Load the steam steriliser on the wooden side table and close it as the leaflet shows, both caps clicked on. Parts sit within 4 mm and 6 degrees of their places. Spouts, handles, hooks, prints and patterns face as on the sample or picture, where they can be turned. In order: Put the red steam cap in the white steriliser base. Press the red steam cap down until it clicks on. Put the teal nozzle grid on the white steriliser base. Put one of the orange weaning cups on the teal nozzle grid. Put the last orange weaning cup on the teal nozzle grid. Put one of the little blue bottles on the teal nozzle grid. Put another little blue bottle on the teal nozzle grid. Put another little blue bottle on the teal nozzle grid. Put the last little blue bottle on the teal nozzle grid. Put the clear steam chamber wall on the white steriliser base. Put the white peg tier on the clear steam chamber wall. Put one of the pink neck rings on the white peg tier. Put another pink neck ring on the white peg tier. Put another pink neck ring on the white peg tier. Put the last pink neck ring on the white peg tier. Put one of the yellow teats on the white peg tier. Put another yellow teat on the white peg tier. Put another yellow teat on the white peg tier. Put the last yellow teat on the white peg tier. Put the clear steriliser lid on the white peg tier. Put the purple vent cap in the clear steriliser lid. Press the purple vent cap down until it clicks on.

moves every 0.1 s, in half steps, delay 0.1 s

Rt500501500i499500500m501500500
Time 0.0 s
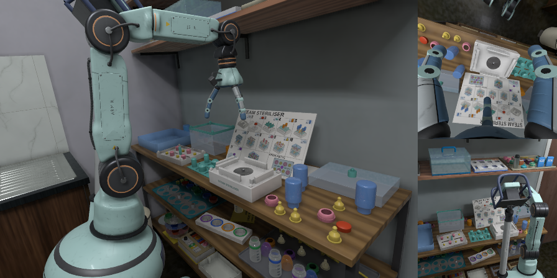C515 R515534453500600501461499592142t500418647i571541647m429541647e437470415

R507508493t500512500i490494500m510494500
R520518483
R537530473t500511499i491495499m509495499
R548540466t500507499i491495499m509495499
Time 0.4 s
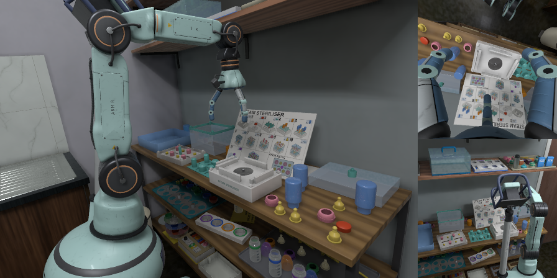C515 R517537451500600501461499592126t500429647i561535647m439535647e438470416

R557550458t500506500i490495500m510495500
R564556451t500505500i490494500m510494500
R568560449t500506500i489494500m511494500
R568560449t500507500i490494500m510494500
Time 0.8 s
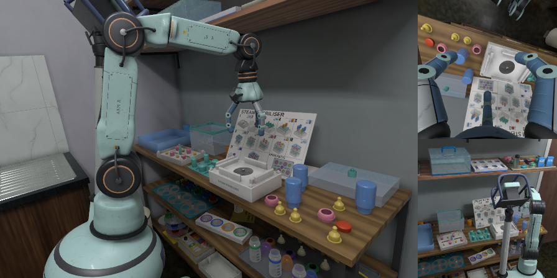C515 R530548441499600501461499592104t500437647i551529647m449529647e447472420

R570562447t500508500i490494500m510494500
R570562447t500508500i490494500m510494500
R570562449t500508500i490494500m510494500
R568562449t500509500i490494500m510494500
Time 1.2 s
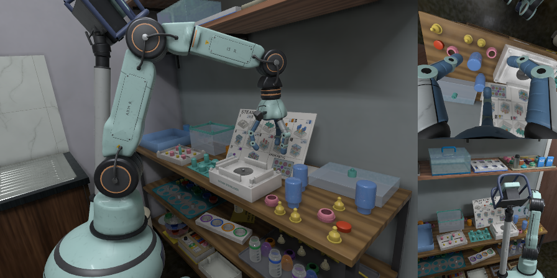C515 R546561430499600501461499592080t500446646i539522647m461522647e461476421

R568560449t500510500i496497500m504497500
R568560449t500512500i496497500m504497500
R570562451t500512500i497498500m503498500
R568562451t500503500i494497499m506497499
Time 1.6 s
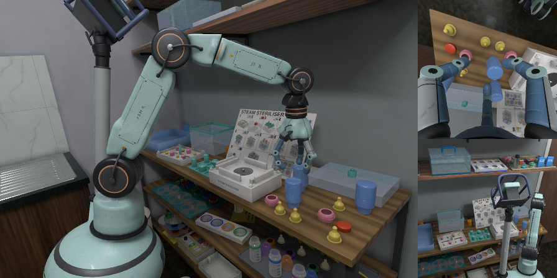C515 R561574419499600501461499592060t500459647i532518647m468518647e478483419

R568564449t500513497i480489493m520489493
R566566451t500506499i493496498m507496498
R565566453t500517496i485491494m516491494
R563568456498500500500t500497502i511506504m489506504
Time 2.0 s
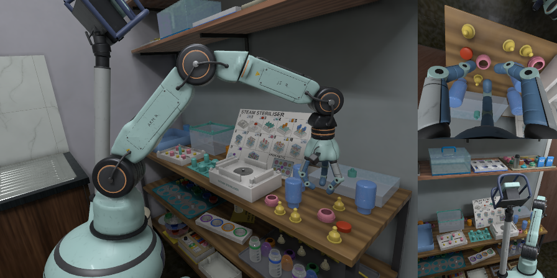C515 R576588409500600501461499592034t500470645i519511643m481511643e493495415

R553564461
R543560470
R528550480
R515540490t500499500i502501500m498501500
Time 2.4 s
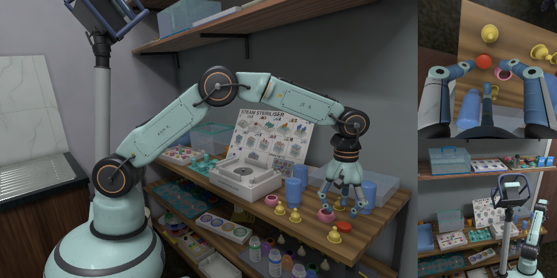C515 R587601401499600500461499592050t500467647i528516647m472516647e506509411

R505526495
R502512498500500498500
hold
hold
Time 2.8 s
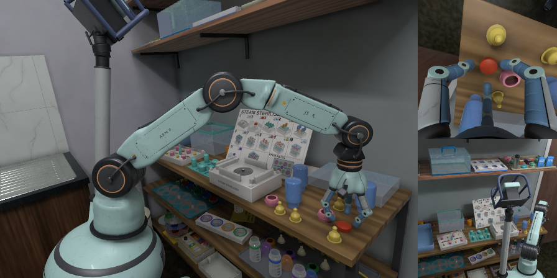C515 R588606400500600500461500592052t500466647i530517647m471517647e508513410

R500500502
R501510506
R503520510
R503528508
R501530504
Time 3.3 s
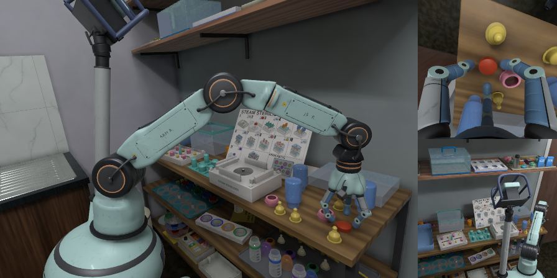C515 R588608401500600500461500592052t500466647i530517647m471517647e509514410

R498526500
R500520500
R500512500
hold
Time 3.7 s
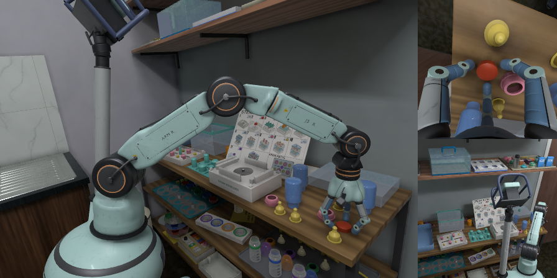C515 R588614401500600500461500592052t500466647i530517647m471517647e510516410

hold
Rt500505500i495498500m504498500
hold
Rt500505500
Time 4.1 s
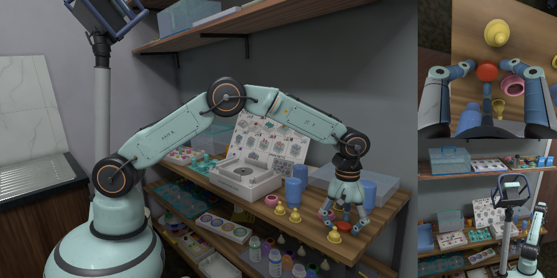C515 R588614401500600500461500592048t500469647i528516647m471516646e510516410

Rt500505500i496497500m504498500
Rt500505500i496497500m504498500
Rt500505500i496497500m504498500
Rt500506500i496497500m504498500
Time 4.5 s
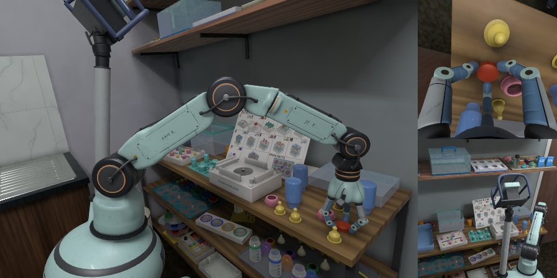C515 R588614401500600500461500592038t500474647i523514647m476514646e510516410

Rt500500499i500499500m504498500
Rt500504498i495497498m504498498
Rt500510496i488492494m511494495
Rt500516494i481489491m517490492
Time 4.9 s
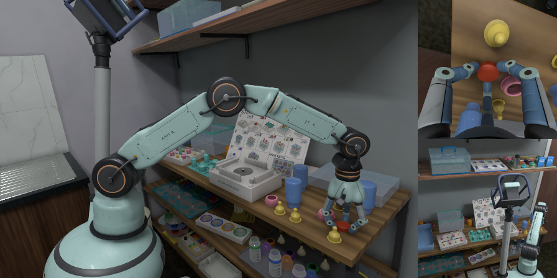C515 R588614401500600500461500592035t500475647i523513647m478513646e510516410

Rt500516493i480488490m518489491
R500490502
R499470504
R493448511
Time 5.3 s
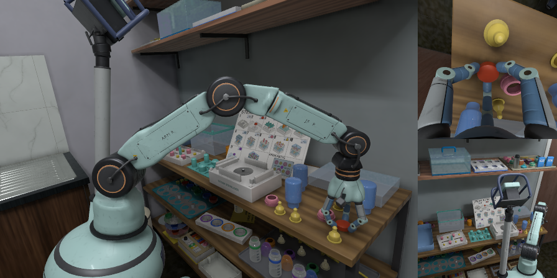C515 R588613401500600500461500592033t500477646i521513646m478512646e510516410

R483432524
R471426540500498500500
R459428556
R450432567500498500500
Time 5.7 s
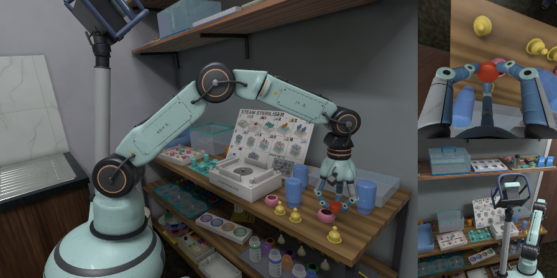C515 R583598408500600500460500592033t500477646i521513646m478512646e504507413

R447438575
R445448578500496502500
R442456580
R440466584500498500500
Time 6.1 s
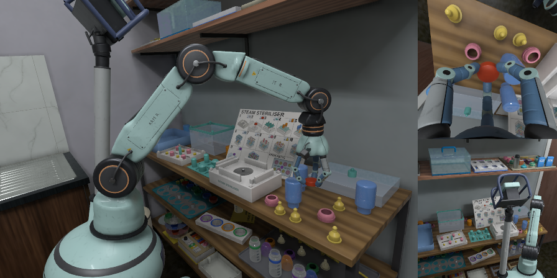C515 R571586424500600500458500591033t500477646i521513646m478512646e492494420

R439474587500498500500
R437480587
R437486589500496502500
R437492589
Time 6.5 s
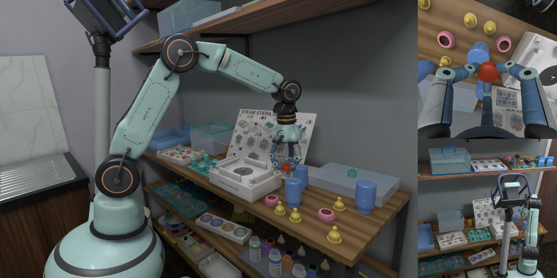C515 R557581443501600499457501590033t500477646i521513646m478512646e480486426

R437496589
R435500591502498502500
R435502591502496500500
R437506589
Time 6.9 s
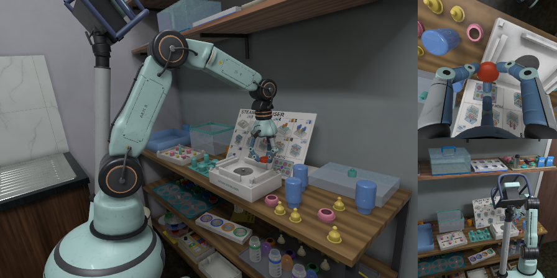C515 R543580462500600499455501589033t500477646i521513646m478512646e472482430

R438512585500498502500
R444518578500496502500
R454524564
R467528545
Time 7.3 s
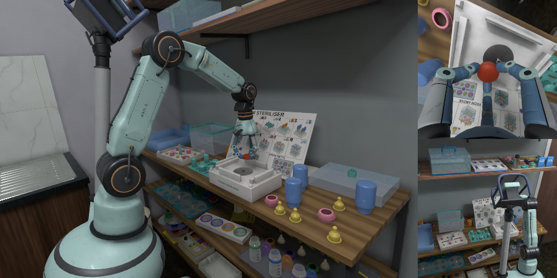C515 R530583479500600499453501588033t500477646i521513646m478512646e468481435

R479532527
R492524513
R499512504
R500504500502500500500
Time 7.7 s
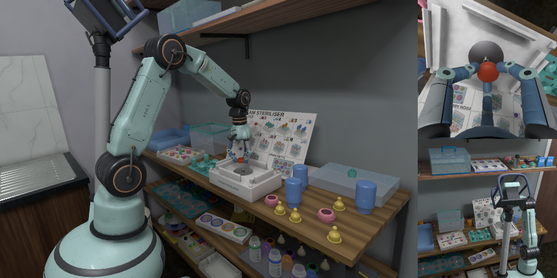C515 R526589485500600499453501588033t500477646i521513646m478512646e469483438

R500500498
Rt500515494i482487491m519490491
R501504496
R501512490
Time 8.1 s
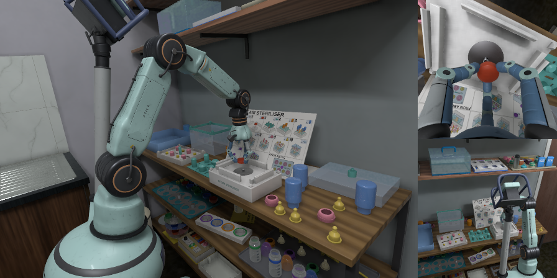C515 R526589484500600500453500588033t500477646i522513646m478513646e469482438

R501520490
R501524494
R500526498
R500526498
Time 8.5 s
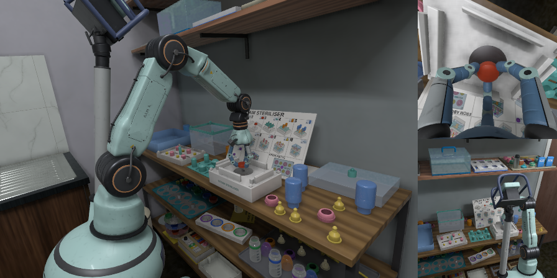C515 R526594483500600500453500588033t500477646i522512646m479513646e470483438

R500522498i480489490m517489491
R500518500
R500512500
R500506500
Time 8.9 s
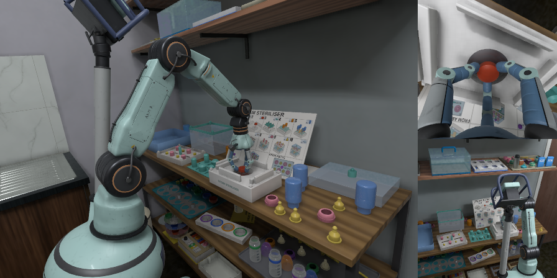C515 R526598482500600500453500588033t500477646i521513646m478512646e472485439

Rt500513495i484489492m515492493
Rt500510496i487491494m513493495
hold
Rt500505498i493495497m507496497
R500498500t500501500i499500500m501500500
Rt500498500i502501500m498501500
R500498500t500496500i503502500m497502500
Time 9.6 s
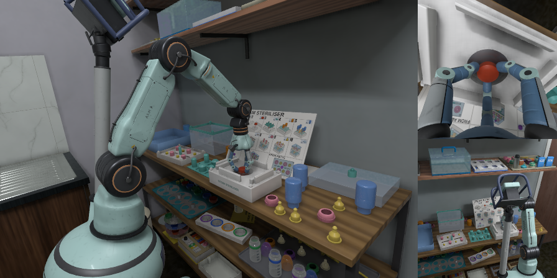C515 R526598482500600500453500588035t500476647i522514647m477513646e472485439

R500496500i503502500m497502500
R500492500t500497500
R500488500t500497500i501500500m499500500
R500488500i501500500
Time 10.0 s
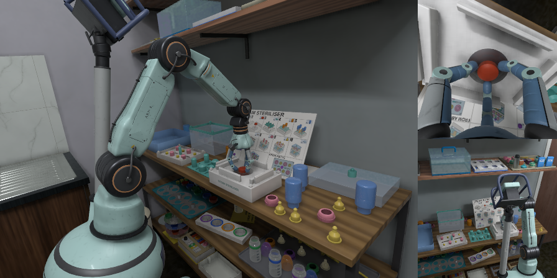C515 R526597482500600500453500588043t500472647i525516647m474515646e472484439

R500490500m500501500
R500492500m500501500
hold
R500498500
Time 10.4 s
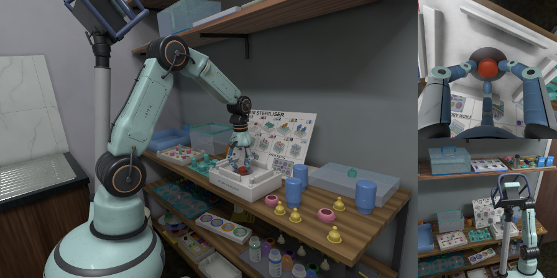C515 R526595482500600500453500588044t500470647i526515647m474515646e471484438

hold
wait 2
Rt500512500i490494500m510494500
hold
Rt500513500i490493500m510494500
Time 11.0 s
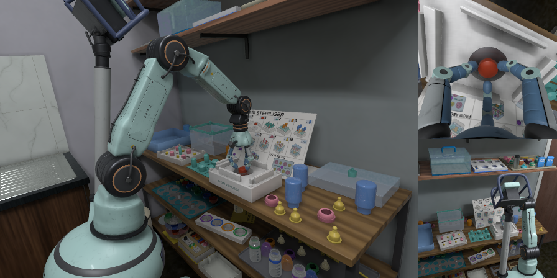C515 R526595482500600500453500588035t500475647i522513647m478513647e471484438

Rt500503499i496497499m504498499
Rt500510496i487492494m512493494
Rt500503499i496498499m503498499
Rt500509497i489494495m510494495
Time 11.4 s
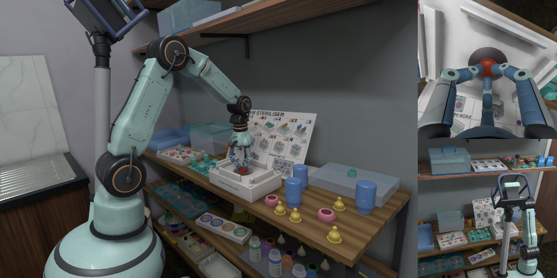C515 R526595482500600500453500588011t500486645i511506644m488507644e471484438

Ri494497497
Rt500507497i492496496m508495496
Rt500498501i502501502m498501502
R500504500t500497502m497502503
R500508500t500496502i504503503m495503503
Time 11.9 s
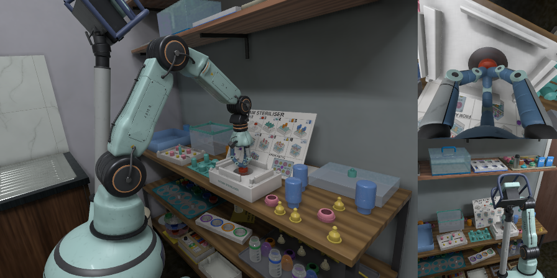C515 R526595482500600500453500588000t500491644i507504643m493504643e471484438

R500514500t500496503i505503503m496502503
R500522500t500495503m496502503
R500528500500500502500t500494503i506503503m496503503
R500534500t500493504i507504504m495503504
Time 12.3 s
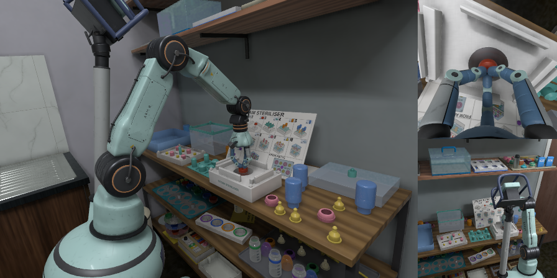C515 R526595482501600500453500588003t500490644i508505644m491505644e471484439

R500538500t500492504i508504504m494503504
R500540502t500491505i508505505m493504505
Rt500490505i509505505m492504505
R500542502t500492504i507504504m494503504
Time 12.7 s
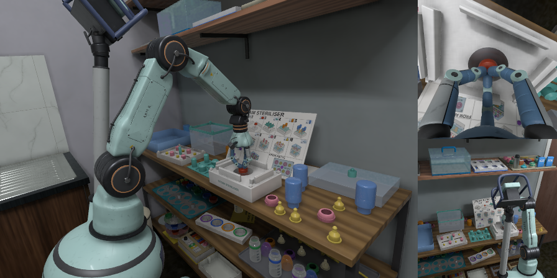C515 R526595482501600501453500589003t500490644i508505644m492505644e471484439

Rt500498501i500500501m501499500
Rt500503500i495497498m505496498
Rt500507497i490494494m510494494
R500534502t500512494i484491489m516490489
R499520504t500511495i485491490m515491490
R499506504t500512495i483490489m517490489
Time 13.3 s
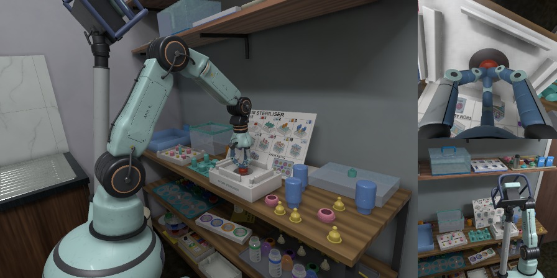C515 R527596482501600500453500588000t500492642i506503642m494504642e471484439

R499496504t500513493i482490487m518490487
R498490502t500512494i483491488m517491488
R500486500t500493504i507504504m493504504
R500490500
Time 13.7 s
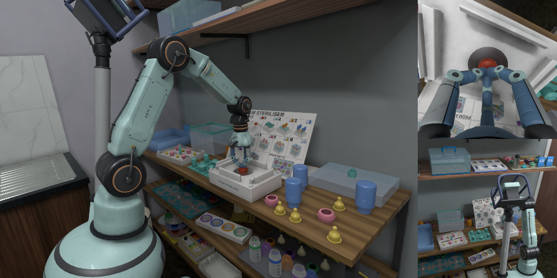C515 R526595483500600500453500588000t500493643i505503643m495503643e471484438

hold
hold
Rt500497501i503502501m497502501
Rt500486500i513508500m487508500
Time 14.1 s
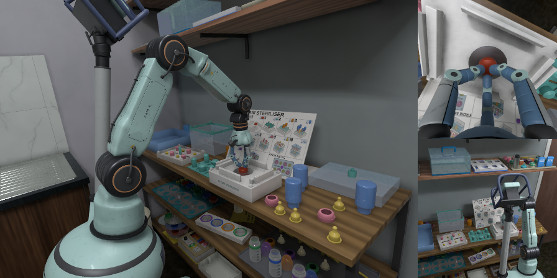C515 R526594483500600500453500588011t500486646i512506646m488506646e470483438

Rt500482500i515509500m484509500
Ri513508500m487508500
hold
hold
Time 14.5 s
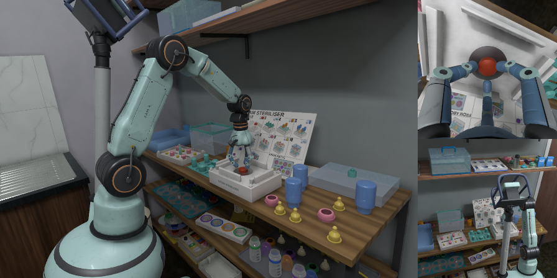C515 R526593483500600500453500588042t500470647i525514646m475514646e470483438

hold
R500506500
R500514500
R500518500
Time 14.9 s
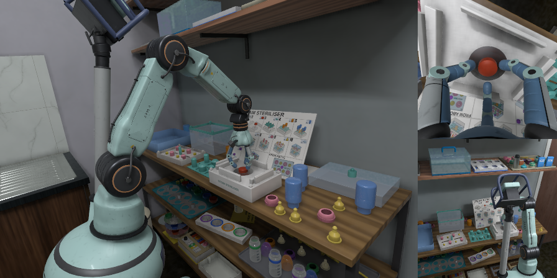C515 R526594483500600500453500588048t500468647i528516647m472516647e471484438

R500520500
R500518500
R500516500
R500510500
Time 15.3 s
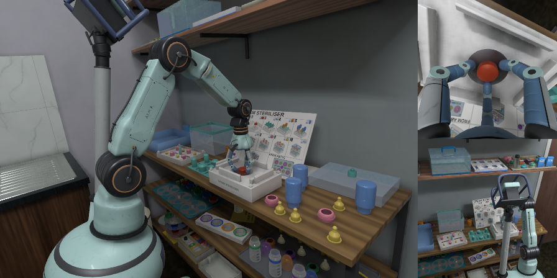C515 R526598483500600500453500588048t500468647i528516647m472516647e472485439

hold
hold
Rt500505500i496498500m504498500
hold
Rt500505500
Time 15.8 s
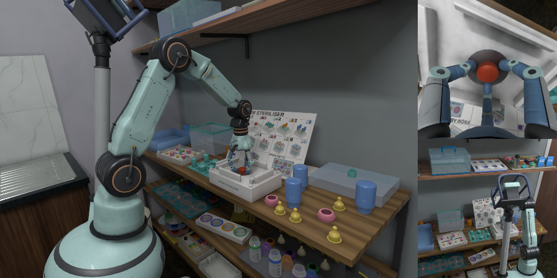C515 R526599483500600500453500588045t500470647i527515646m473515646e472485440

Rt500505500i496498500m504498500
Rt500505500m503498500
Rt500505500i496498500m503498500
Rt500501500i496498500m499500500
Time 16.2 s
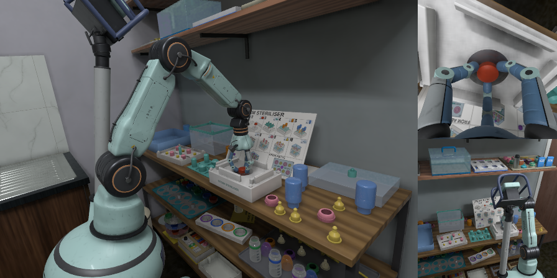C515 R526598482500600500453500588036t500475647i523513647m476514647e472485440

Rt500503499i497498499m504498499
Rt500507497i492495497m509494497
Rt500512495i487492494m514492494
R500504500
R500500500
R500498500t500510496
R500496500
R500494500
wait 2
R500494500t500507498i492495497m508495497
R500492500t500502499i498499499m502499499
Rt500498500i501501500m499501500
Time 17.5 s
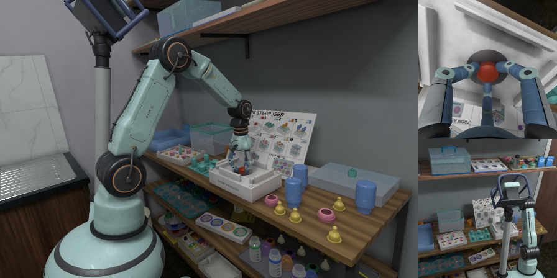C515 R526598483500600500453500588034t500476646i522512646m478513646e472485440

R500490500t500496500i503502500m497502500
R498480502t500493500i505503500m495503500
R495470505
R484468516500504500500t500496500m497501500
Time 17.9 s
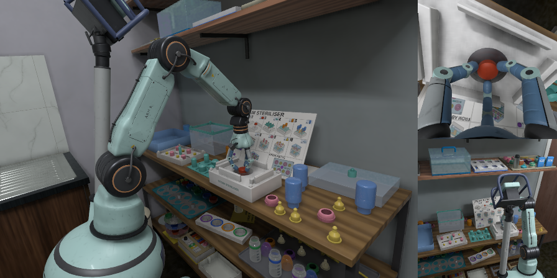C515 R526596483500600500453500588041t500472647i525514646m475515646e471484439

R472472532500508500500
R456476548500510500500
R445480560500512500500
R438486566500514500500
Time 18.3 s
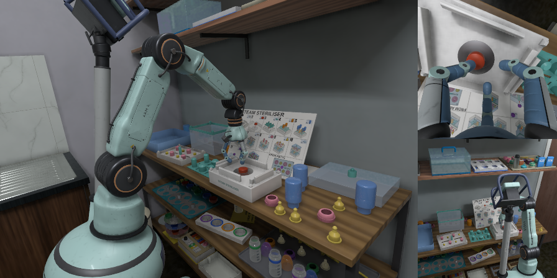C515 R520589489500600500458500591048t500468647i528516646m472516646e467482439

R433490575500514500500
R429494578500514500500
R427498578502516502500
R427504576502516502500
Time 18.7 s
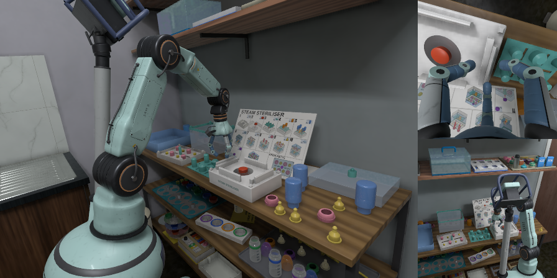C515 R506587504501600500467501595048t500468647i528516646m472516646e463482443

R431510575500516500500
R435514573500516500500
R438516568502514502500
R449520555502510502500
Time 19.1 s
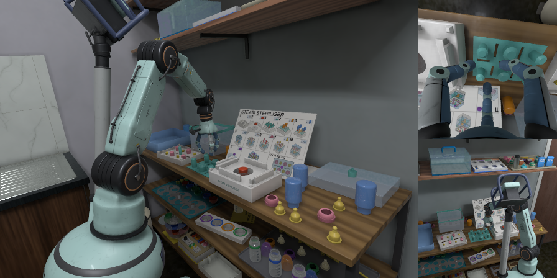C515 R491589521501600499479501598048t500468647i528516646m472516646e461485452

R461526541502508500500
R477530525502506500500
R488528514
R497518504
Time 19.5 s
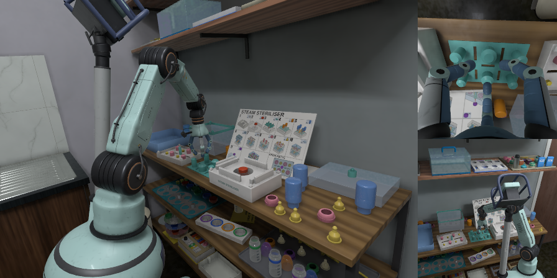C515 R482594530501600500486500599048t500468647i528516646m472516646e459488459

hold
hold
hold
R499514496t500497500i502501500m498501500
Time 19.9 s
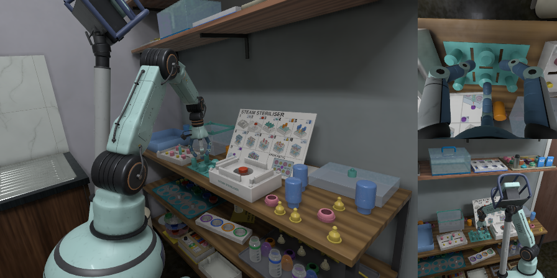C515 R481596531500600500486500599048t500468647i528516646m472516646e460489460

R497530492498500502500
R499540494t500498500i502501500
R499542496
R500542498
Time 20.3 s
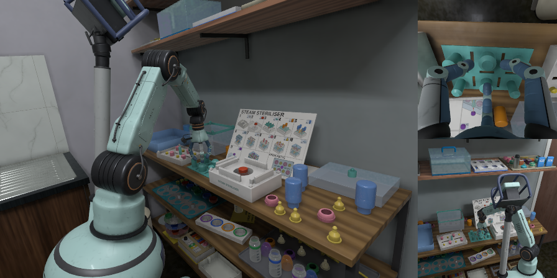C515 R481602530499600500486500599052t500465647i529517647m470517646e461491462

R498540500
R498532500
R500524498
R502512500
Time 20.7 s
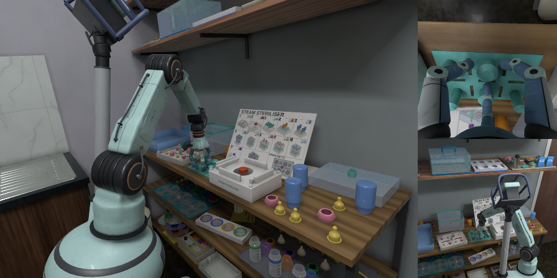C515 R481610529499600499486501599053t500465647i530517647m470517646e462494465

R500504500
hold
hold
Rt500505500i496498500m504498500
hold
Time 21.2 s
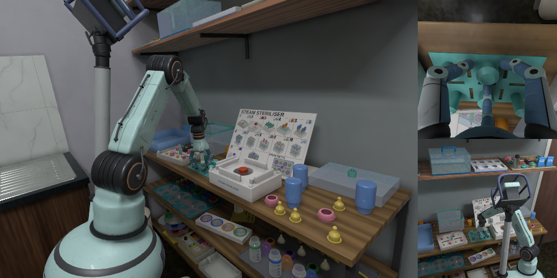C515 R481611529500600500486500599053t500465647i530517647m470517646e462494466

Rt500505500i496498500m504498500
Rt500505500i496497500m504498500
Rt500505500i496497500m504498500
Rt500505500i496498500m504498500
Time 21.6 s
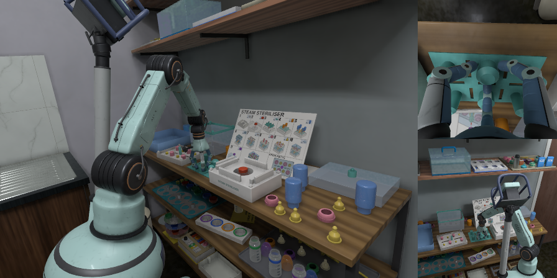C515 R481611529500600500486500599041t500472647i525514647m475515646e462494466

Rt500505500i496498500m499500500
Rt500504498i495497498m505497498
Rt500510496i487492494m514492494
Rt500512494i484490492m517490492
R500496500t500511495i485491493m516491493
R500480500
R500458500
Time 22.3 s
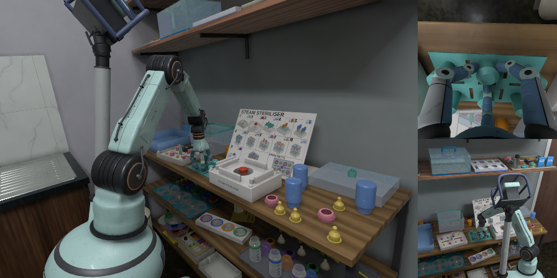C515 R481611529500600500486500599035t500476646i522513646m477513646e462494466

R500436500
R501418496500498500500t500512496i484491493m516491493
R504414487500496500500t500513495i482490492m518490492
R511414478t500515494i480489490m520488490
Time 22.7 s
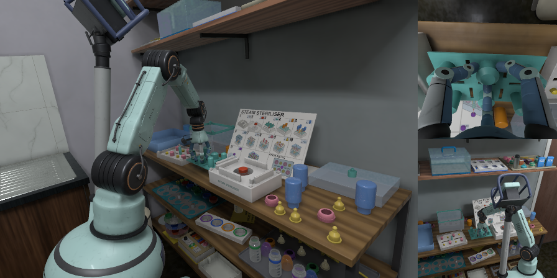C515 R481599529499600500485500599035t500476646i522513646m477514646e460489460

R525426462500498500500t500516493i479488489m521488489
R537440447
R548454431
R554466420
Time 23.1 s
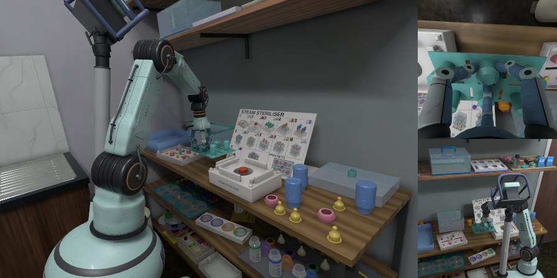C515 R486583521499600500484500599035t500476646i522513646m477513646e458482449

R560478416
R563486411
R563494411
R561498413
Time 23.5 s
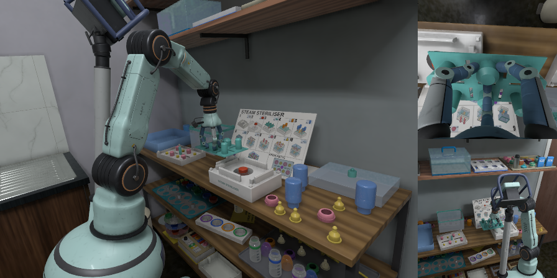C515 R499577503499600500484499599035t500476646i522513646m477513646e458478437

R560502416
R556508418498502498500
R548516431
R537522447
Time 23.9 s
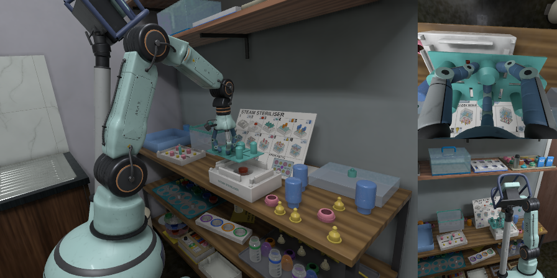C515 R512578485499600500484499599035t500476646i522513646m477513646e458476431

R524528467
R512530484
R503520494
hold
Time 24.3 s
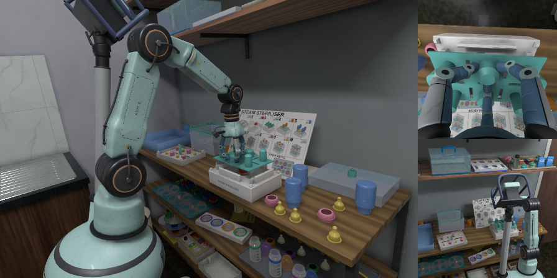C515 R518584477500600500484500599035t500476646i522513646m477513646e461477431

hold
hold
R500510502502498498500
R500520500503496496500
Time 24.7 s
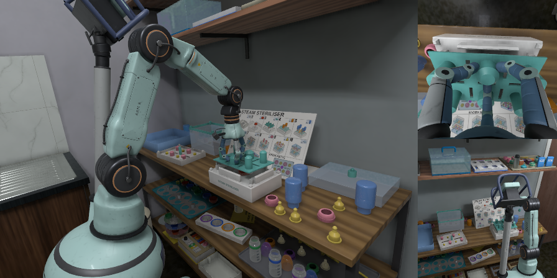C515 R518585476500600500484500599035t500476646i522513646m477513646e461477431

R498524500
R498524500
R500520500
R500514500
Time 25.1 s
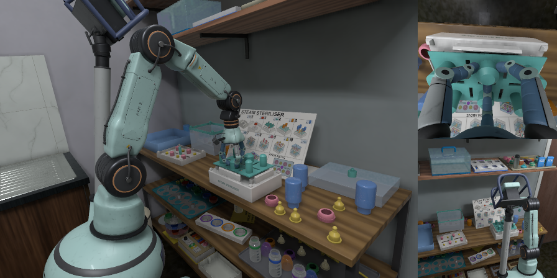C515 R517590477502600501483499598035t500476646i522513646m477513646e462478432

R500508500
hold
hold
Rt500512495i485492493m517491493
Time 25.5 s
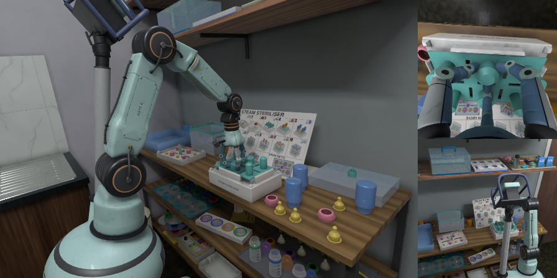C515 R518592476502600501483499599035t500475646i522513646m476513646e463478432

R500500500t500504498i495497498m506497498
R500498500t500499500i501500500m499500500
R500494500t500497500i503501500m497502500
R500478500t500495500i504502500m496502500
R498458502t500493500i505503500m495503500
R498450516502500500500m498502500
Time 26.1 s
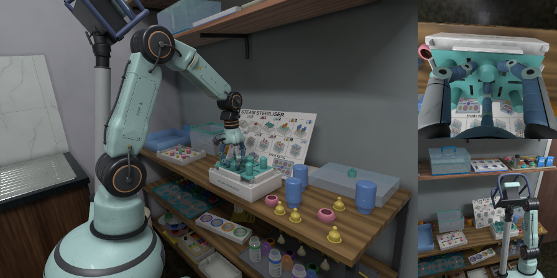C515 R518588477502600501483499599043t500471646i525514646m473515646e462478432

R500450532504502499500
R497454557506502497500
R494462579508502497500
R490474596508504497500
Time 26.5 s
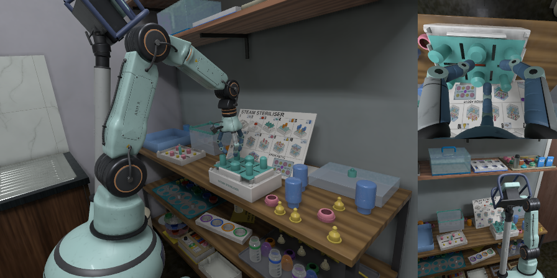C515 R517578486503600504484496599050t500467646i528516646m471517646e459476430

R489484604510504497500
R488492608510504497500
R488498608510504497500
R488502608510504497500
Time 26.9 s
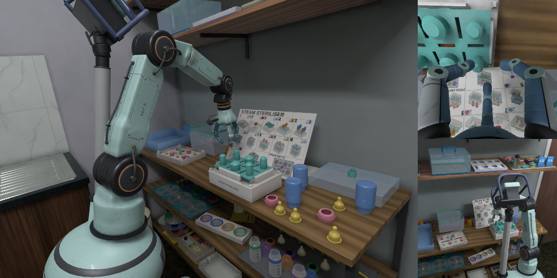C515 R514574509506599510487491599050t500467646i529516646m471517646e461479438

R488504608510504497500
R488506608508504497500
R490508610507504495500
R492510610509504495500
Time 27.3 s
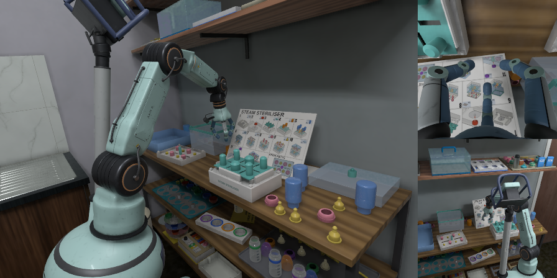C515 R512575532508599515490486599050t500467646i529516646m471517646e465486451

R494514610510502497500
R498518607510502497500
R502520607509506495500
R507522600509510495500
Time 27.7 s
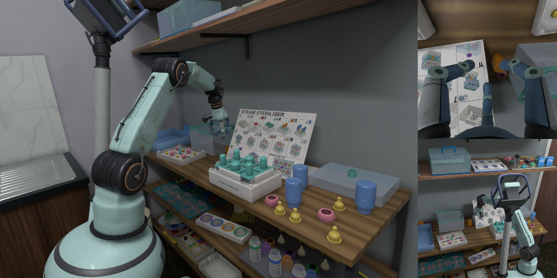C515 R511578556511597520492481598050t500467646i529516646m471517646e467497466

R513524587509514495500
R519520566509518495500
R523516550509524495500
R523514535507530495500
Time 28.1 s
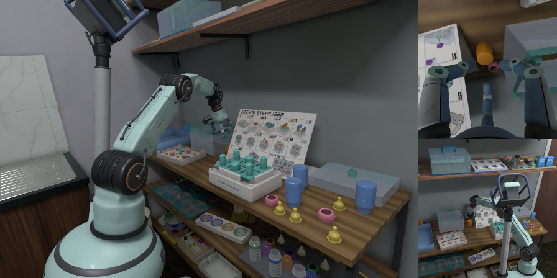C515 R514582573517596524503476597050t500467646i529516646m471517646e468511479

R523516525505532495500
R522518517504528498500
R520518512504524498500
R515522506502520498500
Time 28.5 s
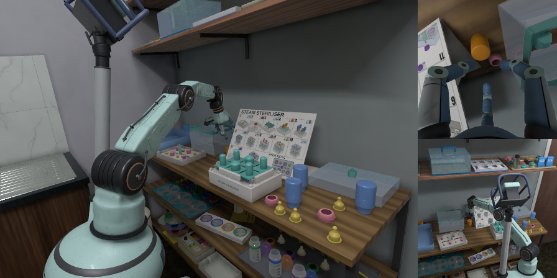C515 R519586579524595522523472593050t500467646i529516646m471517646e468520486

R508524503502514498500
R504516501
hold
hold
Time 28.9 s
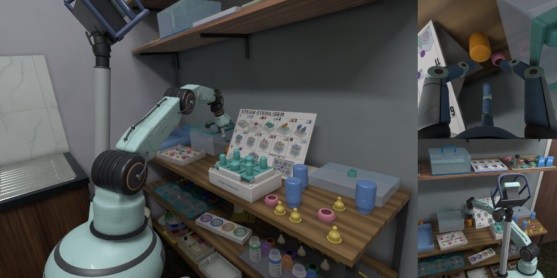C515 R520589579527594521530471591050t500467646i529516646m471517646e469524488

R498492498496496499500t500493500i506504500m494503500
R496484497492490499500t500489500i510506500m490506500
R493478495488486500500
R495474493486482498500
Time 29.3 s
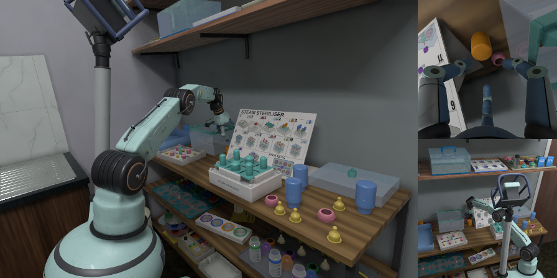C515 R520587579527595518526475593065t500459646i535520646m465520646e468525488

R493470491483478496500i504502500
R492468485481476494500
R493476481481476494500i501500500
R497486480481476492500
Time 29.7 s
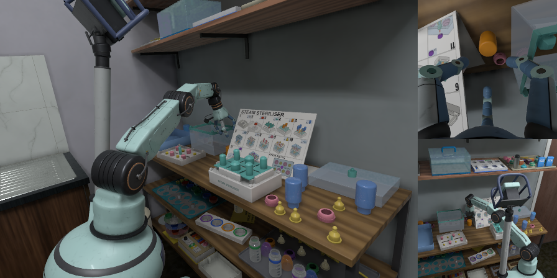C515 R518581576527596511509486599073t500456646i539522646m462522646e467527490

R497496480481476492500
R497502480483476490500
R498506482483480490500
R498510488482484488500
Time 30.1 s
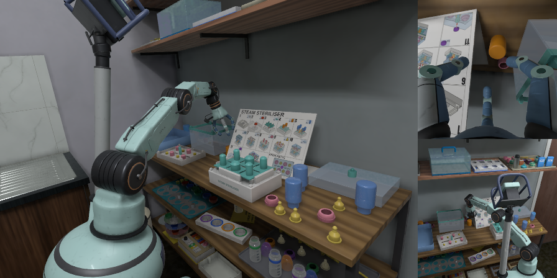C515 R518580571533594504490499600073t500456646i539522646m462522646e466524489

R498518502485490490500
R497524508487496492500
R499532510491500493500
R499532506495502495500
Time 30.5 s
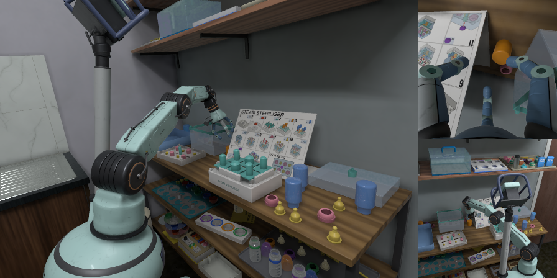C515 R518584572539592496484511598073t500456646i539522646m462522646e464529492

R500520502
hold
R500500500
hold
Rt500487500
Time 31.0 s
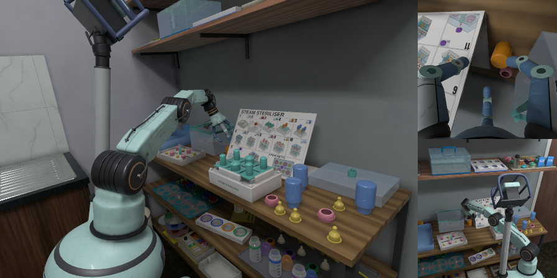C515 R518588572540591494486512598073t500456646i539522646m462522646e463533494

Rt500487501
Rt500481500i500500501
Rt500476496
Rt500474494
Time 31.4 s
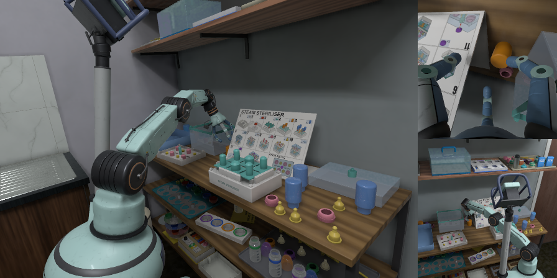C515 R518588572540591494486512598085t500439647i539522646m462522646e463533494

Rt500479494
Rt500486496
Rt500490497
Rt500491497
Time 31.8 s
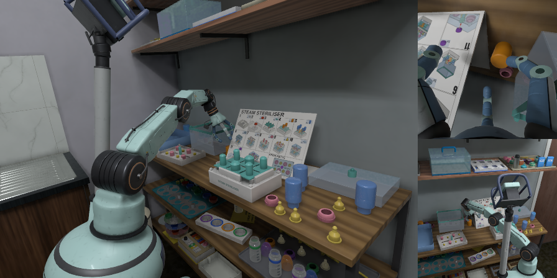C515 R518588572540591494486512598102t500413640i539522647m462522646e463533494

Rt500492497
Rt500492497
Rt500493497
Rt500493497
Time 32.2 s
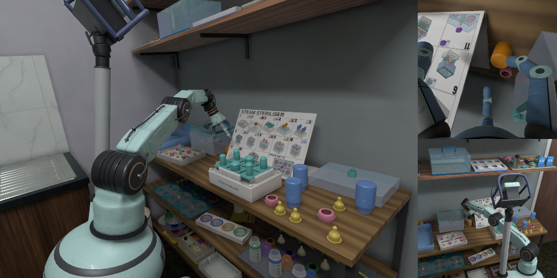C515 R518588572540591494486512598109t500403637i539522647m462522646e463533494

R502504500t500498499
R506516503t500498499
R513532504t500498499
R515544506t500498499
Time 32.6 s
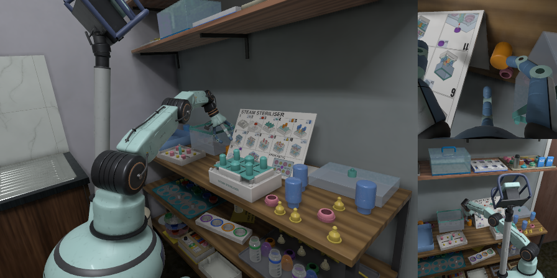C515 R519590572540591494486512598112t500398635i539522647m462522646e463534495

R511550505t500498499
R504552503t500498499
R502548502
R500540500t500498498
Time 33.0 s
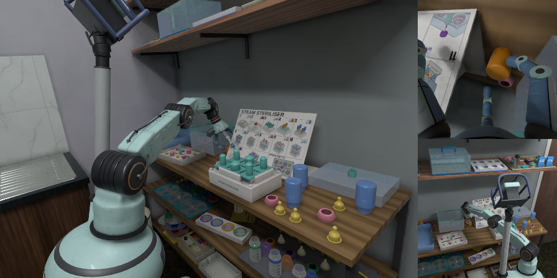C515 R521601573540591494486512598114t500395633i539522647m462522646e464540496

R500530500t500497498
R500514500
R500506500t500499499
Rt500498498
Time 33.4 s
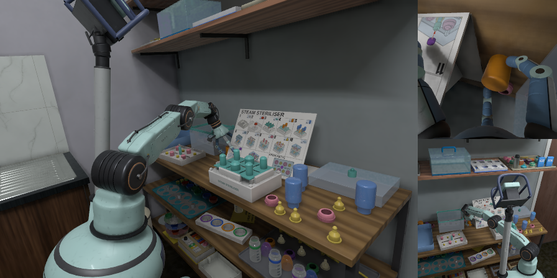C515 R521606573540591494486513598116t500392631i539522647m462522646e465542496

hold
Rt500503503i495497499m504498500
Rt500503503i495497500
Rt500499500i495498500
Rt500496497i496498501m503498501
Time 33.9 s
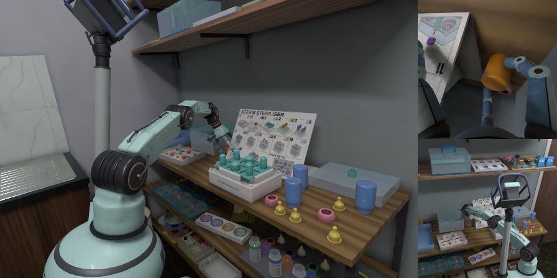C515 R521606573540591494486512598110t500393632i536520647m464521646e465542496

Rt500495495i496498500
Rt500493494i495498500
Rt500495495m504498500
Rt500498499
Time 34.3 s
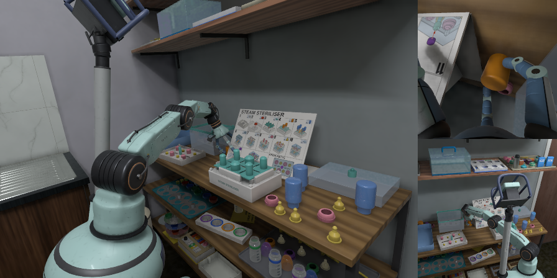C515 R521606573540591494486512598113t500386626i534519647m464520647e465542496

Rt500500499i497500500
Rt500499499
hold
hold
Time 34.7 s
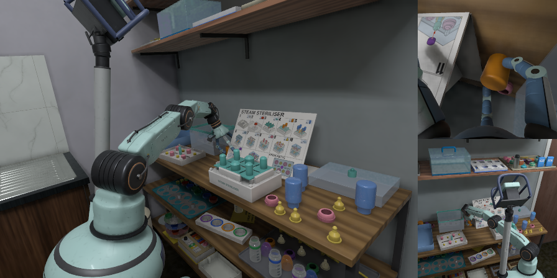C515 R521606573540591494486512598114t500385624i534519648m465519647e465542496

R500480500
R500458500
R500442500
R500438500i498499500
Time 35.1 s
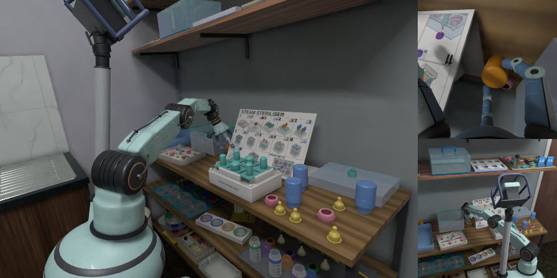C515 R521600573540591495486512598112t500384624i532519648m467519647e465540496

R498440498i497499500m502499500
R491448495500498500500m503499500
R478456485500494500500
R466458468500492500500m503499500
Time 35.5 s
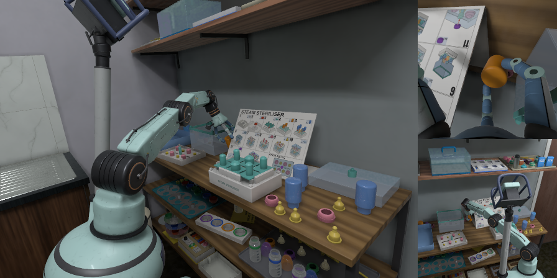C515 R519588573541591495484512598111t500384624i531518648m467518648e464537495

R457460447500490502500
R457462429500492502500
R466464412
R479468402
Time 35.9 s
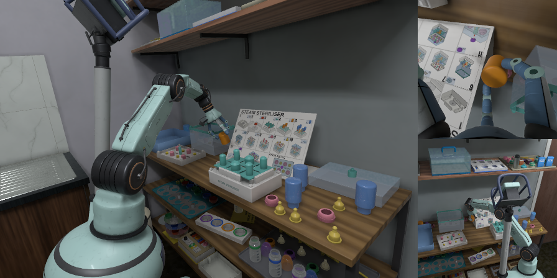C515 R511579560541591498478511597111t500384624i532518648m468518648e461510482

R491474396
R498476393498504500500
R505478395
R509480394496504502500
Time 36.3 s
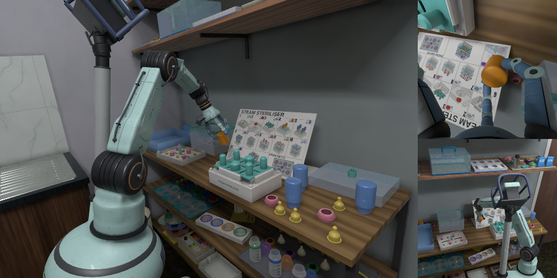C515 R509574537541591498480511597111t500384624i532518648m468518648e459491463

R510484394496506502500
R512484394498506500500
R514484391498504500500
R514486393498504500500
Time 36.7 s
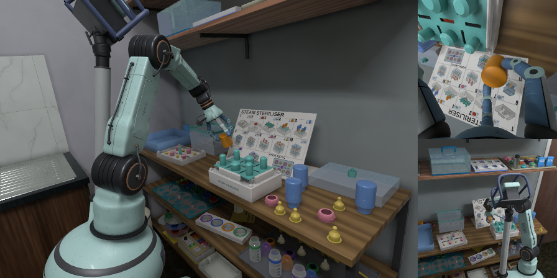C515 R512570514541591496483512598111t500384624i532518648m468518648e457480445

R516490393498506500500
R517492395498506502500
R517496397498506502500
R516498403498506500500
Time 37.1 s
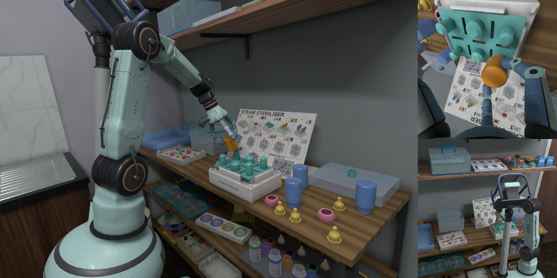C515 R515568491540592495486512598111t500384624i532518648m468518648e452474429

R513506416
R510514434498504500500
R507522457
R505526477
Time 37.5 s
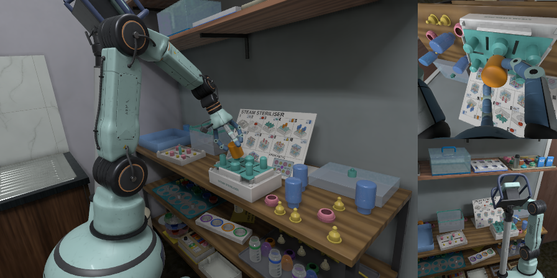C515 R518570474540592493489512599111t500384624i532518648m468518648e446472420

R503518492
hold
R498500500
hold
hold
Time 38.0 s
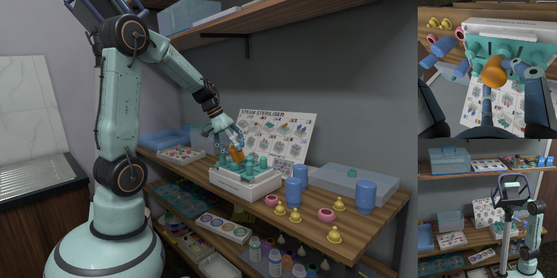C515 R518573472540591493489513599110t500384624i531518648m467517648e447472420

R500502502497502508500
R502504504492504517500
R505506505489504524500
R503508506489504526500
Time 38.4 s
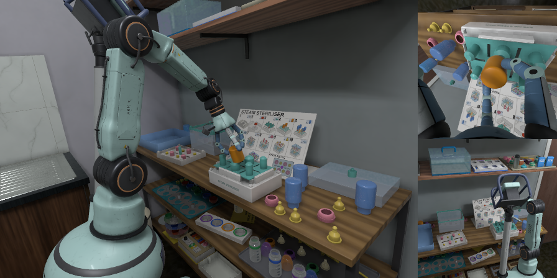C515 R518574473532594489490515598110t500384624i531518648m467517648e449472422

R502510504489502526500
R501512504489502524500
R502516504492502519500
R502520502494502513500
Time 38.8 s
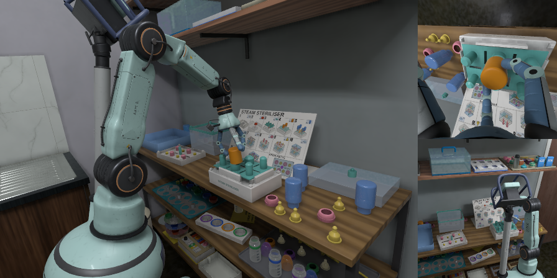C515 R518576473514597480488521597110t500384624i531518648m467518648e456475429

R500524500
R500528500
R500524500
R500518500
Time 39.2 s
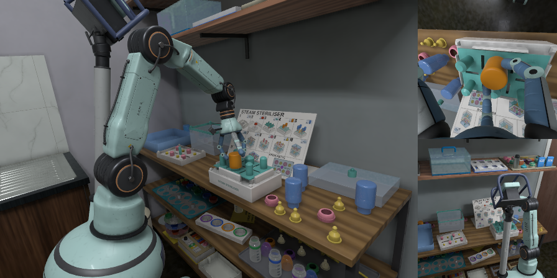C515 R518581473510597478488523597110t500384624i531518648m467518648e460477433

R500510500
hold
hold
R500486500
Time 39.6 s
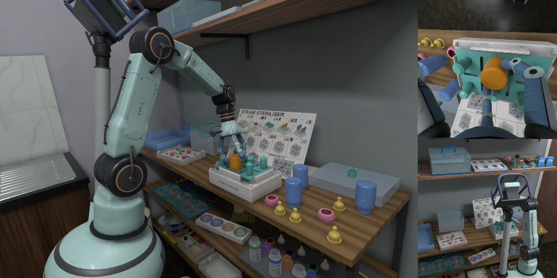C515 R518583473510597478488523597110t500384624i531518648m467518648e461478434

R500470500
R500460500
R500458500
R500462500
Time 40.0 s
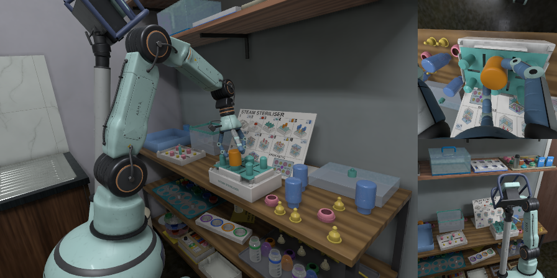C515 R518576473510597479488523597110t500384624i531518648m467518648e459477432

R500468500
R500480500
hold
hold
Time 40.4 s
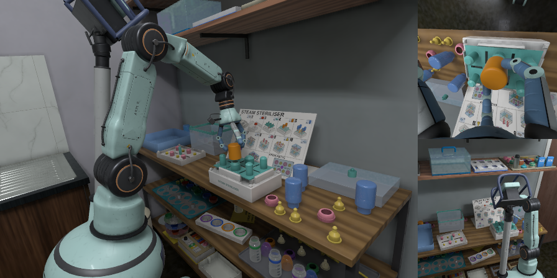C515 R518571473510597479488522597110t500384624i531518648m467518648e457476430

hold
R502514500501502506500
R502528500502502512500
R502538500499500510500
R500538498
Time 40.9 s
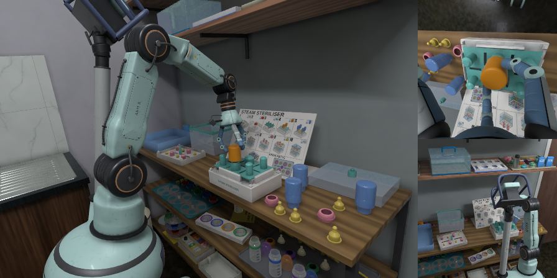C515 R518574474506598479488522597110t500384624i531518648m467518648e459477432

R498536498
R498532500
R500526500
R500520500
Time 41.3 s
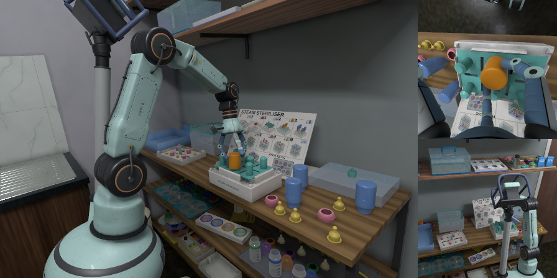C515 R518581473504598478487522597110t500384624i531518648m467518648e462479435

hold
hold
hold
Rt500498498i504503500m495503500
hold
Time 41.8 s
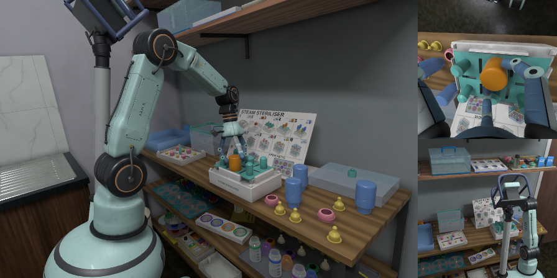C515 R518584473504598478487522597110t500384624i531518648m467517648e463479435

Ri505503500m495503500
Rm496502500
Ri501500499m499502499
Rt500499499m500501499
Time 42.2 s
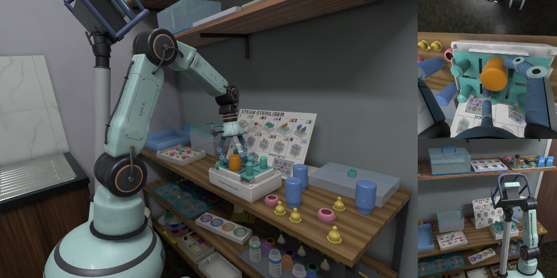C515 R518584473504598478487522597119t500382622i536521648m462521648e463479435

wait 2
Rt500500501
Rt500501501
hold
Rt500497497
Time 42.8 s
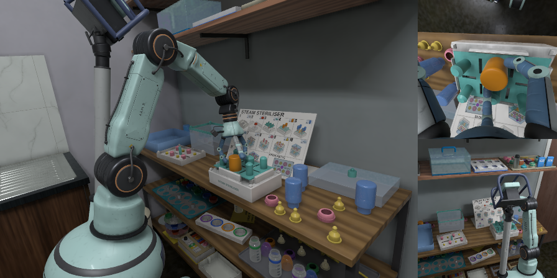C515 R518584473504598478487522597118t500384623i536520647m463521647e463479435

hold
R500490500
R500478500t500500501
R500474500
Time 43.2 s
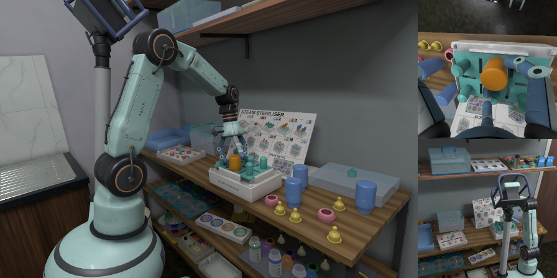C515 R518583473504598478487522597119t500381621i536520647m463521647e463479435

R500476500
R500486500t500500499
Rt500501501
Rt500501501
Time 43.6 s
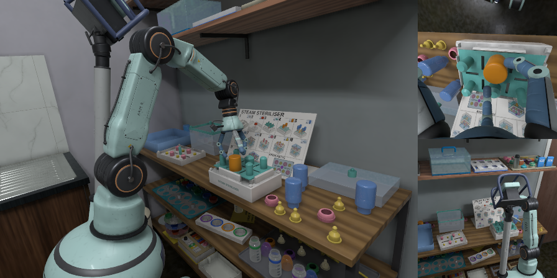C515 R518578473504598479487522597118t500384623i536520647m463521647e461478434

Rt500501501
R500498500t500520516i502501500
R500490500t500545523
R500480500
R500474500t500528508
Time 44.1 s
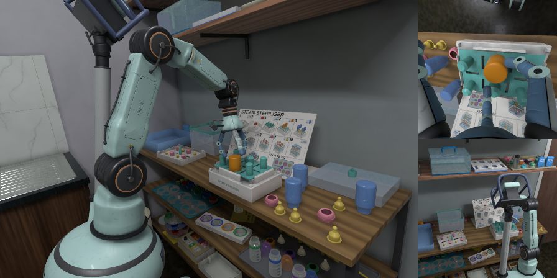C515 R518578473504598478487522597105t500403639i537521647m463521647e461478433

R500470500t500517501
R500472500t500516500
R500478500t500517500
R500488500t500516500
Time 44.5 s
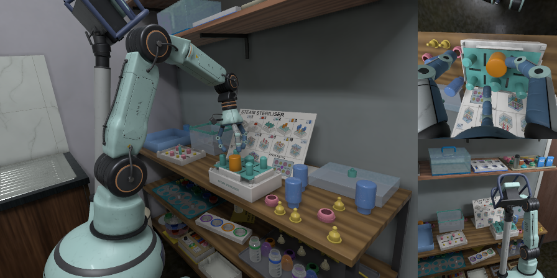C515 R518572473504598479487522597083t500437647i537521647m463521647e459477432

Rt500513500
Rt500501500i498499500m502499500
R500500500t500502500i493496499m507496499
R500500502t500505500i496498500m504498500
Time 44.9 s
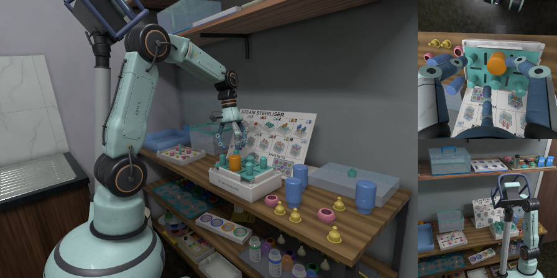C515 R518570473504598479487522597072t500453647i537521647m463521647e459477431

R501500520t500509500
R499500542t500505500
R498500563m501500500
R496500579t500504499i494497499m506497499
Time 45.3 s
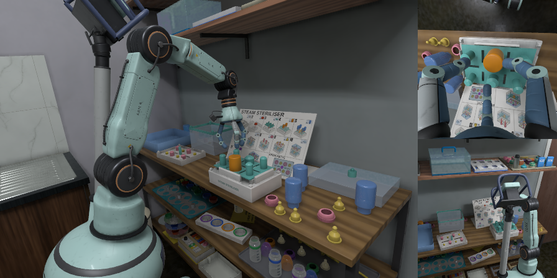C515 R518570478504598478487522597063t500459647i533519647m467519647e460478434

R498502593t500503500i500500499m501500500
R497502605i501500500m499501500
R496502607
R496502607502500500500m498501500
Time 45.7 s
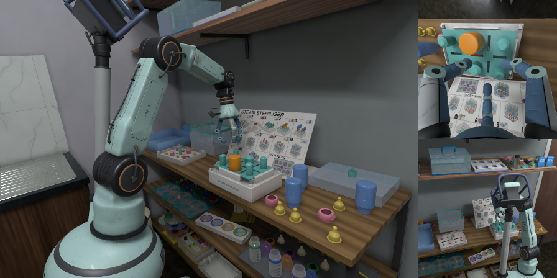C515 R517570497504597478487522597058t500462647i532518646m469518646e465484446

R497502605
R497500601
R498500591
R498502577
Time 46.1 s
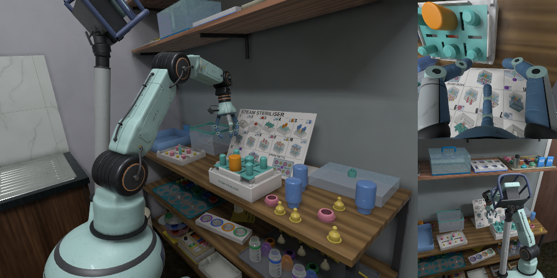C515 R516570520504598478487522597060t500462647i533519647m467519647e470495461

R498502559
R499502540
R501500520
hold
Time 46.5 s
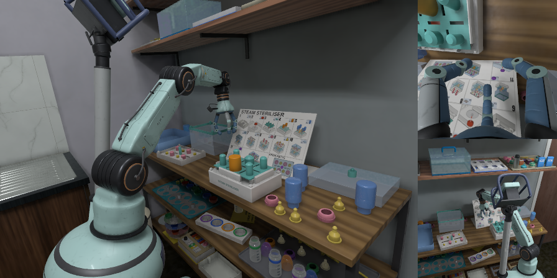C515 R516570533504598478487522597060t500462647i533519647m467519647e471505472

hold
R500500500
R500500500500502500500
R500502500
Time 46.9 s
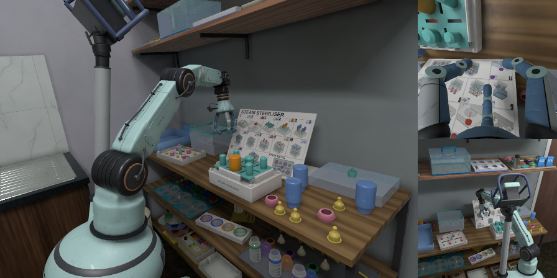C515 R516570534504598479487522597060t500462647i533519647m467519647e471506473

Re500494500
Re500486500
Re500482500
Re500480502
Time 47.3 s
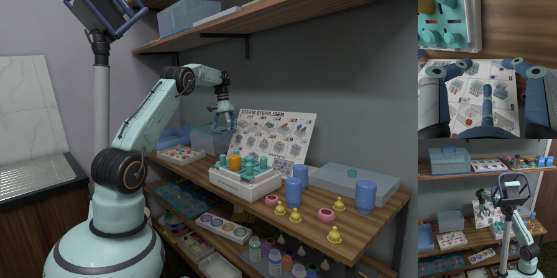C515 R516570534504598479488522597060t500462647i533519647m467519647e471504473

R500502500e500476502
Re500472502
Re502470502
R500502500e502468502
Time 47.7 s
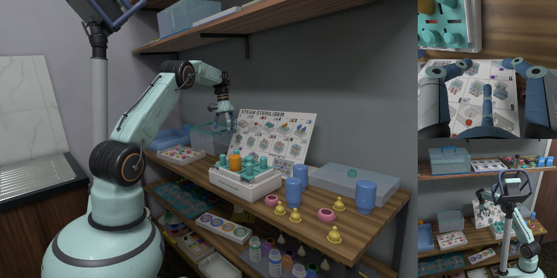C515 R516570534504598479488522597060t500462647i533519647m467519647e472499473

Re502466504
Re502464504
Re505462505
Re505460505
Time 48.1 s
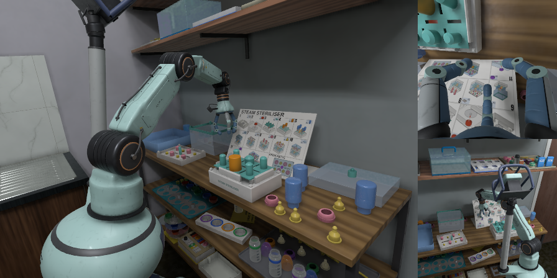C515 R516570534504598479488522597060t500462647i533519647m467519647e472492474

Re505460507
Re505460507
Re507462509
Re507462509
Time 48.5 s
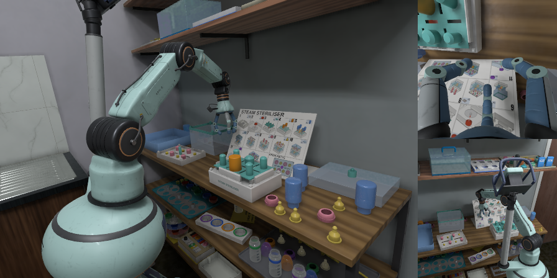C515 R516570534504598479488522597060t500462647i533519647m467519647e474484476

R500500498500498500500e505464509
Re505468509
Re505472509
Re505476507
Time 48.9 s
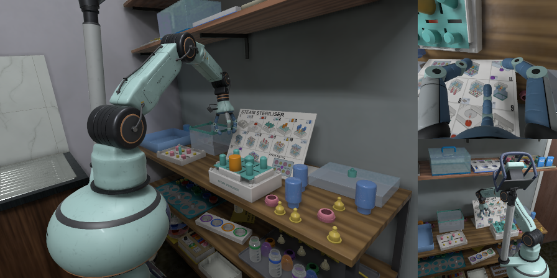C515 R516570534504598478487522597060t500462647i533519647m467519647e475476478

R500500500e505482505
Re502486504
R500496500
hold
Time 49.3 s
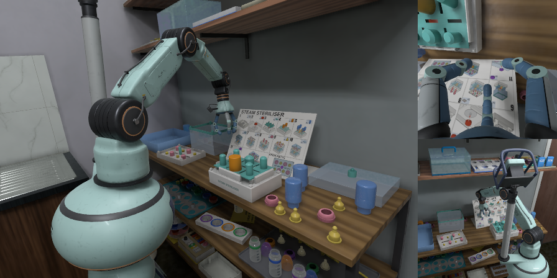C515 R516570534504598479487522597060t500462647i533519647m467519647e476472480

hold
hold
hold
hold
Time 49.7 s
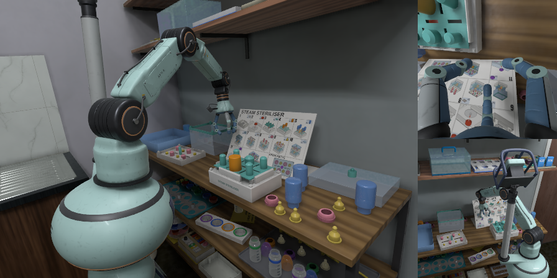C515 R516570534504598479487522597060t500462647i533519647m467519647e476472480

hold
B501502501
B501505502
B502508503
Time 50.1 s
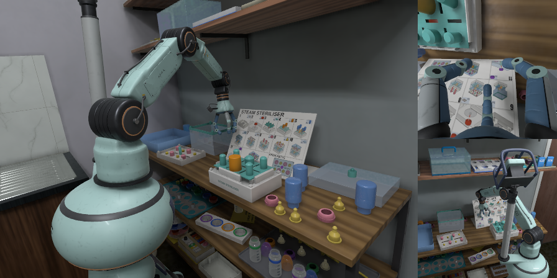C515 R516570535504598479487522597060t500462647i533519647m467519647e476472480

R498500502 B503512503
B504515505
B505518506
B506521507
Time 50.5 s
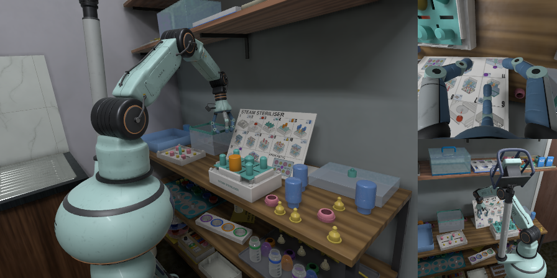C515 R513570541504598479486522597060t500462647i533519647m467519647e475472485

B507524507
B507526508
B507528510
B508530511
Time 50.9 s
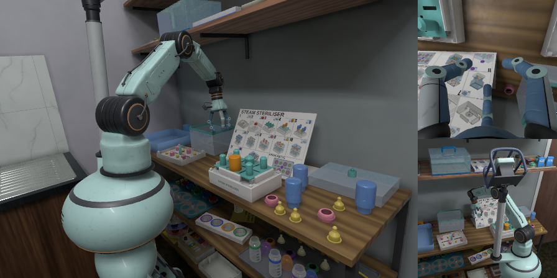C515 R509570554505598479484522596060t500462647i533519647m467519647e472472496

B509532511
B509534511
B510536511
B510538512
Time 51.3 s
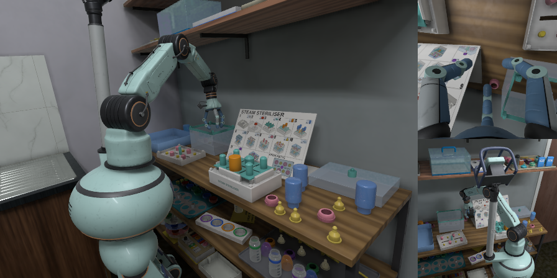C515 R502570571506598479480522596060t500462647i533519647m467519647e467472512

B510538513
B510538513
B510539513
B511540513
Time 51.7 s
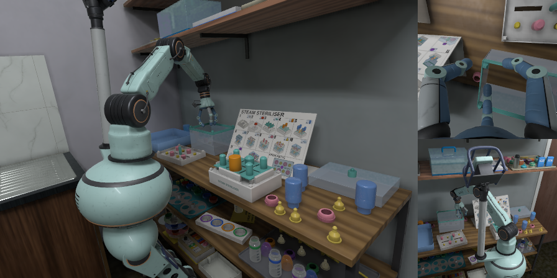C515 R493570590506598479477522595060t500462647i533519647m467519647e460472530

B511540513
B510539513
B510538512
B510537512
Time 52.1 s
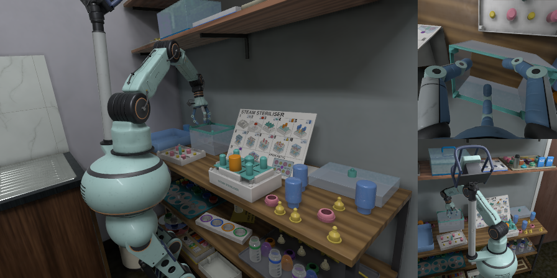C515 R484570610507598479473522594060t500462647i533519647m467519647e453472548

B510536512
B509535512
B509533511
B508531510
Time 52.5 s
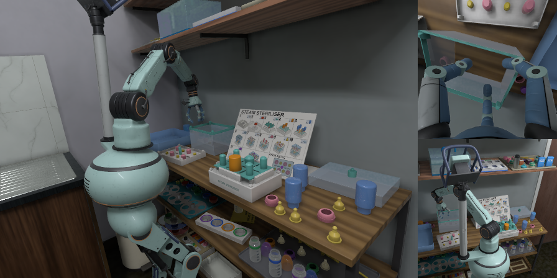C515 R474570628508598480470522593060t500462647i533519647m467519647e446472565

B508529509
B507526508
B506523508
B505521507
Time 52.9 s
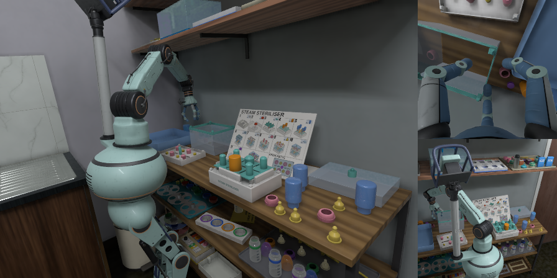C515 R467570641509598480467522592060t500462647i533519647m467519647e440472578

B505518506
B504514505
B503511504
B502508503
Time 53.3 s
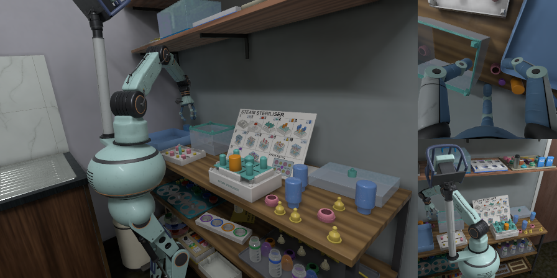C515 R462570649509598480466522591060t500462647i533519647m467519647e435472586

B502505501
hold
hold
hold
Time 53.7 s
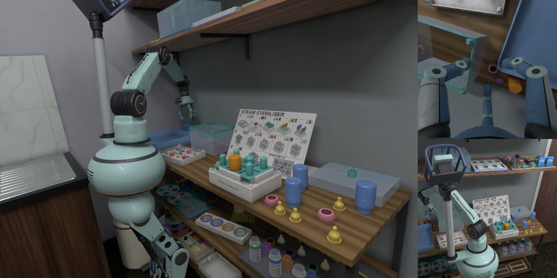C515 R461570651509598480465522591060t500462647i533519647m467519647e434472588

hold
hold
hold
hold
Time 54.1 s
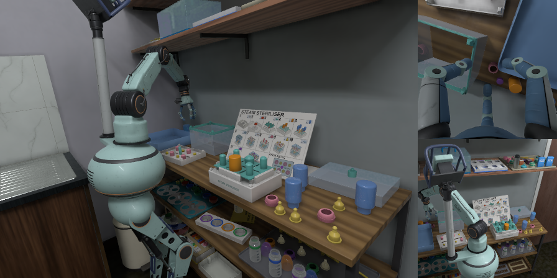C515 R461570651509598480465522591060t500462647i533519647m467519647e434472588

R500508518502500500500
R499516540504500499500
R500526563508498499500
R502530576514498498500
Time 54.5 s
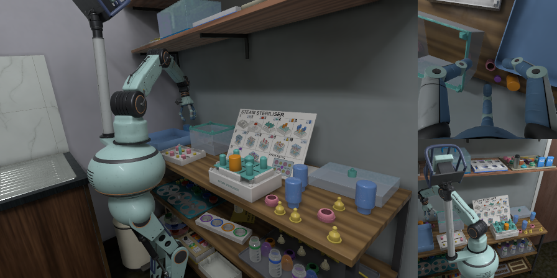C515 R461572656509598482465520592060t500462647i533519647m467519647e434475591

R501536589518498500500
R502540595522496499500
R504546596524496497500
R506548592524498497500
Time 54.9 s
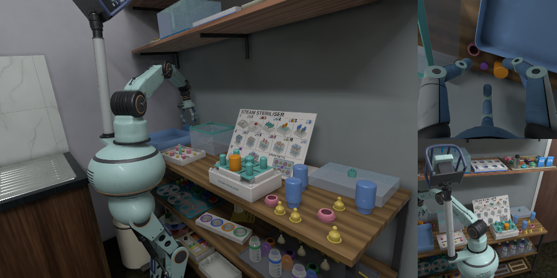C515 R461580676510599495463508593060t500462647i533519647m467519647e434490599

R510550577520500499500
R514546559514500498500
R513544539510500499500
R507538519
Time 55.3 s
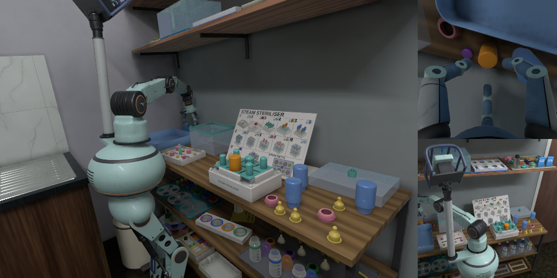C515 R463590692511599507463498593060t500462647i533519647m467519647e434511605

R503522506
hold
hold
hold
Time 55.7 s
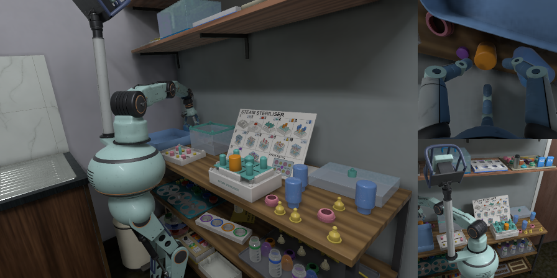C515 R464594693511599508463496593060t500462647i533519647m467519647e435518605

R503514496t500501500i499500500m501499500
R505532491t500505499i494497499m505497499
R503542494t500501500i499500500m500499500
R501544496m501500500
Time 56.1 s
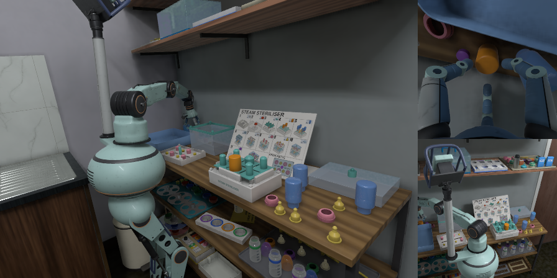C515 R464598692511599508463496593055t500465646i531518646m469518646e435517605

R500538500
R500530500i501500500
R500516500
hold
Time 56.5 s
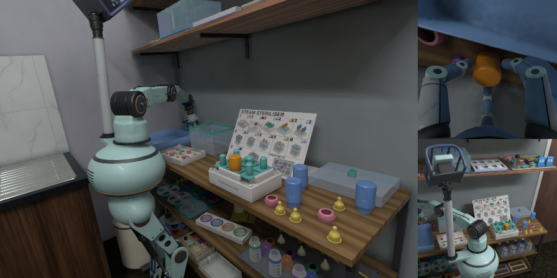C515 R464606692511599508463496593057t500463647i532518647m469518646e435523605

hold
Rt500505500i496498500m504497500
hold
Rt500505500i496498500
Rt500505500i496498500m504498500
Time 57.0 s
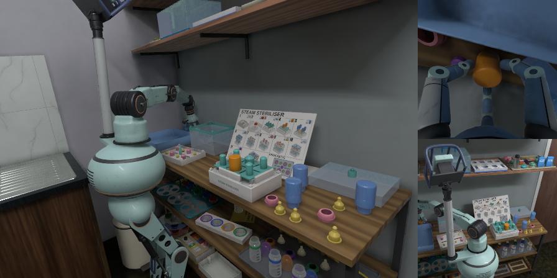C515 R464606692511599508463496593050t500467647i529516647m472517646e435523606

Rt500501500i499500500m501499500
Rt500504498i495497498m505497498
Rt500507497i491494496m509494496
Rt500510497i488493496m512493496
R500496500
R498480500i489494497m510494497
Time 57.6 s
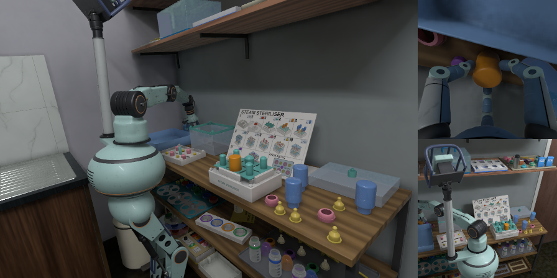C515 R464606692511599508463496593047t500469646i527515646m473516646e435523606

R498458496
R492438487
R487426475
R478422458500502500500
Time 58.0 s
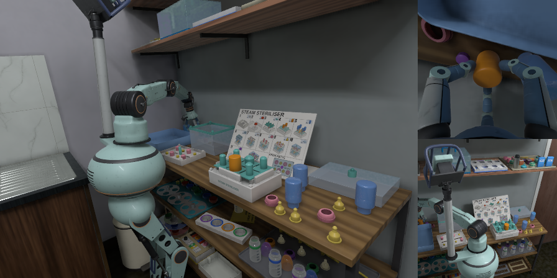C515 R464598691511599508463496593046t500469646i527516646m473516646e435513605

R472424441
R468434423500502500500
R466448412
R466462406498502500500
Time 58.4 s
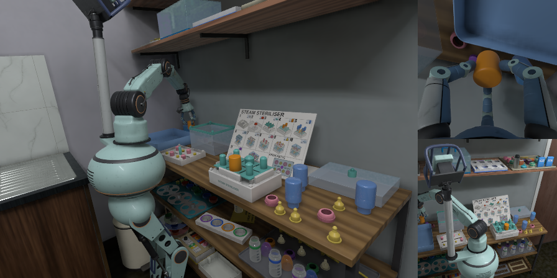C515 R458582678512599509464495593046t500469646i527516646m473516646e433484596

R469472403498504500500
R473480399
R476486394
R482490391
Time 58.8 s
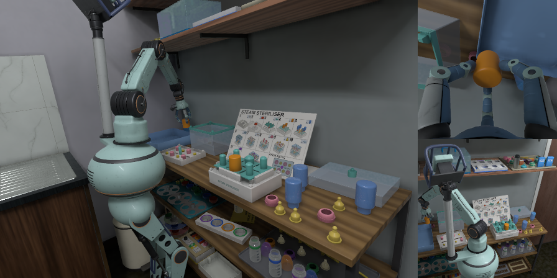C515 R452575657512599510466495594046t500469646i527516646m473516646e430463583

R490494392496502502500
R498496393
R504496393498502500500
R512494394
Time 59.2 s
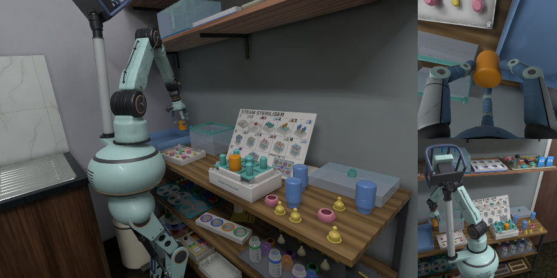C515 R449574634512599509467496594046t500469646i527516646m473516646e429451569

R521494394498502500500
R529494397
R535492399
R540492402498502500500
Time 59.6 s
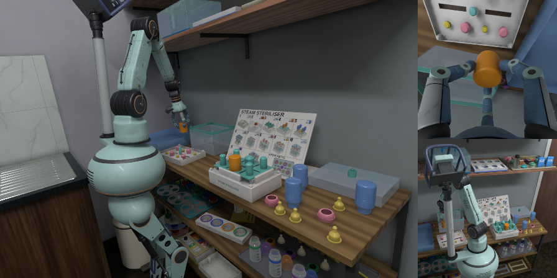C515 R454573610512599509468495595046t500469646i527516646m473516646e430443555

R544492402
R546492403
R550492405
R552492407
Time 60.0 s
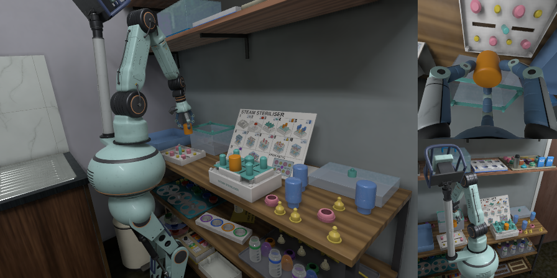C515 R463571589512599509469495595046t500469646i527516646m473516646e431438542

R556492406498502500500
R559494408
R561494407
R559494408
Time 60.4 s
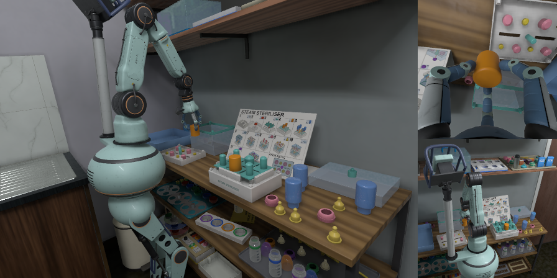C515 R475570569511599509470495595046t500469646i527516646m473516646e432436533

R561494407
R561496409
R563498409498502500500
R565498409
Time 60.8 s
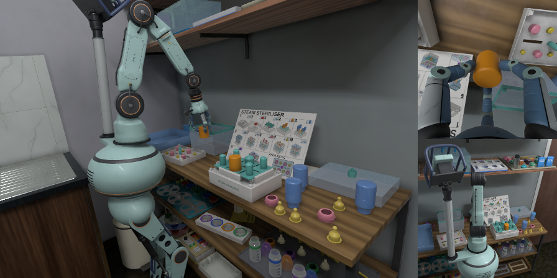C515 R488568550512599509470495595046t500469646i527516646m473516646e434435528

R563498409
R563500409m510493496
R565500411
R567500413
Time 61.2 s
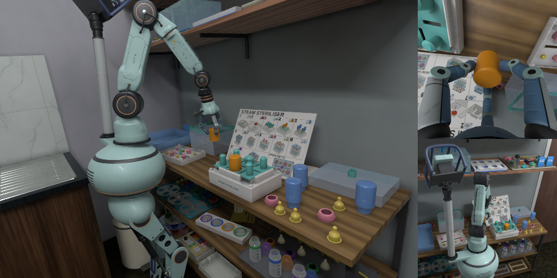C515 R501568530511599509470495595046t500469646i527516646m473516646e442437523

R567502413
R565504413
R565504413
R566506415
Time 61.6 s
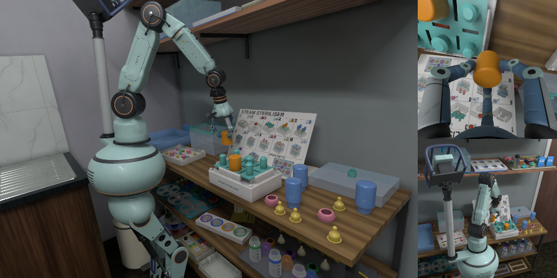C515 R515568511511599509470495595046t500469647i527516646m473516646e452442516

R562508419498502498500
R554512431
R545518444
R531522462
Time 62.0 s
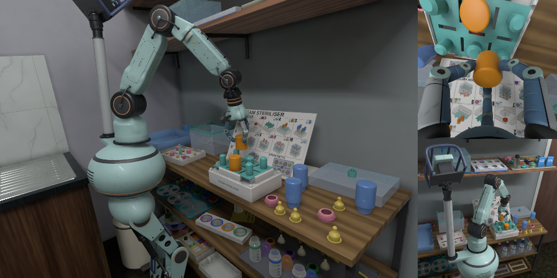C515 R529570494512599508471496596046t500469647i527516646m473516646e463448508

R519524477500500500500
R509514489
hold
R500500502
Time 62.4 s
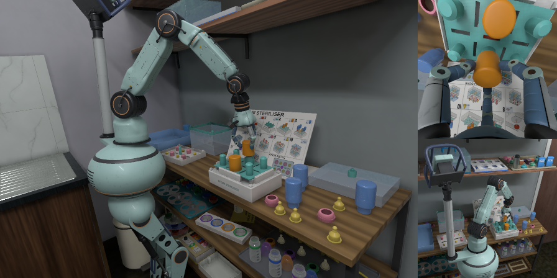C515 R534574488511599508471495596046t500469647i527516646m473516646e468453504

hold
hold
hold
R501510504498500500500
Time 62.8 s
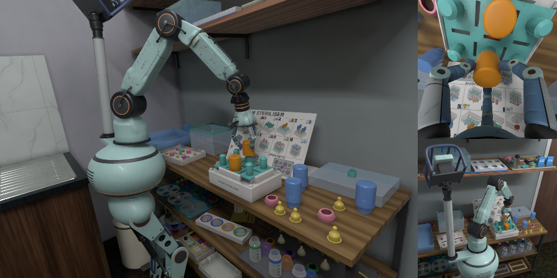C515 R534574489512599508471496596046t500469647i527516646m473516646e468453504

R503522508
R503530506498500500500
R502532502
R500532500
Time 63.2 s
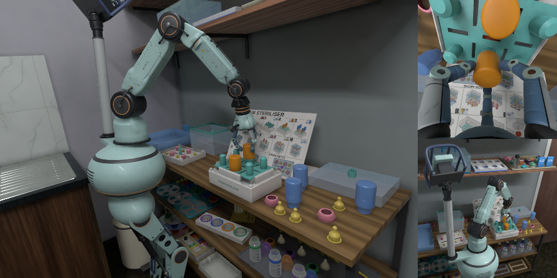C515 R535579490512599507471497596046t500469647i527516646m473516646e470455505

R500528500
R498522502
R500516502
R500508500
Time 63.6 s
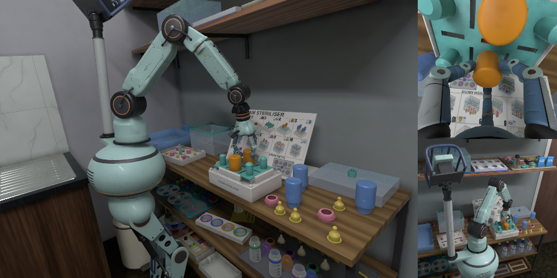C515 R534584490512599507471497596046t500469647i527516646m473516646e474458504

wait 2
R500500500t500504499i495496498m505496499
R500498500t500501500i500500501m501500500
Rt500498500i502501500m498501500
R500494500t500496500i503502500m497502500
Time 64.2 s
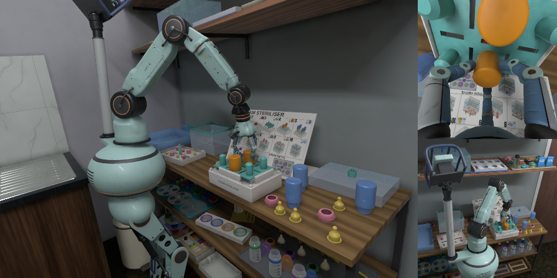C515 R534585490512599506471497596048t500468647i527516647m472516646e474458504

R500478500t500496500i503502500m496502500
R502460498t500496500i503502500m497501500
R509456495498502502500
R519464488498504502500
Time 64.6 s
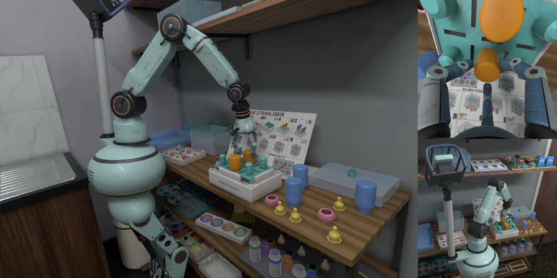C515 R535580489512599507471497596056t500464647i531518647m469518646e472456505

R537476477499508504500
R554486465499512504500
R571494455497516506500
R586496447497520506500
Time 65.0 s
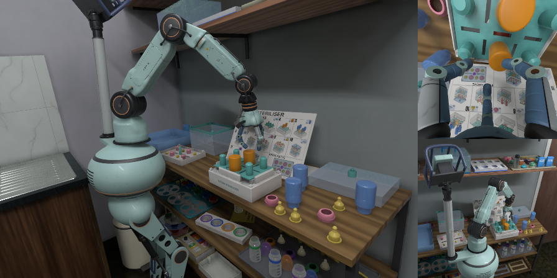C515 R542574485509599505476498597058t500463647i532519647m468518646e473458503

R592502444497520506500
R593508442497520506500
R591514442497520504500
R586518447497520504500
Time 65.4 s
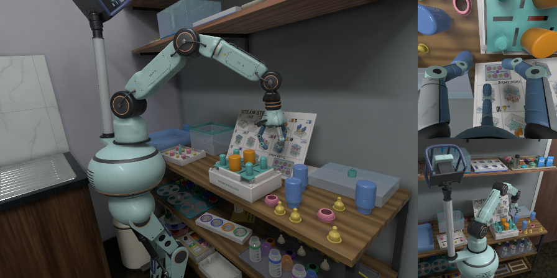C515 R561574473503600502491498600058t500463647i532519647m468518646e486474497

R571522455499516504500
R556526465498512502500
R535530477498508500500
R519532490
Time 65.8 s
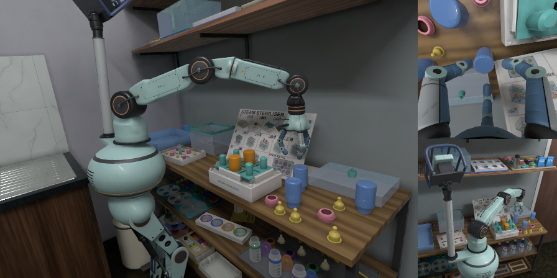C515 R577579463499600500503500600058t500463647i532519647m468518646e496501490

R508520497
hold
hold
hold
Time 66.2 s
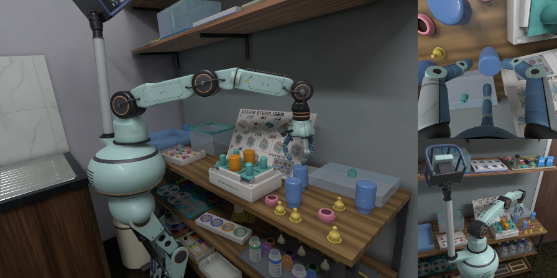C515 R579584462499600500505500600058t500463647i532519647m468518646e498509488

hold
R503510506t500496500i504502500m496503500
R505522509
R505534509m497502500
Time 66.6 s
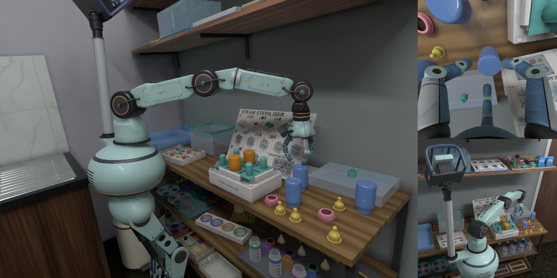C515 R579585463499600500505500600062t500461647i533519647m467519646e498510489

R505536505500500498500
R500536502
R500532500
R500526500
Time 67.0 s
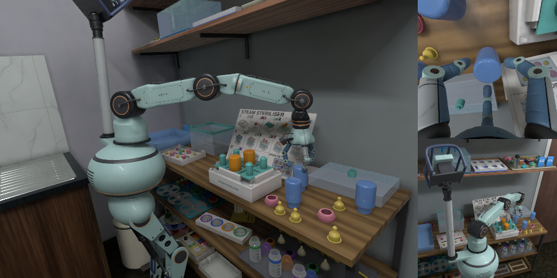C515 R580592464500600500505500600066t500459647i535520647m465520646e499513489

R500520500
R500512500
hold
hold
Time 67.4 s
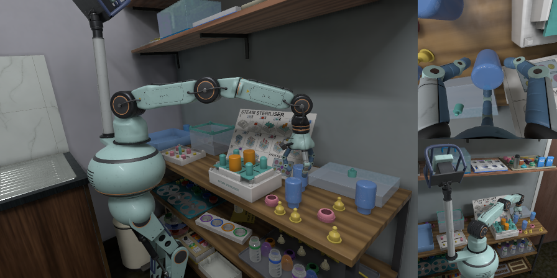C515 R580596464500600500505500600066t500459647i536520647m465520646e499516489

Rt500505500i495497500m504498500
hold
Rt500506500m504498500
Rt500506500i495497500m504498500
Rt500506500i495497500m504498500
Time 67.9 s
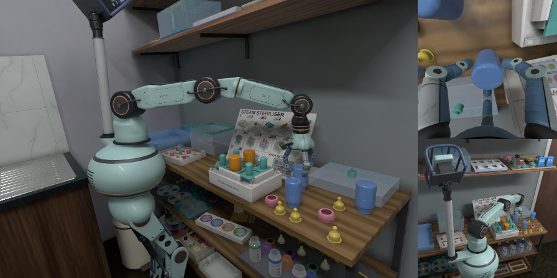C515 R580596464500600500505500600057t500464647i531518647m468519646e499516489

Rt500506500i495497500m504498500
Rt500500499i500500499m504498500
Rt500503499i497497499m502499500
Rt500507498i492494497m506496498
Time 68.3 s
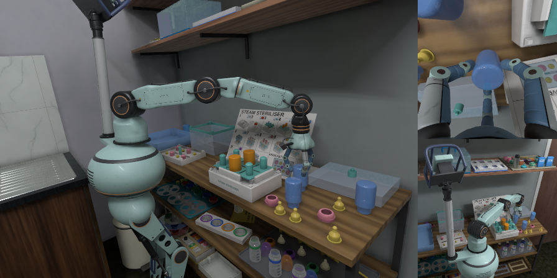C515 R580596464500600500505500600051t500467647i529518647m471517647e499516489

Rt500511497i487492496m509494497
R500496500t500511497i487492495m511493496
R496480499
R488460498
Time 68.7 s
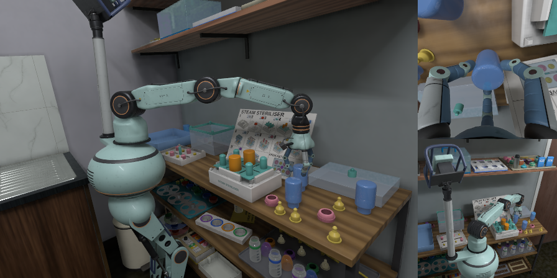C515 R580596464500600500505500600049t500468647i528517647m472516646e499516489

R469444494i488492496
R453434492500502500500
R436426492
R424426492500502502500
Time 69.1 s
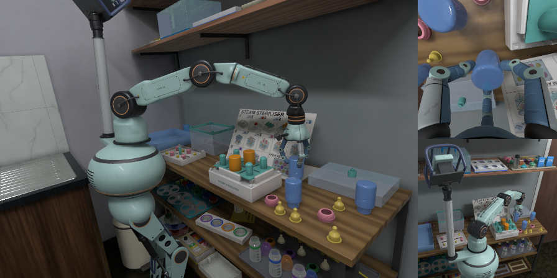C515 R574585462501600500505500600049t500468647i528517646m472516646e495498490

R416428493
R413430495500502502500
R411434499
R409438502500502502500i489491496m511495496
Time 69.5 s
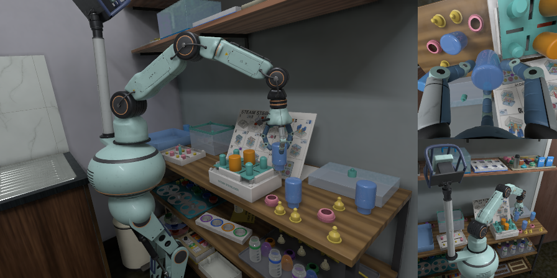C515 R556569461501600500507500600049t500468647i528517646m472516646e483472492

R416448503
R424460504500502502500
R438476504
R450492502500502502500
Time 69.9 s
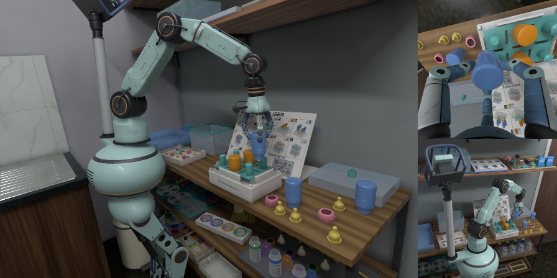C515 R538558461501600499508500600049t500468647i529517647m472517646e469456495

R468510502
R484520502
R494516501
R498508500500500502500
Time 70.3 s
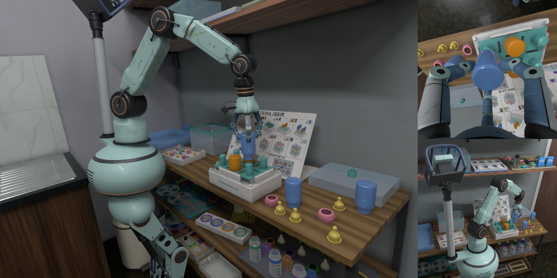C515 R530559462501600499509501600049t500468647i529517647m472517646e465452496

hold
hold
R502514500
R500530500
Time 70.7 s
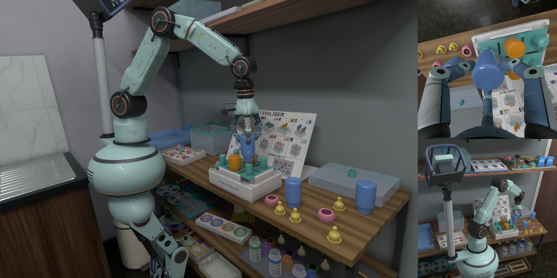C515 R530560462500600500509500600049t500468647i529517647m472517646e465452496

R500540500
R500544500
R500540500
R500536500
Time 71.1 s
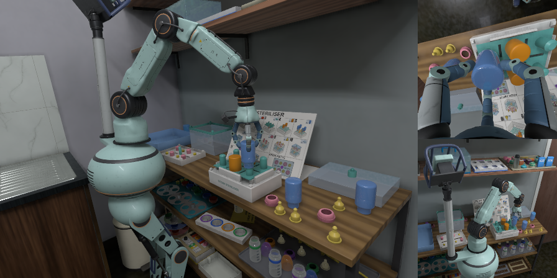C515 R530568462500600500509500600049t500468647i529517647m472517646e469455495

R500528500
R500520500
R500512500
hold
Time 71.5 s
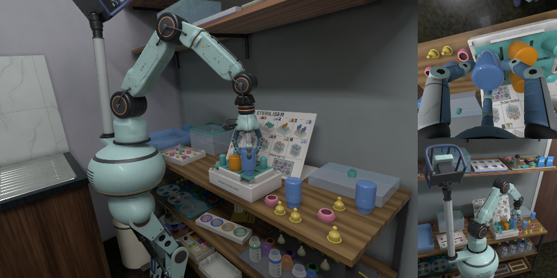C515 R530574462500600499509501600049t500468647i529517647m472517646e471458493

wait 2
R500498500t500505499i494496499m505497499
Rt500499500i499500500m501500500
R500496500t500498500i502501500m498501500
R500494500t500496500i503502500m496502500
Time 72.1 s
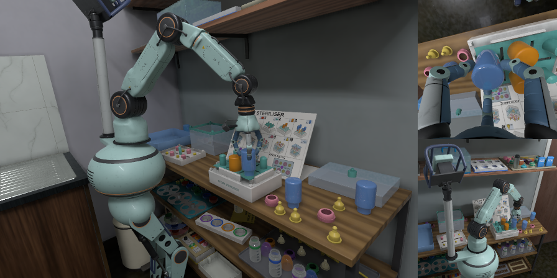C515 R530575462500600499509501600050t500467647i529517647m472517646e471458493

R500478500t500493500i505503500m494503500
R500462500
R503458496t500497499
R511462491i501500499
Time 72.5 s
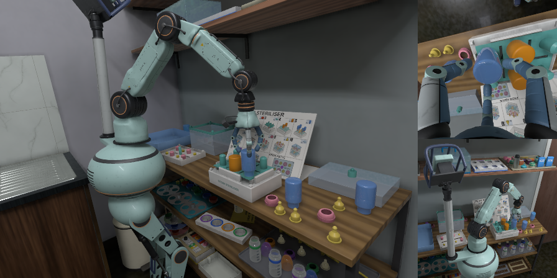C515 R530570462500600499509501600062t500461647i534520647m467519646e469456494

R525474479
R540484467
R555494455502500500500
R566504447
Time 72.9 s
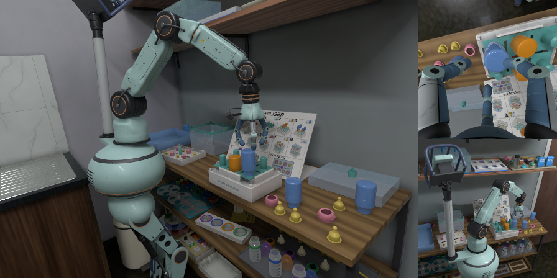C515 R535564457500600500509500600063t500460646i534520646m466520646e470457493

R571518440
R573532440
R571546442500498498500
R564552449
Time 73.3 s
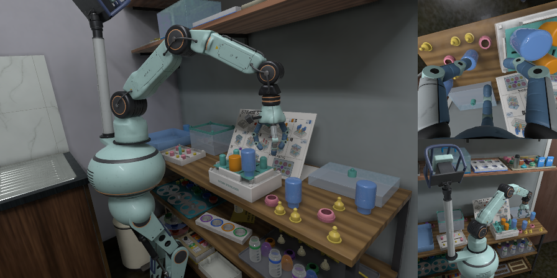C515 R550567445500600501509499600063t500460646i534520646m466520646e481473484

R551554457
R538552467
R524544481
R511536493
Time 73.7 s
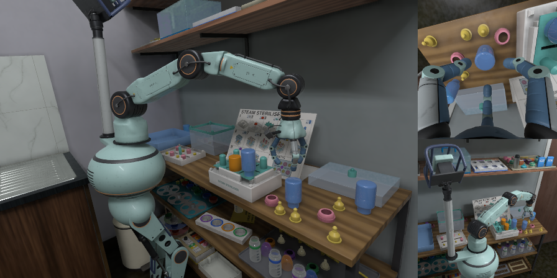C515 R562578436500600501508499600063t500460646i534520646m466520646e489494476

R504520498
R502506500
hold
hold
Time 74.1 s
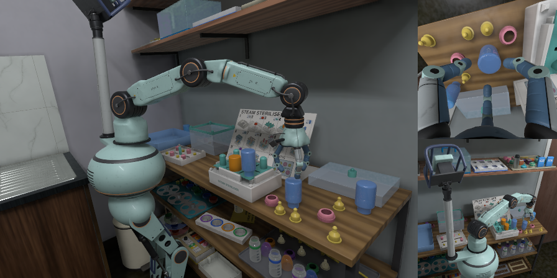C515 R564583435500600501508499600063t500460646i534520646m466520646e490499475

R501512504t500498500i501501500m499501500
R501526506498500500500
R501536506
R501538504m499500500
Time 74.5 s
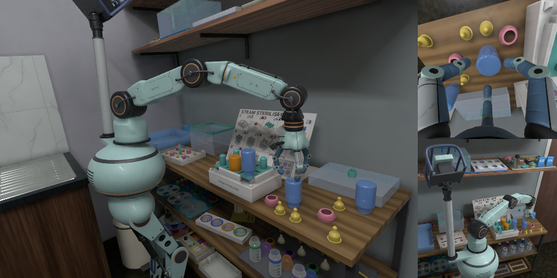C515 R564586436500600500508500600065t500459646i535520646m465521646e491500476

R500536502
R500532500
R500528500
R500520500
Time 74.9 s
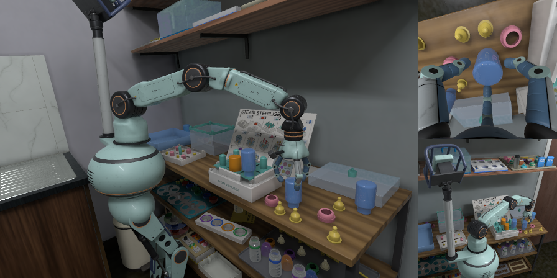C515 R564594436500600500508500600066t500459646i535520646m465520646e492504475

R500512500
hold
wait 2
Rt500504500i496498500m504498500
hold
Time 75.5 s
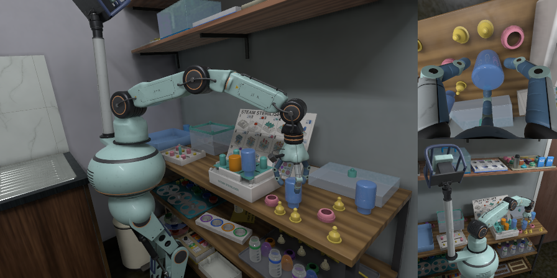C515 R564596436500600500508500600066t500459646i535520646m465520646e492505475

Rt500504500m504498500
Rt500504500i496498500m504498500
Rt500504500i497498500m504498500
Rt500504500i497498500m504498500
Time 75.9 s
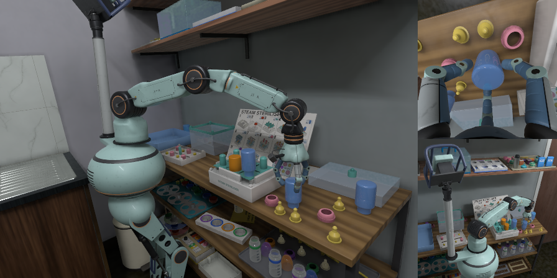C515 R564596436500600500508500600056t500464646i531518646m469518646e492505475

Rt500504500i497498500m504498500
Rt500504500i501500500m499500500
Rt500502500i497498499m503498499
Rt500504499i492495498m508495498
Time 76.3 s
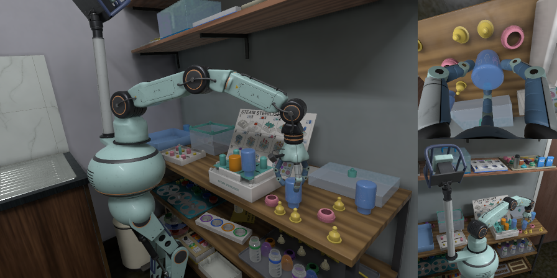C515 R564596436500600500508500600052t500467646i530518646m471517647e492505475

Rt500507498i488493496m512493496
hold
R498490502
R499470504
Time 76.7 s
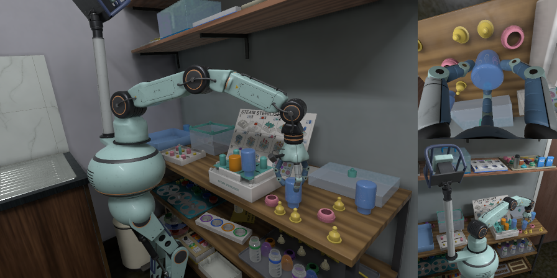C515 R564596436500600500508500600049t500467646i529516646m472516646e492505475

R496452515
R489440528500502500500
R481432543
R477426555500502502500
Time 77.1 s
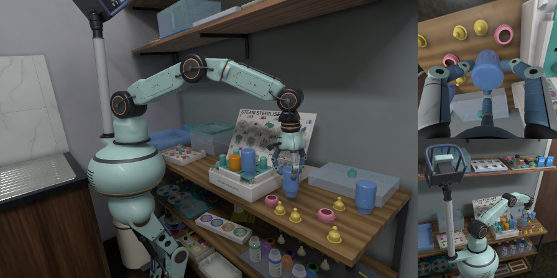C515 R562585440501600500509500600049t500467646i529516646m472516646e490496478

R474424562500504502500
R474424564
R472426568500502500500
R471432568500504502500
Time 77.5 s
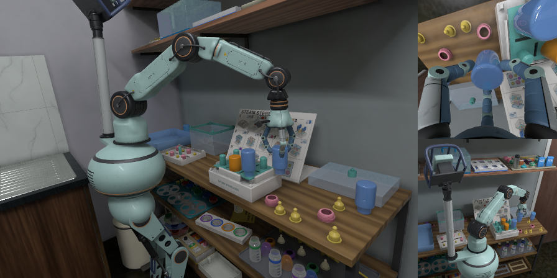C515 R556569454501600499511501599049t500467646i529516646m472516646e484476487

R471442568
R472456562502502502500
R475470556502502500500
R479486543
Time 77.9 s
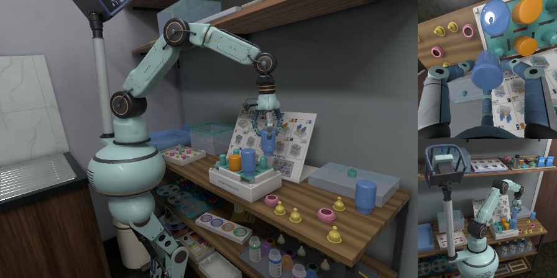C515 R549558468501600499513501599049t500467646i529516646m472516646e476462496

R486504530
R492520517
R497520508
hold
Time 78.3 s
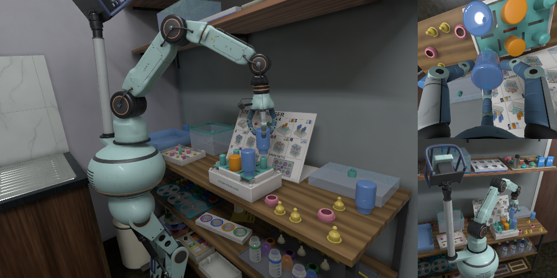C515 R546559474500600500514500599049t500467646i529516646m472516646e474458500

R500502500
hold
hold
R500514502498500500500
R501530504496500501500
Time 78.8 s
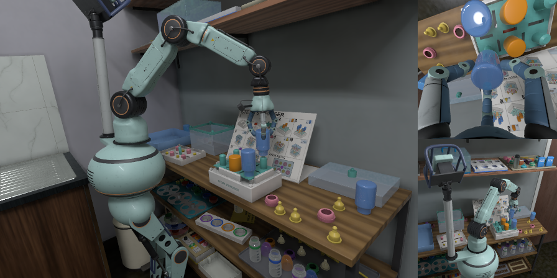C515 R546560474500600500514500599049t500467646i529516646m472516646e474459500

R501540504
R500544502t500508497i490495497m510496497
R500542500
R500536500
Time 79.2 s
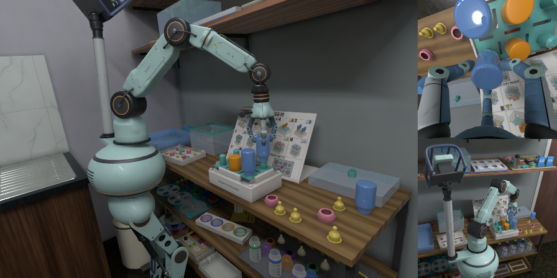C515 R546568474500600498514502599049t500467646i529516646m472516646e477462500

R498528500
R500520500
R500512500
hold
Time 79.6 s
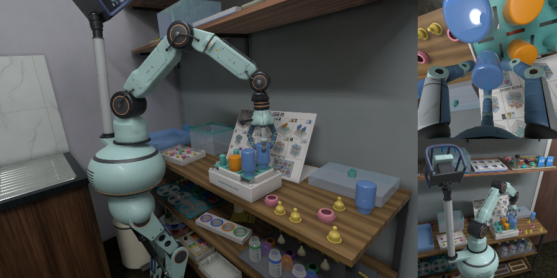C515 R547574474500600498514502599049t500468646i529517646m472517646e479464499

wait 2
R500498500t500504499i495497499m505497499
Rt500500501i499500500m501500500
R500498500t500498500i502501500m498501500
R500494500t500496500i503502500m496502500
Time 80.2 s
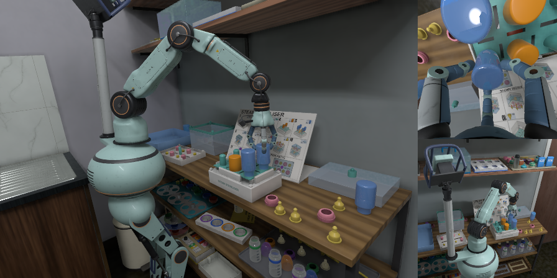C515 R547575474500600498514502599050t500467646i529517646m472517646e479464499

R500478500t500496500i504502500m496502500
R498462502t500497500m496502500
R493458507500502500500t500498500
R486464516t500498500m498501500
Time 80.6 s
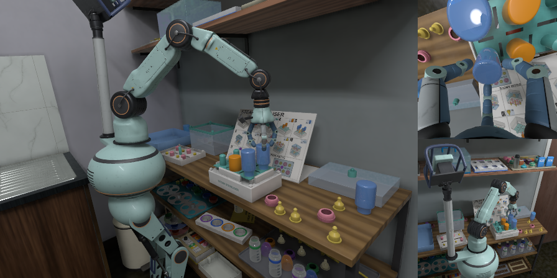C515 R546570475500600498514502599059t500463646i533519646m468519646e477462500

R472474532502504500500
R458482550504506499500
R446488565504508499500t500499500
R437494577504508499500
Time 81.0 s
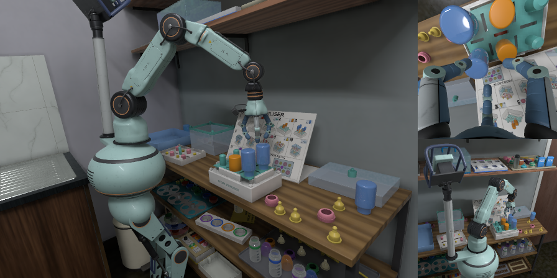C515 R541564481501600499517501599062t500461646i534519646m466520646e471455504

R436498585504508499500
R435502587504510499500
R435506589504510499500
R437508589504508498500
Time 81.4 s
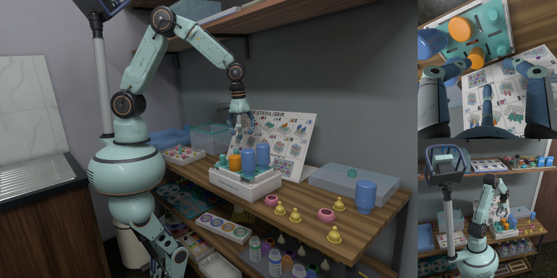C515 R526564499502600501524498597062t500461646i534519646m466520646e461447512

R439508589506508497500
R439510591506508499500
R441510590504506499500
R441512592504506499500
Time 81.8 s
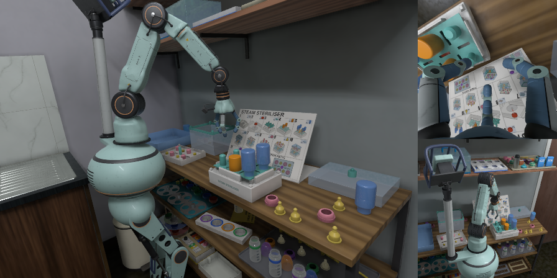C515 R513566518504600504530495595062t500461646i534519646m466520646e451441520

R443512592504508499500
R442512594504508499500
R444512594506506499500
R446512596506506499500
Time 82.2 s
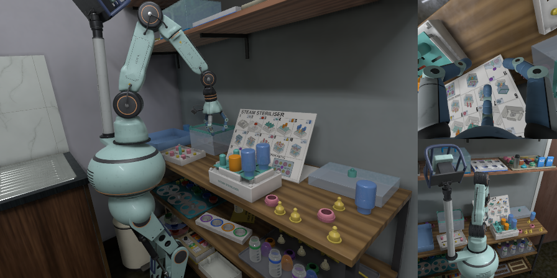C515 R500569538505600505535493593062t500461646i534519646m466520646e444439526

R446512598504506499500
R448512597504506498500
R450510597504504498500
R450510599504504499500
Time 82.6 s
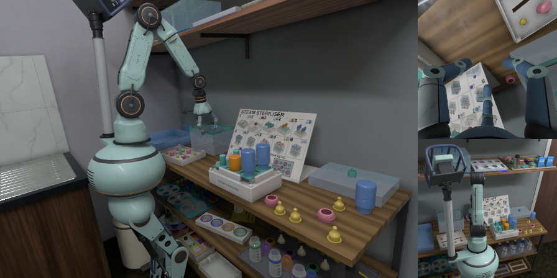C515 R488571559507599507539491591062t500461646i534519646m466520646e440438533

R453510601506504499500
R455512601506504499500
R455512603
R457510604504500498500
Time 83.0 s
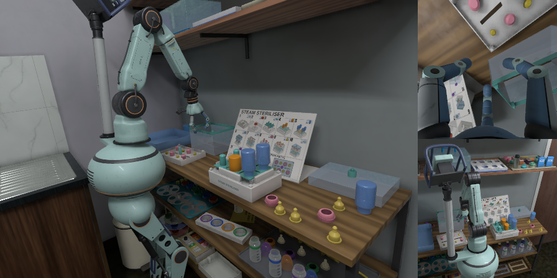C515 R477574579509599509542488590062t500461646i534519646m466520646e438439541

R459508604504500498500
R463508604504500499500
R465508607506498499500
R467508607506496497500
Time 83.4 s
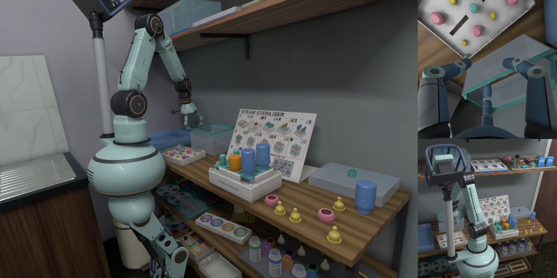C515 R468575601510599511543486589062t500461646i534519646m466520646e436443552

R469506607504494498500
R473504606504492499500
R475504606504492499500
R477502606504490499500
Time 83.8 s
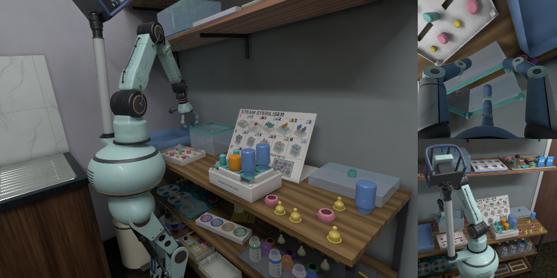C515 R461577625511598513539483591062t500461646i534519646m466520646e435449564

R480502607504488498500
R482502607504488498500
R482502609506486499500
R484502607506486499500
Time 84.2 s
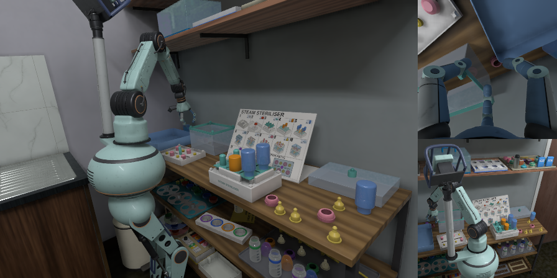C515 R456577648511598516531481593062t500461646i534519646m466520646e433458577

R486502609504484498500
R486504607504484498500
R488506606506482499500
R488506606506480499500
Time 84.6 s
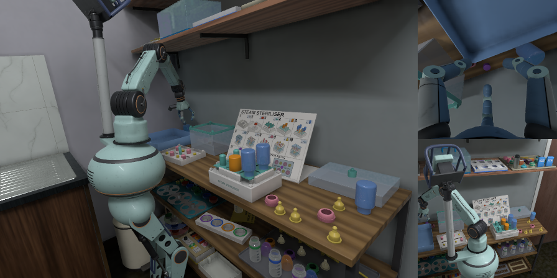C515 R452577672510598519520479596062t500461646i534519646m466520646e431470588

R490508606506480499500
R489510604506480497500
R490514592506482497500
R491518574506484499500
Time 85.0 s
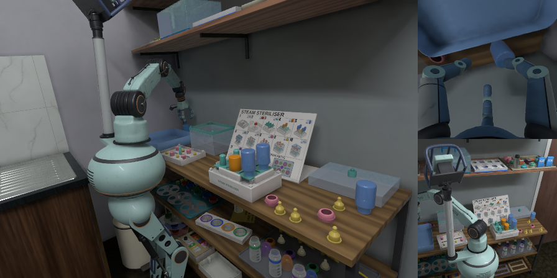C515 R449579695507597523506476597062t500461646i534519646m466520646e429490600

R494522551504488499500
R498524531504492499500
R500514516
hold
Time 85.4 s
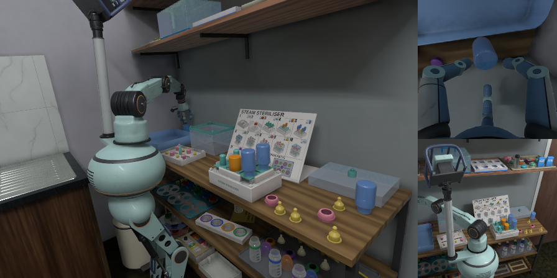C515 R448583707505596526496474597062t500461646i534519646m466520646e428511606

hold
hold
R498516496t500498500i502501500m498501500
R497532494
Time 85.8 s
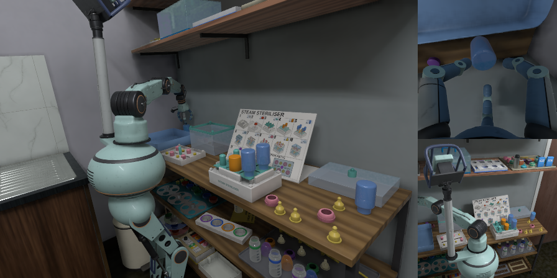C515 R448584707505596527496473596062t500461646i534519646m466520646e428512606

R498540496
R500542498
R500538500
R500530500
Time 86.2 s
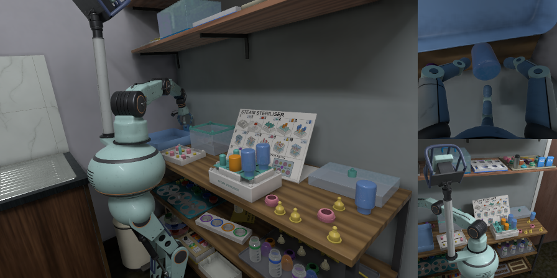C515 R447592707505596527496473596066t500459646i535520646m465521646e428514607

R500514500
hold
hold
Rt500504500i496498500m504497500
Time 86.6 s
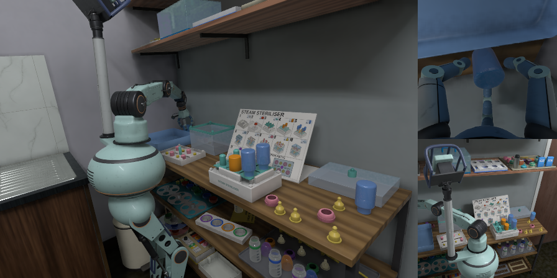C515 R447596707505596527496473596066t500459646i535520646m465521646e428516607

R500502500
Rt500504500i496498500
R500500500t500504500i496498500m504498500
Rt500505500i496498500m504498500
Ri496498500m504498500
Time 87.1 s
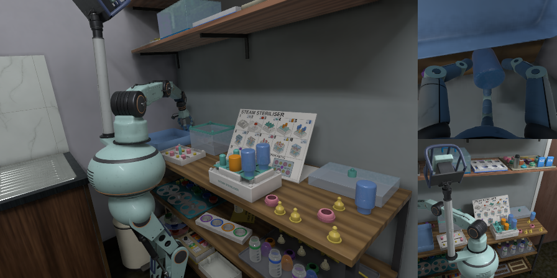C515 R447596707505596527496473596057t500463646i531518646m468518646e428516607

Rt500504500i500500501m501500500
Rt500502499i496498499m504498499
Rt500505498i492495497m508495497
Rt500508498i487492496m512492496
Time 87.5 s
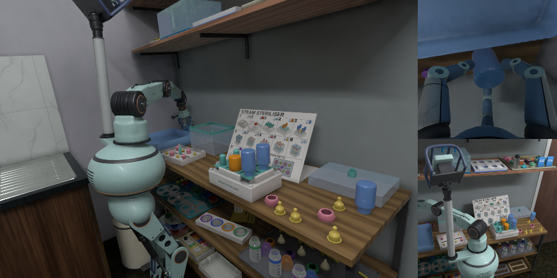C515 R447596707505596527496473596053t500467647i530518647m470518647e428516607

R500496500t500508498i489493496m511493496
R500478500i489494497m511495497
R501458496
R506438487500502500500
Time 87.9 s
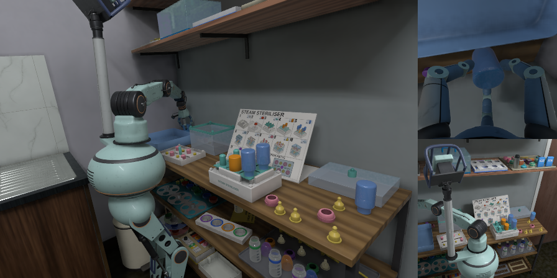C515 R447594707505596527496473596050t500466646i529516646m471516646e428515607

R511426474500504500500m510495497
R512428456500508500500
R510438438500508500500
R504452419500508500500
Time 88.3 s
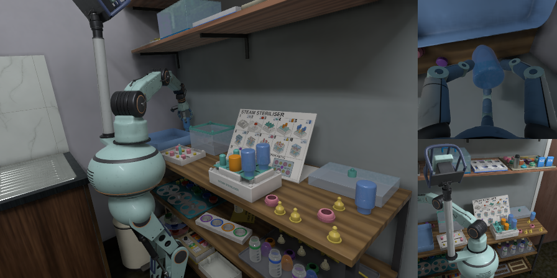C515 R449580701506596527499473596050t500467646i529516646m471516646e429496602

R496468404498508502500
R490480392498506502500
R488490389498504500500
R490496388498504500500
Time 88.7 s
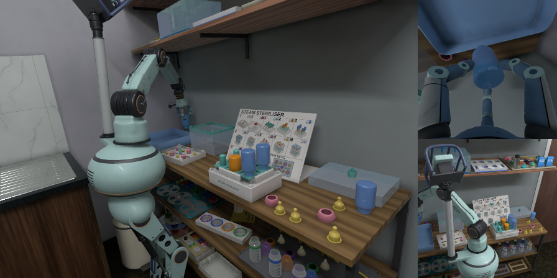C515 R449572681507596528505472596050t500467646i529516646m471516646e430471589

R492498388
R496498388
R498498387
R504496389
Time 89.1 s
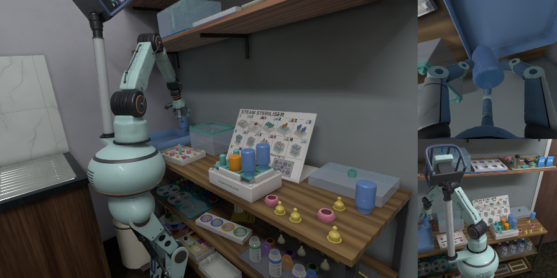C515 R448571657508596528506472596050t500467646i529516646m471516646e429456575

R510494388496498501500
R516492389
R522492392498496500500
R529490393498496500500
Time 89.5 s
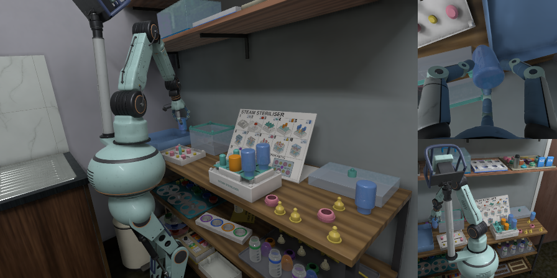C515 R450570632508596527505472596050t500467646i529516646m471516646e429445561

R531486395498494500500
R535484397498494500500
R539486394498494500500
R541486396498494500500
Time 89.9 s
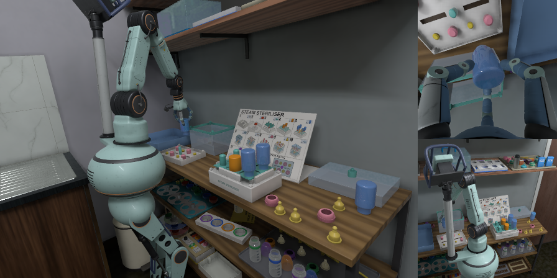C515 R456567609507596527501472596050t500467646i529516646m471516646e430439545

R541484398498494500500
R543484398498494500500
R545486397498494500500
R547486397498496500500
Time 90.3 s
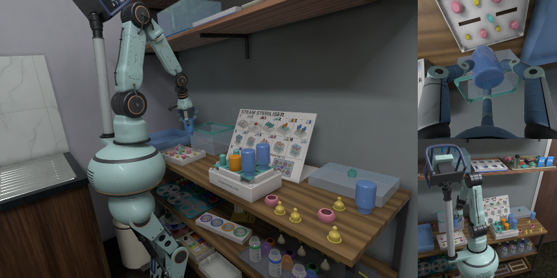C515 R465564587505596528497472596050t500467646i529516646m471516646e427434532

R547486399498496500500
R547488397498496500500
R545488397498496500500
R545488397498496500500
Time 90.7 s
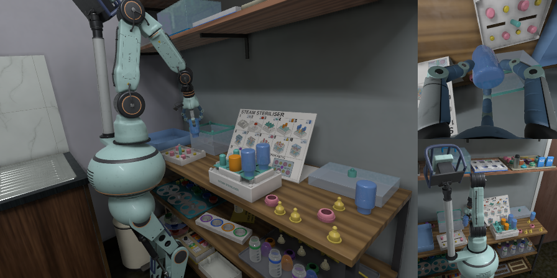C515 R475561565504596528494472596050t500467646i529516646m471516646e425433525

R547490397
R549490395496498501500
R547490397496496501500
R547492395
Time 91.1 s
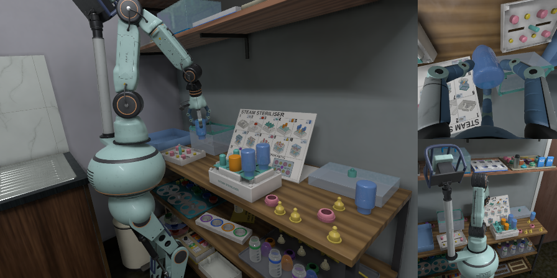C515 R485558543503596528492472596050t500467646i529516646m471516646e426433522

R547494395498498500500
R547494395
R547494395
R545498397
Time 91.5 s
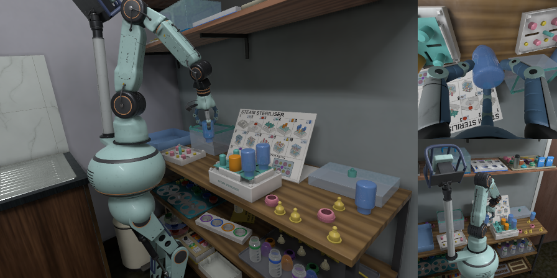C515 R495556521503596528490472596050t500467646i529516646m471516646e434435517

R544502402
R539506410
R531512427
R522518451
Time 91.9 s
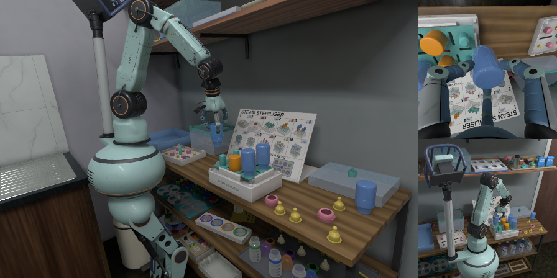C515 R504556500503596528489472596050t500467646i529516646m471516646e444438509

R512522470
R506516487
hold
R500500500
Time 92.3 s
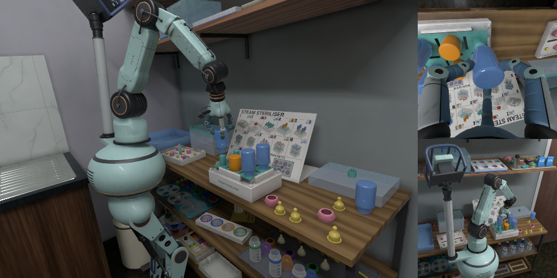C515 R507560493503596527490473596050t500467646i529516646m471516646e450441505

hold
R498502500
R498514498496500501500
R496526499494500499500
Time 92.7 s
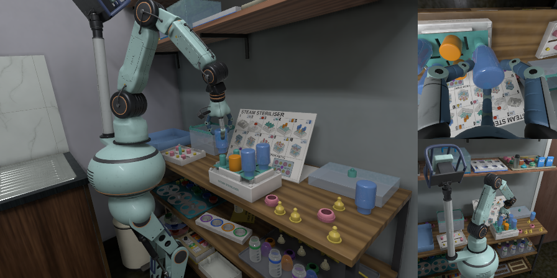C515 R507561493503596527490473596050t500467646i529516646m471516646e450441505

R496536499
R498544500498500500500
R500544500
R500536500
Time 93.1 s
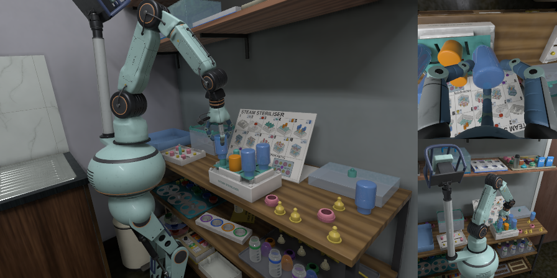C515 R506568492503597524490476597050t500467646i529516646m471516646e454443504

R500528500
R500520500
R500510500
hold
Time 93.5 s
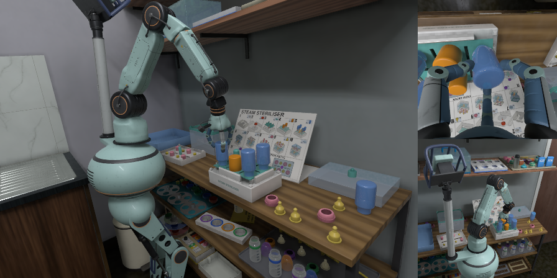C515 R506575492503597524490476597050t500467646i529516646m471516646e458446502

hold
Rt500506498i492496497m507496498
R500498500t500502499i497498499m502499499
R500496500t500499500i501501500m499501500
R500494500t500497500i503502500m497502500
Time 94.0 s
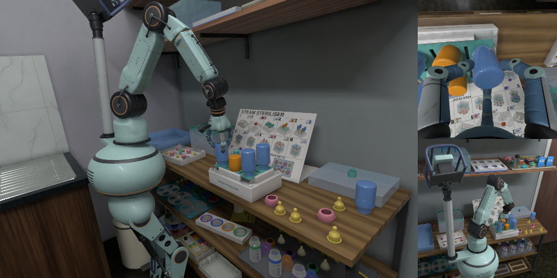C515 R506575492503597524490476597052t500466646i529517646m471516646e458446502

R500476500t500495500i504502500m496502500
R500458500
R506454499i503501500
R514458496498500500500i502501500m499501500
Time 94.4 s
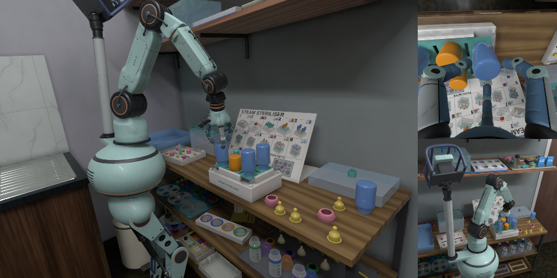C515 R506568493503597524490476597061t500461646i533519646m467518646e455444504

R533470494496500501500
R555480491492502501500
R577488488490502501500
R593492484490504501500
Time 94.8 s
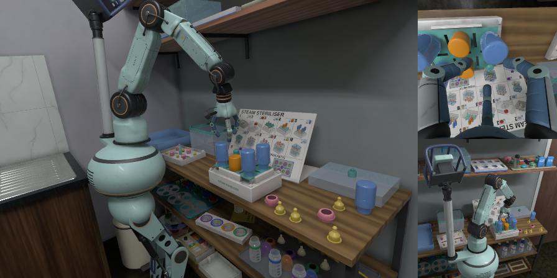C515 R515562491503598520491481598062t500461646i534519646m466519646e454443505

R602496481490504501500
R606500478488502502500
R608506476488502502500
R608510474490504499500
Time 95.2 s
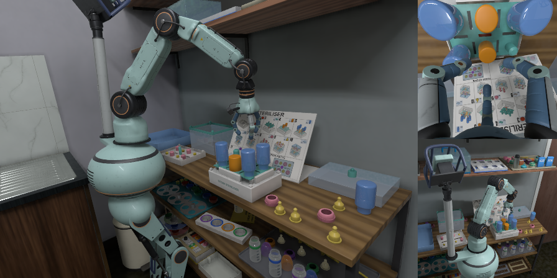C515 R538561486501599512493488599062t500461646i534519646m466519646e467452503

R605518468490502499500
R600526465490500499500
R591538458490498499500
R580546451492496499500
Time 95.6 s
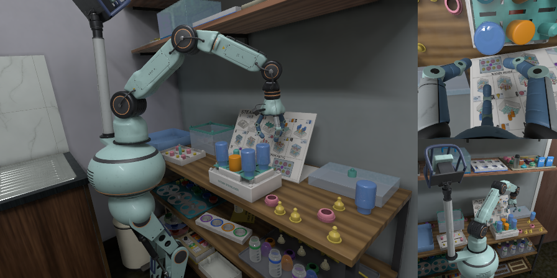C515 R560566479500600504494496600062t500461646i534519646m466519646e482468500

R566548449494496499500
R550544453496496499500
R536536463496496499500
R525526475
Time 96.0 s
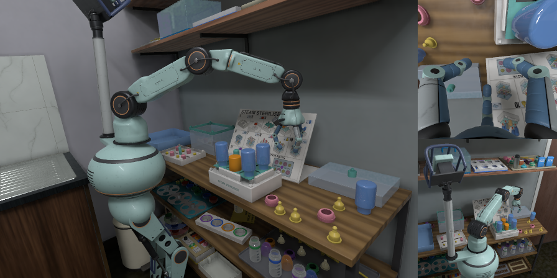C515 R574575469500600500491500600062t500461646i534519646m466519646e493489494

R512514486
hold
hold
hold
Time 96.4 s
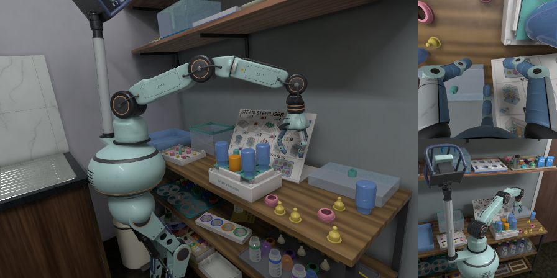C515 R576578467500600500490500599062t500461646i534519646m466519646e496496492

B500499500
B500496500
B500491500
B500486501
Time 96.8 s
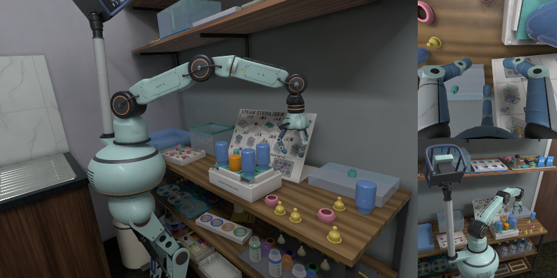C515 R577578466500600499490501599062t500461646i534519646m466519646e496496492

B500481501
B501477501
B501474500
B501471501
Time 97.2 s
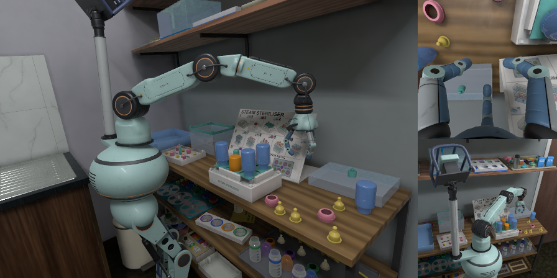C515 R582578459500600499490501599062t500461646i534519646m466519646e501496486

B500468501
B500466501
B501464501
R502500500 B501463501
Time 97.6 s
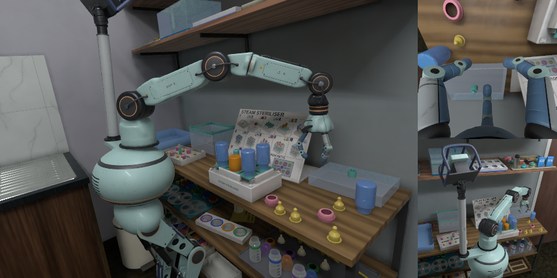C515 R591578448500600499489501599062t500461646i534519646m466519646e509496475

B501462501
B501463501
B501464501
B500465502
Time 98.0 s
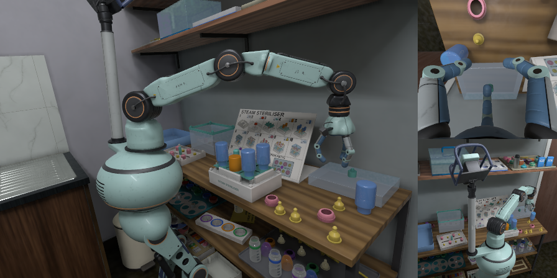C515 R601578436500600500489501599062t500461646i534519646m466519646e519496463

R500500500 B500467502
B501470501
B501473500
B500476500
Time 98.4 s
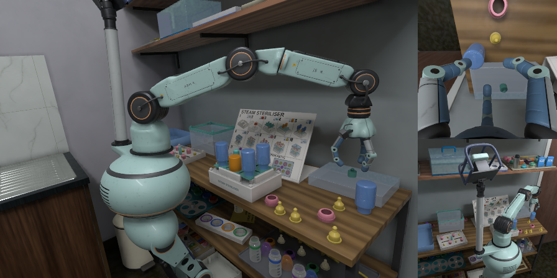C515 R610578426500600500489500599062t500461646i534519646m466519646e528496452

B500480501
B500485501
B500489501
B500494500
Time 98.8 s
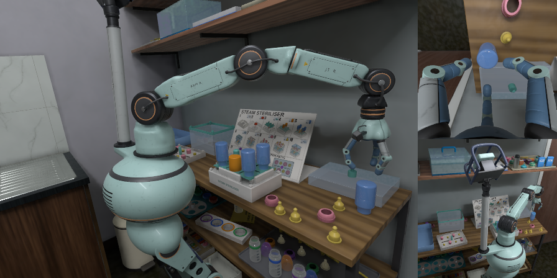C515 R615578420500600500489500599062t500461646i534519646m466519646e534496445

hold
hold
hold
hold
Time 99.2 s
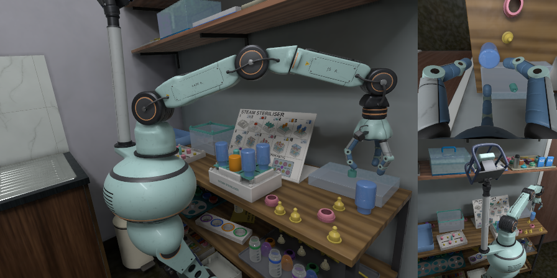C515 R616578419500600499489501599062t500461646i534519646m466519646e535496444

hold
R502512500
R502522500
R502526498
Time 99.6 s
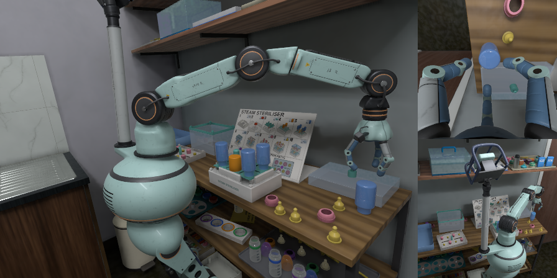C515 R616579419500600499489501599062t500461646i534519646m466519646e535497444

R502522498
R500512498
R500504500
hold
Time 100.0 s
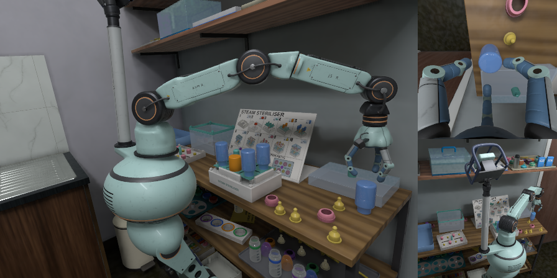C515 R616583419500600500489500599062t500461646i534519646m466519646e536500443

hold
R499512504502500502500t500498500i501501500m498501500
R497524506
R497534506
R497538504
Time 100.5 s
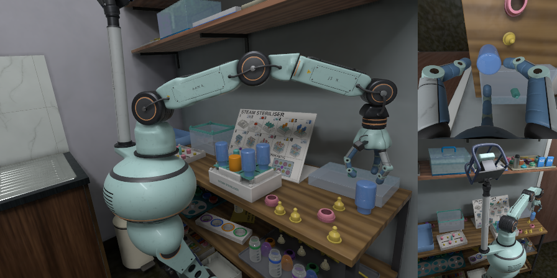C515 R616586420500600500489499599065t500459646i535520646m465520646e536501443

R498538502
R500534500
R500528500
R500520500
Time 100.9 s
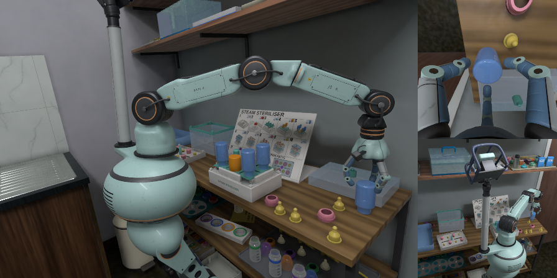C515 R615593420499600500489499599066t500459646i535520646m465520646e537505443

R500510500
hold
hold
hold
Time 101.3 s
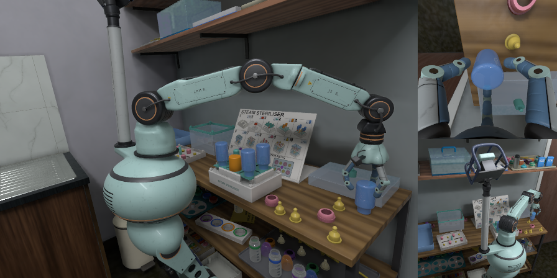C515 R615596420500600500489500599066t500459646i535520646m465520646e537506443

Rt500504500i496498500m504498500
hold
Rt500504500i496498500
Rt500504500i496498500m504498500
Rt500504500i496498500
Rt500504500i496498500m503498500
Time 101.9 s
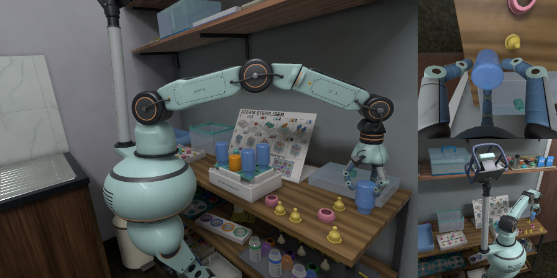C515 R615596420500600500489500599056t500463646i531518646m469518646e537506443

Rt500504500i496498500m503498500
Rt500499500i501500500m503498500
Rt500502499i497498499
Rt500506498i493495497m507496498
Rt500510498i488493496m510494497
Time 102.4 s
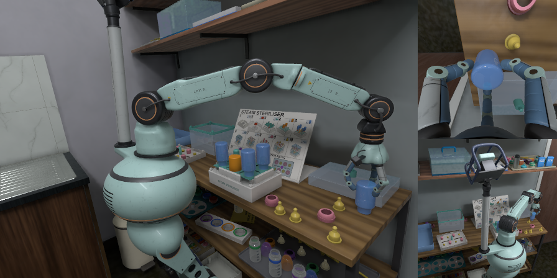C515 R615596420500600500489500599052t500465646i530517647m471516646e537506443

Rt500509498
R498490500
R496470502
R487450508
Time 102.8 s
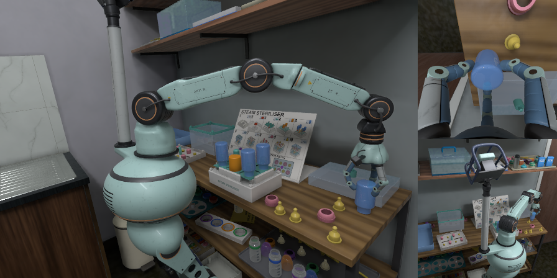C515 R615596420499600500489499599049t500467646i528516646m472516646e537505443

R474440517
R459434527
R444432535
R435432543
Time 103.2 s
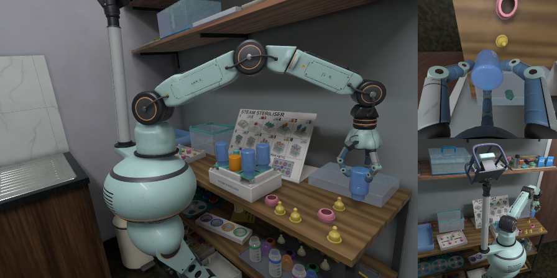C515 R610584424500600500489500599049t500467646i528516646m472516646e533490446

R431434545
R429438547
R428442550
R428444552500498502500
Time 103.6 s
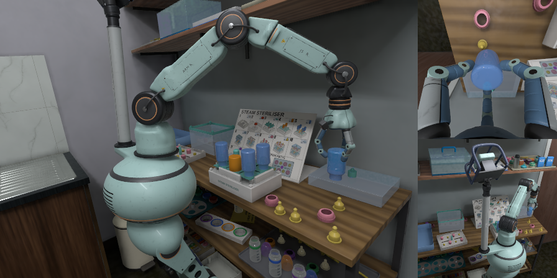C515 R595570433500600500489500599049t500467646i528516646m472516646e521467453

R428446554
R427448556
R427450558
R429452562
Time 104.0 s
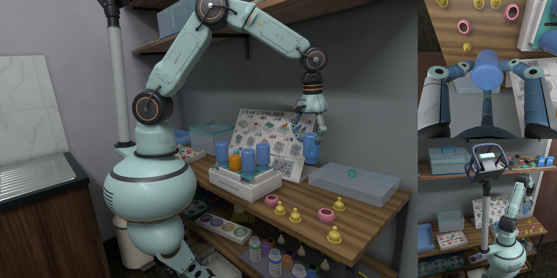C515 R578558444500600500488500599049t500467646i528516646m472516646e506452460

R430456566
R430462568
R430466569
R429472574
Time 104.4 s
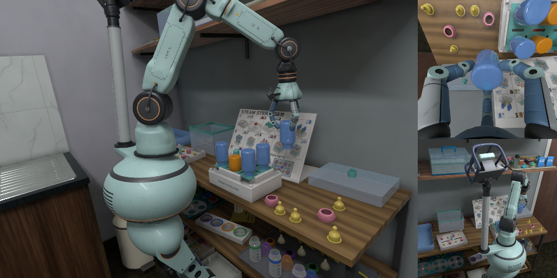C515 R563549458500600500488500599049t500467646i528516646m472516646e490441467

R431480575502498500500
R434490579
R434498581
R436508583
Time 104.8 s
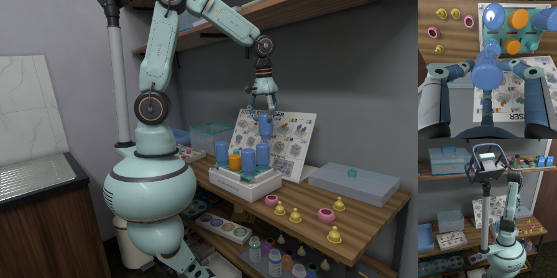C515 R547545474501600500487500599049t500467646i528516646m472516646e475435472

R440516582
R442524582
R442534582
R449540573
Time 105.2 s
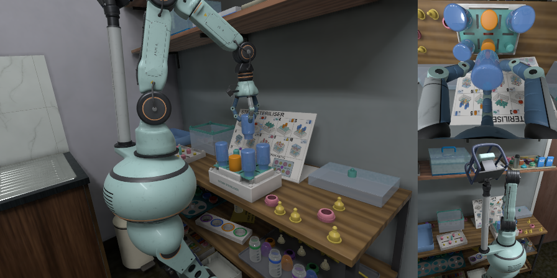C515 R533548491501600500487500599049t500467646i528516646m472516646e467433474

R461542559i491494497m510494496
R473540542
R485536524
R493528511
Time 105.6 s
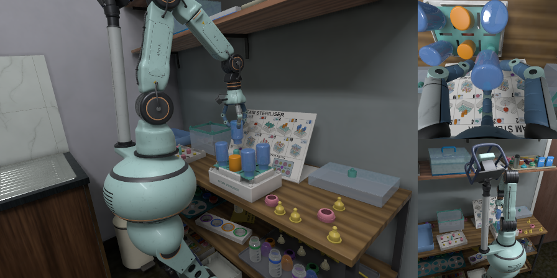C515 R524557504500600500487500599049t500467646i528516646m472516646e468434477

hold
hold
hold
R498514500
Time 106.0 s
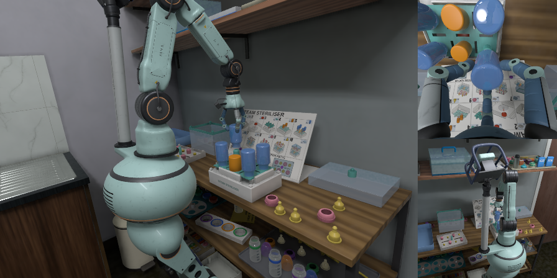C515 R523560505500600500487500599049t500467646i528516646m472516646e470435479

R496530501498498500500
R498542500
R498546500
R498544498
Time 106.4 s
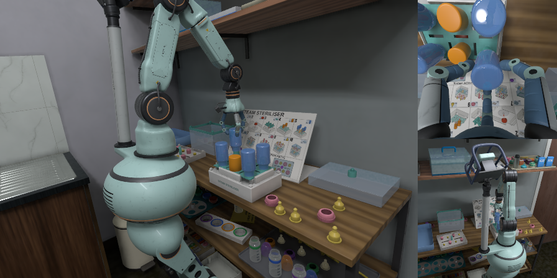C515 R522566505500600499486500599049t500467646i528516646m472516646e475436481

R498538500
R500530500
R500522500
hold
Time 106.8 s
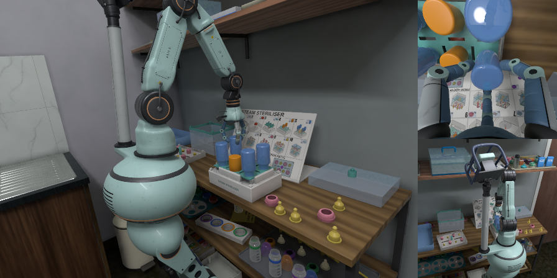C515 R522574505500600499486501599049t500467646i528516646m472516646e481439485

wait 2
Rt500506498i493496498m507495498
Rt500502499i498498499m502498499
R500498500t500499500i501501500m499501500
R500494500t500497500i503502500m497502500
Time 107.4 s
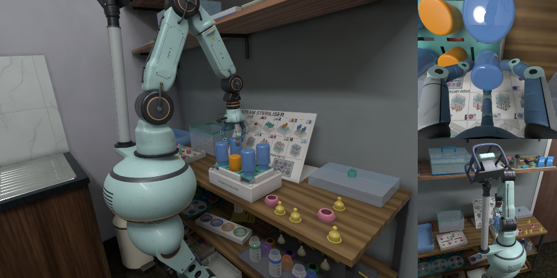C515 R522576505500600499486501599050t500466646i528516646m472516646e482440485

R500478500t500495500i504502500m496502500
R498462500t500496500i503502500m497502500
R493458507500504500500i503502500m497502500
R484466518500506500500
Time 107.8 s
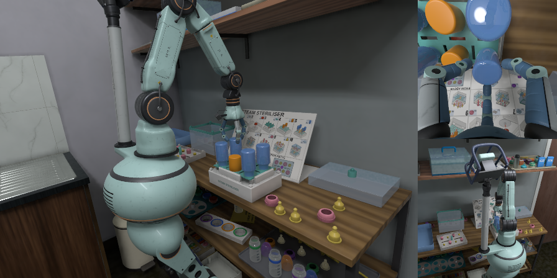C515 R522571505500600500486500599059t500462646i532518646m468518646e478438483

R471476538500510500500t500499500
R459484556500516500500
R447494571500520500500
R438502583500522500500
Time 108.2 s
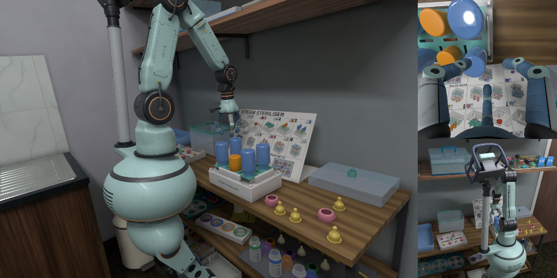C515 R516565512500600499494501600062t500461646i534519646m466519646e472436482

R435512589502524502500
R437516591502524502500
R439520593502524500500
R442522594502524500500
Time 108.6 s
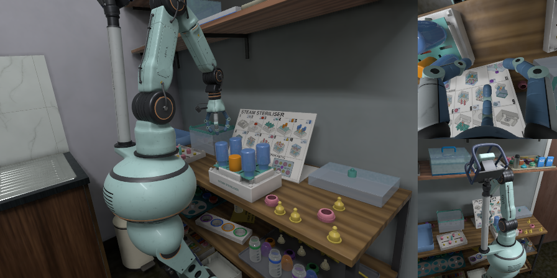C515 R503567531500600499512501599062t500460646i534519646m466519646e470437489

R446522596502524502500
R448522599502524502500
R453522601502526502500
R455520603502526502500
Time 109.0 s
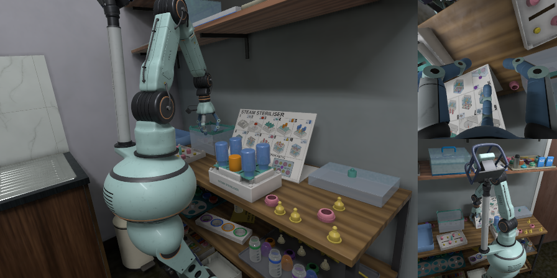C515 R491571551500600499530501596062t500460646i534519646m466519646e470442502

R463516606502526500500
R472514609502526500500
R486508609502528500500
R498502611502528500500
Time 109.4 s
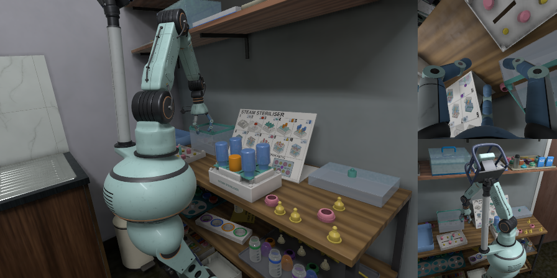C515 R482575574500600499548501588062t500460646i534519646m466519646e468449517

R514496607502526500500
R528492605502526500500
R541488600502526500500
R549484597502524500500
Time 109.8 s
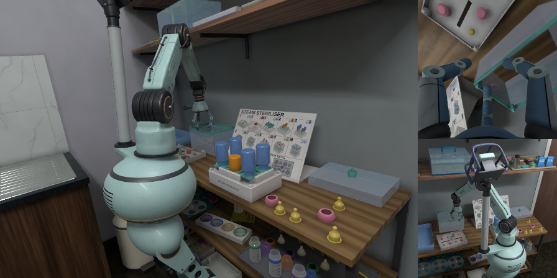C515 R484574597500600499565501576062t500460646i534519646m466519646e469461530

R554484592502522500500
R559486585502522500500
R555494569504518499500
R545502555504514498500
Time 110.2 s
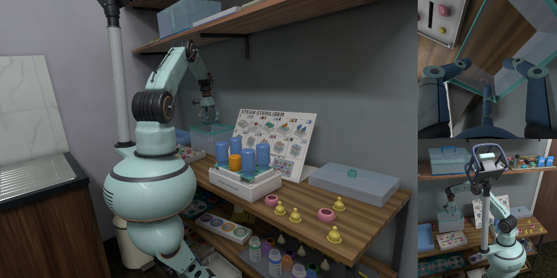C515 R495570617499600499577501564062t500460646i534519646m466519646e474476541

R531512536502508498500
R519520522502504500500
R509514511502502500500
hold
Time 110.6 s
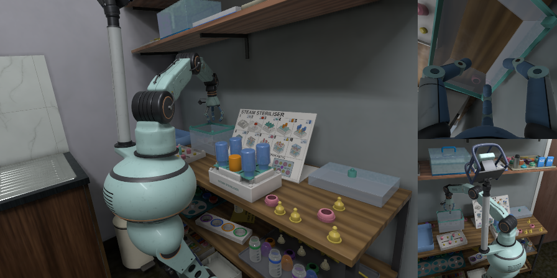C515 R503572626500600500581501558062t500460646i534519646m466519646e477489547

hold
hold
R496514499t500494500i506503500m494504500
R492528499t500482500i516509500m484510500
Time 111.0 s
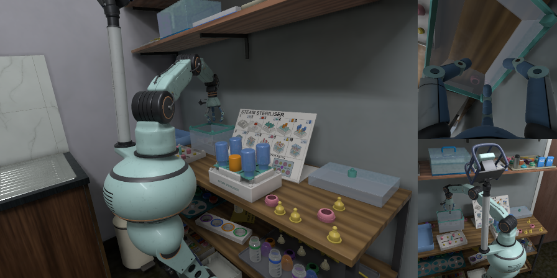C515 R503573627500600500582500558062t500460646i534519646m466519646e477489547

R492540499t500471500i526515500m474515500
R496542499t500465500i532519500m468518500
R498542498t500476500
R500538500t500488500
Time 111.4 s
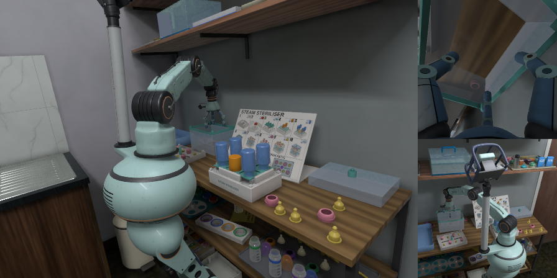C515 R502580626500600500582500558118t500432647i558533647m442534647e477491548

R500532500t500495500
R500524500
R500514498
hold
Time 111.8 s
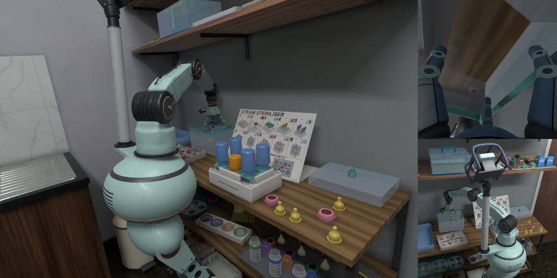C515 R502587626500600500582500558142t500418647i571541646m429541646e477495549

hold
hold
Rt500493496i506503497m494504497
Rt500483490i513507493m487508493
Rt500482489i513507492m487507492
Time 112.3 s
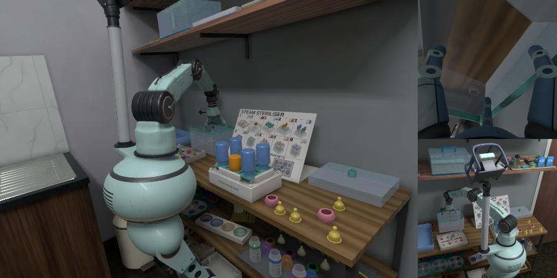C515 R502588626500600500582500558142t500416646i572542646m428541646e477495549

Rt500483488i513507492m487507492
Rt500486488i512507490m489506491
Ri511506490m490506491
Ri507504493
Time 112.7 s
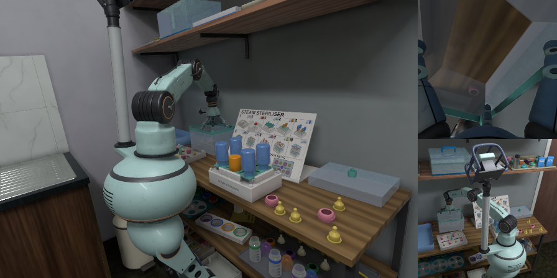C515 R502588626500600500582500558142t500395633i588551636m412551636e477495549

Rt500495495i507506492m495503495
Rt500494495i505507494m494504494
Rt500493495i504507495m494506494
Rt500492494i503508494m495506493
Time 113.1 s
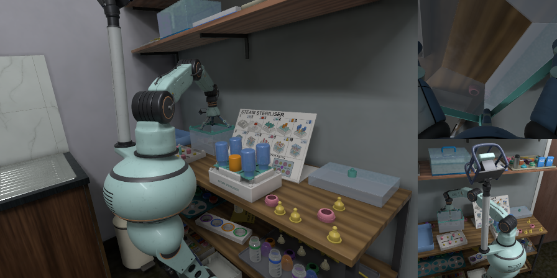C515 R502588626500600500582500558142t500394631i593552632m406553631e478495549

Ri503510492m497507494
R500498500t500490492i501510494m499508495
R496480501
R492460497500498498500
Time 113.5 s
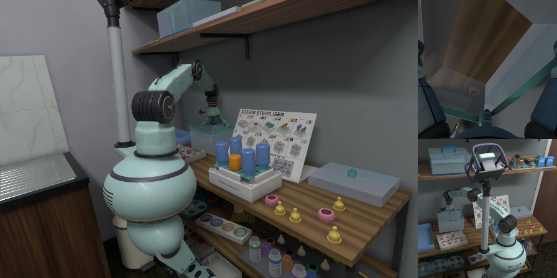C515 R501587626499600500582501558142t500396633i593554631m405554631e478495549

R476444487500494498500
R457438477500490500500
R437442464500486500500
R425450451500486500500
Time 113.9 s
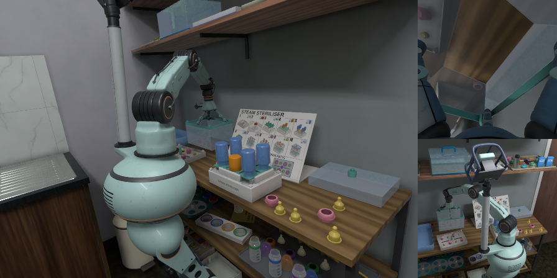C515 R495576623500600500578500562142t500397634i593555631m406554631e474485546

R422460440500490500500
R425470431
R429476422
R441476419
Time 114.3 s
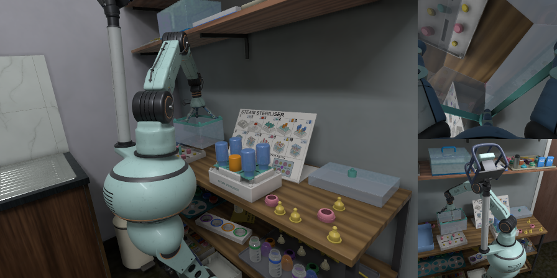C515 R478569608501600501574498567142t500397634i593555631m406554631e466466536

R456472411498502502500
R472466407498504502500
R494458404496506502500
R512454406496506502500
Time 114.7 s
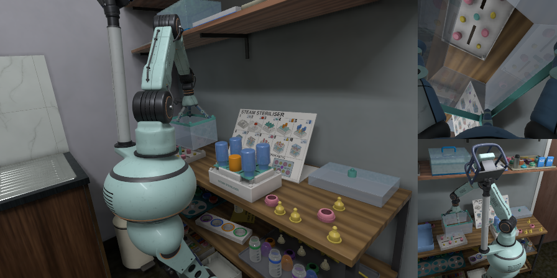C515 R470563589501600501576498565142t500397634i593555631m406554631e462451521

R526450408
R535448413498504500500
R543448414
R550450415498504500500
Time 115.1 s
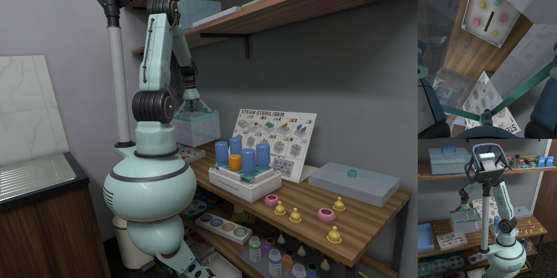C515 R476553569501600501578499563142t500397634i593555631m406554631e462440503

R554452416
R556456418496504501500
R560460418496504501500
R562464417498504500500
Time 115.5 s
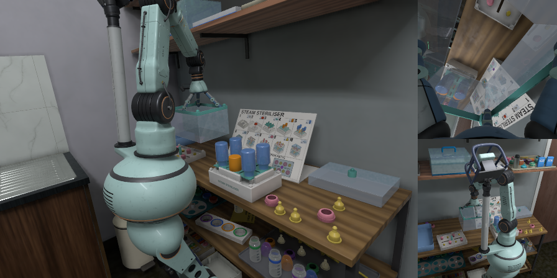C515 R487544551500600501579500561142t500397634i593555631m406554631e461434485

R564468415
R564472415
R563476413
R565478413498504498500
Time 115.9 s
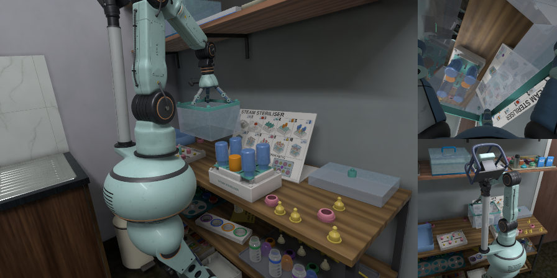C515 R500538532500600501579499561142t500397634i593555631m406554631e457432473

R565482413
R565486411
R565490409
R565494409498502500500
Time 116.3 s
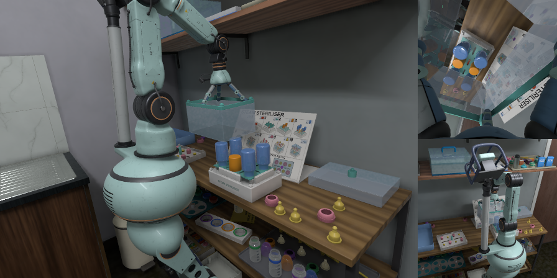C515 R513535514500600501580499560142t500397634i593555631m406554631e452431469

R561498409
R557502412496500501500
R546506421
R538512435
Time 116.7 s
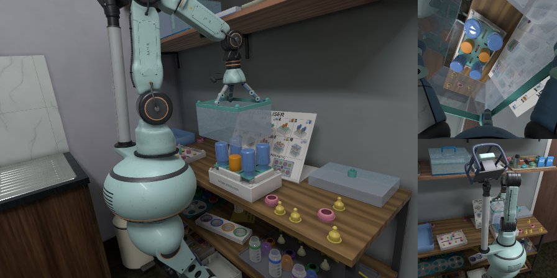C515 R525535495500600501580500560142t500397634i593555631m406554631e453431470

R526520454
R517522474
R508514487
hold
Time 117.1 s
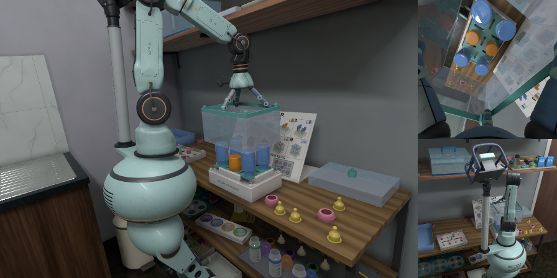C515 R530540487500600500580500560142t500397634i593555631m406554631e458432471

hold
hold
R501510504498500500500
R499524508496500501500
R499534510
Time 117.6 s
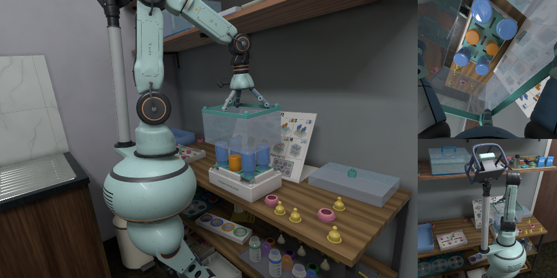C515 R530541487500600499580500560142t500397634i593555631m406555631e459432472

R499540508496500499500
R499542504
R498542502
R500542500
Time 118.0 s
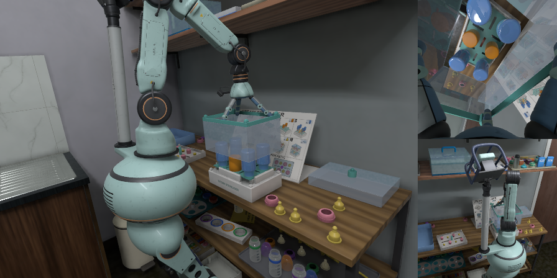C515 R530550488501600497580501559142t500397634i593555631m406555631e465433473

R500544500
R500544500
R498542500
R498540500
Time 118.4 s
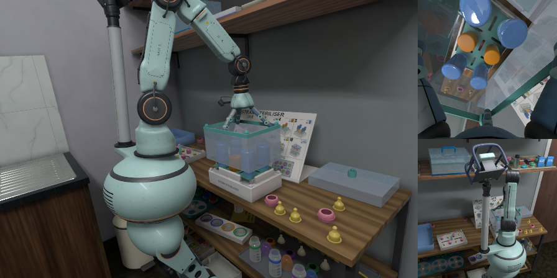C515 R530560488501600497580501559142t500397634i592555631m406555631e472435476

R500540500
R500536500
R500532500
R500524500
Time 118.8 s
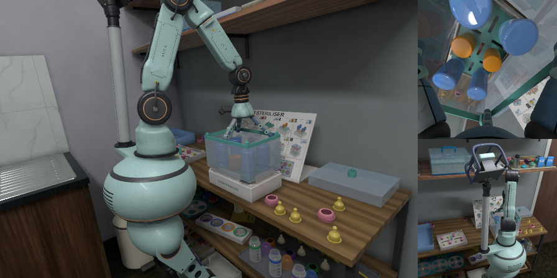C515 R530569488501600497581501559142t500397634i592555631m406555631e479437478

R498516500
R498508500t500491492i503499498m496502495
R498508502t500492492i505498497
Ri506498496m496503495
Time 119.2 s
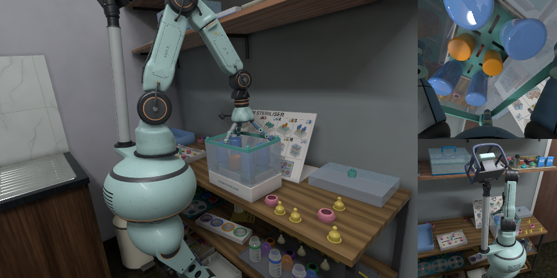C515 R530572488501600496580501560142t500397634i593555631m405554630e482439479

Ri506500495m497505495
R498498500t500493495i503503497m498506495
R498494500i500504499m499508495
R500488500
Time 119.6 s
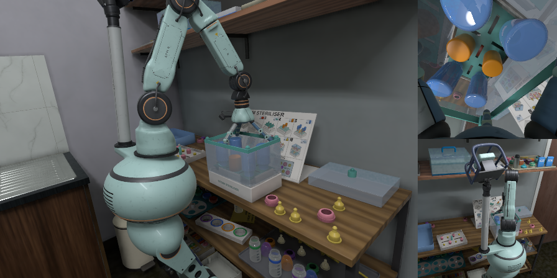C515 R530573488501600496581501559142t500395630i598552628m404553630e483439479

R500484500
R500482500
R500484500
R500486500
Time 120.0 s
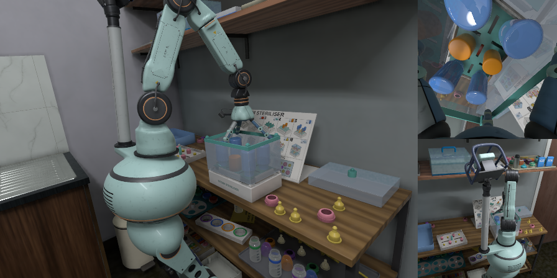C515 R530570488501600497581501559142t500396632i597553629m406556631e480438478

hold
R500496500
hold
hold
R497508504500504502500
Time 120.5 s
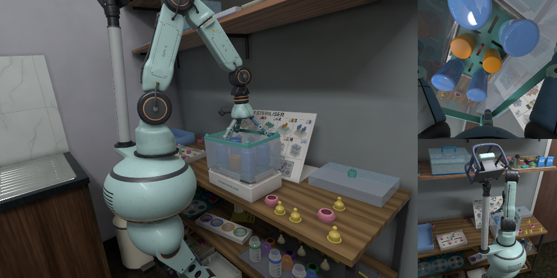C515 R530569488501600497581501559142t500396632i597553629m406556631e479437478

R495516511499508504500
R497520508498508502500
R499518504
R498512500t500492494i499505497m495501495
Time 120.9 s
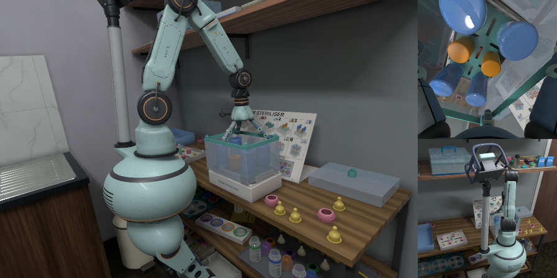C515 R529572490500600496583503556142t500396632i597552630m406556630e482439479

Rt500490493i499508497m495500495
Rm495500495
Rt500490492i499508497m496502495
Rt500491492m497505495
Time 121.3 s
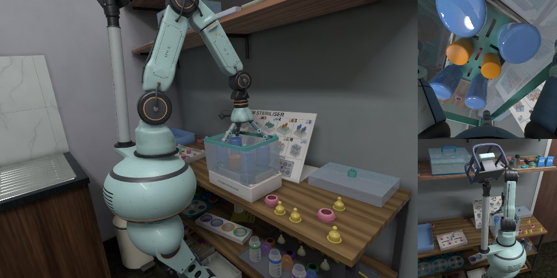C515 R529573490500600496583502556142t500394632i596551631m403553629e483439479

R502496500t500492493m499507495
R502490500
R502484500
R500482500
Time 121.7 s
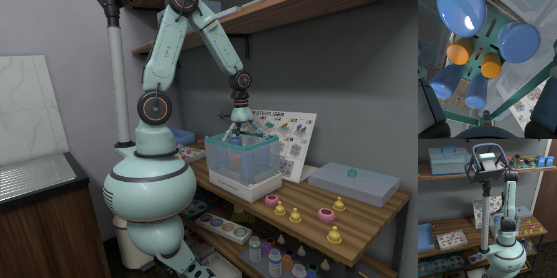C515 R529572490500600496583502556142t500395632i594552631m404553630e482439479

R500484500t500493494i501506497m497504495
R500486500t500493493m497505495
R500490500
Rm498506495
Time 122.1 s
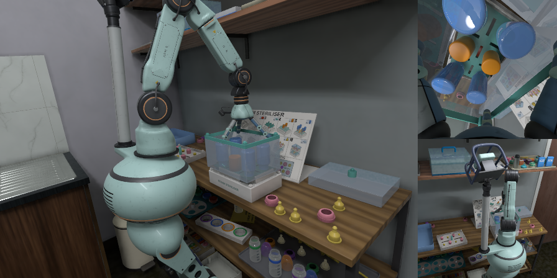C515 R529569490500600496583502556142t500396633i593554631m405554631e480438478

Rt500491494m498506495
Rt500490493
R498500500
R495508505500500500500
R493514507500498498500
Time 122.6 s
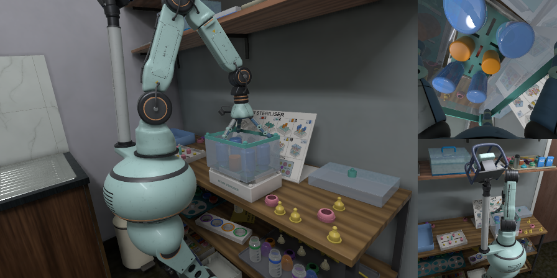C515 R529569490500600496583502556142t500397633i594555631m406555631e479438478

R495518505500500498500
R496516502t500492493m496503495
R498514502t500491492
Rt500491493
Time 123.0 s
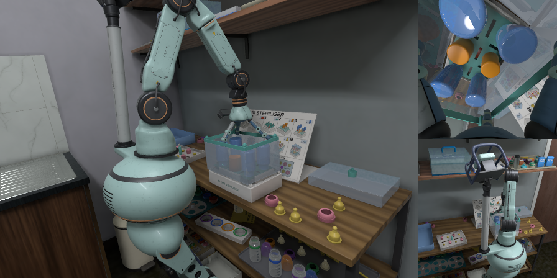C515 R528572490502600497582500557142t500396633i594554631m405554630e481438479

Rt500491493m497505495
Rt500491493m498507495
R500502502500502500500t500490492m499509495
R500498502
R500492502
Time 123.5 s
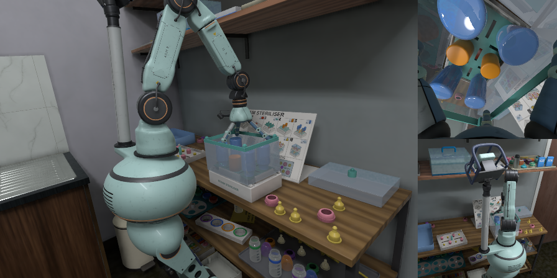C515 R528572490501600496582501557142t500395632i593553631m403553629e481438479

R500484502
R500480502
R500482502
R500484500
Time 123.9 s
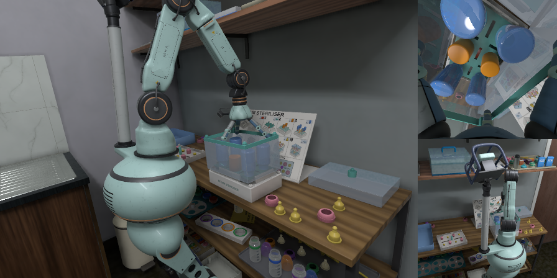C515 R528570491502600496582501557142t500396633i593553631m405555630e479438479

hold
hold
hold
R502510500500502502500
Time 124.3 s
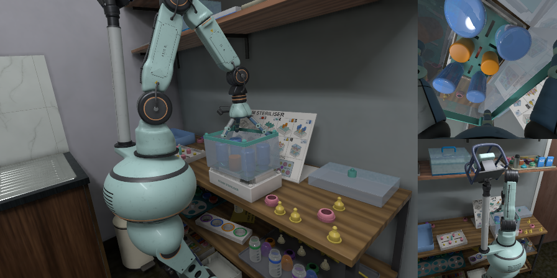C515 R528568491502600497583501556142t500396633i593553631m405555630e478437478

R502524500501504504500
R502526500
R502518502500500502500
R500512502
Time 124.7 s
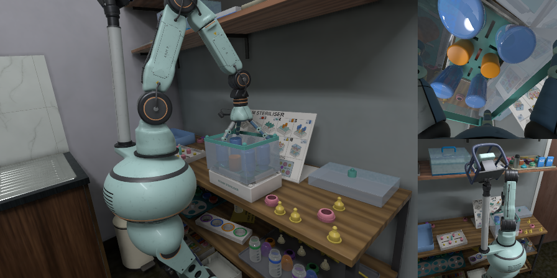C515 R529572490500600497583502555142t500396633i594553631m405555630e482438479

R501508504t500493493m496503495
R502506504m497504495
Rt500493494m497505495
Rt500493495m499506496
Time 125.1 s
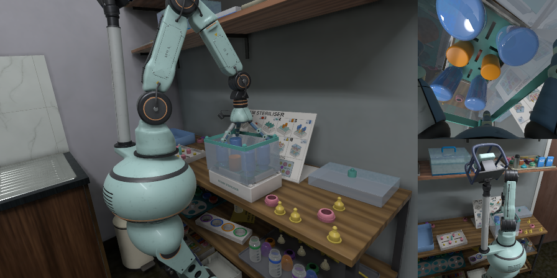C515 R528573490499600497583502556142t500395631i594552631m402554628e483439480

R502498502t500492494m499507495
R504494501t500491494
R506490499502500502500
R506486497
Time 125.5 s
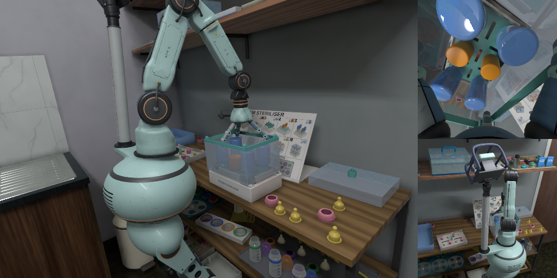C515 R528573491499600497583503556142t500396632i594552632m403555628e483439480

R505488495502498502500
R503492496502498502500
R503494496
R502496498502500500500
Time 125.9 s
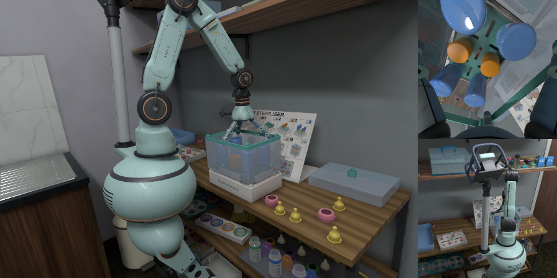C515 R530571490498600499582503557142t500396634i593553632m403555627e482439479

hold
R500498500
hold
hold
R500500498498498502500
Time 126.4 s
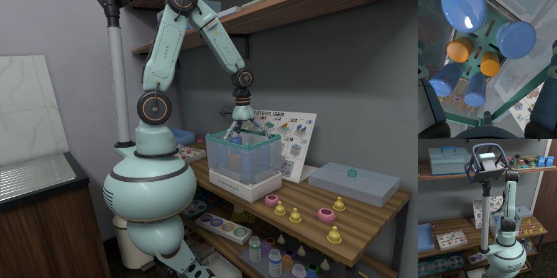C515 R530571490498600500582502557142t500396634i593553632m403556627e482438478

R499502496
R499506496
R498508498
R498508500
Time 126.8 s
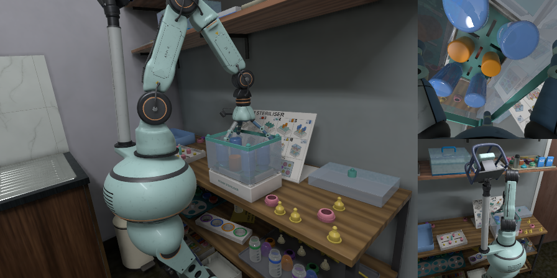C515 R530571489497600499582503558142t500396634i593553632m403556627e483439478

R500510500
R500510500
R500506500
hold
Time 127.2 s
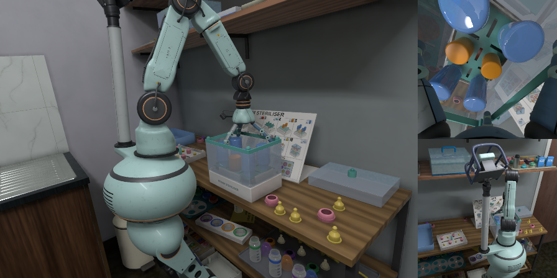C515 R530574489497600499582503558142t500397634i593553632m403556627e485440479

R498502500
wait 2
R500502502t500507505i497499502m502499502
Rt500510507i495499503m504499503
Ri494499504m505499505
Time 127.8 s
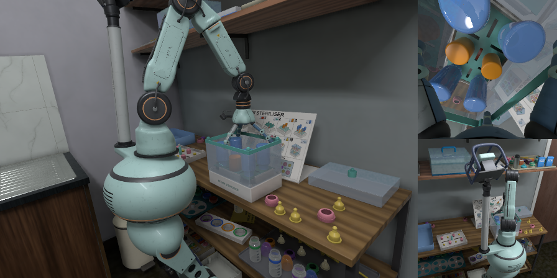C515 R530574489497600500582503558142t500397634i593553631m403556627e485440479

R500502500i498499501m502499502
Ri501500499m499500499
Ri503500498
hold
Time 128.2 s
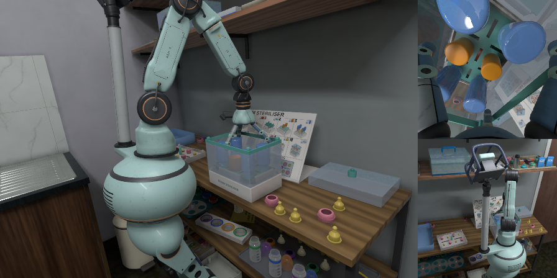C515 R530574489497600499582503558142t500406641i589552634m406555631e485440479

hold
hold
R500472500t500520506i470483514m535480518
R500444500t500524506
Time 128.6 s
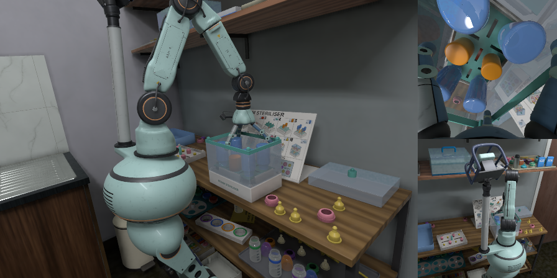C515 R530574489497600499582503558142t500407641i591552633m405555629e485440479

R493438507i473485510
R484446516t500508501i484491503m517490504
R472456532500502500500t500503500i488493501m512493501
R458466548t500502500i489493500m511494500
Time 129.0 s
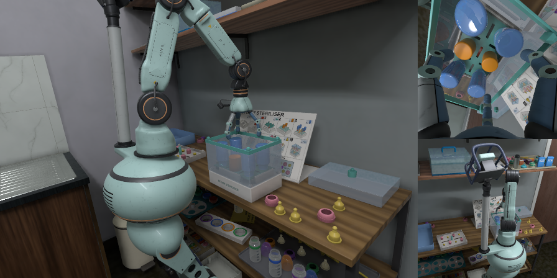C515 R527561491497600499582503558121t500430647i558534646m441534647e474436477

R444478566500502498500i490494500m510494500
R436488579t500503500i490494500m510494500
R432498585502498500500t500507500i489494500m510494500
R430504586t500510500i489494500m510494500
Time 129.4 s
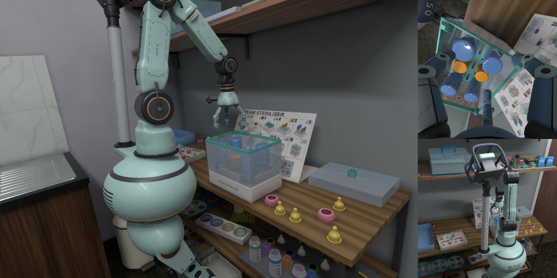C515 R515557506499600499582502557100t500433647i546526647m454527647e465433476

R432510585t500512500i489494500m510494500
R432514585502498502500t500512500i490494500m510494500
R432518585t500511500i490494500m510494500
R433522587502498500500t500509500i490494500m511494500
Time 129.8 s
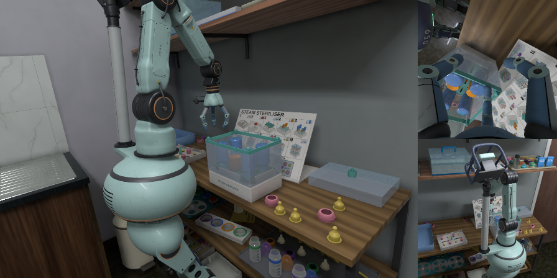C515 R500559524499600499582502558072t500448647i534519647m465520647e463433479

R433524587t500511500i489494500m511494500
R433526587t500512500i489494500m511494500
R434528585t500512500i495497500m505497500
R432530585t500513500i496498500m505497500
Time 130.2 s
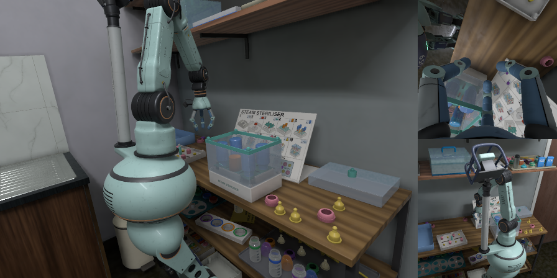C515 R485564542500600498581501558044t500461647i522512647m478513647e464436490

R434532585504500501500t500513500i498499500
R434534585t500507500
R436536585502500500500t500508497i488493495m512493495
R436538585t500505500i499500500m501500500
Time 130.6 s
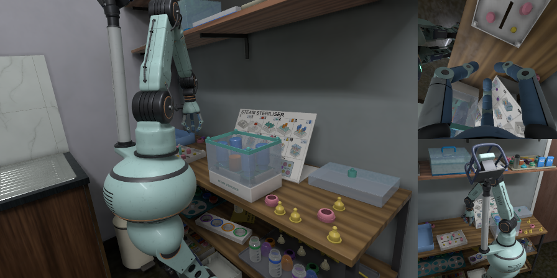C515 R471571560500600499581501558031t500474647i519511647m481511647e463441504

R436540583t500509497i491495496m509495496
R438542583t500501501i505503502m495503502
R440544580
R441546576504502499500
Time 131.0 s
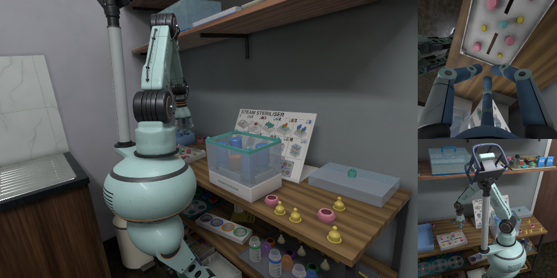C515 R458579578500600499581501558019t500480645i514508645m486509645e458450520

R450548565
R462548551
R476542535
R486534520
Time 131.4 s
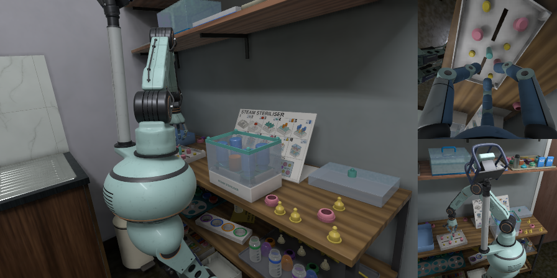C515 R448588591501600500582500558027t500479646i518511646m482511647e453460533

R495520507
hold
hold
hold
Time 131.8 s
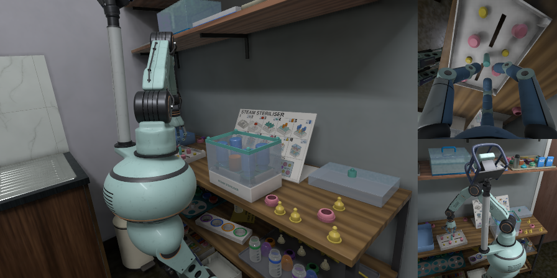C515 R447592592500600501582499558027t500479646i518511646m482511647e452464537

R500516498
R499532496498500500500
R500540498
R500540500
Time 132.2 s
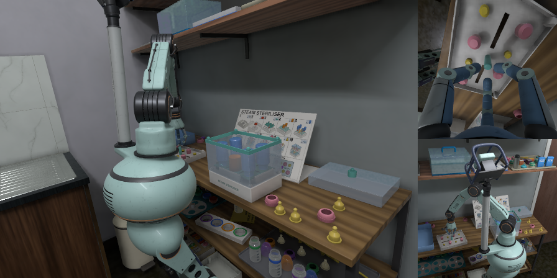C515 R447596592500600500582500558027t500479646i518511646m482511647e452466538

R500536498
R500526500
R500514500
hold
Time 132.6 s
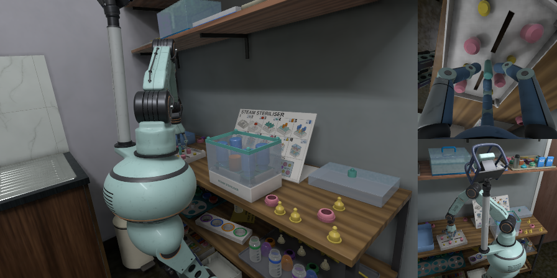C515 R447603592500600500582500558027t500479646i518511646m482511647e452471542

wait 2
Rt500505500i496498500m504497500
hold
Rt500505500i496497500m504497500
Rt500505500i496497500m505497500
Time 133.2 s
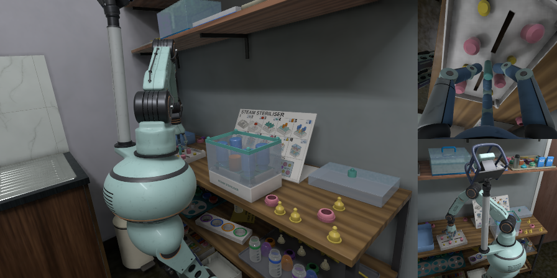C515 R447603592500600500582500558021t500482647i516510647m484509647e452471542

Rt500505500i496497500m505497500
Rt500505500i499500500m505497500
Rt500501500i498499499m502499499
Rt500507496i490494494m510495494
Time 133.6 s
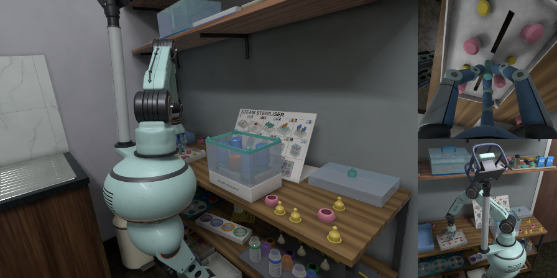C515 R447603592500600500582500558014t500487647i514508647m487507648e452471542

Rt500512493i482489489m517490489
Ri483490490m516491490
R500488500
R502468498m516492490
R507448491t500512494i483490490m517491489
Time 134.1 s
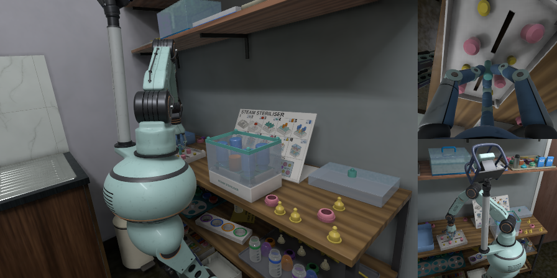C515 R447603592500600500582500558011t500488646i513507646m488506647e452471542

R516432482t500514492i480489488m519490487
R528422470t500515491i478488486m521489486
R539420457
R546422448
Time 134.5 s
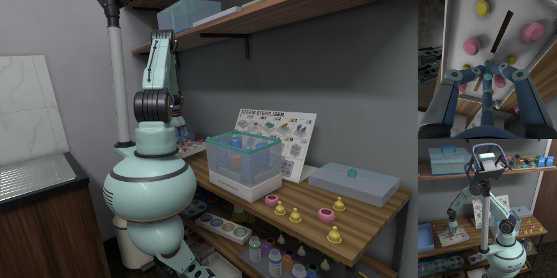C515 R450589588500600500582500558011t500488646i513507646m489506646e454460533

R551424443
R553428441498498500500
R553432439
R554434437
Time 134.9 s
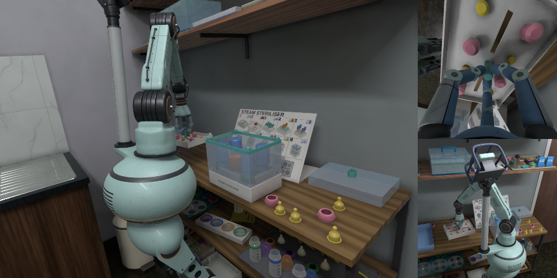C515 R461573576500600500581500558011t500488646i513507646m489506646e459448517

R556438434
R560440432
R560444430
R561448428
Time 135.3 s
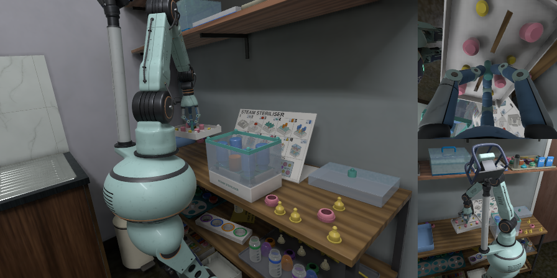C515 R473560561500600500581500558010t500488646i513507646m489506646e462439500

R561452426
R561458424
R562462421498502498500
R564466421
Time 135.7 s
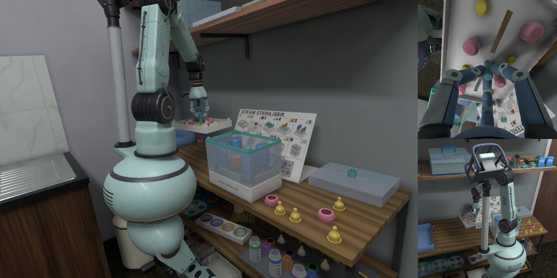C515 R486550545499600500581500558010t500488646i513507646m489506646e461434483

R564470419498504500500
R564476417
R563480413498504498500
R561484411498504498500
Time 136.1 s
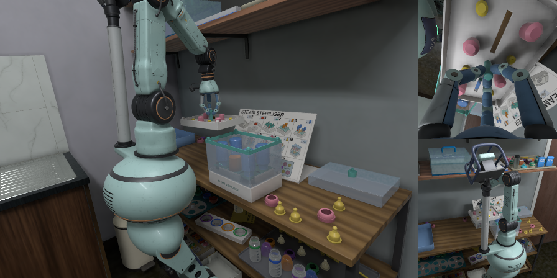C515 R499544528499600500582501557010t500488646i513507646m489506646e457432473

R561488411498506498500
R559494412498506498500
R557498408498506500500i477489486m521489486
R555500408498506500500
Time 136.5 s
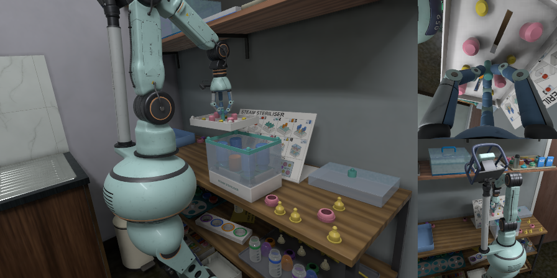C515 R512542509500600500585500553010t500488646i513507646m489506646e453431469

R551500411498506498500
R544504418498504498500
R533510431498504500500
R524516451
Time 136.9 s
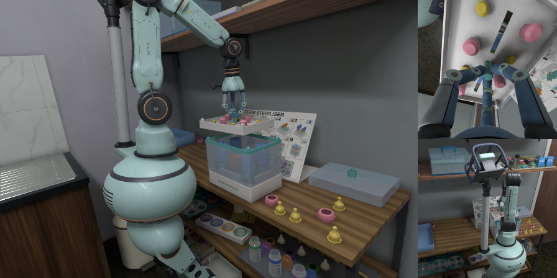C515 R523542491500600501587500550010t500488646i513507646m489506646e455432471

R514522470498502498500
R508520485
hold
R500500498
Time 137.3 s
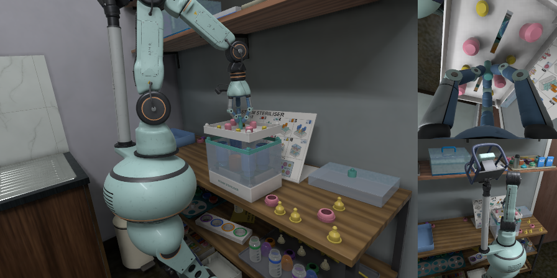C515 R526547483500600500587500549010t500488646i513507646m489506646e459432472

hold
hold
R498508502502502498500
R496518502506504497500
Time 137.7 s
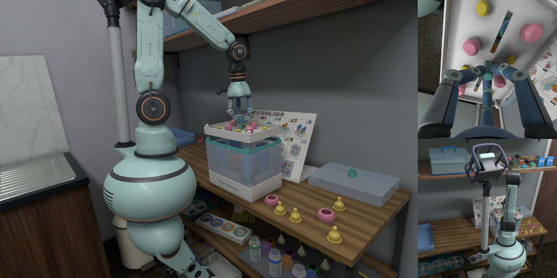C515 R526547483500600500587500549010t500488646i513507646m489506646e459432472

R496522502504504498500
R498520500
R500516500
R500512500
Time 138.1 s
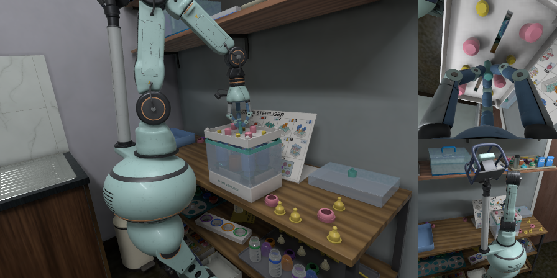C515 R526552483501600502589498547010t500488646i513507646m489506646e461432472

R500506500502500500500
hold
hold
Rt500511494i483492490m517492490
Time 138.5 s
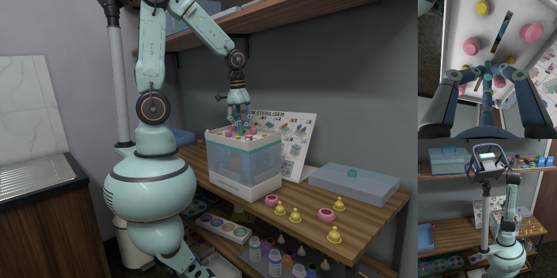C515 R526553483502600503588497546010t500488645i513507646m489506646e462432472

Rt500504498i494497497m506497497
Rt500499500i501500500m499500500
R500496500t500497500i503501500m497501500
R500482500t500495500i504502500m496502500
R500468502
R497464506m497502500
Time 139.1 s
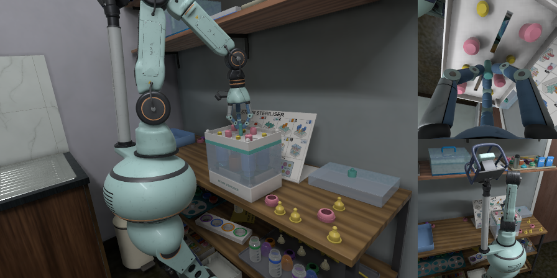C515 R526552483502600503589497546017t500485646i516509647m486508646e461432472

R494472515t500498500
R490482530498500502500t500498501
R485494542
R479504557498500500500
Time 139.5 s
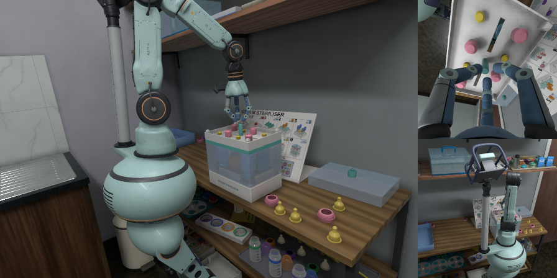C515 R524545487501600502589498546023t500481646i518510647m483509646e456432471

R472510564498500500500t500499500m500501500
R472512562
R475512558500500502500
R480510545
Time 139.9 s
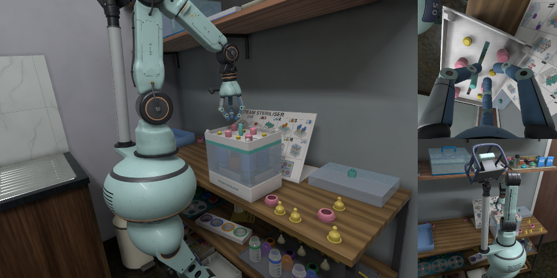C515 R519547499501600500589499546024t500480646i518510647m483510647e456432471

R486506532
R492504517
hold
R500500500
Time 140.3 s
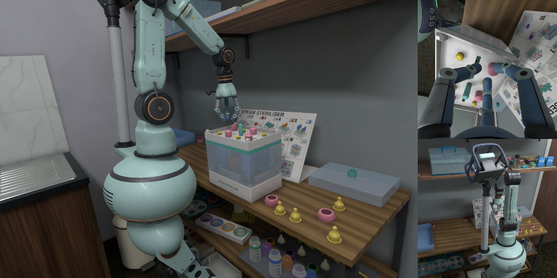C515 R516549507500600500589500546024t500480646i518510647m483510647e458432473

hold
hold
B500504500
B500510500
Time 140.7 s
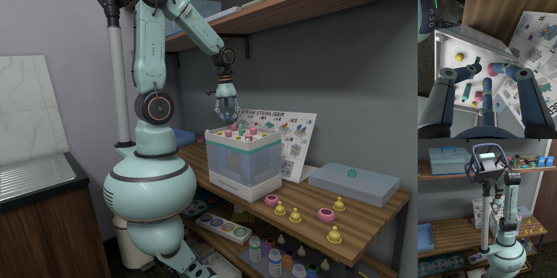C515 R516549507500600500589500546024t500480646i518510647m483510647e458432472

B500516500
B500522500
B500527500
B500530500
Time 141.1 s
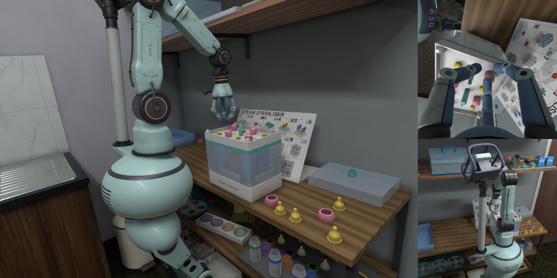C515 R511549513500600500589500546024t500480646i518510647m483510647e454432478

B500533500
B500534501
B500535501
B500533500
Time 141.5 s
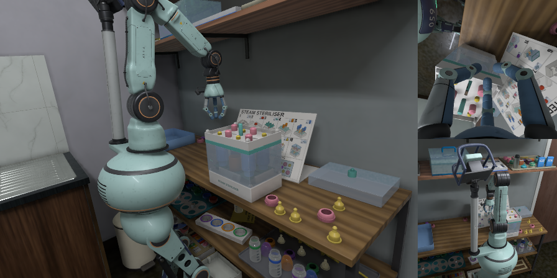C515 R502549525500600500588500547024t500480646i518510647m483510647e446432489

B500530500
B500526500
B500520500
B500515500
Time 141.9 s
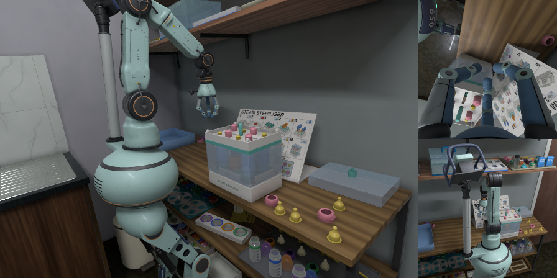C515 R494549535500600500588500547024t500480646i518510647m483510647e438432499

B500509500
hold
hold
hold
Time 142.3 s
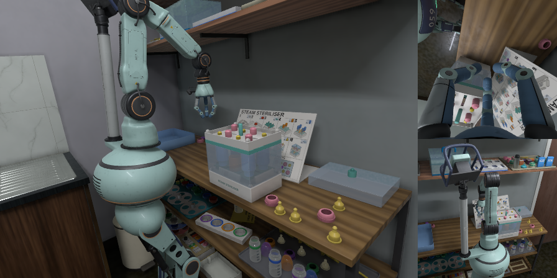C515 R492549537500600500589500547024t500480646i518510647m483510647e435432503

hold
hold
hold
hold
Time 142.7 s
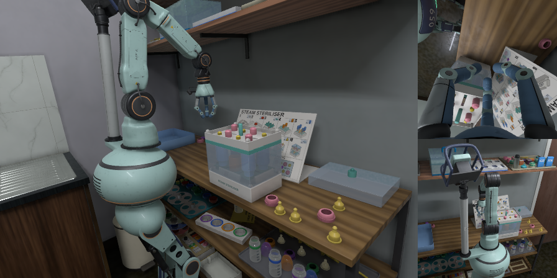C515 R493549537500600500589500547024t500480646i518510647m483510647e435432503

R492510515
R484524534
R477536553
R470544564
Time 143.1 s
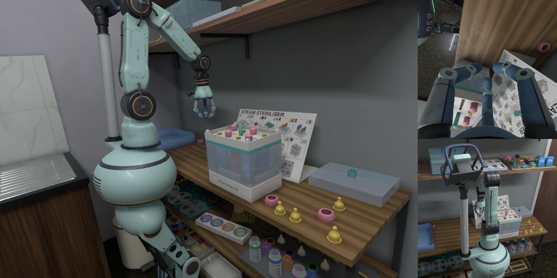C515 R490552542500600500589500546024t500480646i518510647m483510647e437432504

R465550573
R462554582
R459558588
R461560588
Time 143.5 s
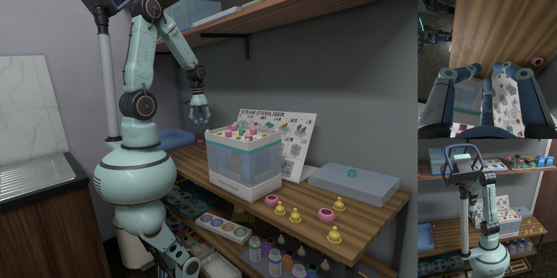C515 R483563558500600499589500546024t500480646i518510647m483510647e444435514

R463558587
R463560587
R467558587
R471558586
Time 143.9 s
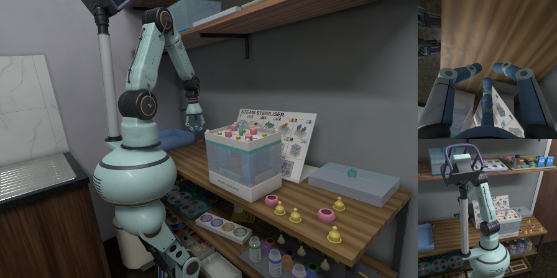C515 R474576577500600499589500546024t500480646i518510647m483510647e450442531

R475560588
R477562590
R487562586
R499560583
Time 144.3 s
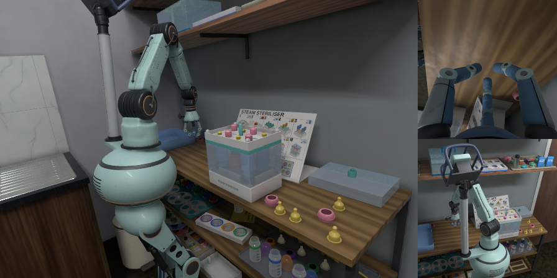C515 R469589596500600499589500546024t500480646i518510647m483510647e453453549

R517552568
R533544554
R553534537
R570526523
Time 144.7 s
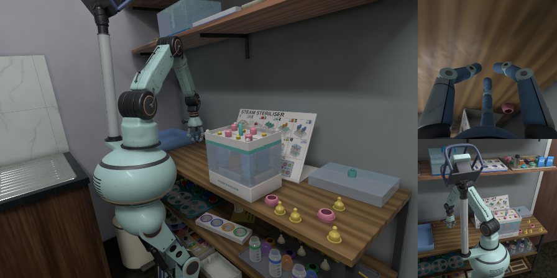C515 R474599610500600499589501546024t500480646i518510647m483510647e456466562

R585514505
R600506491
R606500480
R608494474
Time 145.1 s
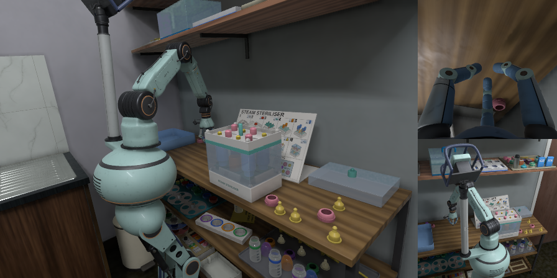C515 R493602610499600500589500546024t500480646i518510647m483510647e465473562

R603490467
R602488463
R600490463
R594492464
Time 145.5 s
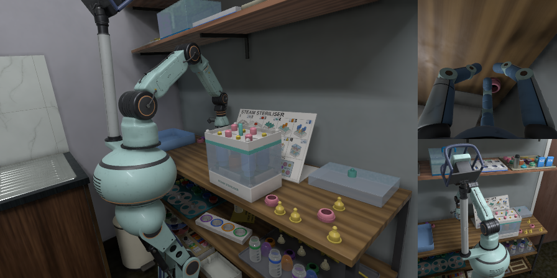C515 R516600603499600500589500547024t500480646i518510647m483510647e476476557

R579500468
R563506474
R542516482
R525522489
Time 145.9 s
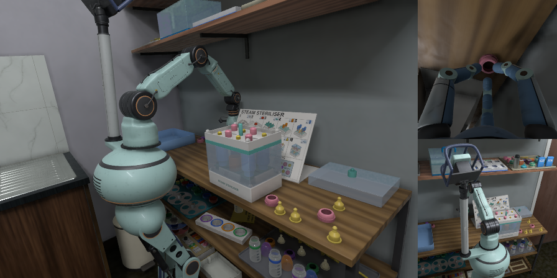C515 R532600597499600500589500547024t500480646i518510647m483510647e485480552

R511516494
R504506499
hold
hold
R498514502t500494500i505503500m494503500
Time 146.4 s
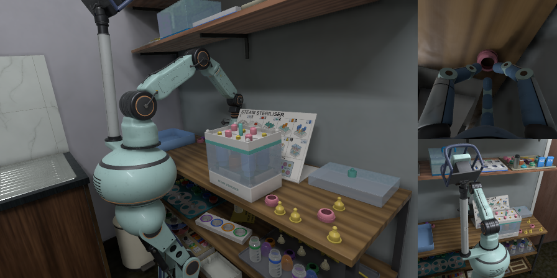C515 R534603596500600500589500547024t500480646i518510647m483510647e487483552

R496532502t500482500i515509500m484509500
R496542501t500482500i516510500m484509500
R498542500
R500534500
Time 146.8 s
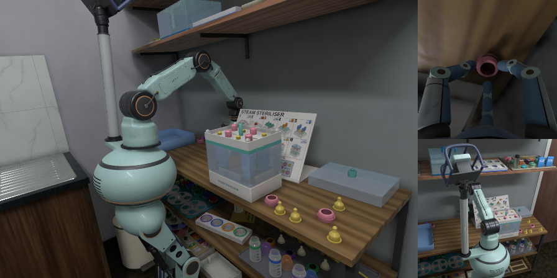C515 R534609596500600500589500547051t500466647i528516647m472517647e488487554

R498526500i502501500
R500514500
R500506500
hold
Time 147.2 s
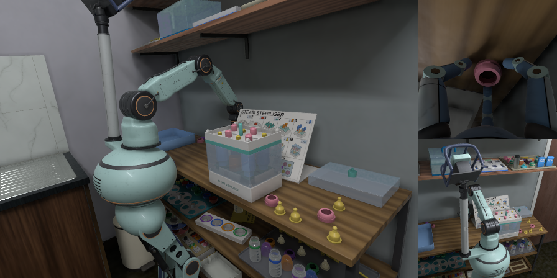C515 R534614597500600500589500547062t500461646i534519646m466520647e489491555

hold
Rt500505500i496498500m504497500
hold
R500502500498498500500t500505500
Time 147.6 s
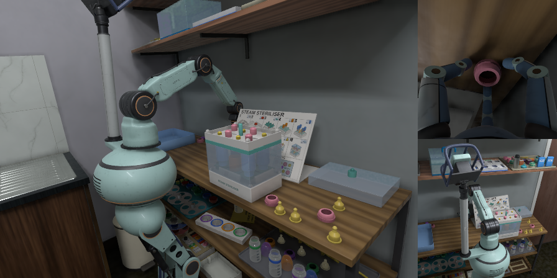C515 R534614597500600501589500547059t500463647i533519646m467519647e489491555

Rt500505500i496498500m504498500
Rt500505500i496498500m504498500
R500502498t500505500i496498500m504498500
Rt500505500i496498500m504498500
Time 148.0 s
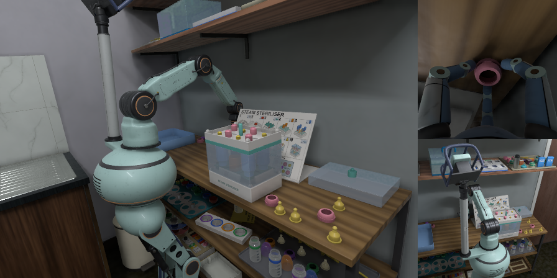C515 R534614597500600500588500547050t500469646i531518646m472516647e489491555

Rt500499500i496498500m501500500
Rt500502499i497498499m503498499
Rt500506498i492496498m508495497
Rt500510497i489493497m512493496
Ri489494497
R495494495
R487482490498500498500m510494496
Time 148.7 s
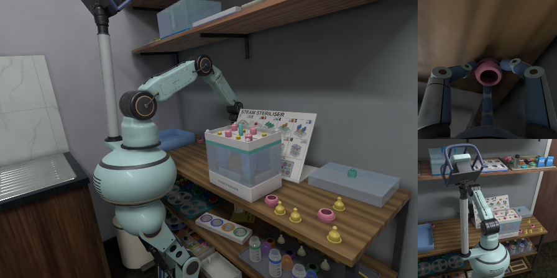C515 R534614597500600500588500547046t500472646i529517646m474515646e489491555

R478472483493498493500
R471468476486496488500
R466470472482496482500
R464472472477494479500
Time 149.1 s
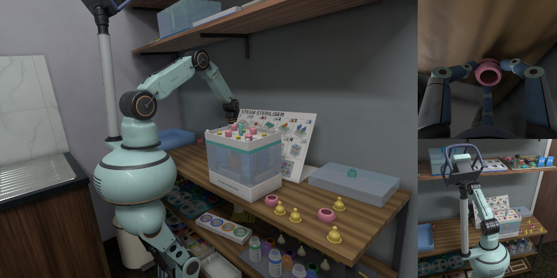C515 R529609593505600495587498549045t500472646i529517646m474515646e485484554

R464472472475494477500
R464472474477494475500
R466474474476494473500
R468476474476494473500
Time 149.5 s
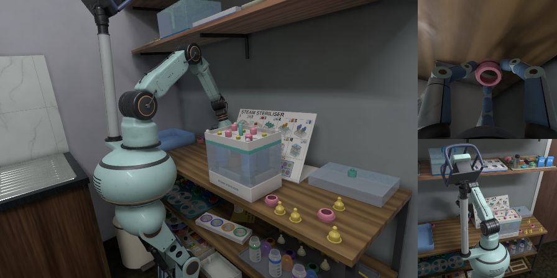C515 R522603586523595480584491553045t500472646i529517646m474515646e476476557

R468476474477494475500
R468474472476494473500
R468474472476494473500
R466472470478494473500
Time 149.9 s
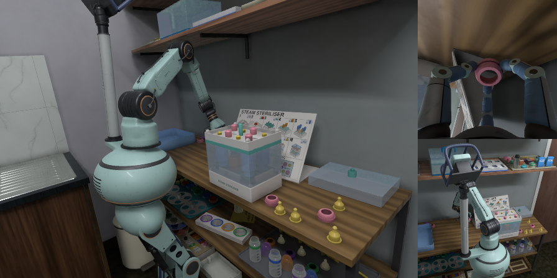C515 R516597579542584466579484559045t500472646i529517646m474515646e467472561

R465468464480492472500
R462464458480490472500
R461460451483490474500
R460452441485492480500
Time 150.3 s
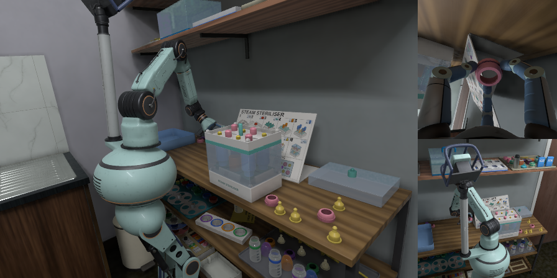C515 R509590571561567458571478567045t500472646i529517646m474515646e459470564

R464444428491494491500
R475438418497496504500
R487434413502500516500
R494434410507504525500
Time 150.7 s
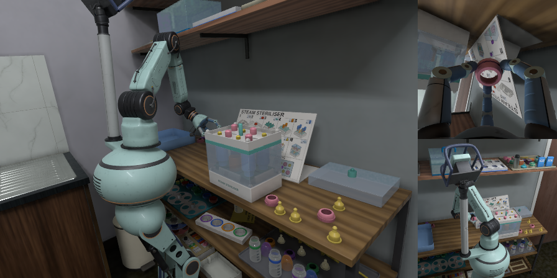C515 R502578556568560457565477572045t500472646i529517646m474515646e453459556

R500436409510506531500
R506436406510508533500
R510438406510506533500
R512444406510504531500
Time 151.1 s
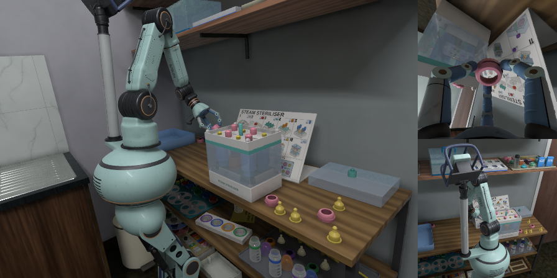C515 R501564536552575460571487569045t500472646i529517646m474515646e449440528

R514448403512502531500
R515450399512498529500
R519456397511494525500
R523464396511490523500
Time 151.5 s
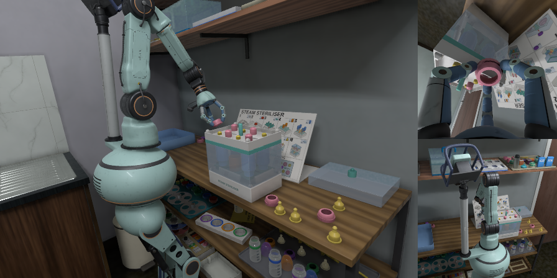C515 R503554515533589468573497568045t500472646i529517646m474515646e436432504

R527470396511486523500
R533476393513484521500
R539484394512484519500
R545494395512484519500
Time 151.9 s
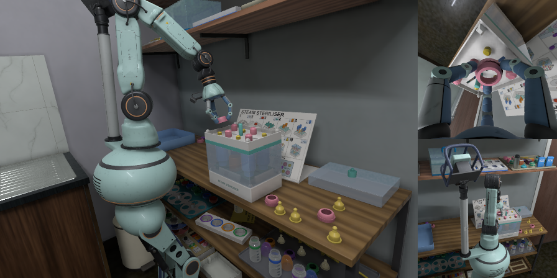C515 R508547494521596481567500574045t500472646i529517646m474515646e430431501

R552502401512484519500
R561510407512484519500
R560516418510486517500
R556520432508490515500
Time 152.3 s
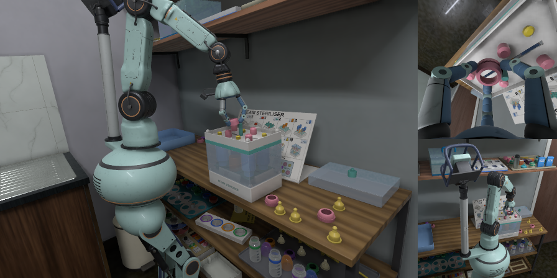C515 R519546473509599493557500582045t500472646i529517646m474515646e447434497

R544518448507494511500
R534514463505496507500
R521508477
R509504491
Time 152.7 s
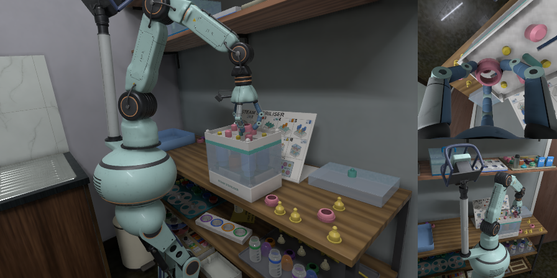C515 R530550461500600500553500585045t500472646i529517646m474515646e463440489

hold
hold
hold
R500514502500500502500
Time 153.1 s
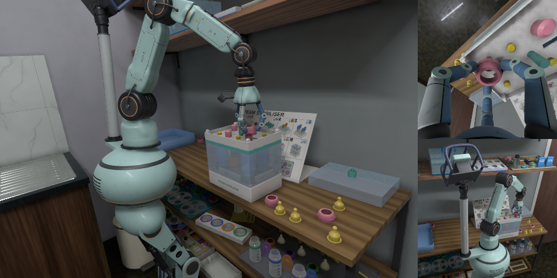C515 R531550460500600500553500585045t500472646i529517646m474515646e465440488

R500528502502500502500
R502534500
R502534500
R498528500
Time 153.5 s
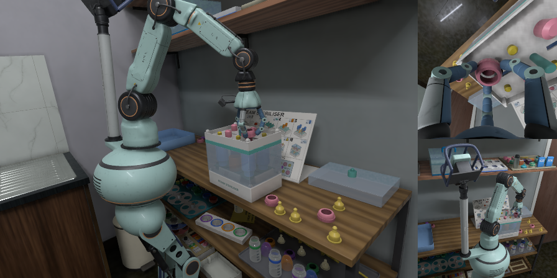C515 R531555460500600500553500585045t500472646i529517646m474515646e467442487

R498520500
R500510500
hold
R500500500
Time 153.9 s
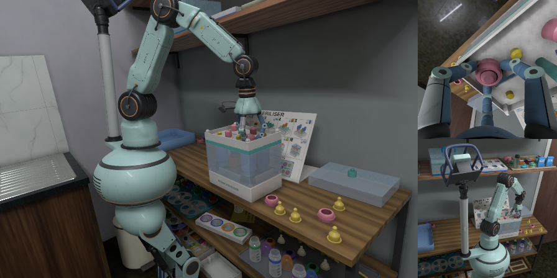C515 R531560460500600500553500585045t500472646i529517646m474515646e470443487

hold
Rt500506498i492496498m508496498
Rt500502499i497498499m503499499
R500498500t500499500i501501500m499500500
Rt500497500i503502500m497501500
R500494500t500497500m497501500
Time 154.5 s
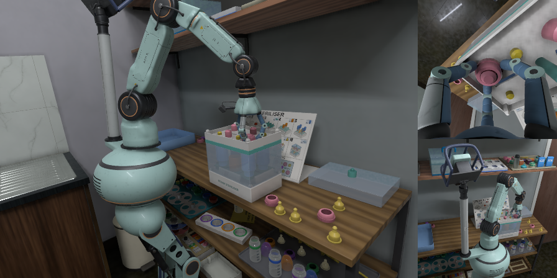C515 R531559460500600500553500585047t500471646i530517646m473516646e470443487

R500478500
R498462502t500497500i499499500m499501500
R488456514500502500500i498499500
R475456525t500498500
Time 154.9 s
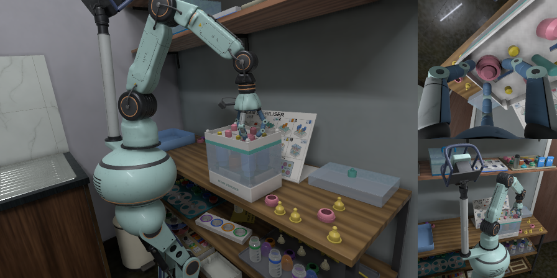C515 R531555461500600500553500585053t500467646i532518646m470517646e467442488

R459462546500502500500m499501500
R448466563500502500500
R439476576500504502500
R438486585
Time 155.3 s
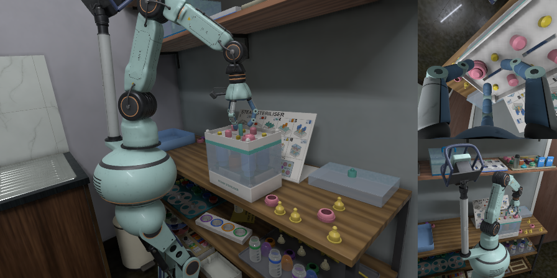C515 R522546470500600500554500584054t500465646i530517646m470517646e455436494

R439498593
R444506594502502500500
R446512596
R450518595
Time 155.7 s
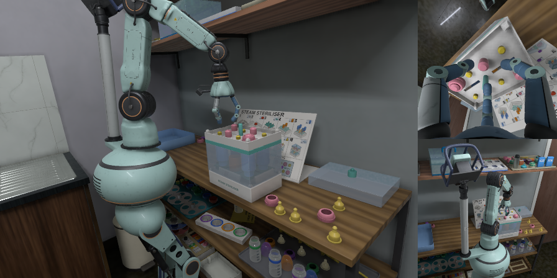C515 R509546489500600500556500583054t500465646i530517646m470518646e440433500

R454524597500502502500
R454528597
R456530596
R458532598504500499500
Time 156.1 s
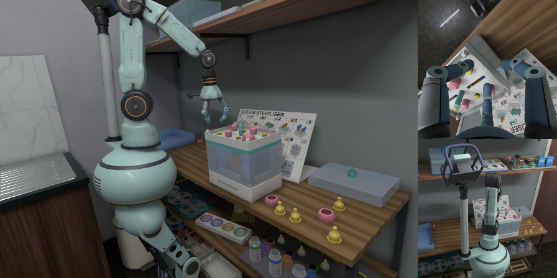C515 R498550509500600499557501582054t500465646i530517646m470518646e434432501

R460536600
R462538598
R462540600502502500500
R463542602
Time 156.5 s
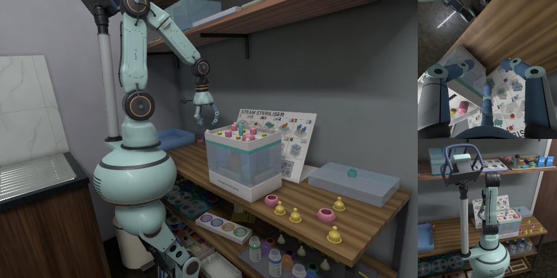C515 R489558530500600499557500582054t500465646i530517646m470518646e437432503

R465542601
R468540599
R471542601
R473544602
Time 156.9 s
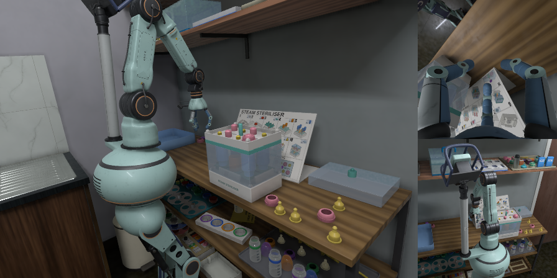C515 R481566551500600499558501582054t500465646i530517646m470518646e445435514

R475542602
R475542602
R479540604
R483538605
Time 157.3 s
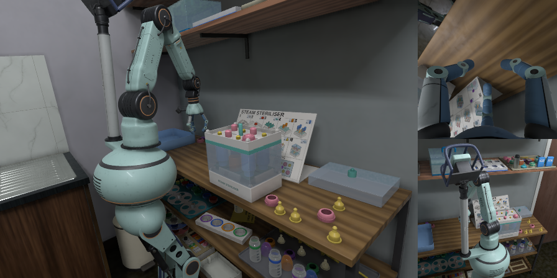C515 R476575572500600499558501582054t500465646i530517646m470518646e451442530

R488538606
R491536606
R494532608
R496530607
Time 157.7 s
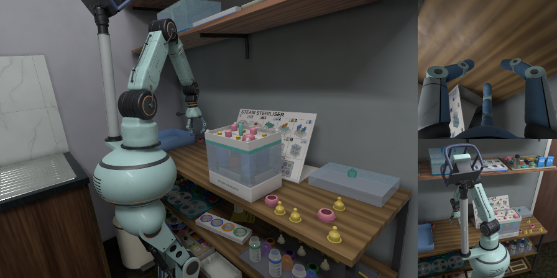C515 R472582594500600499558501582054t500465646i530517646m470518646e453451547

R498528609
R502528607
R504526606
R506526606
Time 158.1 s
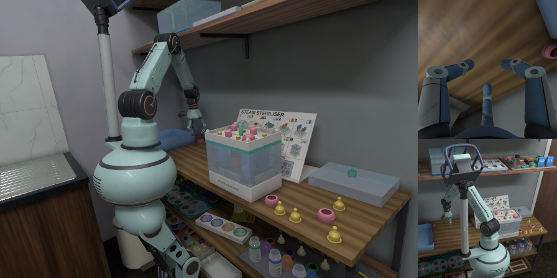C515 R472588618500600499558501582054t500465646i530517646m470518646e453464561

R506524606502498500500
R508524606502496500500
R508526606502496498500
R507528600502496498500
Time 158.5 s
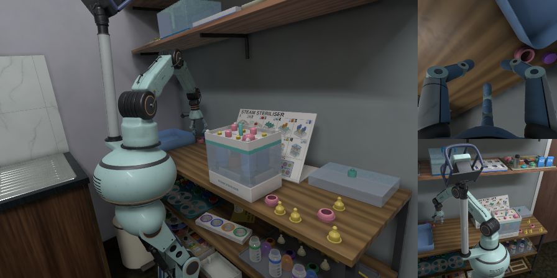C515 R473593641499600499557501582054t500465646i530517646m470518646e453482574

R505528588502496500500
R505530572502496500500
R504530548
R502530528502498500500
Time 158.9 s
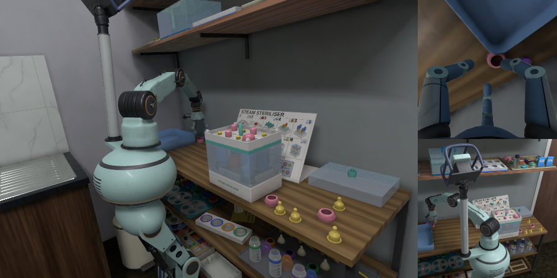C515 R474599660500600499554501584054t500465646i530517646m470518646e452505583

R502518512
R501506504
hold
hold
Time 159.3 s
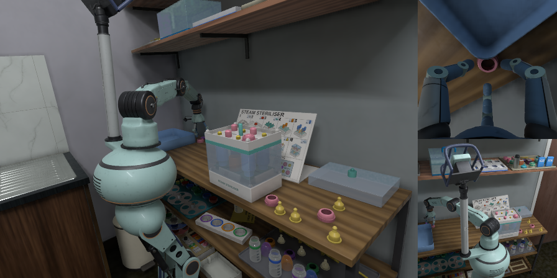C515 R474603664500600500553500585054t500465646i530517646m470518646e452515585

R500516502t500495500i504502500m496502500
R500532502
R502542500500500498500
R502540500
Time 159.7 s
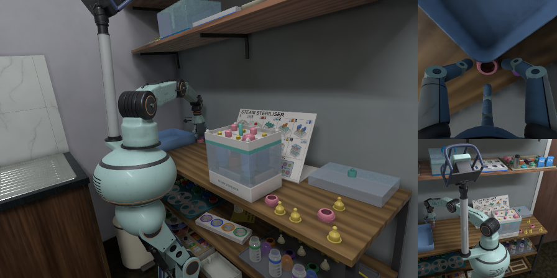C515 R474606664500600500553500585060t500462647i532519646m467519646e452517585

R500536500
R500528500
R500514500
hold
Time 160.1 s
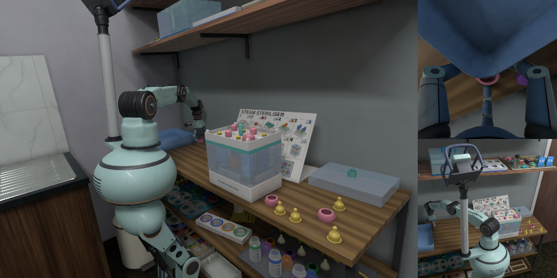C515 R474614664500600500553500585063t500460646i534519646m466520646e452524586

R500502498500500500500
Ri501501501
hold
Rt500505500i497498501m504498500
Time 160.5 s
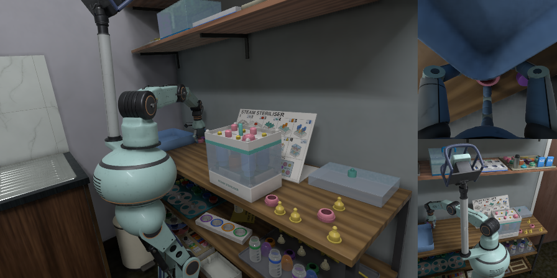C515 R474614664500600500553500585063t500460646i534520646m466520646e452523586

Ri496498500
R500504500t500505500m504498500
Rt500505500i495497500m504498500
Rt500505500m504498500
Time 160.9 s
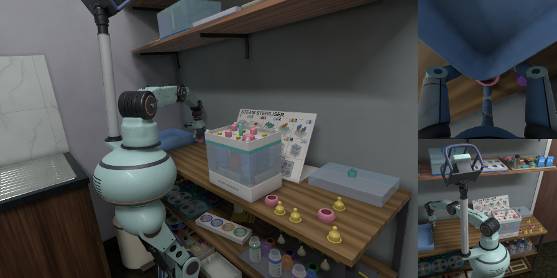C515 R474614665500600501553499585056t500465646i533519646m469518646e452523586

Rt500505500m504498500
Rt500505500i496498500m504498500
Rt500505500i496498500m504498500
Rt500501500i499500500m500499500
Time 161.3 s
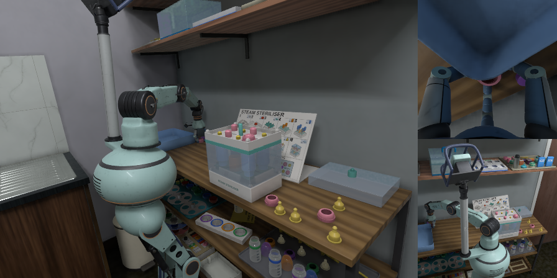C515 R474614665500600501553499585048t500471647i530518647m473516647e452523586

Rt500503499i495497499m504497499
Rt500506498i490494497m509494497
Rt500509497i488493496m512493496
R500500498
R501486496
R503470494
R506458481500504500500
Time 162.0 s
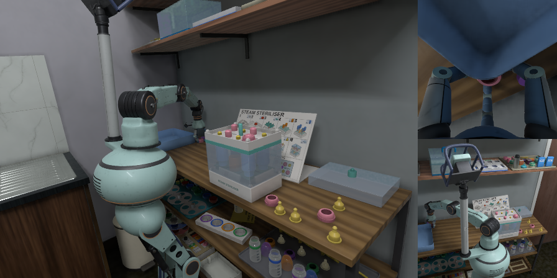C515 R474613664500600500553500585046t500472646i529517646m474516647e452521585

R508456465500506500500
R503452447
R496450434
R489452427
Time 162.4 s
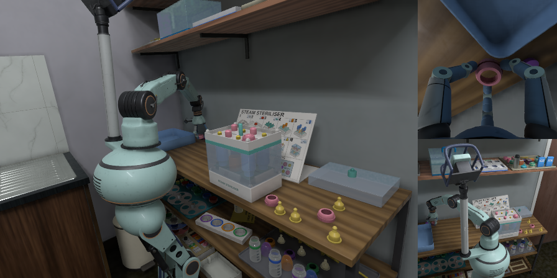C515 R475604657501600501556499583046t500472646i529517646m474516647e453503582

R483458428498498500500
R482464436498496500500
R483470446498496502500
R486478457
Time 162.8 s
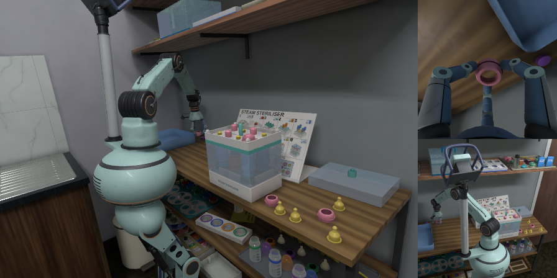C515 R472594642501600501554499584046t500472646i529517646m474516647e453482574

R490484471498498500500
R494492485
hold
hold
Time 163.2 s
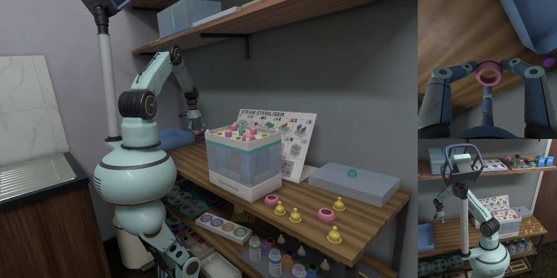C515 R470591635501600500553499585046t500472646i529517646m474516647e452474570

hold
hold
B500498500
B499495500
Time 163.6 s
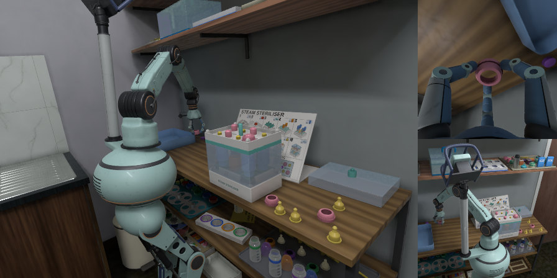C515 R470591635501600500553500585046t500472646i529517646m474516647e452475570

B498491500
R502498498 B497487500
B496484500
B495481500
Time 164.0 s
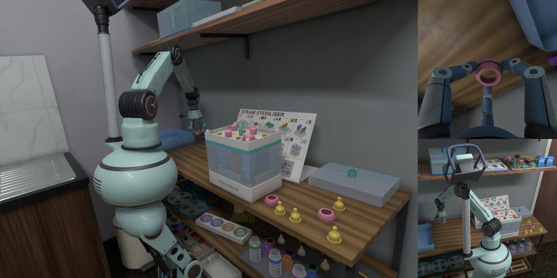C515 R472591631500600500553500585046t500472646i529517646m474516647e453475567

B494478500
B493475499
B493472499
B493470500
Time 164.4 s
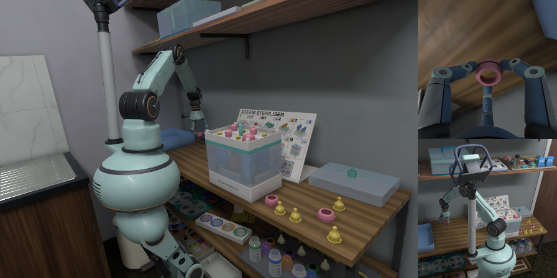C515 R476591621501600500553500585046t500472646i529517646m474516647e457475558

B492468500
B492466500
B491464500
B491463500
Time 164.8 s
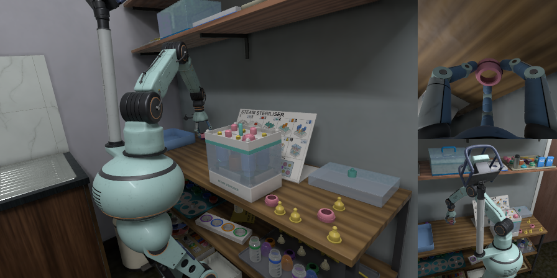C515 R482591608501600500553500585046t500472646i529517646m474516647e463475545

B490462499
B490461499
B491461499
B491462500
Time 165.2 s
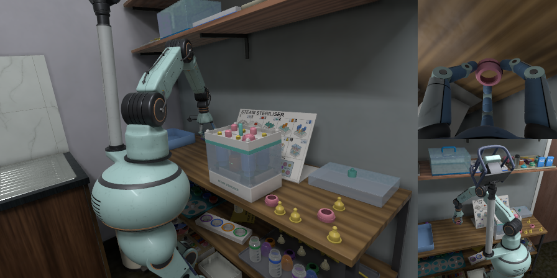C515 R489591591500600500553500585046t500472646i529517646m474516647e470475529

B491462500
B490462500
B491464500
B491466499
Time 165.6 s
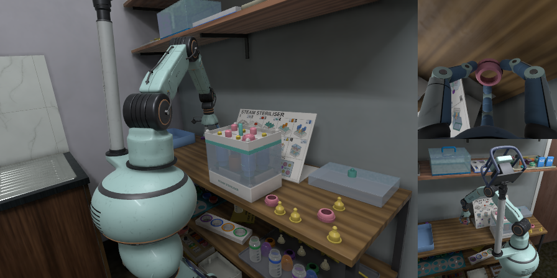C515 R496591576500600500553500585046t500472646i529517646m474516647e477475513

B492467499
B493469500
B493471500
B493474500
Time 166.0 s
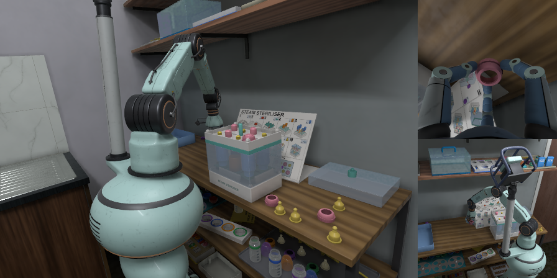C515 R502591562500600500553500585046t500472646i529517646m474516647e483475499

B494477500
B495481500
B496484499
B497487500
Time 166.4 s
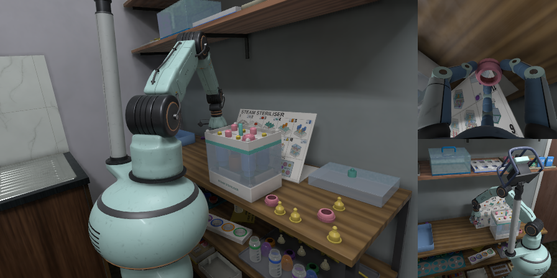C515 R506591553500600500554500584046t500472646i529517646m474516647e487475489

B498490500
Ri490495497m512493495 B499493500
hold
hold
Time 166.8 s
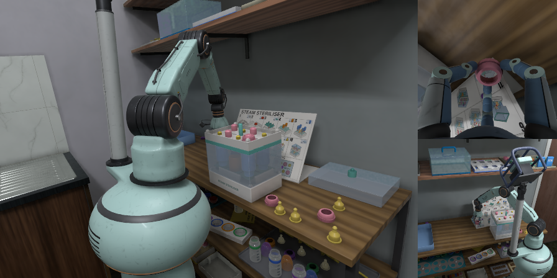C515 R508591550500600500554500584045t500472647i529517646m474515646e489475485

hold
hold
hold
R503482492
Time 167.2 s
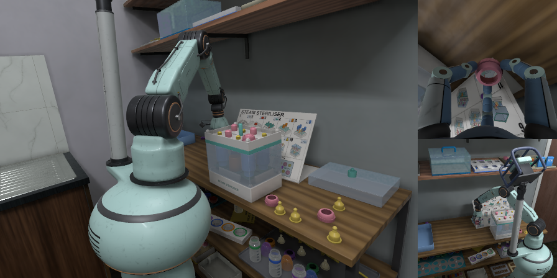C515 R508591550500600500554500584045t500472647i529517646m474515646e489475485

R506462483
R509442477
R510432470500502500500
R513418464
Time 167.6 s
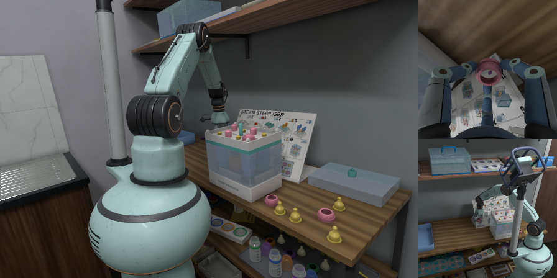C515 R509581546501600500554499584045t500472647i529517646m474515646e489469481

R515412458498504500500
R518408453498506500500
R520410449500506500500
R523416445500506500500
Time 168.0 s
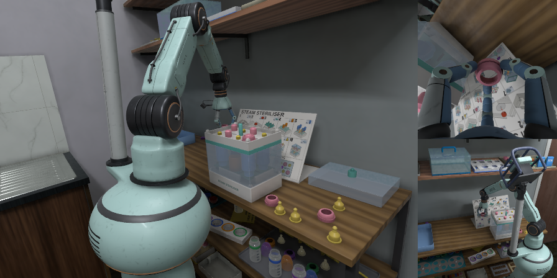C515 R513562536501600501557499582045t500472647i529517646m474515646e488456469

R528424438498508500500
R535436431498510500500
R540448422498512500500
R546462415498512500500
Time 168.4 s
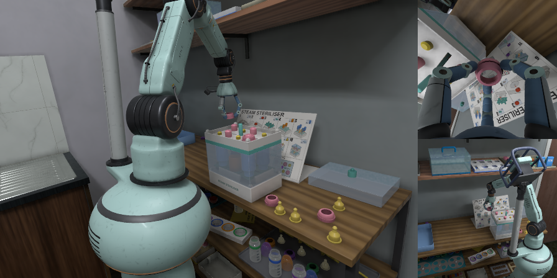C515 R519547522501600501562499579045t500472647i529517646m474515646e486446454

R549472411498512500500
R551484409498512500500
R549492411498512500500
R546502415498512500500
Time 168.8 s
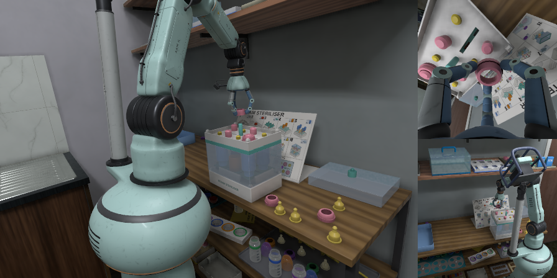C515 R530542503500600501569500573045t500472647i529517646m474515646e486440442

R542510422500512500500
R532520435500510498500
R522526453498508498500
R513532472498506500500
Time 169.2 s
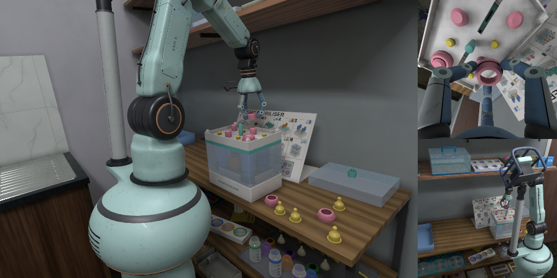C515 R538545487500600501574499567045t500472647i529517646m474515646e486438435

R506532487
R503520496
hold
hold
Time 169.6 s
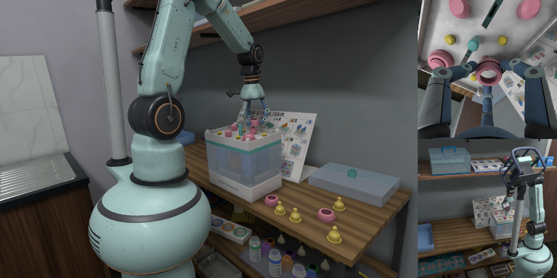C515 R540550484500600500576500565045t500472647i529517646m474515646e489439435

hold
R496512497500500498500t500509497i490494498m511494496
R493524493
R495532495
R498534498
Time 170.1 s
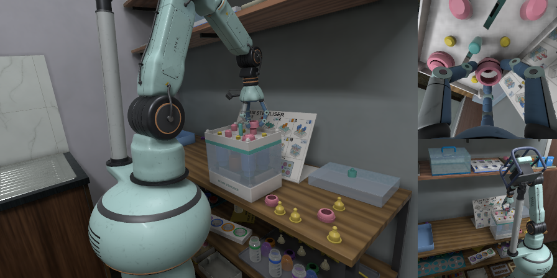C515 R539553484501600500576499565045t500472646i530517647m474516646e489439436

R500528500
R500520500
R500510500
hold
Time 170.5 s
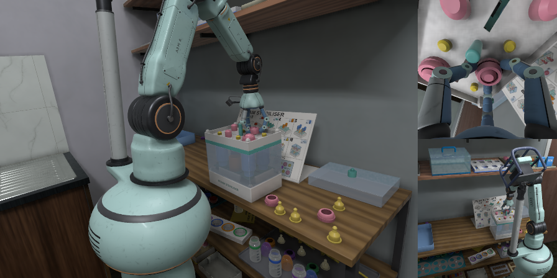C515 R539559483501600500576499565045t500472646i530516647m474516646e491440438

hold
Rt500504498i494497498m506497498
R500498500t500501500i499500500m501500500
Rt500498500i502501500m498501500
R500494500t500496500i504502500m496502500
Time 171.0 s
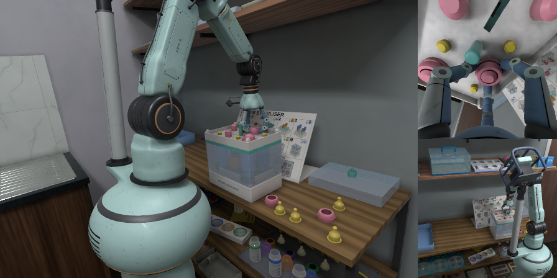C515 R539559483501600500576499565047t500471646i530517647m474516646e491440438

R500476500
R502460498500498500500t500496500i502501500m498501500
R505456489502492500500t500497500i498499500m499500500
R511460478502486500500
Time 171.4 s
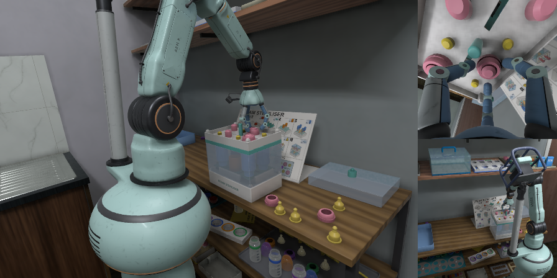C515 R539554483501600500575499566055t500467646i534519647m470518646e489439436

R518468465500480500500i497499500
R523476457500474500500
R526484448500468500500
R529492442500464500500
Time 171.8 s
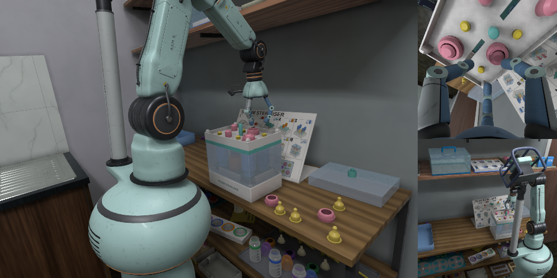C515 R542547476501600501565498576054t500465646i531517647m470518646e486437430

R529498440500464500500
R527502440502464498500
R523508441502464498500
R521514445500464500500
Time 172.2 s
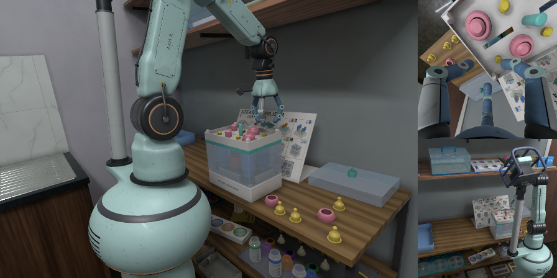C515 R548546464501600503542497591054t500465646i531517647m470518646e486436426

R519522447500464500500
R518528451500464500500
R514532456500466500500
R513538458500466500500
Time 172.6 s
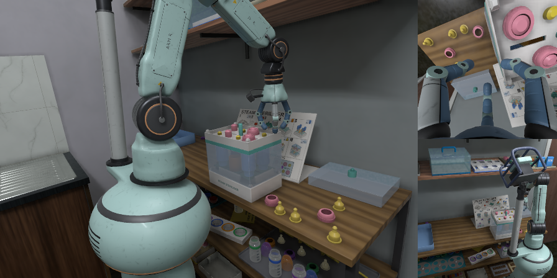C515 R553551452500600505516495599054t500465646i531517647m470518646e489436424

R509548461500464500500
R506554467500464500500
R500562472502464500500
R497570476502464500500
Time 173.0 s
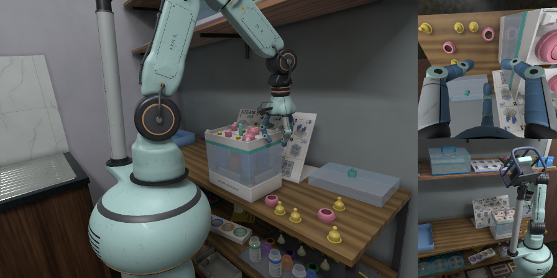C515 R555560444499600505490495599054t500465646i531517647m470518646e496439424

R492582483500464500500
R485592492500464500500
R476598503502468500500
R471596512502474500500
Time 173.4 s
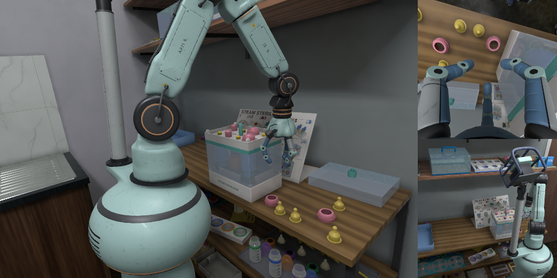C515 R553578440497600505463494593054t500465646i531517647m470518646e508445427

R472588516502482500500
R474574515500488500500
R483556512500494500500
R489542507
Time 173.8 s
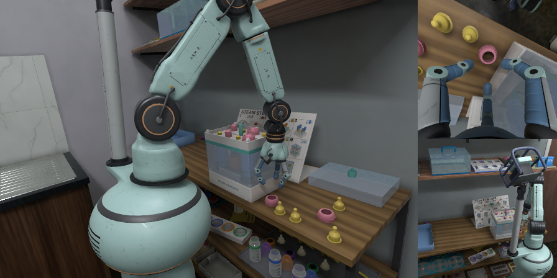C515 R547597443496600506450493586054t500465646i530517647m470518646e520454432

R494522503502498500500
hold
R500500500500500500500
hold
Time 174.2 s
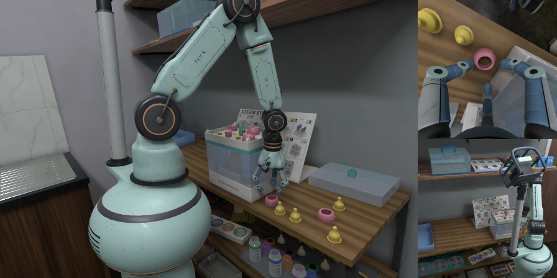C515 R546603444496600506448493585054t500465646i531517647m470518646e523458434

hold
R501514496494500497500t500497500i502501499m497501500
R501532494489500493500
R502542498493500493500i502501500
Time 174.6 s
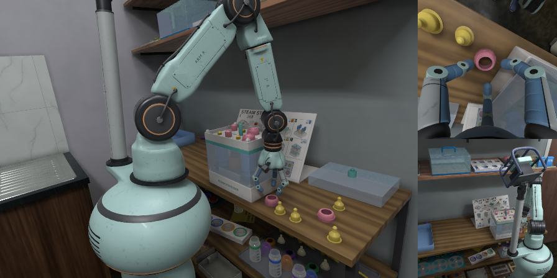C515 R546604444497600504448495585055t500465646i531517647m470518646e524459435

R502542500498500496500
R500536500
R500528500
R500516500
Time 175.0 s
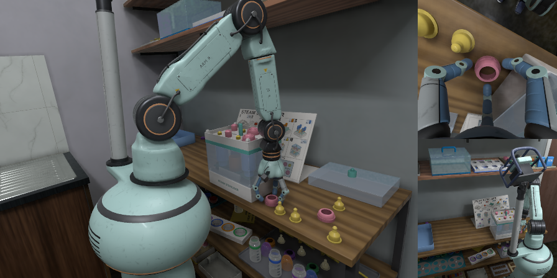C515 R547613443499600501448499586059t500462647i533519647m467519646e529466438

hold
hold
Rt500505500i495498500m504498500
hold
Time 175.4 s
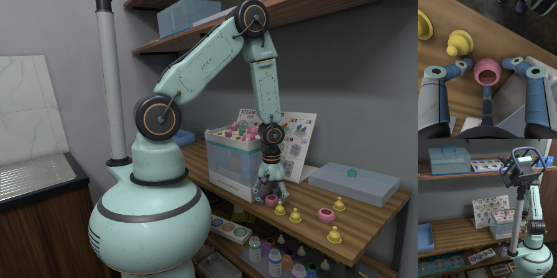C515 R547614443499600501448499586059t500462646i533519647m467519646e530468439

Rt500505500
Rt500505500i495497500m504498500
Rt500505500m504498500
Rt500505500i496497500
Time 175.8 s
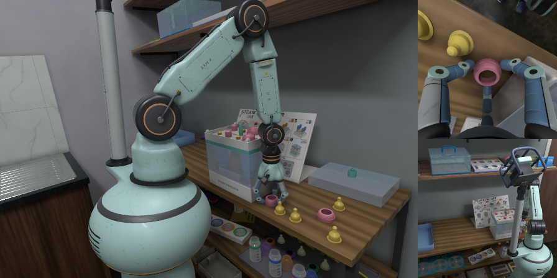C515 R546614443499600501448499586050t500468647i529517647m471517646e530468439

Rt500501499i498498499m502499499
Rt500505498i493496497m506496498
Rt500508497i489493496m510494496
Rt500509497i488493496m511494496
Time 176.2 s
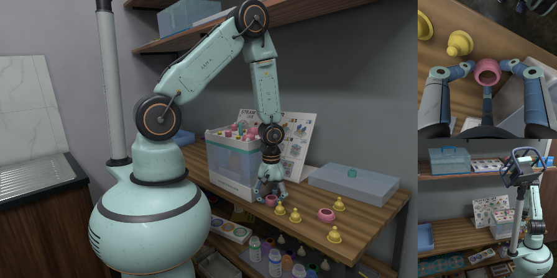C515 R546614443500600500448499586047t500469646i527516646m473516646e530468439

R500496500i489494497
R502478498500502500500
R507458495500506500500
R515442488500516500500
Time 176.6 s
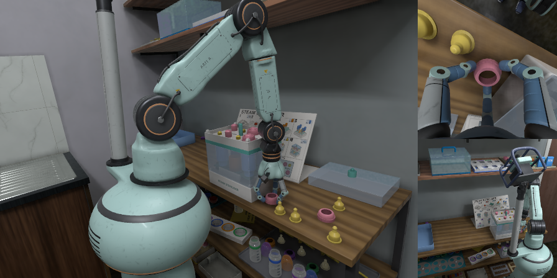C515 R547611443500600501449499586046t500470646i527516646m473515646e529466438

R522436483498526500500
R526434481498532500500
R524438481500534500500
R520444485500536500500
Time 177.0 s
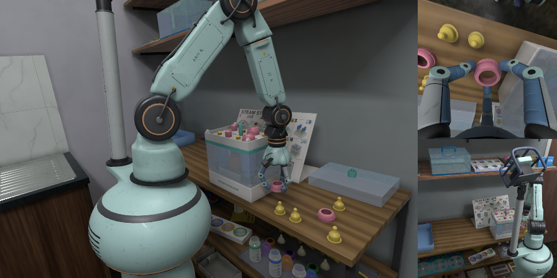C515 R551598439500600500467500595046t500470646i527516646m473515646e522456433

R517450490500536500500
R515452492500536500500
R511454494500536500500
R508456499500536500500
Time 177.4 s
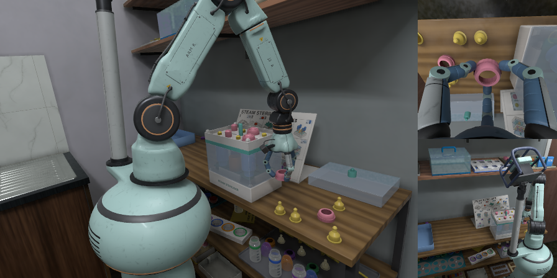C515 R555586437500600501494499600046t500470646i527516646m473515646e515449428

R506458501500536500500
R506460501500536500500
R504462503498536500500
R501462506498536500500
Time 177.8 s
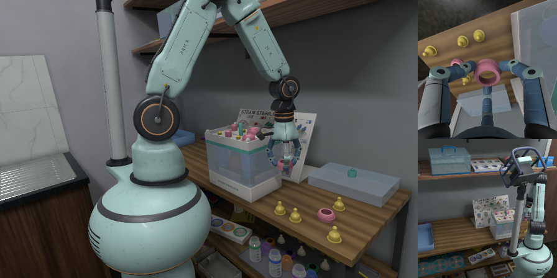C515 R556577437500600501521499598046t500470646i527516646m473515646e508445426

R501462508500536500500
R499464508500536500500
R499466510500536500500
R498468512500536500500
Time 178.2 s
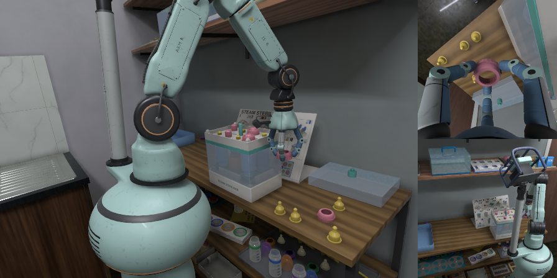C515 R556569439500600500547500588046t500470646i527516646m473515646e502442426

R496470513500536500500
R496470515500536500500
R496470517500536500500
R494472517500536500500
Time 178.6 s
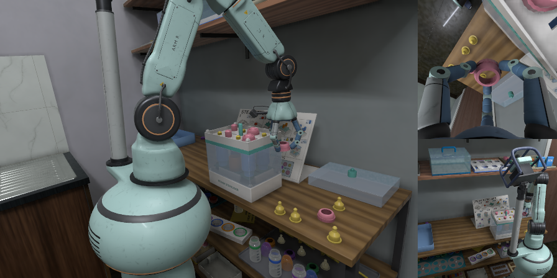C515 R555563442501600500569500572046t500470646i527516646m473515646e497439425

R492472519502536500500
R493474521502536500500
R493476521500536500500
R491478523500536500500
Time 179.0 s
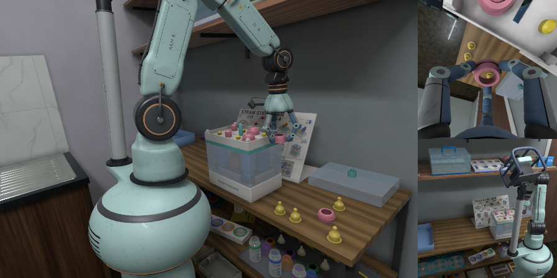C515 R554557446501600500586499551046t500470646i527516646m473515646e493438425

R489478526500536500500
R489478526500536500500
R489480526500536500500
R487482526500536500500
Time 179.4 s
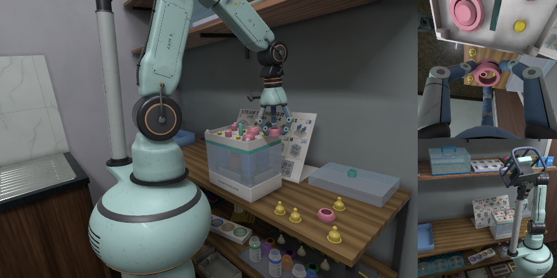C515 R551552451501600500597499525046t500470646i527516646m473515646e489436425

R487484528500536500500
R488484530502536500500
R486484532502536500500
R484484532500536500500
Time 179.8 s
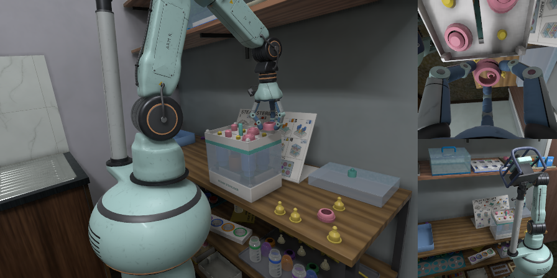C515 R548548458501600500600499498046t500470646i527516646m473515646e486436425

R484486532500536500500
R484488534502536500500
R484490534502536500500
R482490535500538500500
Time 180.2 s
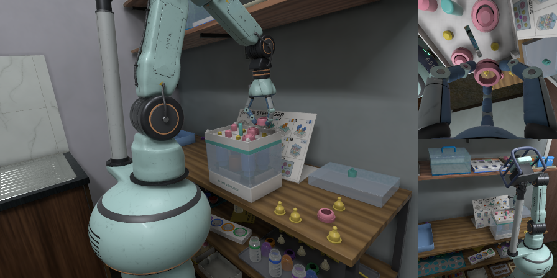C515 R545545465501600500596499471046t500470646i527516646m473515646e484435426

R483490537500536500500
R481490539500536500500
R481492539500536500500
R481496539502536500500
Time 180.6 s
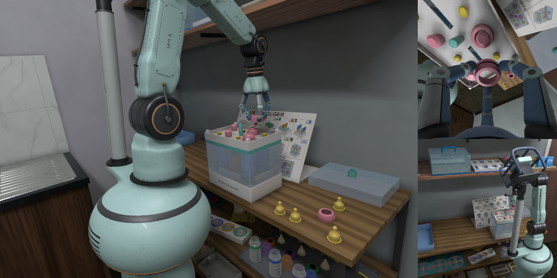C515 R541543473501600499584499446046t500470646i527516646m473515646e483435428

R479496541502538500500
R479496541500536500500
R479498541500536500500
R479500543502536500500
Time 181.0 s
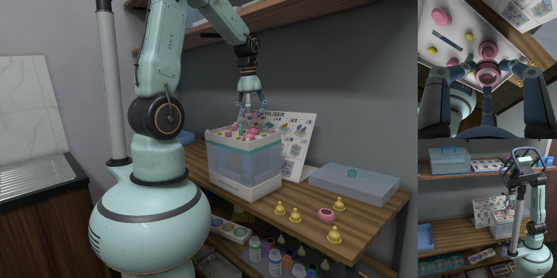C515 R536542481501600499566499425046t500470646i527516646m473515646e483436430

R477500543502536500500
R477500543500536500500
R477502543500536500500
R477504543502536500500
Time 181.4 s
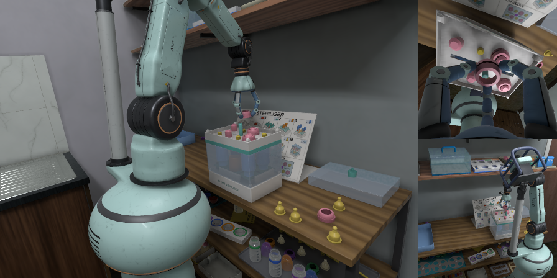C515 R531542491501600499543499410046t500470646i527516646m473515646e484437434

R475506544502536500500
R475510544500536500500
R477512543500536500500
R479516541502532500500
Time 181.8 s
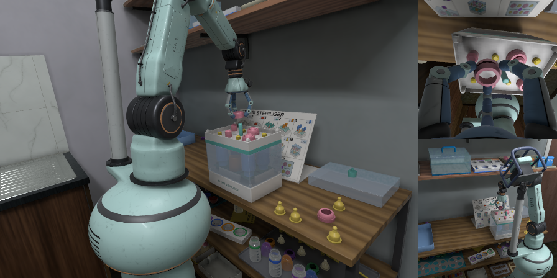C515 R526544500501600499517499402046t500470646i527516646m473515646e484438438

R482520535502526500500
R487524524500518500500t500507498i488494496
R492526515500512500500
R495518507502506500500
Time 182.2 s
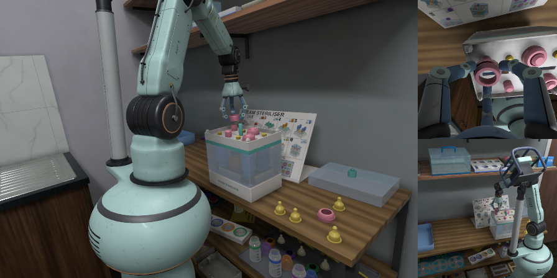C515 R523549507500600499500499400046t500470646i527516646m473515646e485441444

hold
hold
hold
R500514498
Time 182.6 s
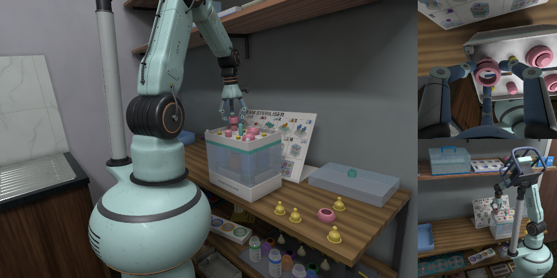C515 R522550507501600499498499400046t500470646i526516646m473515646e486441445

R499530496500500502500
R499536496
R500534500
R500530500
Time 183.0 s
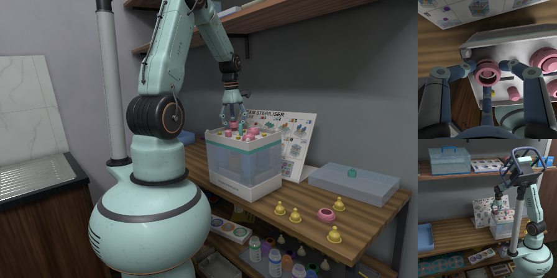C515 R522556507500600499498499400046t500470646i526516646m473515646e487442447

R500522500
R500512500
R500504500
hold
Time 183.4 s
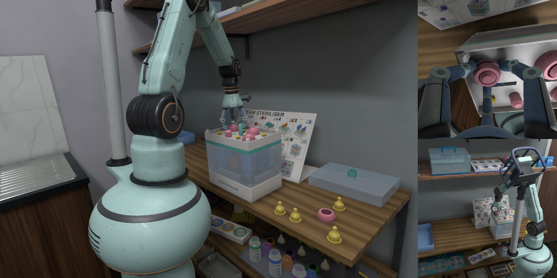C515 R522560507500600500498500400046t500470646i526516646m473515646e488444449

hold
R500502500t500504499i494497498m506497498
Rt500499500i500499500m501500500
R500500500t500498500i502501500m498501500
R500496500t500497500i502501500m498501500
R500480500
R504460498
R512450484i501501500
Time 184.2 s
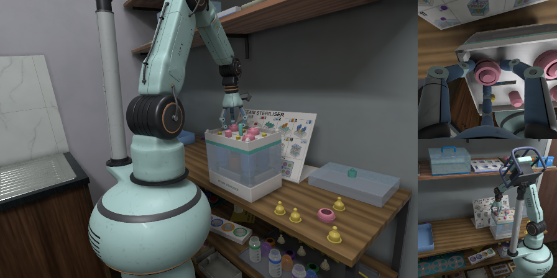C515 R522558507500600499498499400051t500467646i528517646m470517646e488443448

R524448469t500499500
R538454449i501500500
R550464431498498500500i501500500m500501500
R558476416
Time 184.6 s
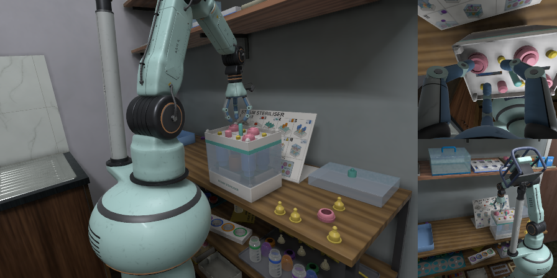C515 R527547500500600500498500400052t500466646i529517646m470517646e486439440

R561488409500496500500
R561500407
R559508408498496498500t500499501m499500501
R559516408498496498500
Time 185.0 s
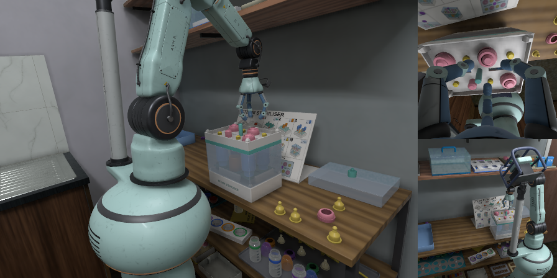C515 R540544481499600500501500400053t500466646i530517646m470517646e486437432

R557526408498496500500
R557534410498496500500
R555540410498496498500
R551546413500496498500
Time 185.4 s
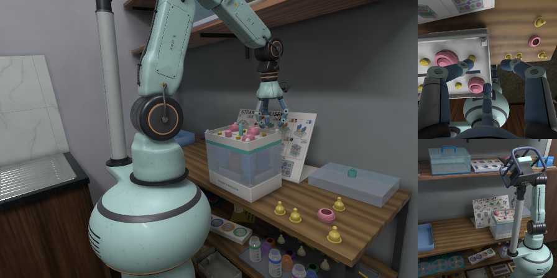C515 R553549462499600500504500400054t500465647i530517646m469518647e491438428

R550550415500494500500
R548558417498494500500
R546564421498494498500
R543568426500494498500
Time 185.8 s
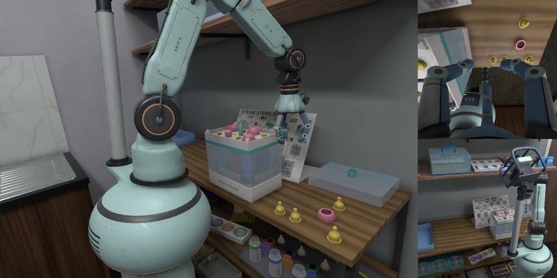C515 R564560443499600500507500400054t500465647i530517646m469518647e502441426

R541572428500494498500
R539576430498496498500
R538580435498496498500
R534586439500494500500
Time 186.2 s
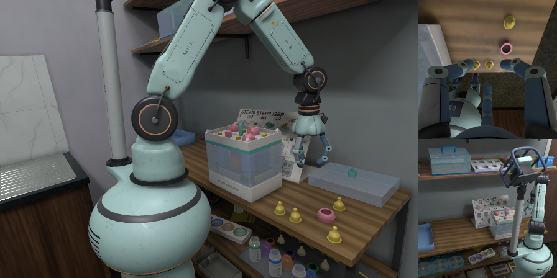C515 R573575427500600500511500401054t500465647i530517646m469517647e516449422

R531588446500494500500
R523582459
R515570472500498498500
R508556485
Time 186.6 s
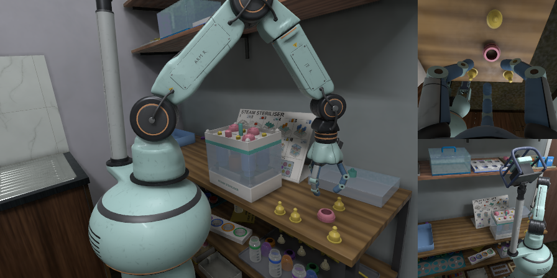C515 R580594416499600500515500401054t500465647i530517646m469517647e530461418

R503542494
R500524498
hold
hold
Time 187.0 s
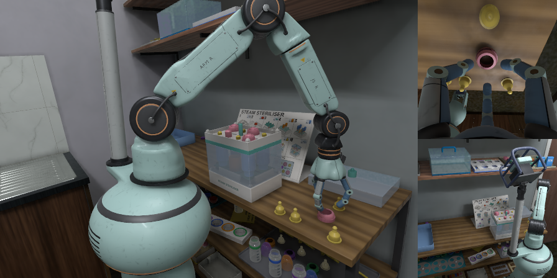C515 R581603414500600500515500401054t500465647i530517646m469517647e536468416

hold
R505514505t500496500i504502501m497502500
R507530509
R505540509i504502500
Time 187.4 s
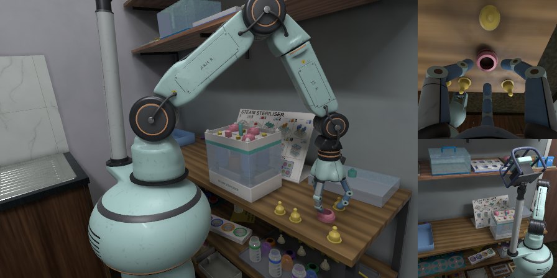C515 R582605414500600500515500401057t500463647i531518647m468518647e536469417

R503540506
R498536502
R498528500
R500514500
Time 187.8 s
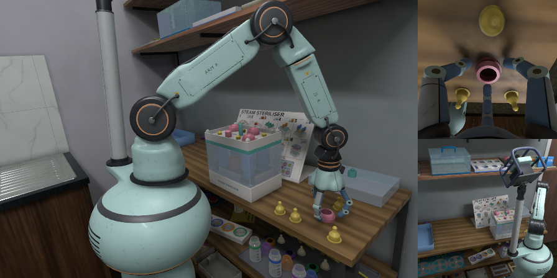C515 R582613415500600500515500401062t500461647i534520647m466519647e541475418

hold
hold
Rt500506500i496498500m505497500
hold
Rt500506500i496498500
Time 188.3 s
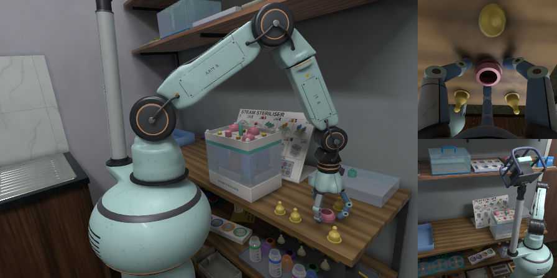C515 R582614415500600500515500401058t500463647i533519646m468518647e541476418

Rt500506500i496498500m505497500
R500502500500500498500t500506500i496498500m505497500
Rt500506500i496498500m505497500
R500502500500500500500t500502499i499499500m502499499
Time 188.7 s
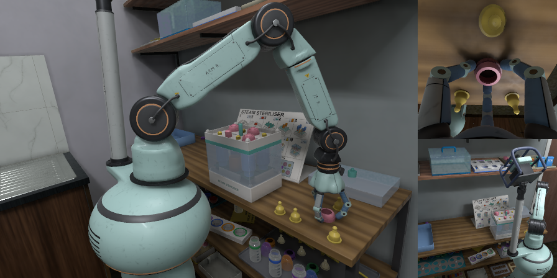C515 R582614415501600500515500401048t500469647i529517647m472516647e541476418

Rt500505498i495496498m507496497
Rt500508497i490494497m511494496
Rt500509497i488493496m512493496
R500498500t500509497
R500482500
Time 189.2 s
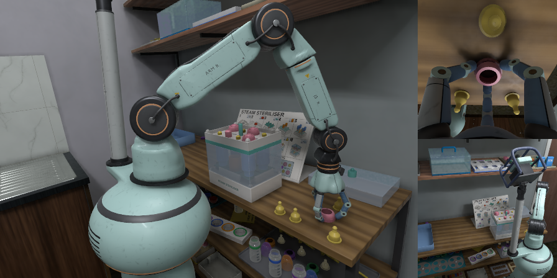C515 R582614415500600500515500401046t500470647i528516646m474515646e541476418

R498460500500498500500
R493438505500496500500
R485426512500494500500
R477416521500488500500
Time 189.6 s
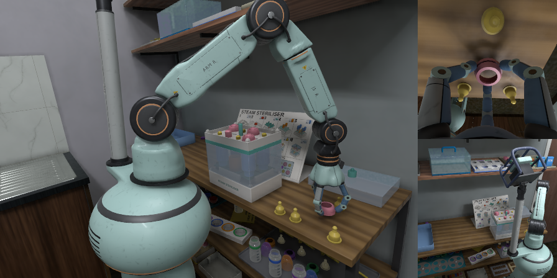C515 R581606416500600500517500401046t500470646i528516646m474515646e537470418

R467408528500484500500
R460408535500480500500
R457412540498478502500
R455416542498478502500
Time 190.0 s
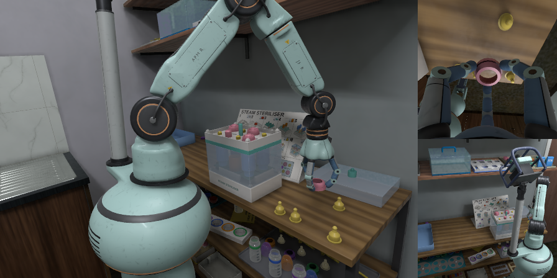C515 R575587422502600500528500404046t500470646i528516646m474515646e523455420

R451420545500478502500
R448420549500476502500
R446424551500474502500
R444430554500474502500
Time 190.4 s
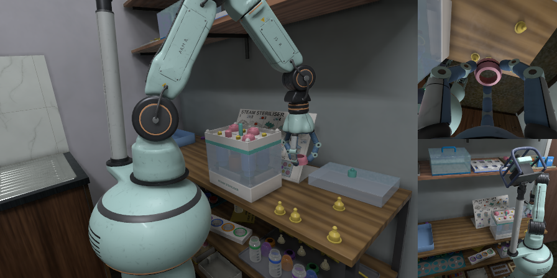C515 R564569431501600500544499410046t500470646i528516646m474515646e506443423

R441434556500472502500
R437440561500472502500
R436446565500472500500
R434452567500472502500
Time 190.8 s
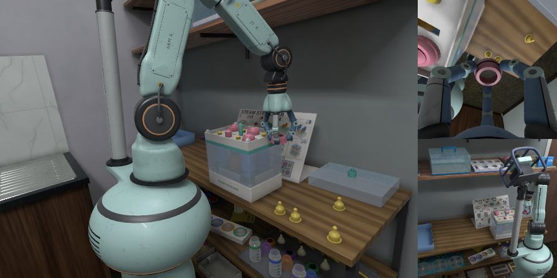C515 R550555443501600499562499421046t500470646i528516646m474515646e488436423

R432458569500472502500
R431464571502472502500
R431470573502474502500
R429476578500472502500
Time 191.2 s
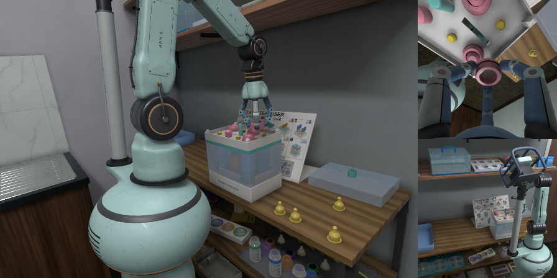C515 R535546458502600499577498436046t500470646i528516646m474515646e476433421

R429484578500472502500
R435496573502476502500
R442508566502478502500
R457522554500482502500
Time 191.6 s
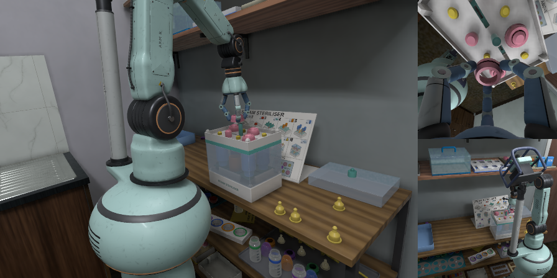C515 R520542473502600499588498452046t500470646i528516646m474515646e472432420

R471534542500488502500
R483538526502492502500
R491534511
R496522502
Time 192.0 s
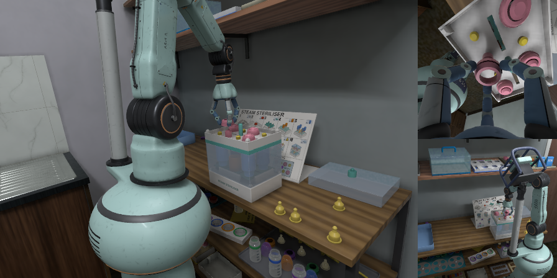C515 R513548482501600499592499462046t500470646i528516646m474515646e475433425

hold
hold
hold
R504512499
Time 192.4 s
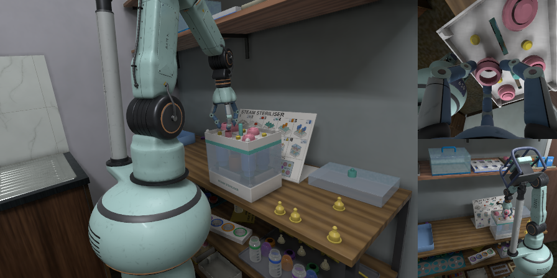C515 R513551482501600500592499462046t500470646i528516646m474515646e476434427

R506526499
R506534499
R502532500
R500526500
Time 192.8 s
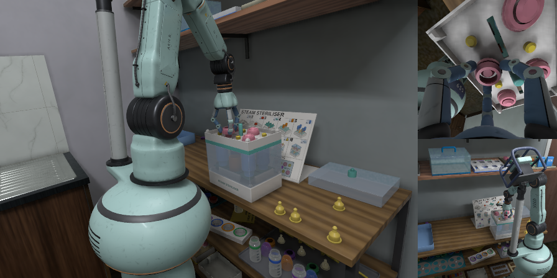C515 R514557482501600500592499462046t500470646i528516646m474515646e478435430

R498520500
hold
hold
hold
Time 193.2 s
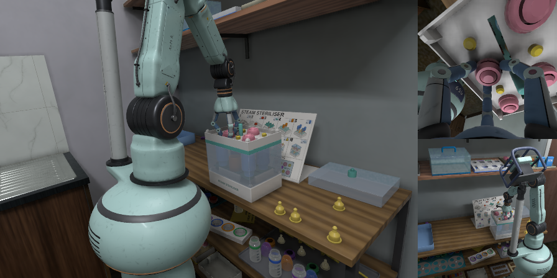C515 R513560482501600500592499462045t500471646i528517646m474515646e480435432

R500500500498500500500t500504499i494496498m506497498
Rt500499500i499500500m501500500
Rt500498500i502501500m498501500
R500496500t500497500i503502500m497502500
R500478500m498501500
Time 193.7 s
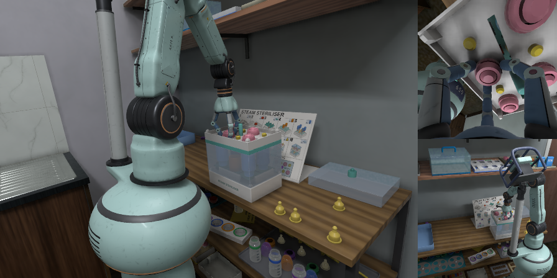C515 R513560482501600499592499462048t500469646i529517647m473516647e480436432

R500460500500498500500
R497450492500494500500t500498500i499499500m499501500
R496448482500490500500i499499500
R502454467500488500500
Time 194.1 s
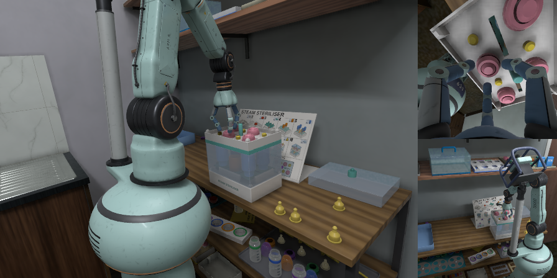C515 R513552482501600499593499464053t500467646i531518647m471517647e477434428

R512468452500490500500m499500500
R528480438498494502500
R543488426498496502500
R554496416
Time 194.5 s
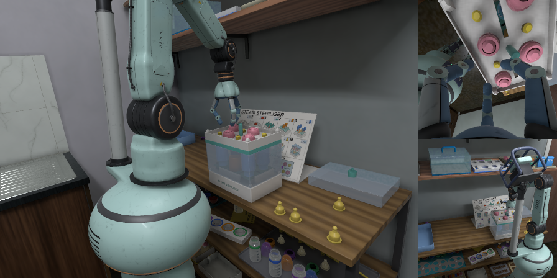C515 R516545472500600500596500471054t500465647i530518646m470517647e471432419

R559504412
R561512409498502498500
R561520411
R560530416498502500500
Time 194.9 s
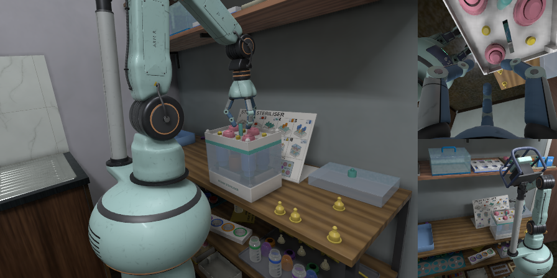C515 R528545454500600500596500471054t500465646i530518646m470517647e470432417

R558540420498504500500
R557550424
R553560429498504498500
R550572435498506498500
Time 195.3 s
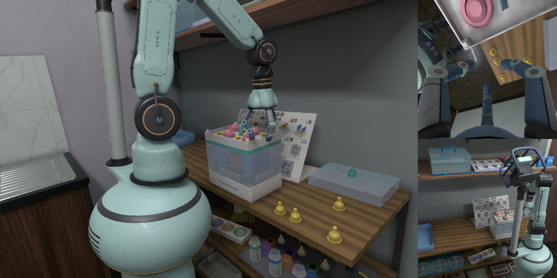C515 R541553437499600500595501469054t500465646i530518646m470517647e479433419

R545580442
R542586448498504498500
R539588455500506498500
R533592459500506498500
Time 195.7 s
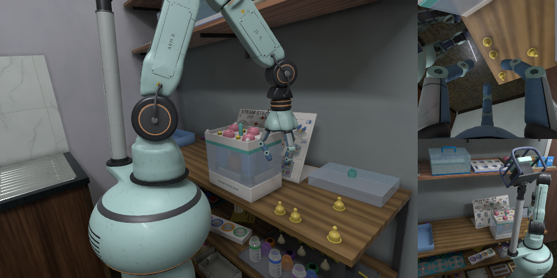C515 R551570424499600500594500466054t500465646i530518646m470517647e499439420

R526594464
R519586475500504500500
R512574484
R507556493
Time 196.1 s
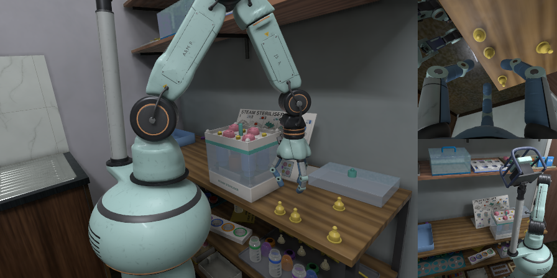C515 R557589416499600500593501463054t500465646i530518646m470517647e517450418

R502540498
R500522500
hold
R500500500
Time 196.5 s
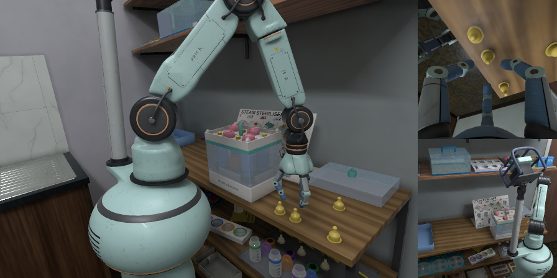C515 R558598415499600500593501462054t500465646i530518646m470517647e525456418

hold
R500502500t500506500i495497500m505497500
R498514502500500498500t500512500i490494500m511494500
R499528504t500512500i490494500
R498536502t500505500i496497500m504498500
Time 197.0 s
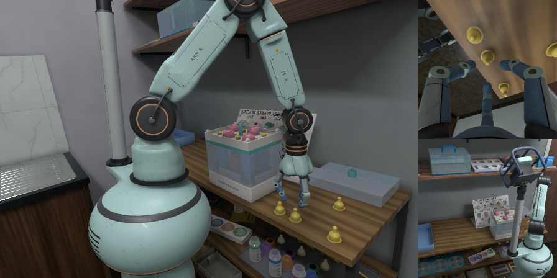C515 R558599415500600500593500462044t500471647i526515647m474515647e526457418

R500538500t500504499i494497498m506497498
R500532500t500503500i496498500m504498500
R500524500t500503499i497498499m504498499
R498514500t500505498i494496497m506496497
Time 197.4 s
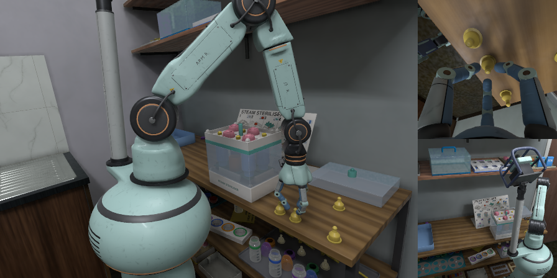C515 R558607416500600500593500462027t500478646i519511646m481511646e531462419

Rt500501500i499499500m501499500
Rt500503500i496498499m504497499
Rt500498501i502501502m498501502
Rt500501500i499499500m502499500
Rt500503501i499499502m502499502
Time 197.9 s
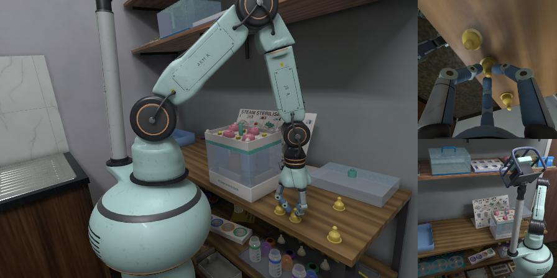C515 R558608416500600500593499462020t500481646i516509645m485508646e532464419

Rt500503501i498499501m503499501
Rt500503501i497499501m503498501
Rt500505500i496498500m505497500
Rt500505500i496498500m505497500
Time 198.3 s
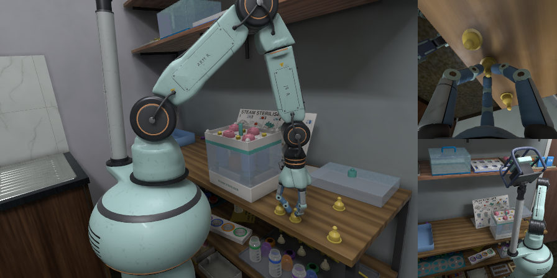C515 R558608416500600500593500462014t500485647i514508647m488507647e532464419

Rt500505500i495497500m505497500
Rt500501499i499499499m502499499
Rt500504498i495497497m505497497
Rt500507496i491495494m509495494
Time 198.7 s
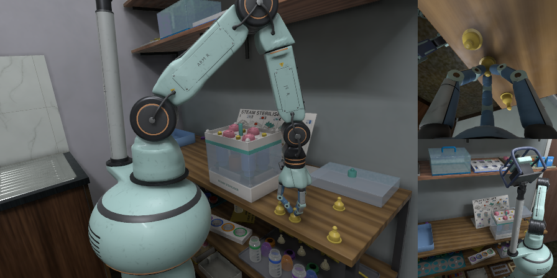C515 R558608416500600500593499462008t500488647i512507647m490505648e532464419

R500496500t500509495i488494493m512493492
R500478500i489494494m511494493
R500456502t500508496
R497432506m510494494
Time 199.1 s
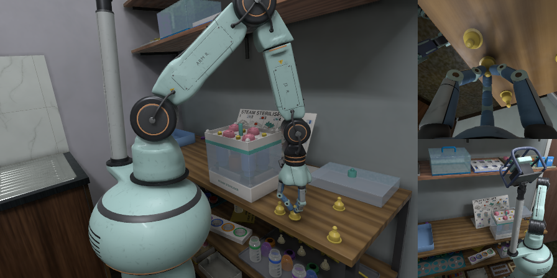C515 R558605416500600500593499462006t500489646i511506646m492505646e531462419

R494416513
R489402522500502500500
R482398529
R478396535
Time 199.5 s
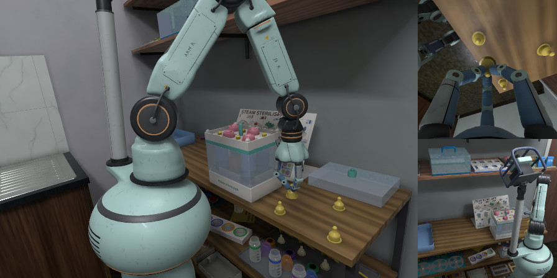C515 R555586419501600500592499461006t500489646i511506646m492505646e517450419

R475398542498502500500
R470402548
R466408553500502502500
R463412559502504502500
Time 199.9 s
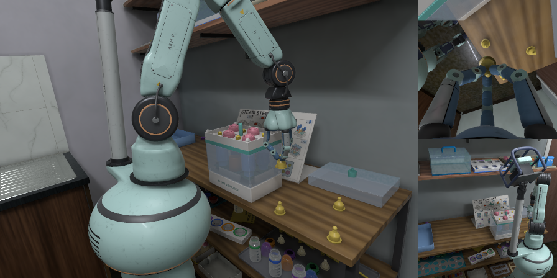C515 R549565429501600499592498460006t500489646i511506646m492505646e495438421

R462418565
R457428574500502502500
R452438579500502502500
R447450586
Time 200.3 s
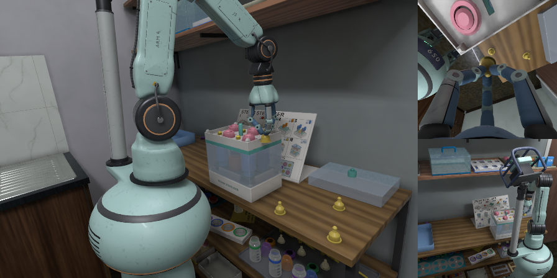C515 R540548443501600499591499458006t500489646i511506646m492505646e477433419

R443460590502502500500
R442472594
R440482595502502502500
R438490599
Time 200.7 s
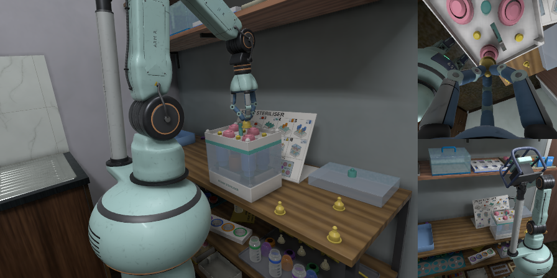C515 R527540462502600499590498457006t500489646i511506646m492505646e469432417

R436498599
R438508597502502502500
R439516593
R448522581
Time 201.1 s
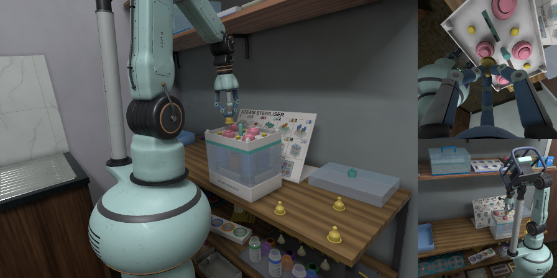C515 R514540482501600499590498456006t500489646i511506646m492505646e472432420

R458530566
R473534544
R485534524
R493522509
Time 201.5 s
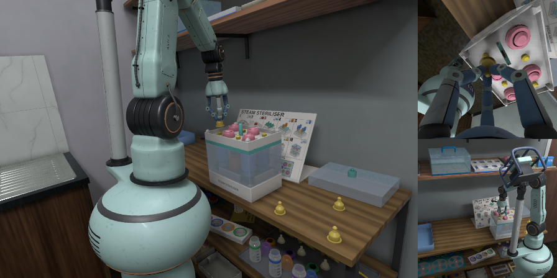C515 R506546493501600499590499456006t500489646i511506646m492505646e475434429

hold
hold
hold
R500512498
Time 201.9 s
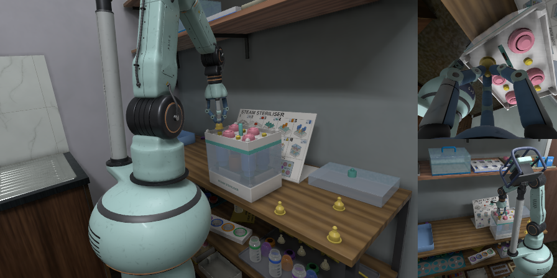C515 R505547494501600500590499456006t500489646i511506646m492505646e476434431

R500522498
R500526498
R500524500
R500520500
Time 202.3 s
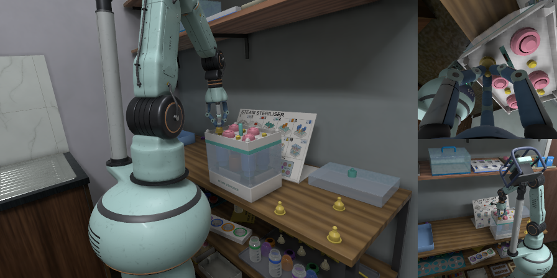C515 R505552494500600500590499456006t500489646i511506646m492505646e477435433

R500516500
hold
R500502500
hold
hold
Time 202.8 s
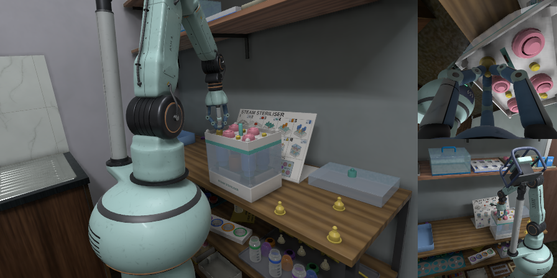C515 R505554494501600500590499456007t500489646i511506646m491505646e478436435

Rt500504498i494497497m505497497
R500500500t500500499i499500500m501500500
Rt500498500i502501500m498501500
R500496500t500496500i504502500m496502500
R502480498t500494501i505503500m493504500
R503466496i505503500
R512466480500502498500i502501500
R524472465500504498500
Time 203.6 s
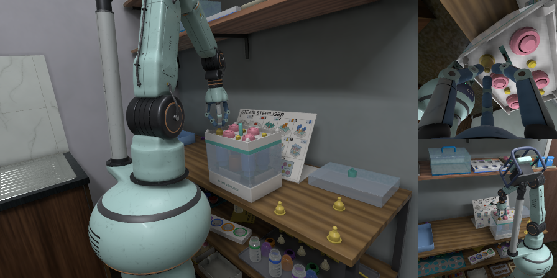C515 R505550493501600500590499456019t500483647i516509646m486508646e476435432

R537482443498506500500
R547488427498506502500
R554492416500506500500
R559498408500508500500
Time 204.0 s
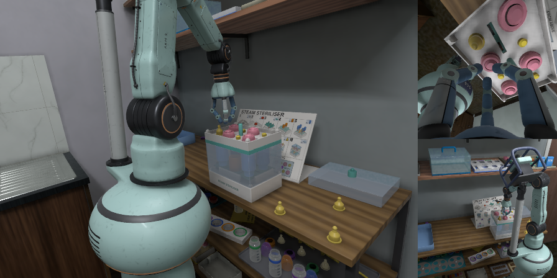C515 R513546482500600500588499453021t500482647i516509646m484509647e474433424

R562504405498508500500
R563508407498508498500
R562516405498508498500
R561524407498508498500
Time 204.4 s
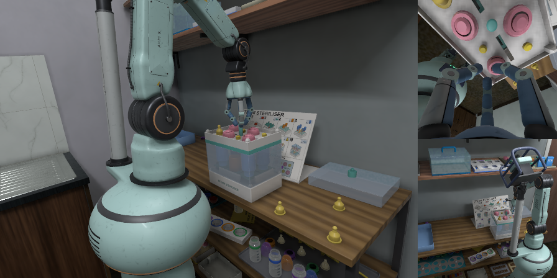C515 R526546462500600500585500448021t500482647i516509646m484509647e472432419

R559536410498508500500
R555546414498508500500
R552560421498510498500
R547572427498510498500
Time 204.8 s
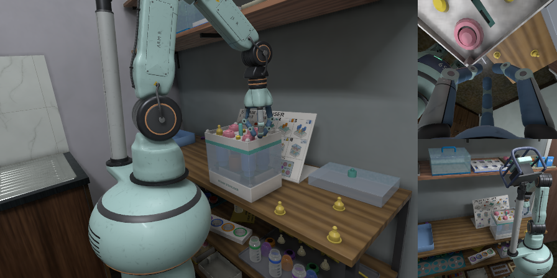C515 R539553443500600500582500443021t500482647i516509646m484509647e479433420

R538586439
R530596452500502498500
R520604469500500498500
R512606482498496498500
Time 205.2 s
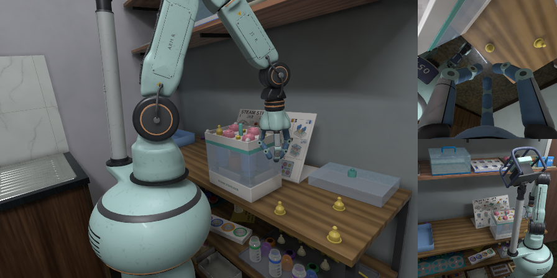C515 R547571430500600500579500439021t500482647i516509646m484509647e497439422

R505598493
R502584500500496500500
R500564500
R500546500
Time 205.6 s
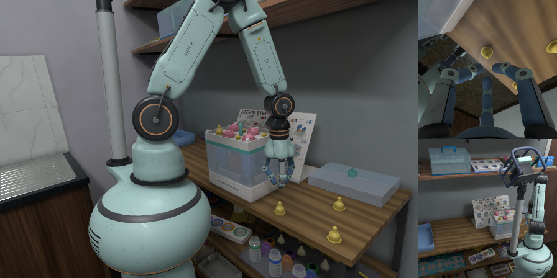C515 R549592427500600499580500441021t500482647i516509646m484509647e516450425

R498524500500498498500
hold
hold
hold
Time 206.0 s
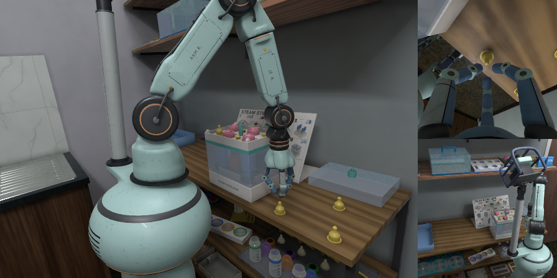C515 R549598427500600499581499442021t500482647i516509646m484509647e521454426

R500514502502500500500t500498500i501501501m499501500
R498530502
R498538500502500502500i501501500
R498538500
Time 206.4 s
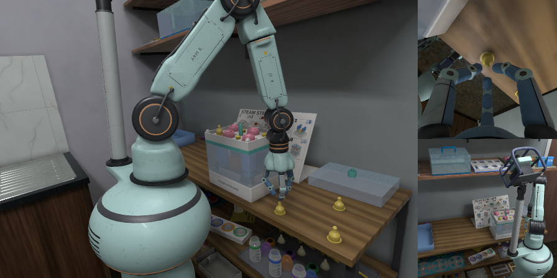C515 R549601428501600500581499442023t500480647i517510647m483510647e523456426

R498532500
R500524500
R500514500
hold
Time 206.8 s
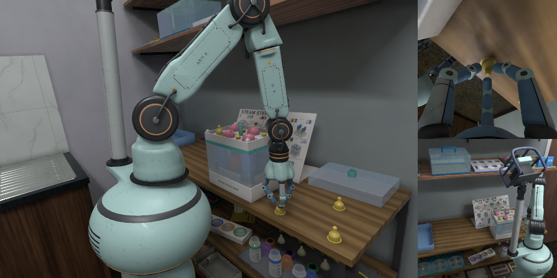C515 R549608428500600501581501442024t500480647i517510646m483510647e529462427

hold
Rt500506500i496498500m505497500
hold
Rt500506500i496498500
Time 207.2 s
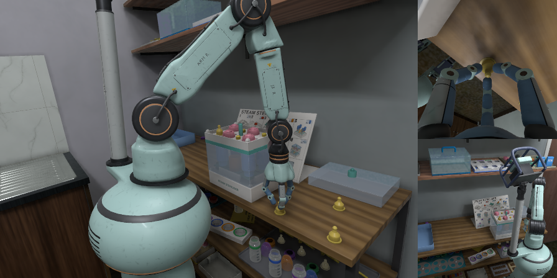C515 R549608428500600501581500442020t500483647i516509647m484509647e529462427

Rt500506500i496498500m505497500
Rt500506500i496498500m505497500
Rt500506500i496497500m505497500
Rt500501499i498499500m501499499
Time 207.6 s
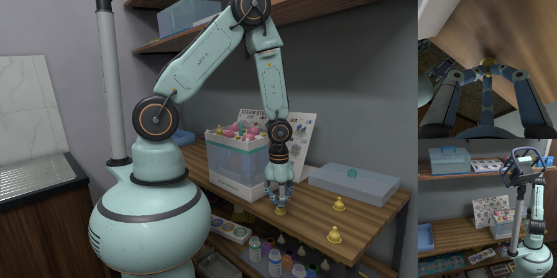C515 R549608428500600501581500442009t500489647i512507647m489506647e529462427

Rt500504497i496497497m505497496
Rt500507496i491495495m509495494
Rt500510495i489493493m512493493
R500496500
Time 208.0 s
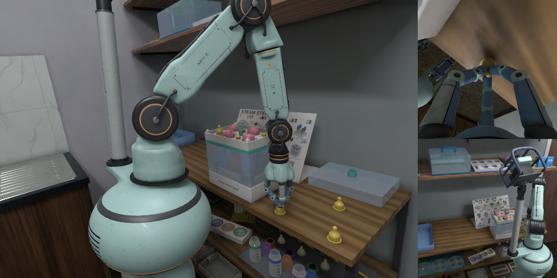C515 R549608428500600501581500442007t500490646i511507646m490505646e529462427

R500478500
R500458500m511494494
R502436502500502500500i490494494
R506418503
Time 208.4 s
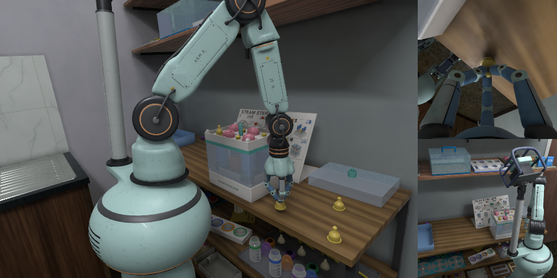C515 R549602428500600501581500442006t500491646i511506646m490505646e526458426

R511404507498502500500
R511396511
R509396521
R508394529
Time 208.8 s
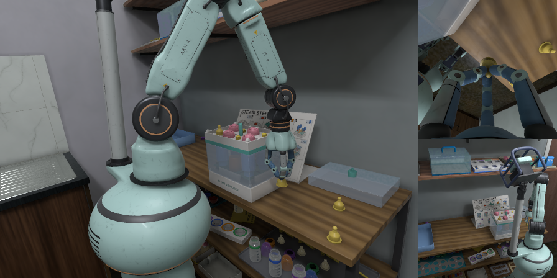C515 R551581430500600500580500441006t500491646i511507646m490505646e510446424

R505398540500496500500
R500404548500492500500
R496410561500490502500
R491416570500490502500
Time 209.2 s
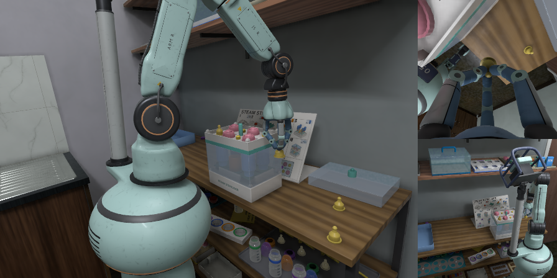C515 R551559439501600500583499444006t500491646i511507646m490505646e493437423

R486426578500490500500
R481438587500488500500
R476454594500486502500
R472464598502486502500
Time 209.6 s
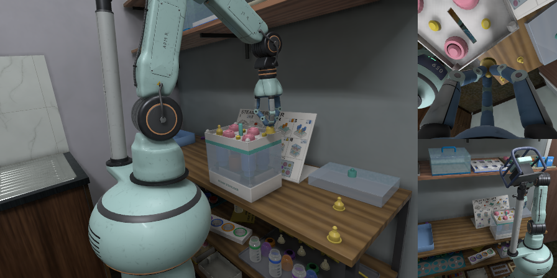C515 R547544456501600499587499451006t500491646i511507646m490505646e483435423

R469478601502486502500
R465490603502486500500
R460502600502488500500
R458510594502488502500
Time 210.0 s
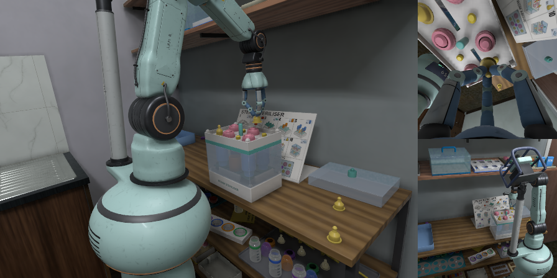C515 R540540478501600500592499461006t500491646i511507646m490505646e483435428

R460520578502490502500
R465528559502492500500
R476534535502494500500i490493494m511495494
R486534518
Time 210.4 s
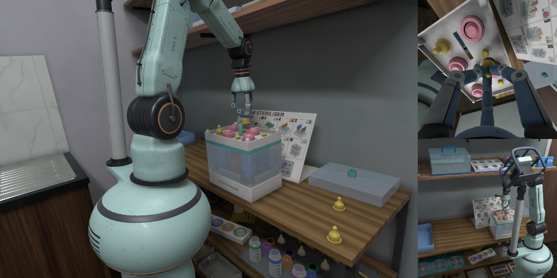C515 R531544493500600500594499467006t500491646i511507646m490505646e485437435

R495520507
hold
hold
R500510500502498502500
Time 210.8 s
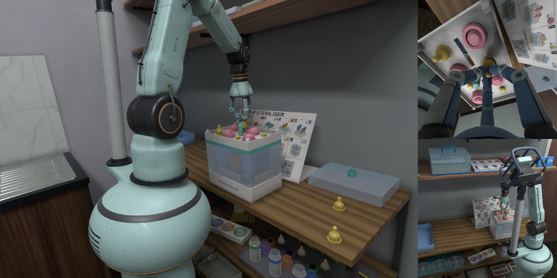C515 R530548495500600500595500468006t500491646i511506646m490505646e486438438

R498520502504498501500
R498524502502500502500
R498522502
R500520500
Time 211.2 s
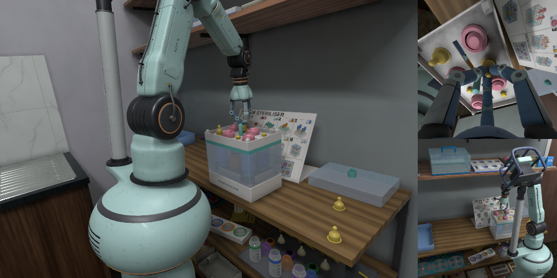C515 R530552495499600502595501468006t500491646i511506646m490505646e487439439

R500514500
R500508500
hold
hold
R500502500t500504498i494497497m506498497
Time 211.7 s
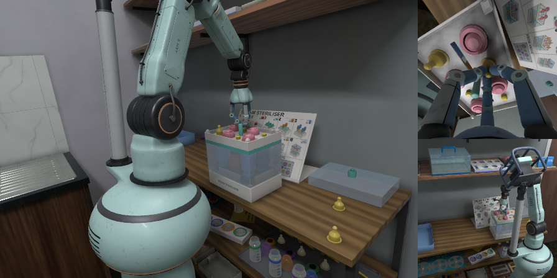C515 R530554495499600502595501468007t500490646i511507646m490506646e488440440

Rt500499500i499500500m501500500
R500500500t500498500i502501500m498501500
R500496500t500496500i504502500m496502500
R502482498t500492500i506503500m494503500
R503468496m495503500
R514468484i502501500m497502500
R527474472
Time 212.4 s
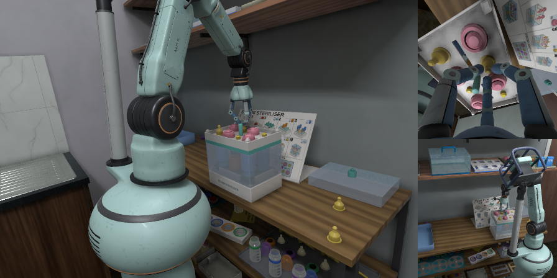C515 R530550495499600502595501468019t500483647i516509646m485508646e487439438

R541484456500502500500
R553490443
R564498431
R569504425498502500500
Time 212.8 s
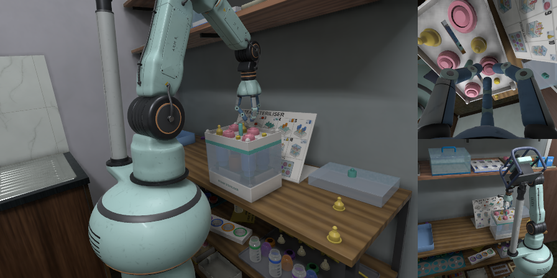C515 R539546486499600502594502467022t500481647i517510646m484509646e487438434

R571512422
R573518424
R571528424
R569536427
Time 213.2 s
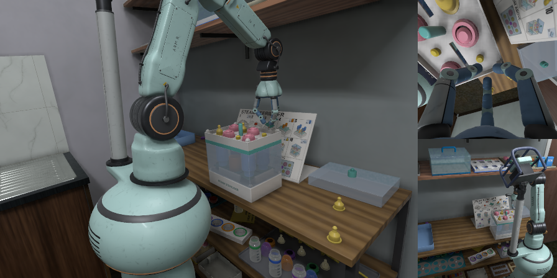C515 R554548470499600502594502466022t500481647i517510646m484509646e493439431

R565542429498500498500
R566548431
R564554433
R562558435
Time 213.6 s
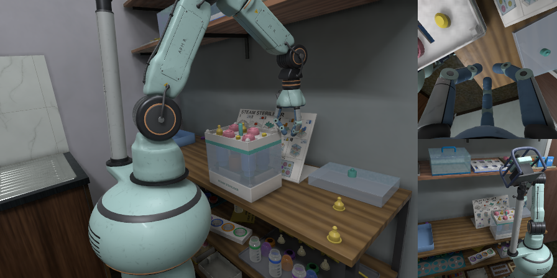C515 R569557454499600502594502466022t500481647i517510646m484509646e505444430

R561562440
R559566440498498498500
R555568442
R553572445
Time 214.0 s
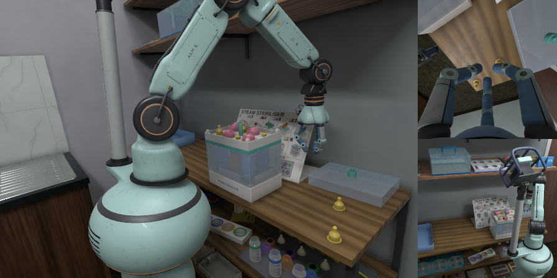C515 R583570441499600501594501467022t500481647i517510646m484509646e519452427

R552574449
R546574452500498498500
R538570463
R527564474
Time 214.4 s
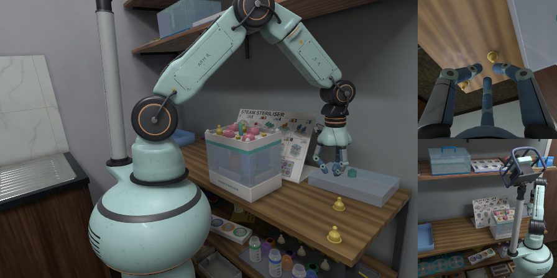C515 R594586429499600501595501468022t500481647i517510646m484509646e532465423

R514552484
R505540493
R502522498
R500506500
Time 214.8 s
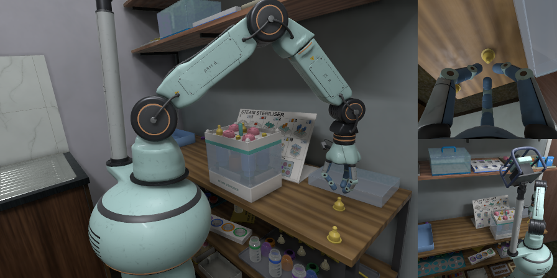C515 R598598425500600501595501468022t500481647i517510646m484509646e539473422

hold
hold
R499514504498500500500t500499500i501500500m499501500
R497526508
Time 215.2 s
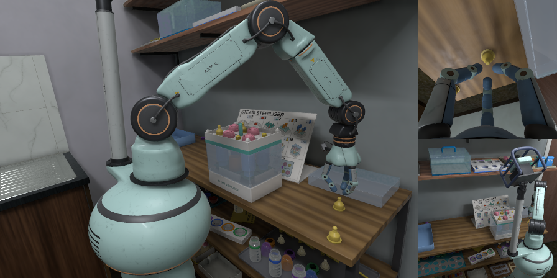C515 R598599425500600501595500468022t500481647i517510646m484509646e539474422

R499534506
R500534502t500499500
R498530500
R500522500
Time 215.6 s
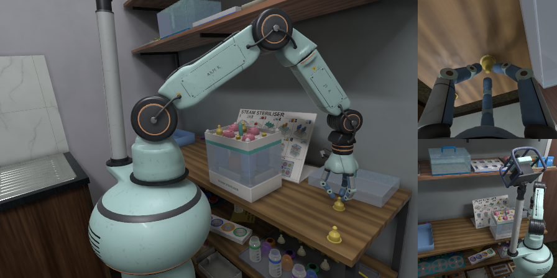C515 R598606426500600500595500468024t500480647i517510646m483510646e542478423

R500512500
hold
hold
Rt500505500i496498500m504498500
R500500500
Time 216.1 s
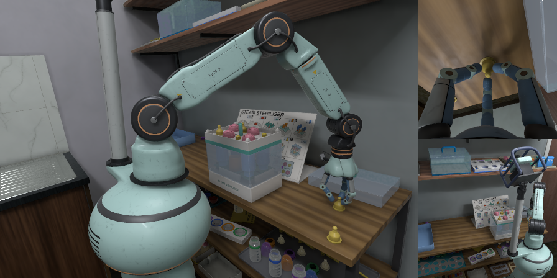C515 R598608426500600500595500468024t500480647i517510646m483510646e543480423

Rt500505500i496498500m504497500
Rt500505500i496498500m504497500
Rt500505500i496498500m504497500
Rt500505500i496498500m504498500
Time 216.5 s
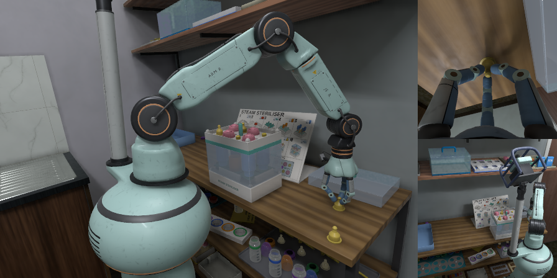C515 R598608426500600500595500468012t500487647i513507647m488507647e543480423

Rt500505500i496498500m504498500
Rt500502499i497499499m503498499
Rt500504497i493496496m507496496
Rt500507495i489493493m511494493
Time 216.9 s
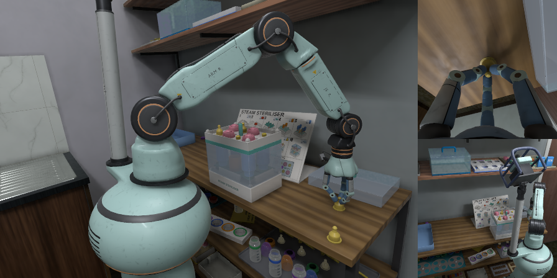C515 R598608426500600500595500468008t500489647i511507647m490506647e543480423

R500498500t500508495m511494493
R498478500
R496456502
R487436508
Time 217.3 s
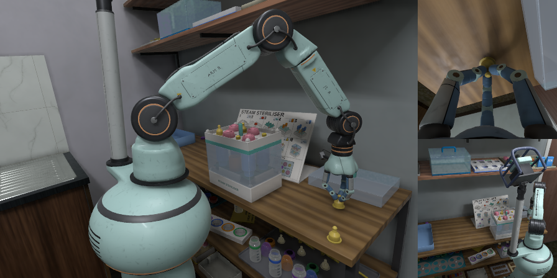C515 R598605427500600500595500468006t500490646i511506646m491505646e542478423

R474424514
R460414521500502500500
R449410529
R440412532
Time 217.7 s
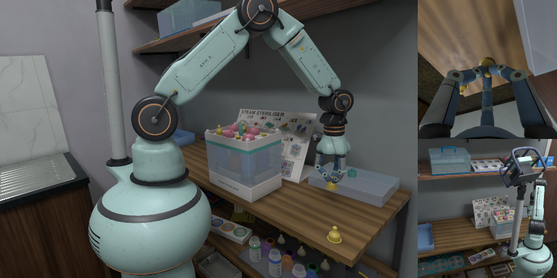C515 R591588430501600500594499467006t500490646i511506646m491505646e533466424

R438416532498502502500
R436418536500504502500
R432420539
R428424539500502500500
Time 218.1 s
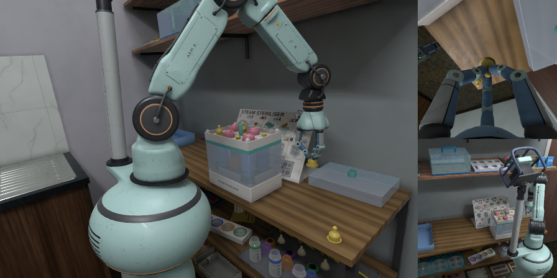C515 R577570438501600500594499466006t500490646i511506646m491505646e517450426

R426428540
R425428542500502502500
R423434544500504502500
R420442549500504502500
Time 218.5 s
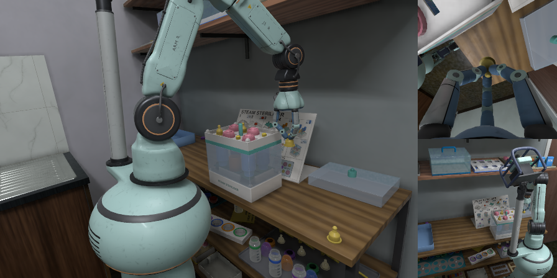C515 R560554446501600500593499464006t500490646i511506646m491505646e498440426

R418448553
R415458557500502502500
R411468560500504502500
R411480562500504502500
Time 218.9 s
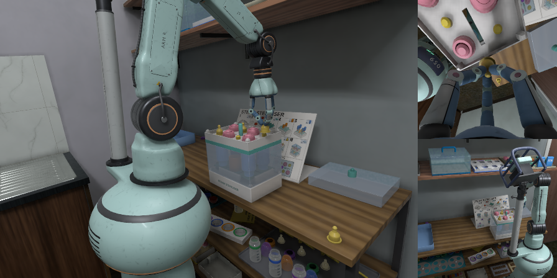C515 R542544457501600499593499462006t500490646i511506646m491505646e481434423

R417492559
R430504553500502502500t500507497i489494493m509495495
R445514543
R465526527502502502500
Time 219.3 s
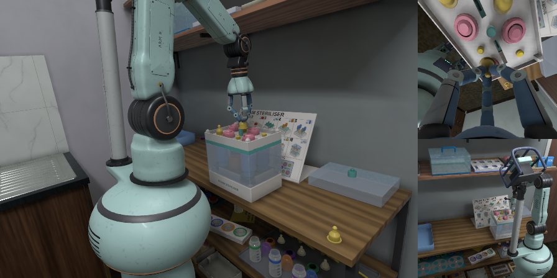C515 R525543468501600499592499461006t500490646i511505646m491505646e473432420

R482530514
R493520507
hold
hold
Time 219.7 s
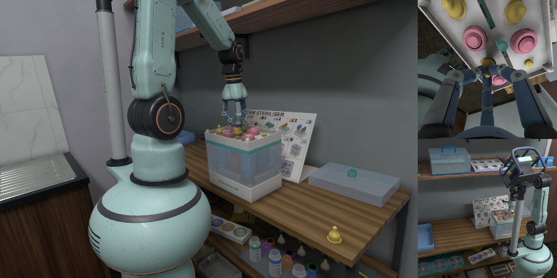C515 R521548471500600499592500460006t500489646i510505646m491505646e474433422

hold
R500510500
R502520498
R502526498
R502524500
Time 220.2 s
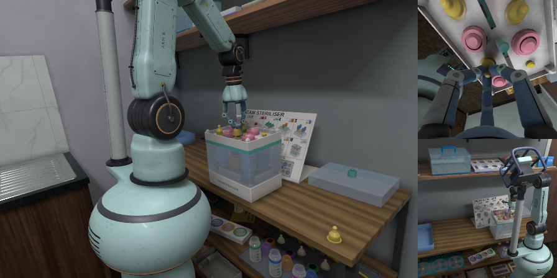C515 R521550471500600499592500460006t500489646i510505646m491505646e475433423

R500520500
R500514500
R500508500
hold
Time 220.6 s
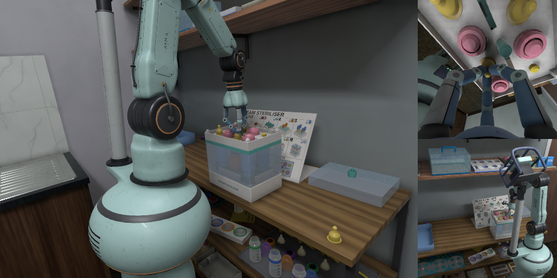C515 R522554471500600499592500460006t500490646i510505646m491505646e478434425

hold
Rt500504498i495497497m505498497
R500500500t500499500i499500500m501500500
R500498500t500498500i502501500m498501500
R500496500t500496500i503502500m496502500
R502482500t500494500i505503500m494503500
R503468496t500494500i505503500m495503500
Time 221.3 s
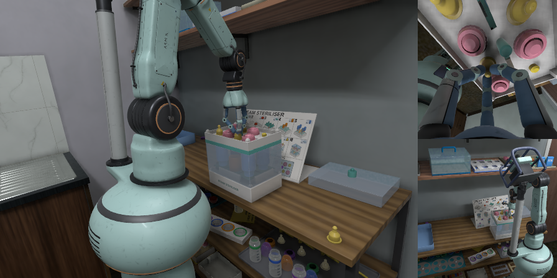C515 R522554471500600500592500460011t500487646i513507646m489506646e477434425

R512468480i502502500
R521480463
R535494445
R543508430
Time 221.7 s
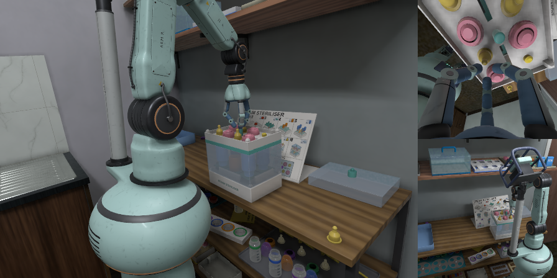C515 R524548467500600500592500460021t500481646i516509646m484509646e474433421

R552518419
R559524412
R561532409
R559540412
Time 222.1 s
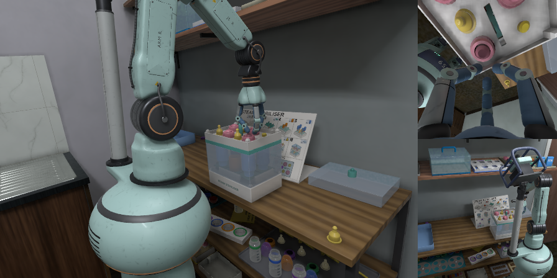C515 R535551450500600500592500460021t500481646i516509646m484509646e477433420

R557544412
R555548412
R555552414
R554556416498500500500
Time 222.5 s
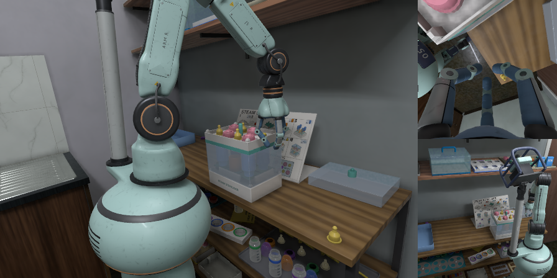C515 R548560432500600500592500460021t500481646i516509646m484509646e489436421

R554558416
R552560419
R552562419
R550564421
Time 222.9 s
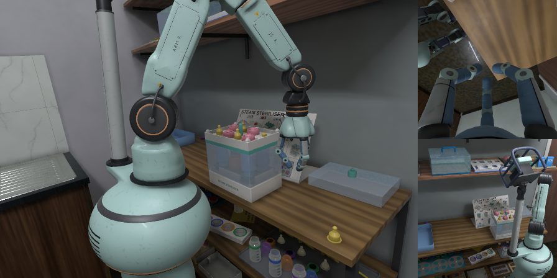C515 R559572414499600500592501460021t500481646i516509646m484509646e506443416

R549566423
R547568427
R540566438
R532560451
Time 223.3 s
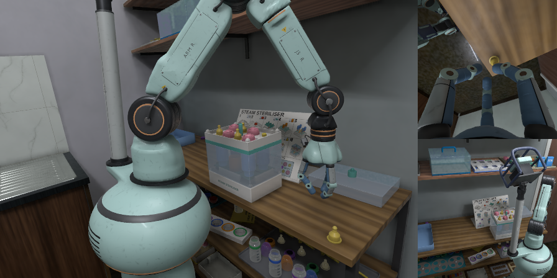C515 R570586397499600500592501460021t500481646i516509646m484509646e522453408

R520552469
R508540485
R503522496
hold
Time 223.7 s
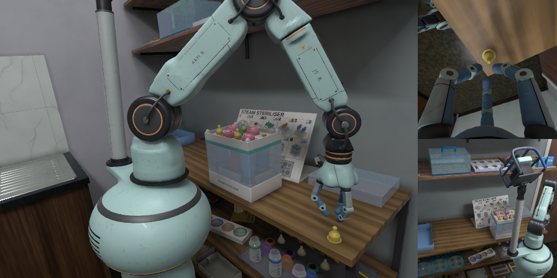C515 R575597390500600500592500460021t500481646i516509646m484509646e531462403

hold
hold
R500516502502500500500t500499500i501501500m499501500
R503530506
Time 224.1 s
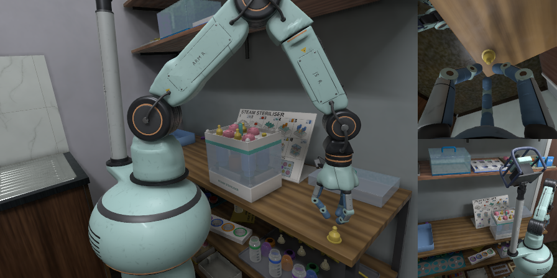C515 R575598390500600499592500460021t500481646i516509646m484509646e531463403

R502536504
R500536502
R500532500
R500524500
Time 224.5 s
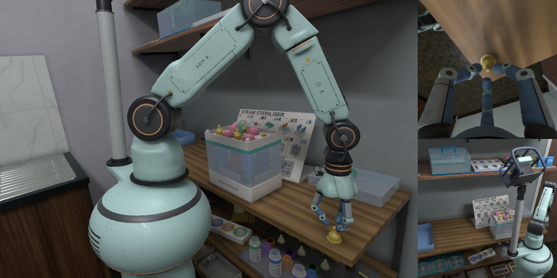C515 R576605390500600500592500460023t500480646i517510646m483510646e535468402

R500512500
hold
hold
R500500500
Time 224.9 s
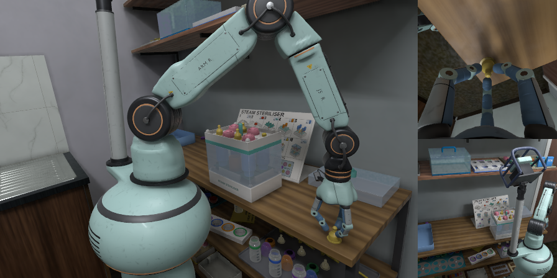C515 R576608390500600500592500460024t500480646i517510646m483510646e537470402

Rt500504500i497498500m504498500
hold
Rt500504500
Rt500504500i497498500m504498500
Rt500504500i497498500m504498500
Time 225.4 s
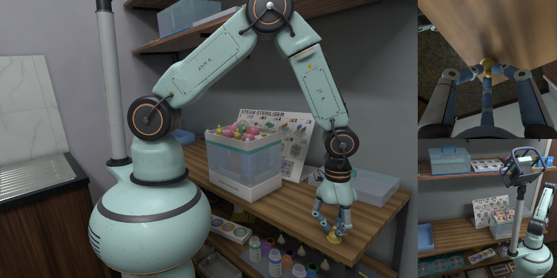C515 R576608390500600500592500460016t500484646i514509646m486508646e537470402

Rt500504500i497498500m504498500
Rt500504500i496498500m504498500
Rt500504500i496498500m504498500
Rt500501499i498499499m502499499
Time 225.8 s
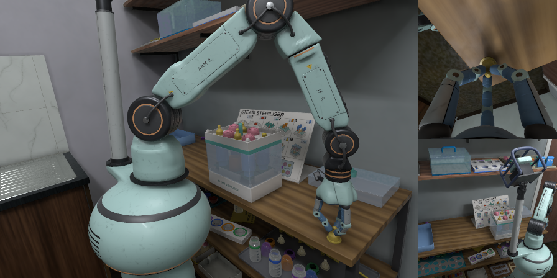C515 R576608390500600500592500460009t500489647i512507647m489506647e537470402

Rt500504497i494496496m506496496
Rt500507496i490494494m510494493
Rt500508496i490494494m511494493
R500496502
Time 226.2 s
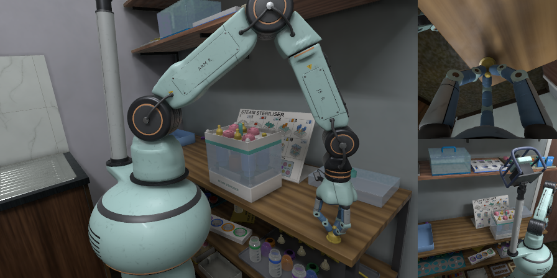C515 R576608390500600500592500460006t500489646i511506646m491505646e537470402

R500480502
R499460506
R495444521
R488434536
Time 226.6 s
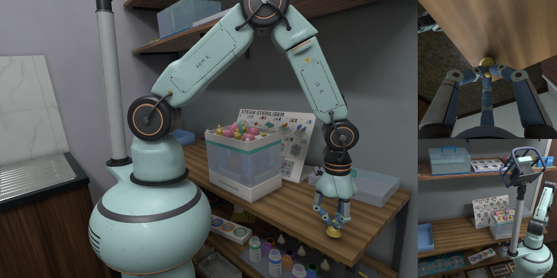C515 R575603392500600500592500460006t500489646i511506646m491505646e535467403

R483426553
R480424565
R479424571
R477428574m510496494
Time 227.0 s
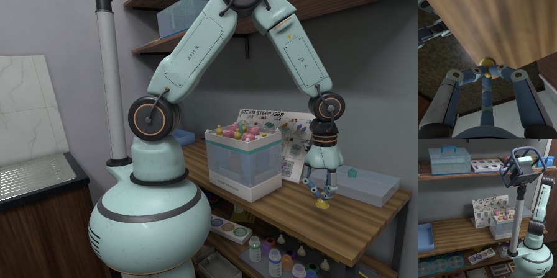C515 R571587404500600500592500460006t500489646i511506646m491505646e524455410

R475430576
R476432578
R476432580
R476434580
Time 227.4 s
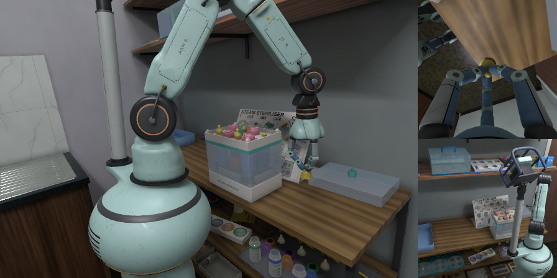C515 R566571420500600500592500460006t500490646i511506646m491505646e511445418

R476436580
R474436582500502500500
R473440584
R473444586
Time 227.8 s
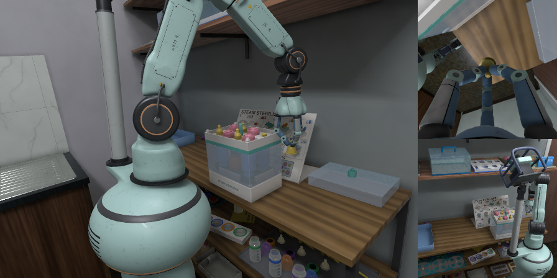C515 R560557438501600499591499459006t500490646i511506646m491505646e498439423

R471448586
R469452589
R471462586
R472474580
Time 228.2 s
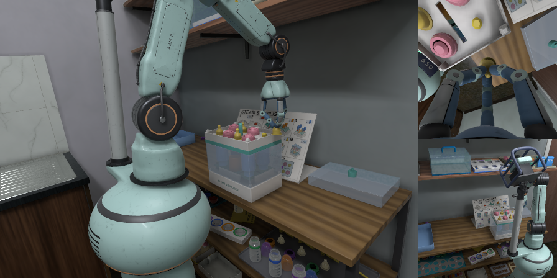C515 R553546457501600499591499459006t500490646i511506646m491505646e489436426

R475488570
R479502555
R487516536
R494524519
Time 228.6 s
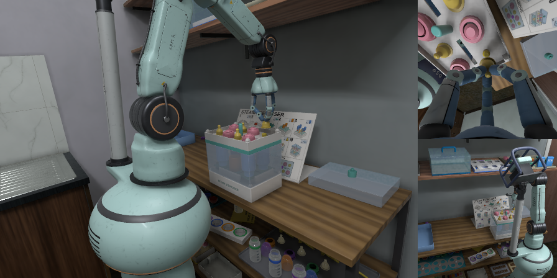C515 R548545470500600500591500459006t500490646i511506646m491505646e487437429

R499518506
R500506502502500500500i490494494m509496495
hold
hold
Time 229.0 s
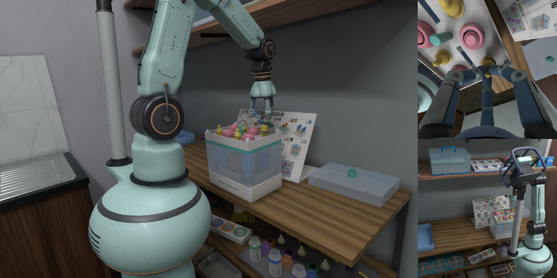C515 R547548472500600500591500459006t500490646i510506646m491505646e489437431

R498510500502500500500
R496522502
R496526502502500500500
R498524502
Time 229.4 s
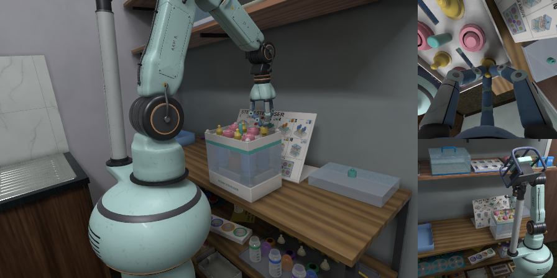C515 R547551472500600501591500459006t500490646i510506646m491505646e490438431

R500518500
R500514500
R500508500
hold
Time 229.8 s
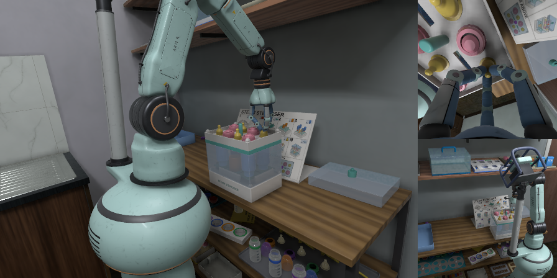C515 R547554472500600502591500459006t500490646i510506646m491505646e491439432

R500504500
hold
Rt500505498i493495496m507497497
R500502500t500502499i498498499m503499499
Rt500499500i501501500m499501500
R500500500t500497500i503502500m497502500
R500496500t500495500i504502500m496502500
R502482500
R506468497t500496500m497502500
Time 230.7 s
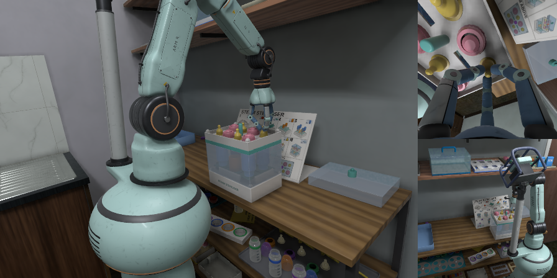C515 R547553472500600502591500459014t500486646i514508646m487507646e491439432

R519468491
R535478487t500498500m498502500
R556494481i501501501
R574508476t500499501m499501501
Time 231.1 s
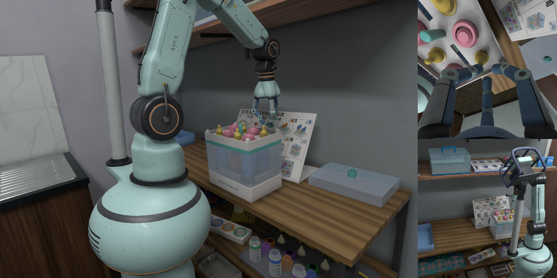C515 R552548470500600502591500459019t500483646i515509646m485509646e491438431

R585524473498500500500
R595536474
R598544475
R596548480
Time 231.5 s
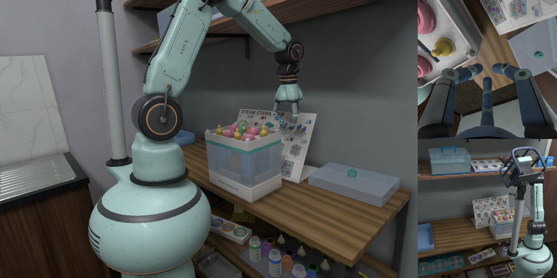C515 R571553465500600501591501459021t500482647i516509647m484509647e503444433

R595550484
R595552488
R596554492498500498500
R596554494
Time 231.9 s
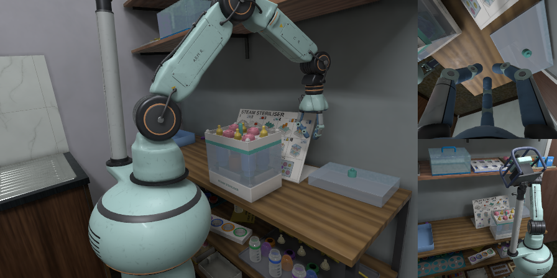C515 R592564462499600501591501459021t500482647i516509647m484509647e521456436

R594554496
R594554496
R593554498
R589554501
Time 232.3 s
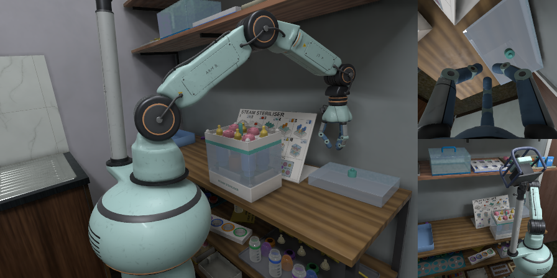C515 R613575461499600500591501459021t500482647i516509647m484509647e537475437

R577554500
R559550501
R538544501
R520536501500500498500
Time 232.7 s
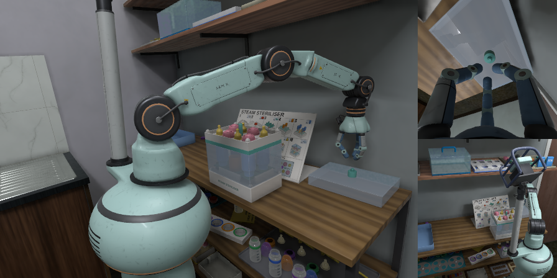C515 R628586461499600500591501459021t500482647i516509647m484509647e548498438

R508522501
hold
R500500502
hold
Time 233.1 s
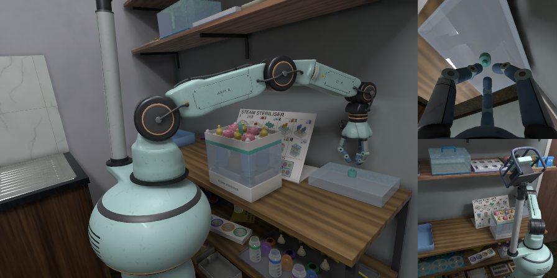C515 R630590461500600500591500459021t500482647i516509647m484509647e550506438

hold
hold
R494510501t500490500i509505500m491505500
R490524501
R492532501t500491500
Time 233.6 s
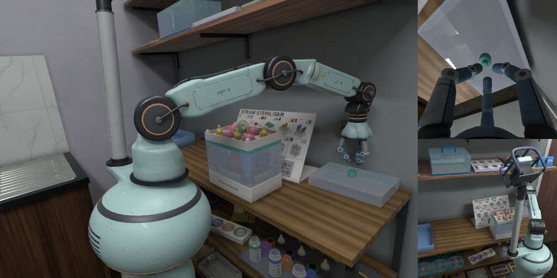C515 R629591461500600500591500459024t500480647i517510647m483510647e549505438

R494538501
R498538500
R500534500
R500526500
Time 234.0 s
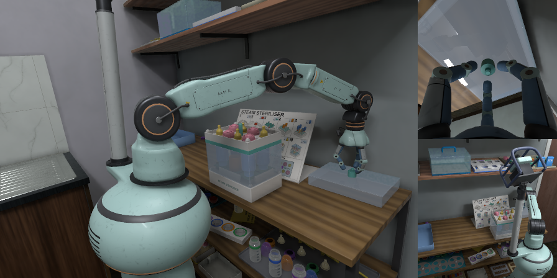C515 R628598461500600500591500459041t500471647i525514647m475514647e550508439

R500520500
R500512500
hold
hold
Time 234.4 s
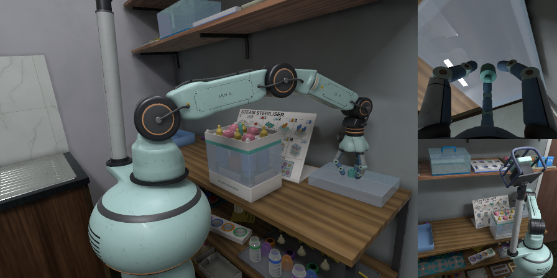C515 R628603461500600500591500459042t500471647i525514647m475514647e550511439

Rt500506500i495497500m505497500
hold
Rt500506500i495497500m505497500
Rt500506500i495497500m505497500
Rt500506500i495497500m505497500
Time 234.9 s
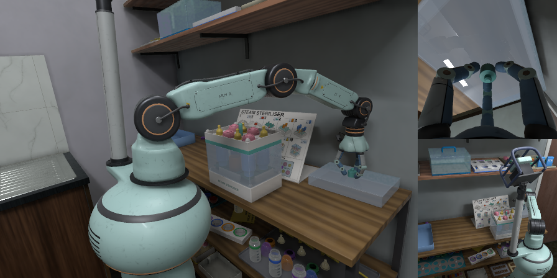C515 R628603461500600500591500459031t500477647i520512647m479512647e550511439

Rt500506500i495497500m505497500
Rt500504498i495497497m505497497
Rt500510495i486492493m513492493
Rt500516491i479488487m521488487
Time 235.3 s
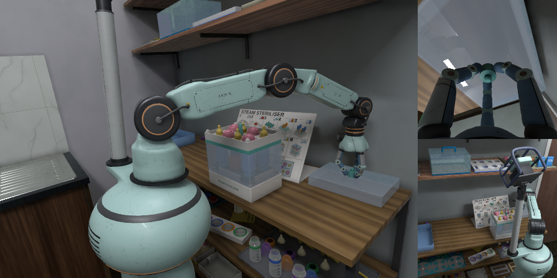C515 R628603461500600500591500459025t500480647i518511647m482511647e550510439

Rt500518491i477487486m523487486
R500496500
R498478500i478487487
R496456497t500516492
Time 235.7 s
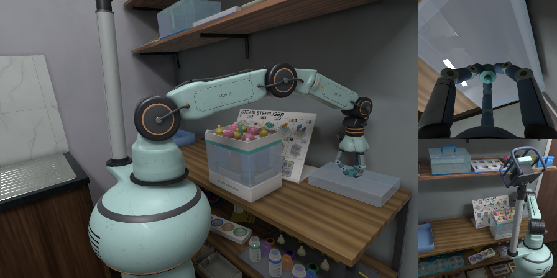C515 R628602461500600500591500459023t500482646i517510647m482510647e550510439

R487436490
R475422481
R460412471
R449412462
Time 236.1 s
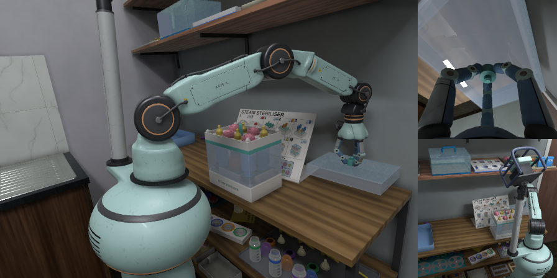C515 R624588458501600500591500459023t500482646i517510647m482510647e547497437

R442414457
R438416456
R434418458
R432422458
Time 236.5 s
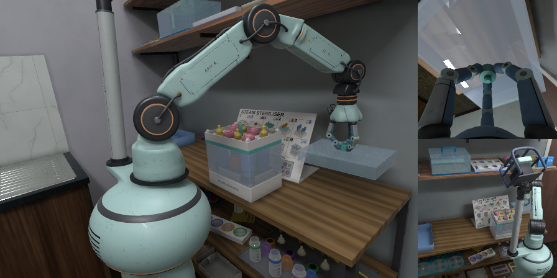C515 R611569449501600500591499459023t500482646i517510647m482510647e536472432

R428422461
R427424465
R422424472
R419428480
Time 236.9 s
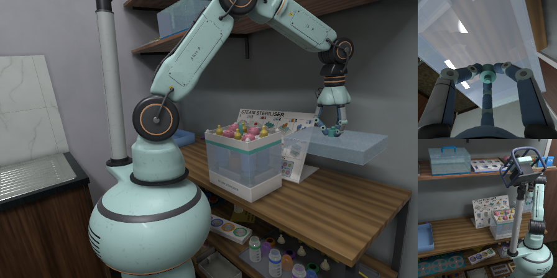C515 R595553441501600500591499459023t500482646i517510647m482510647e521454427

R412430493498502502500
R408436506
R408444520500502502500
R408450534500502502500
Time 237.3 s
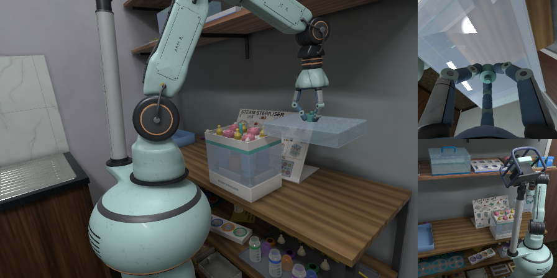C515 R576539440501600500591499458023t500482646i517510647m482510647e502441424

R407458548
R409464560500502502500
R414474568
R419482573
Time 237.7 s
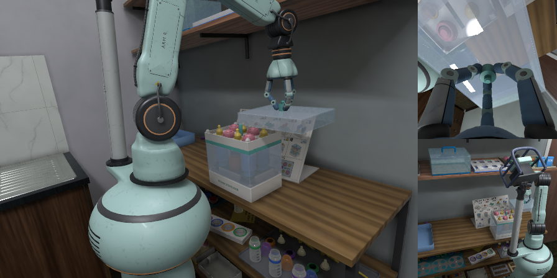C515 R556531451501600500590499457023t500482646i517510647m482510647e484435422

R424488580500502502500
R424490586
R426496586
R432500583
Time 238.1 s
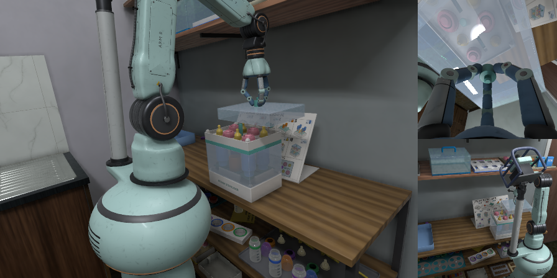C515 R539528467501600499590499456023t500482646i517510647m482510647e475433421

R441506574
R453514560502500500500
R469522542
R483524524
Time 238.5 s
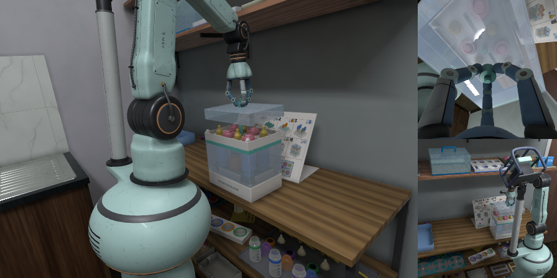C515 R527531481501600499590499457023t500482646i517510647m482510647e475433423

R493516511
hold
hold
R500500500
R500502500
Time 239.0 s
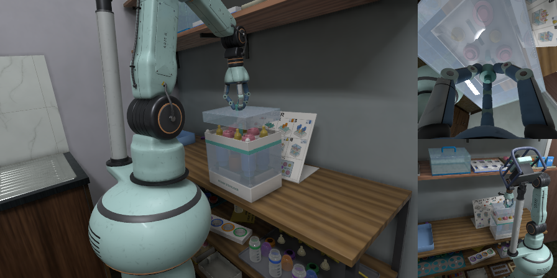C515 R526533484500600500590499456023t500482646i517510647m482510647e476433424

R500512500498498500500
R502522500
R502530500498498500500
R500534500
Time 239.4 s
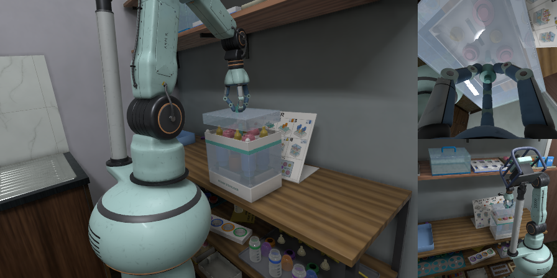C515 R526536484500600499590499457023t500482646i517510647m482510647e477434426

R498532500
R500526500
R500520500
R500516500
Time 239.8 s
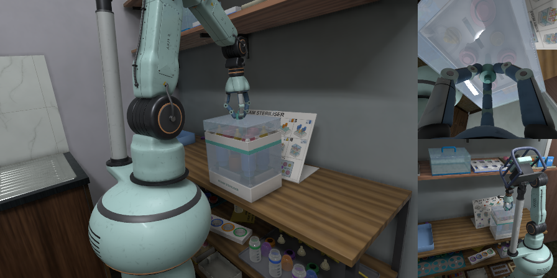C515 R526543484500600498591499458023t500482646i517510647m482510647e479435429

R500510500
R500502500
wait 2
Rt500508496i488494494m512493494
R500500500t500499500i499500500m501500500
Rt500498500i502501500m498501500
R500496500t500496500i503502500m497502500
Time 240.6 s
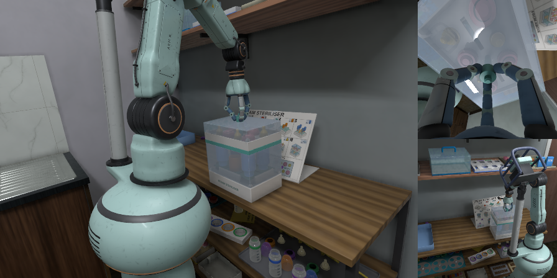C515 R526545483500600499591499458025t500481646i518511647m482511647e480435429

R500478500t500493500i506503500m495503500
R500462500t500493500m495503500
R497456504500498500500t500496500i503502500m497502500
R496458515500494500500i501500500m499500500
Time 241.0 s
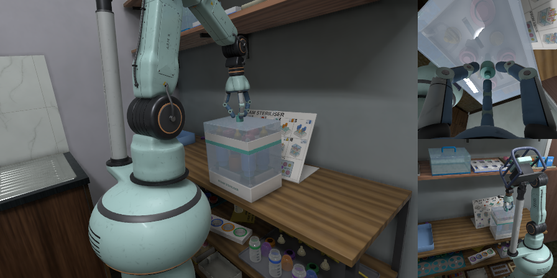C515 R526541483500600499591499458036t500474646i523513647m477513647e478434428

R490470534502490500500
R485480552502484498500
R477492572502478498500
R473504586504474499500
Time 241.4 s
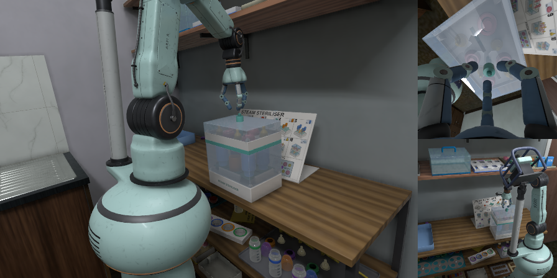C515 R524533490501600499594498465039t500473646i524514647m476514647e477434428

R472512596504470499500
R474520598504470499500
R474530598506470499500
R476538596506468499500
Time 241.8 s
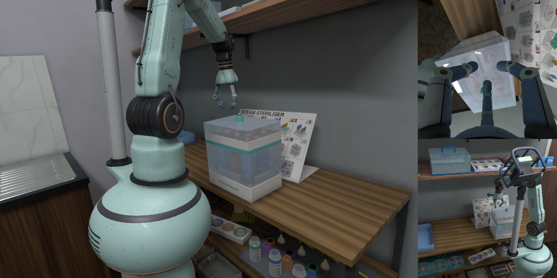C515 R518535510502600502599498485039t500473646i524513647m476513647e481438439

R482548591506470499500
R487560586504472499500
R492572578504472499500
R495578571506474499500
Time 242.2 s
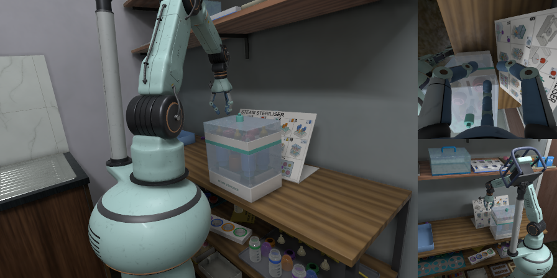C515 R513545530502600505600498508039t500473646i524513647m476513647e484445455

R500584564504476499500
R501588558504478499500
R503590556504482501500
R504586550504486501500
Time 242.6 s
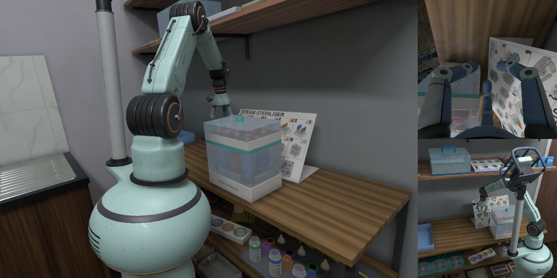C515 R513563545501600507597497526039t500473646i524513647m476513647e488457470

R505578542504490499500
R505566536502494500500
R504548528502496500500
R503536520
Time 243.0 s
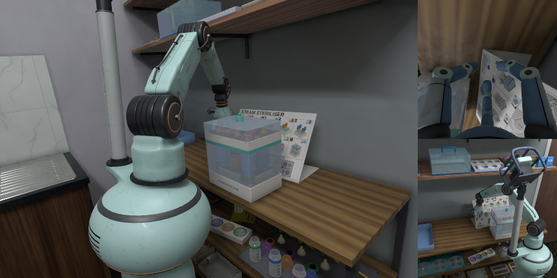C515 R513580554500600508594497533039t500473646i524513647m476513647e491470481

R501518510
R500506502
hold
hold
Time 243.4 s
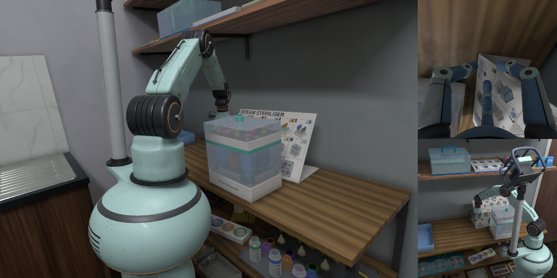C515 R514584557500600509594497534039t500473646i524513647m476513647e491474484

B500501500
B501503500
B501506500
B502509500
B502512500
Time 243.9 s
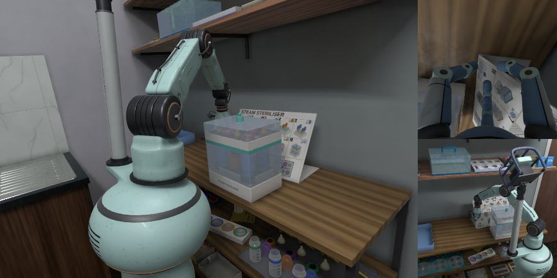C515 R513584558500600509594497534039t500473646i524513647m476513647e491474485

B503515500
B504518500
B504520500
B504523500
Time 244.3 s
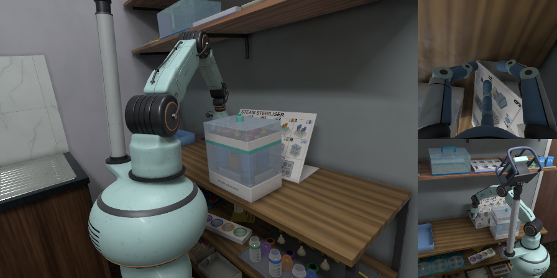C515 R510584564500600509594497534039t500473646i524513647m476513647e488474491

B505525500
B506528500
B506530500
B506532500
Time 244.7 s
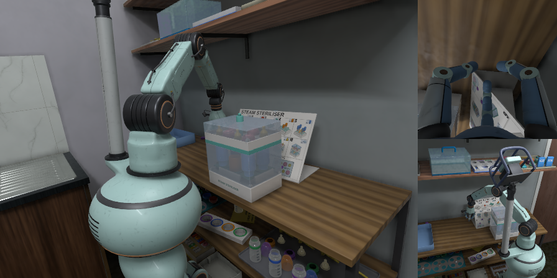C515 R506584574500600509594497534039t500473646i524513647m476513647e483474501

B506533500
B507535500
B507536500
B507537500
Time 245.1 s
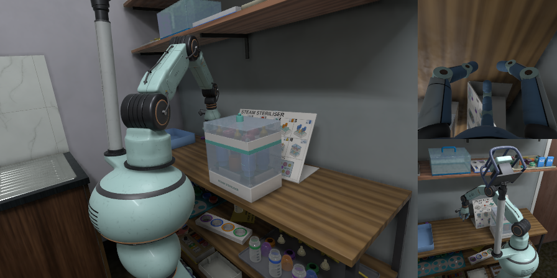C515 R499584587500600509594497534039t500473646i524513647m476513647e477474514

B508538500
B508539500
B508540500
B508540500
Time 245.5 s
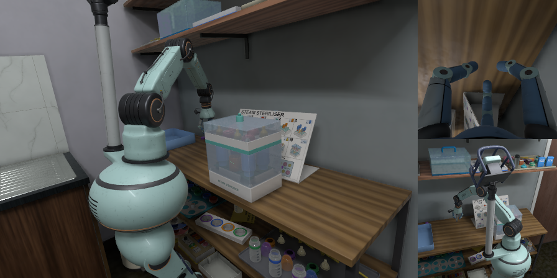C515 R492584602500600509594497534039t500473646i524513647m476513647e469474529

B508539500
B508540500
B507539500
B507538500
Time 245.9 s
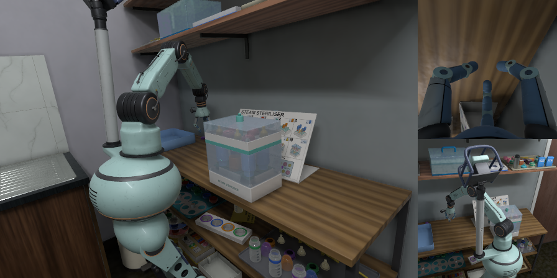C515 R484584618500600509594497534039t500473646i524513647m476513647e462474545

B507537500
B507536500
B507534500
B507532500
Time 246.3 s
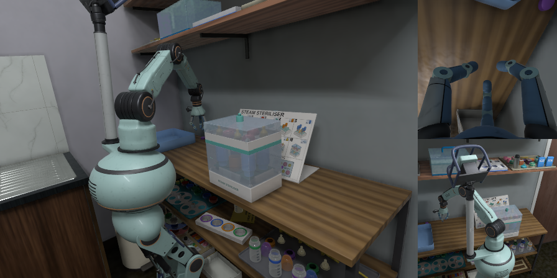C515 R477584633500600509594497534039t500473646i524513647m476513647e454474560

B506530500
B506529500
B505527500
B504524500
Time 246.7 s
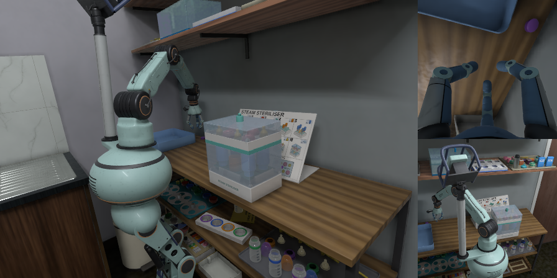C515 R471584646500600509594497534039t500473646i524513647m476513647e448474572

B504522500
B504519500
B504516500
B503513500
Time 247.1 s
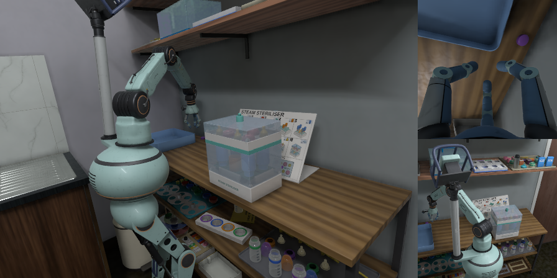C515 R466584654500600509594497534039t500473646i524513647m476513647e444474581

B502510500
B501507500
B500504500
hold
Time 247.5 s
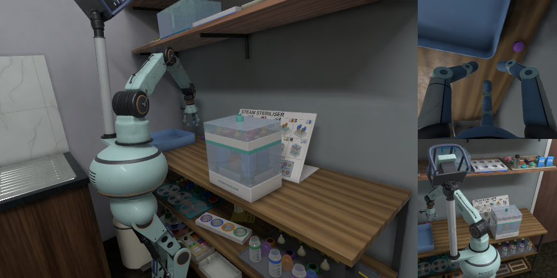C515 R464584659500600509594497534039t500473646i524513647m476513647e442474585

hold
hold
hold
hold
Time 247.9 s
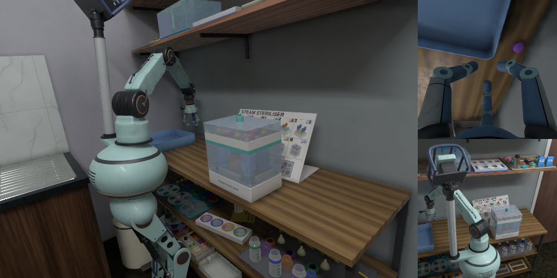C515 R464584659500600509594497534039t500473646i524513647m476513647e442474586

R508508515500496500500
R520516532500492500500
R530526548502488500500
R534532560502482500500
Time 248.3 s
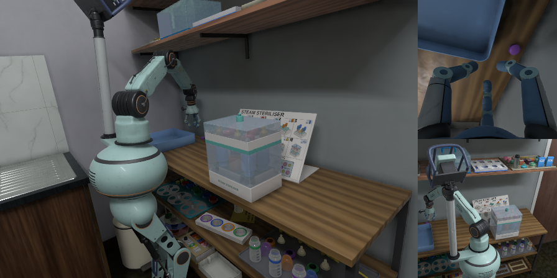C515 R467587664500600509592497538039t500473646i524513647m476513647e443478588

R539540566502476500500
R541544565504476499500
R535548556504480501500
R526548543504484499500
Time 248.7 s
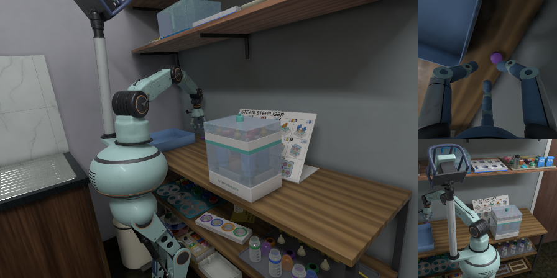C515 R475595678498599510585497553039t500473646i524513647m476513647e447498596

R515540524
R506532511502496500500
R502520504
hold
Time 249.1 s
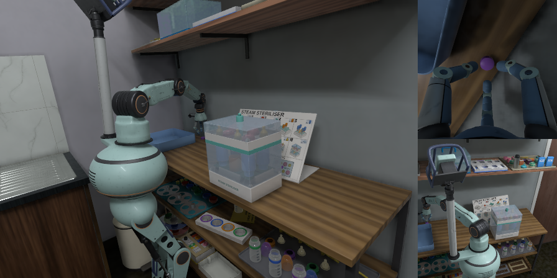C515 R478603682497599511581496558039t500473646i524513647m476513647e449515599

hold
hold
R500514502t500498500i502501500m498501500
R501528504
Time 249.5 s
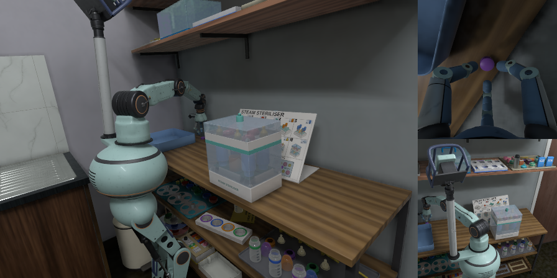C515 R478604683497599512581496558039t500473646i524513647m476513647e449516599

R501536504
R500534502
R500530498
R500522500
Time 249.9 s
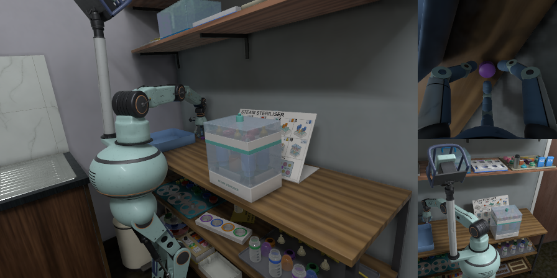C515 R478611683497599512581496558043t500471646i526514647m474514647e449523599

R500512500
hold
R500502500
hold
Ri499499500m501500500
R501502496t500504499i493496498m506497498
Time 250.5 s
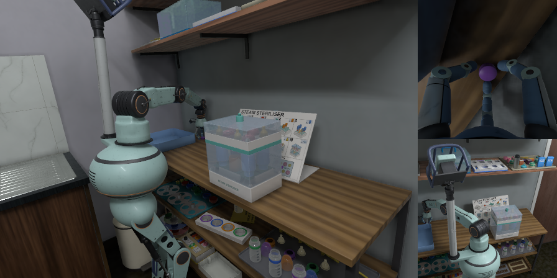C515 R478613683497599512581496558042t500471646i526515647m475514647e449525599

R503502490t500510497i487493495m513493495
R506502483498500498500t500515495i481489491m518489492
R507500479t500513495i484491492m516491493
R507500477496500499500t500497502i505503503m495503503
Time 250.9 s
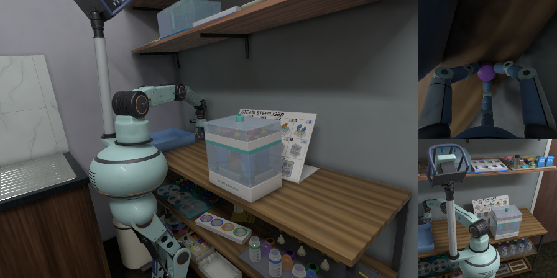C515 R479614681497599511581496558028t500477645i518510644m482511644e449522599

R507502475494500499500t500496502i507504503m494504503
R507504477492500499500t500495502i507505503m493504503
R507504477492500499500t500497501i504503501m496502501
R507506477492500497500i500501500
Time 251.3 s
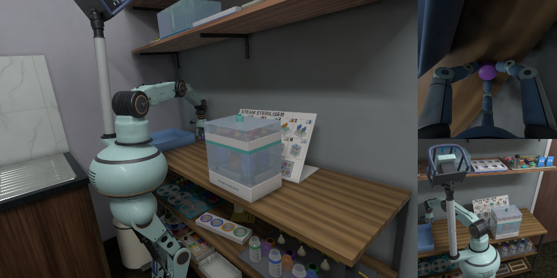C515 R480614676498600507581497558036t500474647i523513647m478513646e450517598

R507506477492500497500i498499499m497501501
R505508479494500499500m497500501
R504508483494500499500
R502508488
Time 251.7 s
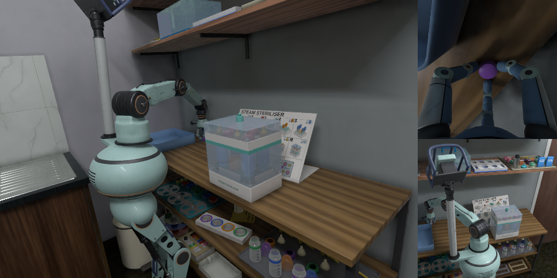C515 R482614671500600502581499558037t500474647i523514647m477514647e451515598

hold
hold
hold
Rt500504500i496498500m504497500
Rt500505500
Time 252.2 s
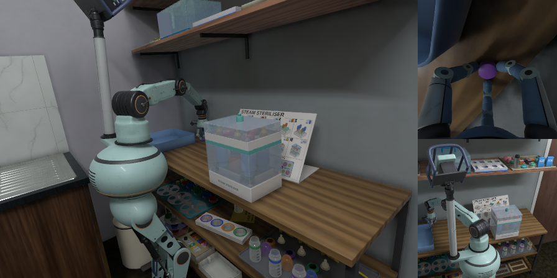C515 R482614670500600500581499558037t500474646i523513646m477514647e451515598

Ri496497500m504497500
Rt500499500i501500500m505497500
Rm505497500
Rm505497500
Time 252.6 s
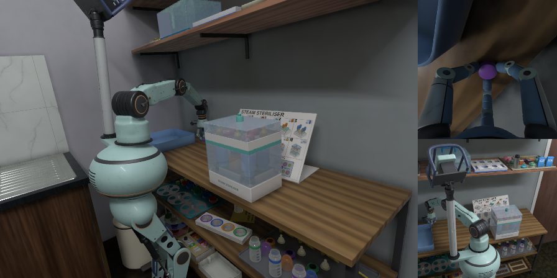C515 R482614670500600500581500558031t500475647i521513647m482510647e451515598

Rm505497500
Rt500501499i499499499m502499499
Rt500507498i491495497m508496496
Rt500513495i484491493m514492492
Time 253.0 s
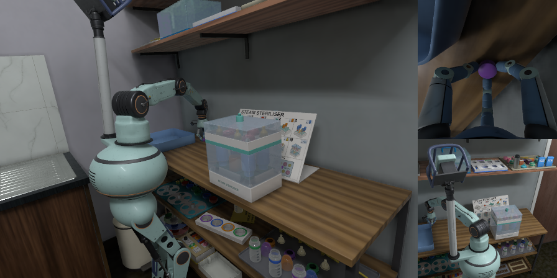C515 R482614669501600500581499558030t500474646i523513646m484509647e451515598

Rt500516493i480489490m518490489
R498506502t500515494
R496496499i482488491m517491490
R493478495
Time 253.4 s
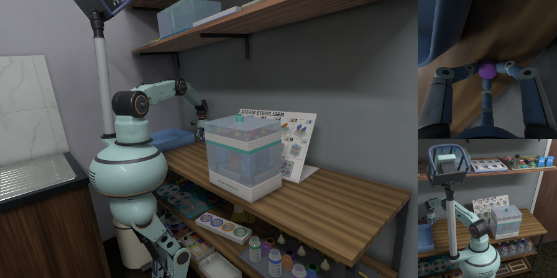C515 R482614669500600500581500558026t500477646i521513646m486508645e451515598

R486460484t500512496i485489493m514493493
R472452467t500509497i487491495m511495495
R459454447i487491494
R453456429t500511496i486491493m512494494
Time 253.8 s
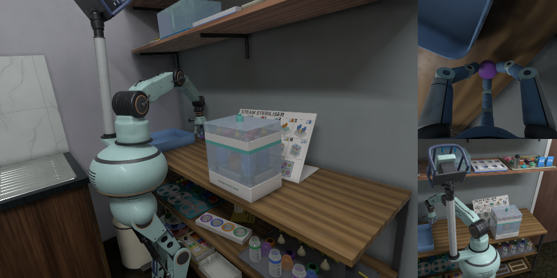C515 R477606664501600501581499558027t500477646i521512646m486508646e450502596

R451456416
R452458409t500512495i484489492m514493493
R457462405t500514494i482488491m516492491
R463464402i481488490
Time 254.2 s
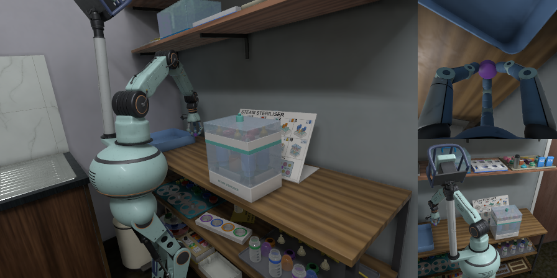C515 R467597646501600501581499558027t500477646i521512646m486508646e445479587

R469462399
R475462400
R483462397
R491462396
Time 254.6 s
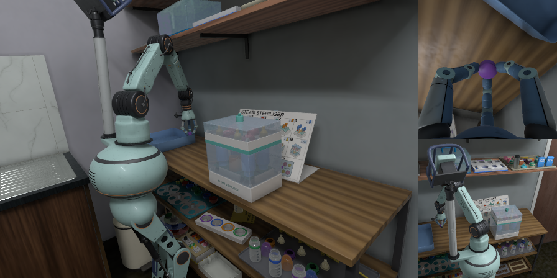C515 R461589624501600501581499558026t500477646i521512646m486508646e442461575

R499462397498502502500
R505462397
R511460398
R519458401
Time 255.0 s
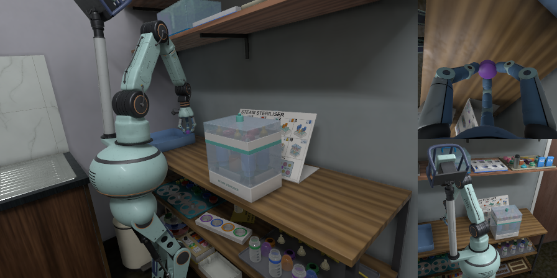C515 R461581601500600501582499557026t500477646i521512646m486508646e440448559

R526458402
R530458401
R536458401
R540458404
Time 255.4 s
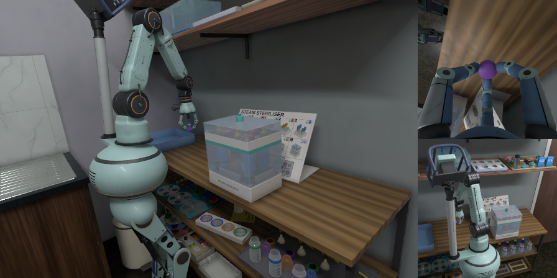C515 R467572579500600501582499557026t500477646i521512646m486508646e437439541

R542456406
R547456407
R548456407498502500500
R550458407
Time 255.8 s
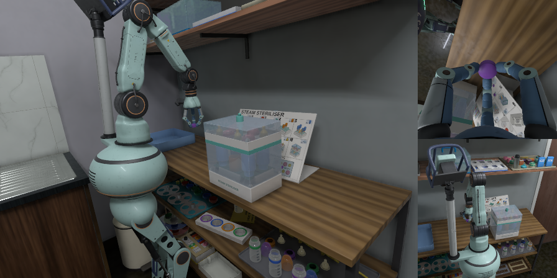C515 R475563559500600502582499557026t500477646i521512646m486508646e431434527

R552458407i482487490
R553458408
R555456410
R557458410t501515493m515493492
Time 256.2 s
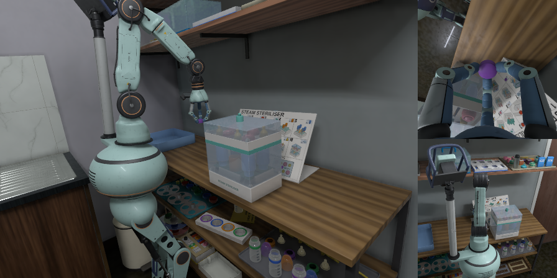C515 R486553539500600502582499557026t500477646i521512646m486508646e426433520

R559458410496502499500
R559458410
R559458410
R561460411498500500500
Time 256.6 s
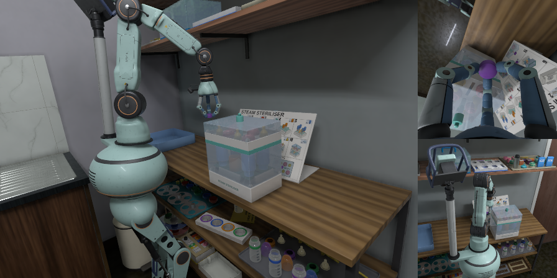C515 R498544521501600501583499556026t500477646i521512646m487508646e427433519

R563462409
R563464409
R561466411
R560468416
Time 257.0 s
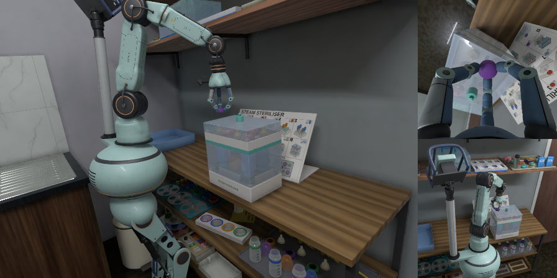C515 R511536502500600501583499556026t500477646i521512646m487508646e435434516

R555476422498502500500
R548486435
R538498451
R524510469
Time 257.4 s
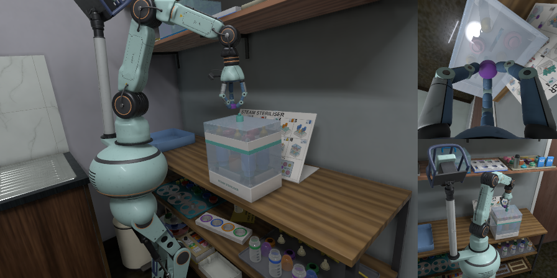C515 R523532486500600501583500555026t500477646i521512646m487508646e445437510

R512514482
hold
hold
R500500500
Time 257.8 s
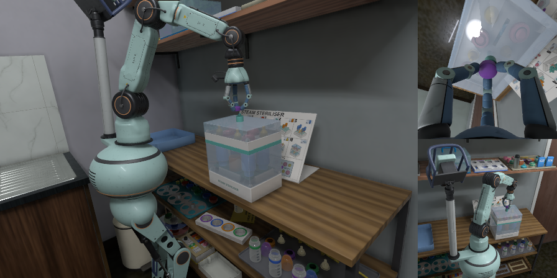C515 R525534483500600500583500555026t500477646i521512646m487508646e449439508

Rt501514494m514492493
R504504501
R511510505
R515516504
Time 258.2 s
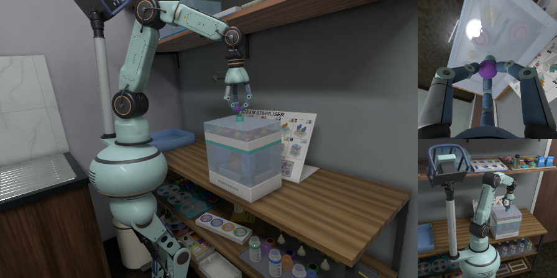C515 R526534483500600500583500556026t500477646i521512646m486508646e450439508

R510520503
R504520501
R500516500t501514493i481487489
R500512500
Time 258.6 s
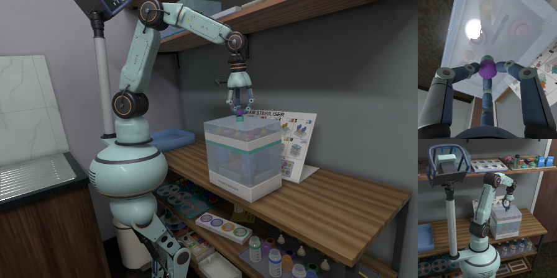C515 R527538484500600500583500555026t500477646i521512646m486508646e453440508

hold
hold
R500500500t501511496i486491493m511495495
Rt500504498i495497498m504498498
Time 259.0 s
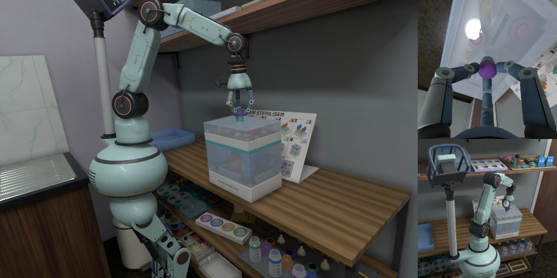C515 R527539484500600500583500555026t500477646i521512646m486508646e453441508

R500498500t500499500i501500500m499501500
Rt500497500i503501500m497502500
R500494500t500497500
R500490500
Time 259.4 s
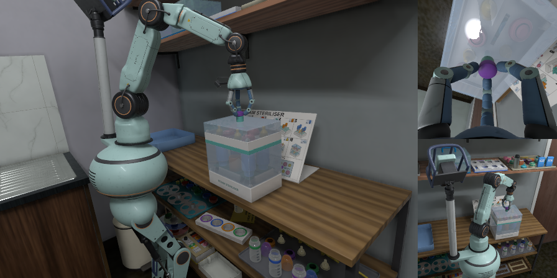C515 R527539484500600500583500555031t500474646i523513646m484509646e453441508

R500488500m497502500
R500486500t500501500i499500500m494504500
R500488500t500501500
R500492500t500500501i500500501
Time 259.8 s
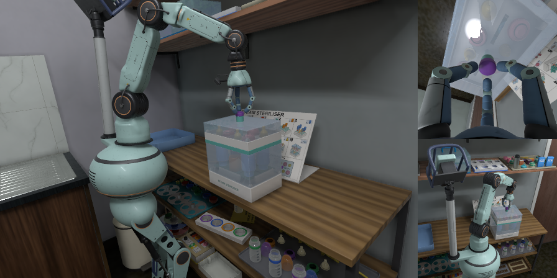C515 R527536484500600500583500555035t500473646i524513646m480512646e452440508

hold
Rm499501500
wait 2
Rt500512500i489494500m510494500
hold
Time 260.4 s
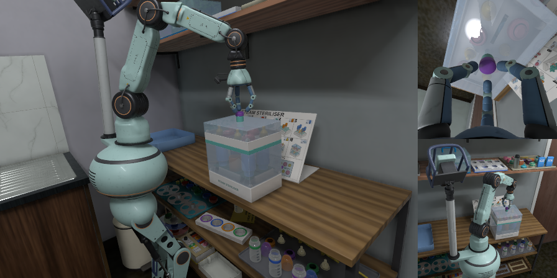C515 R527535484500600500583500555038t500473647i524513647m477514646e452440508

Rt500512500i489494500m510494500
Rt500504498i495497497m504497498
Rt500505497i493496495m506496496
Ri494496496m505497497
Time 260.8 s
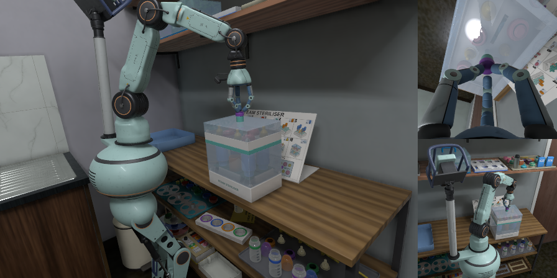C515 R527535484500600500583500555013t500486646i513507646m487507646e452440508

R500504498t500504499i495497498m505497498
R500508500t500504499i496498499m504498499
R500510500i496498499m504498499
R500500500t500502499i496498498m504498498
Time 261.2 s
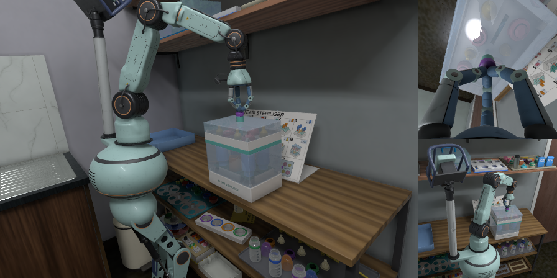C515 R527536484500600500583500555001t500492643i507504643m492504643e452440508

Rt500502500i495497498m504497498
Rt500504499i494496497m506497497
Rt500505498i493496496m507496496
Rt500506497i492495495m508496495
Rt500505498i492496496m507496496
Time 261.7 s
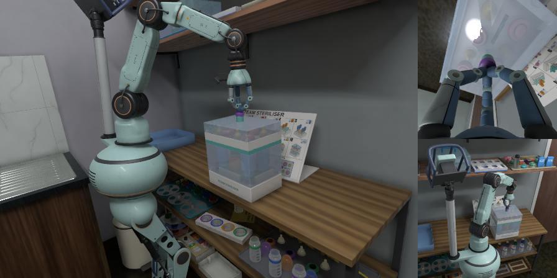C515 R527536484500600500583500555000t500493644i506503643m494503643e452440508

R502502500t500495503i505503504m495503504
R502506500t500497502i503502502m497502502
R500508500t500495503i504502503m496502503
R500510500t500494503i505502502
R500512500i505503503
Rt500492504i506503503
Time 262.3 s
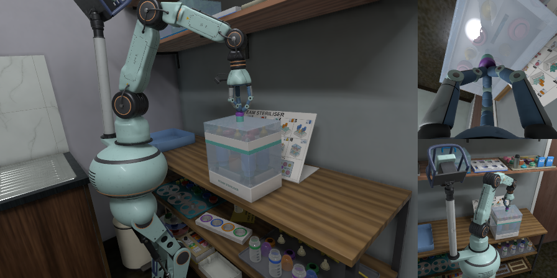C515 R527536484501600500583499555003t500492644i507504644m489506647e452440508

Ri507504504
Rt500491505i508504504
Rt500490505i508504505
Rt500489505i509505505
Rt500488505i509505505
Rt500488505
Rt500488505i509506505
hold
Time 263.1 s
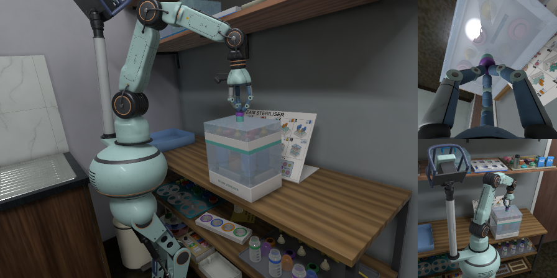C515 R527535484501600500583499555008t500487647i510505646m489506647e452440508

R500516498t500501500i509505505
R500518498t500507497i510506505
R500520498t500508497
R502522498
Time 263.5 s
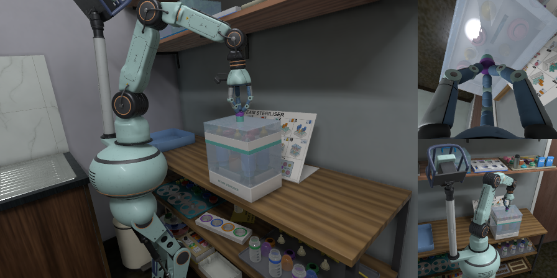C515 R527536484501600501583499556011t500483648i510506645m489506647e452440508

Rt500505498i510506506
Rt500505498i511506506
Rt500506497
hold
R502522500t500507497
Ri512505507
R502526500
R502528500t500506498i512505507
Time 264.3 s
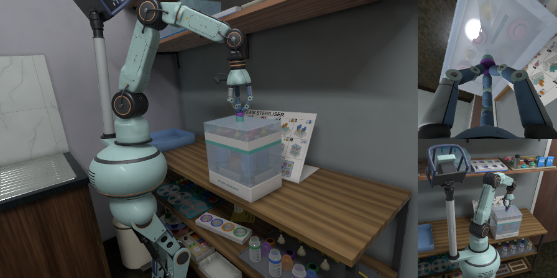C515 R527536484501600501583499556010t500486647i510507645m489506647e452440508

R502530500t500507497
Ri513506508
hold
Ri514506508
Ri515506508
Rt500507497
R504524498i516506508
R504516498i516507508
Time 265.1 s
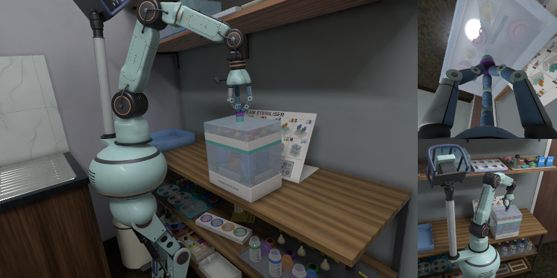C515 R527536484501600501583499556008t500487647i509506645m489506647e452440508

R502508500i517507508
R500500500t500501500
R500498502t500496502
R500498502t500495503
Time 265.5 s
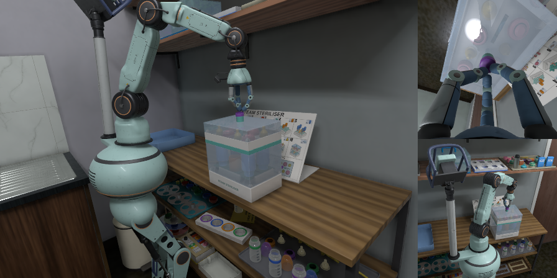C515 R527535483500600501583499556010t500492644i517508651m489506647e452440508

R500496500t500496502i494498497
Ri488495494
Rt500499500i488495494
Ri493497496
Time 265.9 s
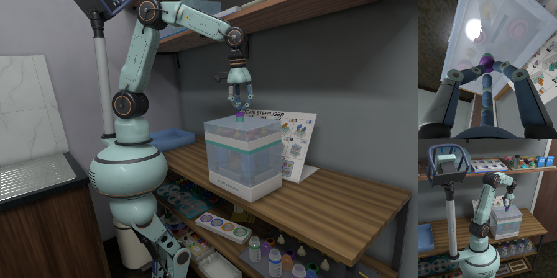C515 R527534484500600500583500555012t500488647i516509649m489506647e451440508

Rt500498500i498499498m499501500
Rt500486500i510506499m488507500
Rt500484500i513508500m486508500
Rm488507500
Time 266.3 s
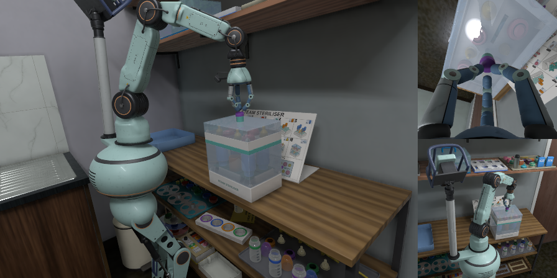C515 R527534484500600500583500555021t500480647i516509646m484509647e451440508

hold
hold
hold
R500506500
R500514500
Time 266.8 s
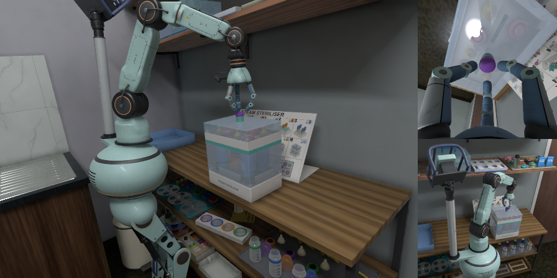C515 R527534484500600500583500555041t500471647i525515647m475514647e451440508

R500518500
R500520500
R500518500
R500516500
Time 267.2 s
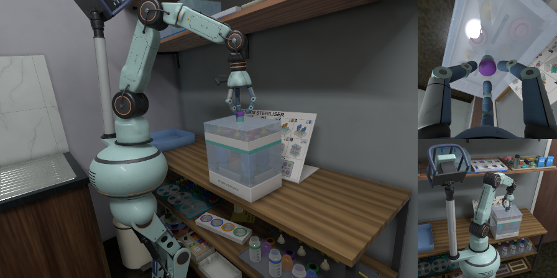C515 R527538484500600500583500555041t500471647i525515647m475514647e453440508

R500510500
hold
R500502500
hold
Rt500503500i497498500m502499500
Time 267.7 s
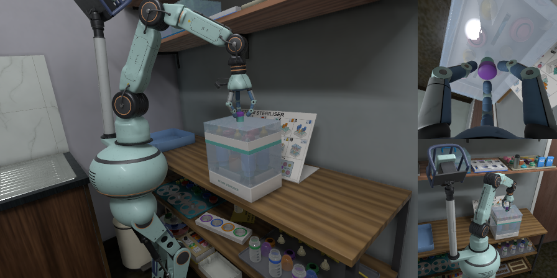C515 R527540484500600500583500555041t500471647i525515647m475514647e453441507

Rt500505500i495497500m505498500
Rt500505500
Rt500505500i495497500m505497500
Rt500500499i499499500m505497500
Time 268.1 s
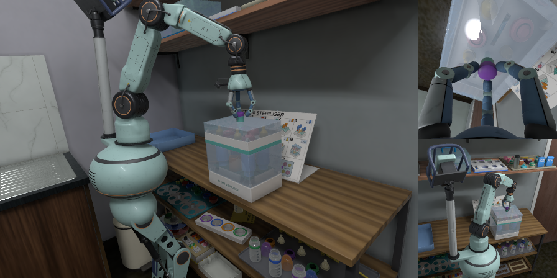C515 R527540484500600500583500555034t500475647i522513647m479512647e453441507

R500500500i500499499
Rm505497500
Rm505497500
Rm505497500
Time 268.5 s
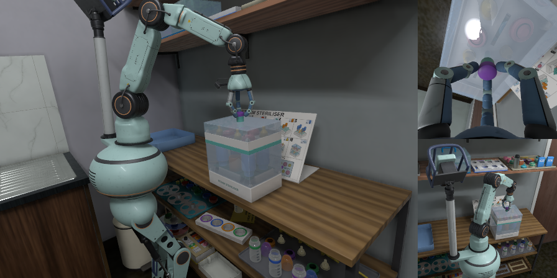C515 R527540484500600500583500555031t500474646i522513647m484510647e453441507

Rt500503499i494497498m504498498
Rt500508498i488494496m508495495
Rt500511496i484491493m512493492
Ri486492493m511494493
R500498500t500507498i490494496m508496496
R500496500t500506498
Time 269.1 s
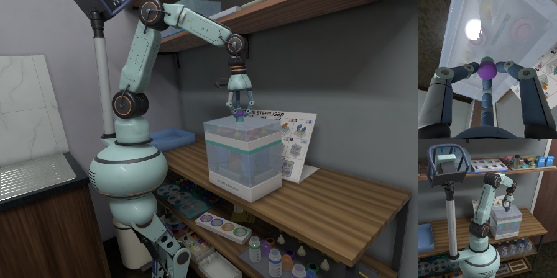C515 R527540484500600500583500555027t500476646i521512646m486508646e453441507

R500494500
hold
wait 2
R500502500
R500504500
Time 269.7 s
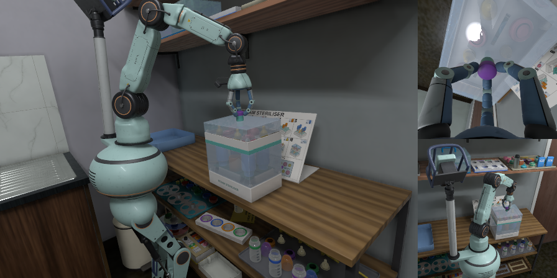C515 R527539484500600500583500555028t500475646i521512647m486508646e453441508

R500504500
hold
hold
hold
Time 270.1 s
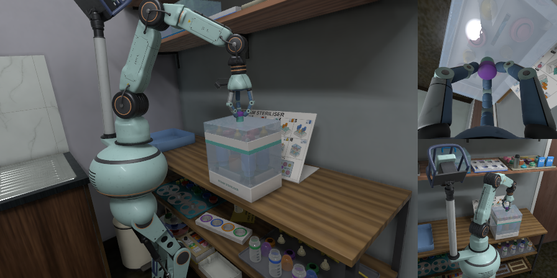C515 R527540484500600500583500555028t500475646i521512647m485508646e453441507

Rt500503499i495496498m504498498
R500498500t500499500i499500500m501500500
Rt500498500i502501500m498501500
R500494500t500496500i504502500m496502500
R500480500t500490500i509505500m486508500
R498466498t500487500i511507499m483510500
R491464495t500492500i508505500
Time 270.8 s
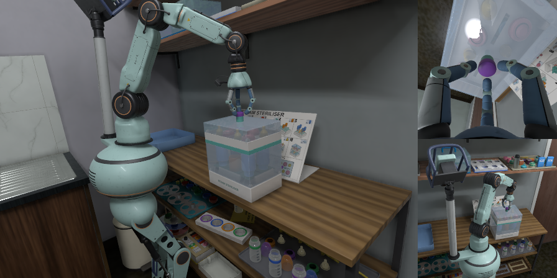C515 R527537484500600500583500555043t500468647i527515647m478512647e453441508

R482468488
R471472478
R458476469
R446480459
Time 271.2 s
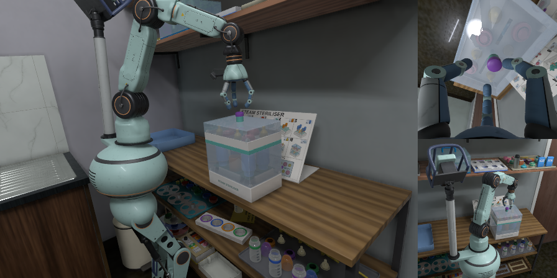C515 R523530480501600500583499556060t500462646i533519647m467519647e448438508

R440480455
R442482457
R449486462
R462490473
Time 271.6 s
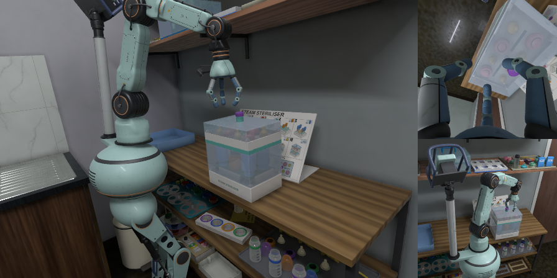C515 R510526471501600500583499556060t500462646i533519647m467519647e439435508

R473492479
R487496490
R496500497
hold
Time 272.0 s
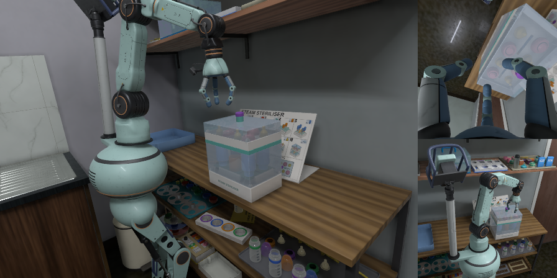C515 R505525467501600500583499556060t500462646i533519647m467519647e436434509

hold
hold
hold
hold
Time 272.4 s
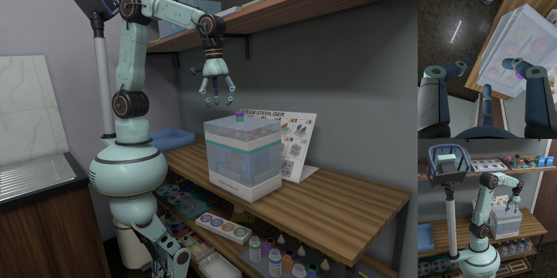C515 R505525467501600500583499556060t500462646i533519647m467519647e436434508

hold
hold
hold
hold
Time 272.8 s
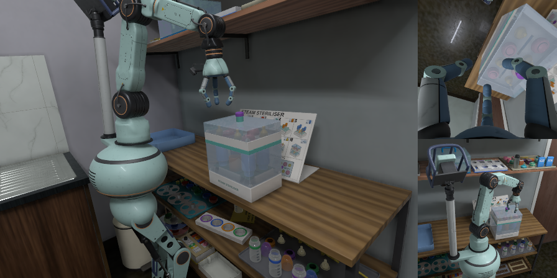C515 R505525467501600500583500556060t500462646i533519647m467519647e436434509

done
